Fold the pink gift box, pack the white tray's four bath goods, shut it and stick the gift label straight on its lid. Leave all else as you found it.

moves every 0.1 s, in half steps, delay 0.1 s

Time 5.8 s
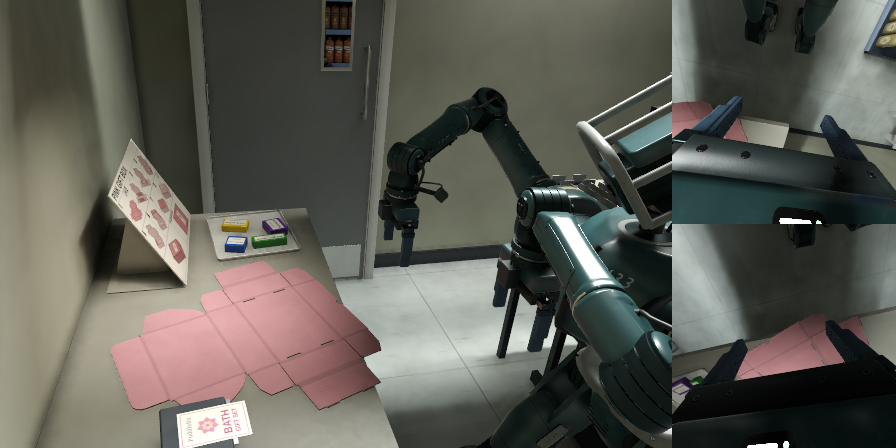C527 R540648508500600499520499402110e591581560 L581639430501600500520500402110e588600356

hold
R500496500 L500496500
R500482500e500482500 L500482500e500482500
R500466500e500464500 L500466500e500464500
R500452500e500454500 L500452500e500452500
R500446500e503454499 L500446500e502452501
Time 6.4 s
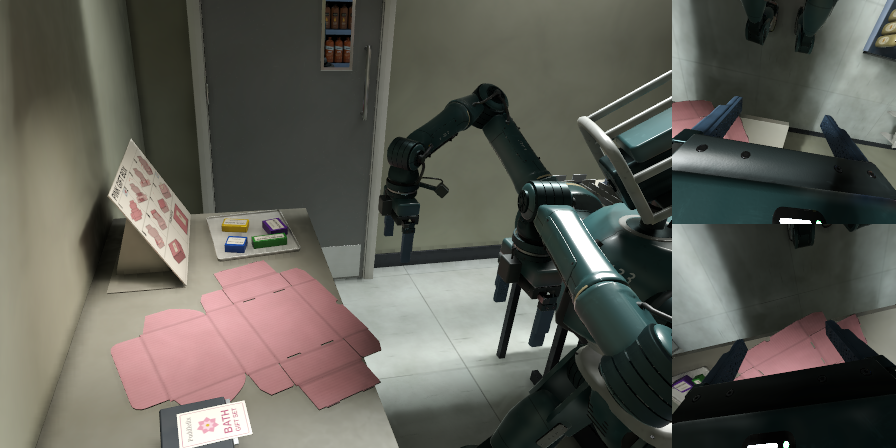C527 R540643508500600499520499402110e591575560 L581634430501600500520500402110e588593356

R500450500e503456499 L500450500e502454501
R500456500e500458500 L500456500e500458500
R500462500e499460502 L500462500e498460499
R500456500e500456500 L500456500e500458500
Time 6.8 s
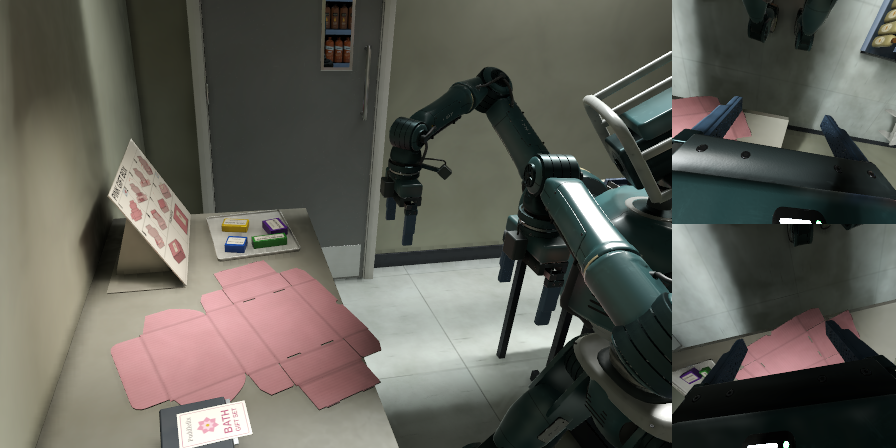C527 R540633508500600499520499402110e592566560 L581623430501600500520500402110e588584356

R500460500e500456500 L500460500e500458500
R500474500e497462501 L500472500e498466499
R500490500 L500490500
hold
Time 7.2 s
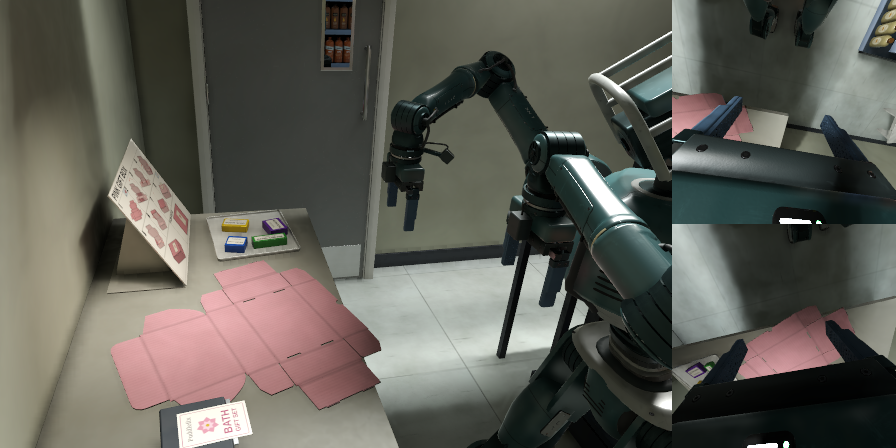C527 R540626508500600499520499402110e591558560 L581616430501600500520500402110e588577356

hold
hold
hold
hold
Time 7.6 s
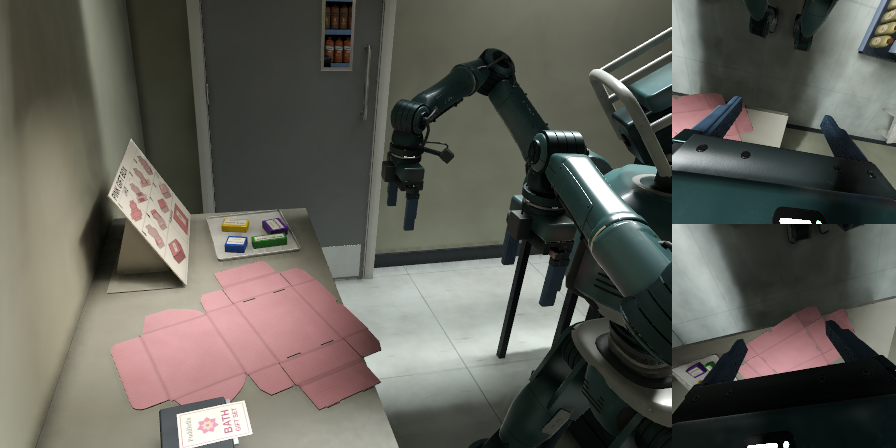C527 R540626508500600499520499402110e591559560 L581617430501600500520500402110e588578356

B500498501
B501496502
B502493503
B503490504
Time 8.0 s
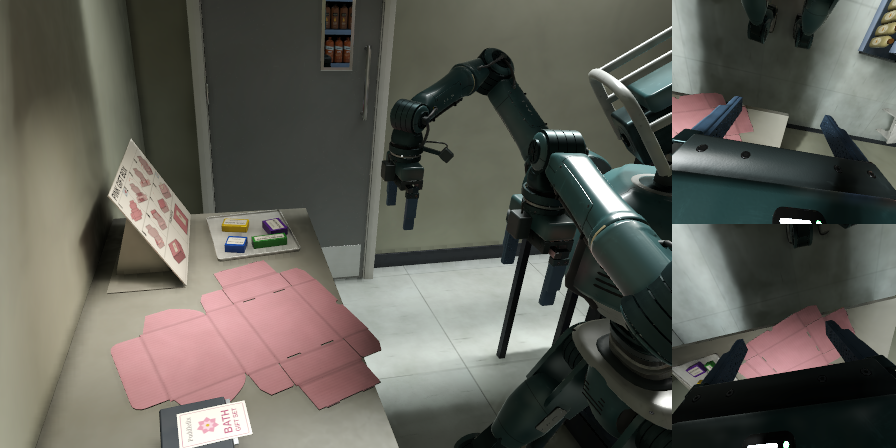C527 R539626508500600499521500402110e590559562 L580617431501600500520500402110e588578357

B503487505
B504484506
B504482507
B505479508
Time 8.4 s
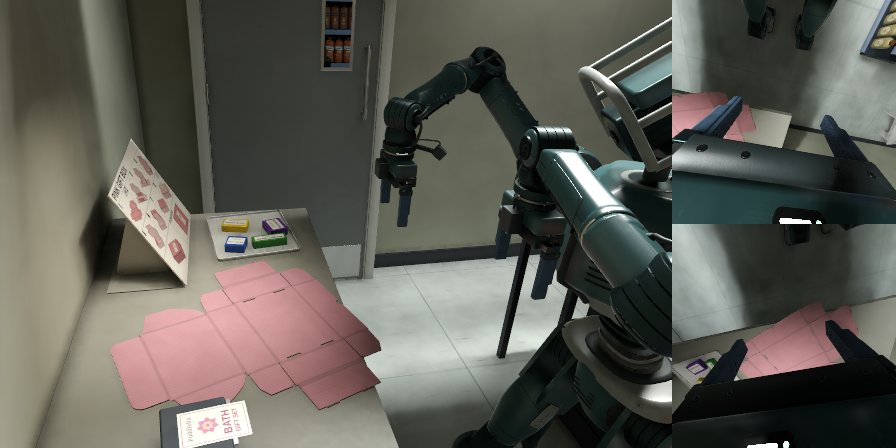C527 R535626512500600499522500402110e586559566 L578617436501600500522500402110e586578362

B506477509
B507475510
B507473512
B507471512
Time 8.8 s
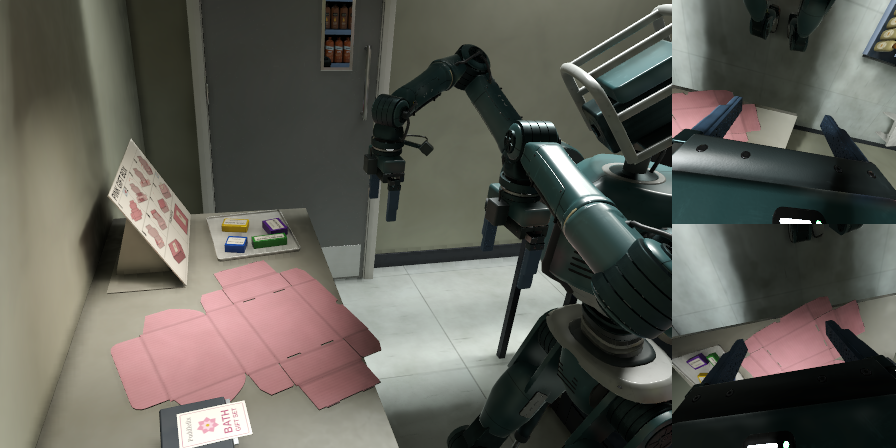C527 R529626519500600499525500403110e578559574 L574617443501600500525500403110e585578370

B508469513
B508467513
B509465514
B509464515
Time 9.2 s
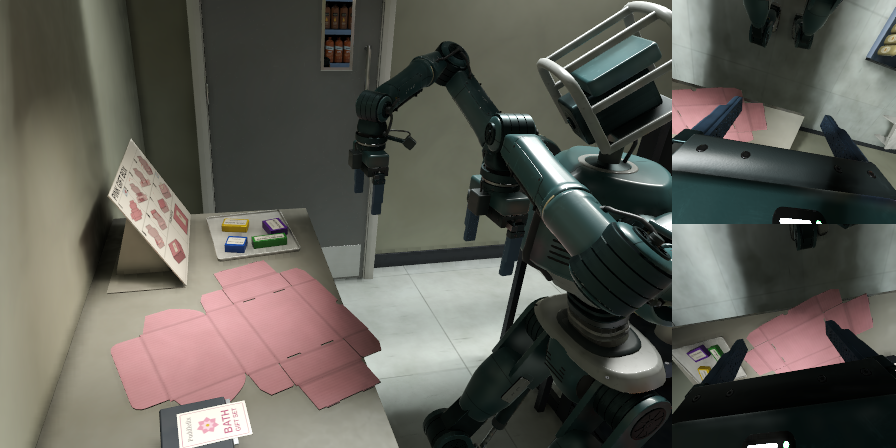C527 R521626527500600499529500404110e567559584 L568617453501600500528500404110e582578380

B510462516
B510461516
B510460516
B510459516
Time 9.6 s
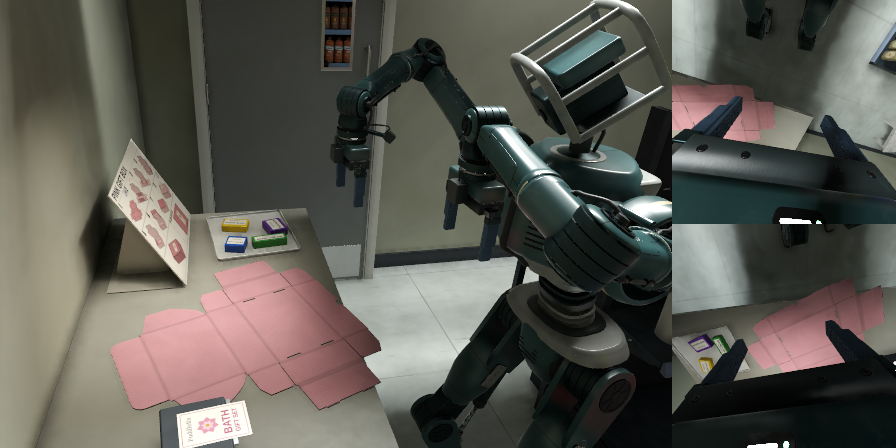C527 R510626536500600499533500406110e554559595 L561617464501600501533500406110e578578392

B511459516
B511459517
B511458517
B510459517
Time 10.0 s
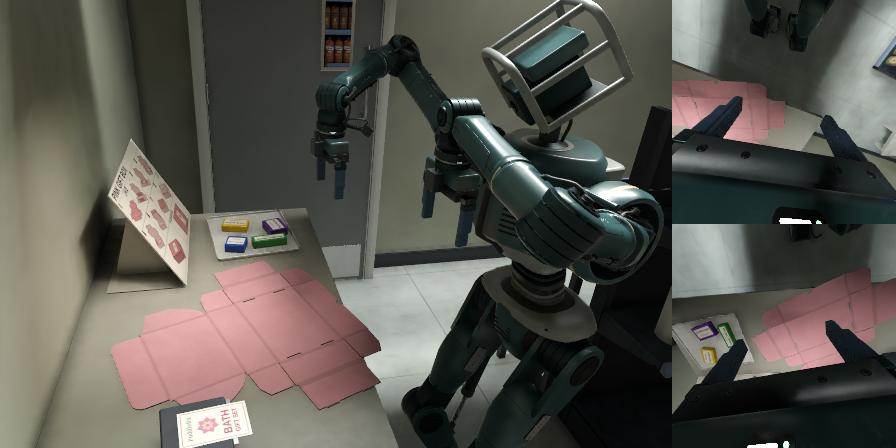C527 R498626545500600499538500407110e539559606 L553617476501600501537500407110e573578404

B511458517
B511459517
B511459517
B510460516
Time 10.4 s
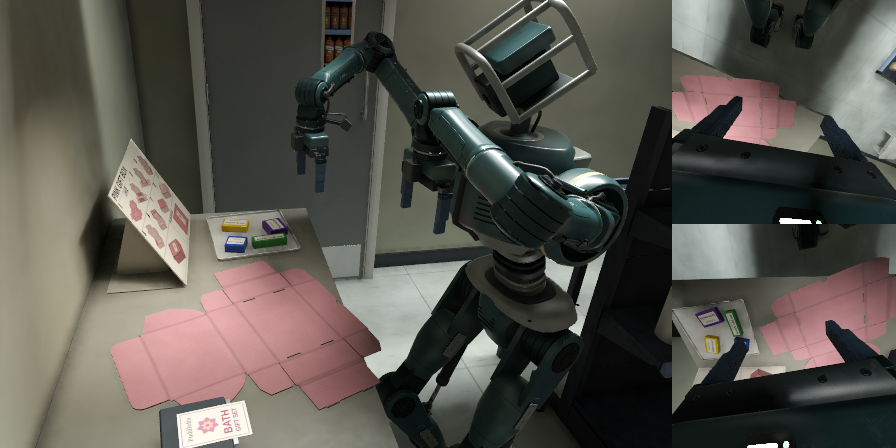C527 R486626553500600499542499409110e524559616 L544617487501600501542500409110e568578417

B510461516
B510461515
B510463515
B509465514
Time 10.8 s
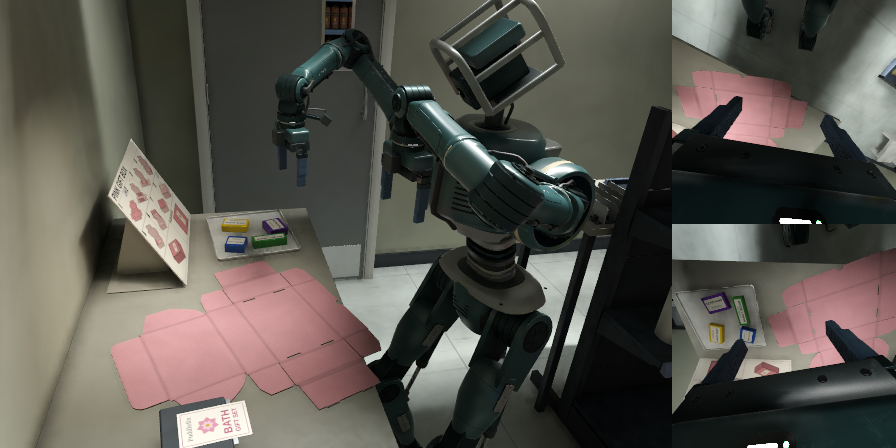C527 R475626561500600499546499411110e510559626 L535617498501600501546500411110e562578428

B508467514
B508467513
B507470512
B507472512
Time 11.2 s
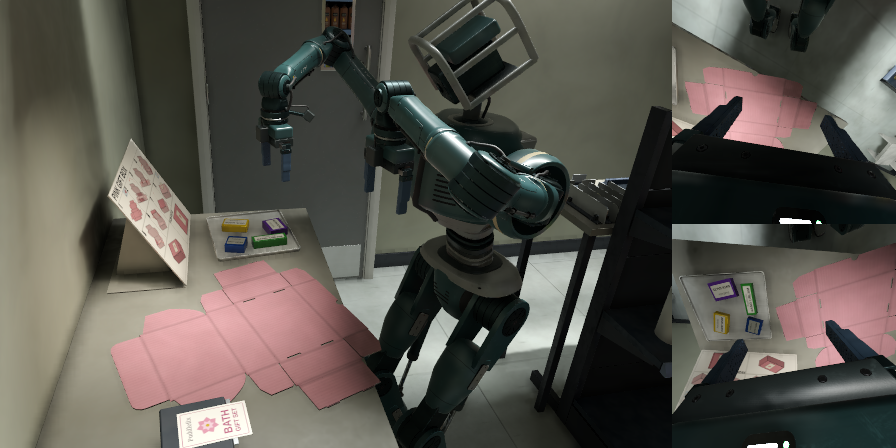C527 R465626567500600499549499413110e497559633 L528617506501600501549500413110e557578437

B507474511
B506476510
B505478508
B505481508
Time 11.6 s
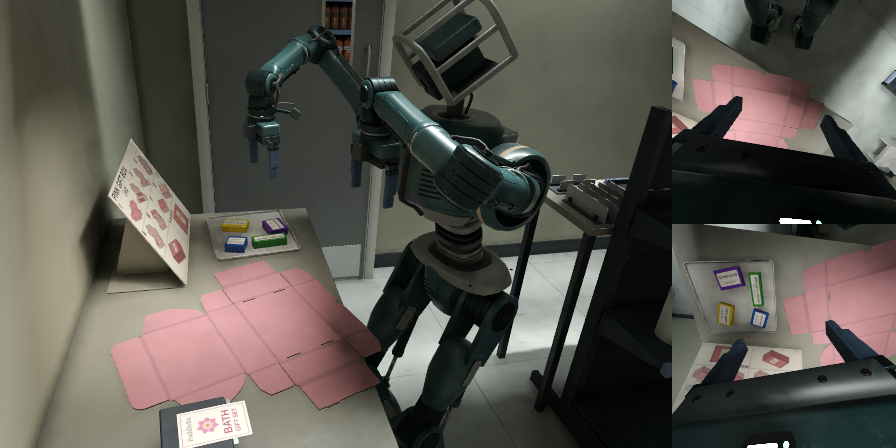C527 R457626571500600499552499415110e488559638 L522617512501600501552500414110e553578444

B504484507
B503487506
B503489504
B502491503
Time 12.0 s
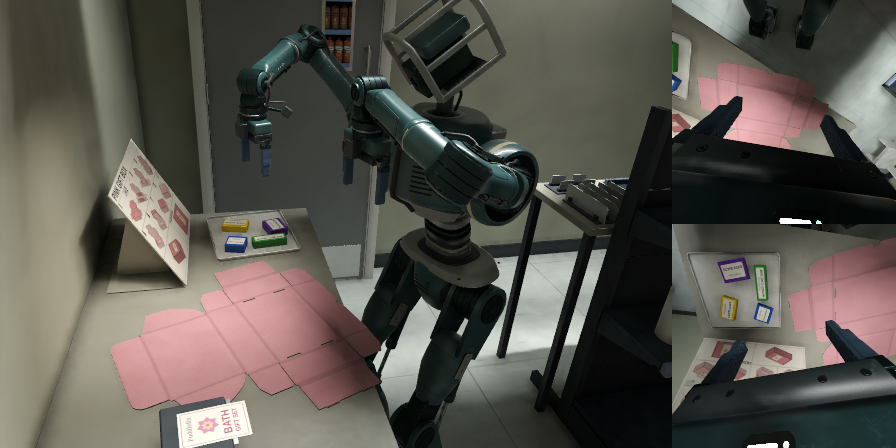C527 R453626573500600499553499415110e482559640 L518617515501600501553500415110e551578448

B502494502
hold
hold
hold
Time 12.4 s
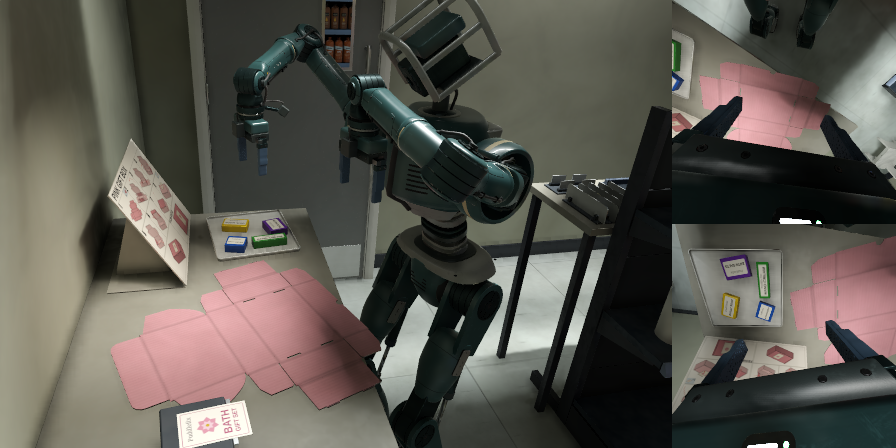C527 R451626573500600499554499416110e481559641 L517617516501600501554500416110e550578449

hold
hold
hold
R499500502
R495500509500504500500
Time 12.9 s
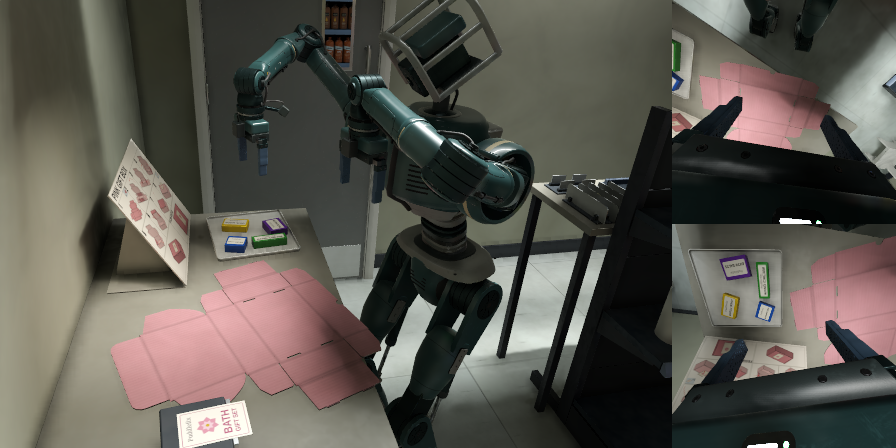C527 R451626573500600499554499416110e481559641 L517617516501600501554500416110e550578449

R490498518497508501500
R485498524496510500500e510508524
R483500532496512500500e513510527
R479502539496516500500e514514533
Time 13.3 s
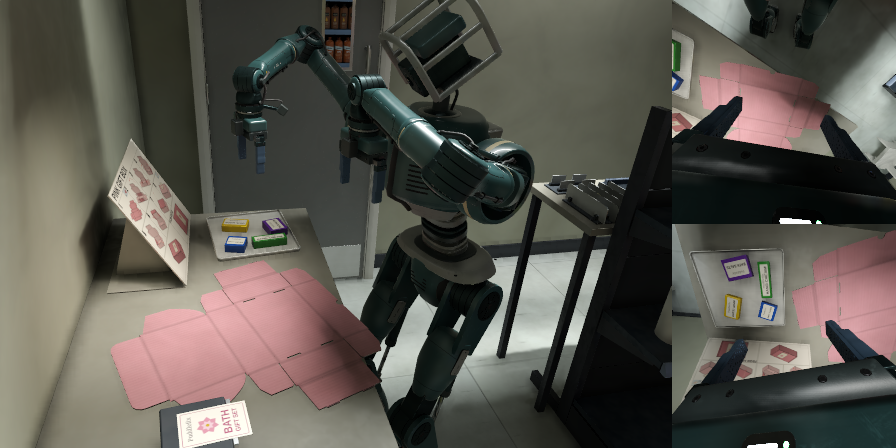C527 R449626577500600497549498413110e482560645 L517617516501600501554500416110e550578449

R478504545494518499500e516520538
R478506549492520498500e517526544
R479512552490522497500e518532546
R479518555488524496500e519540549
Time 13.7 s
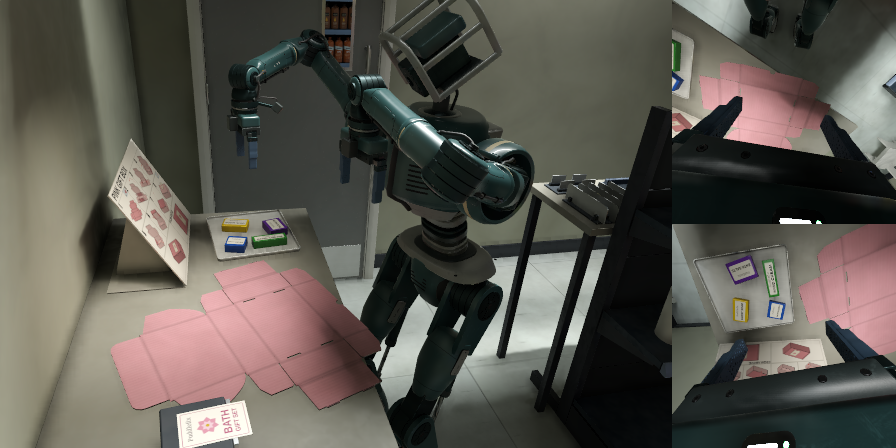C527 R445627587500600492537492407110e486566654 L517617516501600501554500416110e550578449

R482524554488524493500e517548548
R485530549486522492500e514554546
R487538541483522489500
R489546533482520488500
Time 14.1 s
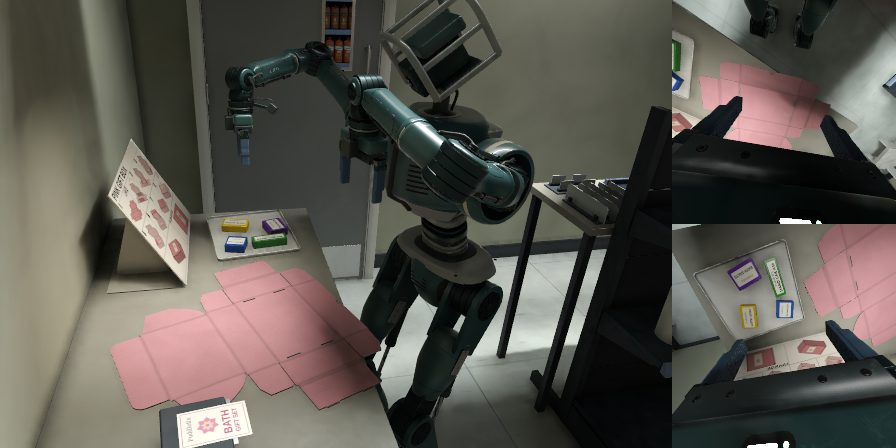C527 R441632597503598481521481404110e489577664 L517616516501600501554500416110e550577449

R491552520482518488500e503574531
R493554505480514487500e497580523
R494558490479512484500e490582515
R495560475479508484500e480582503
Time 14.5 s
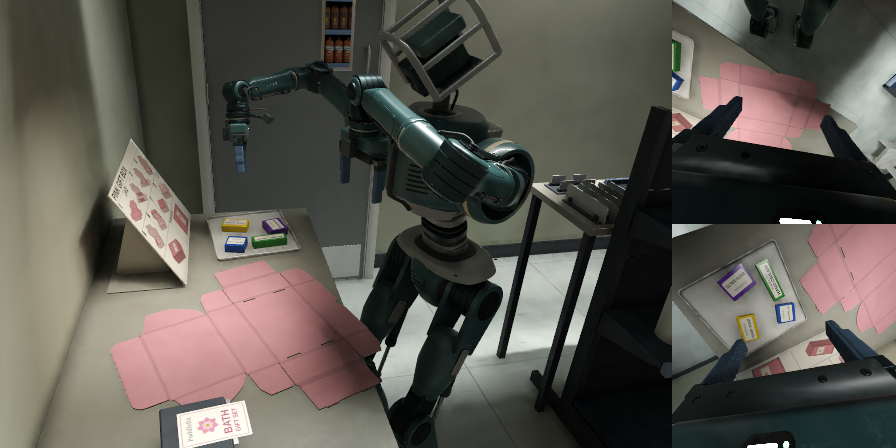C527 R439643600510594466507465406110e489594670 L517617516501600501554500416110e550578449

R499560456481504485500e473580495
R502558442483498486500e468580483
R505556428484494487500e459576471
R508550418487492486500e456562463
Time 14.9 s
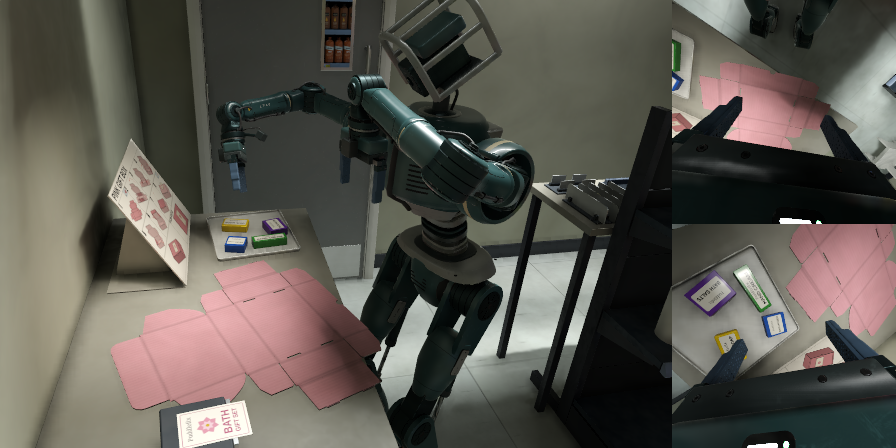C527 R439655590519586453501452412110e482610666 L517617516501600501554500416110e550577449

R509540407490488490500e450550450
R514536403495482493500e446538441
R517530402498480495500e443524433
R516522407503480499500e447514430
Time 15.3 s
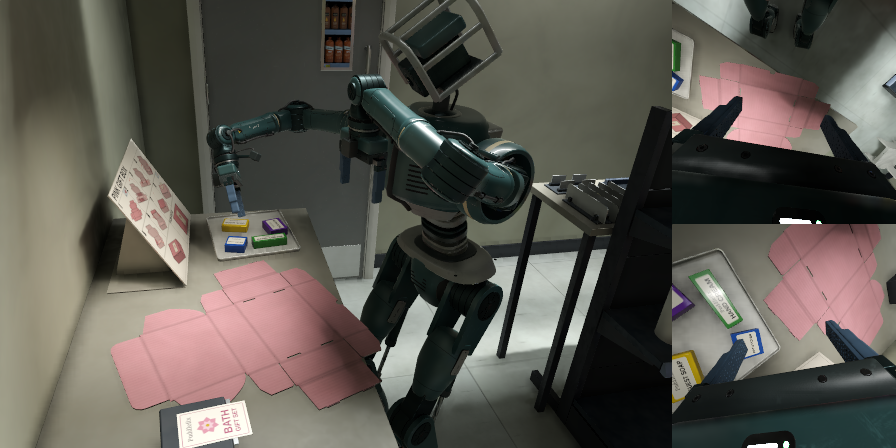C527 R441664570531582451507447415110e471619654 L517617516501600501554500416110e550578449

R518518412505478503500e449502427
R517514418508476507500e451488423
R512508427510478510500e455476423
R508504434513480514500e459464424
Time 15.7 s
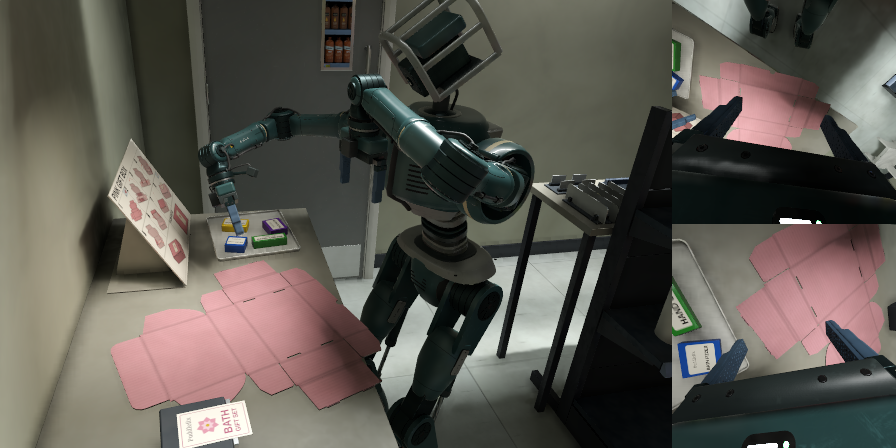C527 R445667552536585461522452415110e460617638 L517617516501600501554500416110e550578449

R503502445514482517500e467458427
R497498455516482518500e474454434
R492496464516484520500e478452436
R487492473518486521500e486448442 Le499498502
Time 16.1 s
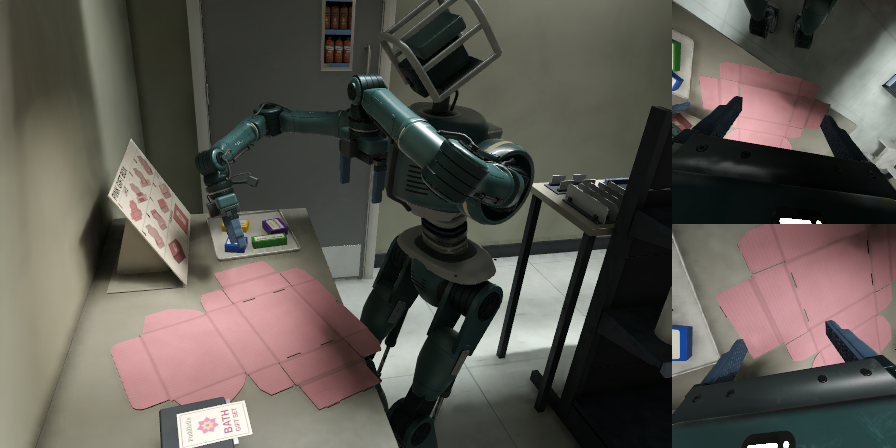C527 R445667542530592475538465415110e454608624 L517616516501600501554500416110e550577449

R482490479518488521500e491446445
R476488485515490522500e496446452
R476486489514492521500e500450459
R476484494514494521500e503454465
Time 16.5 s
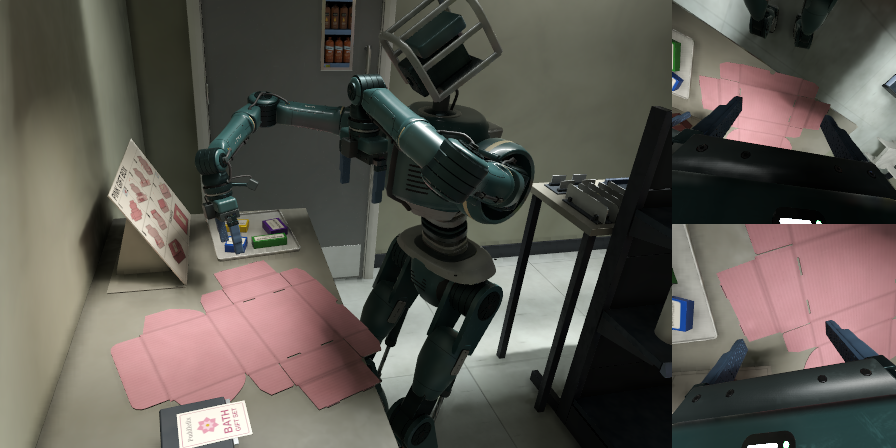C527 R441665538516598489549482415110e453597614 L517617516501600501554500416110e550578449

R477482497513496518500e505460471
R478486499510496515500e504468475
R479486500508498511500e505472482
R486490501506498510500e505476487
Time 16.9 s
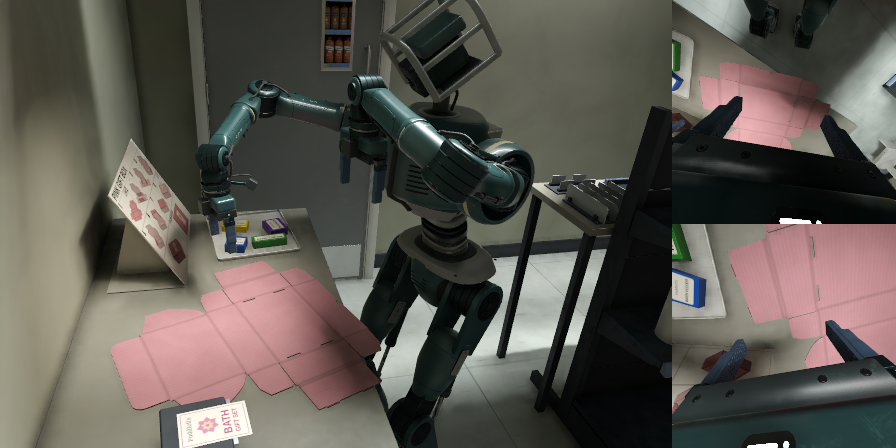C527 R436662537504600498553496416110e454589608 L517616516501600501554500416110e550577449

R491492500
R496496500503500504500
hold
hold
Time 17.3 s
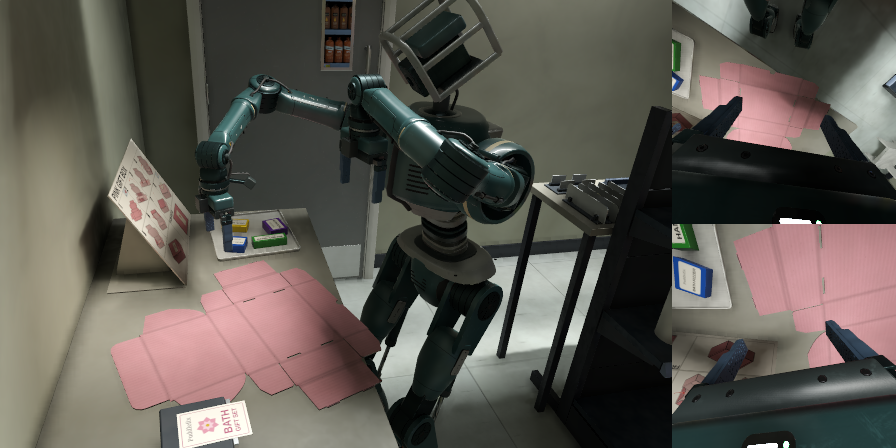C527 R434660537500600500554500416110e455587607 L517617516501600501554500416110e550577449

R498510499500498500460 L482534461500500500460
R496520495500498500460 L468568421500500500460
R494526494500500500460 L459588398500500500460
R494524494500500500460 L458588400500500500460
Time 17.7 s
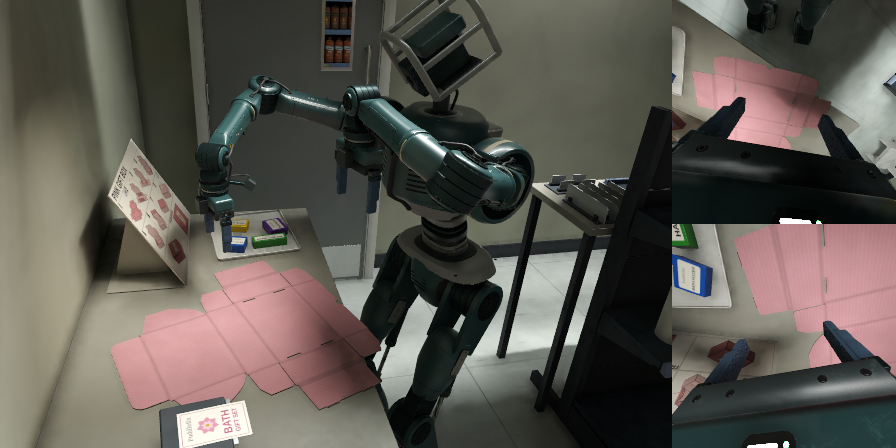C527 R434663537500600500554500416095e454589606 L513625505501600501554500416093e555588442

R495522497500500500460 L460584406498500499460
R493522496500500500460 L457586402498500499460e537550474
R493524496500500500460 L458586400499500502460e533540481
R493524496500500500460 L457586399499500502460e529540484
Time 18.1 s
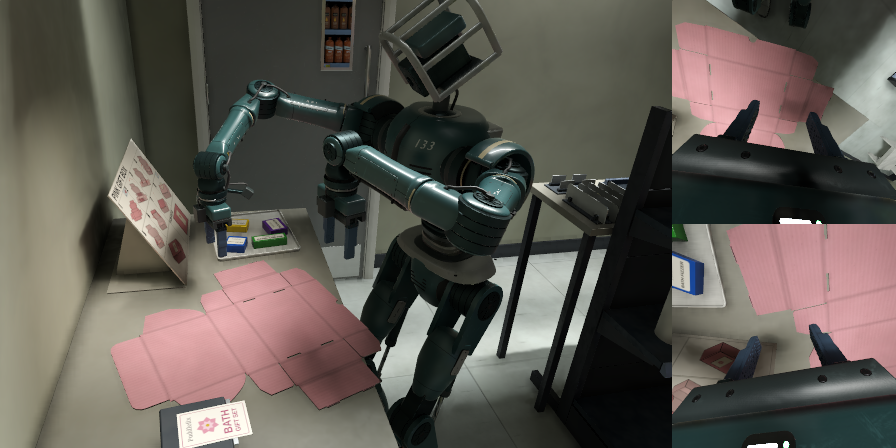C527 R432668536500600500554500416059e454592604 L504644485501600501553500416057e563599436

R496522495500500500460 L457582402499500502460e516542491
R496524495498500499460 L457586402499500502460
R493524496498500499463 L459586403499498502465
R493524496500500500500 L458586405
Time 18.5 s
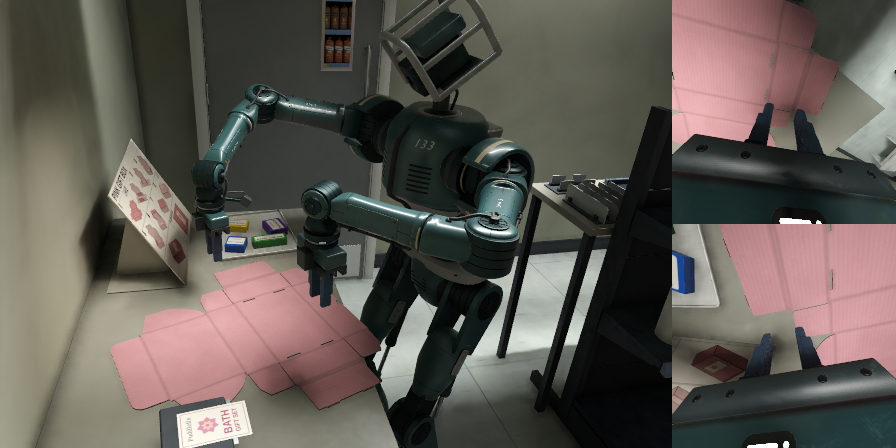C527 R431672535500600500554500416023e453595603 L495661465501600501554500416021e565607435

R495530497 L462584416
R495540497 L468582433
R498552499 L479578455
R501554498 L486570475
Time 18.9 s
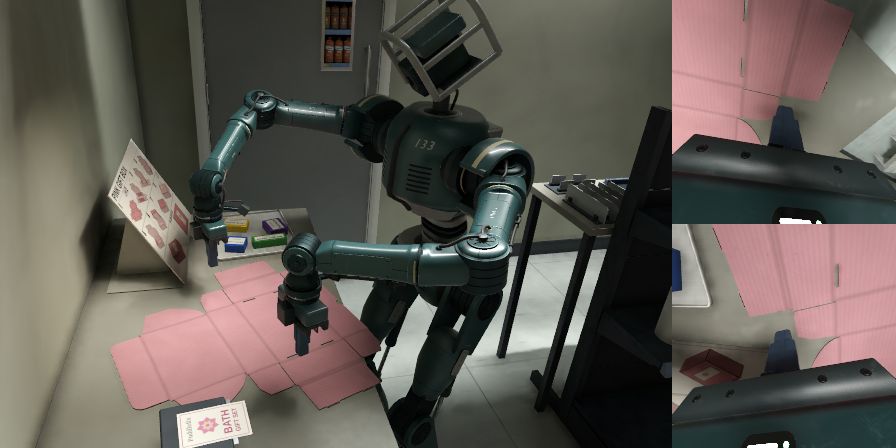C527 R430680534500600500554500416000e453599600 L488679448500600500554500416000e562615437

R500540500 L492546489
R499520502 L496522495
L498506499
hold
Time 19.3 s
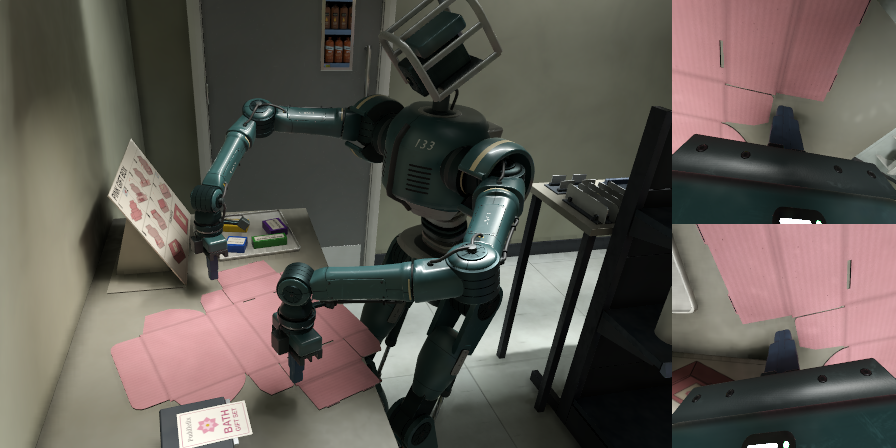C527 R430687534500600500554500416000e452602599 L487687446500600500554500416000e561618437

R500500500
hold
R499504497 L497504501
R498528495 L494528499
R498552492 L490554497
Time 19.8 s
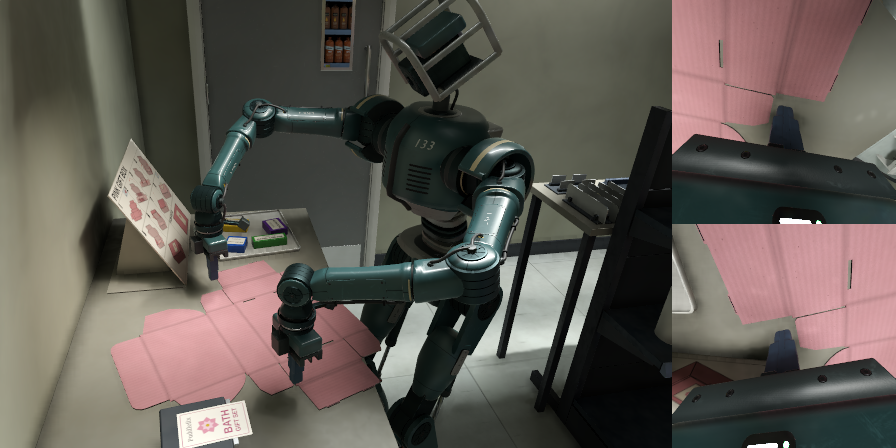C527 R430687534500600500554500416000e452603598 L487688446499600500554500416000e561619438

R500548491 L489552499
R503526490 L491528504
R504512493e501500489 L494508506
hold
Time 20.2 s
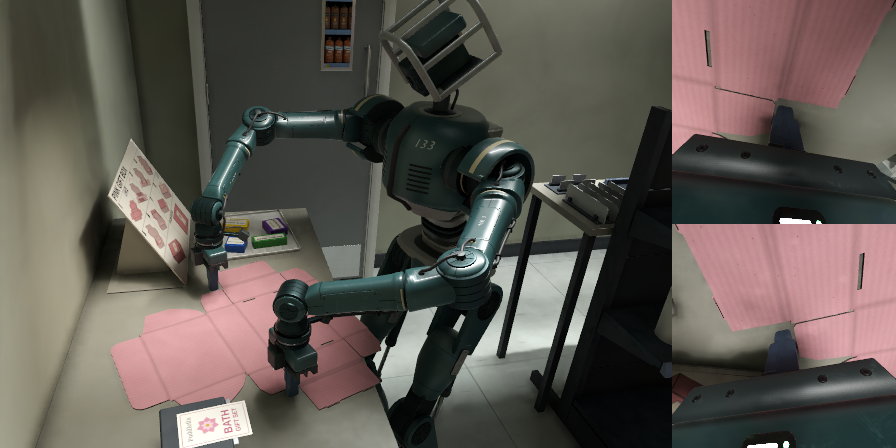C527 R429694533500600500554500416000e453606596 L485696446499600500554500416000e558622440

hold
hold
R505510491 L496504503
R507508488 L495504504
R508506486 L493504508
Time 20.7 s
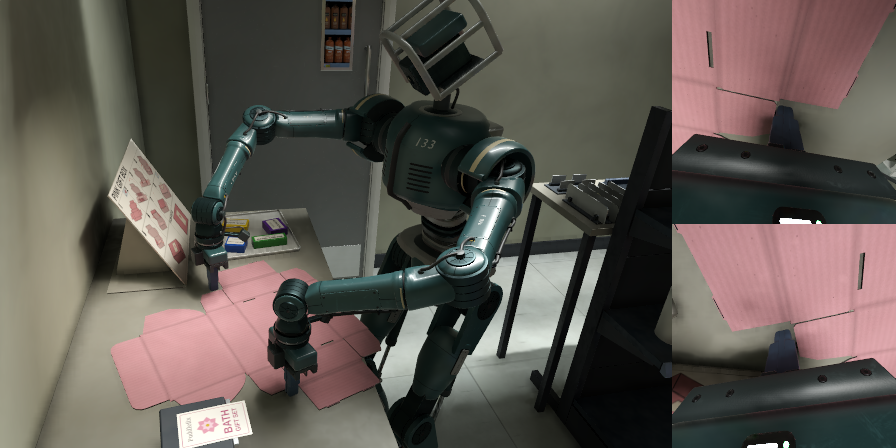C527 R429694533500600501554501416000e453606595 L485696447500600500554500416000e558622440

R509502484 L493502508
R507494488 L494492506
R504482493 L495482504
R504468493 L493468508
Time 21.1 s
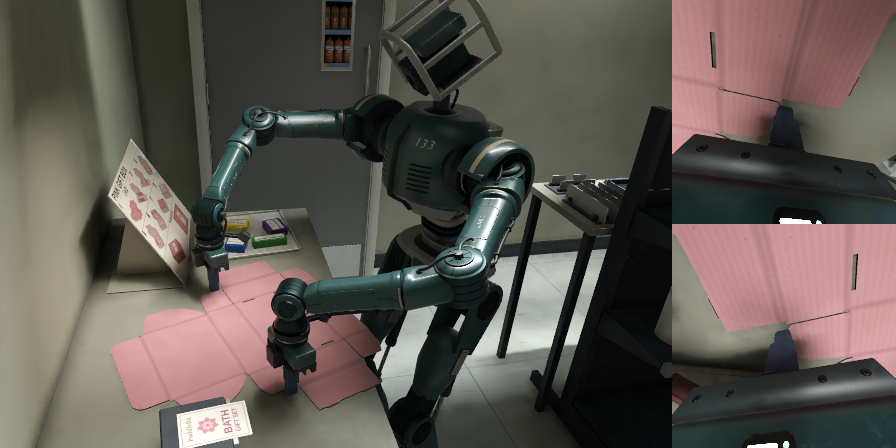C527 R430693531500600501554501416000e453605594 L485695447500600499554499416000e558621440

R508458489 L493458512
R511454483 L490454519
R515454476 L485454524
R517458473 L481458526
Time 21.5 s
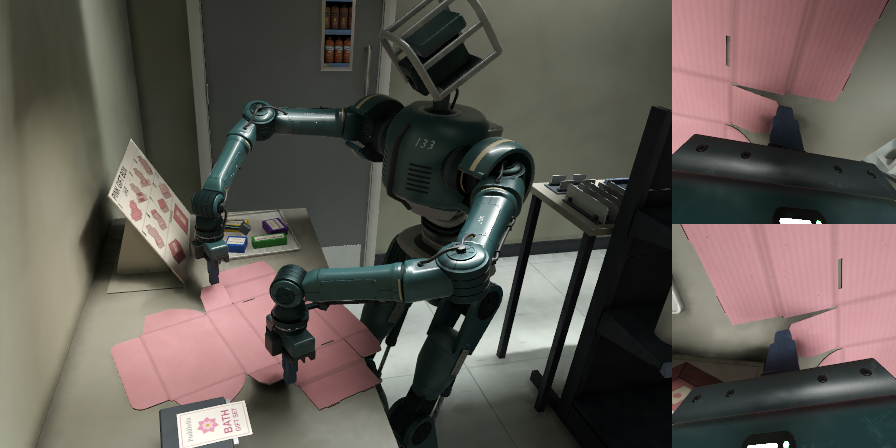C527 R431685530500600501554501416000e453601595 L483687449500600499554499416000e557617439

R517468473 L482468524
R507492490 L493494508
R494518511 L507518490
R486532522 L514532478
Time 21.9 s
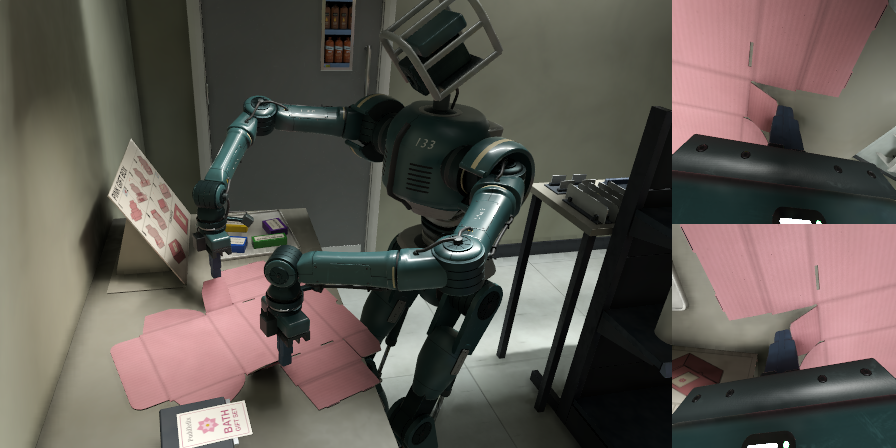C527 R433681527500600500554500416000e453600594 L482683451500600499554500416000e556616440

R486536522496500498500 L514534478504502502500
R485542524483500489500 L517542477518500510500
R487548525469500481500 L517548477531500519500
R497538505468500480500 L502538496530500521500
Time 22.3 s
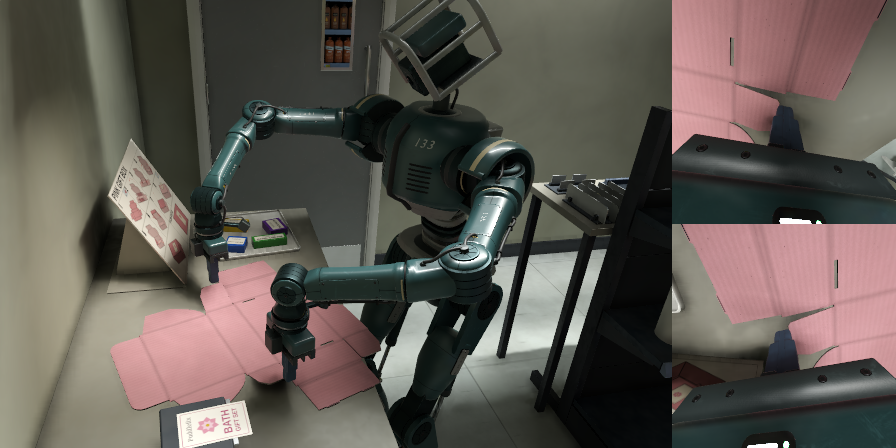C527 R430689532505600493554491416000e452607602 L485691447496600508554509416000e563622437

R513518480475500484500 L484516521524500518500
R519490469478500486500 L479490530522500514500
R515470476482500488500 L485472524518500512500
R516460475488500493500 L484460525511500508500
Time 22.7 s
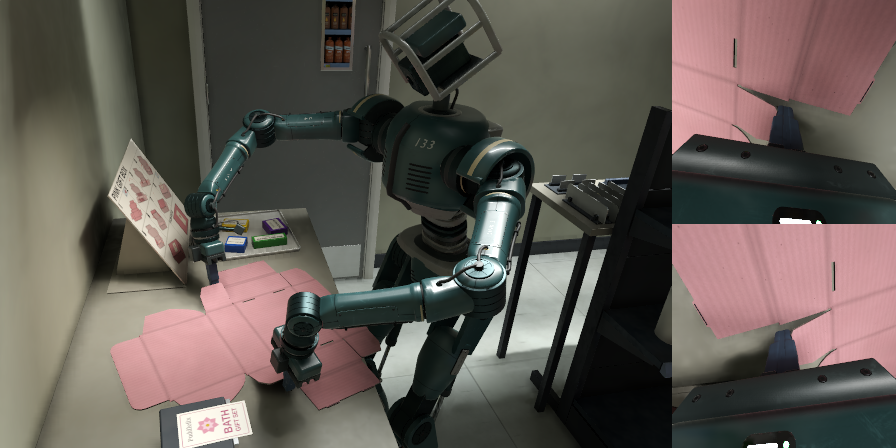C527 R432691529517595474552469420000e452611607 L483693450484595525552530420000e566625437

R521462470e499476490 L481462531
R525464459 L475466539
R529468454 L471470546
R534484450 L467482553e465488511
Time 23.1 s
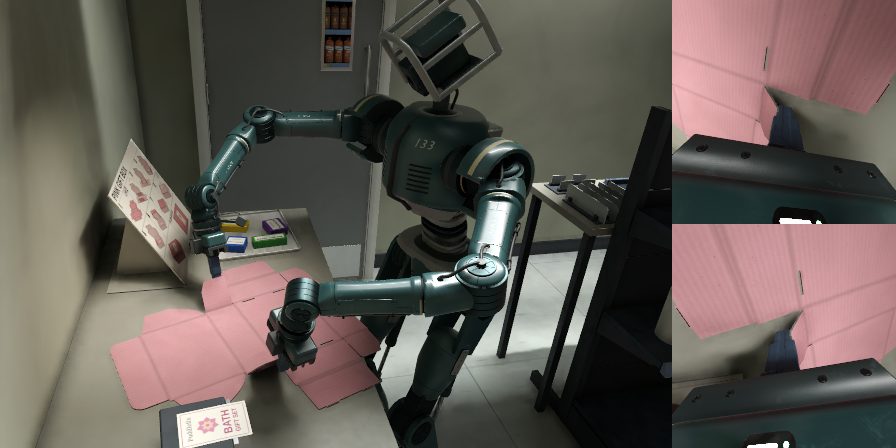C527 R436683522518594471551466421000e452607603 L478685456482594528551534421000e563623438

R533498447 L464498553
R533518447 L465518552
R530532453 L469532545
R527542462 L476542537
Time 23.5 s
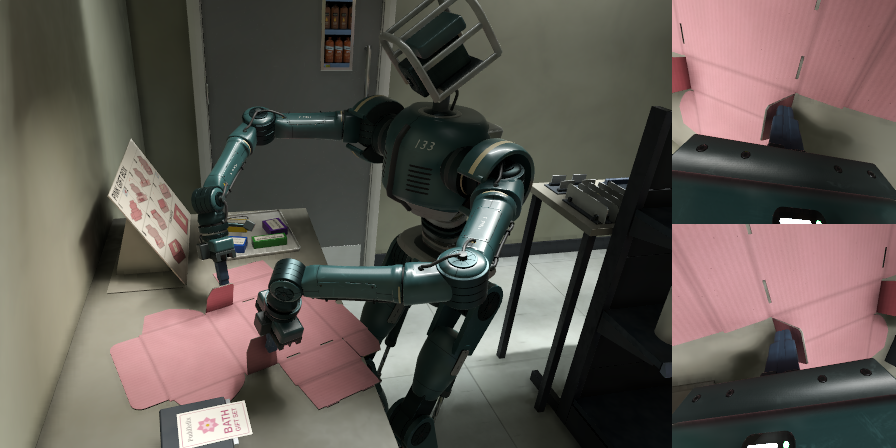C527 R443684511518594472551466421000e453609594 L472686467482594528551534421000e555623441

R520544472 L480544528
R511534483 L489534517
R505520491 L493520508
L499506502
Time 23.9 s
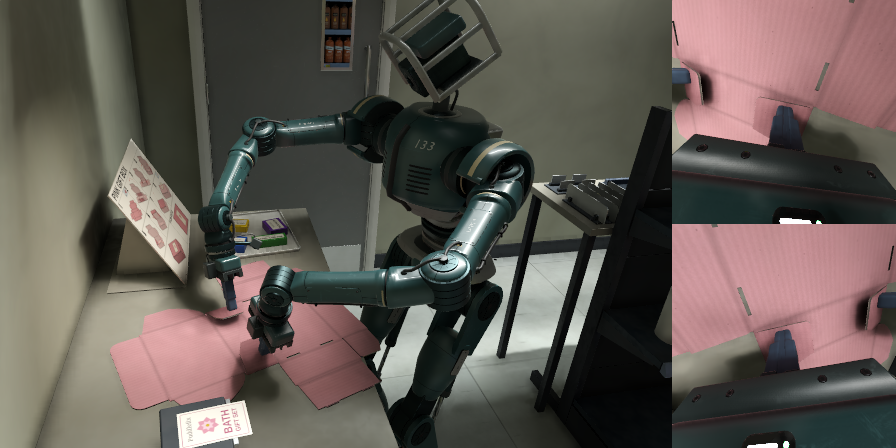C527 R446691506518594472551466421000e454613590 L468693472482594528551534421000e552627444

R499492502 L501494498
R491448513507500504500e496456507 L509448487493500496500
R485404528514500508500e497424514 L520404475485500490500
R490394544517500511500 L539396474482500488500
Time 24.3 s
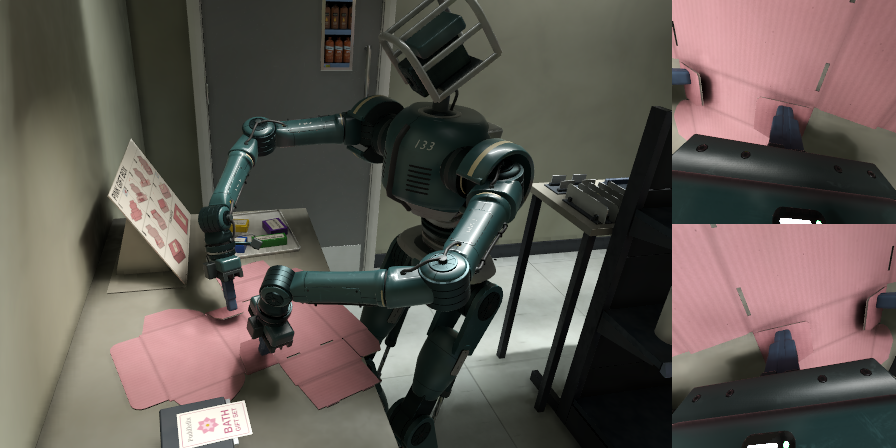C527 R445685508517595474552470420000e453605591 L469687471483595525551530420000e552621442

R506422560517500511500 L560424482483500489500
R529464581515500510500 L587464495485500490500
R550498600514500508500 L611498505487500491500
R563518611514500508500 L628520512487500491500
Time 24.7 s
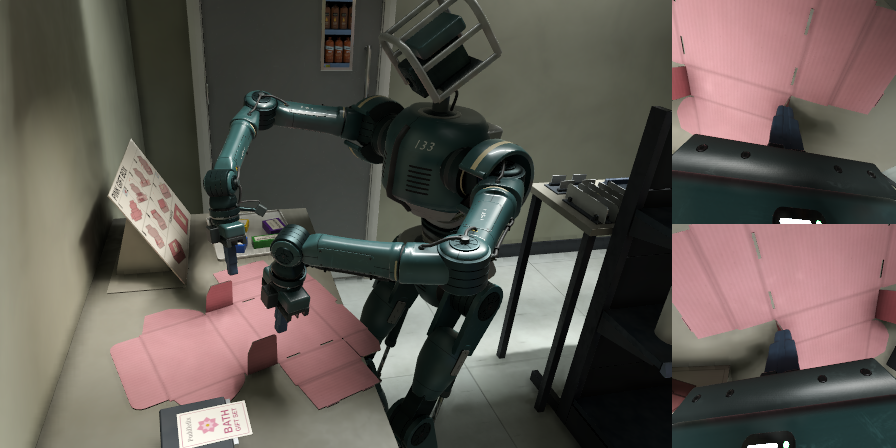C527 R449672522509599486554483417000e453594603 L484674468491599514553516417000e563614436

R566524613514500508500e506476574 L631526514489500492500
R569528617512500507500 L634528513489500492500
R568530614512500507500e508510577 L631532514489500492500
R555540596512498504500e505540566 L609540513490500493500
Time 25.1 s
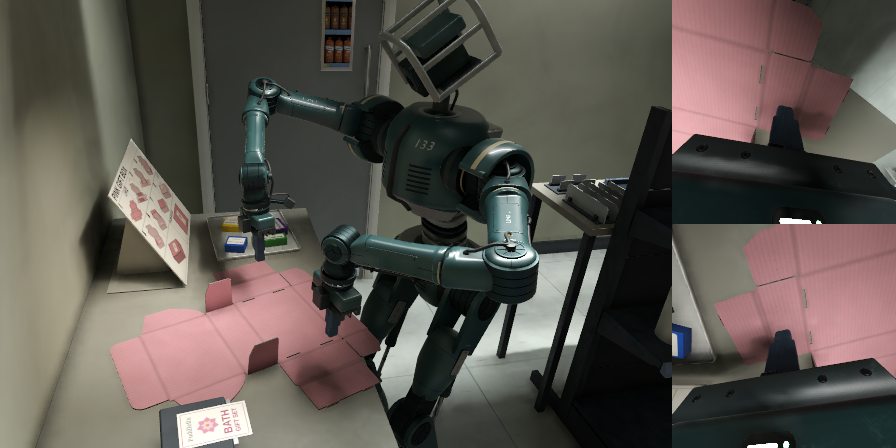C527 R462677546503600494554494416000e455592619 L511679470496600505554506416000e581614432

R541546572510498503500e503550549 L581546510494500494500
R524538545 L550538504496500495500
R514520521504500502500 L526522503
R505506507
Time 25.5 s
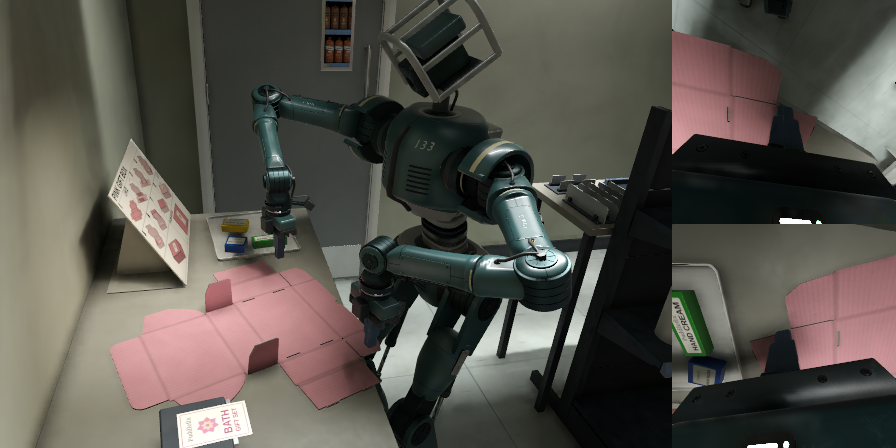C527 R470685559500600499555499416000e455599626 L526687471499600500554500416000e589616431

hold
hold
hold
R502530501 L500532500e492508502
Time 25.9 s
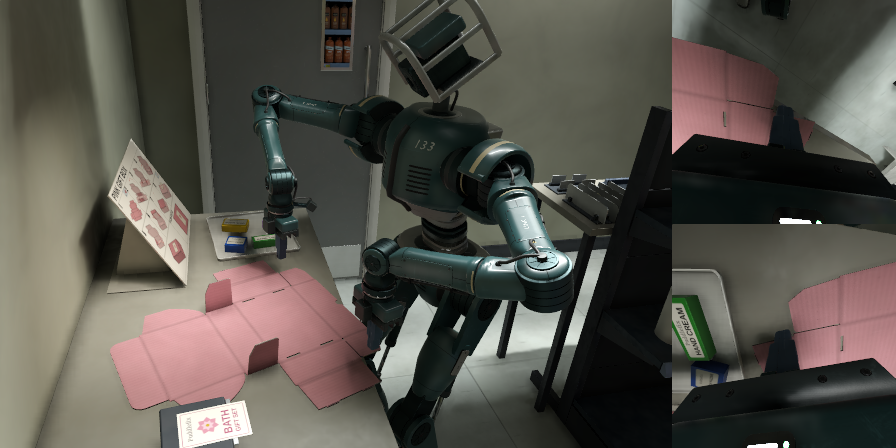C527 R470685559500600500555500416000e455599626 L526687472500600500554500416000e589616431

R504556500e493536487 L500562500e486518504
R506554497e494544490 L498558504
R506528494e497528494 L494530506
R504508493e498514495 L493508508
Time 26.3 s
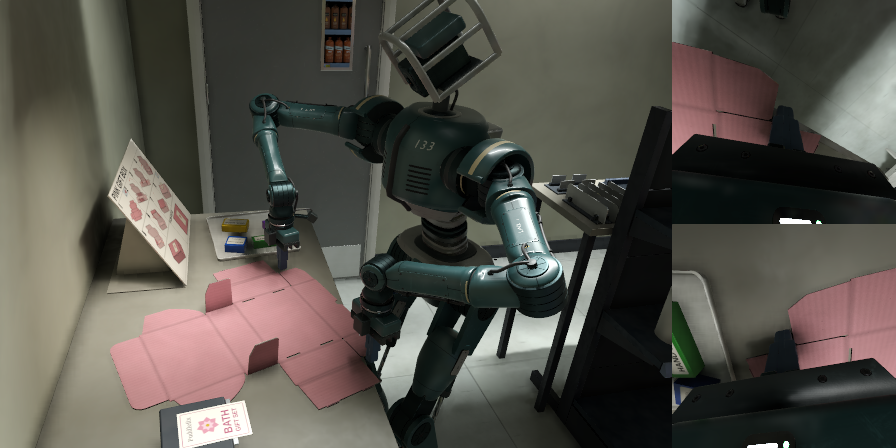C527 R471694559500600500555500416000e454605624 L526697472500600500554500416000e586619432

R504502493e498506495 L496502507
R504500493e498502495 L496500507
R506498494e498498495 L496496507
R506488494e500494496 L496488507
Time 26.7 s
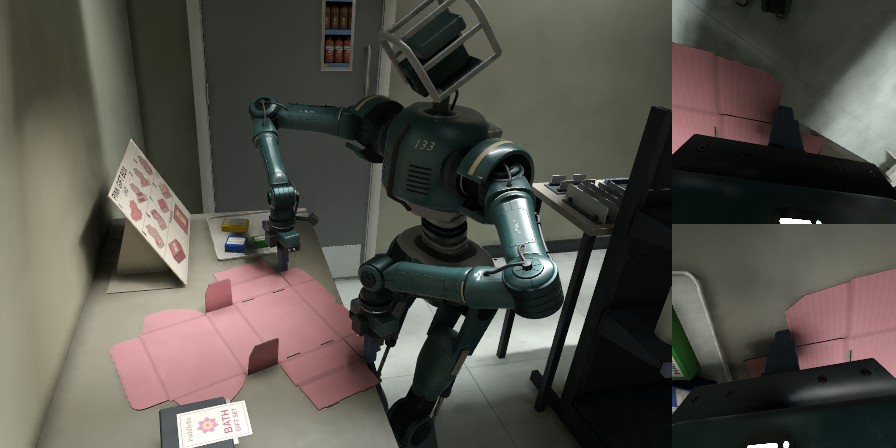C527 R471694558499600501554501416000e454606623 L525697473500600499554499416000e585620432

R506478494498500499500 L496478507
R506468489 L495468509
R507460488 L492460511
R512456482 L488456518
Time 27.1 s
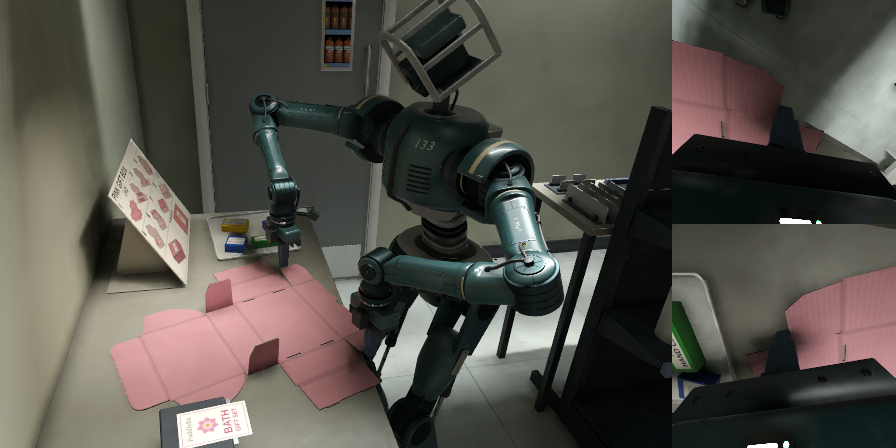C527 R472689557499600501554501416000e454603623 L525691474500600499554499416000e585618432

R514454478 L485456524
R517460473 L483460527
R515470476 L485470524
R504494493 L497496505
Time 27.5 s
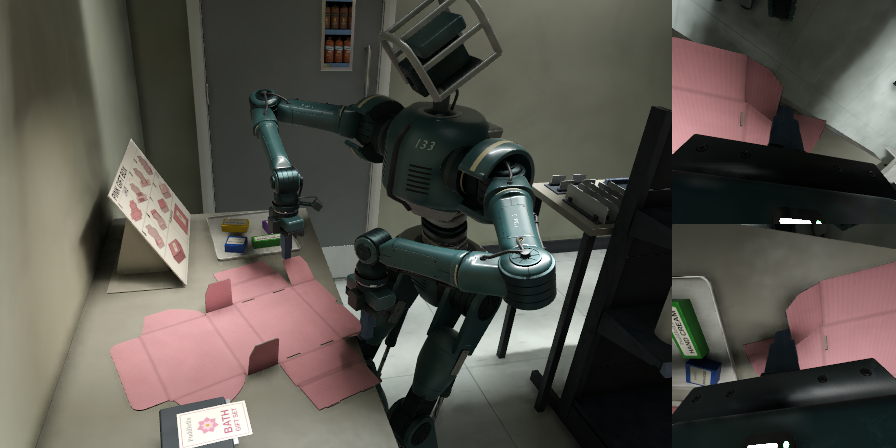C527 R475681553500600501554501416000e454600620 L522683478500600499554499416000e581615432

R493518512 L508518486
R486530522 L514530478
R485534524495500497500 L514532478504500502500
R484542525483500489500 L517540477518500510500
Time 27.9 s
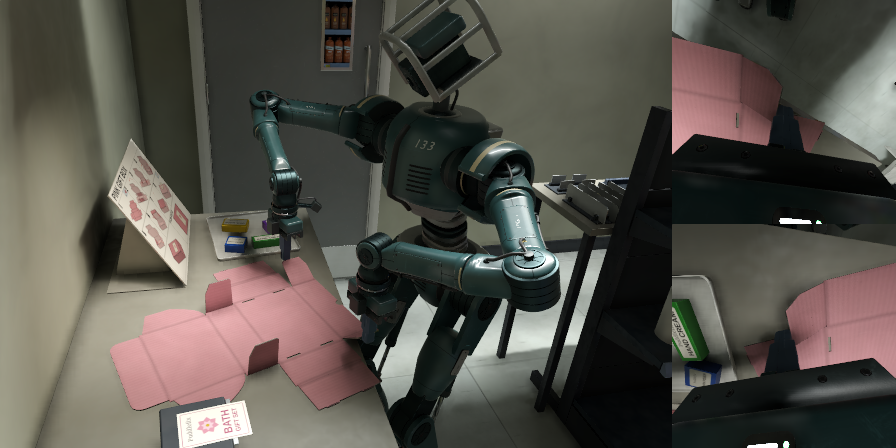C527 R472685556500600499554499416000e455602625 L524688475499600501554501416000e585617431

R486548526470500479500 L517544477531500519500
R500538504468502480500e523524562 L504534497532500522500
R514516478474502486500 L486514522524500518500
R517490468480500487500 L478490529520500513500
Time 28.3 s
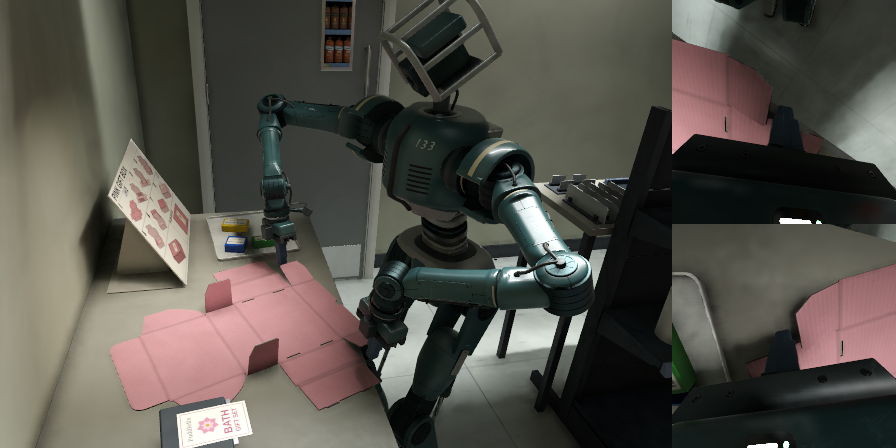C527 R472693557513597479552475418000e459607636 L525695474487597520552524418000e598619432

R513470475482500488500 L483470523517500511500
R516460475 L483460527511502508500
R521460470495500497500 L483462532
R524464460 L476466537
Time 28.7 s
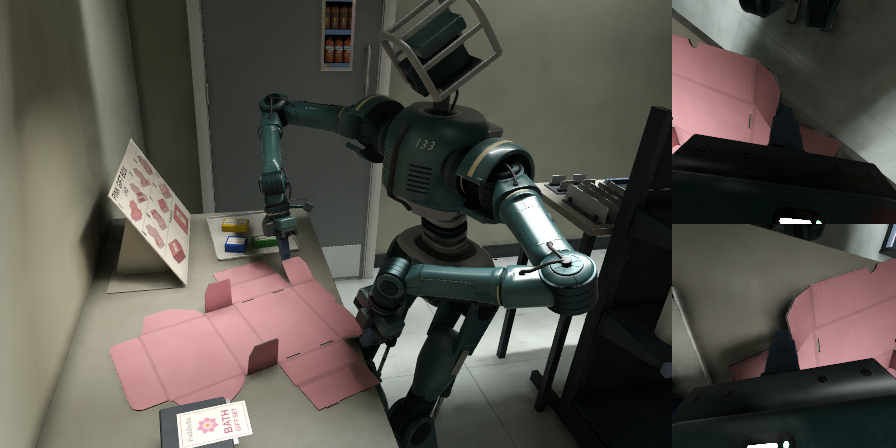C527 R475686552518594471551466421000e459606638 L521688479482594528550534420000e598618432

R529470454 L470470543
R533484447 L466482550e442500498
R536498447 L464498553e436506502
R535516448 L465516552e435516506
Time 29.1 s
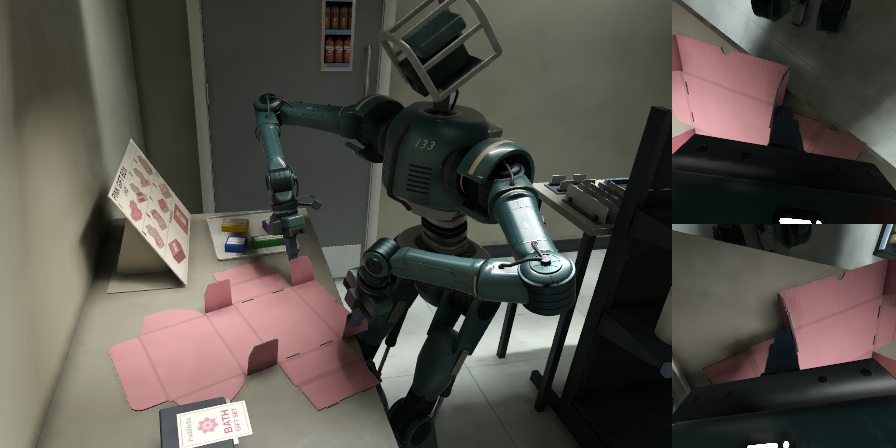C527 R482682542518594471551466421000e455605627 L515684489482594528550534420000e587618432

R530530453 L470532547e443524508
R525540461 L477542538502498501500
R519542474 L482542529
R513534484 L489532517
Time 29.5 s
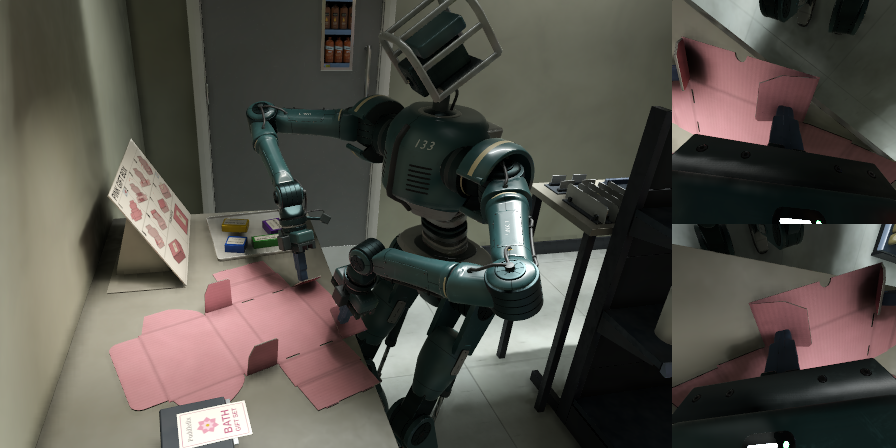C527 R487689533518594471551466421000e453610615 L510691498482594529551534421000e577624434

R506520494 L493518508
hold
R499492502 L501492498498500499500
R491446513507500504500 L508446486493500496500
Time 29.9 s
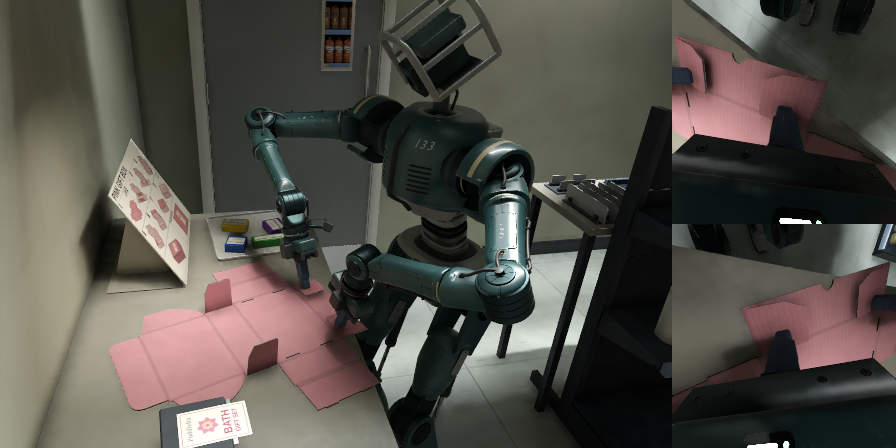C527 R488691533518594471551466421000e453611614 L509693499482594528551534421000e575625434

R480398524514500508500e503426515 L514400474487500491500e506474494
R467386532517500511500 L520386459483500489500e509432487
R454406539517500511500 L521406443483500489500e513424489
R426448549518500510500 L515448413483500489500
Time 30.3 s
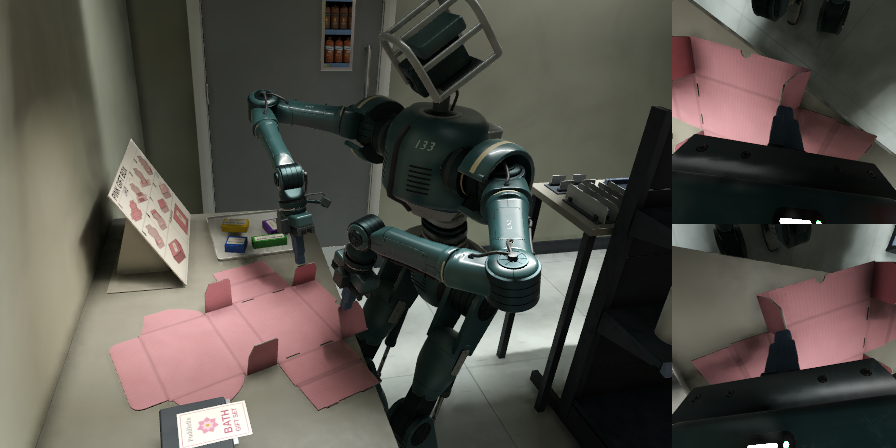C527 R482671539512597481553478418000e454597619 L512673490488598518553522418000e577613432

R402490559516500509500 L515490388485500490500
R386516563516500509500 L513516371485500490500
R380526567515498510500 L511524365485500490500
R379532569515498510500e510508537 L511528363487500491500
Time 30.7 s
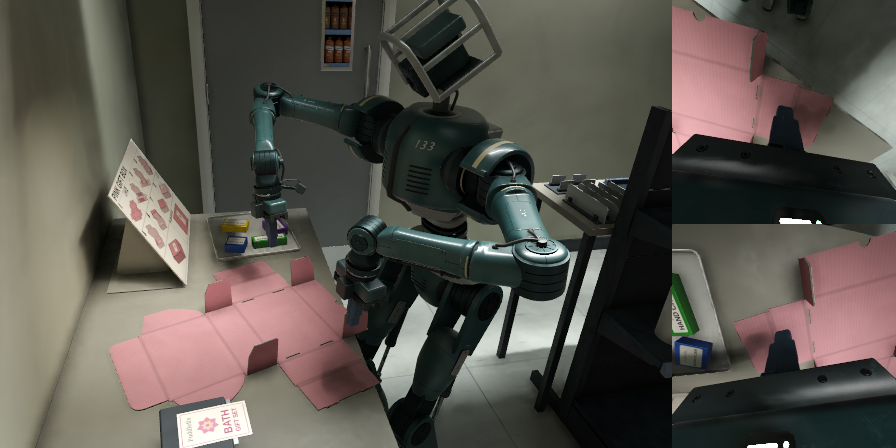C527 R460671552506599492554490416000e457598629 L515674465495600508554510416000e587611431

R382536566513500509500e506508522 L512534368487500491500
R412552550511500508500 L509552400489500494500
R443566533508500507500 L506566435491500495500
R470554518 L503552465
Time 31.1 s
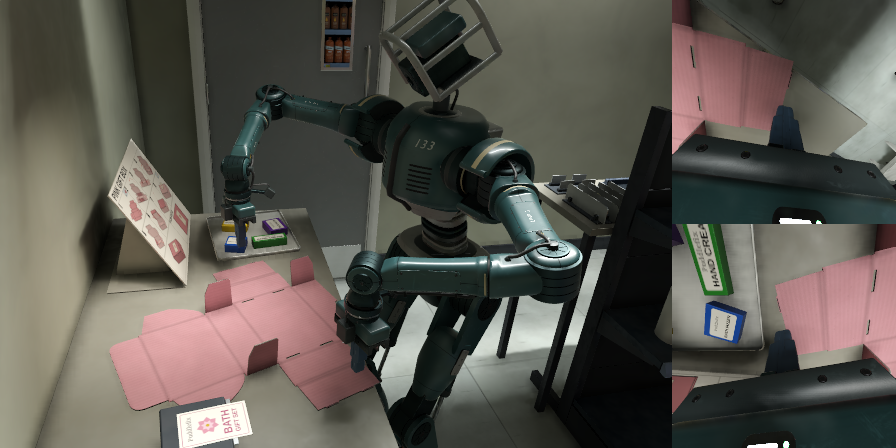C527 R441682563501600499554499416000e457601632 L517684444500600501554501416000e590613431

R487528507 L501526485
L500508496
R500502500
hold
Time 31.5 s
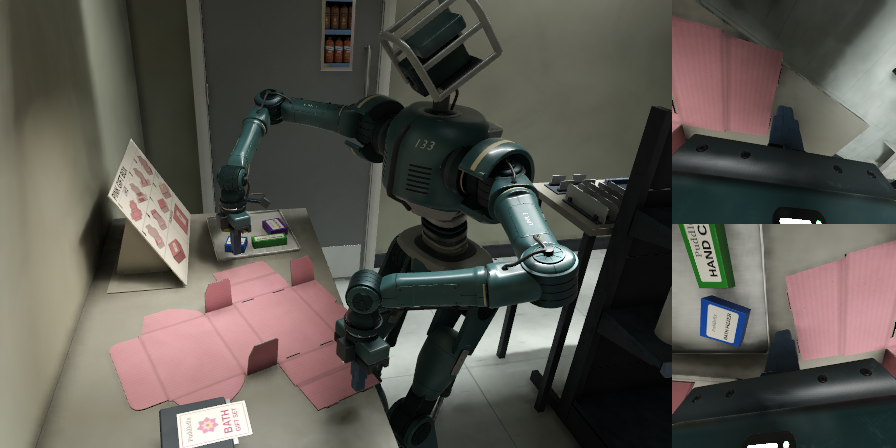C527 R439685564500600499554500416000e457602631 L517687441500600500554500416000e590614431

hold
R499530497 L496530500
R500556496 L494556499
R501552494 L492554502
R502526492 L493528505
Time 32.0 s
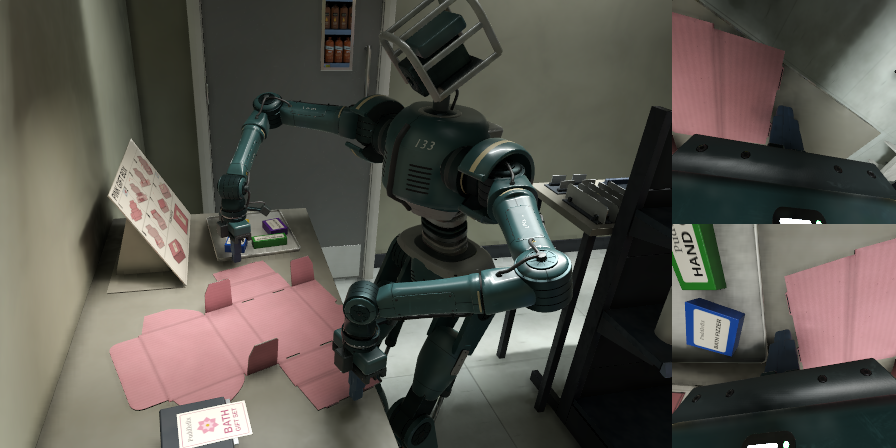C527 R439693563500600500554500416000e456606629 L516695442500600500554500416000e587617431

R507508492 L496508507
R506502494 L496502507
R506502494 L495502509
R505500491 L494500511
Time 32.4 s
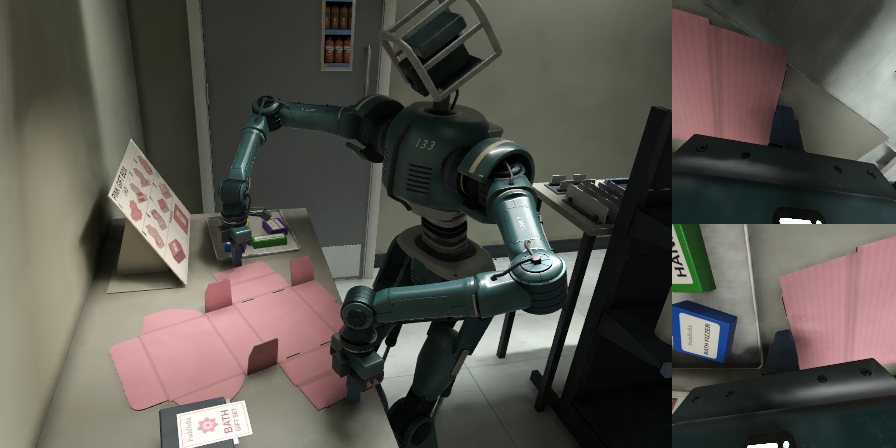C527 R440694562500600500554500416000e455606627 L515696442500600499554499416000e586618431

R504492493 L496492507
R503480495 L497482505
R504468493 L494468506
R508460489e501476498 L494460511
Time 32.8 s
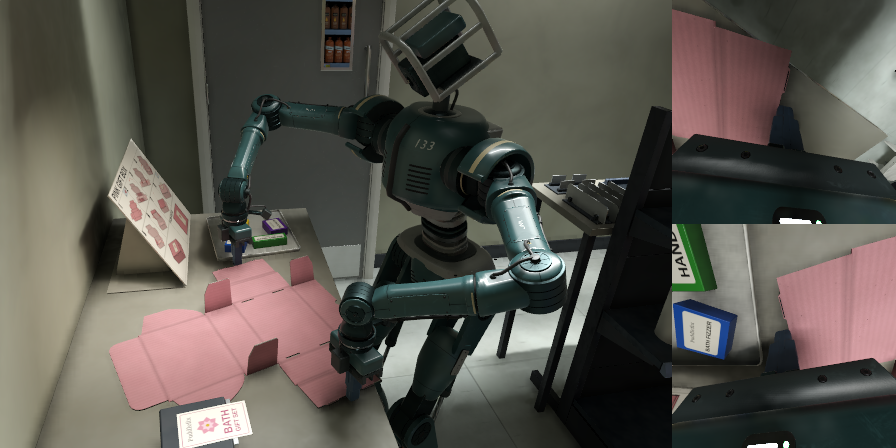C527 R440691561500600500554500416000e456605628 L515693443500600499554499416000e587617431

R511456483e500476496 L489456517e496480498
R516454475 L485454524e489480499
R520456468 L477454533e482480499
R521462466 L479464534
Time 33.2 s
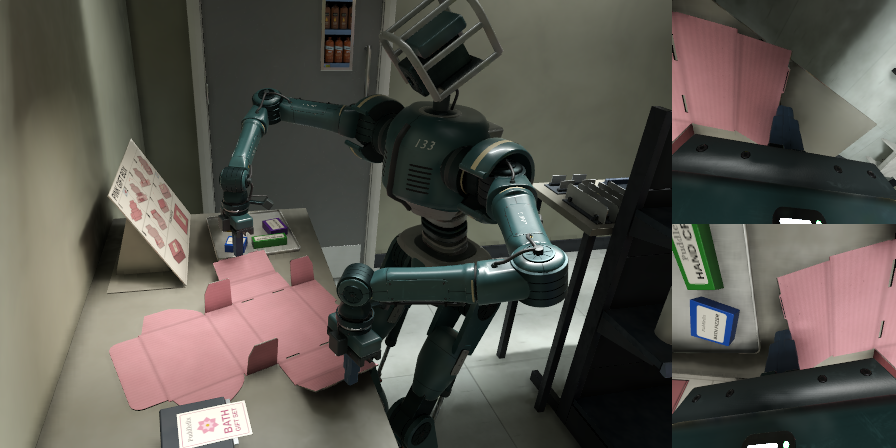C527 R442682558499600500554501416000e455600627 L513684446501600499554499416000e585613431

R509486484 L491488513
R493514508 L505514491
R484534525 L515532476
R483536527 L516534475
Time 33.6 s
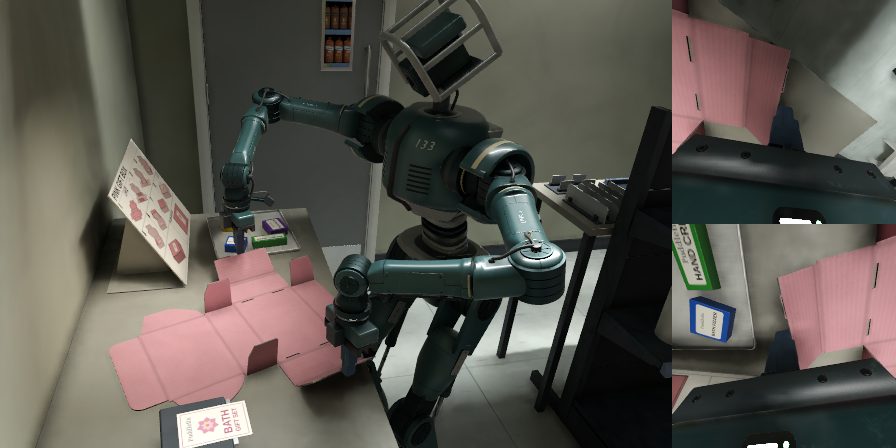C527 R442683558500600500554500416000e456601627 L513685446500600499554499416000e586613431

R486510522494500494500 L516512479507500504500
R491484516487500491540 L510478485511500508500
R496484507476500485500 L502452496506500506500
R503500499473500483500 L491444516498500499540
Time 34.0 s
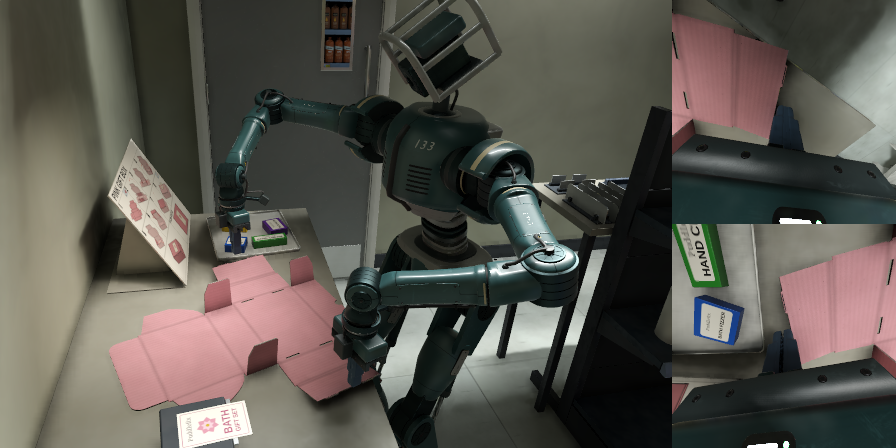C527 R440683562506599491554489417011e458603634 L515682443497600504554506416000e591612431

R502506496482500488500 L470464552496500495540
L454492584497500496540
L445506602498500499540e416502509
R500502500e499496497 L445508607498500499540
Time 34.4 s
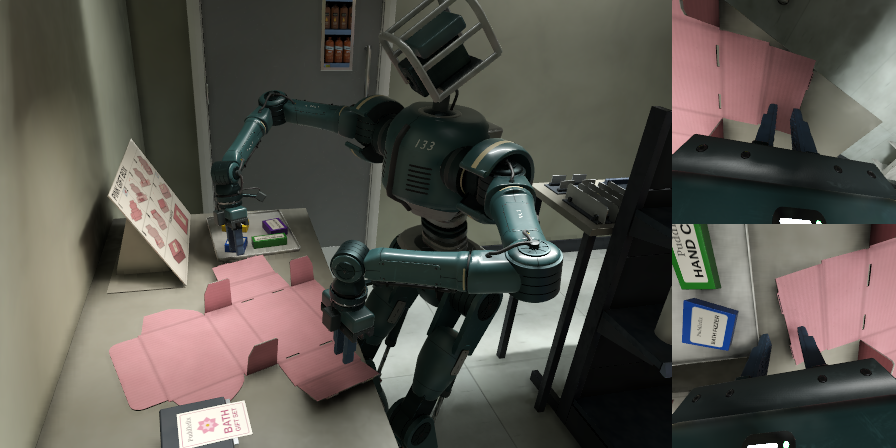C527 R440683561512598482553479418040e459605637 L507678458499600502554502416029e579612432

L444508608498500499540
L442508607498500499540
L443512606498500499533
L445512602500500500540
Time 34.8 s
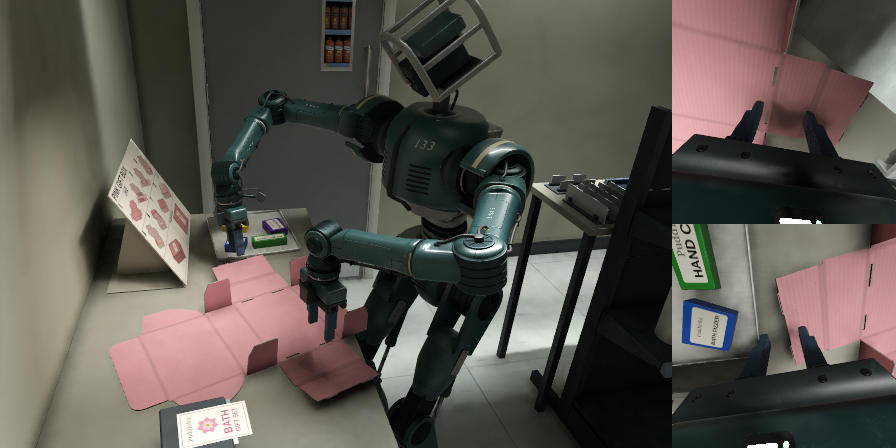C527 R440684561512598483553479418040e459604637 L495680480500600500554500416065e558613438

L452524588500500500535
L461538568
L475560541498500499500
L486574522
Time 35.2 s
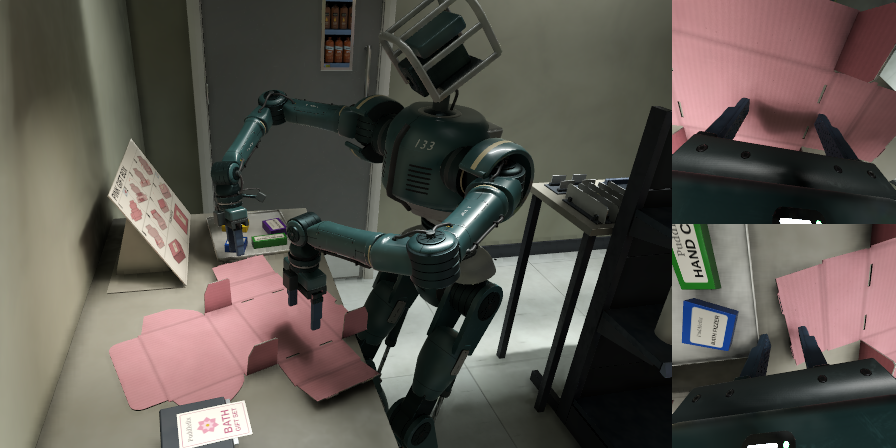C527 R440684561511598483553479418040e459604637 L487688495501600499554499416100e544618447

L493566508
L497552501
L500528500
L501528498
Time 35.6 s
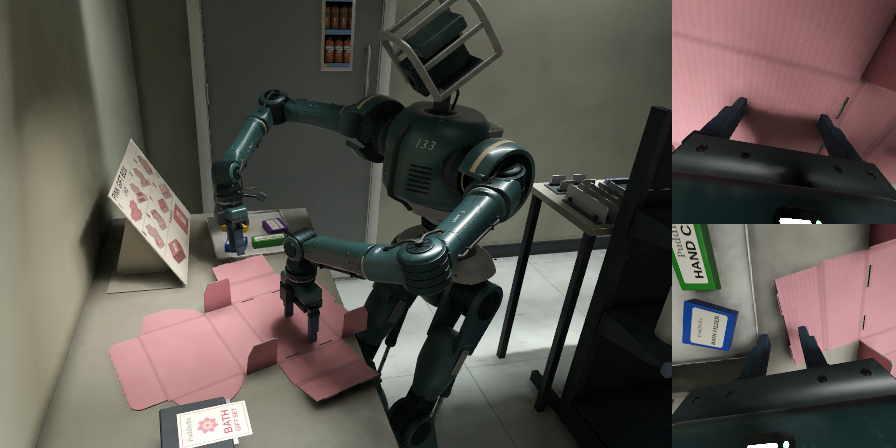C527 R441683561511598482553479418040e459604637 L486695496500600500554500416098e543623449

hold
hold
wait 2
R495502497
hold
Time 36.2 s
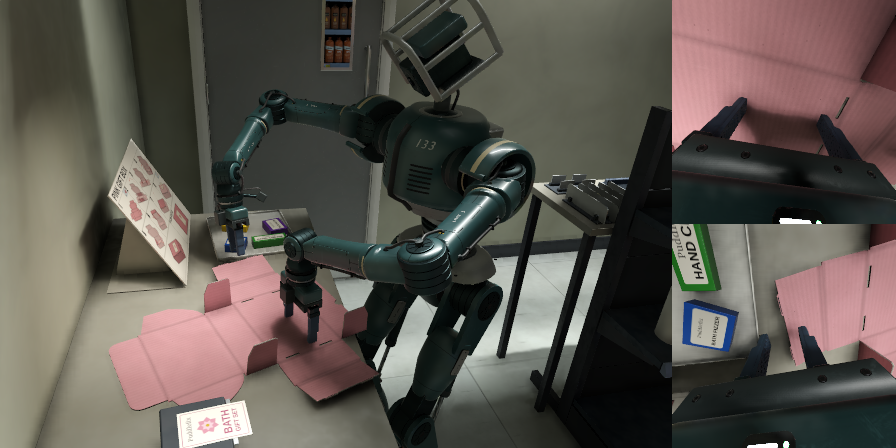C527 R440683561511598483553479418040e459604637 L486695496500600500554500416098e543623449

R495502497
hold
hold
hold
R502530488487500491500
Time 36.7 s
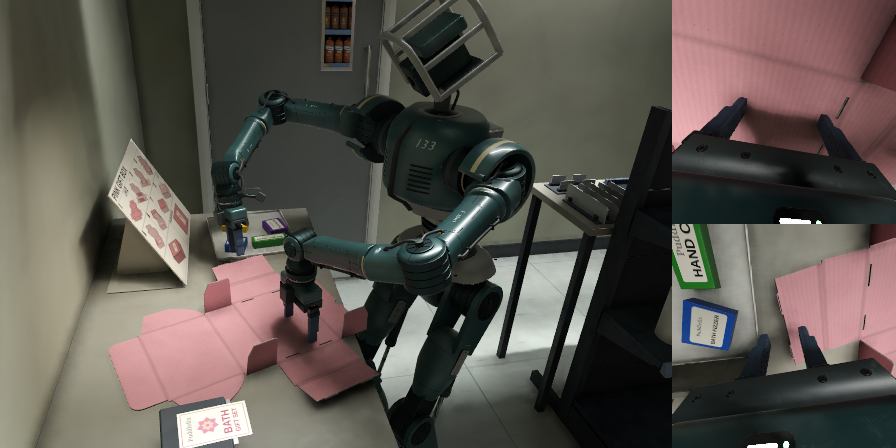C527 R440683561511598483553479418040e459604636 L486695496500600500554500416098e543623449

R509552475476500485500
R514544469482500488500 L501528498
R517516468
R514492474
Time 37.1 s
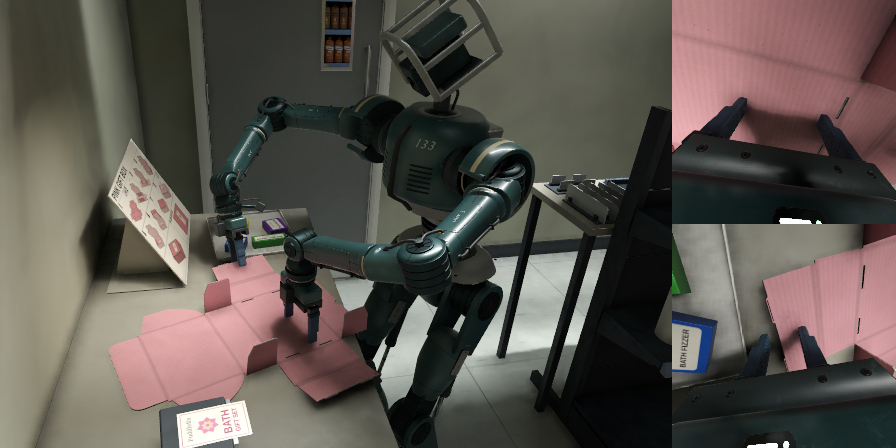C527 R443690555518594471552466421040e458609635 L486695496500600500554500416098e543623449

R508480481
R507472483
R511472476
R516476470499500497500
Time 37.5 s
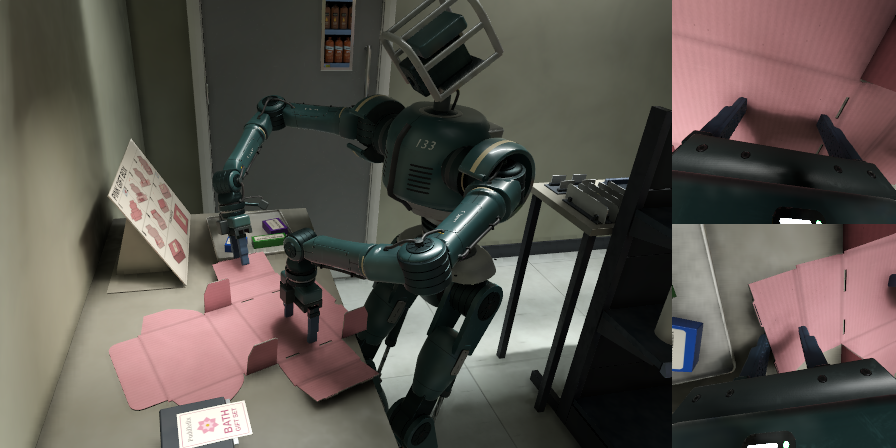C527 R445685552518594472552467421041e458607634 L486695496500600500554500416098e543623449

R518482467499500497460
R516492470
R513498475e495492484
R508508486e496498491
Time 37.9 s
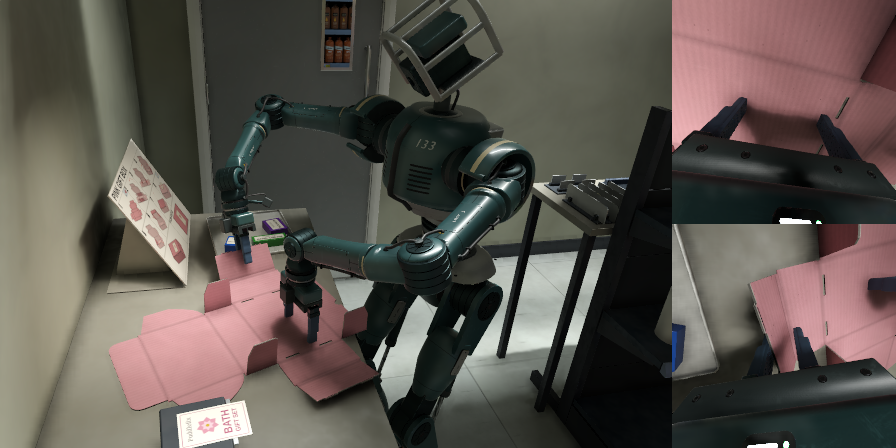C527 R449682547519594472551466421018e456606631 L486695496500600500554500416098e543623449

R500512496e500500496
R494514503
R491512509
hold
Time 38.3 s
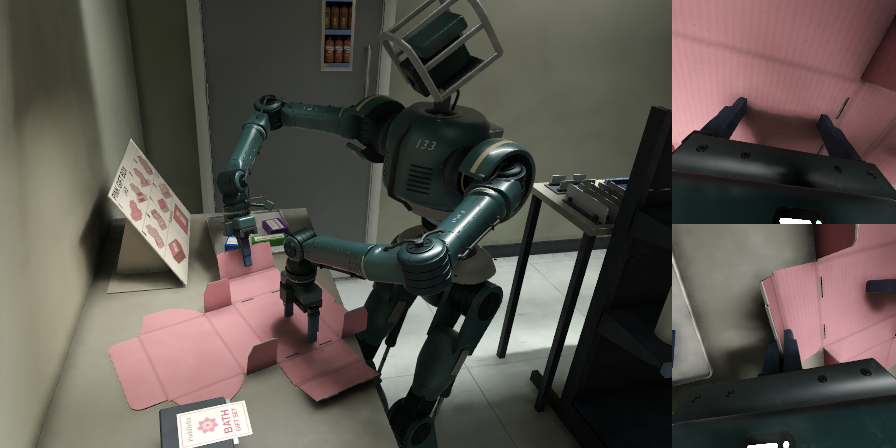C527 R450684546519594470551465422002e456607630 L486695496500600500554500416099e543623449

R492504507502500501500
hold
hold
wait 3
R499482493509500505500
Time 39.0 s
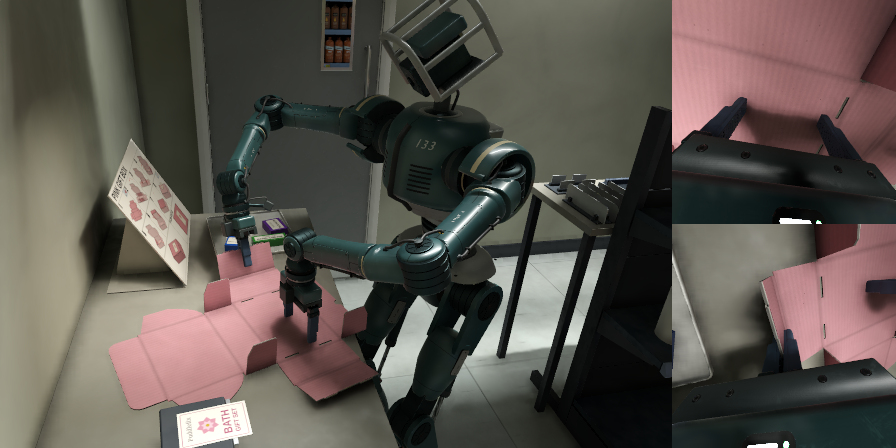C527 R449684546520593470551464422002e456607631 L486695497500600500554500416099e543623449

R508460481514500508500
R514448469517500511500
R517452464518500512500
R524458456518498512500
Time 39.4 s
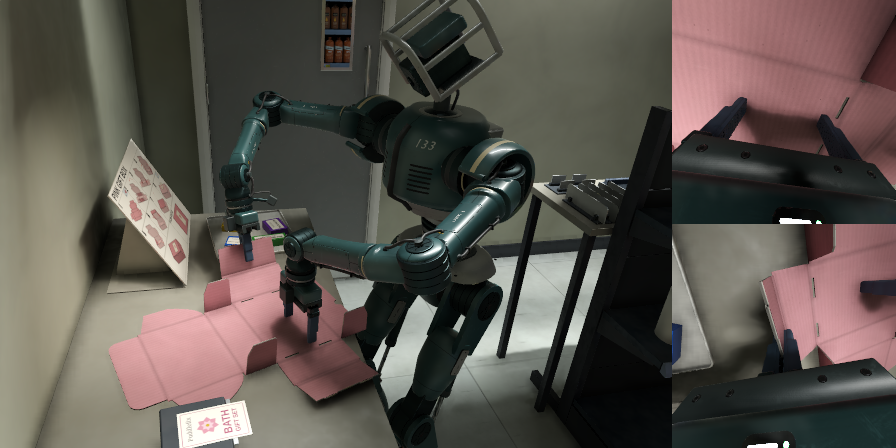C527 R452676543513597479553476419002e455600623 L486695497500600500554500416099e543623449

R528462449518498512500
R530472444515498510500e495464420
R532482440512500507500e499470418
R534494441507500504500
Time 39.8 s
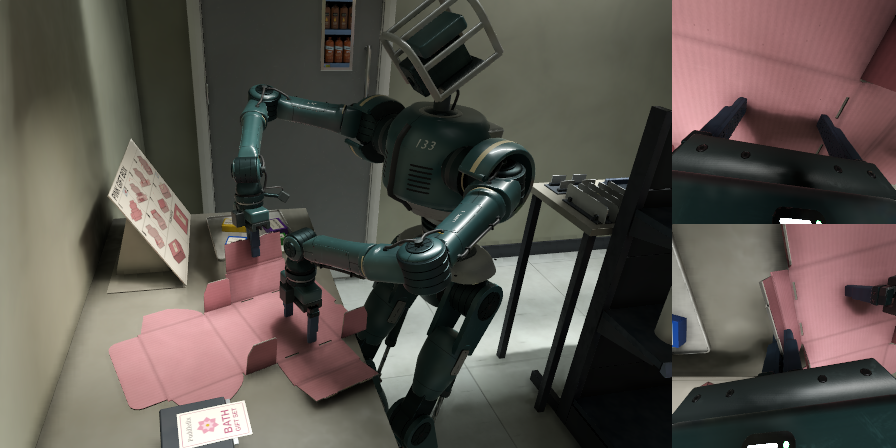C527 R458669533505600493554491417002e453593607 L486695497500600500554500416099e543623449

R533504443504500502500
R529514447
R524518456
R510512478
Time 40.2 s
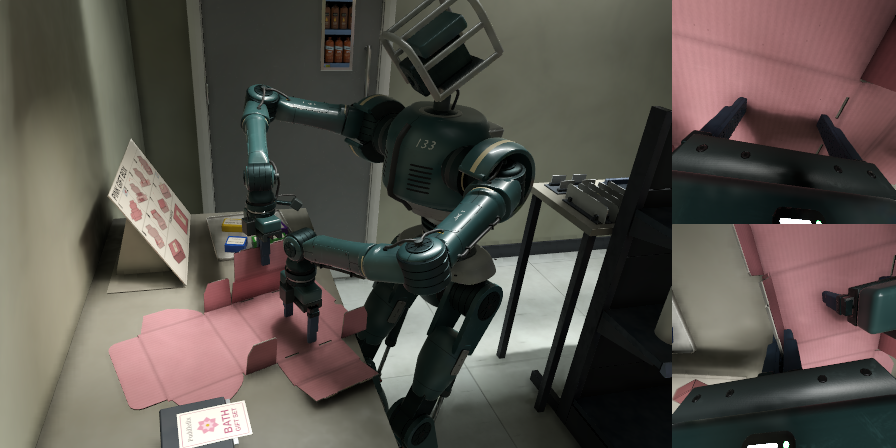C527 R465670522502600496554495416002e454593595 L486695497500600500554500416099e543623449

R495500502
R478490529496498498500
R464488546496498498500
R459496555495500497500
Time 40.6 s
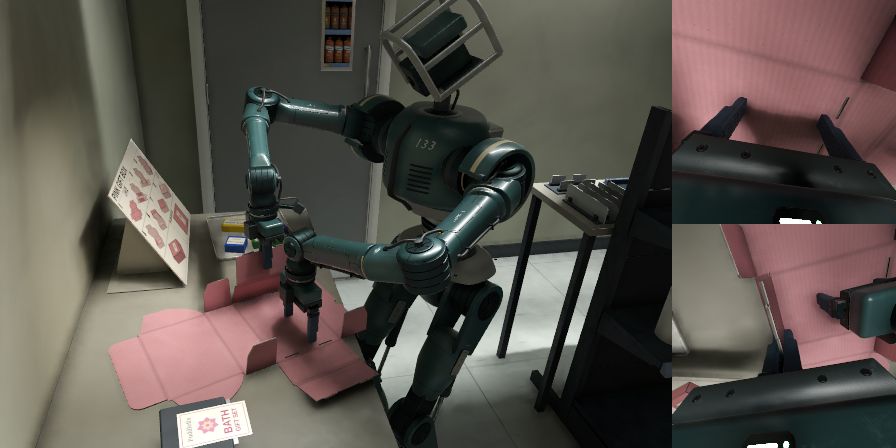C527 R463669525503600495555494417002e453593601 L486695497500600500554500416099e543623449

R460506553493500496538
R469506540493500496500
R479500523495500497500e503500533
R488496514497500496500e503496524
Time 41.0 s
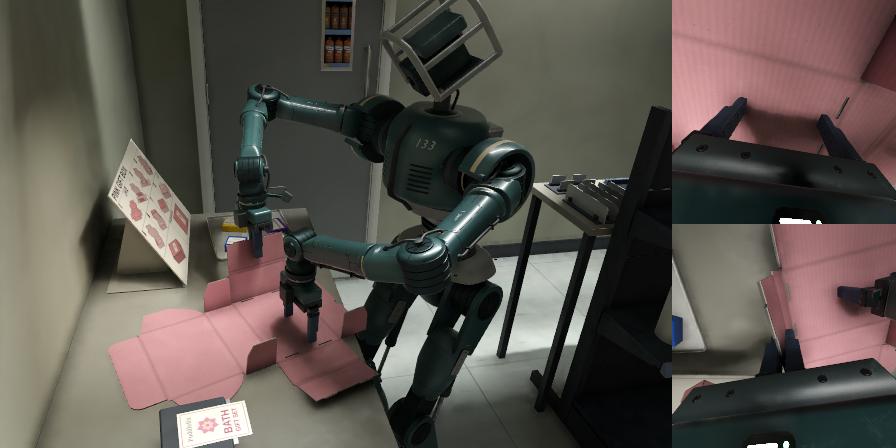C527 R457668534506599490555488417015e453595613 L486695497500600500554500416099e543623449

R489488512497500496500e504492518 L504524497
R490454510e506480522 L503508499
R495422504502500501532 L505484498496498498460
R525434479507500504500 L514448487498498499460
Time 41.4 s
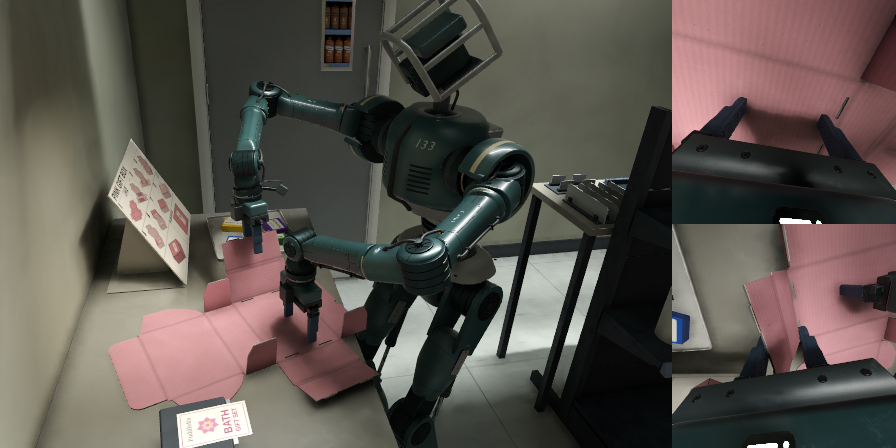C527 R455662537508599488554486417044e455591617 L486695497500600500554500416100e543622449

R556470451511500508540 L523416469502500501460
R568518432513500509540 L536426442504500502460
R566554429512500507533 L543454425505500503462
R559582432509500505500e505524389 L550480411507500504500
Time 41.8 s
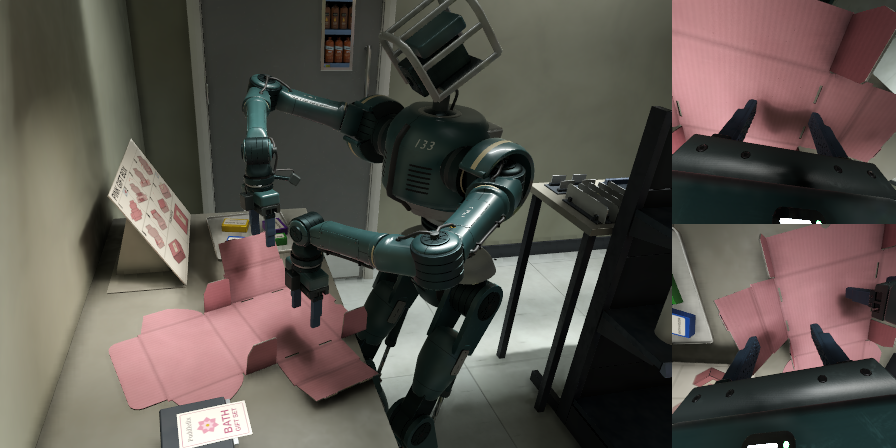C527 R466658527502600496555495416080e455588599 L492681488499600501554501416064e554615441

R552594437507500504500e510534397 L553492401507500504500
R537598452e513542414 L556500396507500504500
R526598469502500501500e510548439 L553502397507500504500
R513596484e507554458 L553502397507500504500
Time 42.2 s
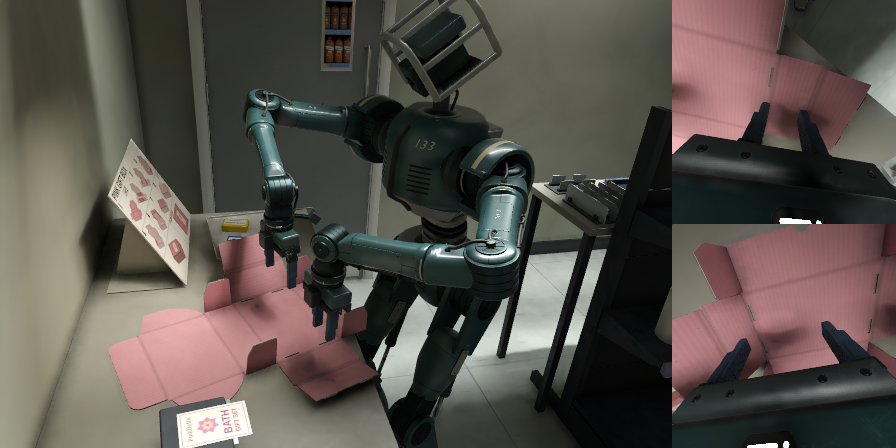C527 R475677515500600501555501416100e457596581 L503680468496600506554508416040e576613432

R505592496499500502500 L554504400508500507500
R500572500 L548520412511500508500
R501550503 L540536431514500508500
R500526500 L526532457511500506500
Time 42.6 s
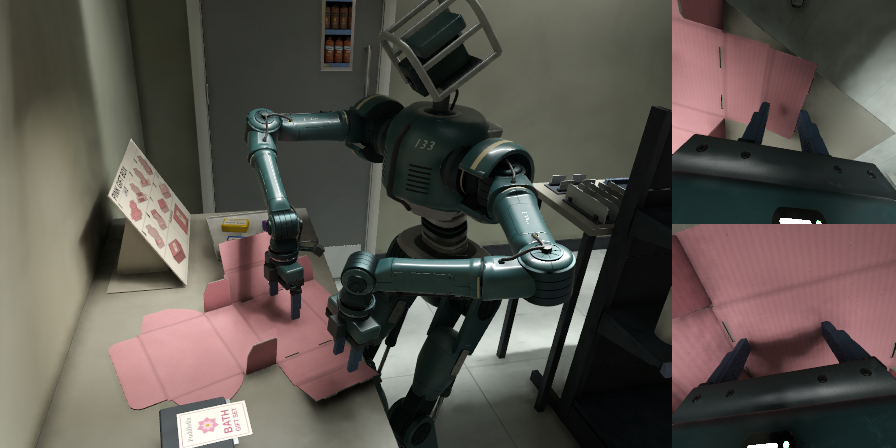C527 R476694513499600501555501416099e457604577 L513682449491599514554517417040e593614431

R499526502 L512518477
hold
hold
hold
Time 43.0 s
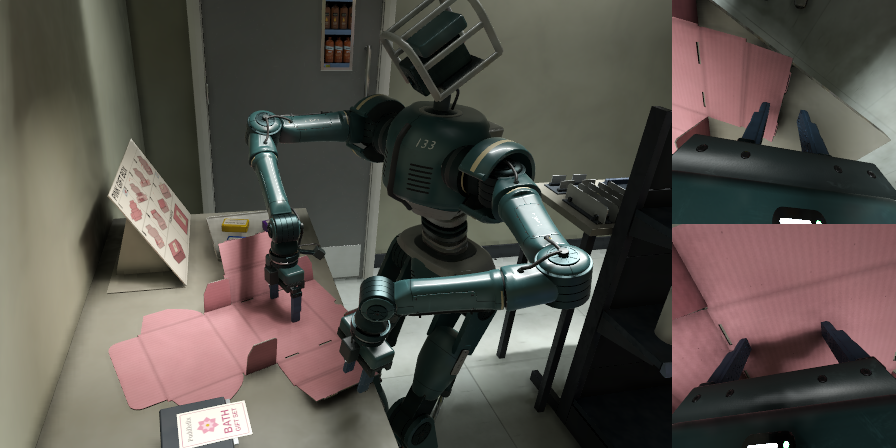C527 R476694513499600500555501416099e457604577 L515685444489598517553520418040e595615431

hold
L496502498
L496504495
hold
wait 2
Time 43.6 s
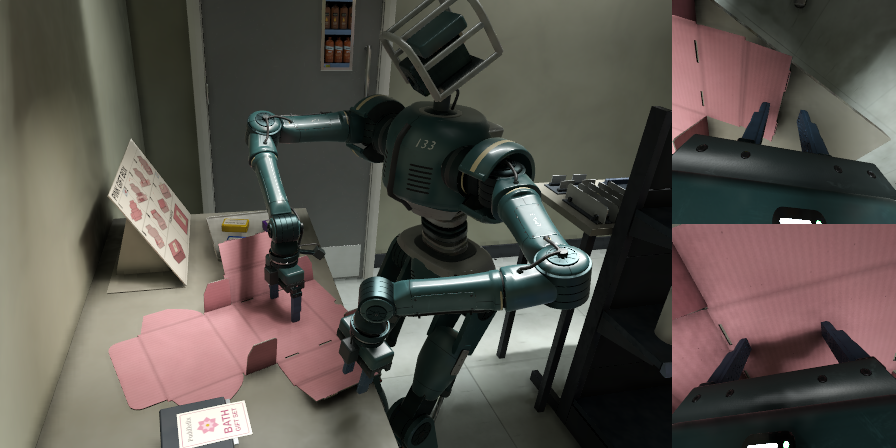C527 R476694513499600500555501416099e457604577 L515685444489598517553520418040e595615431

L484530509513500509500
L472552519525502516500
L471544525521502511500
L474514527
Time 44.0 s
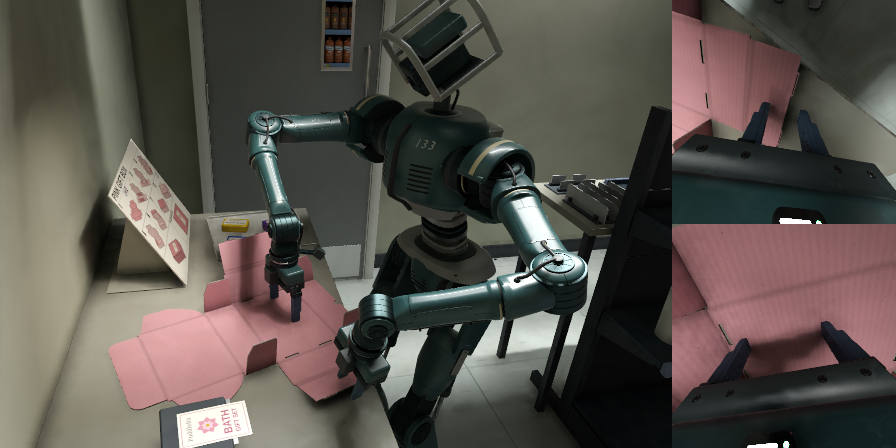C527 R476694513499600500555501416099e457604577 L511692447482594528551533421040e594619432

L480492524
L488480514
L488472514
L484472521
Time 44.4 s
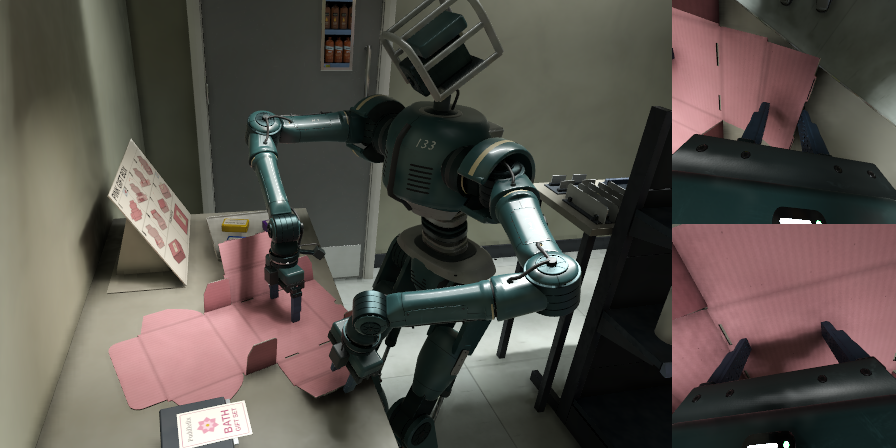C527 R476694513499600500555501416099e457604577 L509689451482594528551533421040e592618431

L478476529
L476482532502500501460
L478490529
L483498523
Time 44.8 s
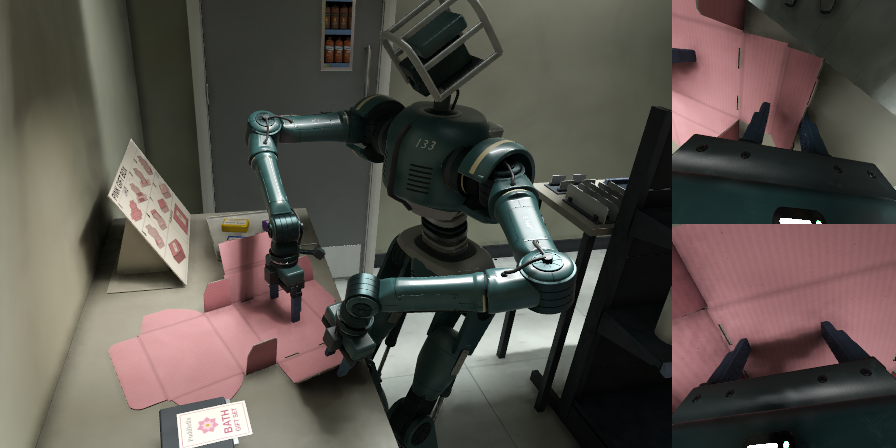C527 R476694513499600500555501416099e457604577 L505684457482594528551534421030e589617431

L490508510e491498500
L496514500e496498500
L498512495
L502510492
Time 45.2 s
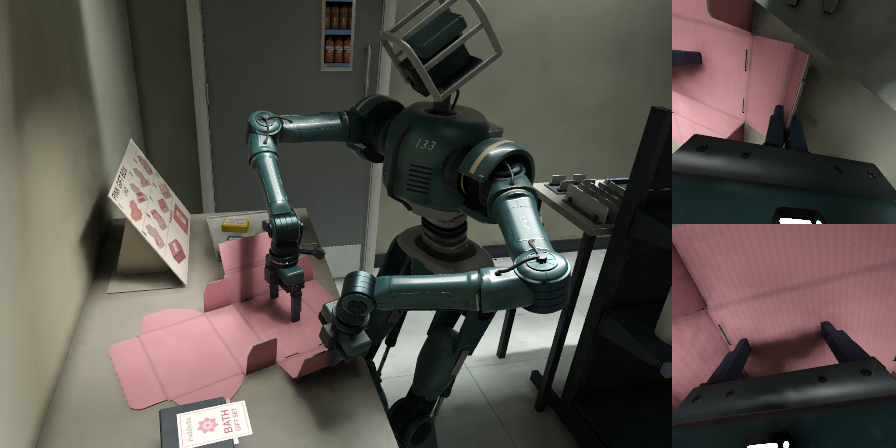C527 R476694513499600500555501416099e457604577 L504686459481594529550535421003e587617431

L503506490
hold
hold
hold
hold
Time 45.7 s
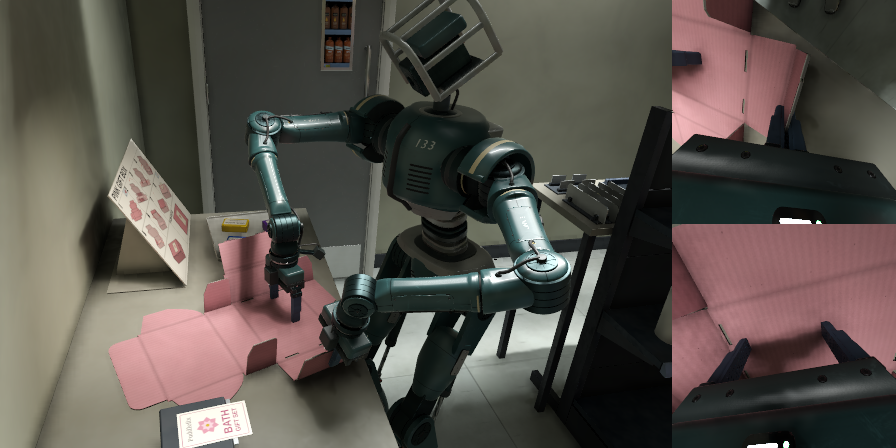C527 R476694513499600500555501416099e457604577 L504686459481593530550536421002e588618431

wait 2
L495482502492500493500
L488462514487500491500
L480450525482500488500
L475452530482500488500
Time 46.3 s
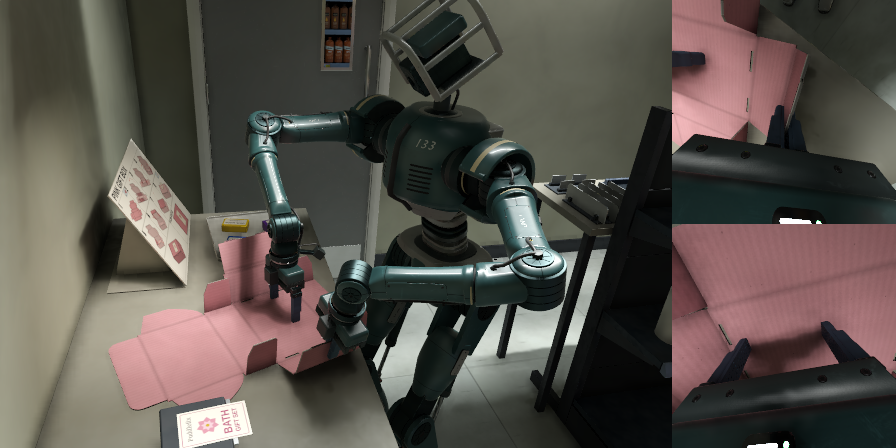C527 R476694513499600500555501416099e457604577 L503680461486597522552526419002e583615431

L470456538482500488500
L466464543483500489500
L462472550485500490500
L460482553489500492500
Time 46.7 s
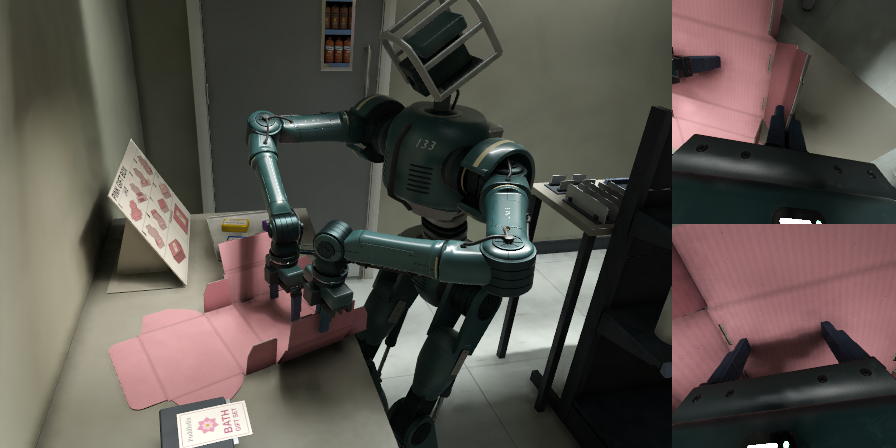C527 R476694513499600500555501416099e457605577 L497671470495600508554510416002e568610434

L458494552493500496500e429488525
L459506551496500498500e438494526
L464516546
L468520537
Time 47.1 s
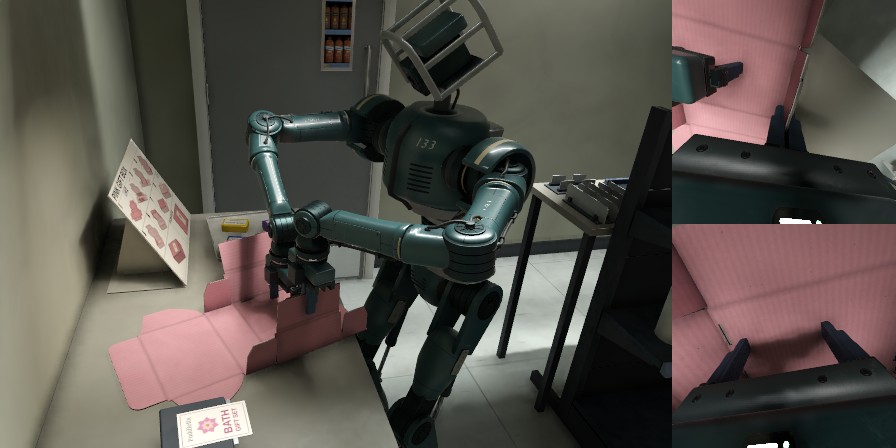C527 R476694513499600500554501416099e457604577 L490671481498600504554504416002e555609439

L482514517502500501500
L497504494
L515494467504500502500
L529490447505500503500
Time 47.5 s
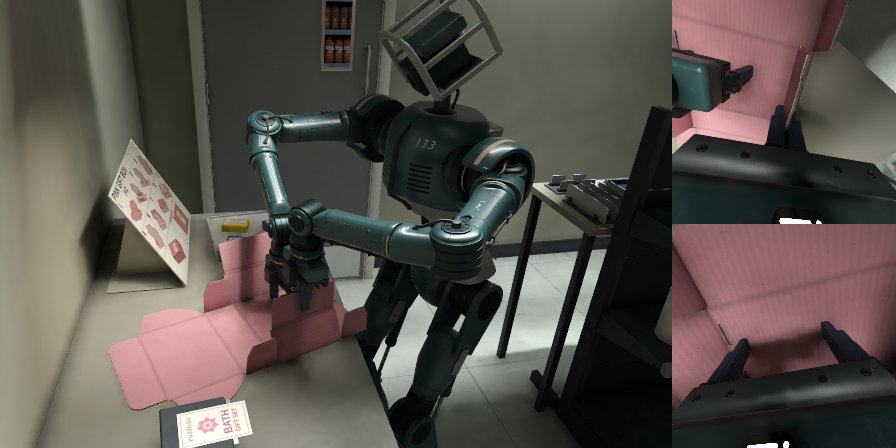C527 R476694513499600500554500416099e457604577 L490671482497600504554505416002e555609439

L533498438507500504500
L532508440507500504538
L524506456507500504500
L513502471505498503500
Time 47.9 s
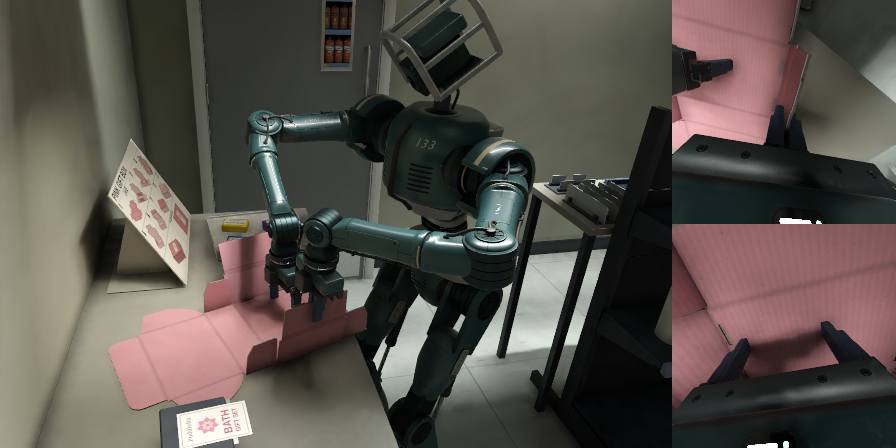C527 R476694513499600500554500416099e457604577 L496671471494599509553511416013e568610434

L507496483504500502500
L508488486504500502478
L517454486
L528426495498500499500
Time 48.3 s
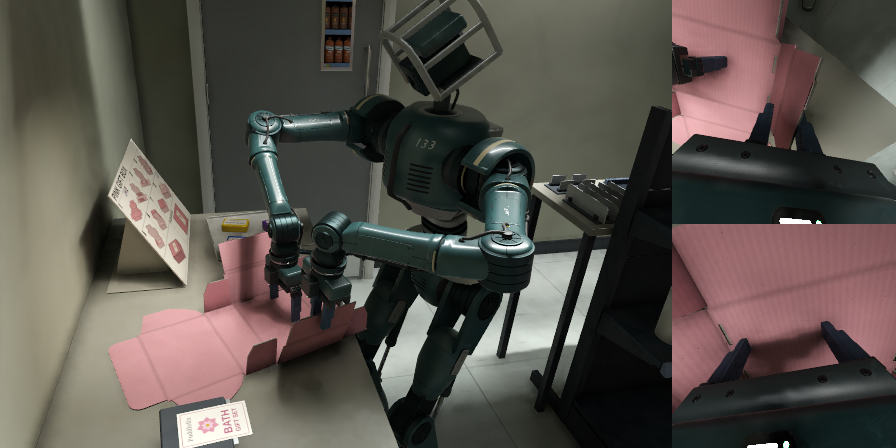C527 R476694513499600500554501416099e457604577 L499666468492599511553514417020e573608433

L548440524496500495500
L569480558492500493500e520478497
L584510580490500493500
L587524588489500492500
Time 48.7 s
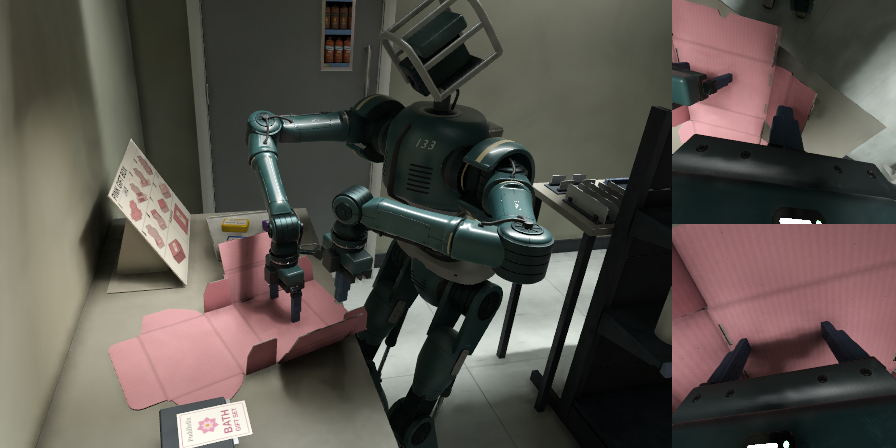C527 R476694513499600500554501416099e457605577 L512659478495600506553507416000e577604432

L578540583490500493500
L566556579495500493500
L550578572498500495500
L532598563499500497500e449546515
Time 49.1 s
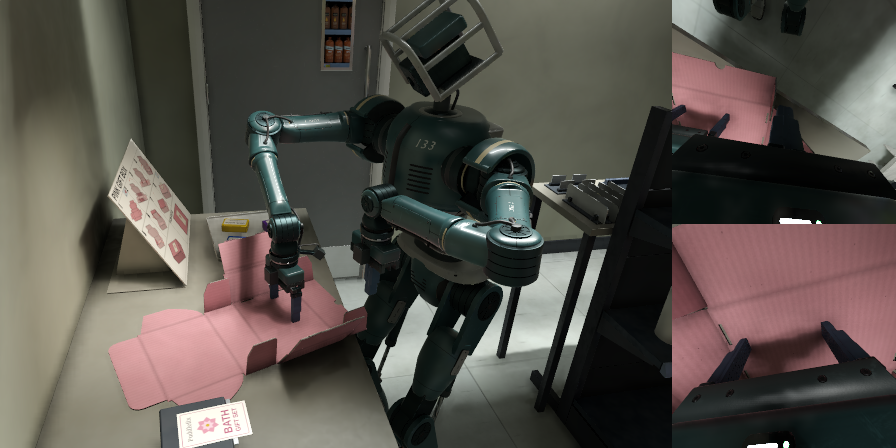C527 R476694513499600500554501416099e457605577 L527670495500600500554500416000e571609433

L514602537e465554515
L501592512e485550510
L489558492
L477522483
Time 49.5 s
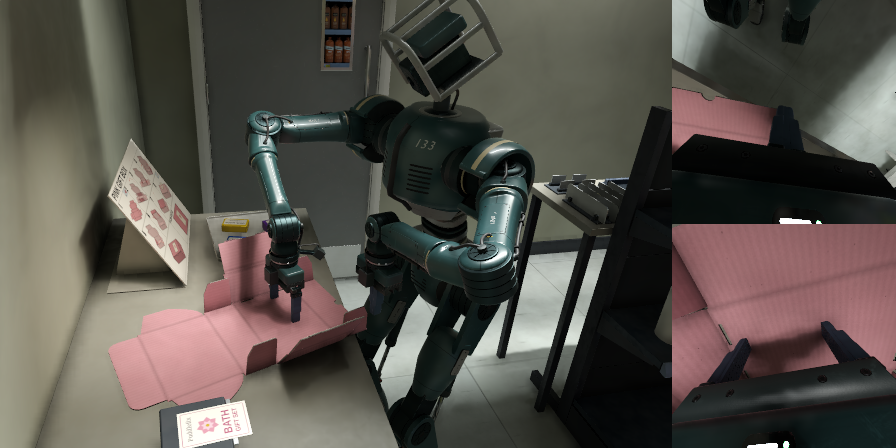C527 R476694513499600500554501416099e457604577 L529688499500600500554500416000e567618435

L468484478
L465460477
L460454474
R500526504503498499500 L453458470
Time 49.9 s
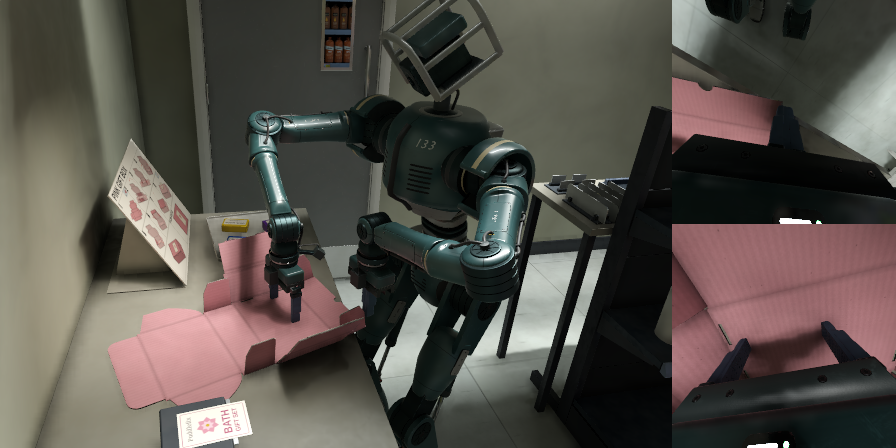C527 R476693513499600500554500416100e457605577 L523682495500600500554500416000e567614435

L444466465
L437474461
L432490458
L432508458
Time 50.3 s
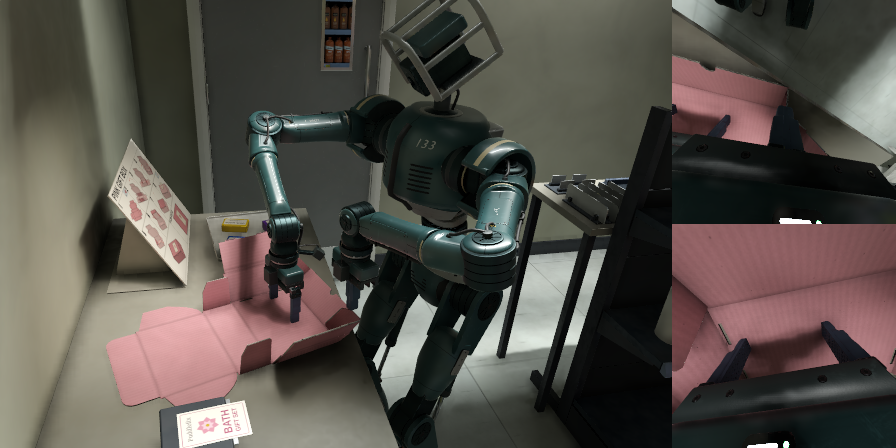C527 R476694513499600500554501416100e457605577 L512675489500600500554500416000e565610435

L434528458498500499500
L441542461
L464540474
hold
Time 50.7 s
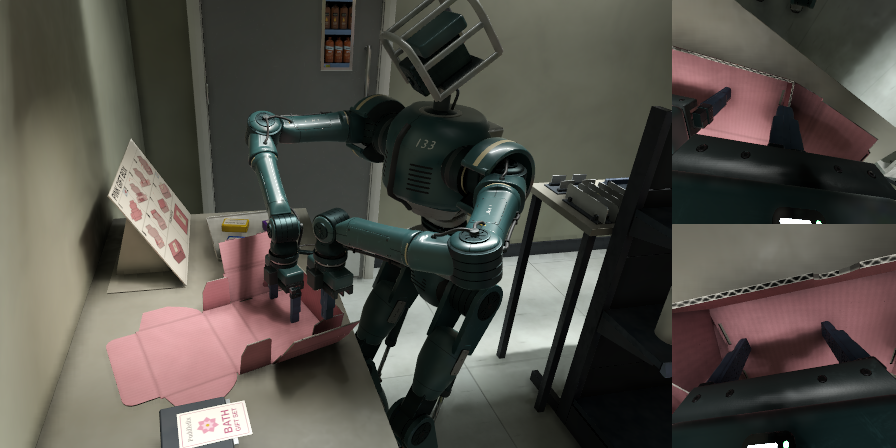C527 R476694513499600500554501416100e457604577 L500678483499600499554500416000e560612437

hold
hold
L520502509501504498500
R502528505 L541486520501508498500
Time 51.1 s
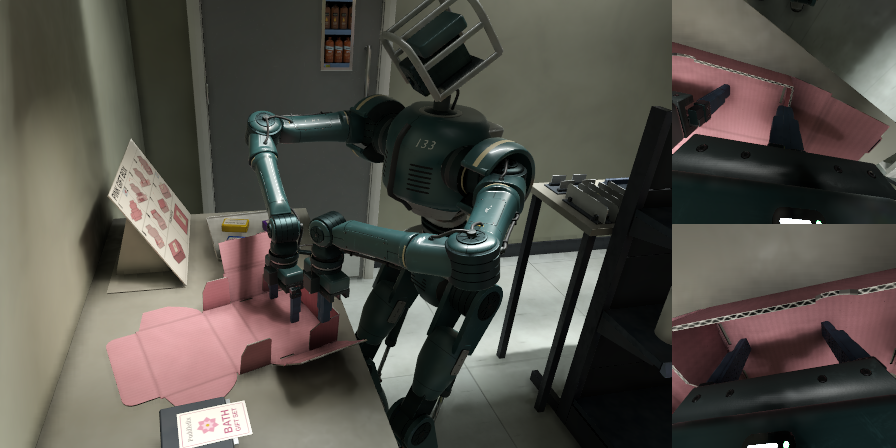C527 R476694513499600500554500416100e457604577 L501678483500600500553500415000e560612437

L561478531e527480487
R502530505 L562476529500504500500e525482491
L519462503
R502532505 L464448469499500502500
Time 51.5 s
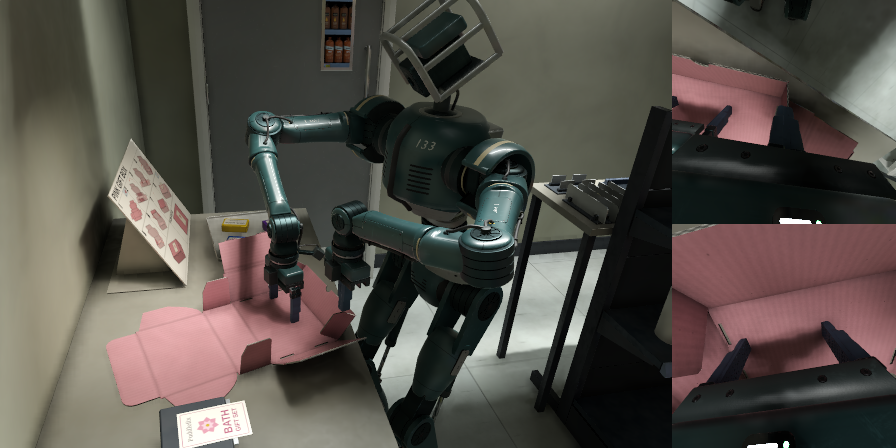C527 R476694513499600500554501416100e457605577 L511672487499600499550500413000e565608435

L414462444497500505500
L388488433496500507500
L375506428493500508500
L375508428493500508500
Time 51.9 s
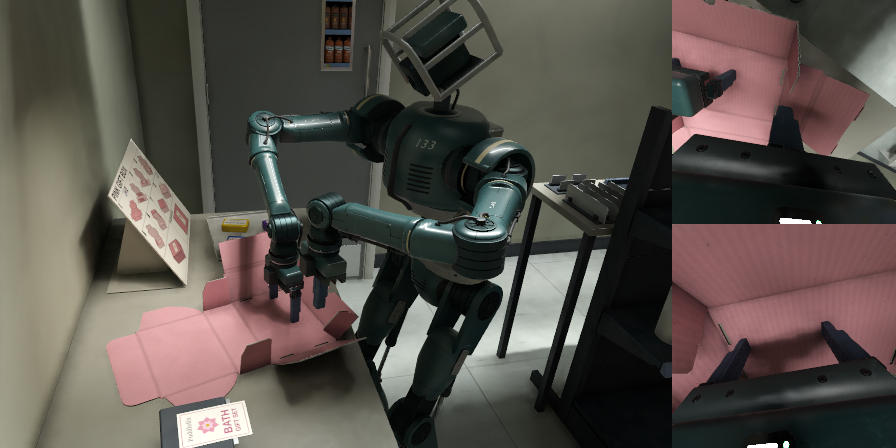C527 R476694513499600500554501416100e457605577 L491667475495600497550500414000e558606438

L373508427494500511500
L373508424494500511500
L374508425494500511500
L379514430494500511500
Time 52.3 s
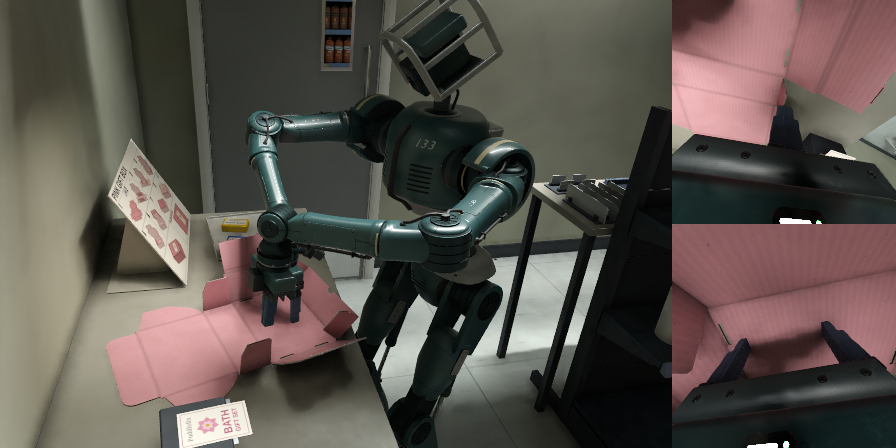C527 R476694513499600500554501416100e457605577 L465668461488599493551500414000e545608446

L405544444
L434578462
L469596481
L495590497
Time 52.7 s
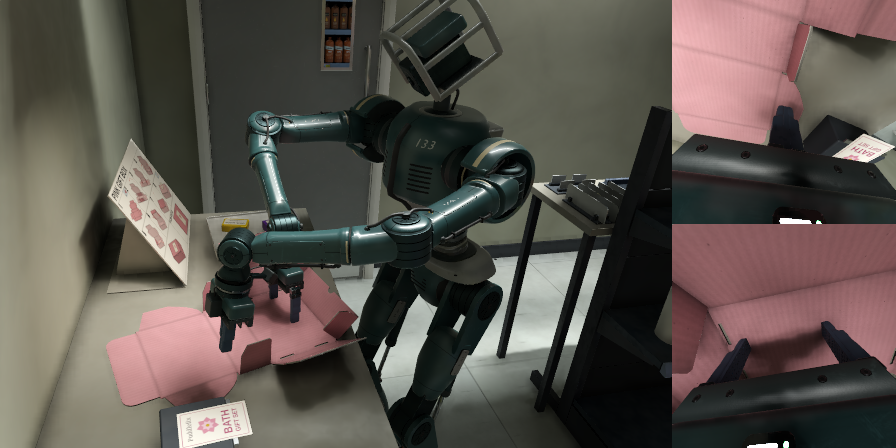C527 R476694513499600500554501416100e457604577 L451680453485599492551500414000e534616457

L514560508
L525522513499500502500
L530486516493500508500
L532464520490500515500
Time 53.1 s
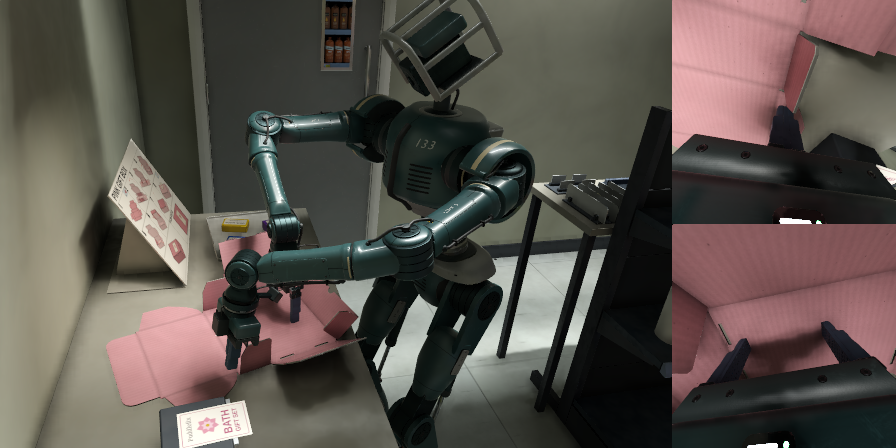C527 R476694513499600500554500416100e457605577 L456686455483598489551500414000e539618452

L536458522489500521500e558464447
L540462524490500519500
L544470528494502511500
L550478534
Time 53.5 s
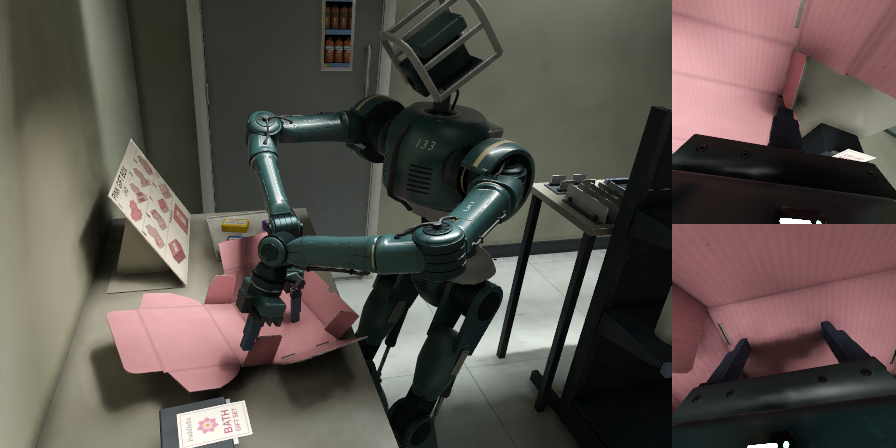C527 R476694513499600500555501416099e457605577 L463677460469593482551500414000e550611443

L555490537502500496500
L556500539
L554520538
L547532535
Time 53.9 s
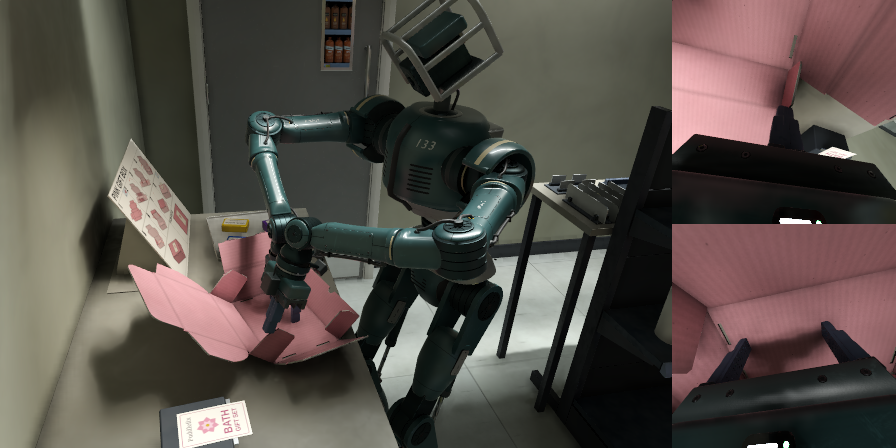C527 R476694513499600500555500416099e457605577 L474673467468593481551500414000e556609439

L536540526
L525544516
L516546509
L511546506
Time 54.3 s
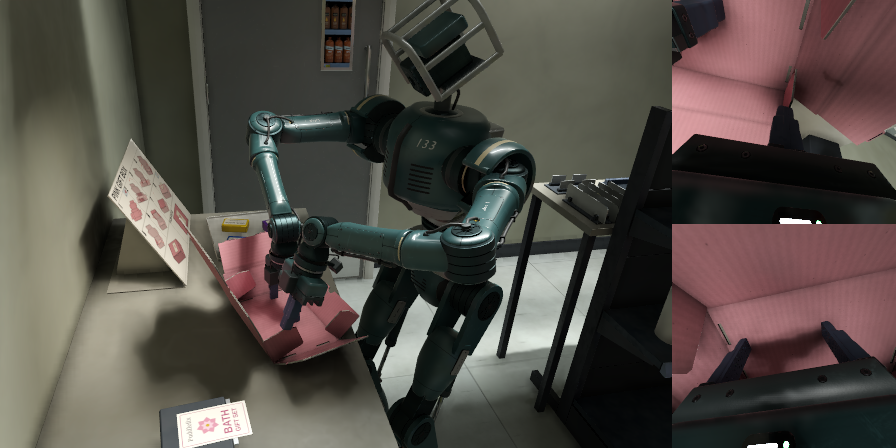C527 R476694513498600500555501416099e457605577 L481676472469593482551500414000e558610438

L503542499
hold
hold
L496532495
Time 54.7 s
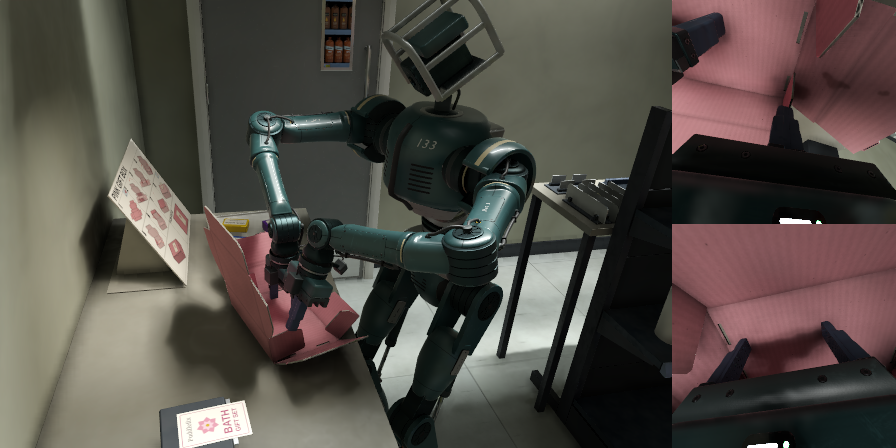C527 R476694513498600500555501416099e457605577 L483678473470594482551500414000e558611438

L502532501
L506534506
L506534506
L501528503
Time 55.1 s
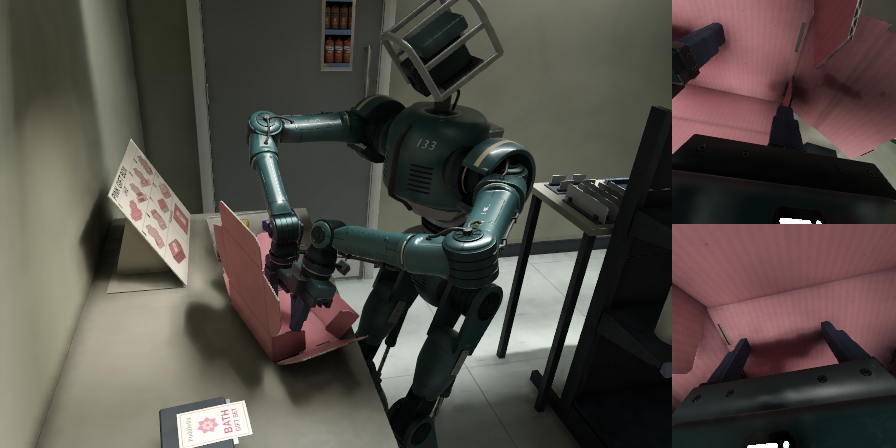C527 R476694513499600500555501416099e457605577 L485680474470594482551500414000e559612438

hold
L493520496
hold
R499528506
R497508505503504499500
R496480507503510499500
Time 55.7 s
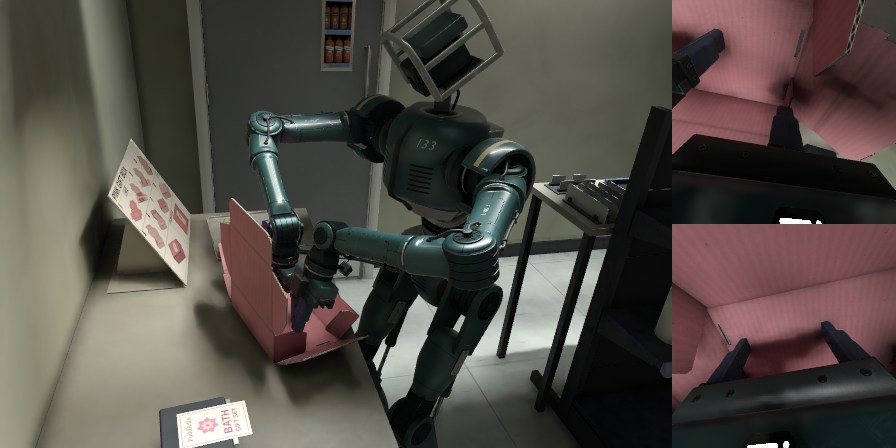C527 R476694513499600500555501416099e457605577 L486680475470594482551500414000e559612438

R498434508501526498500
R502390505498542499500
R504390514496558500500e497426539
R505410525495570502500
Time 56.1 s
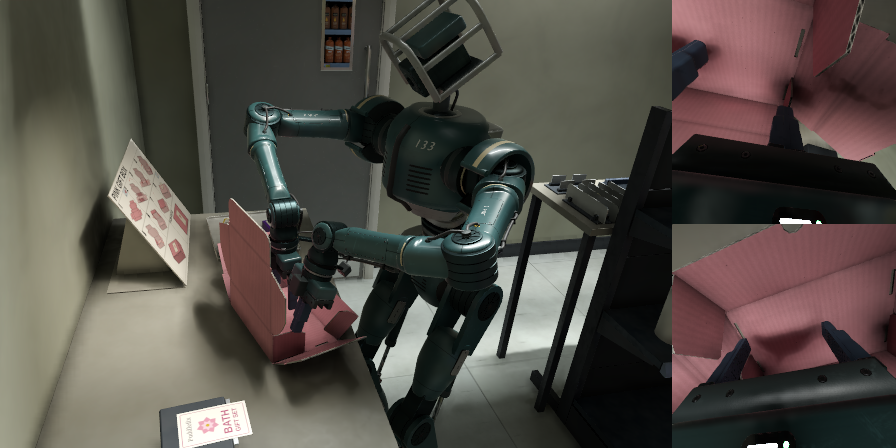C527 R477678515499600499534500406100e456593583 L485680475470593482551500414000e559612438

R506438540492580502500
R507454547491588504500
R505464553491594504500e502458556
R504474556491596504480e505458555
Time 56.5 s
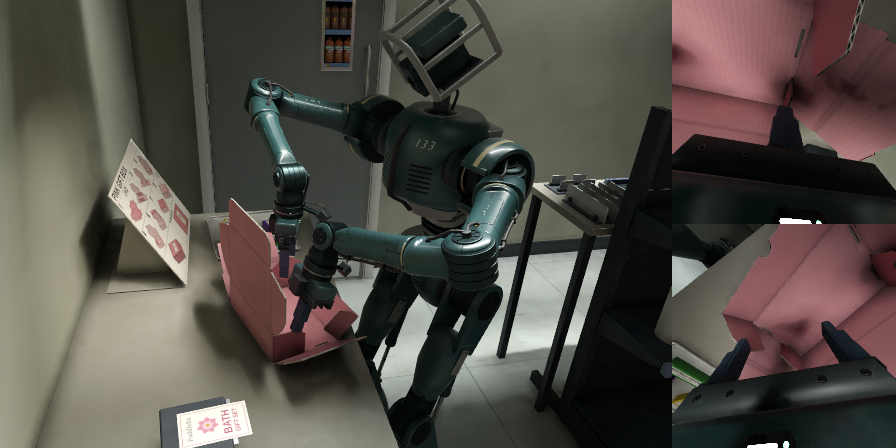C527 R478665524494600494477493403100e456583594 L485680475469593482551500414000e559612438

R502498560489594503500
R501524562487590502500
R492552548490568501500
R483566527493544501500
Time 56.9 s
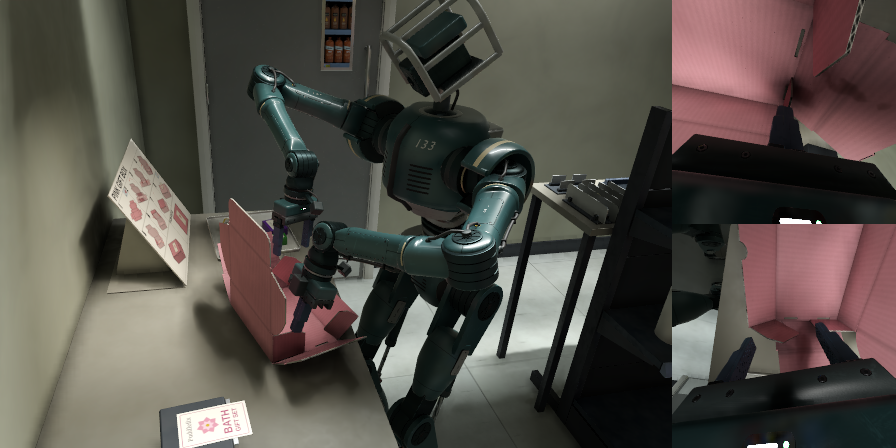C527 R479666536487599491424484437080e456582603 L485680475469593482551500414000e559612438

R467552498500522496500
R452526474506508489500e496514486
R448512463510502485500e498512474
R449516463510500485500
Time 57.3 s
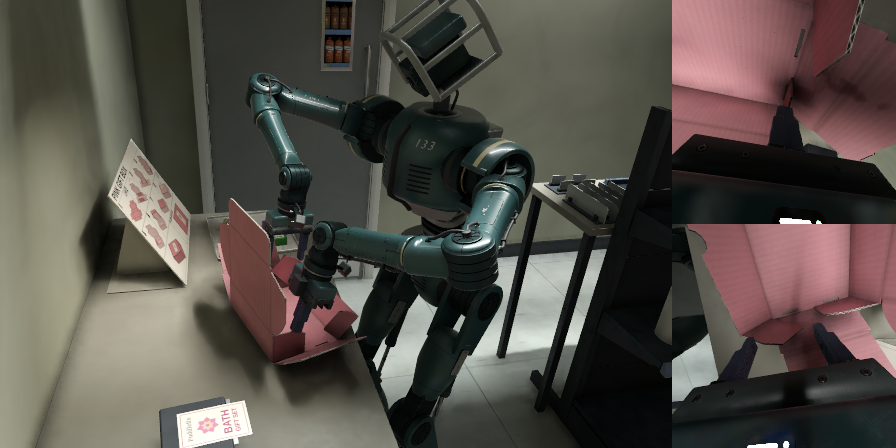C527 R472674535490599494415488449080e455586601 L485680475469593482551500414000e559612438

R450530466509500487500
R456538472506500489493
R471540482
R488536493 L502512496503500495500
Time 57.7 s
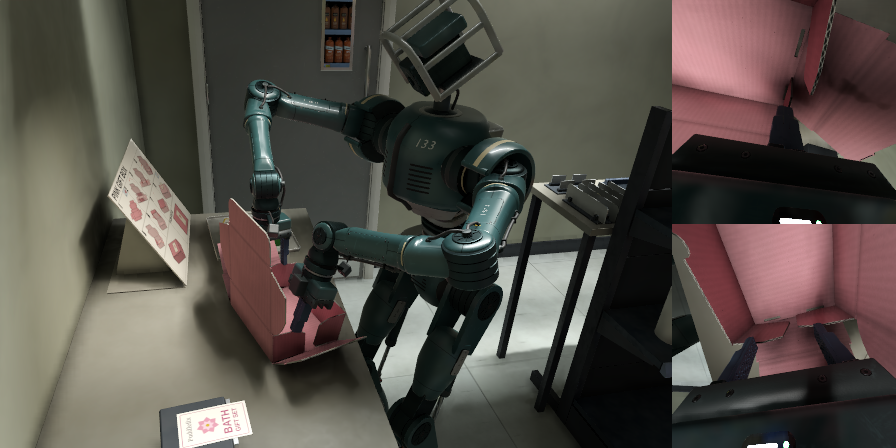C527 R463676529501600500414501449073e454591597 L485680475469593482551500414000e559612438

R498530499501498503500 L510472494508500489500
L524426490514498478500
L534392484524500472500
L542396477533502468540
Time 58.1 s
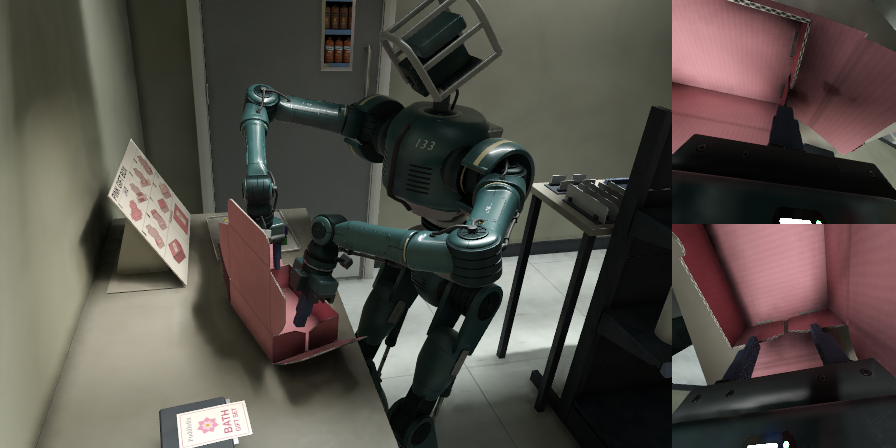C527 R461677528500600500414500449072e454592596 L488670473478597488551501414000e563605436

L549426456534502475540
L556462435531502485540
L559500416522502496540
L561518404517502502539
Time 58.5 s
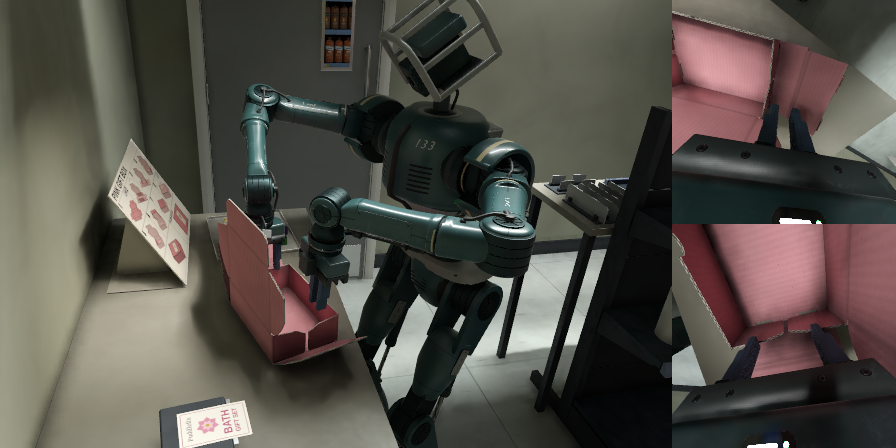C527 R461677528500600499414500449072e454592596 L499657463492599510551513415025e578604432

L558526402513502505500e591514492
L552524412512500507500e579510497
L534516441509500505500
L516510470
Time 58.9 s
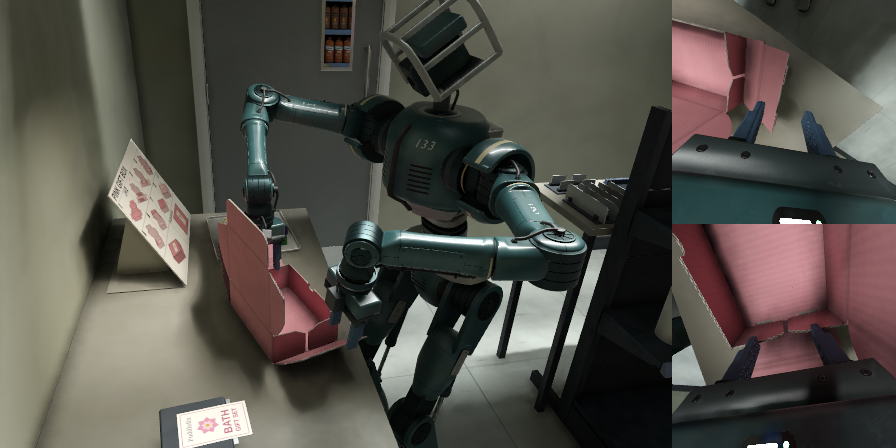C527 R461677528500600499414499449072e454592596 L511661444488597520550523416060e594607431

L503504490
hold
hold
hold
hold
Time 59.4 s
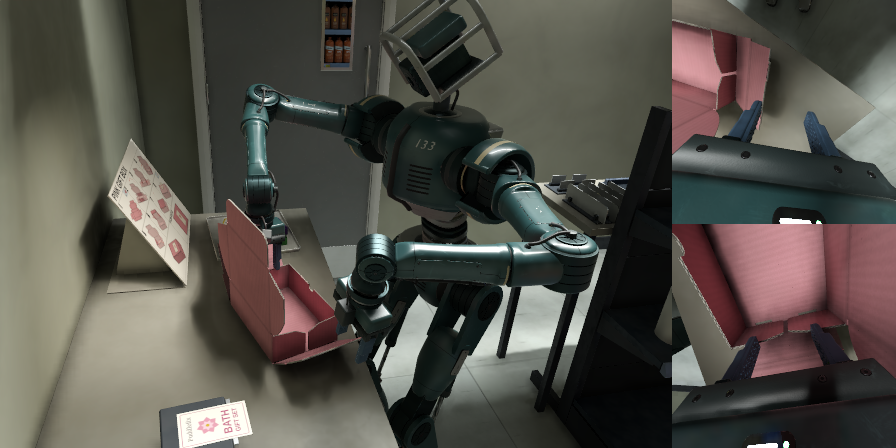C527 R461677528500600499414499449072e454592596 L512662442488597521549524416060e595607431

hold
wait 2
L501544489502500501500
L502584480504498502500
L499602488
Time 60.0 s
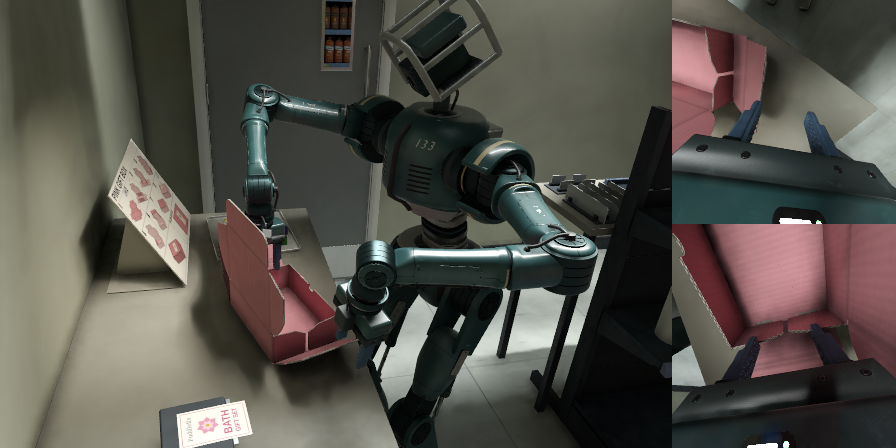C527 R461677528500600499414499449072e454592596 L512670440487597522550525417060e595610431

L490590506
L480556528
L475520539
L471494546e473492499
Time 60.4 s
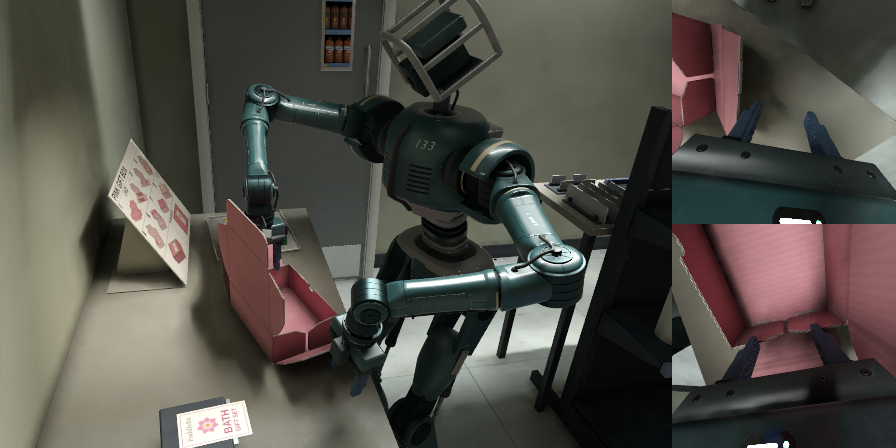C527 R461677528500600499414499449072e454592596 L509682445487597522550526417060e591614431

L467482548
L465470552493500496500
L464462553487500491500
L461458559483500489500
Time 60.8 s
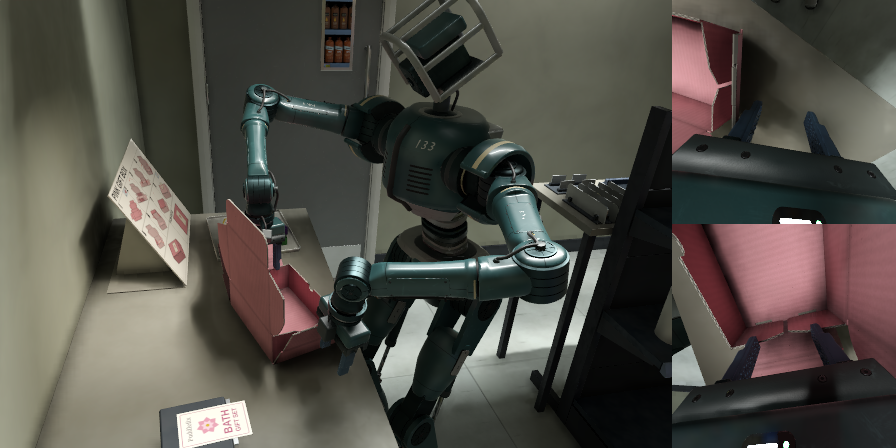C527 R461677528499600499414499449072e454592596 L503677455489598517551520416060e582611431

L460464562482500488500
L459474564479500489500
L456486565479500489500
L459506560487500491500
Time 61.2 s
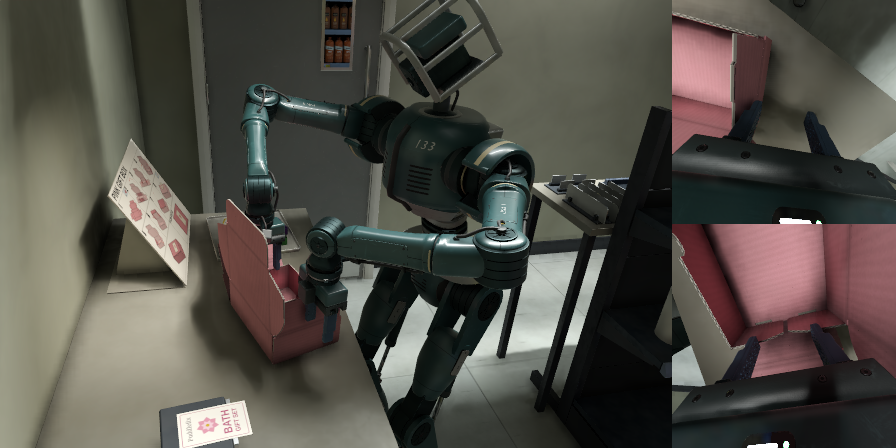C527 R461677528499600499414499449072e454592596 L495671469498600503552503414059e564607435

L467526553495500493500
L488548548507500488500
L509562541514500478493
L528570536520502472500
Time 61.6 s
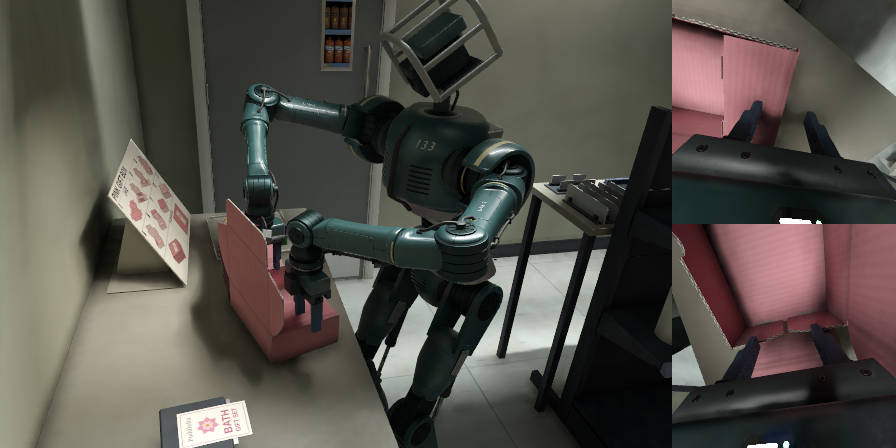C527 R461677527499600499414499448072e454592596 L492678478507600503552499415058e554611440

L537570533523502467484
L540566531523500467500
L538558527520500468486
L525536513511500479500
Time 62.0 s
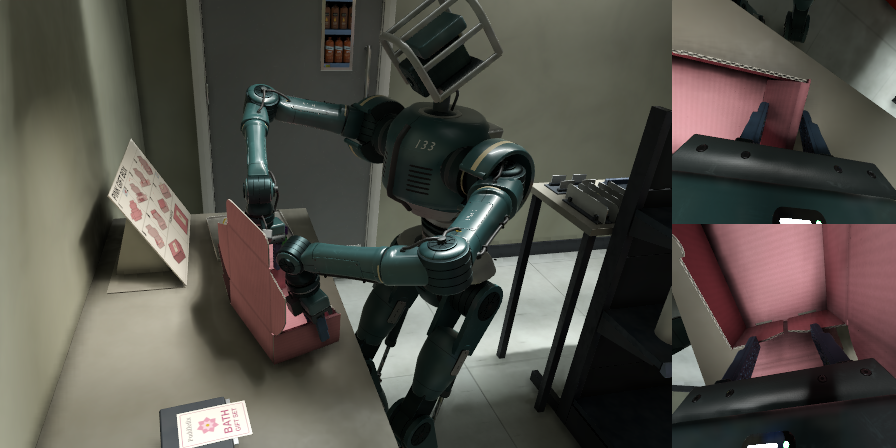C527 R461677527500600499414499448072e454592596 L499690485528594517552500414034e550620444

L512516502505502491482
L508508493
L509508491501500498490
L509508491497500496490
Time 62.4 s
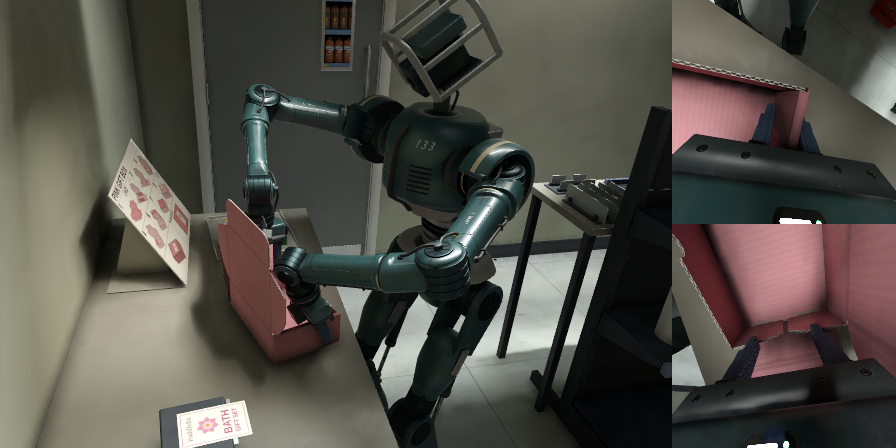C527 R461677527500600499414499448072e454592596 L501691485531593520552502414023e550621443

L507508490497500496490
L508510493498500495490
L508514493499500493490
L510520494500502491491
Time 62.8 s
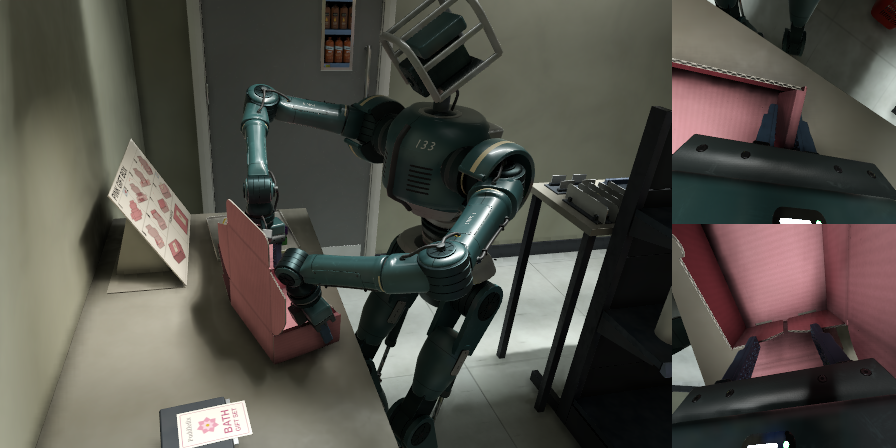C527 R461677527500600499414499448072e454592596 L501691484531593521552502415017e551621443

L512526495502502488500
L514530496503500486500
L514534496503500486500
L515534494503500486500
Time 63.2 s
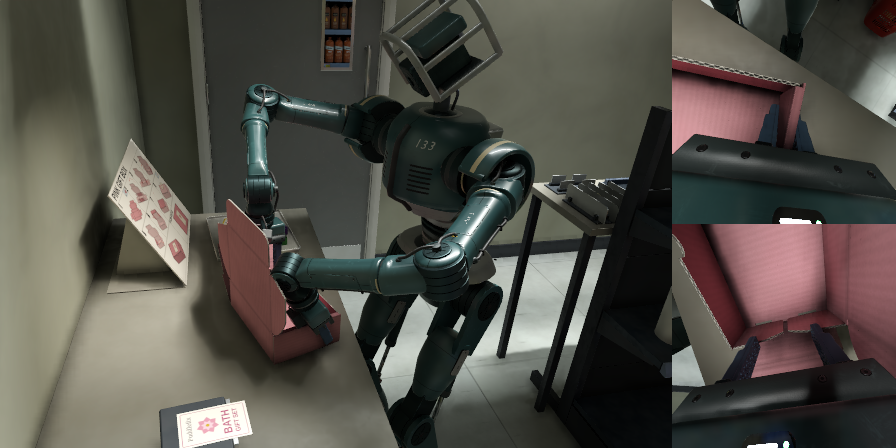C527 R461677527500600499414499448072e454592596 L501692484536590523552501414015e549622445

L516536495505500487490
hold
L516536495502500488493
hold
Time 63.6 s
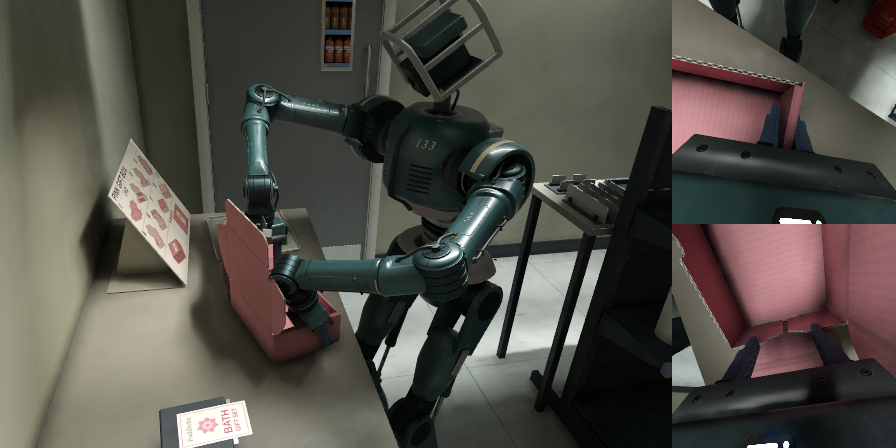C527 R461677527499600499414499448072e454592596 L501692484537590523551501414013e549622445

hold
hold
L515536497504500488504
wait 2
L510526499499498493513
L506518501496498500500e501494498
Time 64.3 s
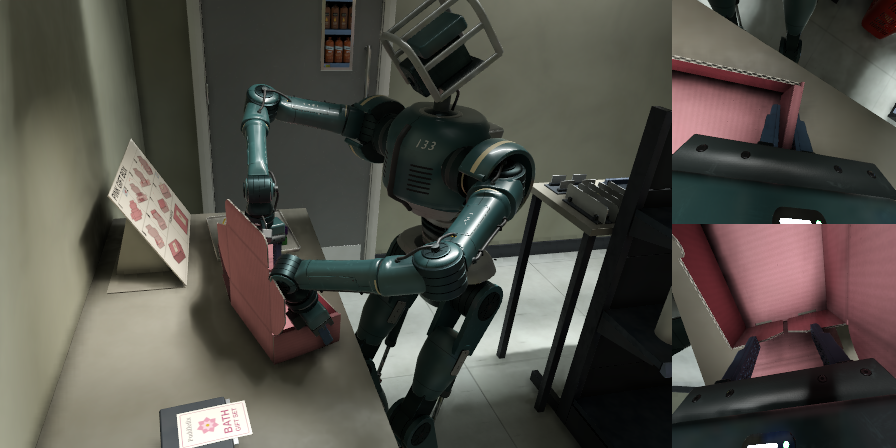C527 R461677528500600499414499448072e454592596 L501693484536591522551501414021e549622445

L503504504496500503500e502488496
L501496507497500505516
L497498510
L491498509500500500495
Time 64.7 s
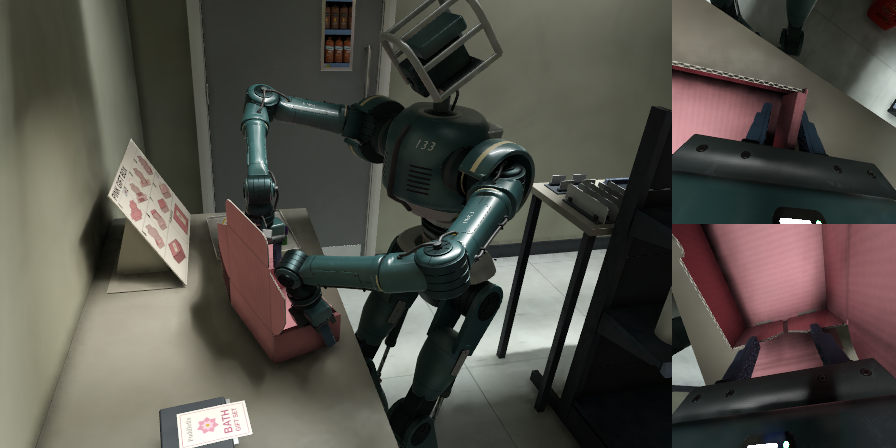C527 R461677528499600499414499448072e454592596 L501692485531593519552500414042e550620444

L494502503
L499502497501500498475
L504502493
L504502493500500500476
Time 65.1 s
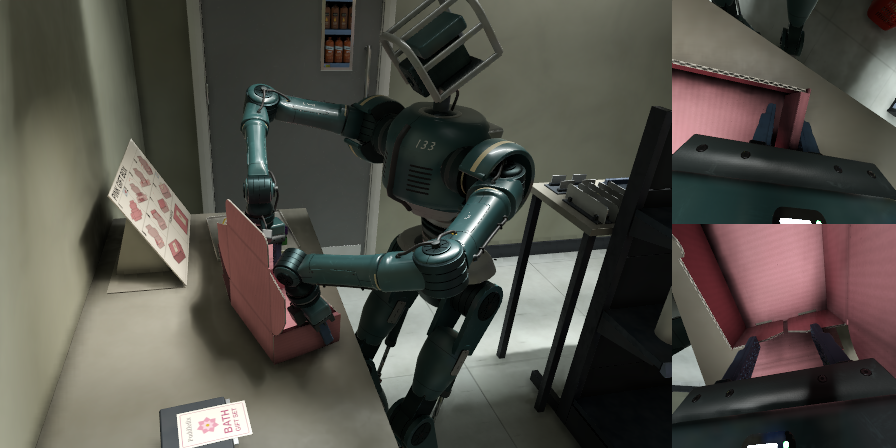C527 R461677528499600499414499448072e454592596 L501692484532593519552500415017e550620444

L502502496
hold
L500504500501502498500
L500506500502502496500
L503512499504502493500
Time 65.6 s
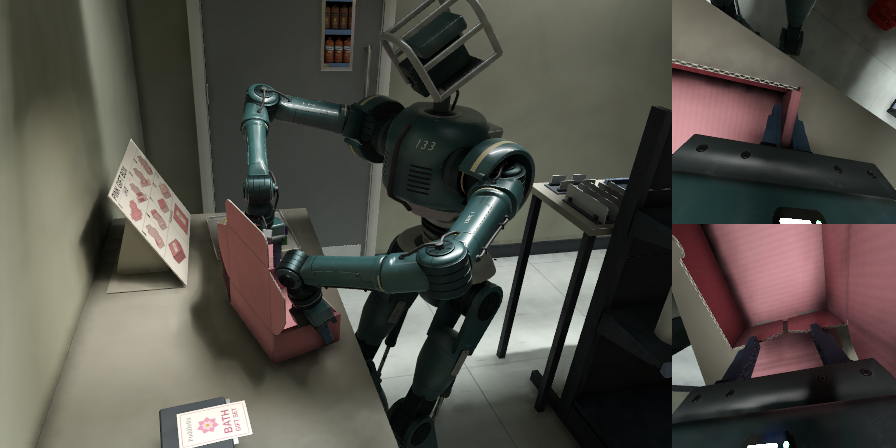C527 R461677528499600499414499448072e454592596 L502692484532593519552500415009e551620443

L504518500506502489508
L507524499508500486500
L508528498508500486500
L509530496508500486500
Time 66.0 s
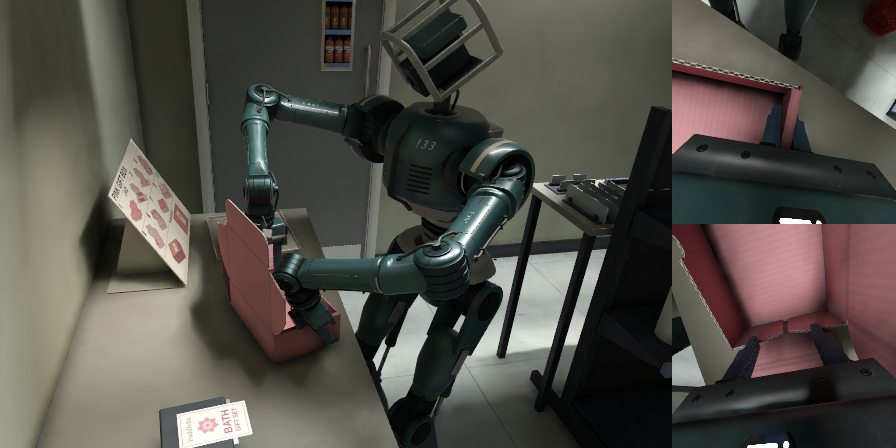C527 R461677528499600499414499449072e454592596 L502693484536591521552500414010e549621444

L510534494509500484500
L512534495
hold
hold
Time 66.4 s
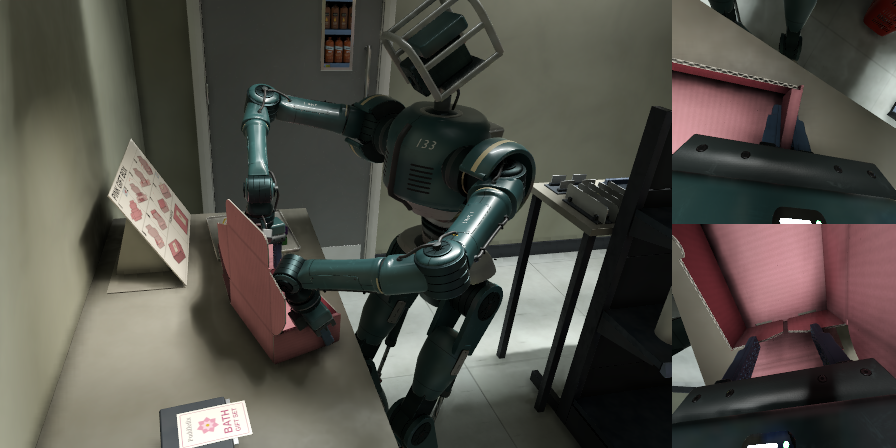C527 R461677528500600499414499449072e454592596 L502693484535591522551501414010e550622444

hold
hold
R503476506503496499500 L504518497500500496500
R500428509501488498500 L498506499495500504490
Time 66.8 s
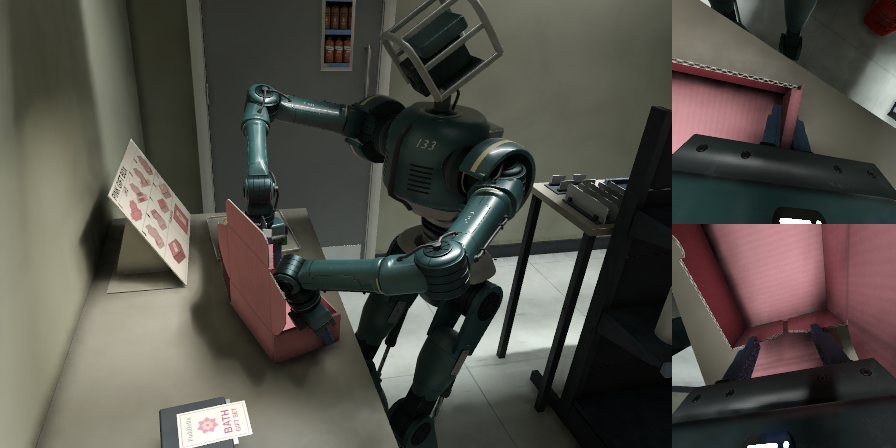C527 R462676528501600500415500448073e454591597 L502693484534592521551500414010e550621444

R490394510496464500500e508450543 L500504500495500504500
R484398521491440500487 L502506501
R477422533489422499500
R467448544488414501500
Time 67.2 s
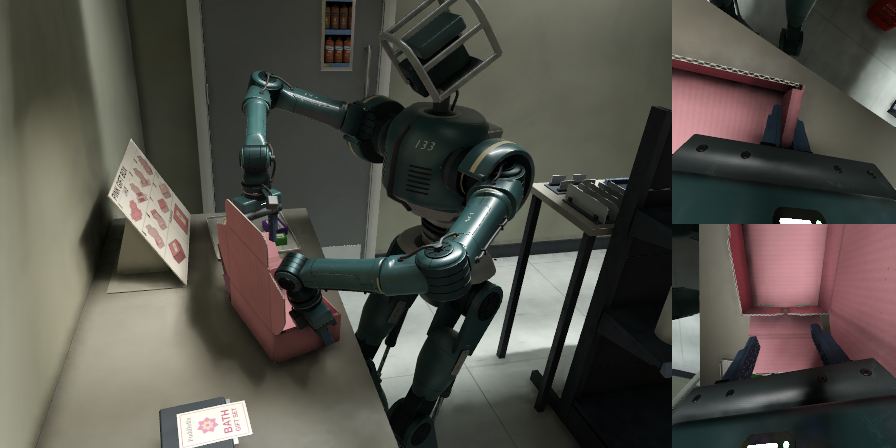C527 R459656533502600495440497420063e455584609 L502693484533592520552500414009e550621443

R462478554487412502500 L500506500
R458498561485412503500
R455510567484412505500e512530586
R454514568482412504500
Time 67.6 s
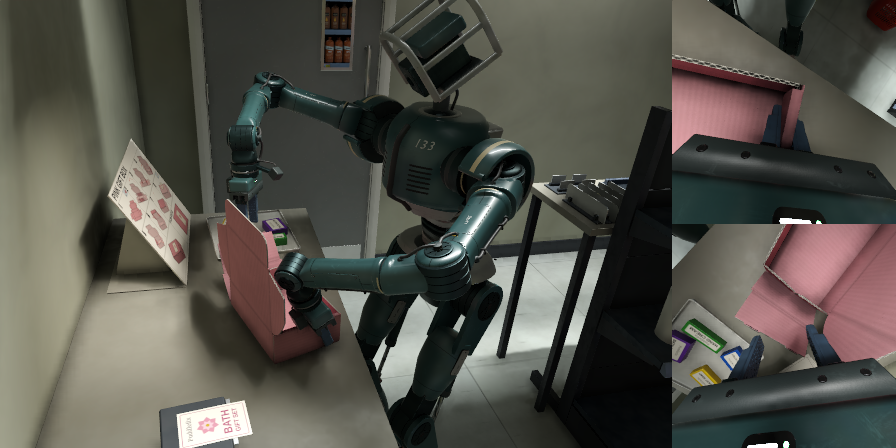C527 R450653545505599487498487401060e457590626 L502693484533593519552500414009e550621444

R456514565484416505500
R461512559486426504500
R475508539492450502500
R488506518495474502500
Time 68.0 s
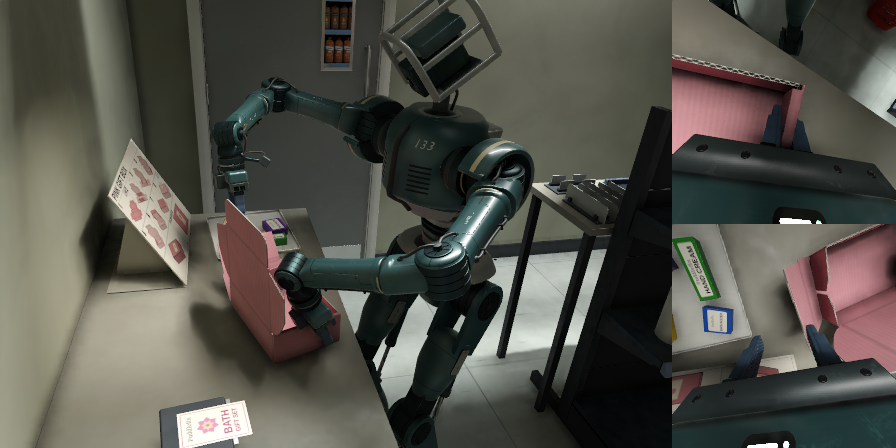C527 R443655557511597481546478414060e460596638 L502693484533593519552500414009e550621444

R495504504497490501500
hold
R500500500
R500500500
hold
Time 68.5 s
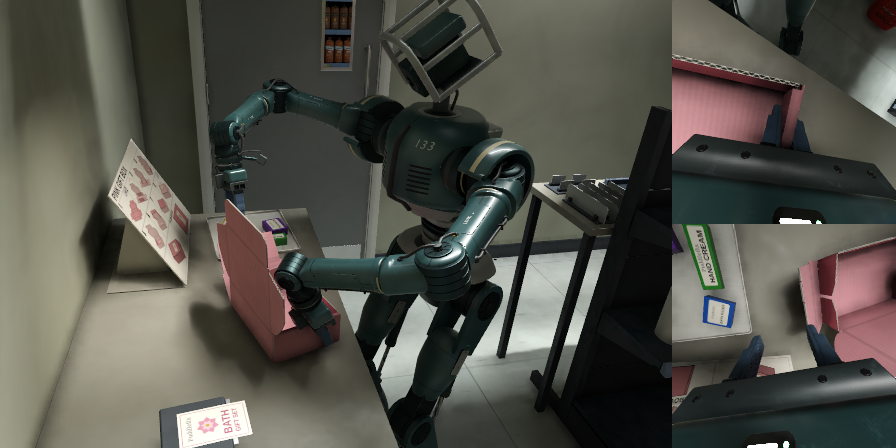C527 R442656557512597480550477417060e461596639 L502693484533593519552500414009e550621444

hold
hold
R503500499
hold
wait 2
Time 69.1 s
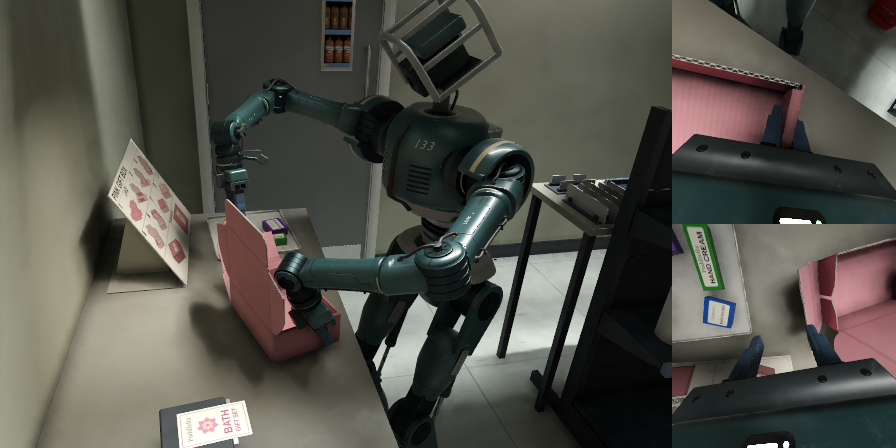C527 R443655557512597480550477417060e461596639 L502693484532593519552500414009e550621444

R495542509498498499500
R494582515495498497500e501526510
R501600507e498528504
R509588491e491522486
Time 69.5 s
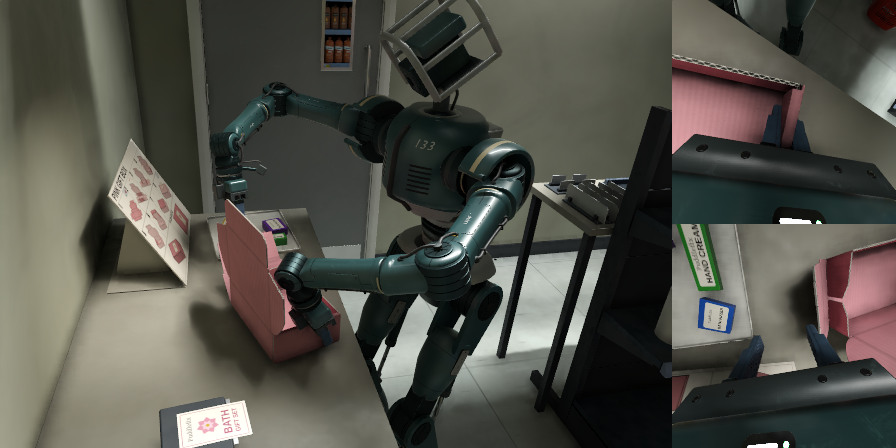C527 R442668559513597478550474418060e461600640 L502694484532593519552500414009e550621444

R519568474
R524542460
R528504452505500503500
R534474446512500507500
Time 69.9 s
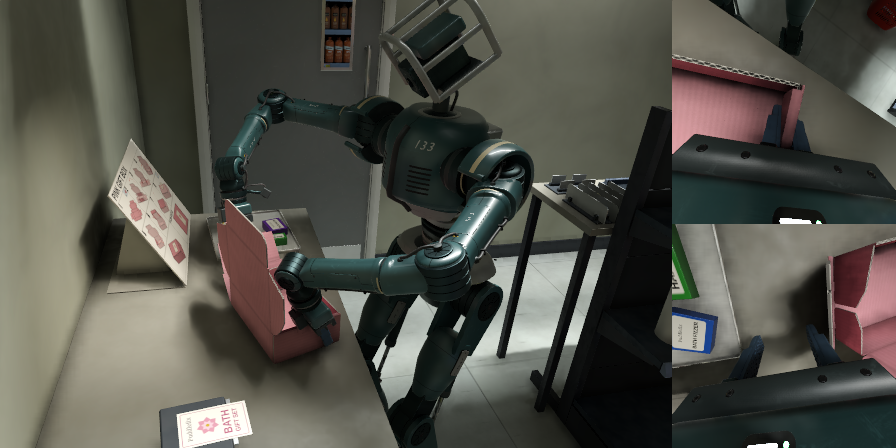C527 R446678552513597479551476417060e457602633 L502694484532593519552500414009e550621443

R536458438517500511500
R540462435520500513500
R541472433520500513500
R541484433519500510500e493466391
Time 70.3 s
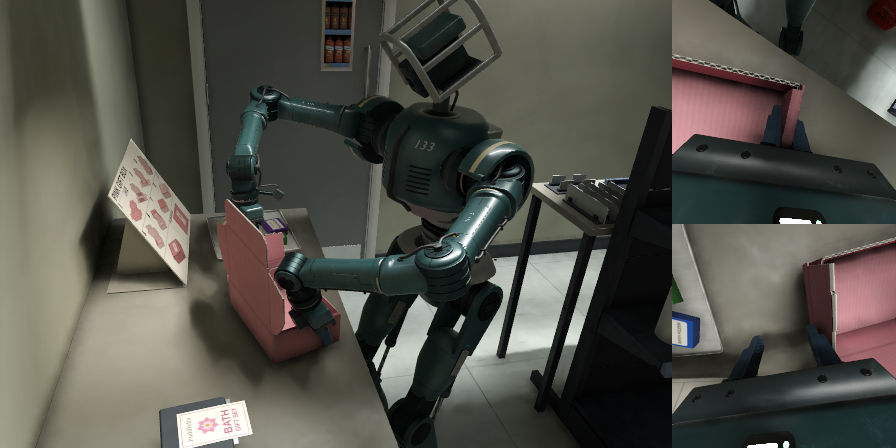C527 R454670539504600493552492415060e454596616 L502694484532593519552500414009e550621443

R536504438514500508500e497484405
R536524447508498502500e500502420
R540546467507498490500e499526443
R543562492512500477493
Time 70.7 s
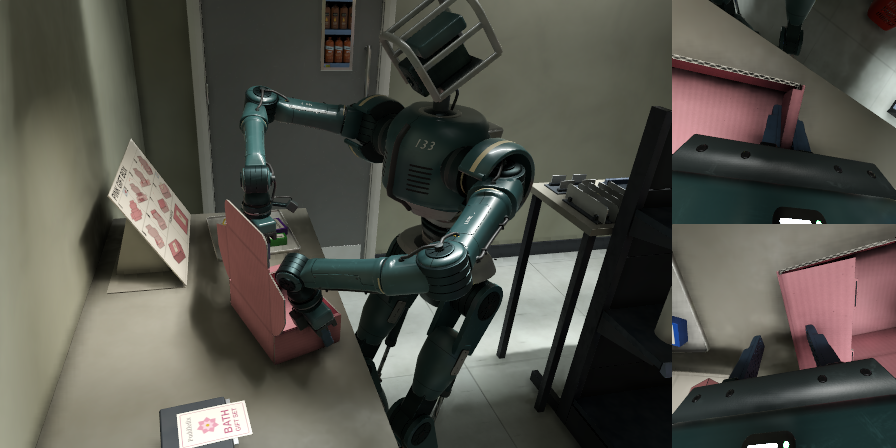C527 R462674529502600502552501415060e453595599 L502694483532593519552499414009e551621443

R546568511516500470500
R546568520520500468487
R547564523521498466500
R543558521520498468485
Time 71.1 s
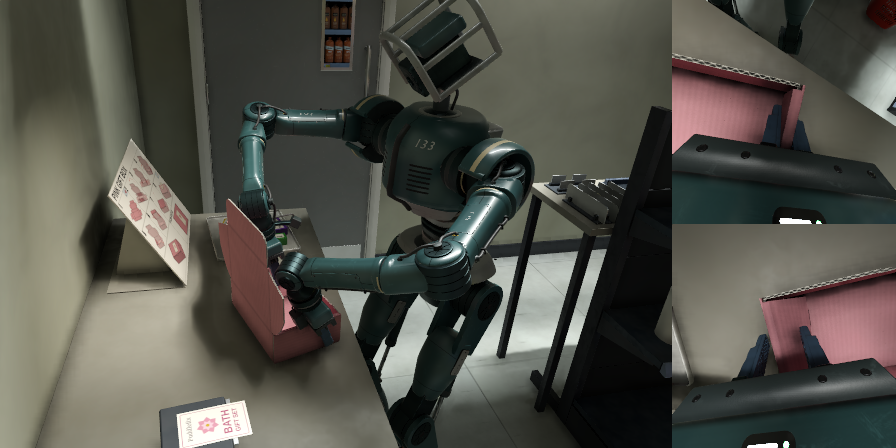C527 R471686531523596514552500415042e453606593 L502694484532593519551500414009e550621444

R525536516513500480500
R507514513507500492483
R501506512
R500506513
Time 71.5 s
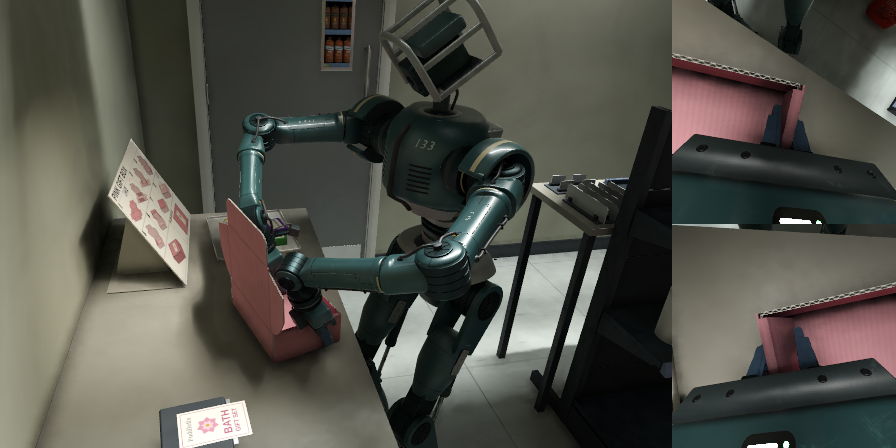C527 R474690533532593518552499415025e453610592 L502694484533593518551499414009e550621444

R499508511503500499490
R497508510504500500490
R497508510504500500490
R497508510504498502490
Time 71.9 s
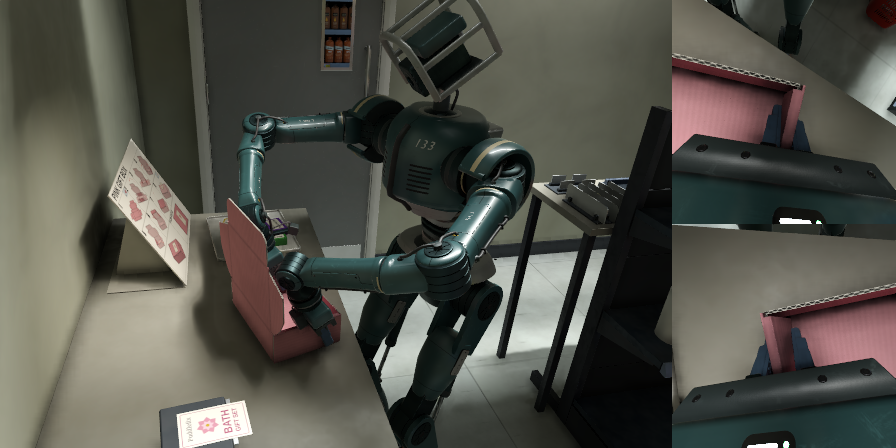C527 R473690533533593518552498415020e453610593 L502694484533593519551500414009e550621444

R498510508504498500490
R500512509507500499490
R500516509508500498491
R501522510507500495492
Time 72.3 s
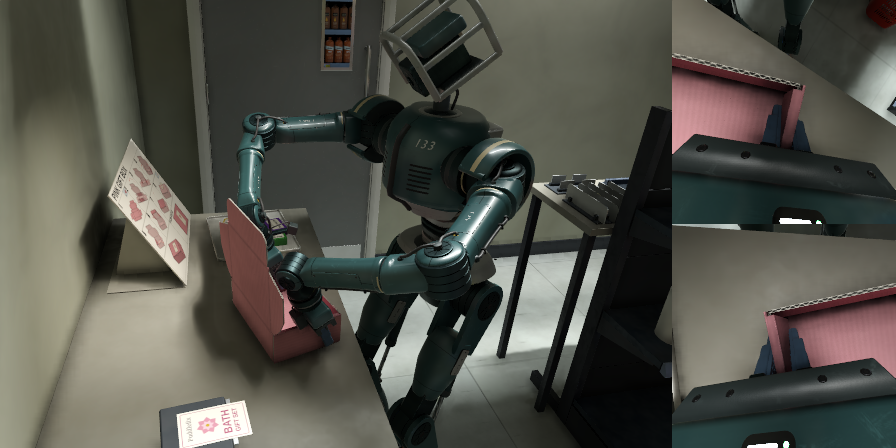C527 R473690534534592519552499415013e453610593 L502694484533593518551499414009e550621444

R503528511507498490500
R506530510508498489500
R503530511507498490500
R503534511508500489500
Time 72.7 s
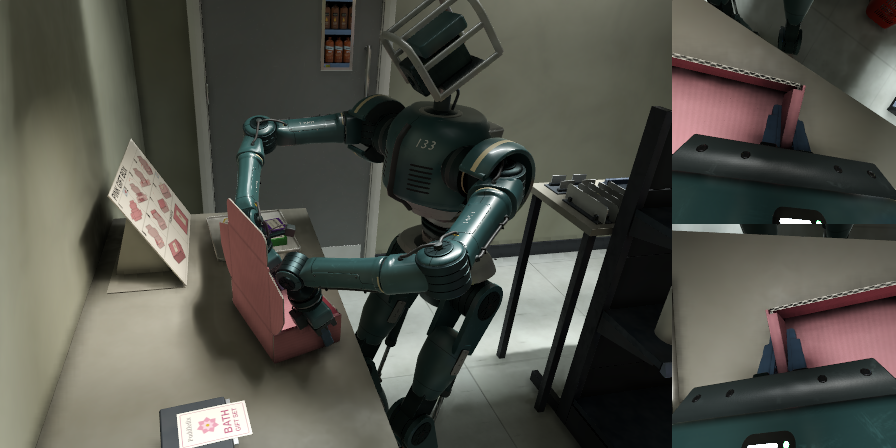C527 R473691535537590522552500415010e453612591 L502694484533593519551499414009e550621444

R504534514507500488500
hold
hold
R505534512
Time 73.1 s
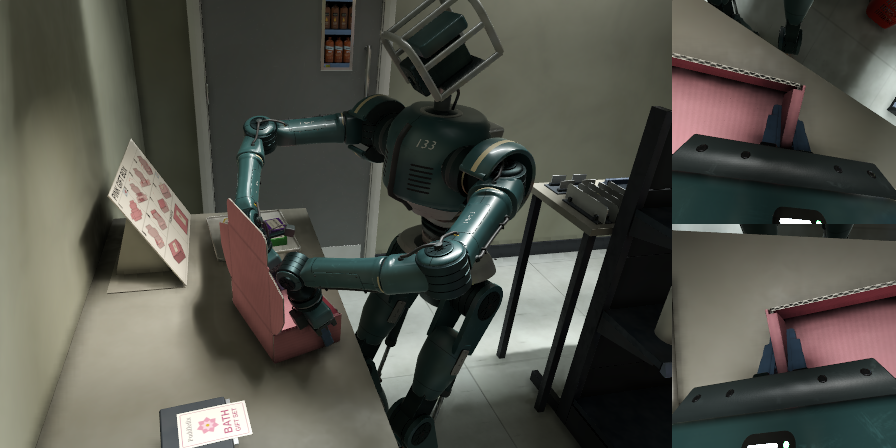C527 R473691535537590522552499415010e453612592 L502694484532593519551500414009e550621444

hold
hold
hold
R503518506501500498495 L497504501
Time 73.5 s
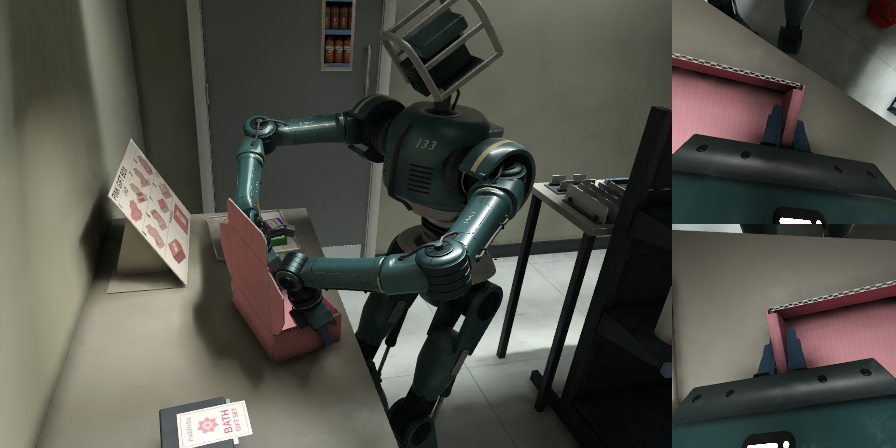C527 R473691535537590522552499415009e453612592 L502694484532593519551500414009e550621444

R502504501495500509495 L496500498500496500500
R500488496496498507495e499478502 L497488494
R500476491 L497478489
R499478490 L497478489
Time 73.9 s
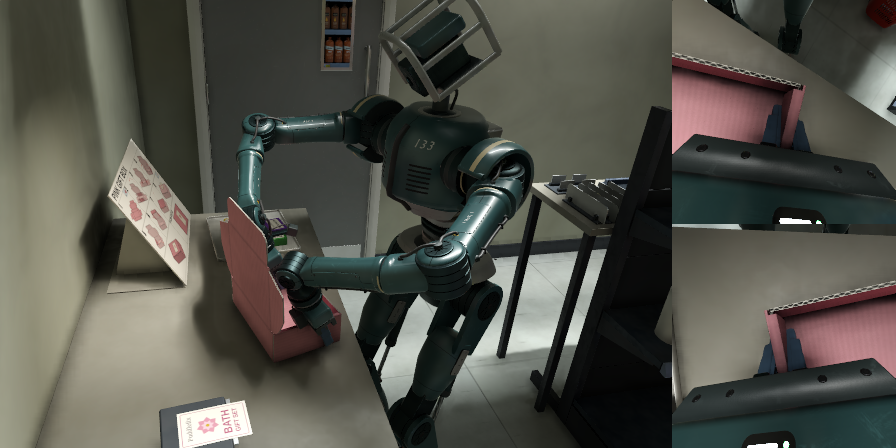C527 R473689534533592520552500414009e453609592 L502691483532593519551500414009e551619443

hold
hold
hold
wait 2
B500500495
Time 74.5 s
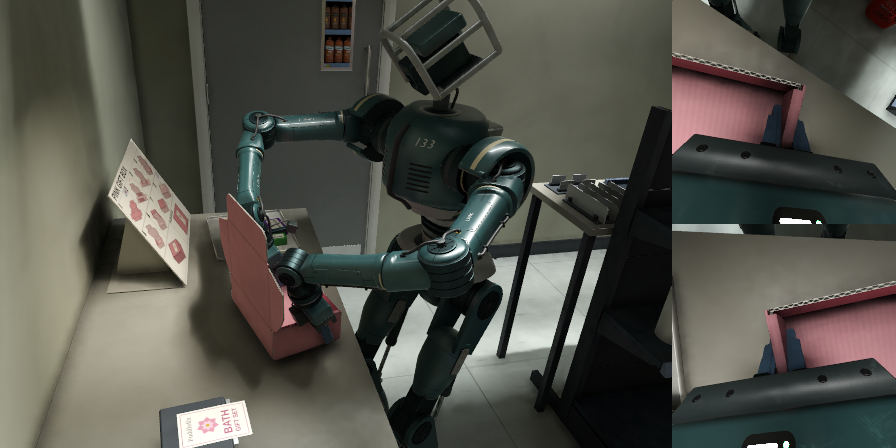C527 R473688533533592520552500414009e453608591 L502690482532593519551500414009e551619443

B499500481
B499500462
B498499448
B498499444
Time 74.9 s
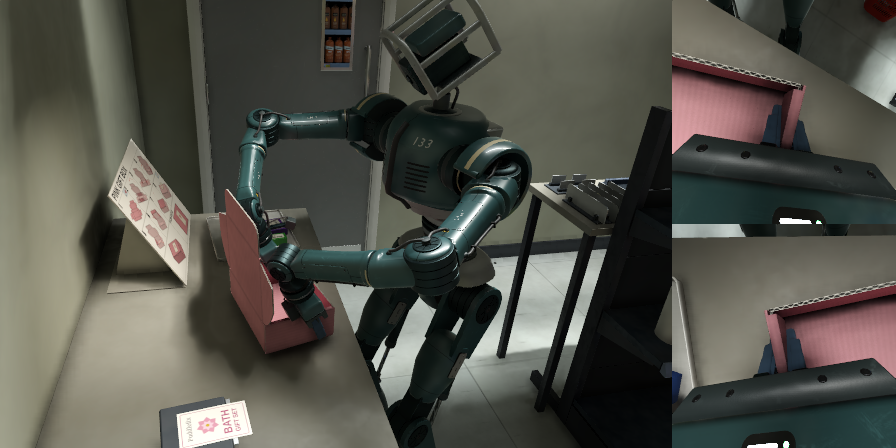C527 R471688543535592517544500410009e457608602 L495690489534593516543500410009e541619445

B499499450
B499499465
B500500485
hold
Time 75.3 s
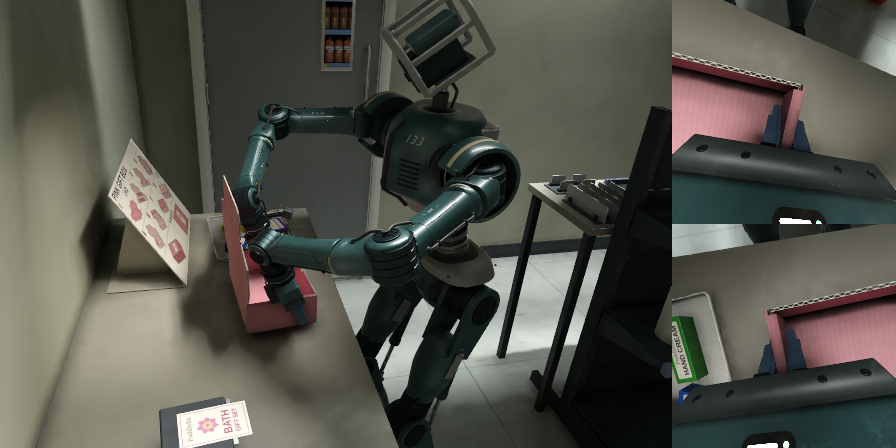C527 R469688554536592513534500406009e462608615 L488690499535593512533500405009e528619450

hold
hold
hold
L497498501
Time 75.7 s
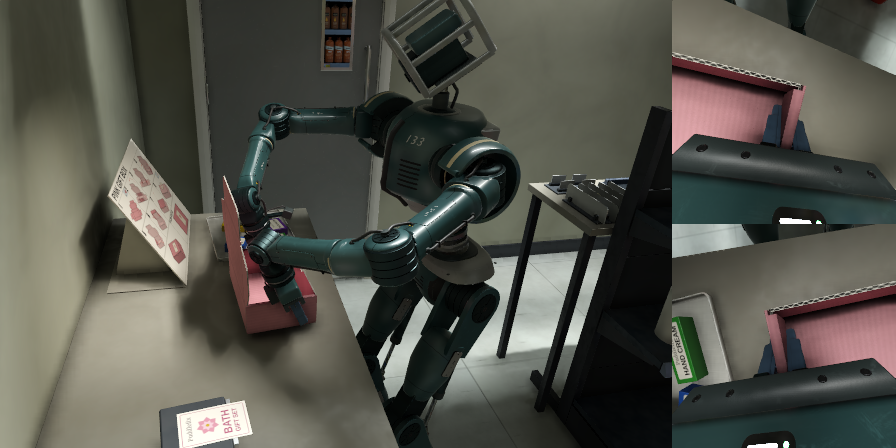C527 R469688554536592513534500406009e462608615 L488690498535593512533500406009e529619450

hold
hold
R500514500499500502500 L500514500500498500500
R500526500499500502521 L500526500500498500521
R500520500 L500520500
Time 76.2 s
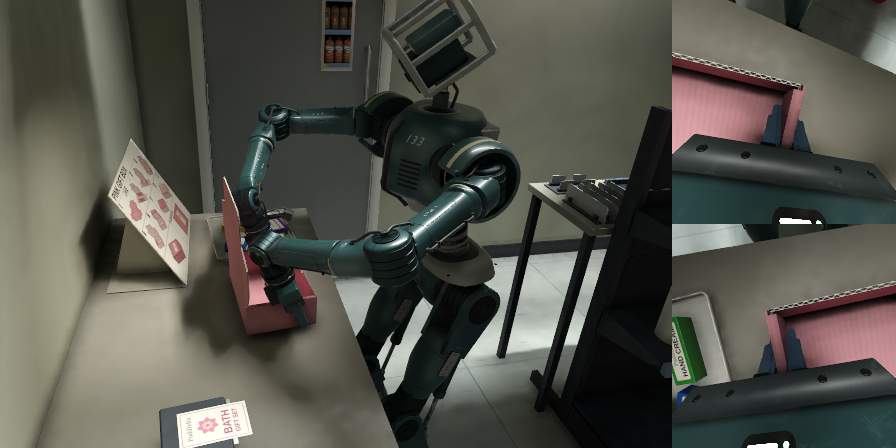C527 R470690553536592513534500406013e462610614 L488693498535593512533500406014e529620450

L500504500500498500500
R498498499 L500500500
R497486501497500505500 L500490500499498502500
R492442498487500532500 L496448500493498521500
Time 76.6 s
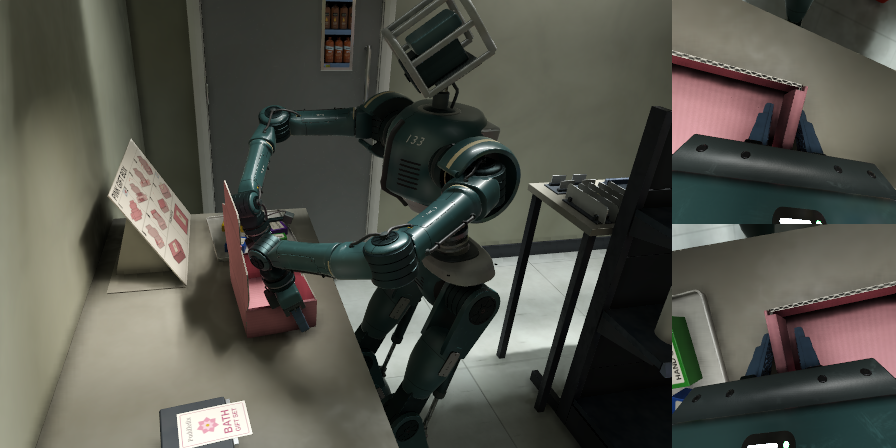C527 R469690553534593513534500406030e462609615 L488693498534593512534500406030e529620450

R488394498479502557540 L492404498484500542500
R491376513480508553540 L493380492482500550500
R497396539489518533540e523424576 L497388480484500542500
R499448581497546514537e530460596 L506420447491500525500
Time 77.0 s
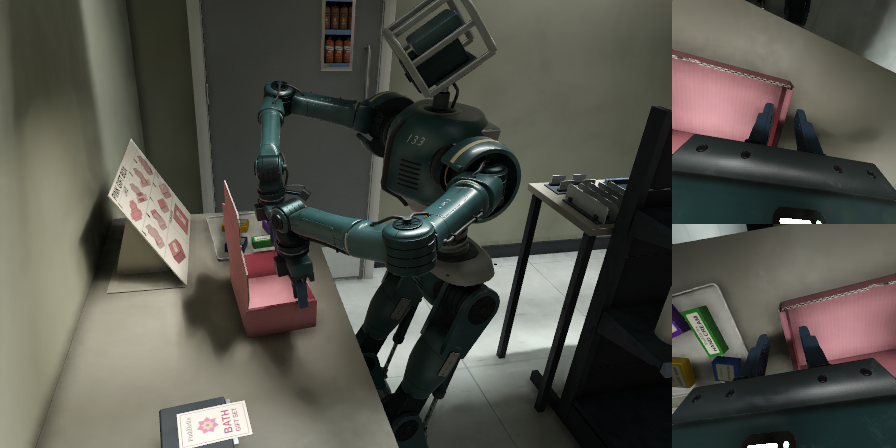C527 R468668557502600500528500404051e464591629 L487672496505600502534500406030e537607442

R501494616500572504500e539490617 L520454413496500512470
R497522632503590499500 L535478389
R491528629501596498500 L537488393
R487536629501600498500 L526496427
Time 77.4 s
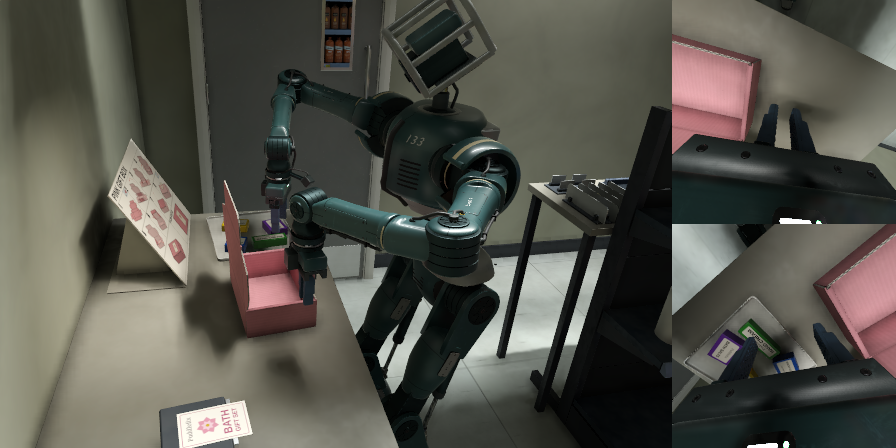C527 R467670582500600499470499405079e475593654 L492665476499600500535501406009e555604433

R484540626503598499500 L509500475
R482542622503592499500
R482540613503580499500
R488528577503554499500
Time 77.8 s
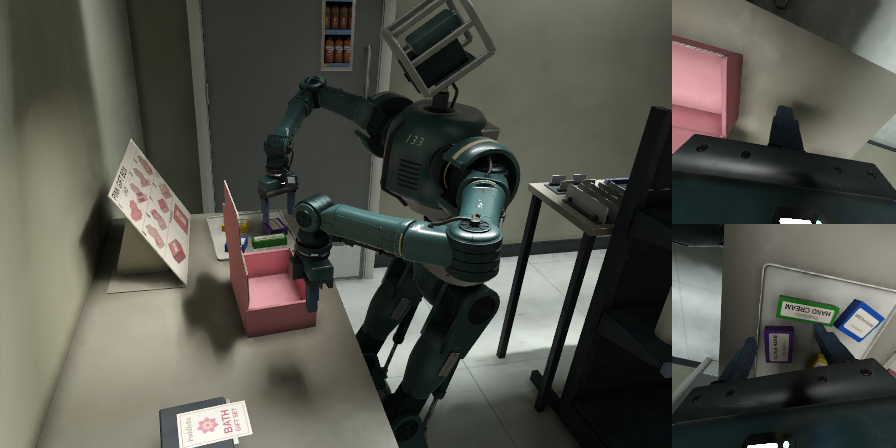C527 R463678607500600499418499443079e491602674 L493665472500600500534500406000e558604432

R495514538503528499500
R496504512
hold
hold
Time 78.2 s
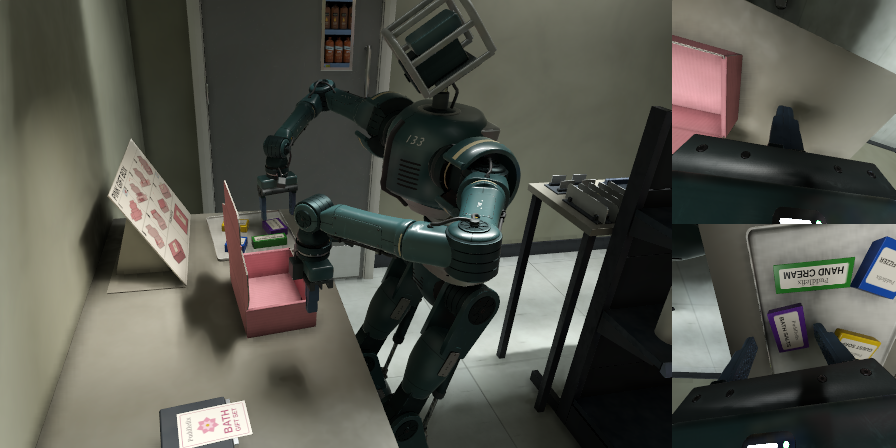C527 R463680612500600500412500453079e495603676 L493665472500600500534500406000e558604432

R501500498
hold
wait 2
L503498499
hold
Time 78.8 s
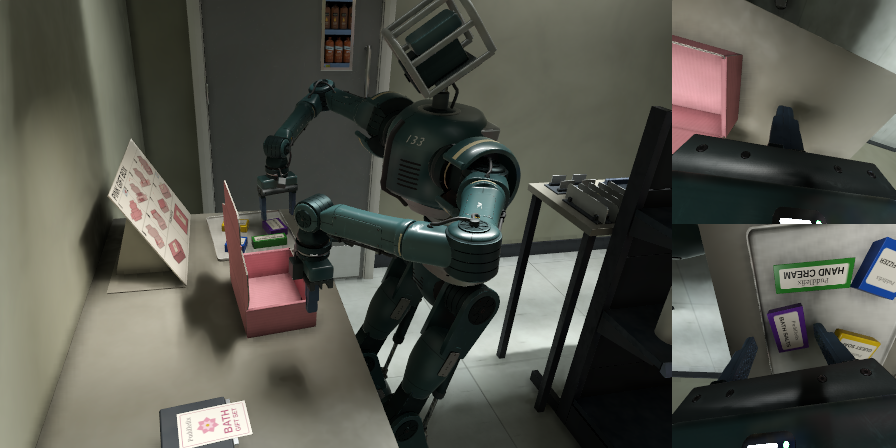C527 R463680612500600500412500453079e494603676 L493665472500600500534500406000e558604432

hold
hold
R498524495
R498548487e479514484 Le498500499
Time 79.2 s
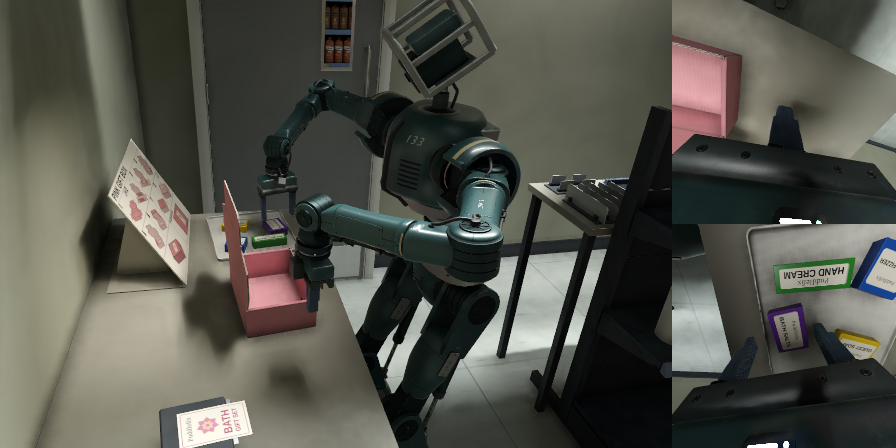C527 R463680612500600500412500453079e494603676 L493665472500600500534500406000e558604432

R499558490
R500548496
R500528500
hold
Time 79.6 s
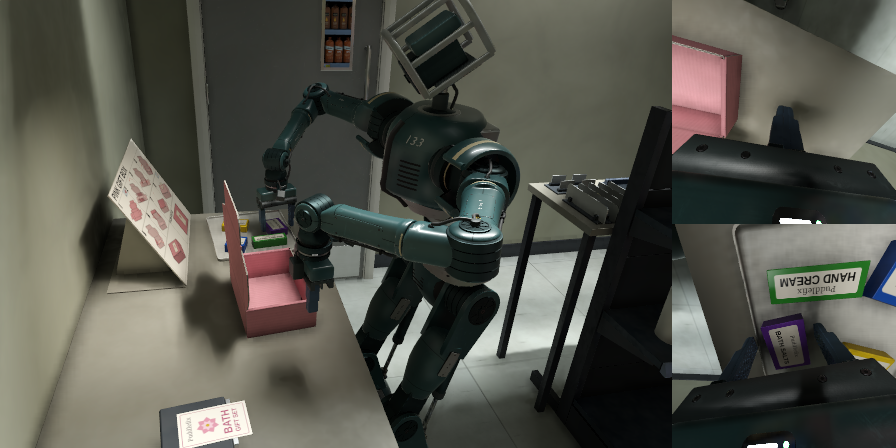C527 R462691610500600500412501453079e490606673 L493665472500600500534500406000e558604432

hold
R500500500500502500472
hold
hold
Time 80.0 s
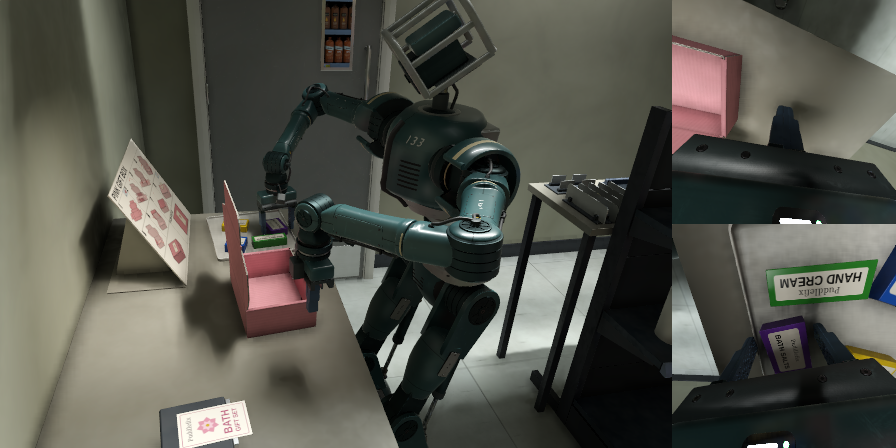C527 R462691610500600500411500454071e490606673 L493665472500600500534500406000e558604432

hold
hold
hold
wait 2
R498454483500490500500
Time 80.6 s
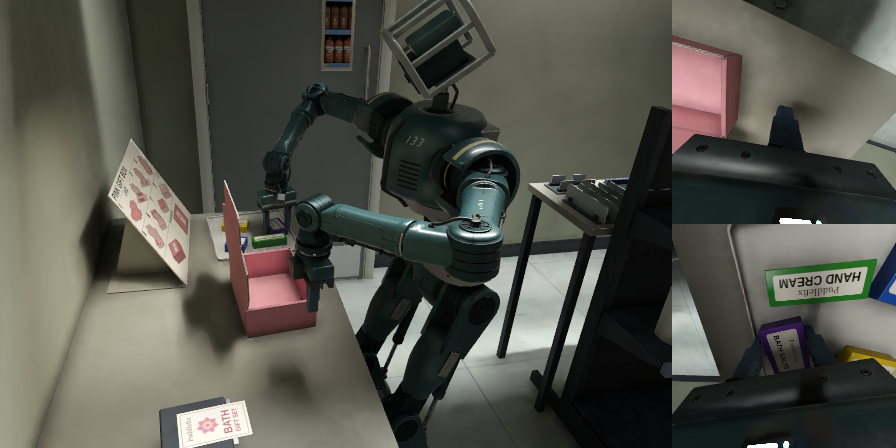C527 R462691610500600500411500454054e490606673 L493665472500600500534500406000e558604432

R496414457500480500500
R493410417499462502500 L500500500
R493436387498446499500
R491452370498438499500
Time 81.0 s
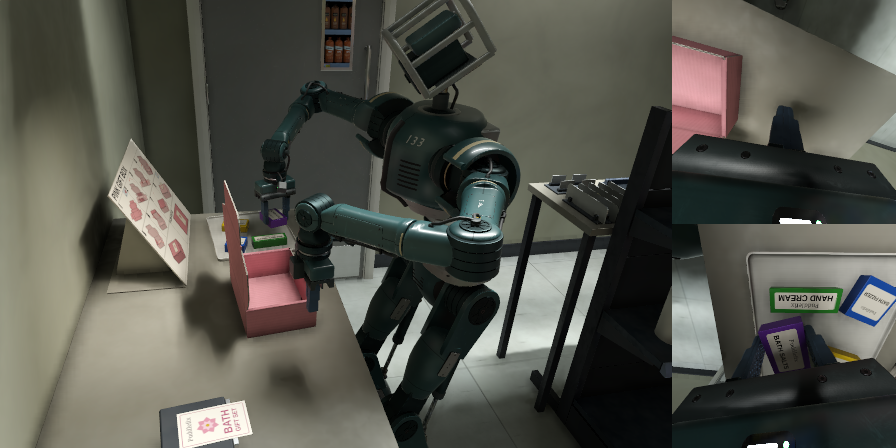C527 R462677598500600500422500437054e482601665 L494664472500600500534500406000e558604432

R492458364498436499500e422464383
R499468363499436502500
R504474361499434502500
R511484358497434501500
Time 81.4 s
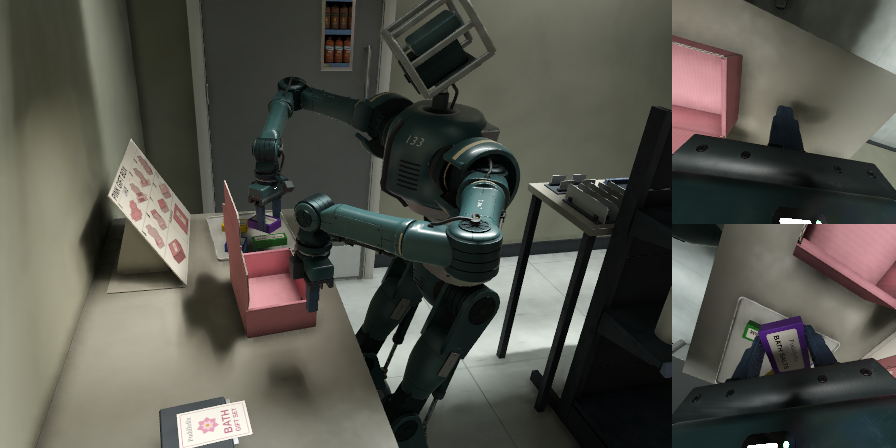C527 R461669570500600501459500409054e467595639 L493665472500600500534500406000e558604432

R515492358498434499500
R517498359497436501500
R518500357497438501500e493506362
R515502358499446502500
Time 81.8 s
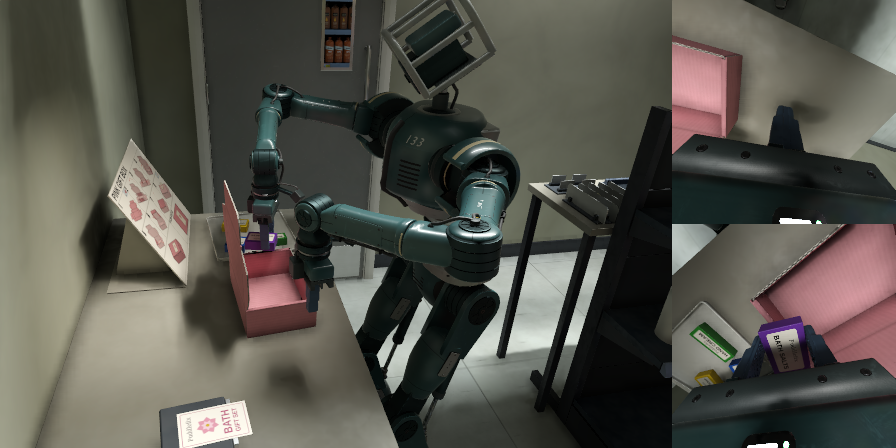C527 R464667541500600500504500400054e462596611 L493665472500600500534500406000e558604432

R515506358499454502500
R511510365499470502500
R508510379497484501500
R504506418497494501500
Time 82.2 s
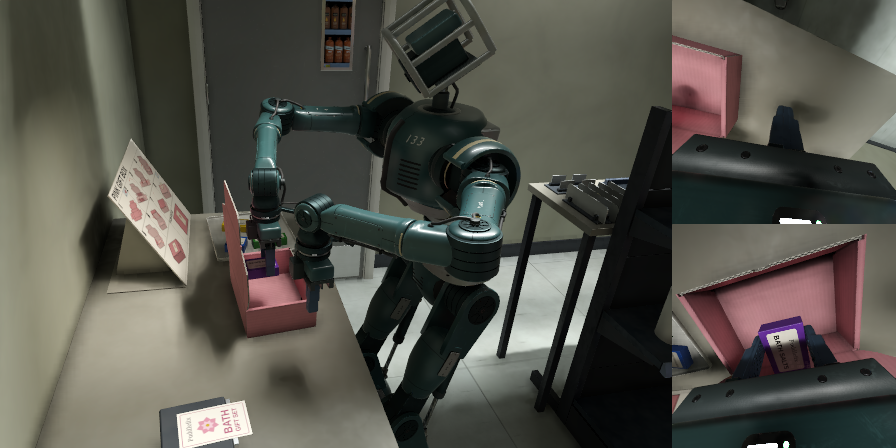C527 R467669512500600501533501405054e467601584 L493665472500600500534500406000e558604432

R500504459499498502500
R497502489
hold
hold
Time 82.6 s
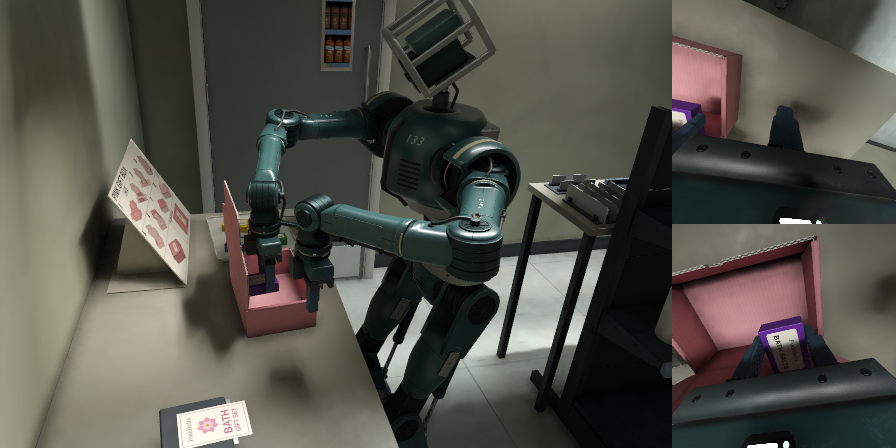C527 R468669504500600500535500406054e470602578 L493665472500600500534500406000e558604432

hold
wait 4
R499498502
hold
hold
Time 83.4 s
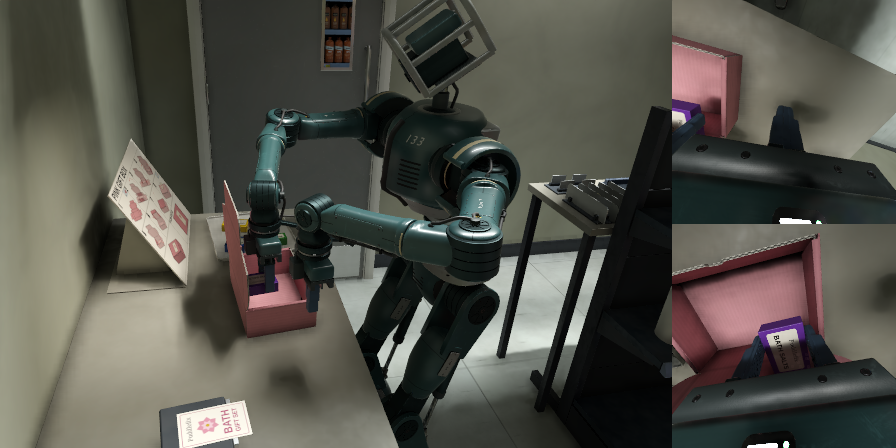C527 R467669504500600500534500406054e469602579 L493665472500600500534500406000e558604432

hold
R501534503500502500500
R501566507500506500500
R502586505
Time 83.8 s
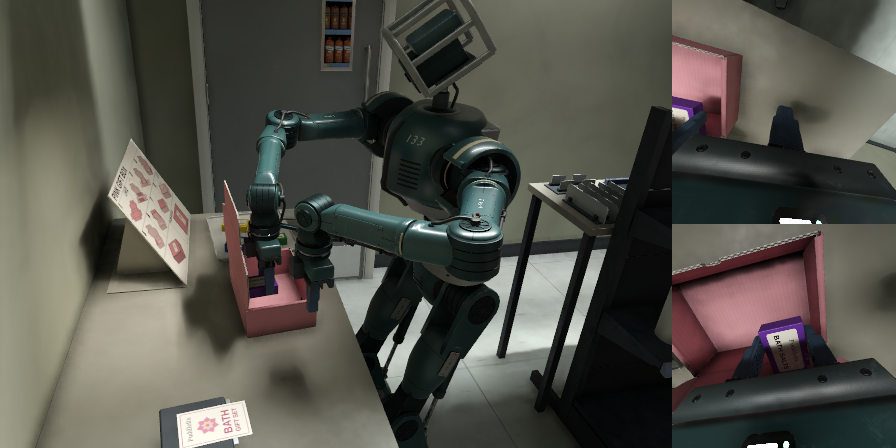C527 R467676505500600500533500405054e469605579 L493665472500600500534500406000e558604432

R501582503
R502568501
R500548500500500500511
R500526500
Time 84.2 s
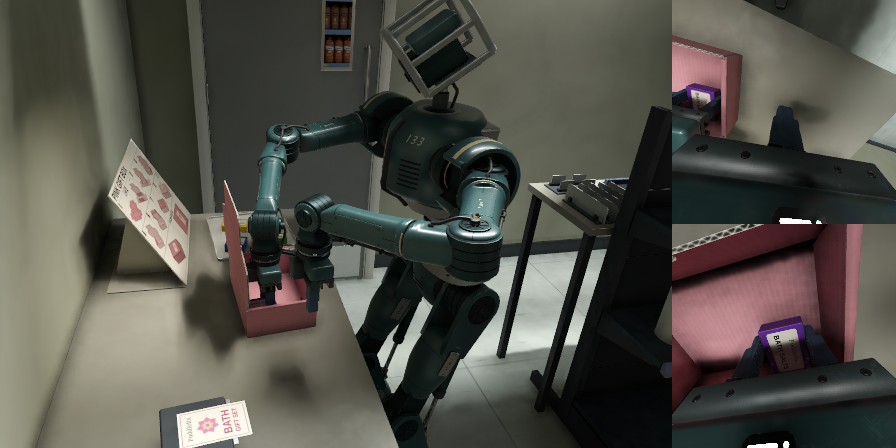C527 R467690505500600500532500405058e471614577 L493665472500600500534500406000e558604432

hold
R500500500
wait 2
R500446500
R499394506500500500515
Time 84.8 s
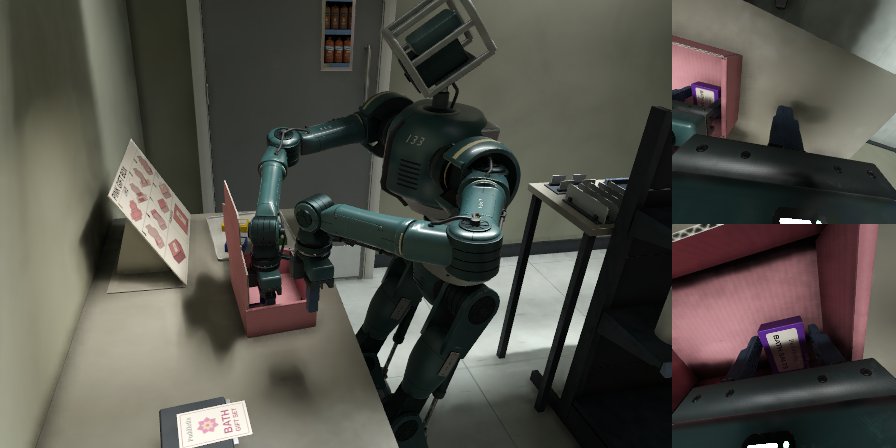C527 R467691505500600500532500405065e470612578 L493665472500600500534500406000e558604432

R493382535
R490412569500502500500e470438577
R481450603500504500500e467452603
R478482625500504500500e471468621
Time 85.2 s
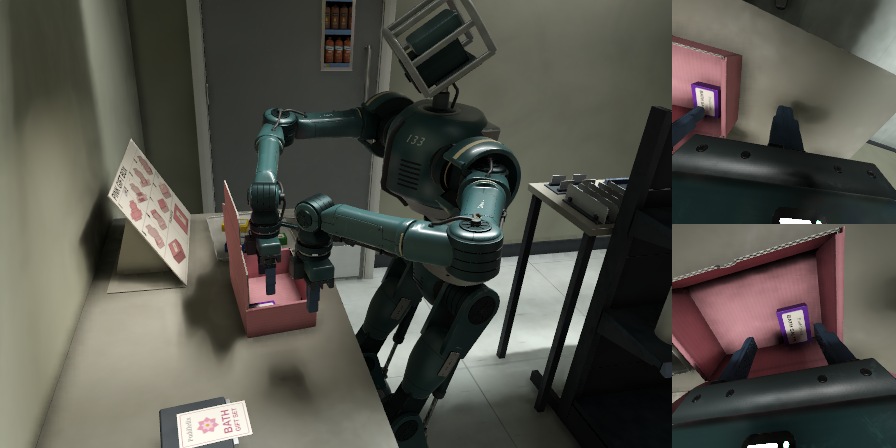C527 R466670515499600500531500405080e465599592 L493665472500600500534500406000e558604432

R478500634501506498500
R478500638501506498500
R478500638501506498500
R476502637501506498500
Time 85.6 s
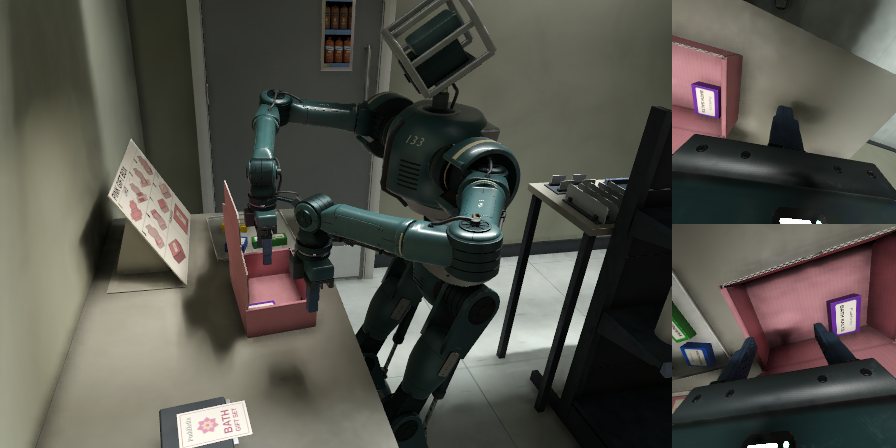C527 R461669542500600499527499404080e462597619 L493665472500600500534500406000e558604432

R470504631503508499500
R461508622502512501500e529502607
R440520611502520501500e529506589
R418534592501528498500
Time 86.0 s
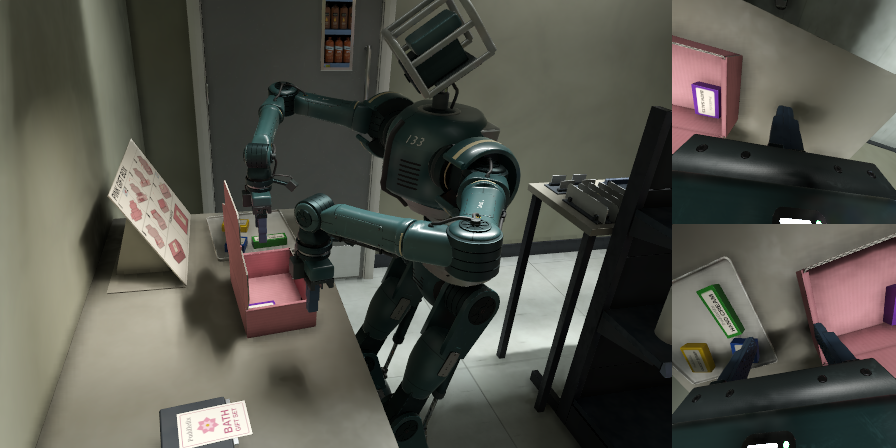C527 R454670568500600499520499402080e468598643 L493665472500600500534500406000e558604432

R411546577501530498500
R419550565502526501500
R444536545502518501500
R472518521
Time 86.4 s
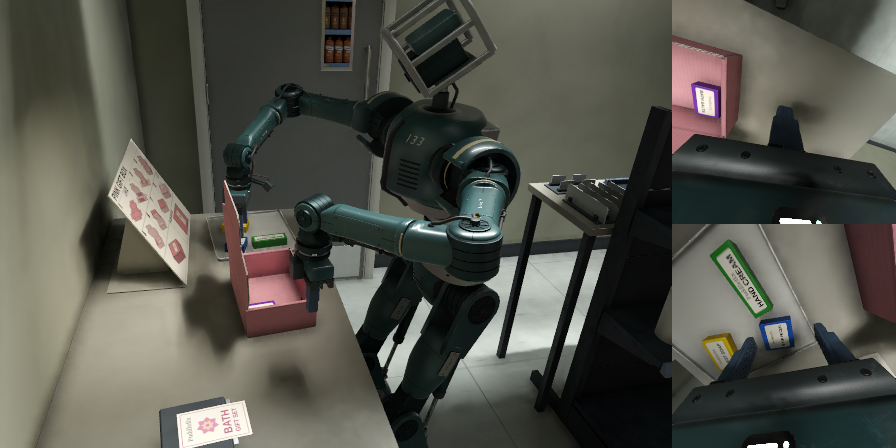C527 R437679584500600500501500400080e470603648 L493665472500600500534500406000e558604432

hold
hold
R500500500
hold
R500504500
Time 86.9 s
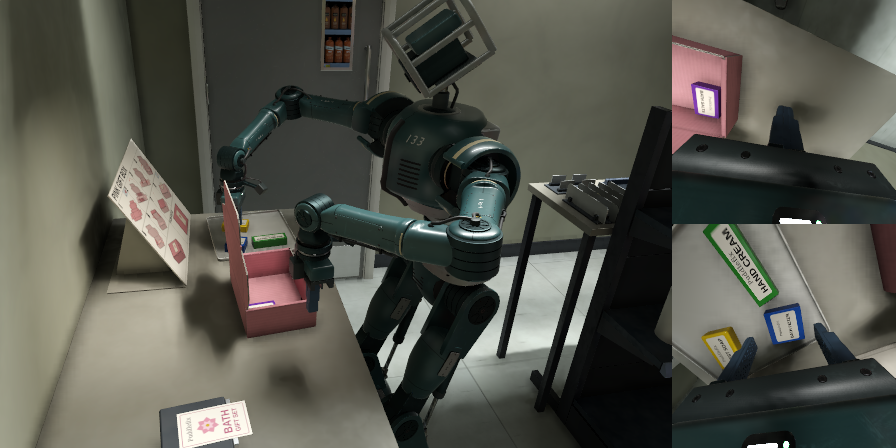C527 R435680585500600500499500400080e470603648 L493665472500600500534500406000e558604432

R500522500500502500500
R502542501
R502552501
R502550501
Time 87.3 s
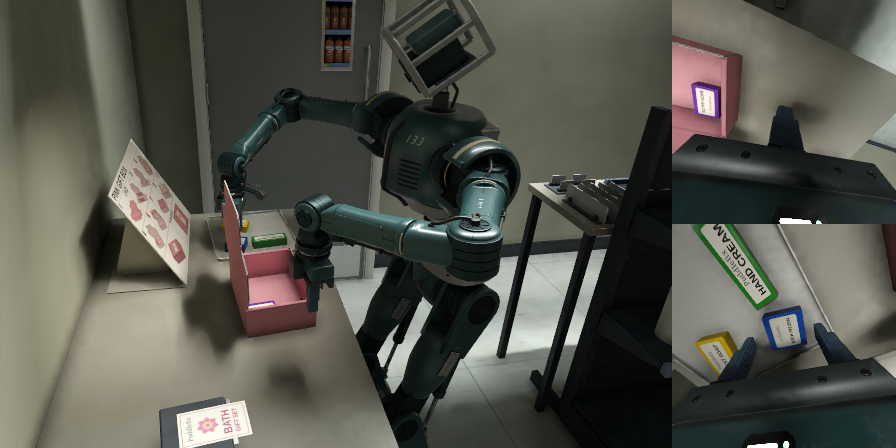C527 R435687585501600500498500400080e469606647 L493665472500600500534500406000e558604432

R501532498
hold
hold
R500500500500502500473
hold
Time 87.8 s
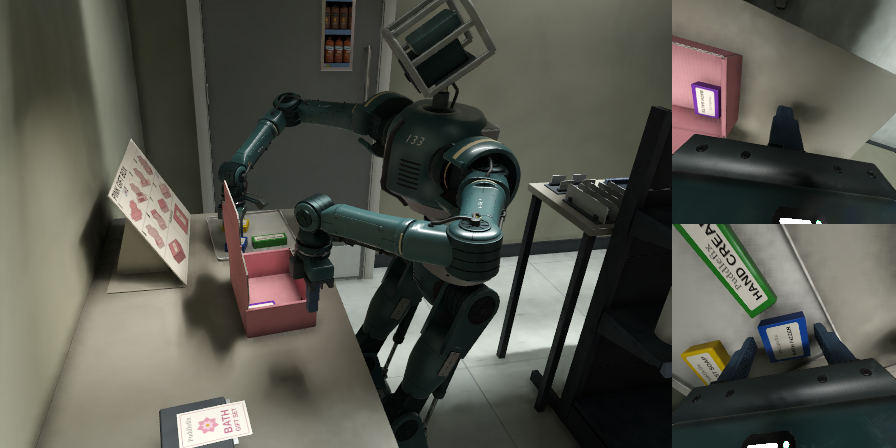C527 R435691585500600500498500400080e469608646 L493665472500600500534500406000e558604432

hold
hold
hold
hold
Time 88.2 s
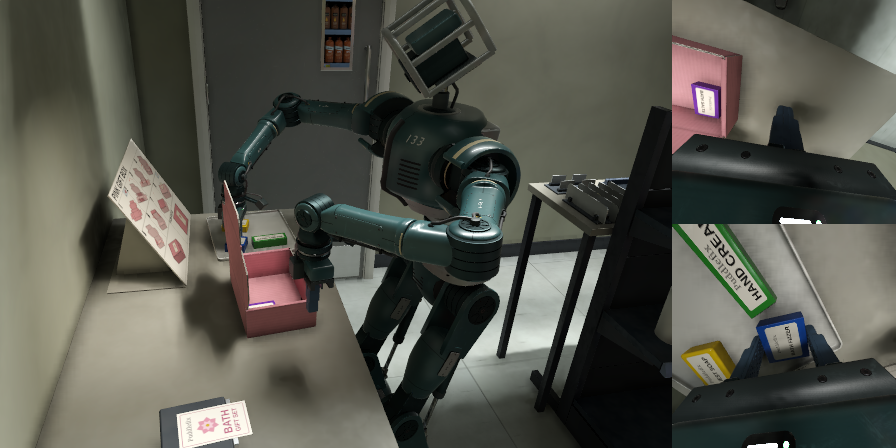C527 R435691585500600500497500400055e469608646 L493665472500600500534500406000e558604432

hold
R500500500500500500497
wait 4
R514452491500496500500e503472506 Le499500502
R535408478500492500500
R567398456499486502500
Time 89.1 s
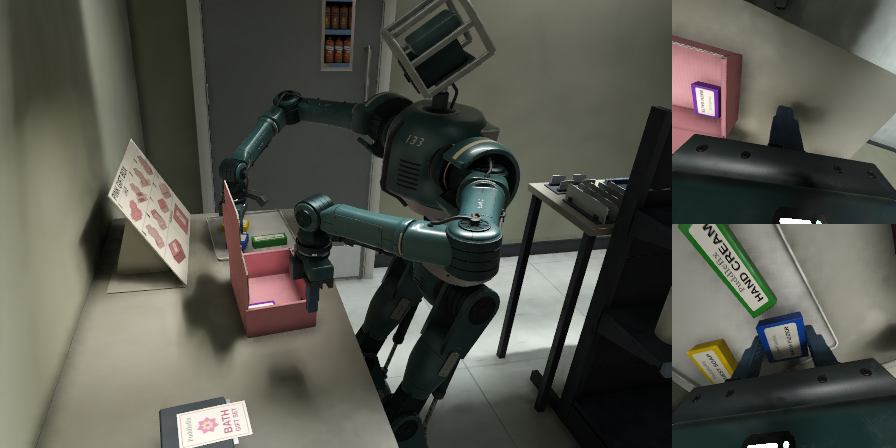C527 R438682583500600500500500400055e470603648 L493665472500600500534500406000e558604432

R592418439500482500500
R596442423501480498500
R589456407501480498500
R575474391500482500500e469478406
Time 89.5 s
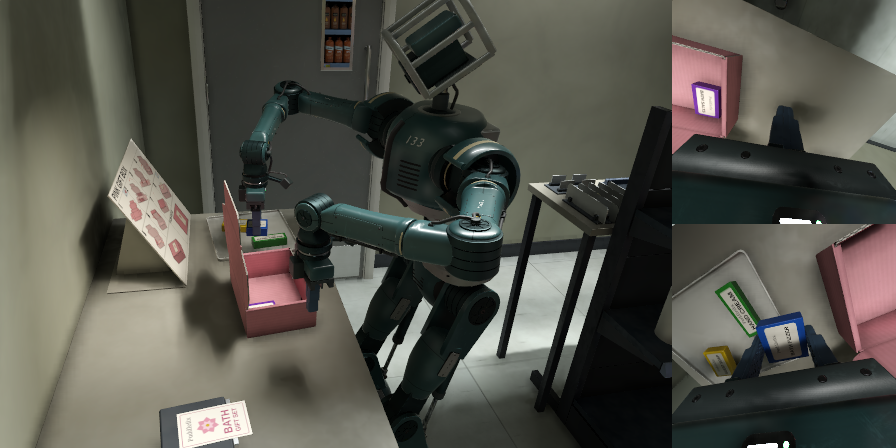C527 R457669568500600500513500401055e467598641 L493665472500600500534500406000e558604432

R565486376498482499500e470482379
R556496367498484499500
R552500362498484499500
R549502363500486500500
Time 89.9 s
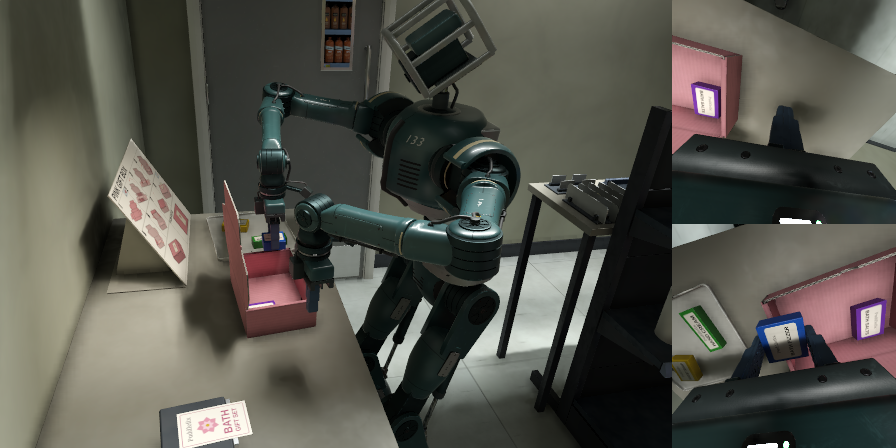C527 R469667542500600500525500403055e462596615 L493665472500600500534500406000e558603432

R549504363500488500500
R545508370498492499500
R540510380
R527508421497498501500
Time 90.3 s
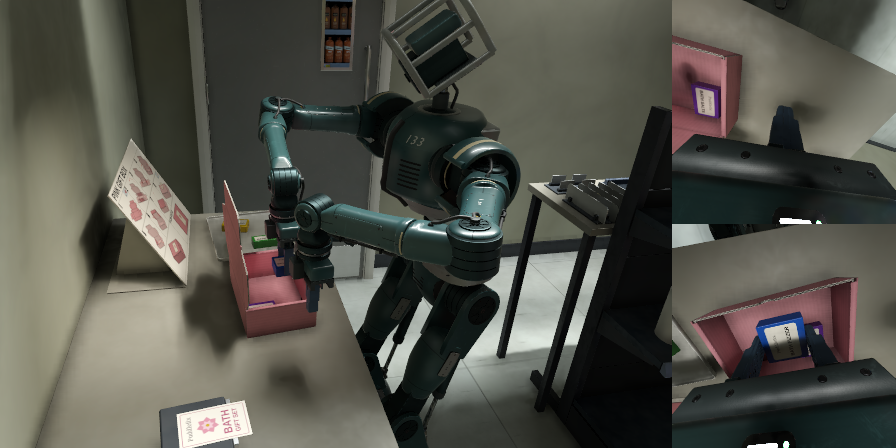C527 R479669515500600500531500405055e466599588 L493665472500600500534500406000e558603432

R513502459
R501500489
R496500498500500500500
hold
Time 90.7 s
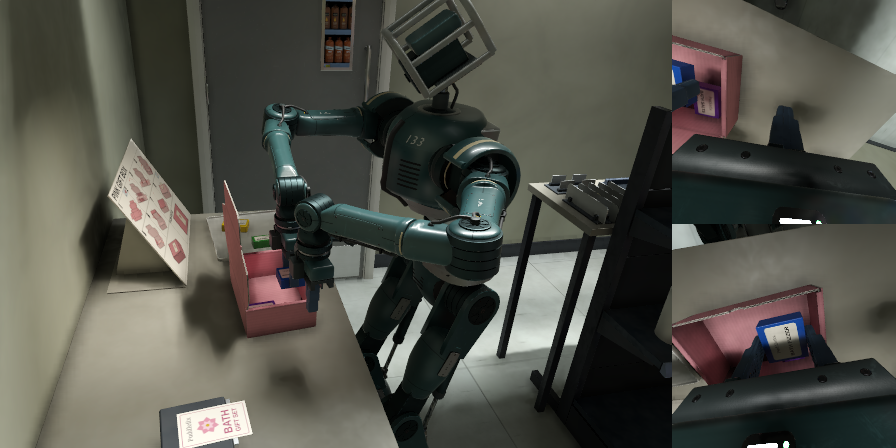C527 R480669510500600500532500405055e468600583 L493665472500600500534500406000e558603432

hold
R501534503
R501568503e501530494
R502586501e503538490
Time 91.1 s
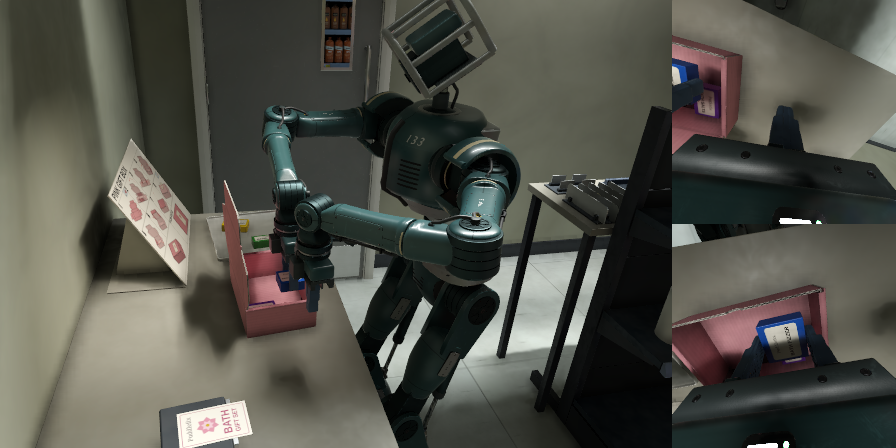C527 R480676510500600500532500405055e468603582 L493665472500600500534500406000e558603432

R500580500
R501568503
R502548501500500500511
R500526500
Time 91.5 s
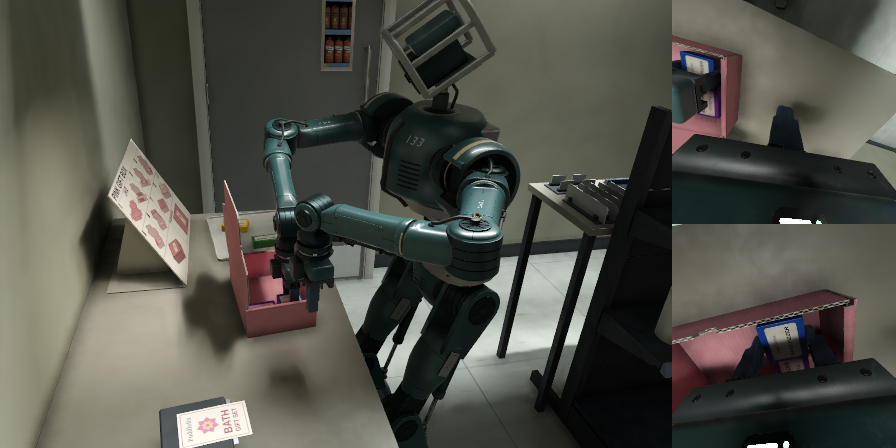C527 R480690510500600500532500405057e469611580 L493665472500600500534500406000e558603432

hold
hold
hold
hold
R499440502
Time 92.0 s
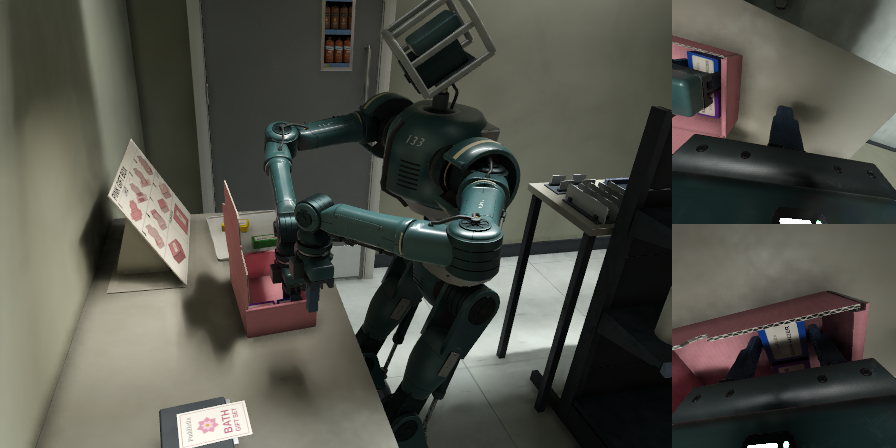C527 R480691510500600500532500405066e469611580 L493665472500600500534500406000e558603432

R497386510500500500509
R488380543
R478416583500502500500
R464454617500504500500
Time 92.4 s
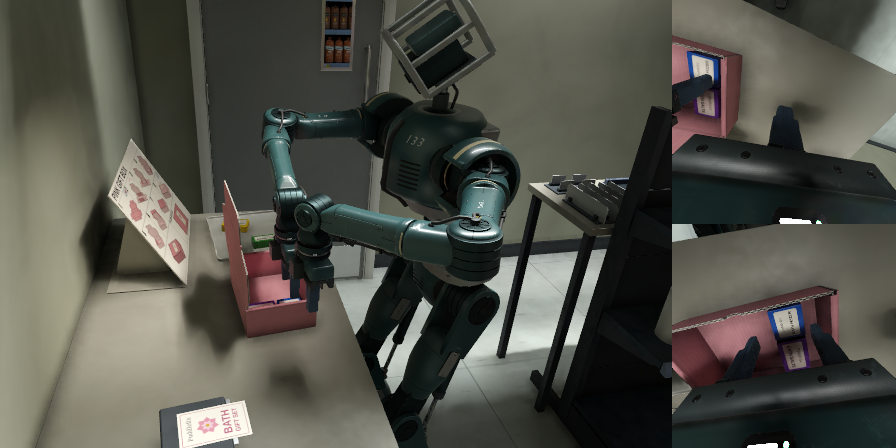C527 R479672516500600500532500405075e465599591 L494665472500600500534500406000e558603432

R455484633501506498500
R452500643501506498500e488488639
R452502644501508498500
R451502642502508501500
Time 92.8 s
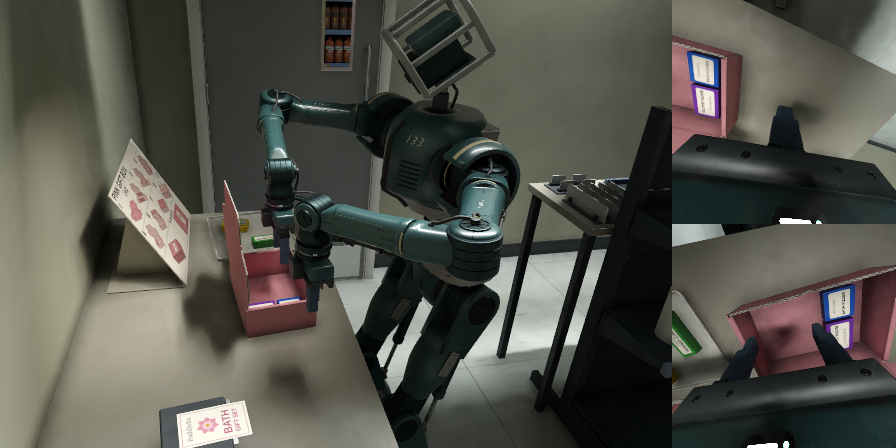C527 R470669543500600499528499404075e462596620 L493664472500600500534500406000e558603432

R446504641502508501500
R441506639503510499500
R434510635503514499500e545508618
R427516627502516501500e546510595
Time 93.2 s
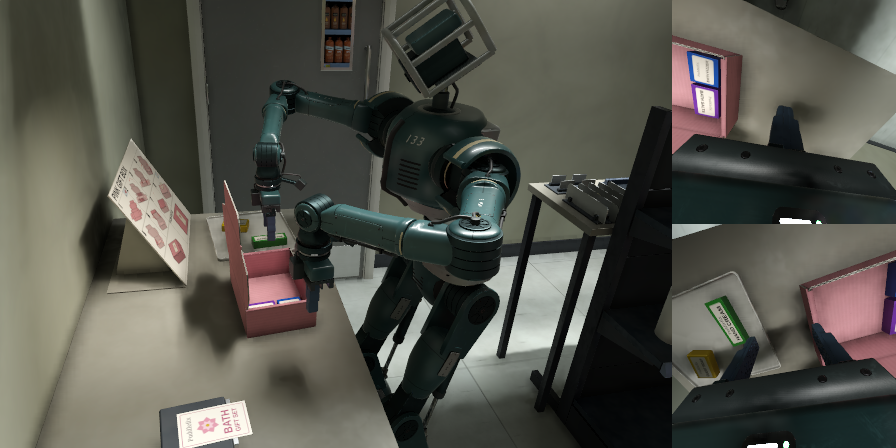C527 R459669571500600499521499402075e470598647 L493665472500600500534500406000e558603432

R421522621502518501500e544516578
R416530621503520499500e542516566
R417532619502520501500e535514549
R419532611502518501500
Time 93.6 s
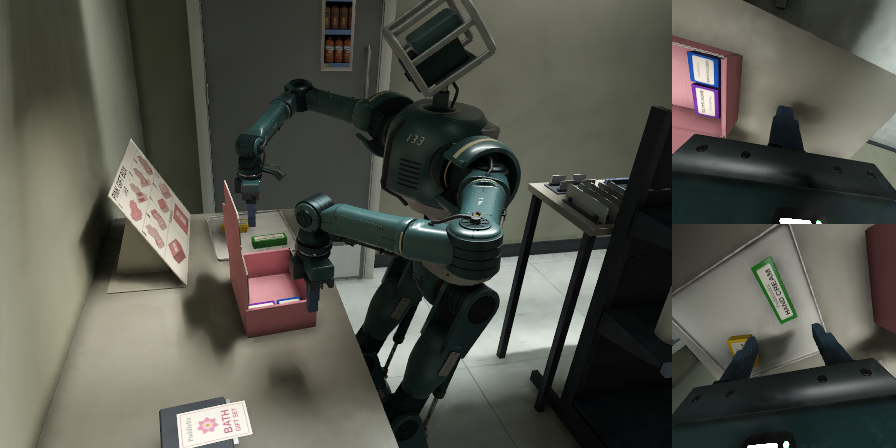C527 R442674596500600500508500400075e479601661 L493665472500600500534500406000e558603432

R429532602502516501500
R452522567500510500500
R476510532
R492502507
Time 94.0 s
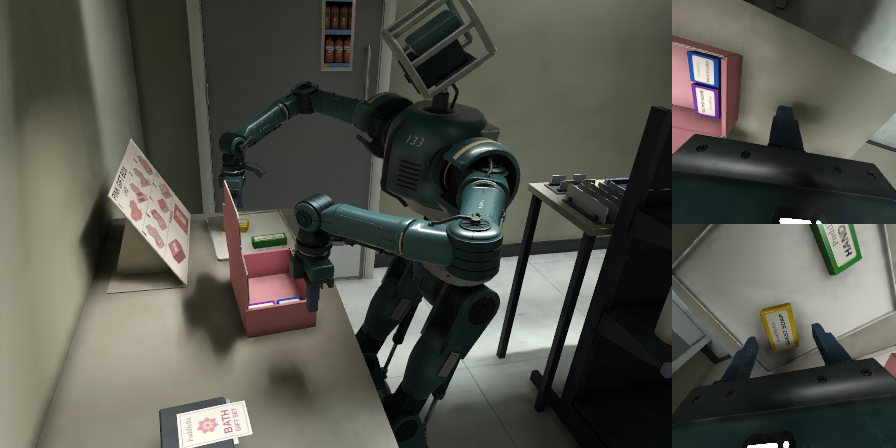C527 R430680614501600499499499400075e482603665 L493664472500600500534500406000e558603432

hold
R500500500
hold
R500504500
R500522500500498500500
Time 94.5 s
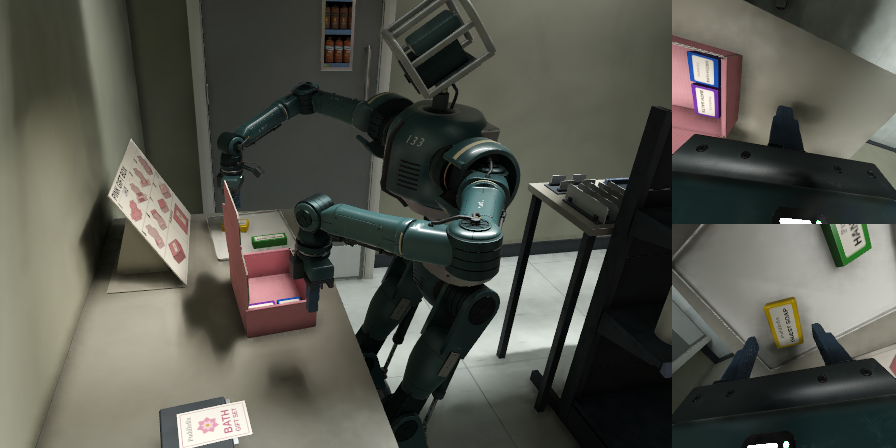C527 R430680615500600500499500400075e482603665 L493665472500600500534500406000e558603432

R500542500500494500500
R500554500500494500500
R500550500500494500500
R502532501
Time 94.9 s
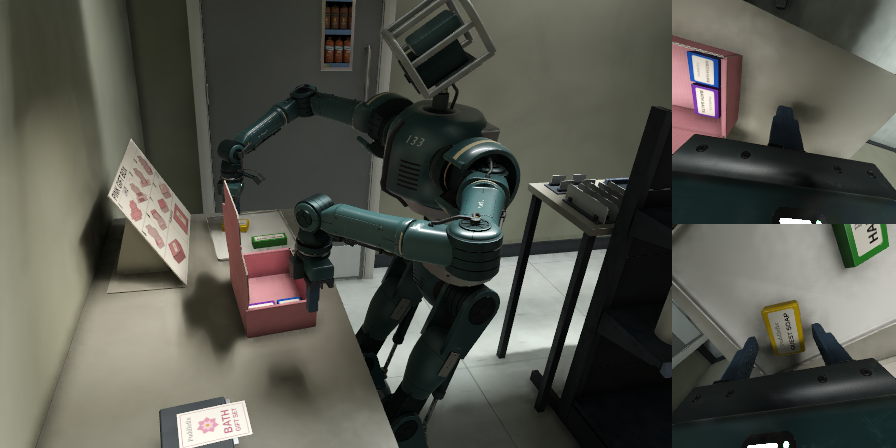C527 R429688615500600500502500400075e480606663 L493665472500600500534500406000e558603432

R500512500
hold
R500500500502500501473
hold
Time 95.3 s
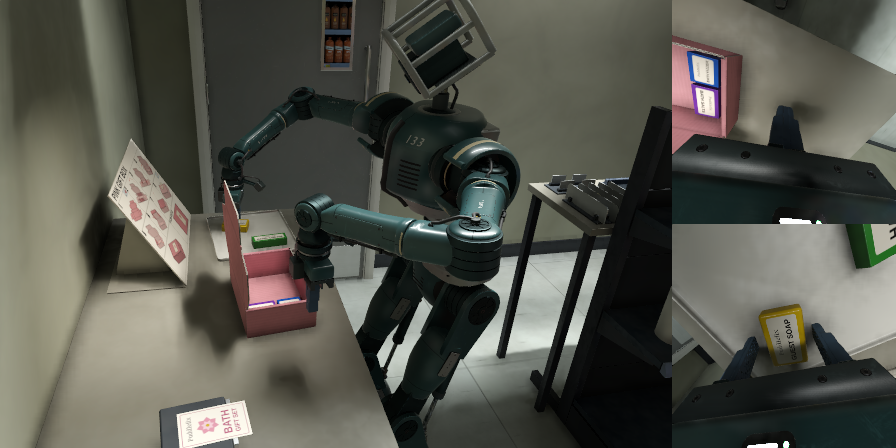C527 R429691615500600500503500400075e480607663 L493665472500600500534500406000e558603432

hold
hold
hold
hold
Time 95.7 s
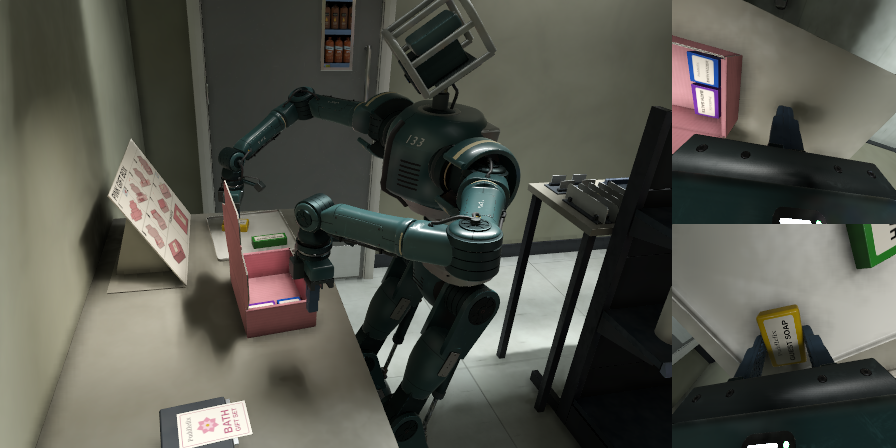C527 R429691615500600500503500400050e479607663 L493665472500600500534500406000e558603432

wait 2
R509456487498498499500
R522418468498496499500
R542412439499492502500e502470501
R564438416500490500500e490470485
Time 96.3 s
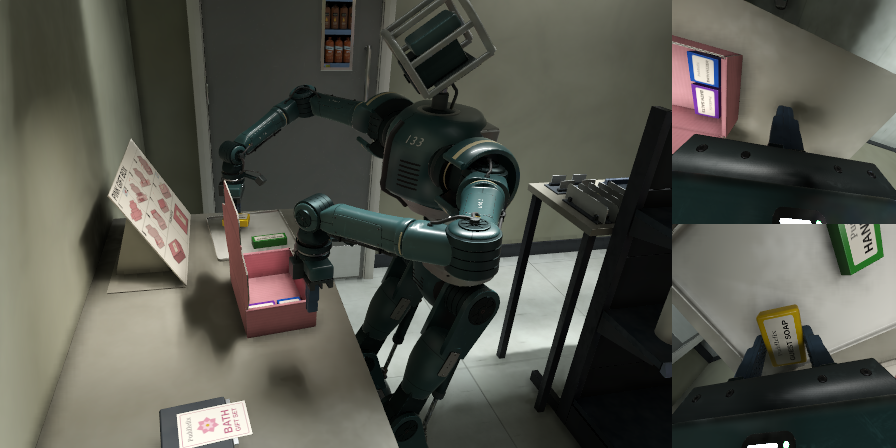C527 R432681611500600500505500400050e481603664 L493665472500600500534500406000e558603432

R573454399500490500500
R575460395501490498500
R571464390498488499500
R562472386498486499500
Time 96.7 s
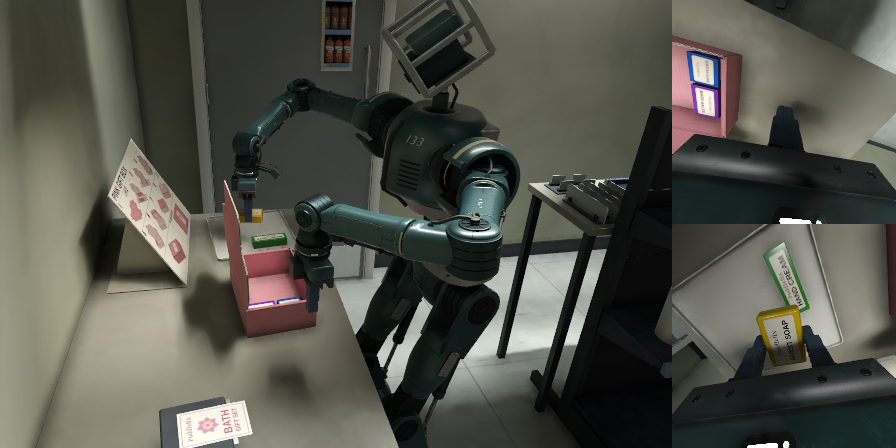C527 R447671590500600500513501401050e475599656 L493665472500600500534500406000e558603432

R550480379498486499500
R539486373498486499500e453480390
R529492370498486499500
R524498367500486500500
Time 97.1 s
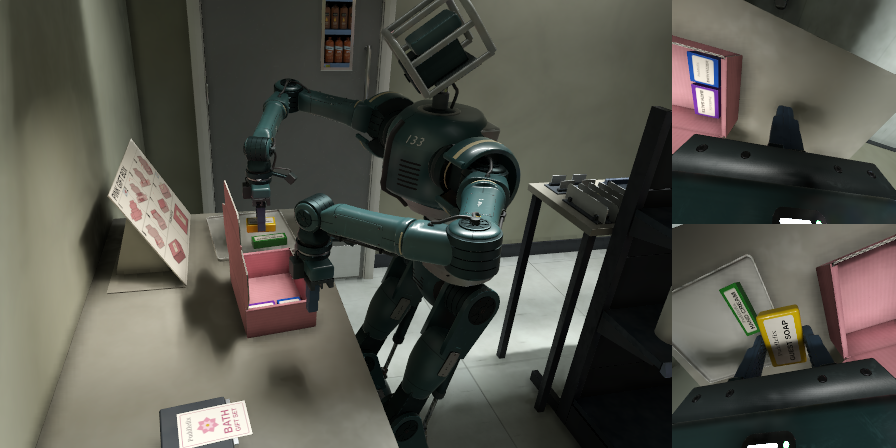C527 R457667565500600500523500403050e465595635 L493664472500600500534500406000e558603432

R523502365500488500500
R525504366500490500500
R525508375498494499500
R523510390497496501500
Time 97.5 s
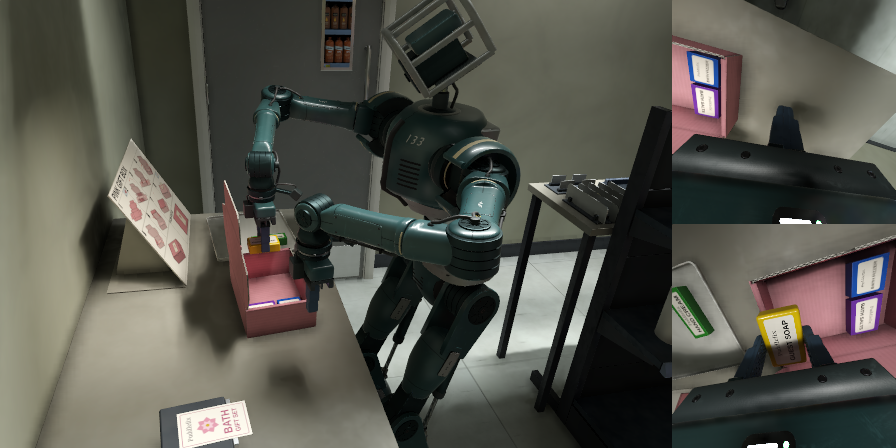C527 R462668538500600501531501405050e462597608 L493665472500600500534500406000e558603432

R516506424
R508502461
R501500489
hold
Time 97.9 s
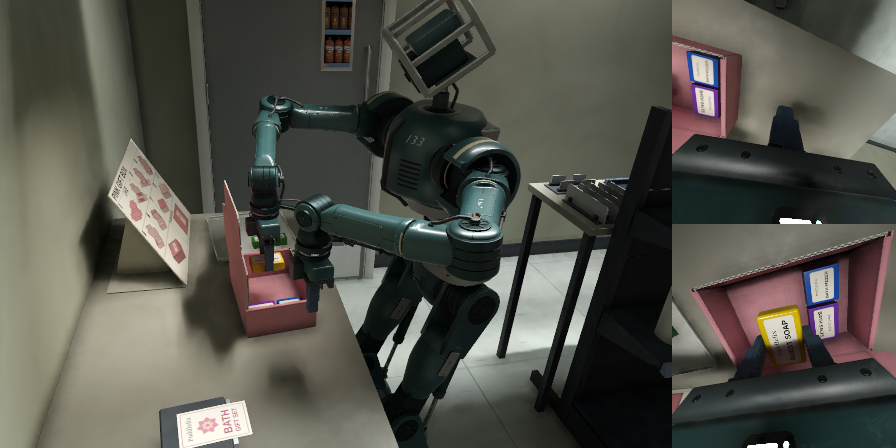C527 R465669524500600500532500405050e463599598 L493665472500600500534500406000e558603432

hold
hold
R500534500e500510496
R503568499
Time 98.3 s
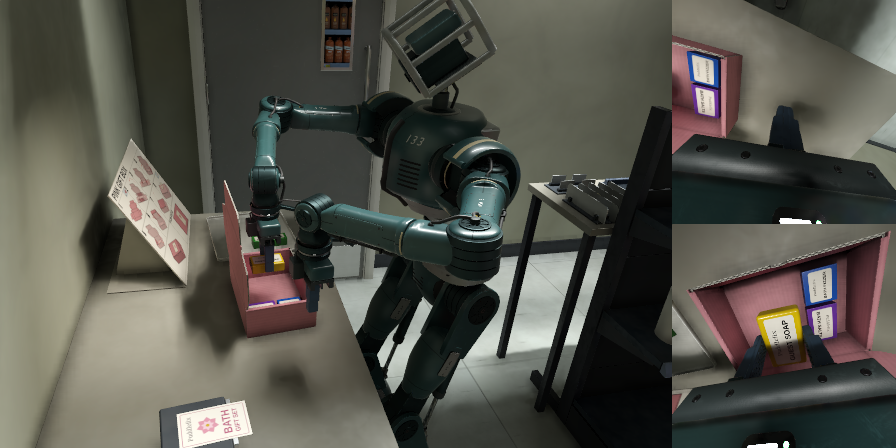C527 R465671524500600499531500405050e463600598 L493664472500600500534500406000e558603432

R504586500
R504580500
R503568499 L500500500
R501548498500500500511
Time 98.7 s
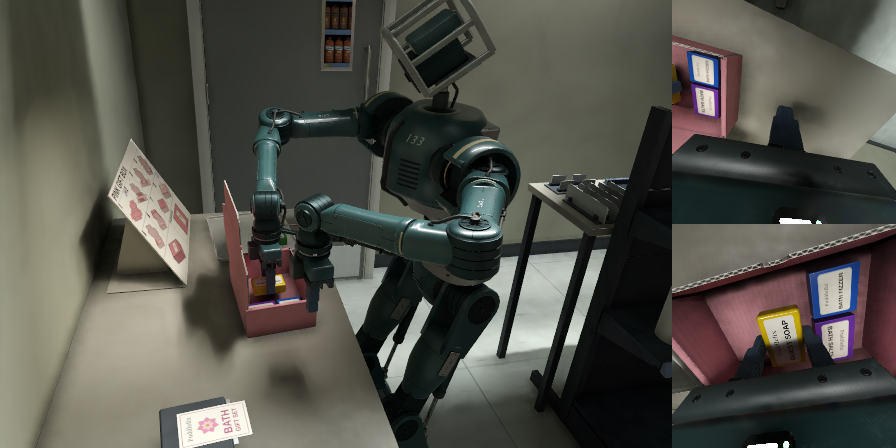C527 R466688524500600500531500405050e464608595 L493665472500600500534500406000e558603432

R500526500
hold
hold
hold
hold
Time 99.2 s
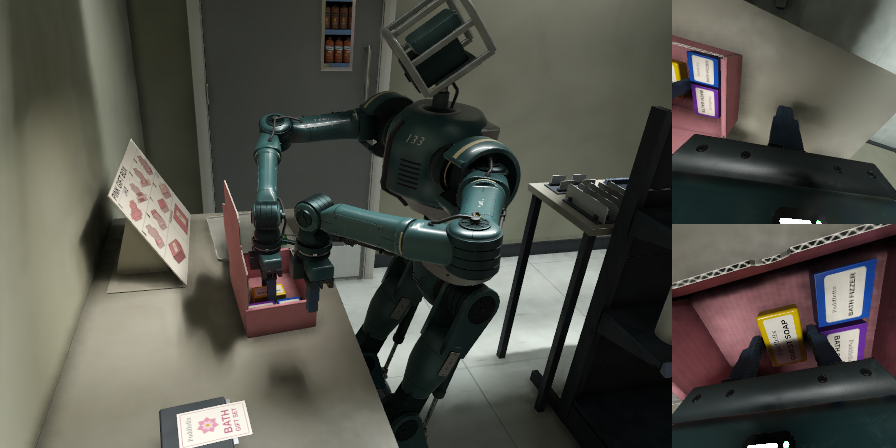C527 R466691524500600500531500405061e464610594 L493665472500600500534500406000e558603432

R499442502
R497388510500500500497
R494382545
R495416586
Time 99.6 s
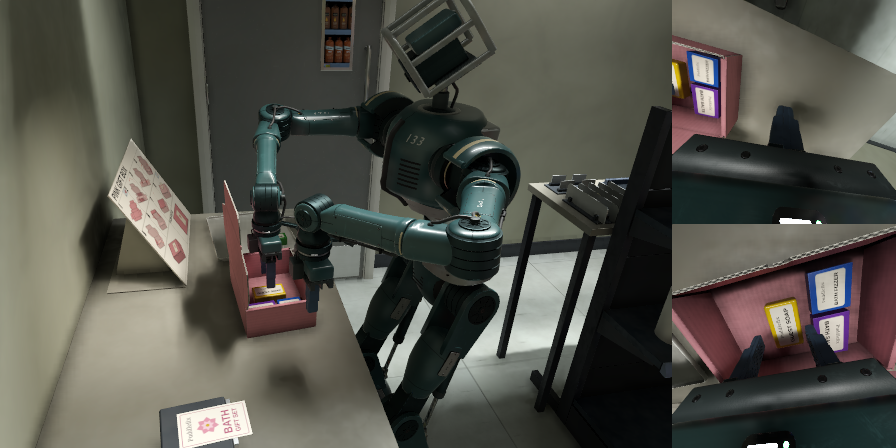C527 R465674527499600500532500405058e463601601 L493665472500600500534500406000e558603432

R494454620e495462618
R497484637e505478634
R498498647e516492643
R497504648e530500646
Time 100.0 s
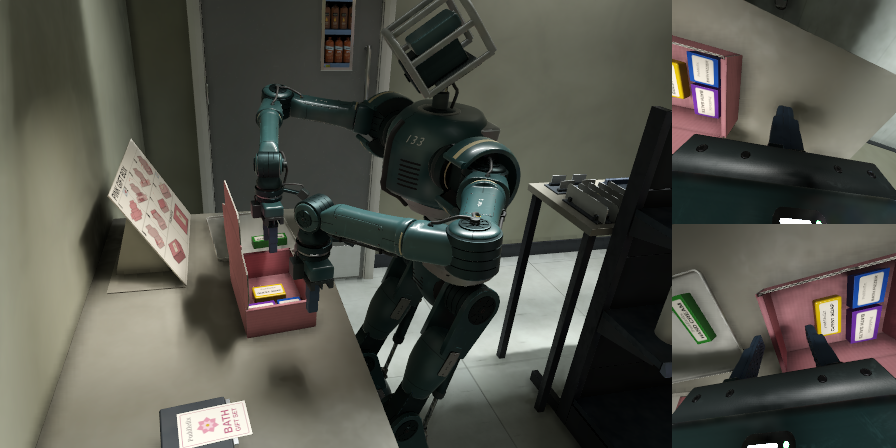C527 R465668554499600499532500405058e463596627 L493665472500600500534500406000e558603432

R491514647e543506639
R483528641501498498500
R477546626
R476556612
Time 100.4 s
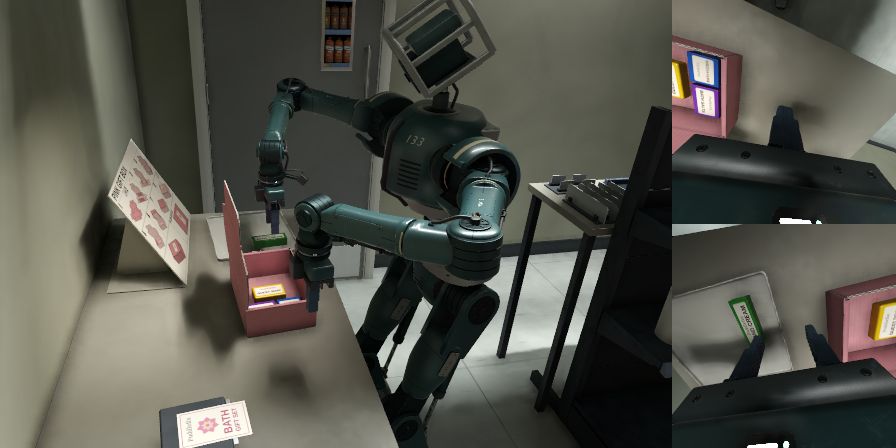C527 R461674582500600499532499405058e474599654 L493665472500600500534500406000e558603432

R482544575
R489522537502500501500
R496508512
R499502502
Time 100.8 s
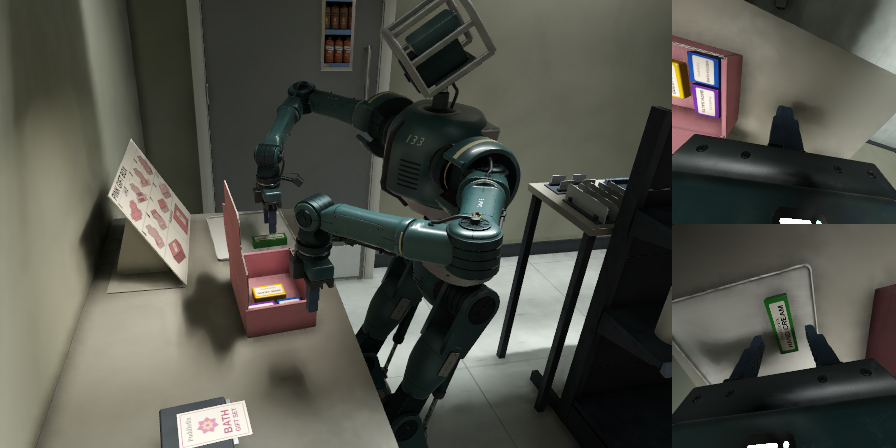C527 R459680592500600500533500405058e479602662 L493665472500600500534500406000e558603432

hold
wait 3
R501500498
hold
hold
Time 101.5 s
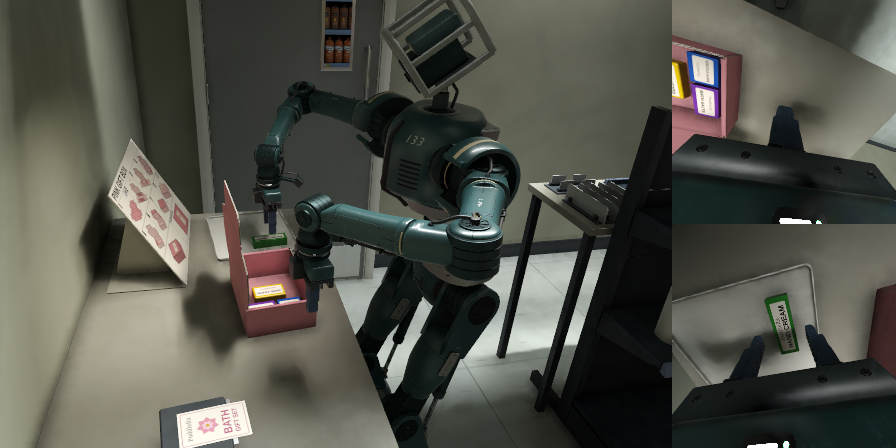C527 R459680592500600500532500405058e479602661 L493665472500600500534500406000e558603432

hold
R500520500
R499542502
R501556503e491514488
R501552503
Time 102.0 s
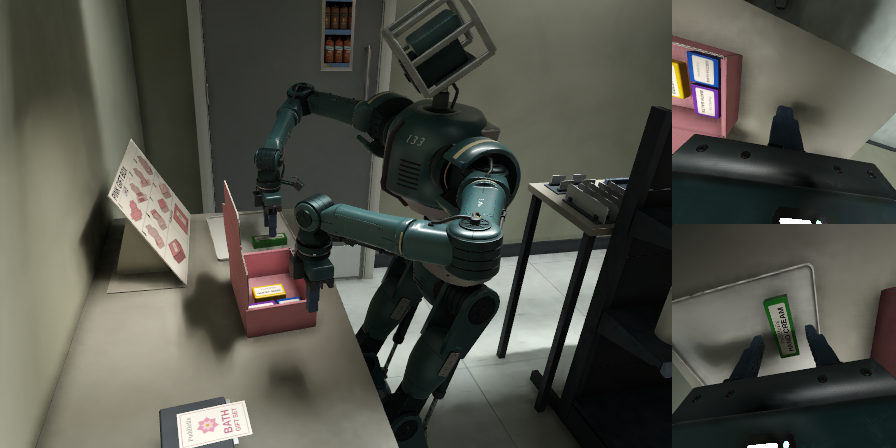C527 R459685592500600500532500405058e477604660 L493665472500600500534500406000e558603432

R499532502
hold
hold
R500500500500500500473
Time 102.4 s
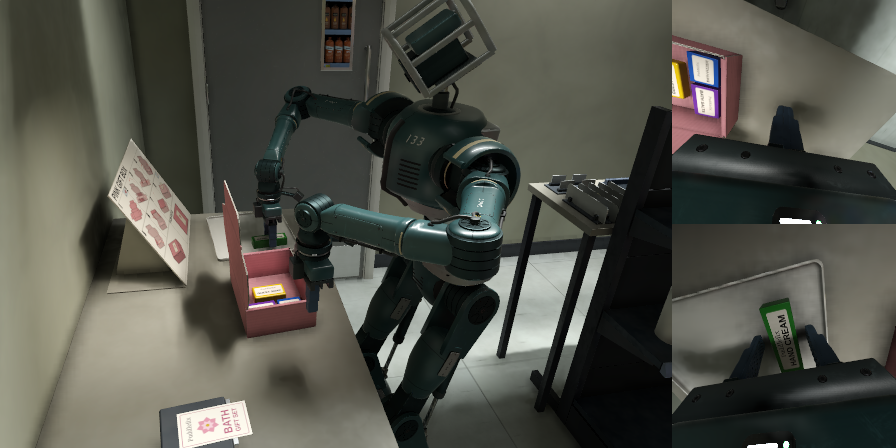C527 R459691592500600500532500405058e477605659 L493665472500600500534500406000e558603432

hold
hold
hold
hold
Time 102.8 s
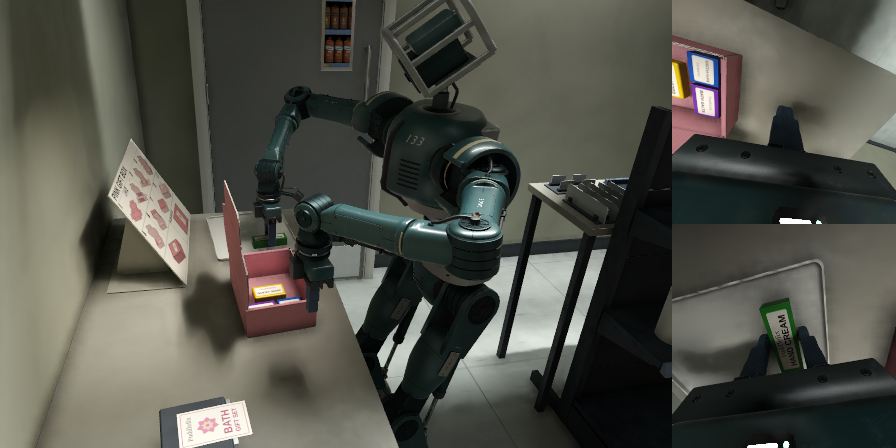C527 R459691592500600500532500405034e477605659 L493665472500600500534500406000e558603432

hold
hold
R500500500500500500497
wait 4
R500454487
R500410466
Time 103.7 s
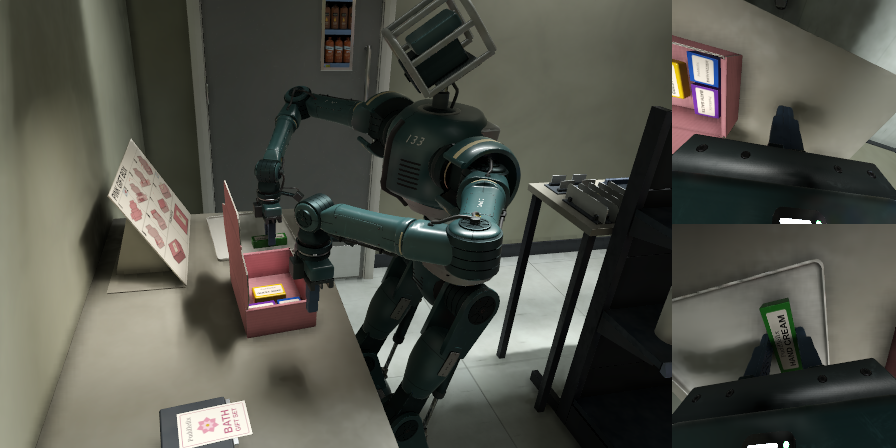C527 R459688592500600500532500405033e477605659 L493665472500600500534500406000e558603432

R499398434
R499420409e460460431
R494440390
R492454380500502500500
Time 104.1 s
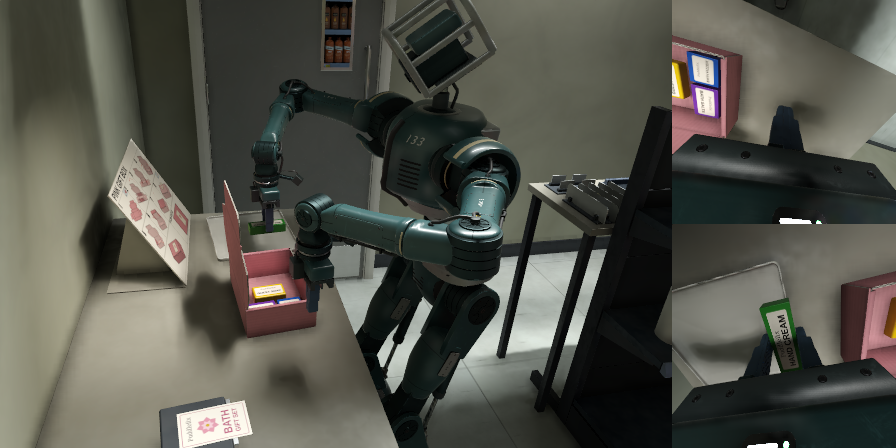C527 R458670575500600500533500405033e470597647 L493665472500600500534500406000e558603432

R494476376
R498496374
R508508377e478500381
R517512389
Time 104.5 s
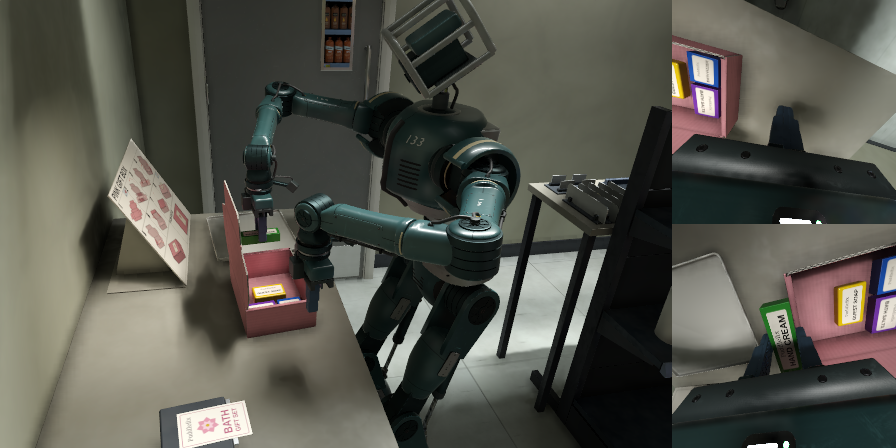C527 R458668549500600500532500405033e463596622 L493665472500600500534500406000e558603432

R517508427
R510506465
R501502489
hold
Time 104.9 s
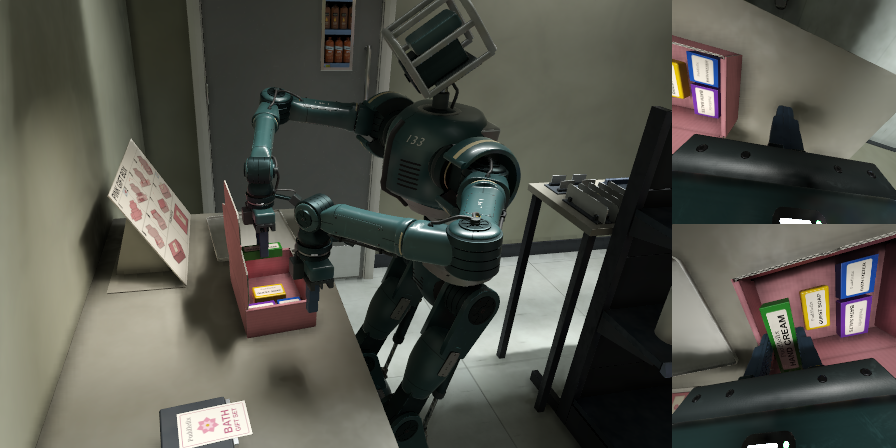C527 R461669539500600500532500405033e462597612 L493665472500600500534500406000e558603432

hold
hold
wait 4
R501534503
R500568504
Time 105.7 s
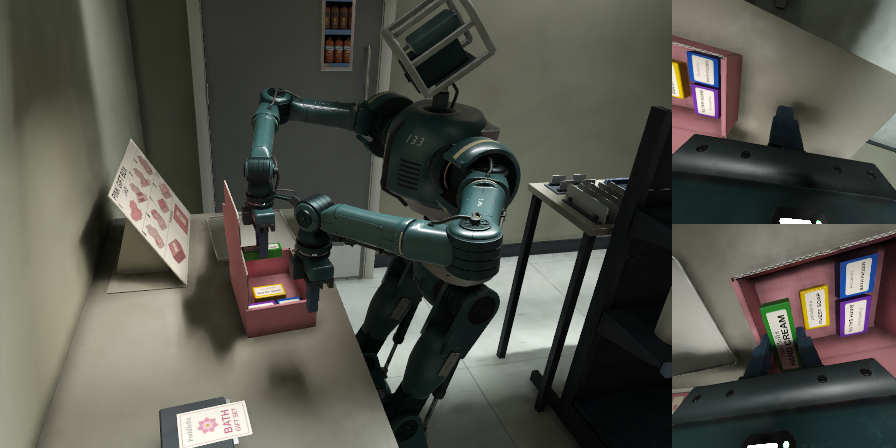C527 R460670538500600500532500405033e462598612 L493665472500600500534500406000e558603432

R500586504500498500500
R499580502
R502566501
R500548500500500500511
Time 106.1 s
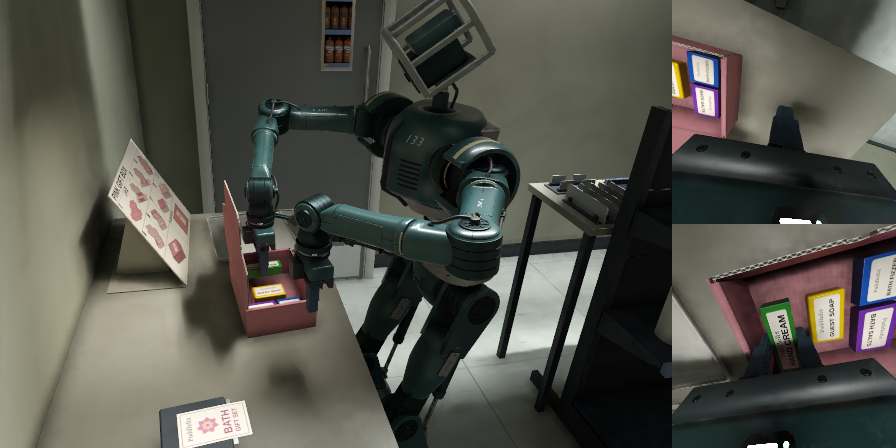C527 R460686539500600500533500405033e462607610 L493665472500600500534500406000e558603432

R500526500
hold
hold
hold
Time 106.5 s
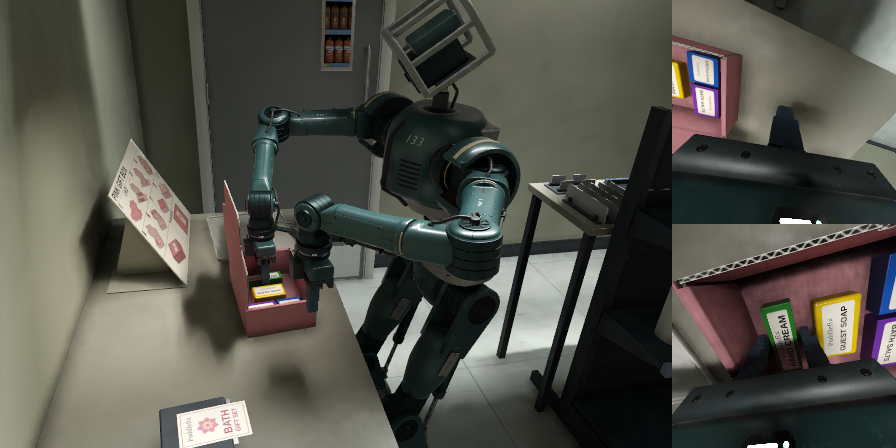C527 R460691539500600500532500405044e462609609 L493665472500600500534500406000e558603432

hold
R499444497500500500460
R499388493500500500460e501434512
R501356482500500500460
R503362477 L498498499
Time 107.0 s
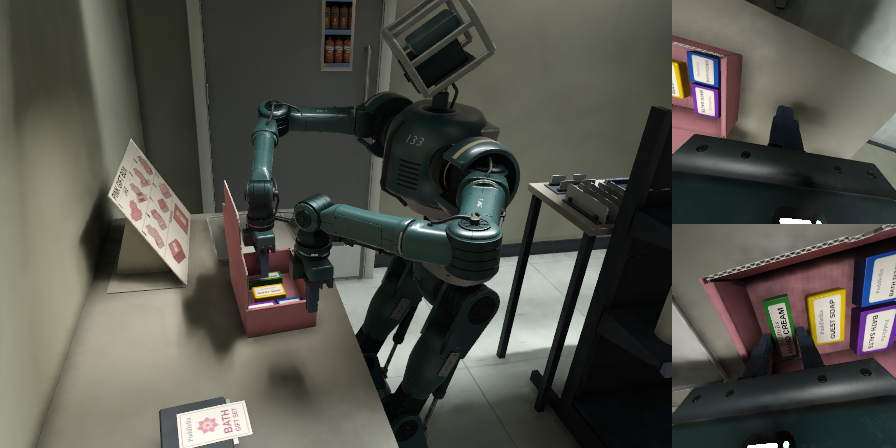C527 R460676538500600500532500405026e462599611 L493665472500600500534500406000e558603432

R503364470 L478486495504500500500
R501362469500500500500 L457472491508502502500
R500362470 L447464489512502504500
R499364472e520436475 L448464490511502506500
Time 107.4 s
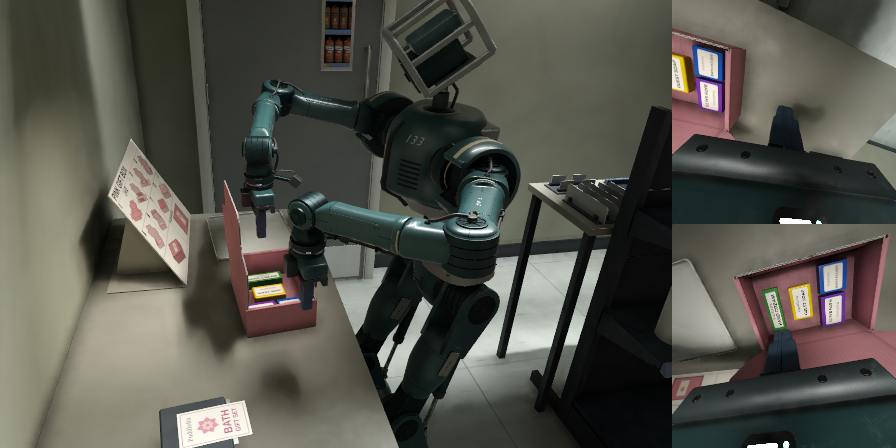C527 R461648532500600500533500405000e464586607 L488661471499600504534504406000e555602433

R491368470e524438468 L448464488511500506500
R481382467 L448464488512500504500
R456406463 L449464489512502504500
R439436462 L455468491510502503500
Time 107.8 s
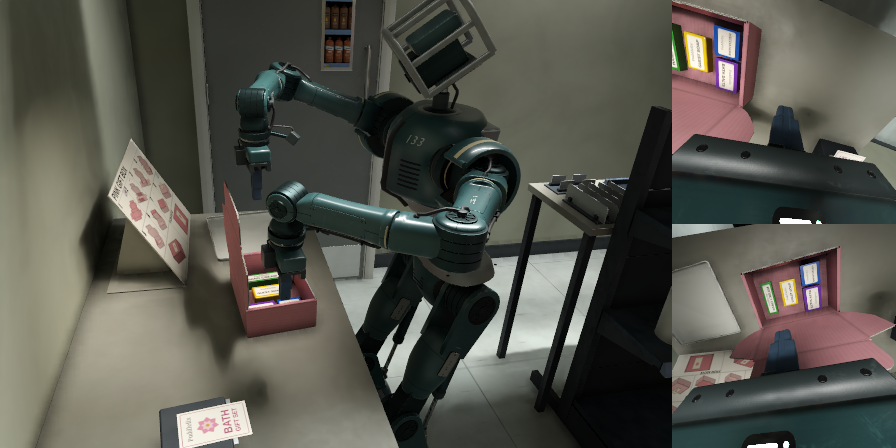C527 R459622526500600500533500406000e469576599 L477653469496599513533513407000e549601435

R449466472 L470480493505500503500
R472484485 L484490496
hold
R496500500
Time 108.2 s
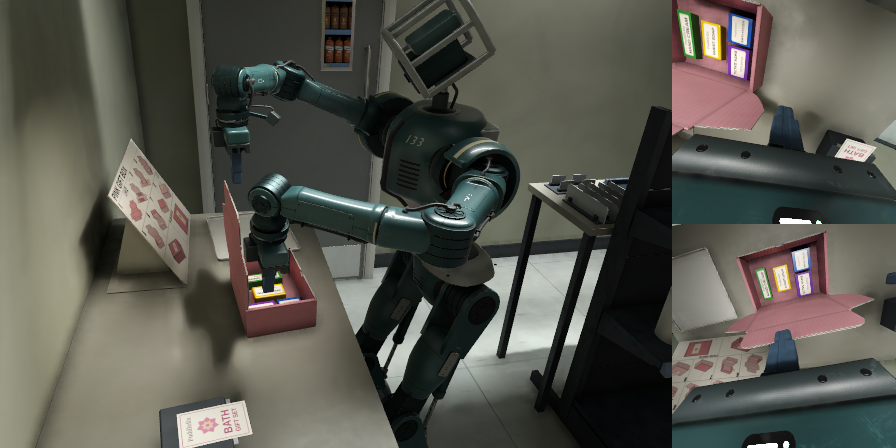C527 R450614521501600500533500406000e471575592 L471649468494599516532517407000e547600436

hold
hold
hold
hold
R486518497
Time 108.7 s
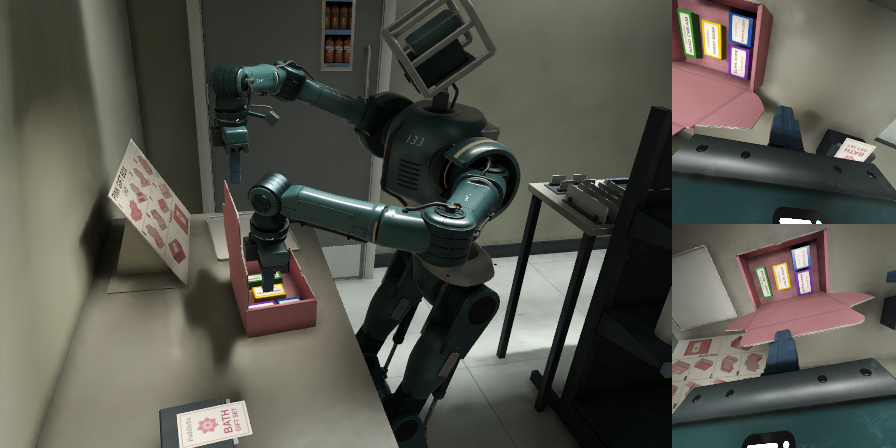C527 R450615521500600500533500406000e471575592 L471649468494599516532517407000e547600436

R473532492500502500500
R477534492
R498524499
R546518516
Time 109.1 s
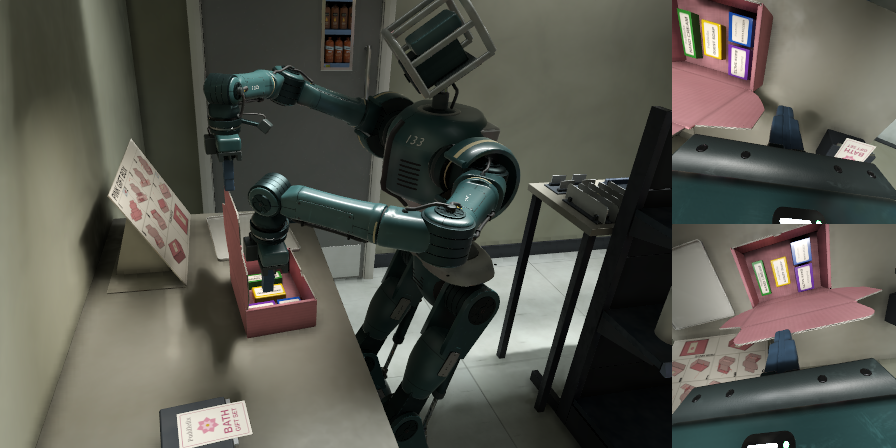C527 R446620520500600500532500405000e470578591 L471650468494599516532517407000e547600436

R584518530
R584528530e490490552
R561534522
R541542513
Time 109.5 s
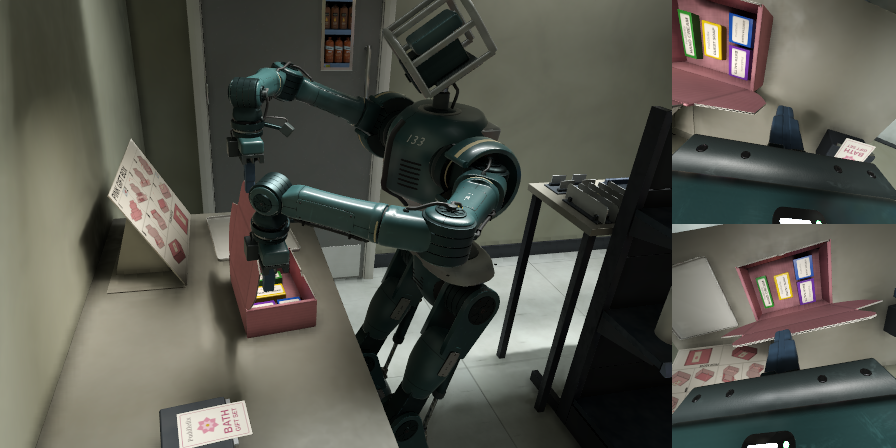C527 R460622525499600499532499405000e469576600 L472649468494599516532517407000e547600436

R527550508
R516560504
R506564501
R498558499 L498500499
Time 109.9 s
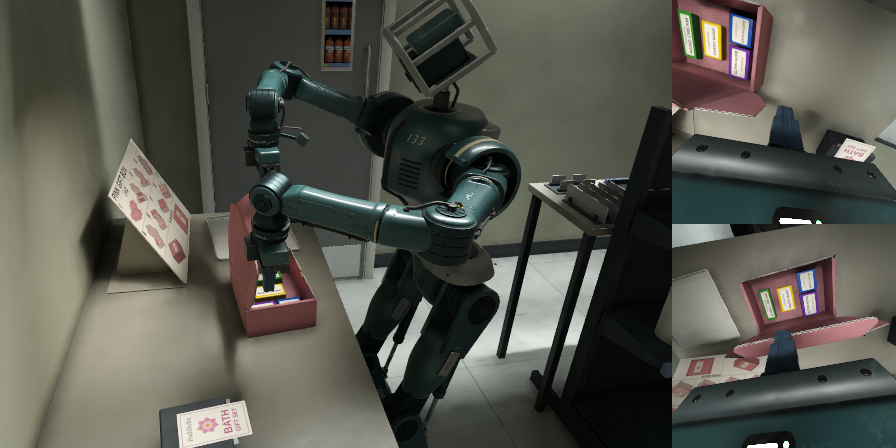C527 R466630527500600500532500405000e467579602 L472650468494599516532517407000e547600436

R490554497
R477554492
R465554488
R461550488
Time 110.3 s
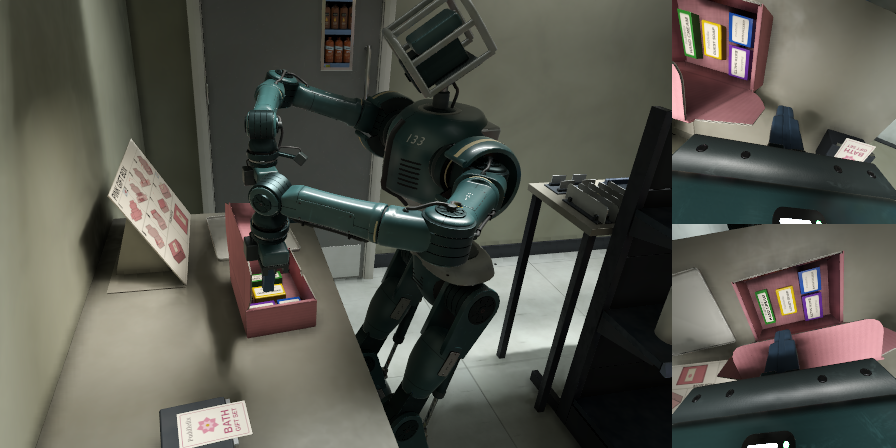C527 R463641526500600500532500405000e465585601 L472649468494599516532517407000e547600436

R463544489
R474528493
R494508499
R527478508
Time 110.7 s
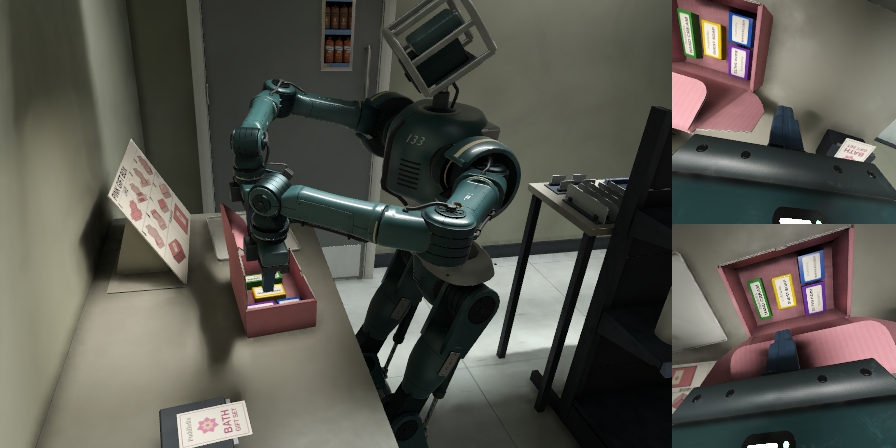C527 R457648524500600500532500405000e465589599 L471650468494599516532517407000e547600436

R556452519e506462522
R559438521
R542440523
R512458554
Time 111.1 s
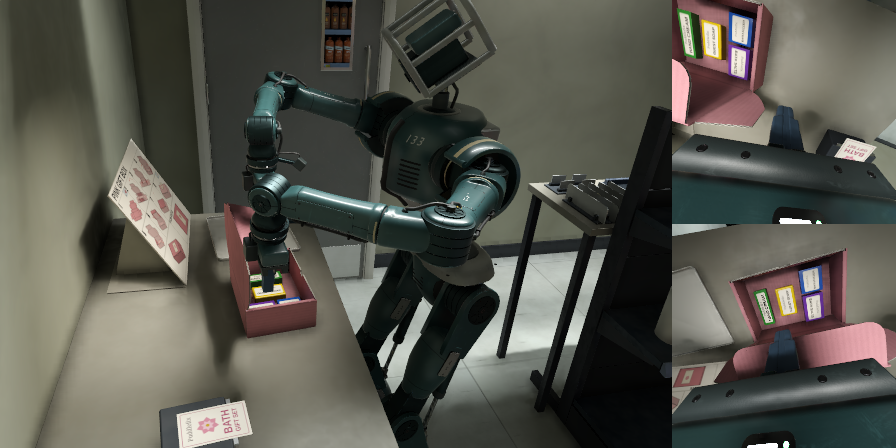C527 R467638527500600500532500405000e466581603 L472650468494599516532517407000e547600436

R482478592
R461494615
R451504612e506510608 L497500501
R441516600e509516593 L490500501
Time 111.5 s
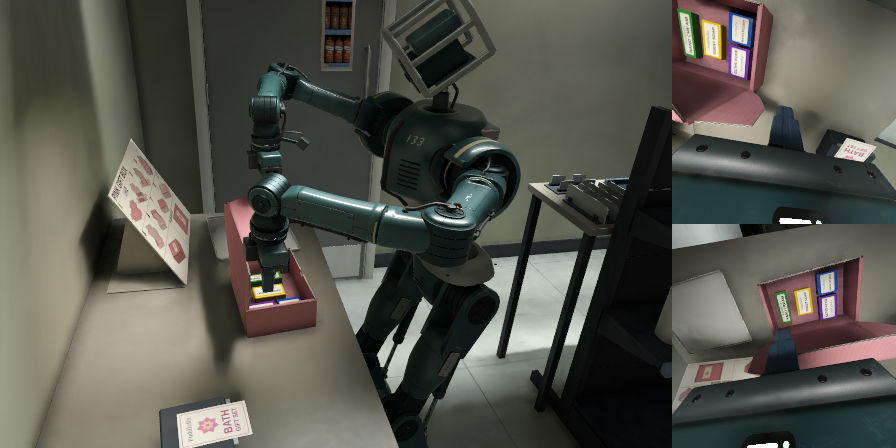C527 R462634546500600499532499405000e466582624 L471649468494599516532517407000e547600436

R431524590500500500500e510524583 L483500502502502501500
R423536575495500497500e508534566 L478500504
R417544553488500496500 L476502503
R417548519483500493500 L478500504
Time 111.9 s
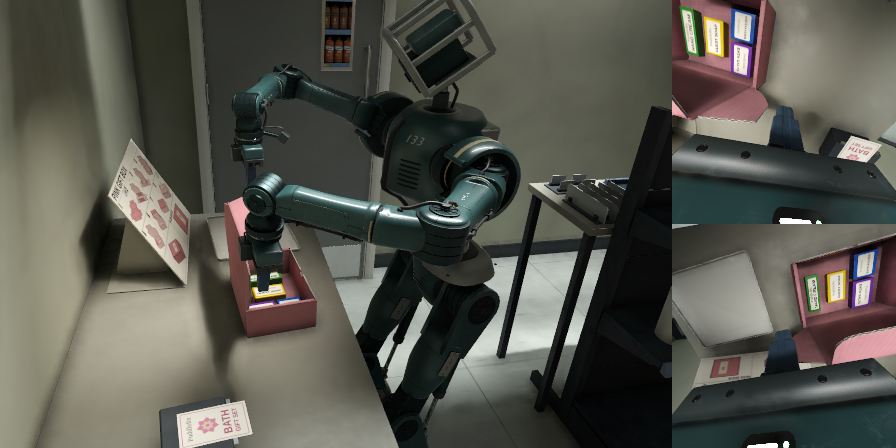C527 R448640563501600496532496405000e468588638 L468650469494598517531518407000e543600438

R419548499479500493500 L480500503
R446534491484500496500 L487500502
R473518495491500500500 L493502501
hold
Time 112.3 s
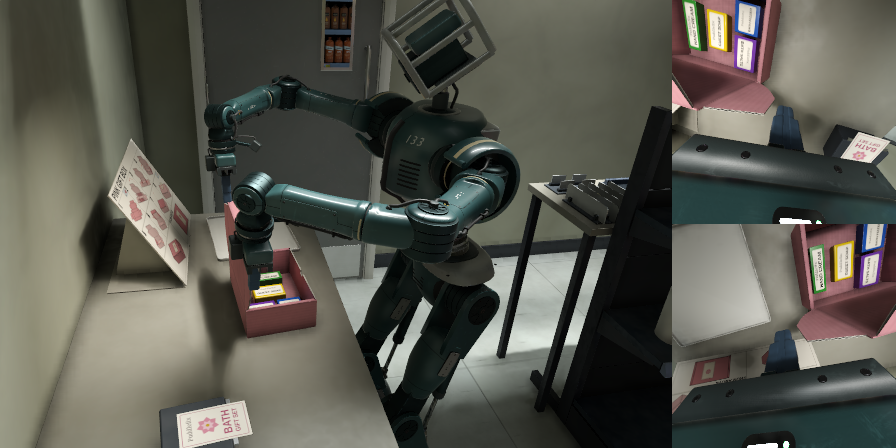C527 R434648564506599484532483407000e467595639 L464650469494598517532518407000e541600440

L500500500
hold
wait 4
R499500497
hold
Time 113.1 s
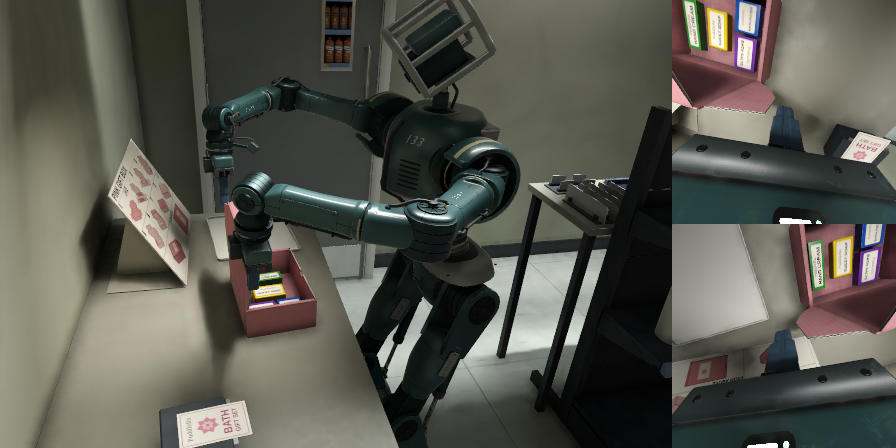C527 R434648563505599484532483407000e467595639 L464650469494598517532518407000e541600440

hold
hold
R503500486 L496500512
R505500471 L495500522
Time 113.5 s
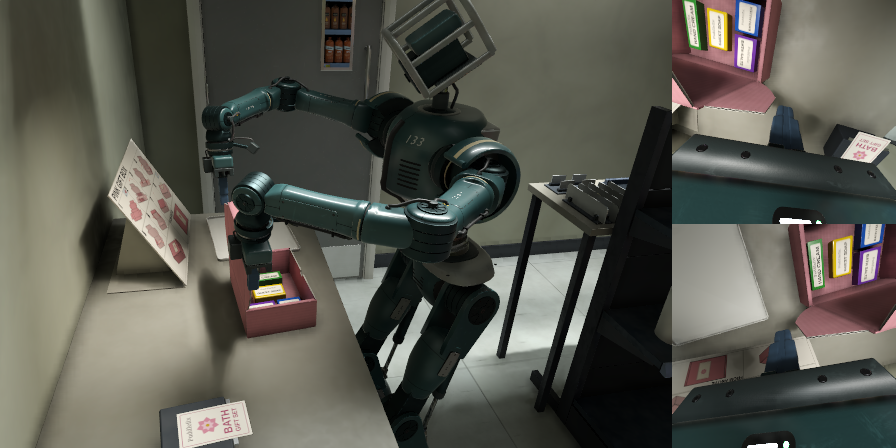C527 R434648563505599484532483407000e466595638 L464650469494598517532518407000e540600440

R505500471 L494502524
R505500482 L496502516
R516504495 L509504514
R528506499498498499500 L520506518500500500500
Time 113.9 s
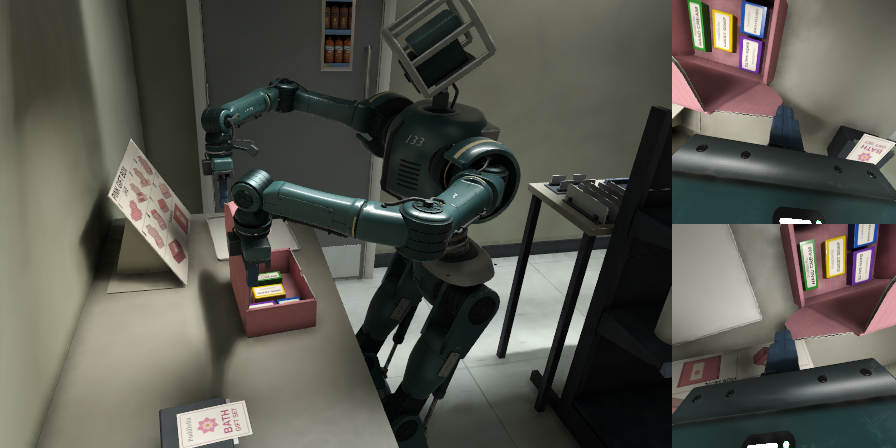C527 R435648559505599484531483407000e466594635 L463650473494599516532517407000e539600440

R534508500 L525510520
R532510499 L524510522
R531510497e503496511 L523512524e515498494
R535510494 L522512526
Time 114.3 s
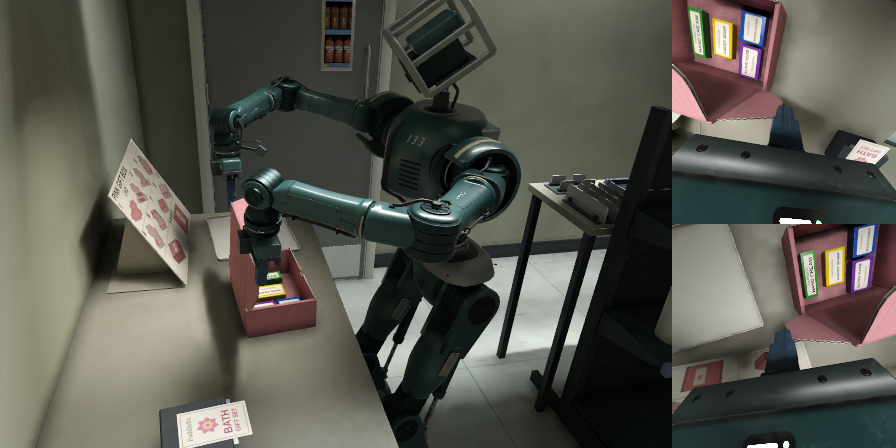C527 R440649560505599484532483407000e467594638 L469650475494599515532516407000e543600438

R540510490 L524510531
R539510487498500495500 L522512535505500496500
R532514488502500480500 L518516530511500483500
R524518490505500462500 L512520525520500468500
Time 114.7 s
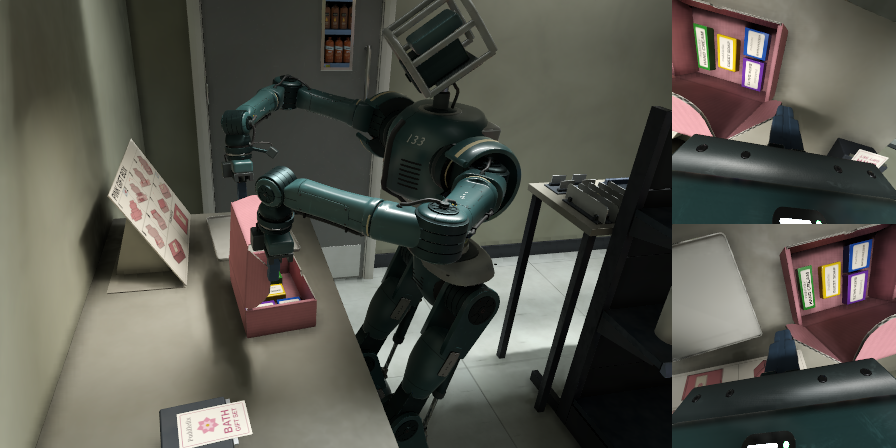C527 R448650558507598484532482407000e467594638 L474651481496599517533517407000e543601438

R518520492505502453500 L508520518526500460500
R518520492507502449500 L506518519528498456500
R521520482513502443500 L502518526526498448500
R520518468517500439500 L493518537523500440500
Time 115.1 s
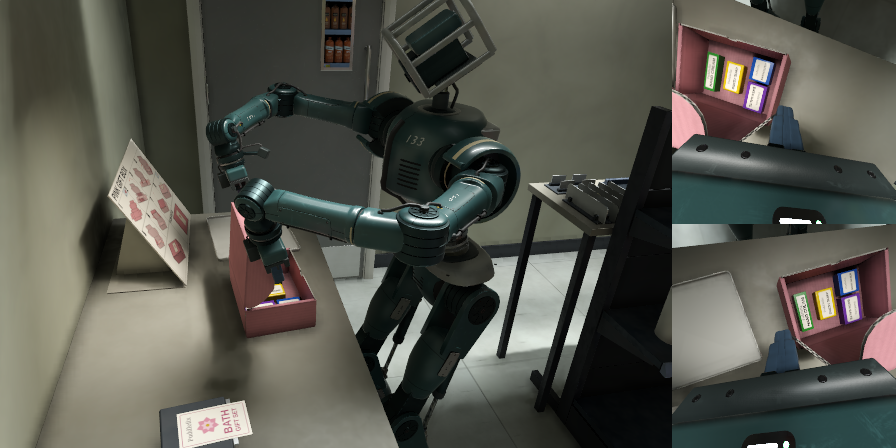C527 R452653557539591488524478405000e463600629 L476654485523591533539522411000e533605444

R511514451516500450500 L476516544519500449500
R504512446512500470500 L466512545512500470500
R513520464501500498500e497506467 L487520536501500498500
R522530489492500523500e502486535 L513530523490500522500
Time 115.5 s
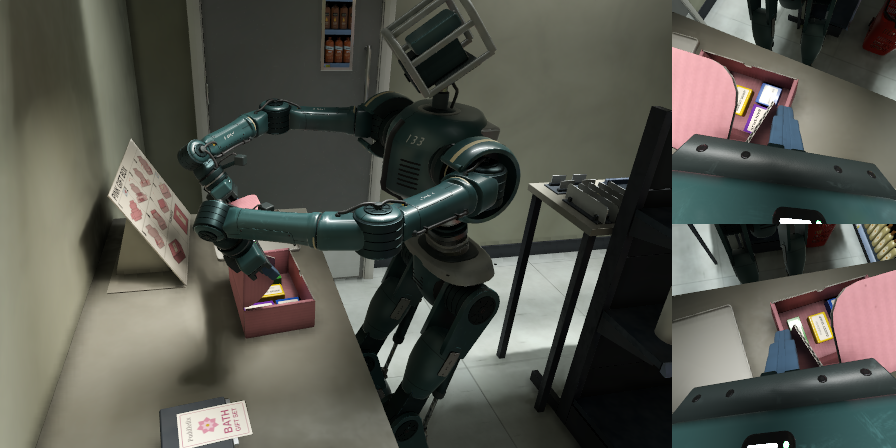C527 R454655548564577496518481403000e461606612 L472657493548577542545520413000e521609457

R528536506488500539500 L527536513486500538500e562488436
R529540509485500544500 L527540513483500543500e567490439
R522538505485500544500 L520540509483500543500
R518538505486500543500 L516538509484500542500
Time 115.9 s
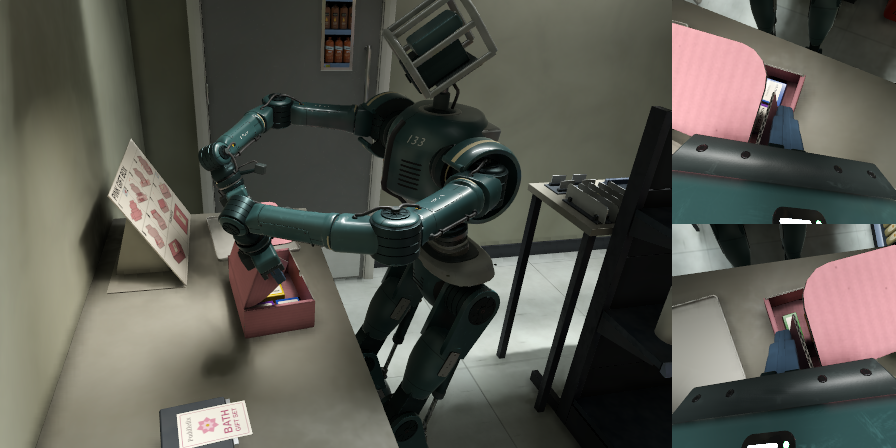C527 R459662549541591488523477405000e463602627 L477663495525591534540522411000e533608444

R516538504484500542500 L514540508485500544500
R515540506484498542500 L512542507486502543500
R515536515488498530500 L520536497490502531500
R510522528493498517500 L525530488493500517500
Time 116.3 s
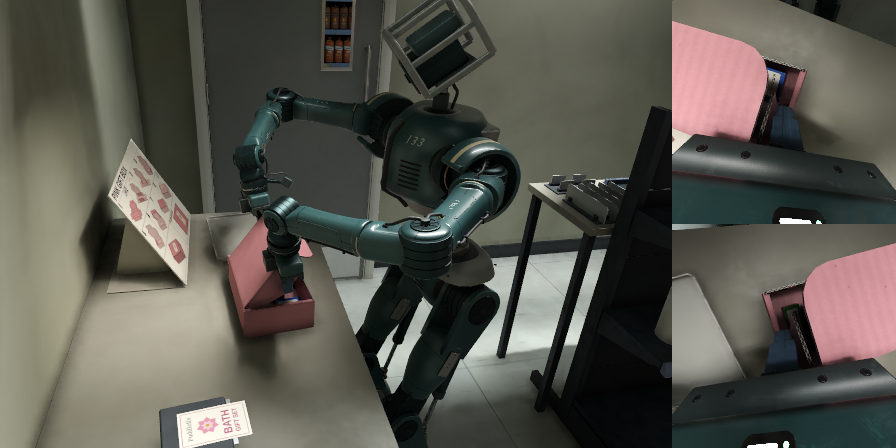C527 R462670550512597479531476408000e465601636 L480671496497597524533524409000e544609438

R483478532493500505500 L519520490
R455430524489500499500
R442406498488500496500
R445408471489500494500e496468482
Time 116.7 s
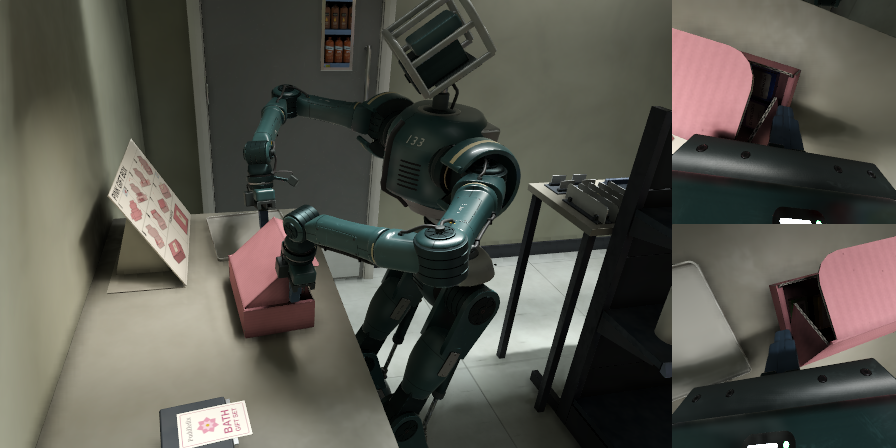C527 R457662555509596473531471410000e468599643 L483674495492597522532524408000e547610436

R464428437490500497500
R487454415490500497500
R513482396488500496500
R531504387488500496500
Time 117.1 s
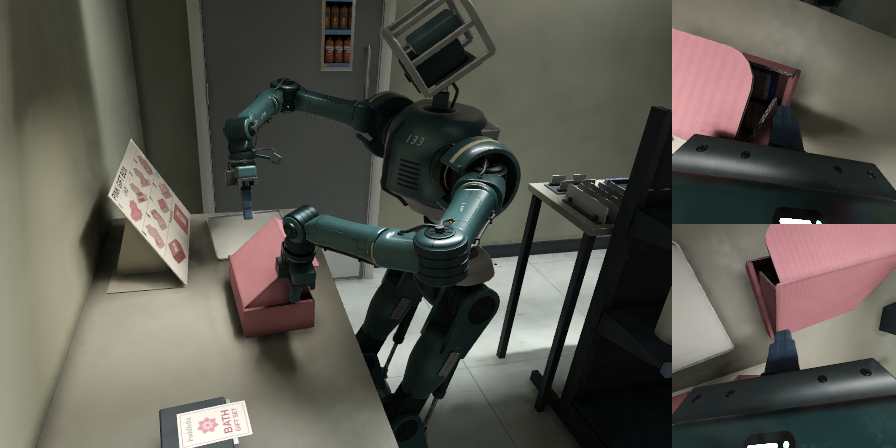C527 R452649542512593466531464412000e464596631 L483674495492597523532524408000e547609436

R541528390490500497500
R542544405492502498500e490516426
R541552436
R537548470 L508500498502500501500
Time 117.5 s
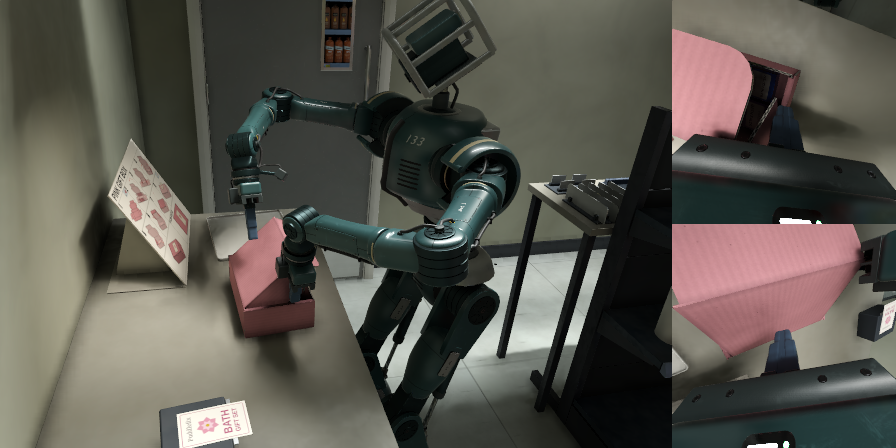C527 R460655520514591460529458414000e462599616 L483674495492597523532524408000e547609436

R523530492 L546494486507500504500
L589484482513500505500
L605474507519500508500
R502504501 L595470542521502507500
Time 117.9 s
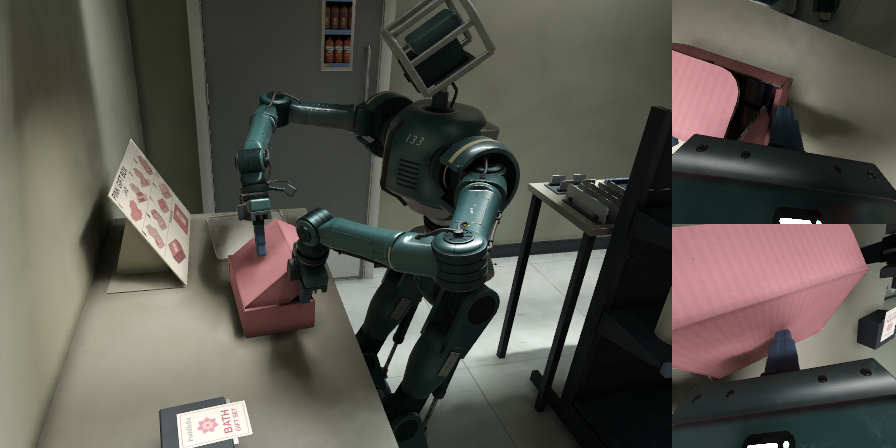C527 R463660518513590460529457414000e462600615 L495672492490595529531530410000e563609430

L561470576518502505500
L526474596512500502500e470496504
L490482611508500502500e415498518
L465488615e379496535
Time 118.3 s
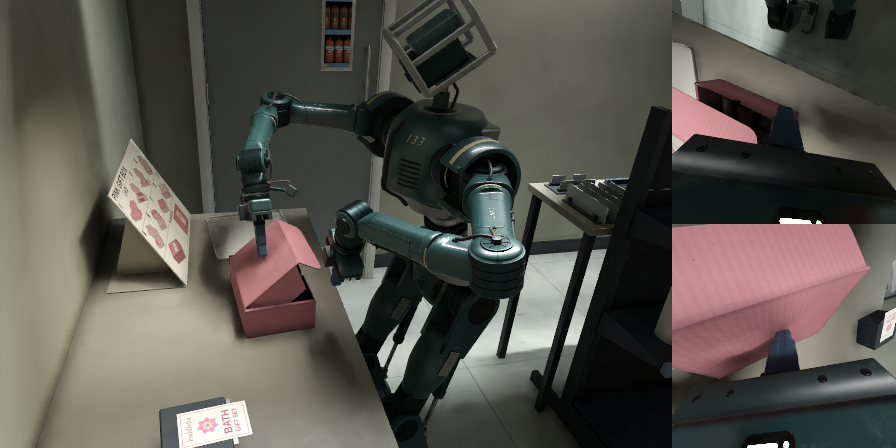C527 R464660518514590459529457414000e462600615 L506666508486591539530541414000e560609431

L453490613
L455492601
L471494566
L486496534
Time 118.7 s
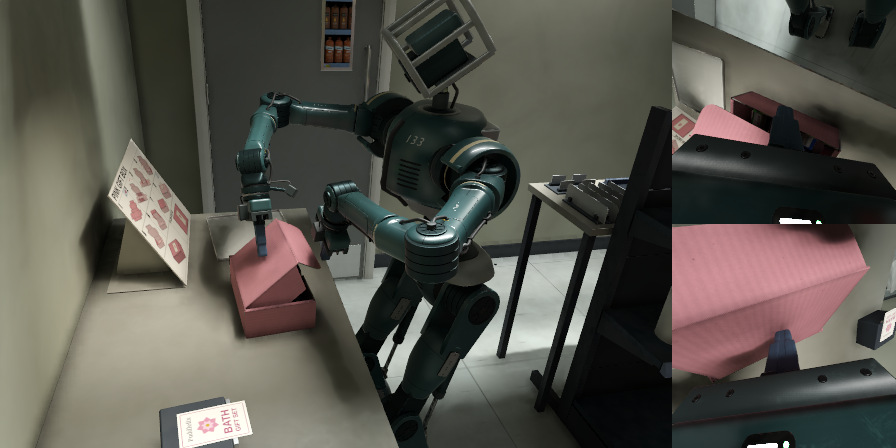C527 R464660518514590459529457415000e462600615 L497665531487591540529542414000e537609442

L495498509
hold
hold
L472486485500502500500
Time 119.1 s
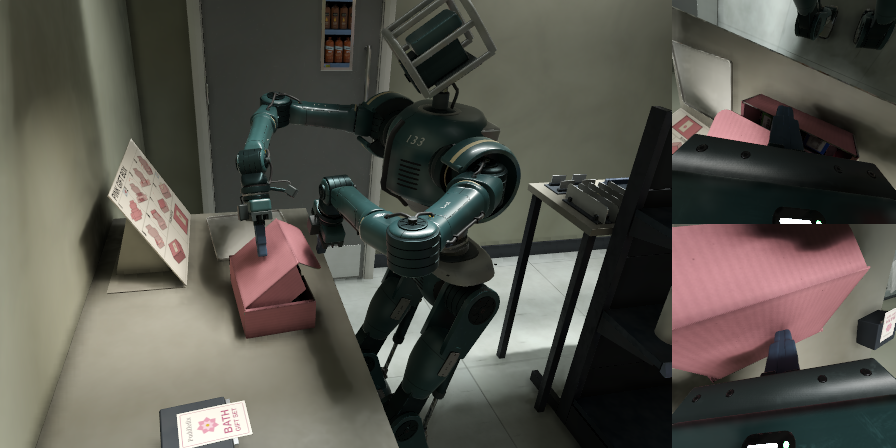C527 R464660518514590459529457414000e462600615 L497664533486591540529542414000e536609442

R501504503502504501500 L448478470500504500500
R503506504 L441498470
R506512506 L447528476
R517524507 L465538485
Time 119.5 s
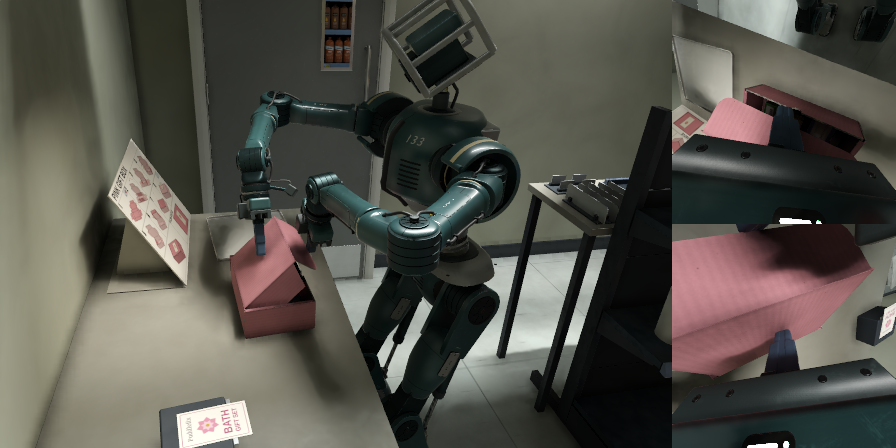C527 R463659518511590458528457414000e462600616 L488664529488591540528542414000e535610443

R521528507502498496500 L485536494
R514522503 L502538501
R514522503 L503536499
R512522504 L501526498
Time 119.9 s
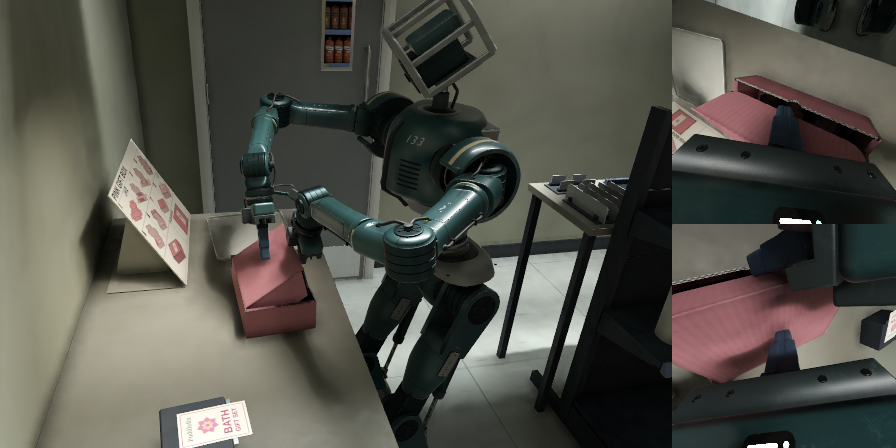C527 R466663519513590459528457414000e462602616 L485671528487591540528542414000e535614443

R510522503 L500514500
R510524503 L510502503
R510528503 L522494501500498500530
R508532502 L537478465502488505500e553484465
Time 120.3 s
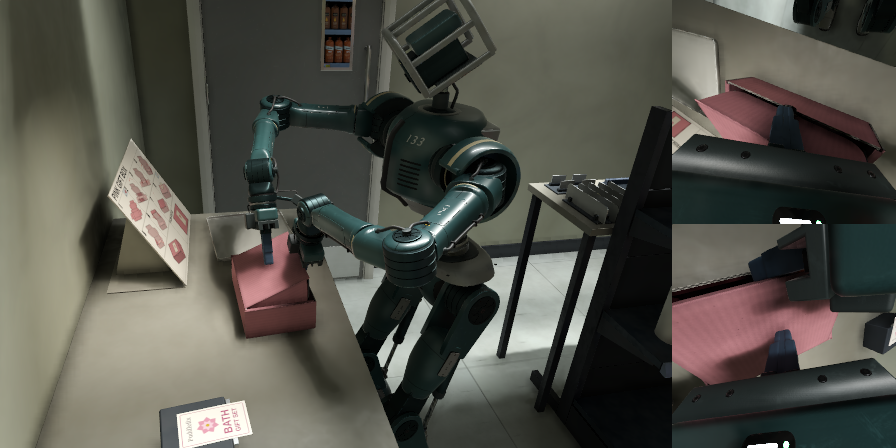C527 R467668520513590459528457414000e462604616 L487674528487591540528542414000e536615443

R506528501 L543466425504472509500e603478440
R504526502 L529472388509446516500e642482436
R502524501 L501488371512424525500
R502522501 L485498360514412528500
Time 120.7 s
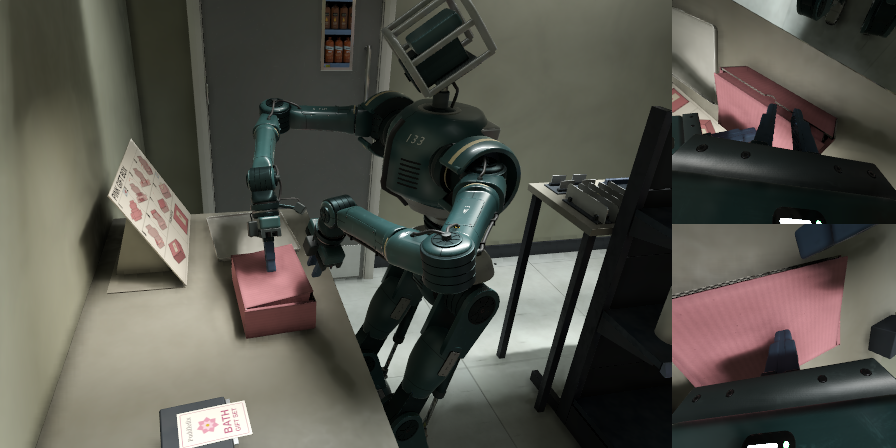C527 R468673520513590459528457414000e462606616 L493668511468587538546549426030e562612431

R500516500 L480498357514408528500
R500512500 L479498359514408528500
L478498361513410530500
L478498363513414527500
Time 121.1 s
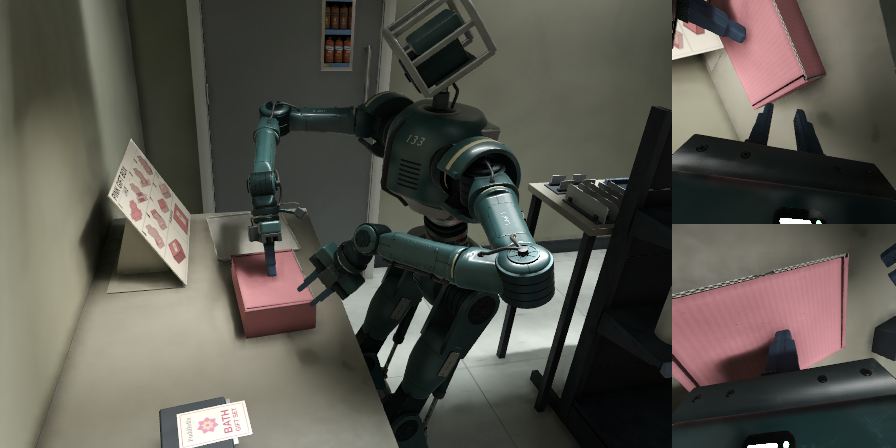C527 R468675520513590459528457414000e462607615 L489668482434574513569567472030e586613429

L480496364512422525500
L480498360509436521500
L483498359507452517500
L484500362504470509500
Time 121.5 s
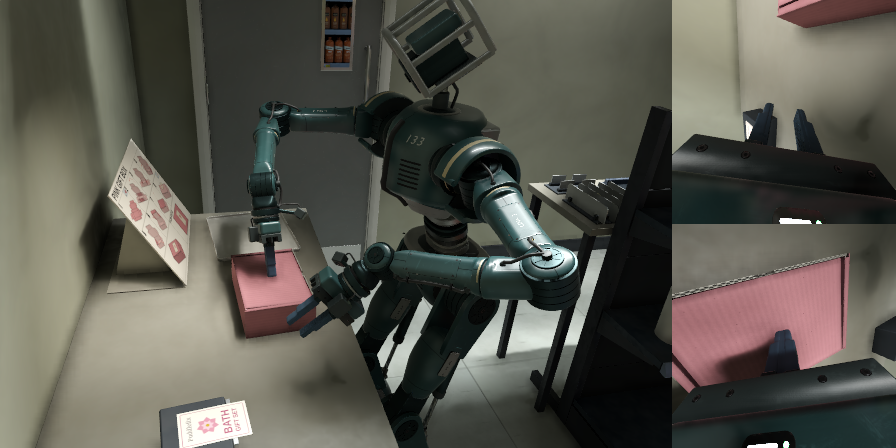C527 R468675520513590459528457414000e462607615 L484668453424563482562578511030e592614430

L484500362503484504500
L484500371501494503500
L486498383
L491498420500498500500
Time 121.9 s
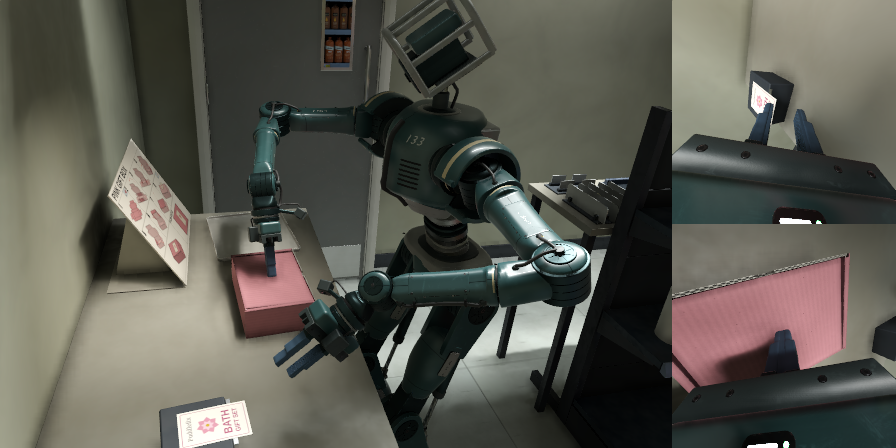C527 R468675520513590459528457414000e462607615 L481668426424560475557580519030e594612430

L496498461
L499500490
hold
hold
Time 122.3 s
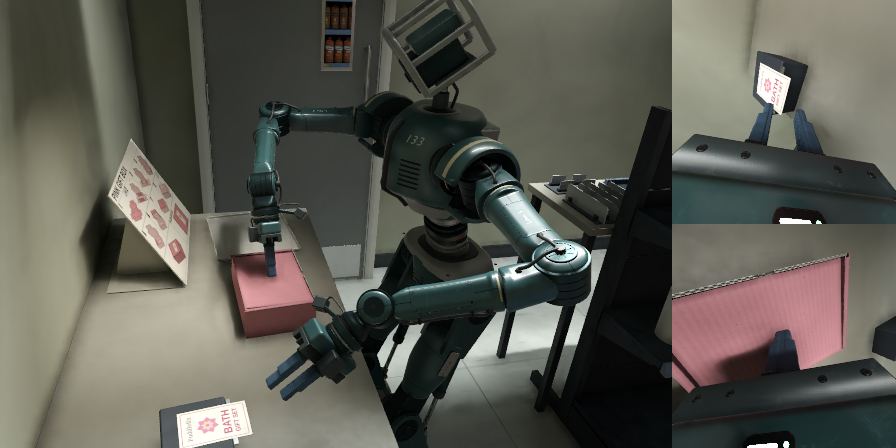C527 R468675520513590459528457414000e462607615 L480668417424560474557580520030e594612430

hold
R500472500 L477524492e473502495
R496444507503500499525 L457544483500502500500e451514494
R481444547514498499500 L447542480
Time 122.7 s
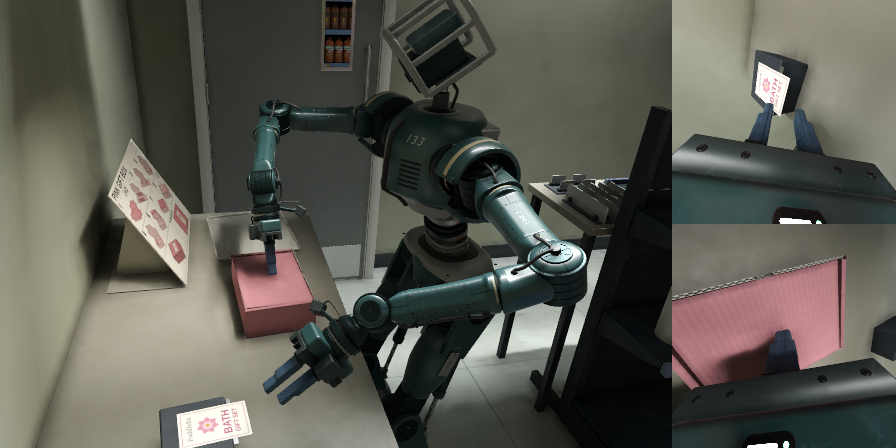C527 R468669520513591460528458414000e462604616 L475672416424560474557580519030e589613429

R471468596526498498500e506464549 L455530482
R464480621531498497500e509466559 L456512485
R463484628531496497500e512472559 L459504487500500500482
R463484628534496496500e513476555 L473498490
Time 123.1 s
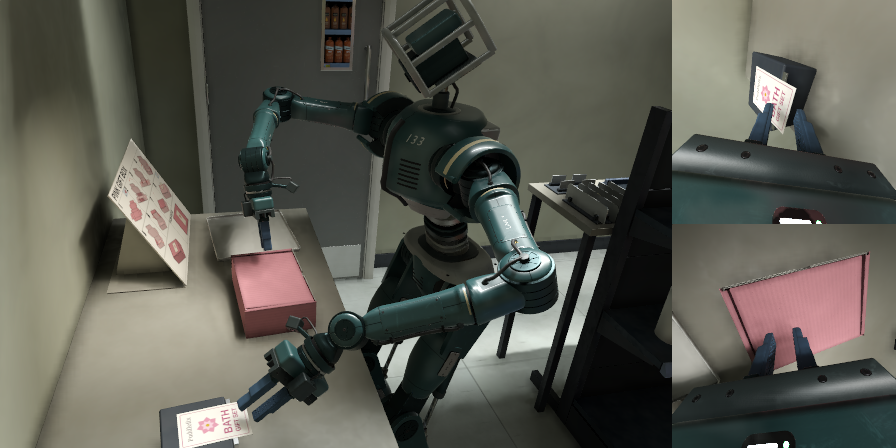C527 R462664543515597479529475407025e463597628 L466676413424560475557580519028e579616429

R464482626534496496500e515476551 L489492494500500500472
R464482626534496496500 L496488498
R466484618531498497500 L498488499
R479490577522498498500
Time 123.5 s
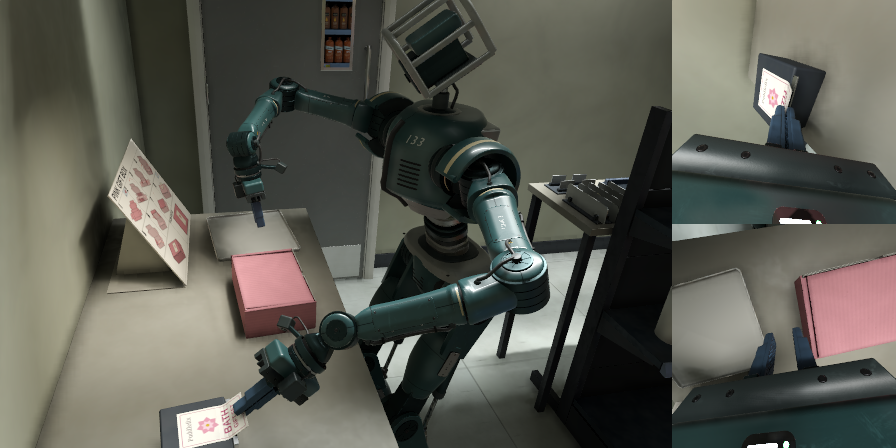C527 R455660568518598501530496405025e467594638 L464674412424560475557580519000e578616429

R492496532
R497500505
hold
hold
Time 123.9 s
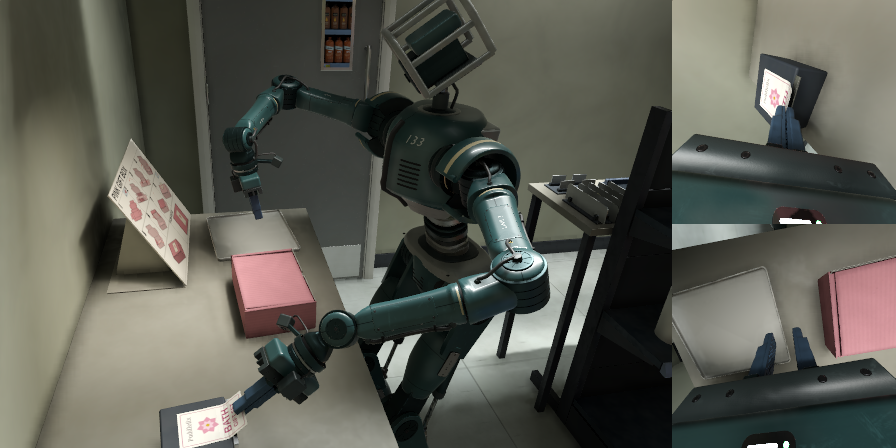C527 R454660572519598505531499405025e467593639 L464673412424560475557580519000e578616429

hold
L496482498
L492462498
L484448496
L484444496501500498500
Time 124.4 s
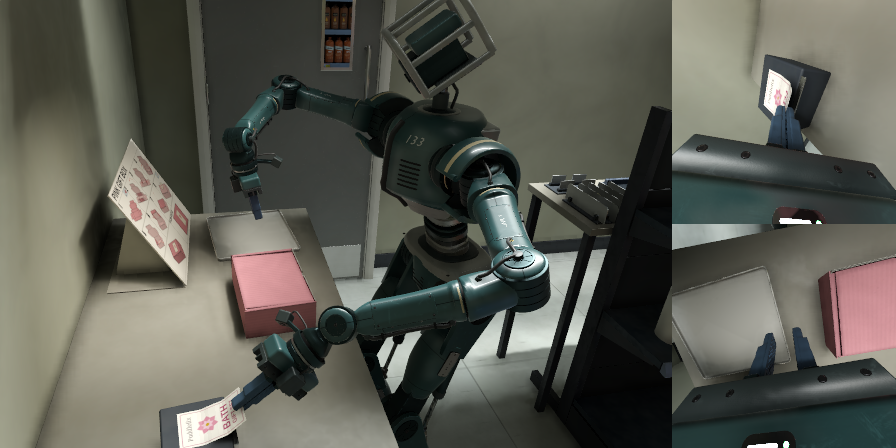C527 R454660572519598506531500405025e467593639 L463669412424560475557580519000e578614429

L493426505503500495500
L504414522503500490500
L507432567504500488500
L503460608503500490500
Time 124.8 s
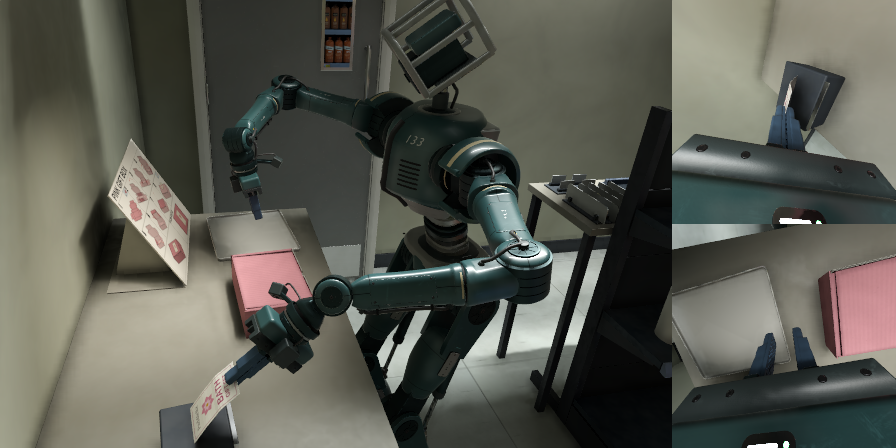C527 R454660572519598506531500405025e467593639 L462653414427564476561577520000e578609428

L499482632503500490500e475488500
L498486633502500492500
L497486635502500492500
L497490635502500492500
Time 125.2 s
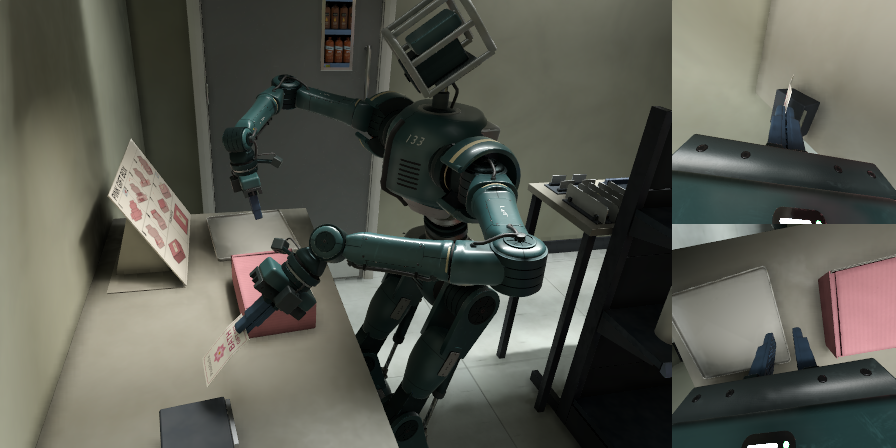C527 R454660572519598506531500405025e467593639 L463649441431569477566572522000e571607429

L498492638505500491500
L498496633505500491500e417490519
L497498635504502493500
L497502635502502492500
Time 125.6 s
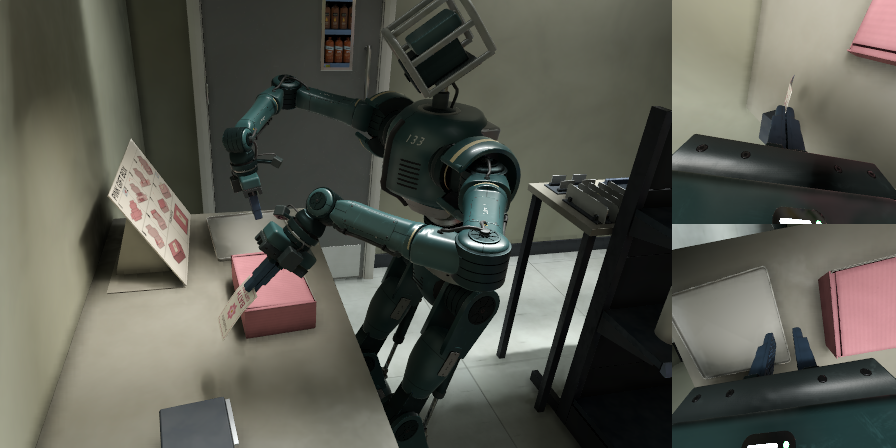C527 R454660572519598506531500405025e467593639 L463647469436574479570568523000e554606433

L498506638503500490500
L499510636503500490500
L498512638505502491500e394496570
L497514635505502491500
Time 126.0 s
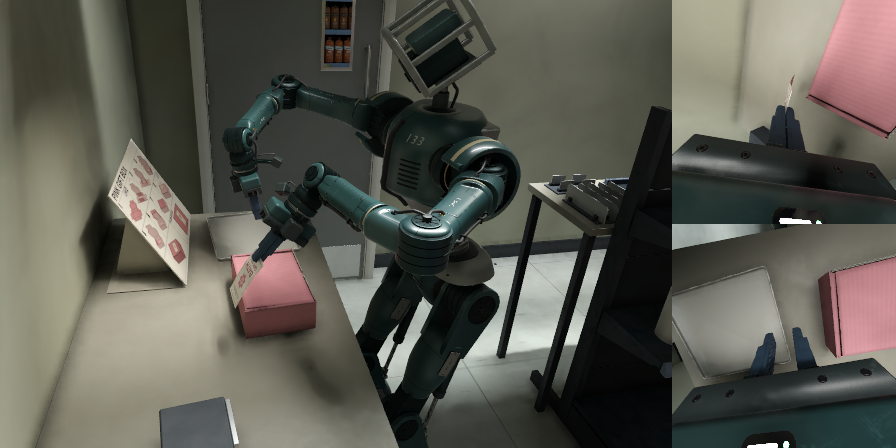C527 R454660572519598506531500405025e467593639 L463649498441578480574563524000e532606446

L498512626504500493500
L499510615502500492500
L498506579
L499504540
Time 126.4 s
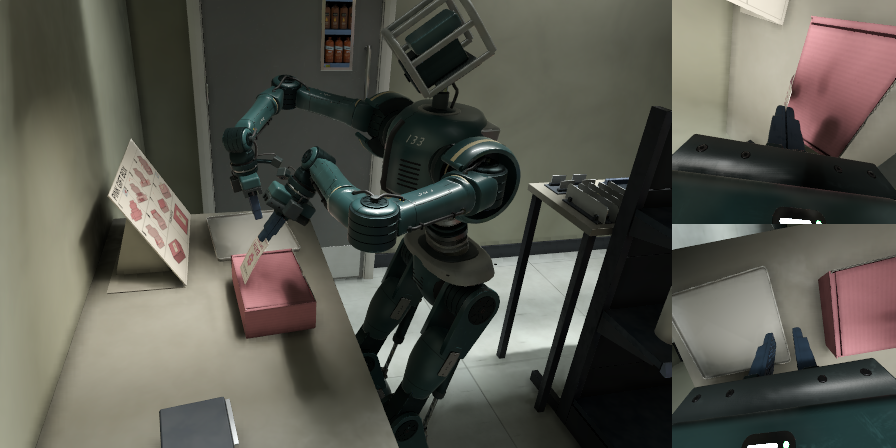C527 R454660572519598506531500405025e467593639 L463651523445582482578558525000e516607462

L501502512
hold
hold
hold
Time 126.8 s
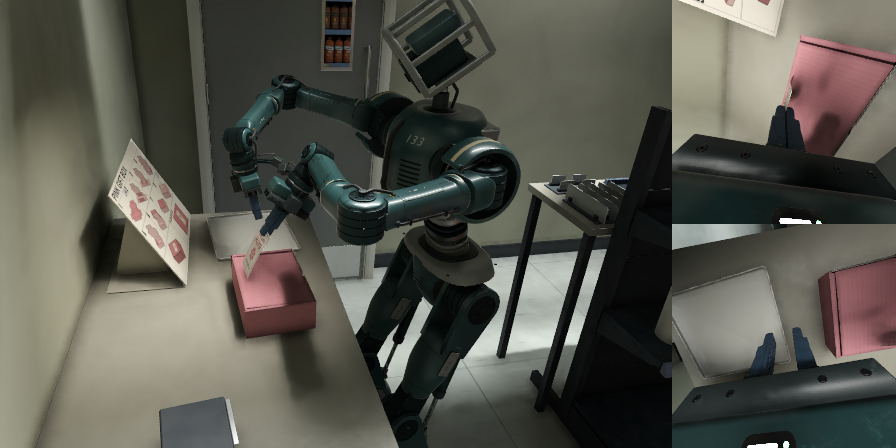C527 R454660572519598506531500405025e467593639 L463651526445582482578558525000e515607463

L503518499503502499500
R500502496 L509534500
R495506475502500496500 L522540505500502500500
R493512451504502493500 L531536510
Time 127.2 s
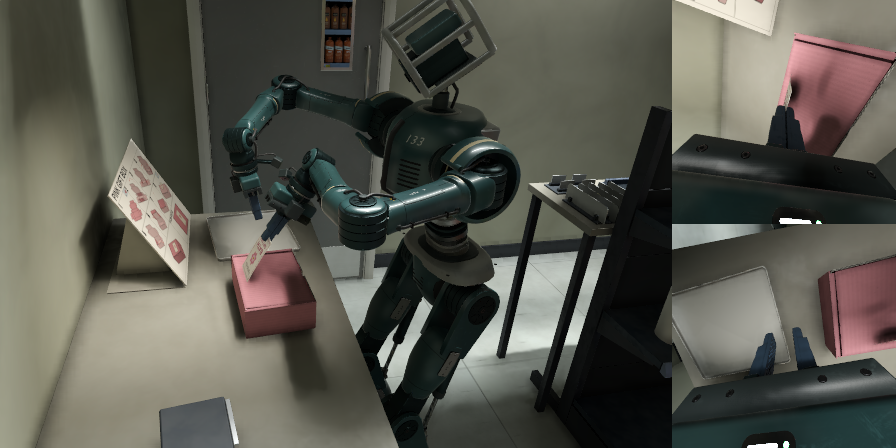C527 R453660570519598506531500405025e466593637 L465656527445582483578557524000e516610463

R490514438503502490500 L533536511
R491516436503500490500 L529538509
R490516438503500490500 L525538509
R491516436503502490500 L521542507
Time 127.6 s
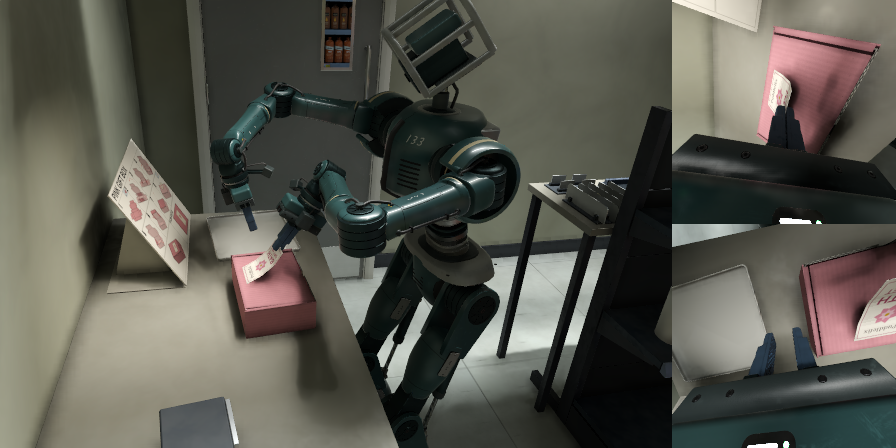C527 R451663557527596508530500405025e463597622 L471664529445582483578558524000e516614463

R496516432503502490500 L514540503
R506516426502500492500e499514418 L510536503
R518518416 L504522502
R530518407501500498500
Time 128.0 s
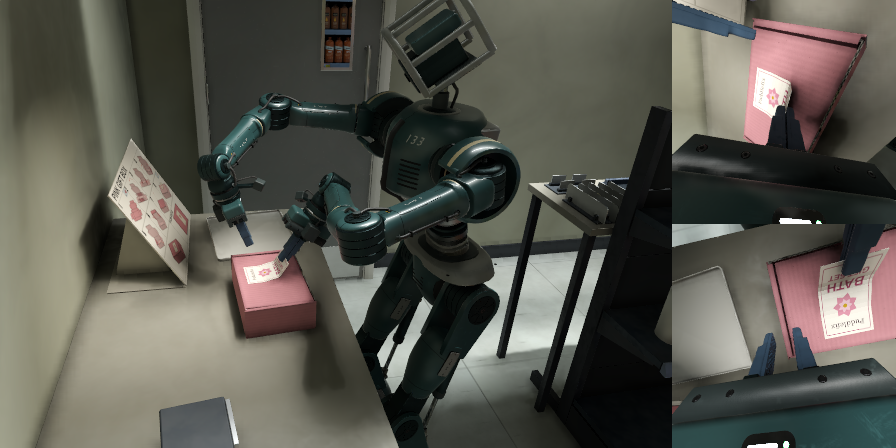C527 R452667542532594510530500404025e462600605 L474671529445582483578558524000e516618464

R538518405
R538516409
R526512439
R513506471
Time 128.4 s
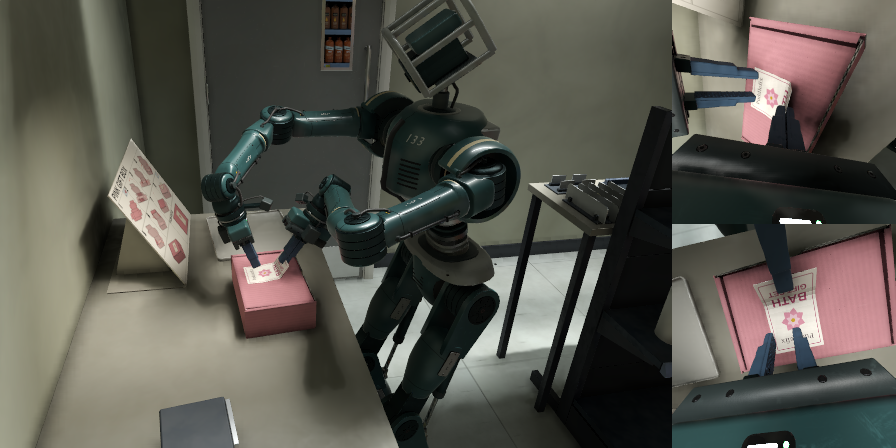C527 R459670524533594511530501404025e466604588 L474671529445582483578558524000e516618464

hold
R501500498
hold
R500500500
R500504500
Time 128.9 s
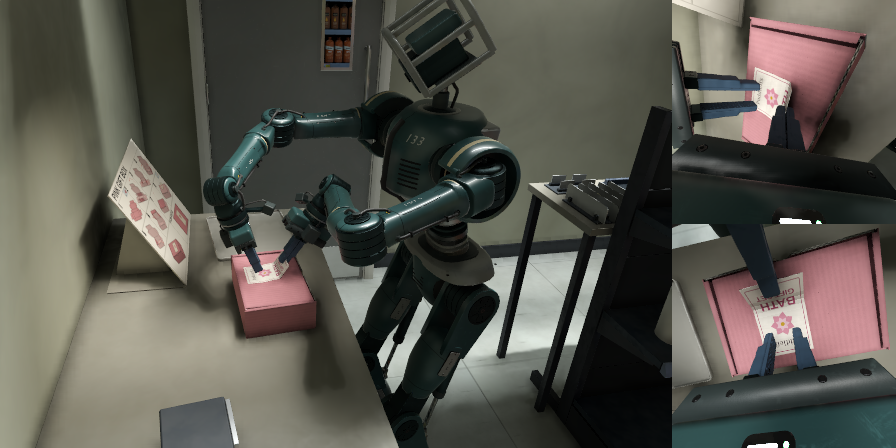C527 R460670523533594510529500404025e466605588 L474671529445582483578558524000e516618464

R500522500 L500502500
R500538500 L500504500500500500520
R500532500
hold
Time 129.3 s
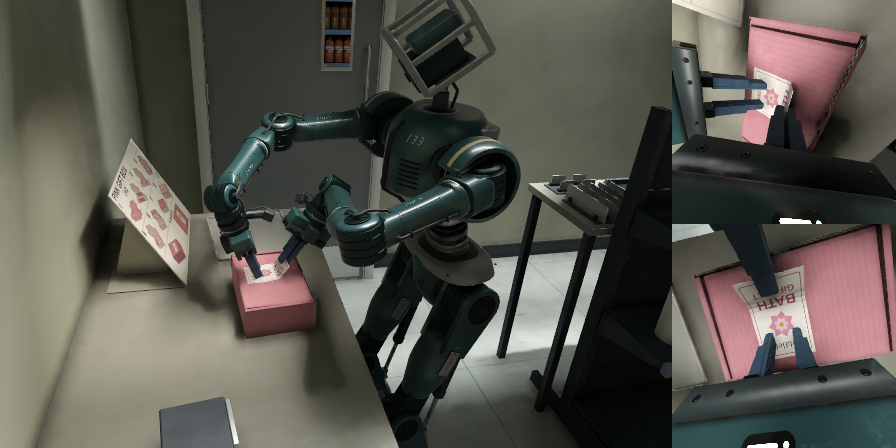C527 R460674523533594510529500404025e466607587 L474672529445582483578558524012e516618464

L500502500
hold
L498502499
L500498500
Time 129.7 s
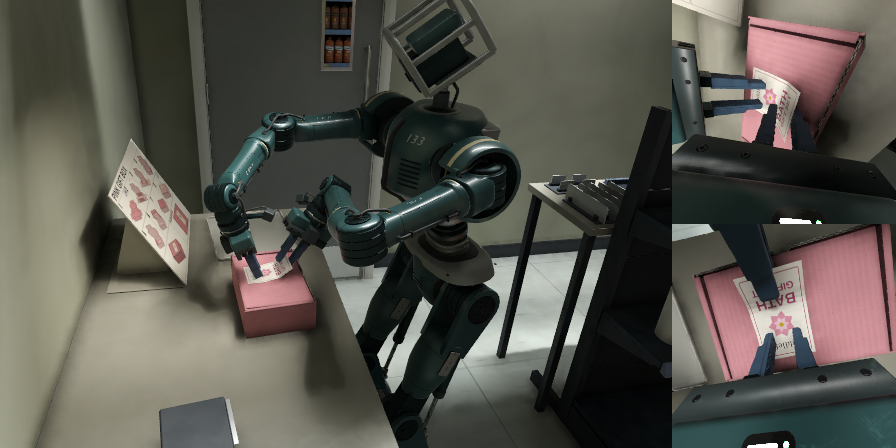C527 R460674523533594510529500404025e466607587 L474672529445582483578558524020e516619464

L506488501
L514476503
L519470506
L529464502499504497500
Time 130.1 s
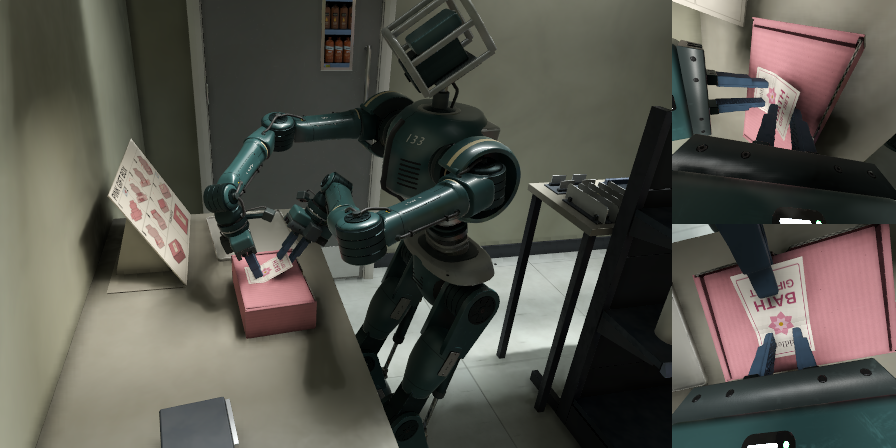C527 R460674523533594510529500404025e466607587 L476668530445582483578558524020e516617464

L538464459497514489500
L553466415494526478500
R502500501 L557470394491538475500
R507490504499500502500 L551472398489548474540
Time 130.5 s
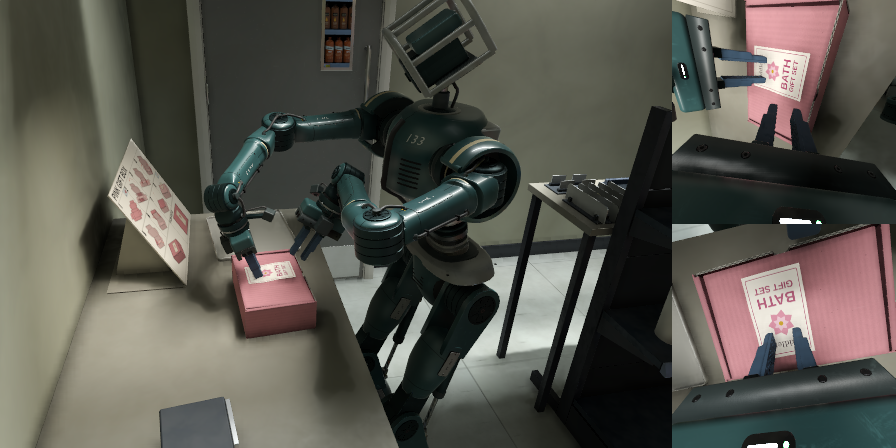C527 R460674523533594510529500404025e466607587 L486661516452587488587549508020e528610449

R529486509495500513500e491464534 L540478406490554476540
R552488517491500525500 L533482413491560479540
R550504516492500523500 L525488420493566480540
R526522507496500512500 L518492421493574480540
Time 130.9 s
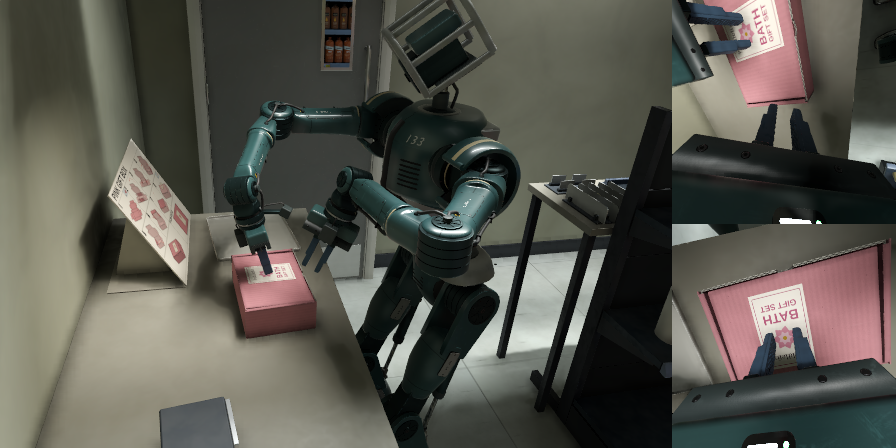C527 R468673526520598506529500404025e464600595 L493657498464593500588535468020e553604433

R508526502 L512494420494582478540
R502516501500500500500 L512496420495584479540
R504506502 L512496420496586482540
R505494503499500502500 L512496415495590479539
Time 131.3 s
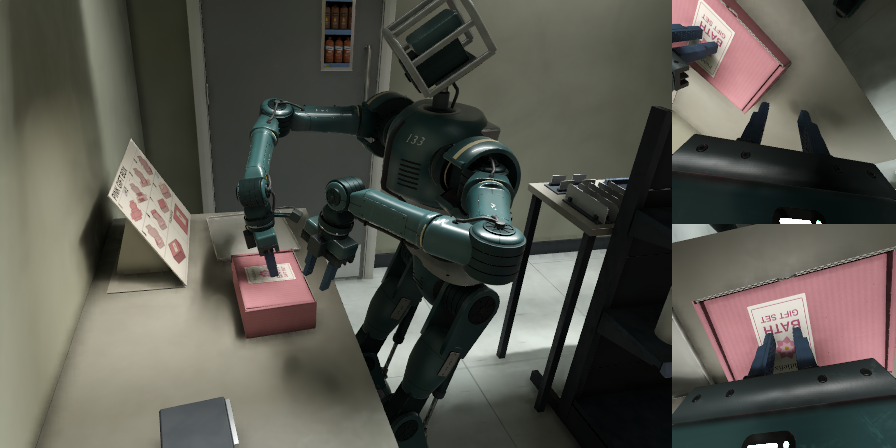C527 R469675526518598505529500404025e464600595 L495655481481597514559523423050e567604429

R516484504498500508500 L511494424496580482500
R534480509493500526500 L507496458497548489500
R543494514490500531500
R531516510491500520500
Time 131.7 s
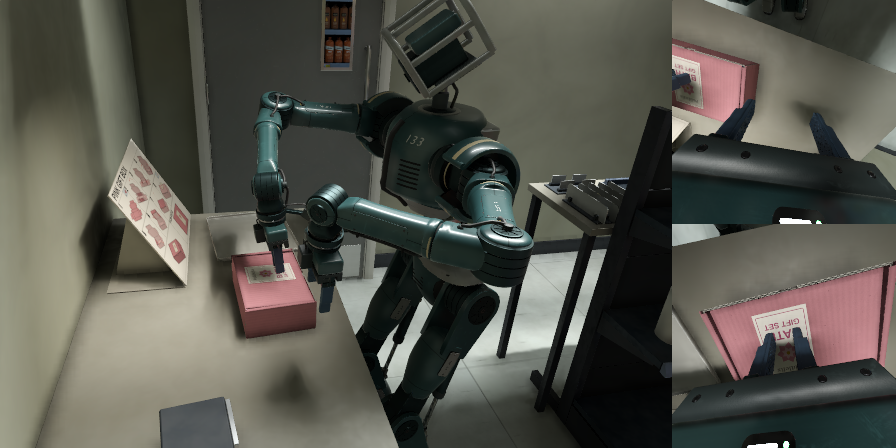C527 R475673528503600501529500404025e464594598 L496654471495598517529518406080e568604429

R510528503
R503522499500500500500
L500500500
hold
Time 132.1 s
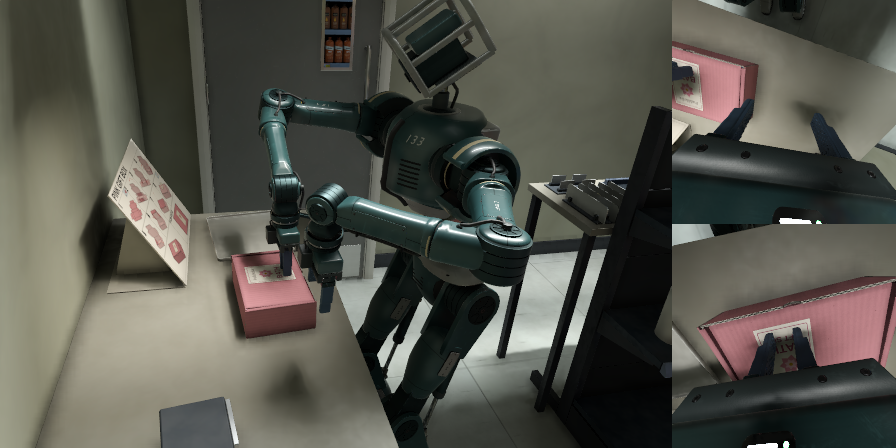C527 R476676528500600500529500404025e464594597 L497654471495598517529517406080e568604429

R500506500
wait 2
R500468500
R498434508498500499540
R486428547494500499540e499456570
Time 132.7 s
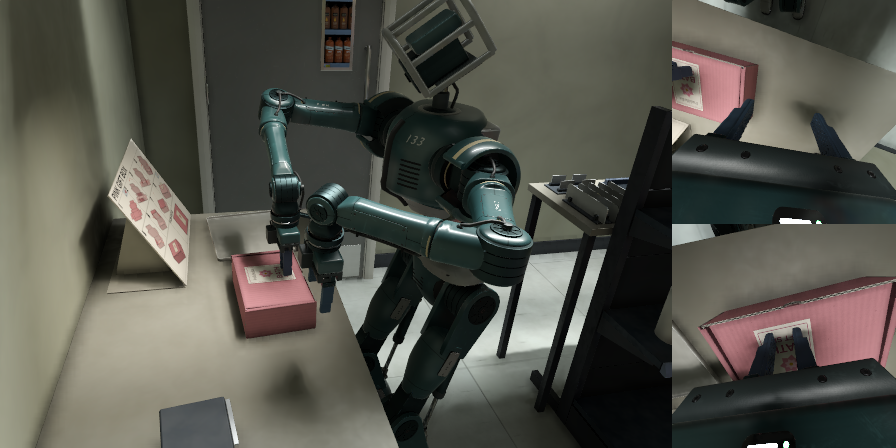C527 R476672528500600500529500404025e464591599 L496655471495598517529517406080e568604429

R475452596492500498540e497468619
R468464622489500494540e503482650
R469466624489500494533
R470466623490500497500
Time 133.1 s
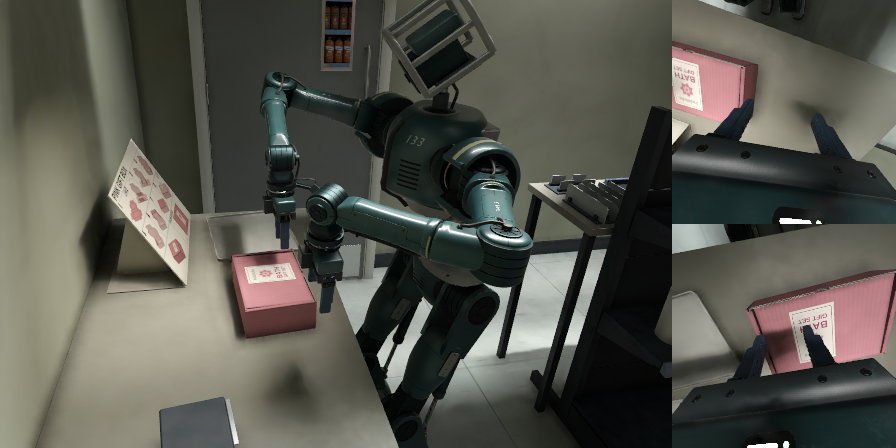C527 R471662547502600493529493405061e465586627 L496654471495598517529517406080e568604429

R469468624490500497500
R469468620490500497500
R472472606491500495500
R482480572495500497500
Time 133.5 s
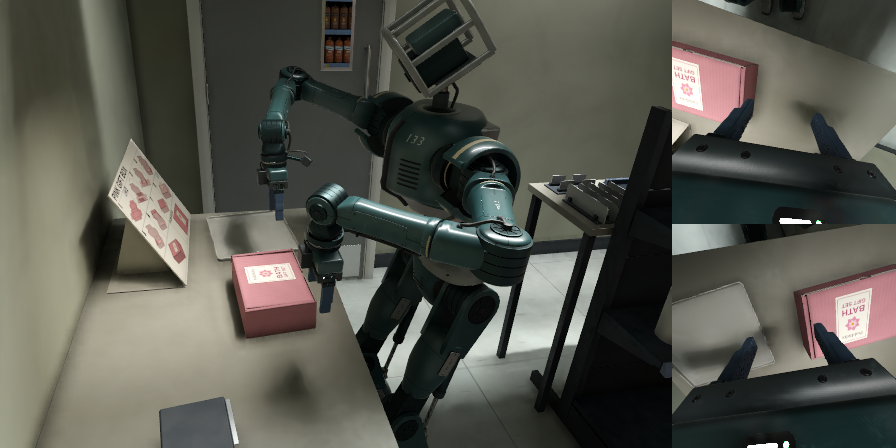C527 R465655572504599485529484406080e477591657 L496654471495598517529517406080e568604429

R489492537
R496498512
hold
R500500500500500500500
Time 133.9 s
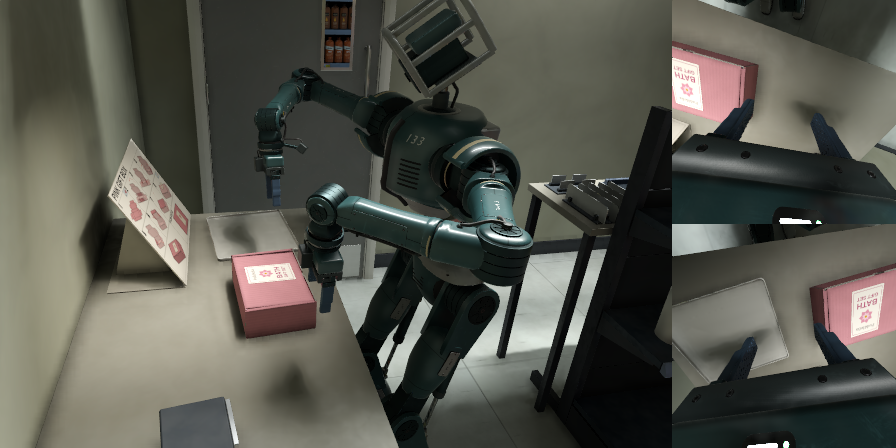C527 R464653579505598483529483406080e480592661 L496655471495598517529517406080e568604429

hold
hold
hold
hold
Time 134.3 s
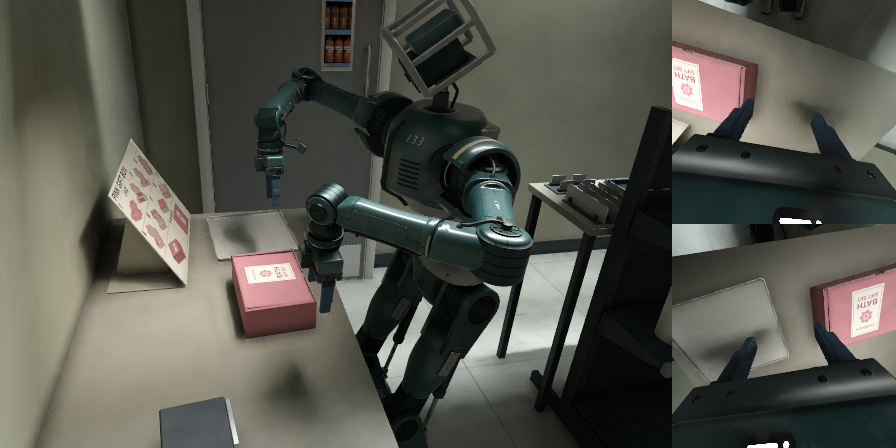C527 R464653579505598483529482406080e480592661 L496655471495598517529517406080e568604429

hold
hold
hold
hold
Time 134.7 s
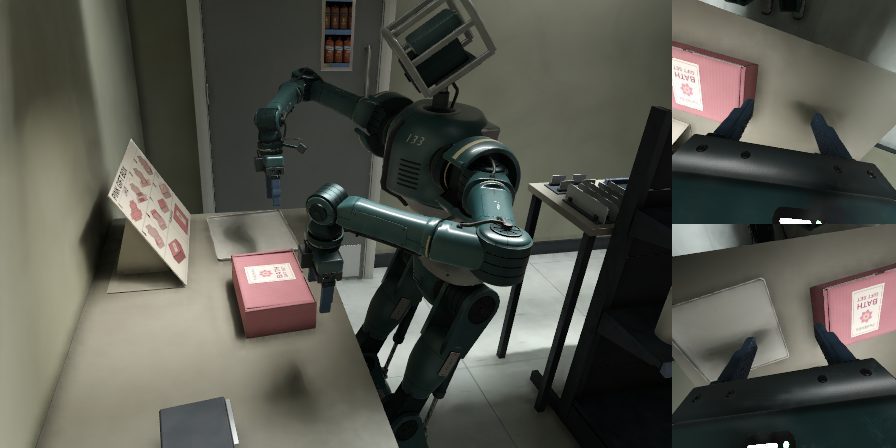C527 R464653579505598483529482406080e480592661 L496655471495599517529517406080e568604429

done
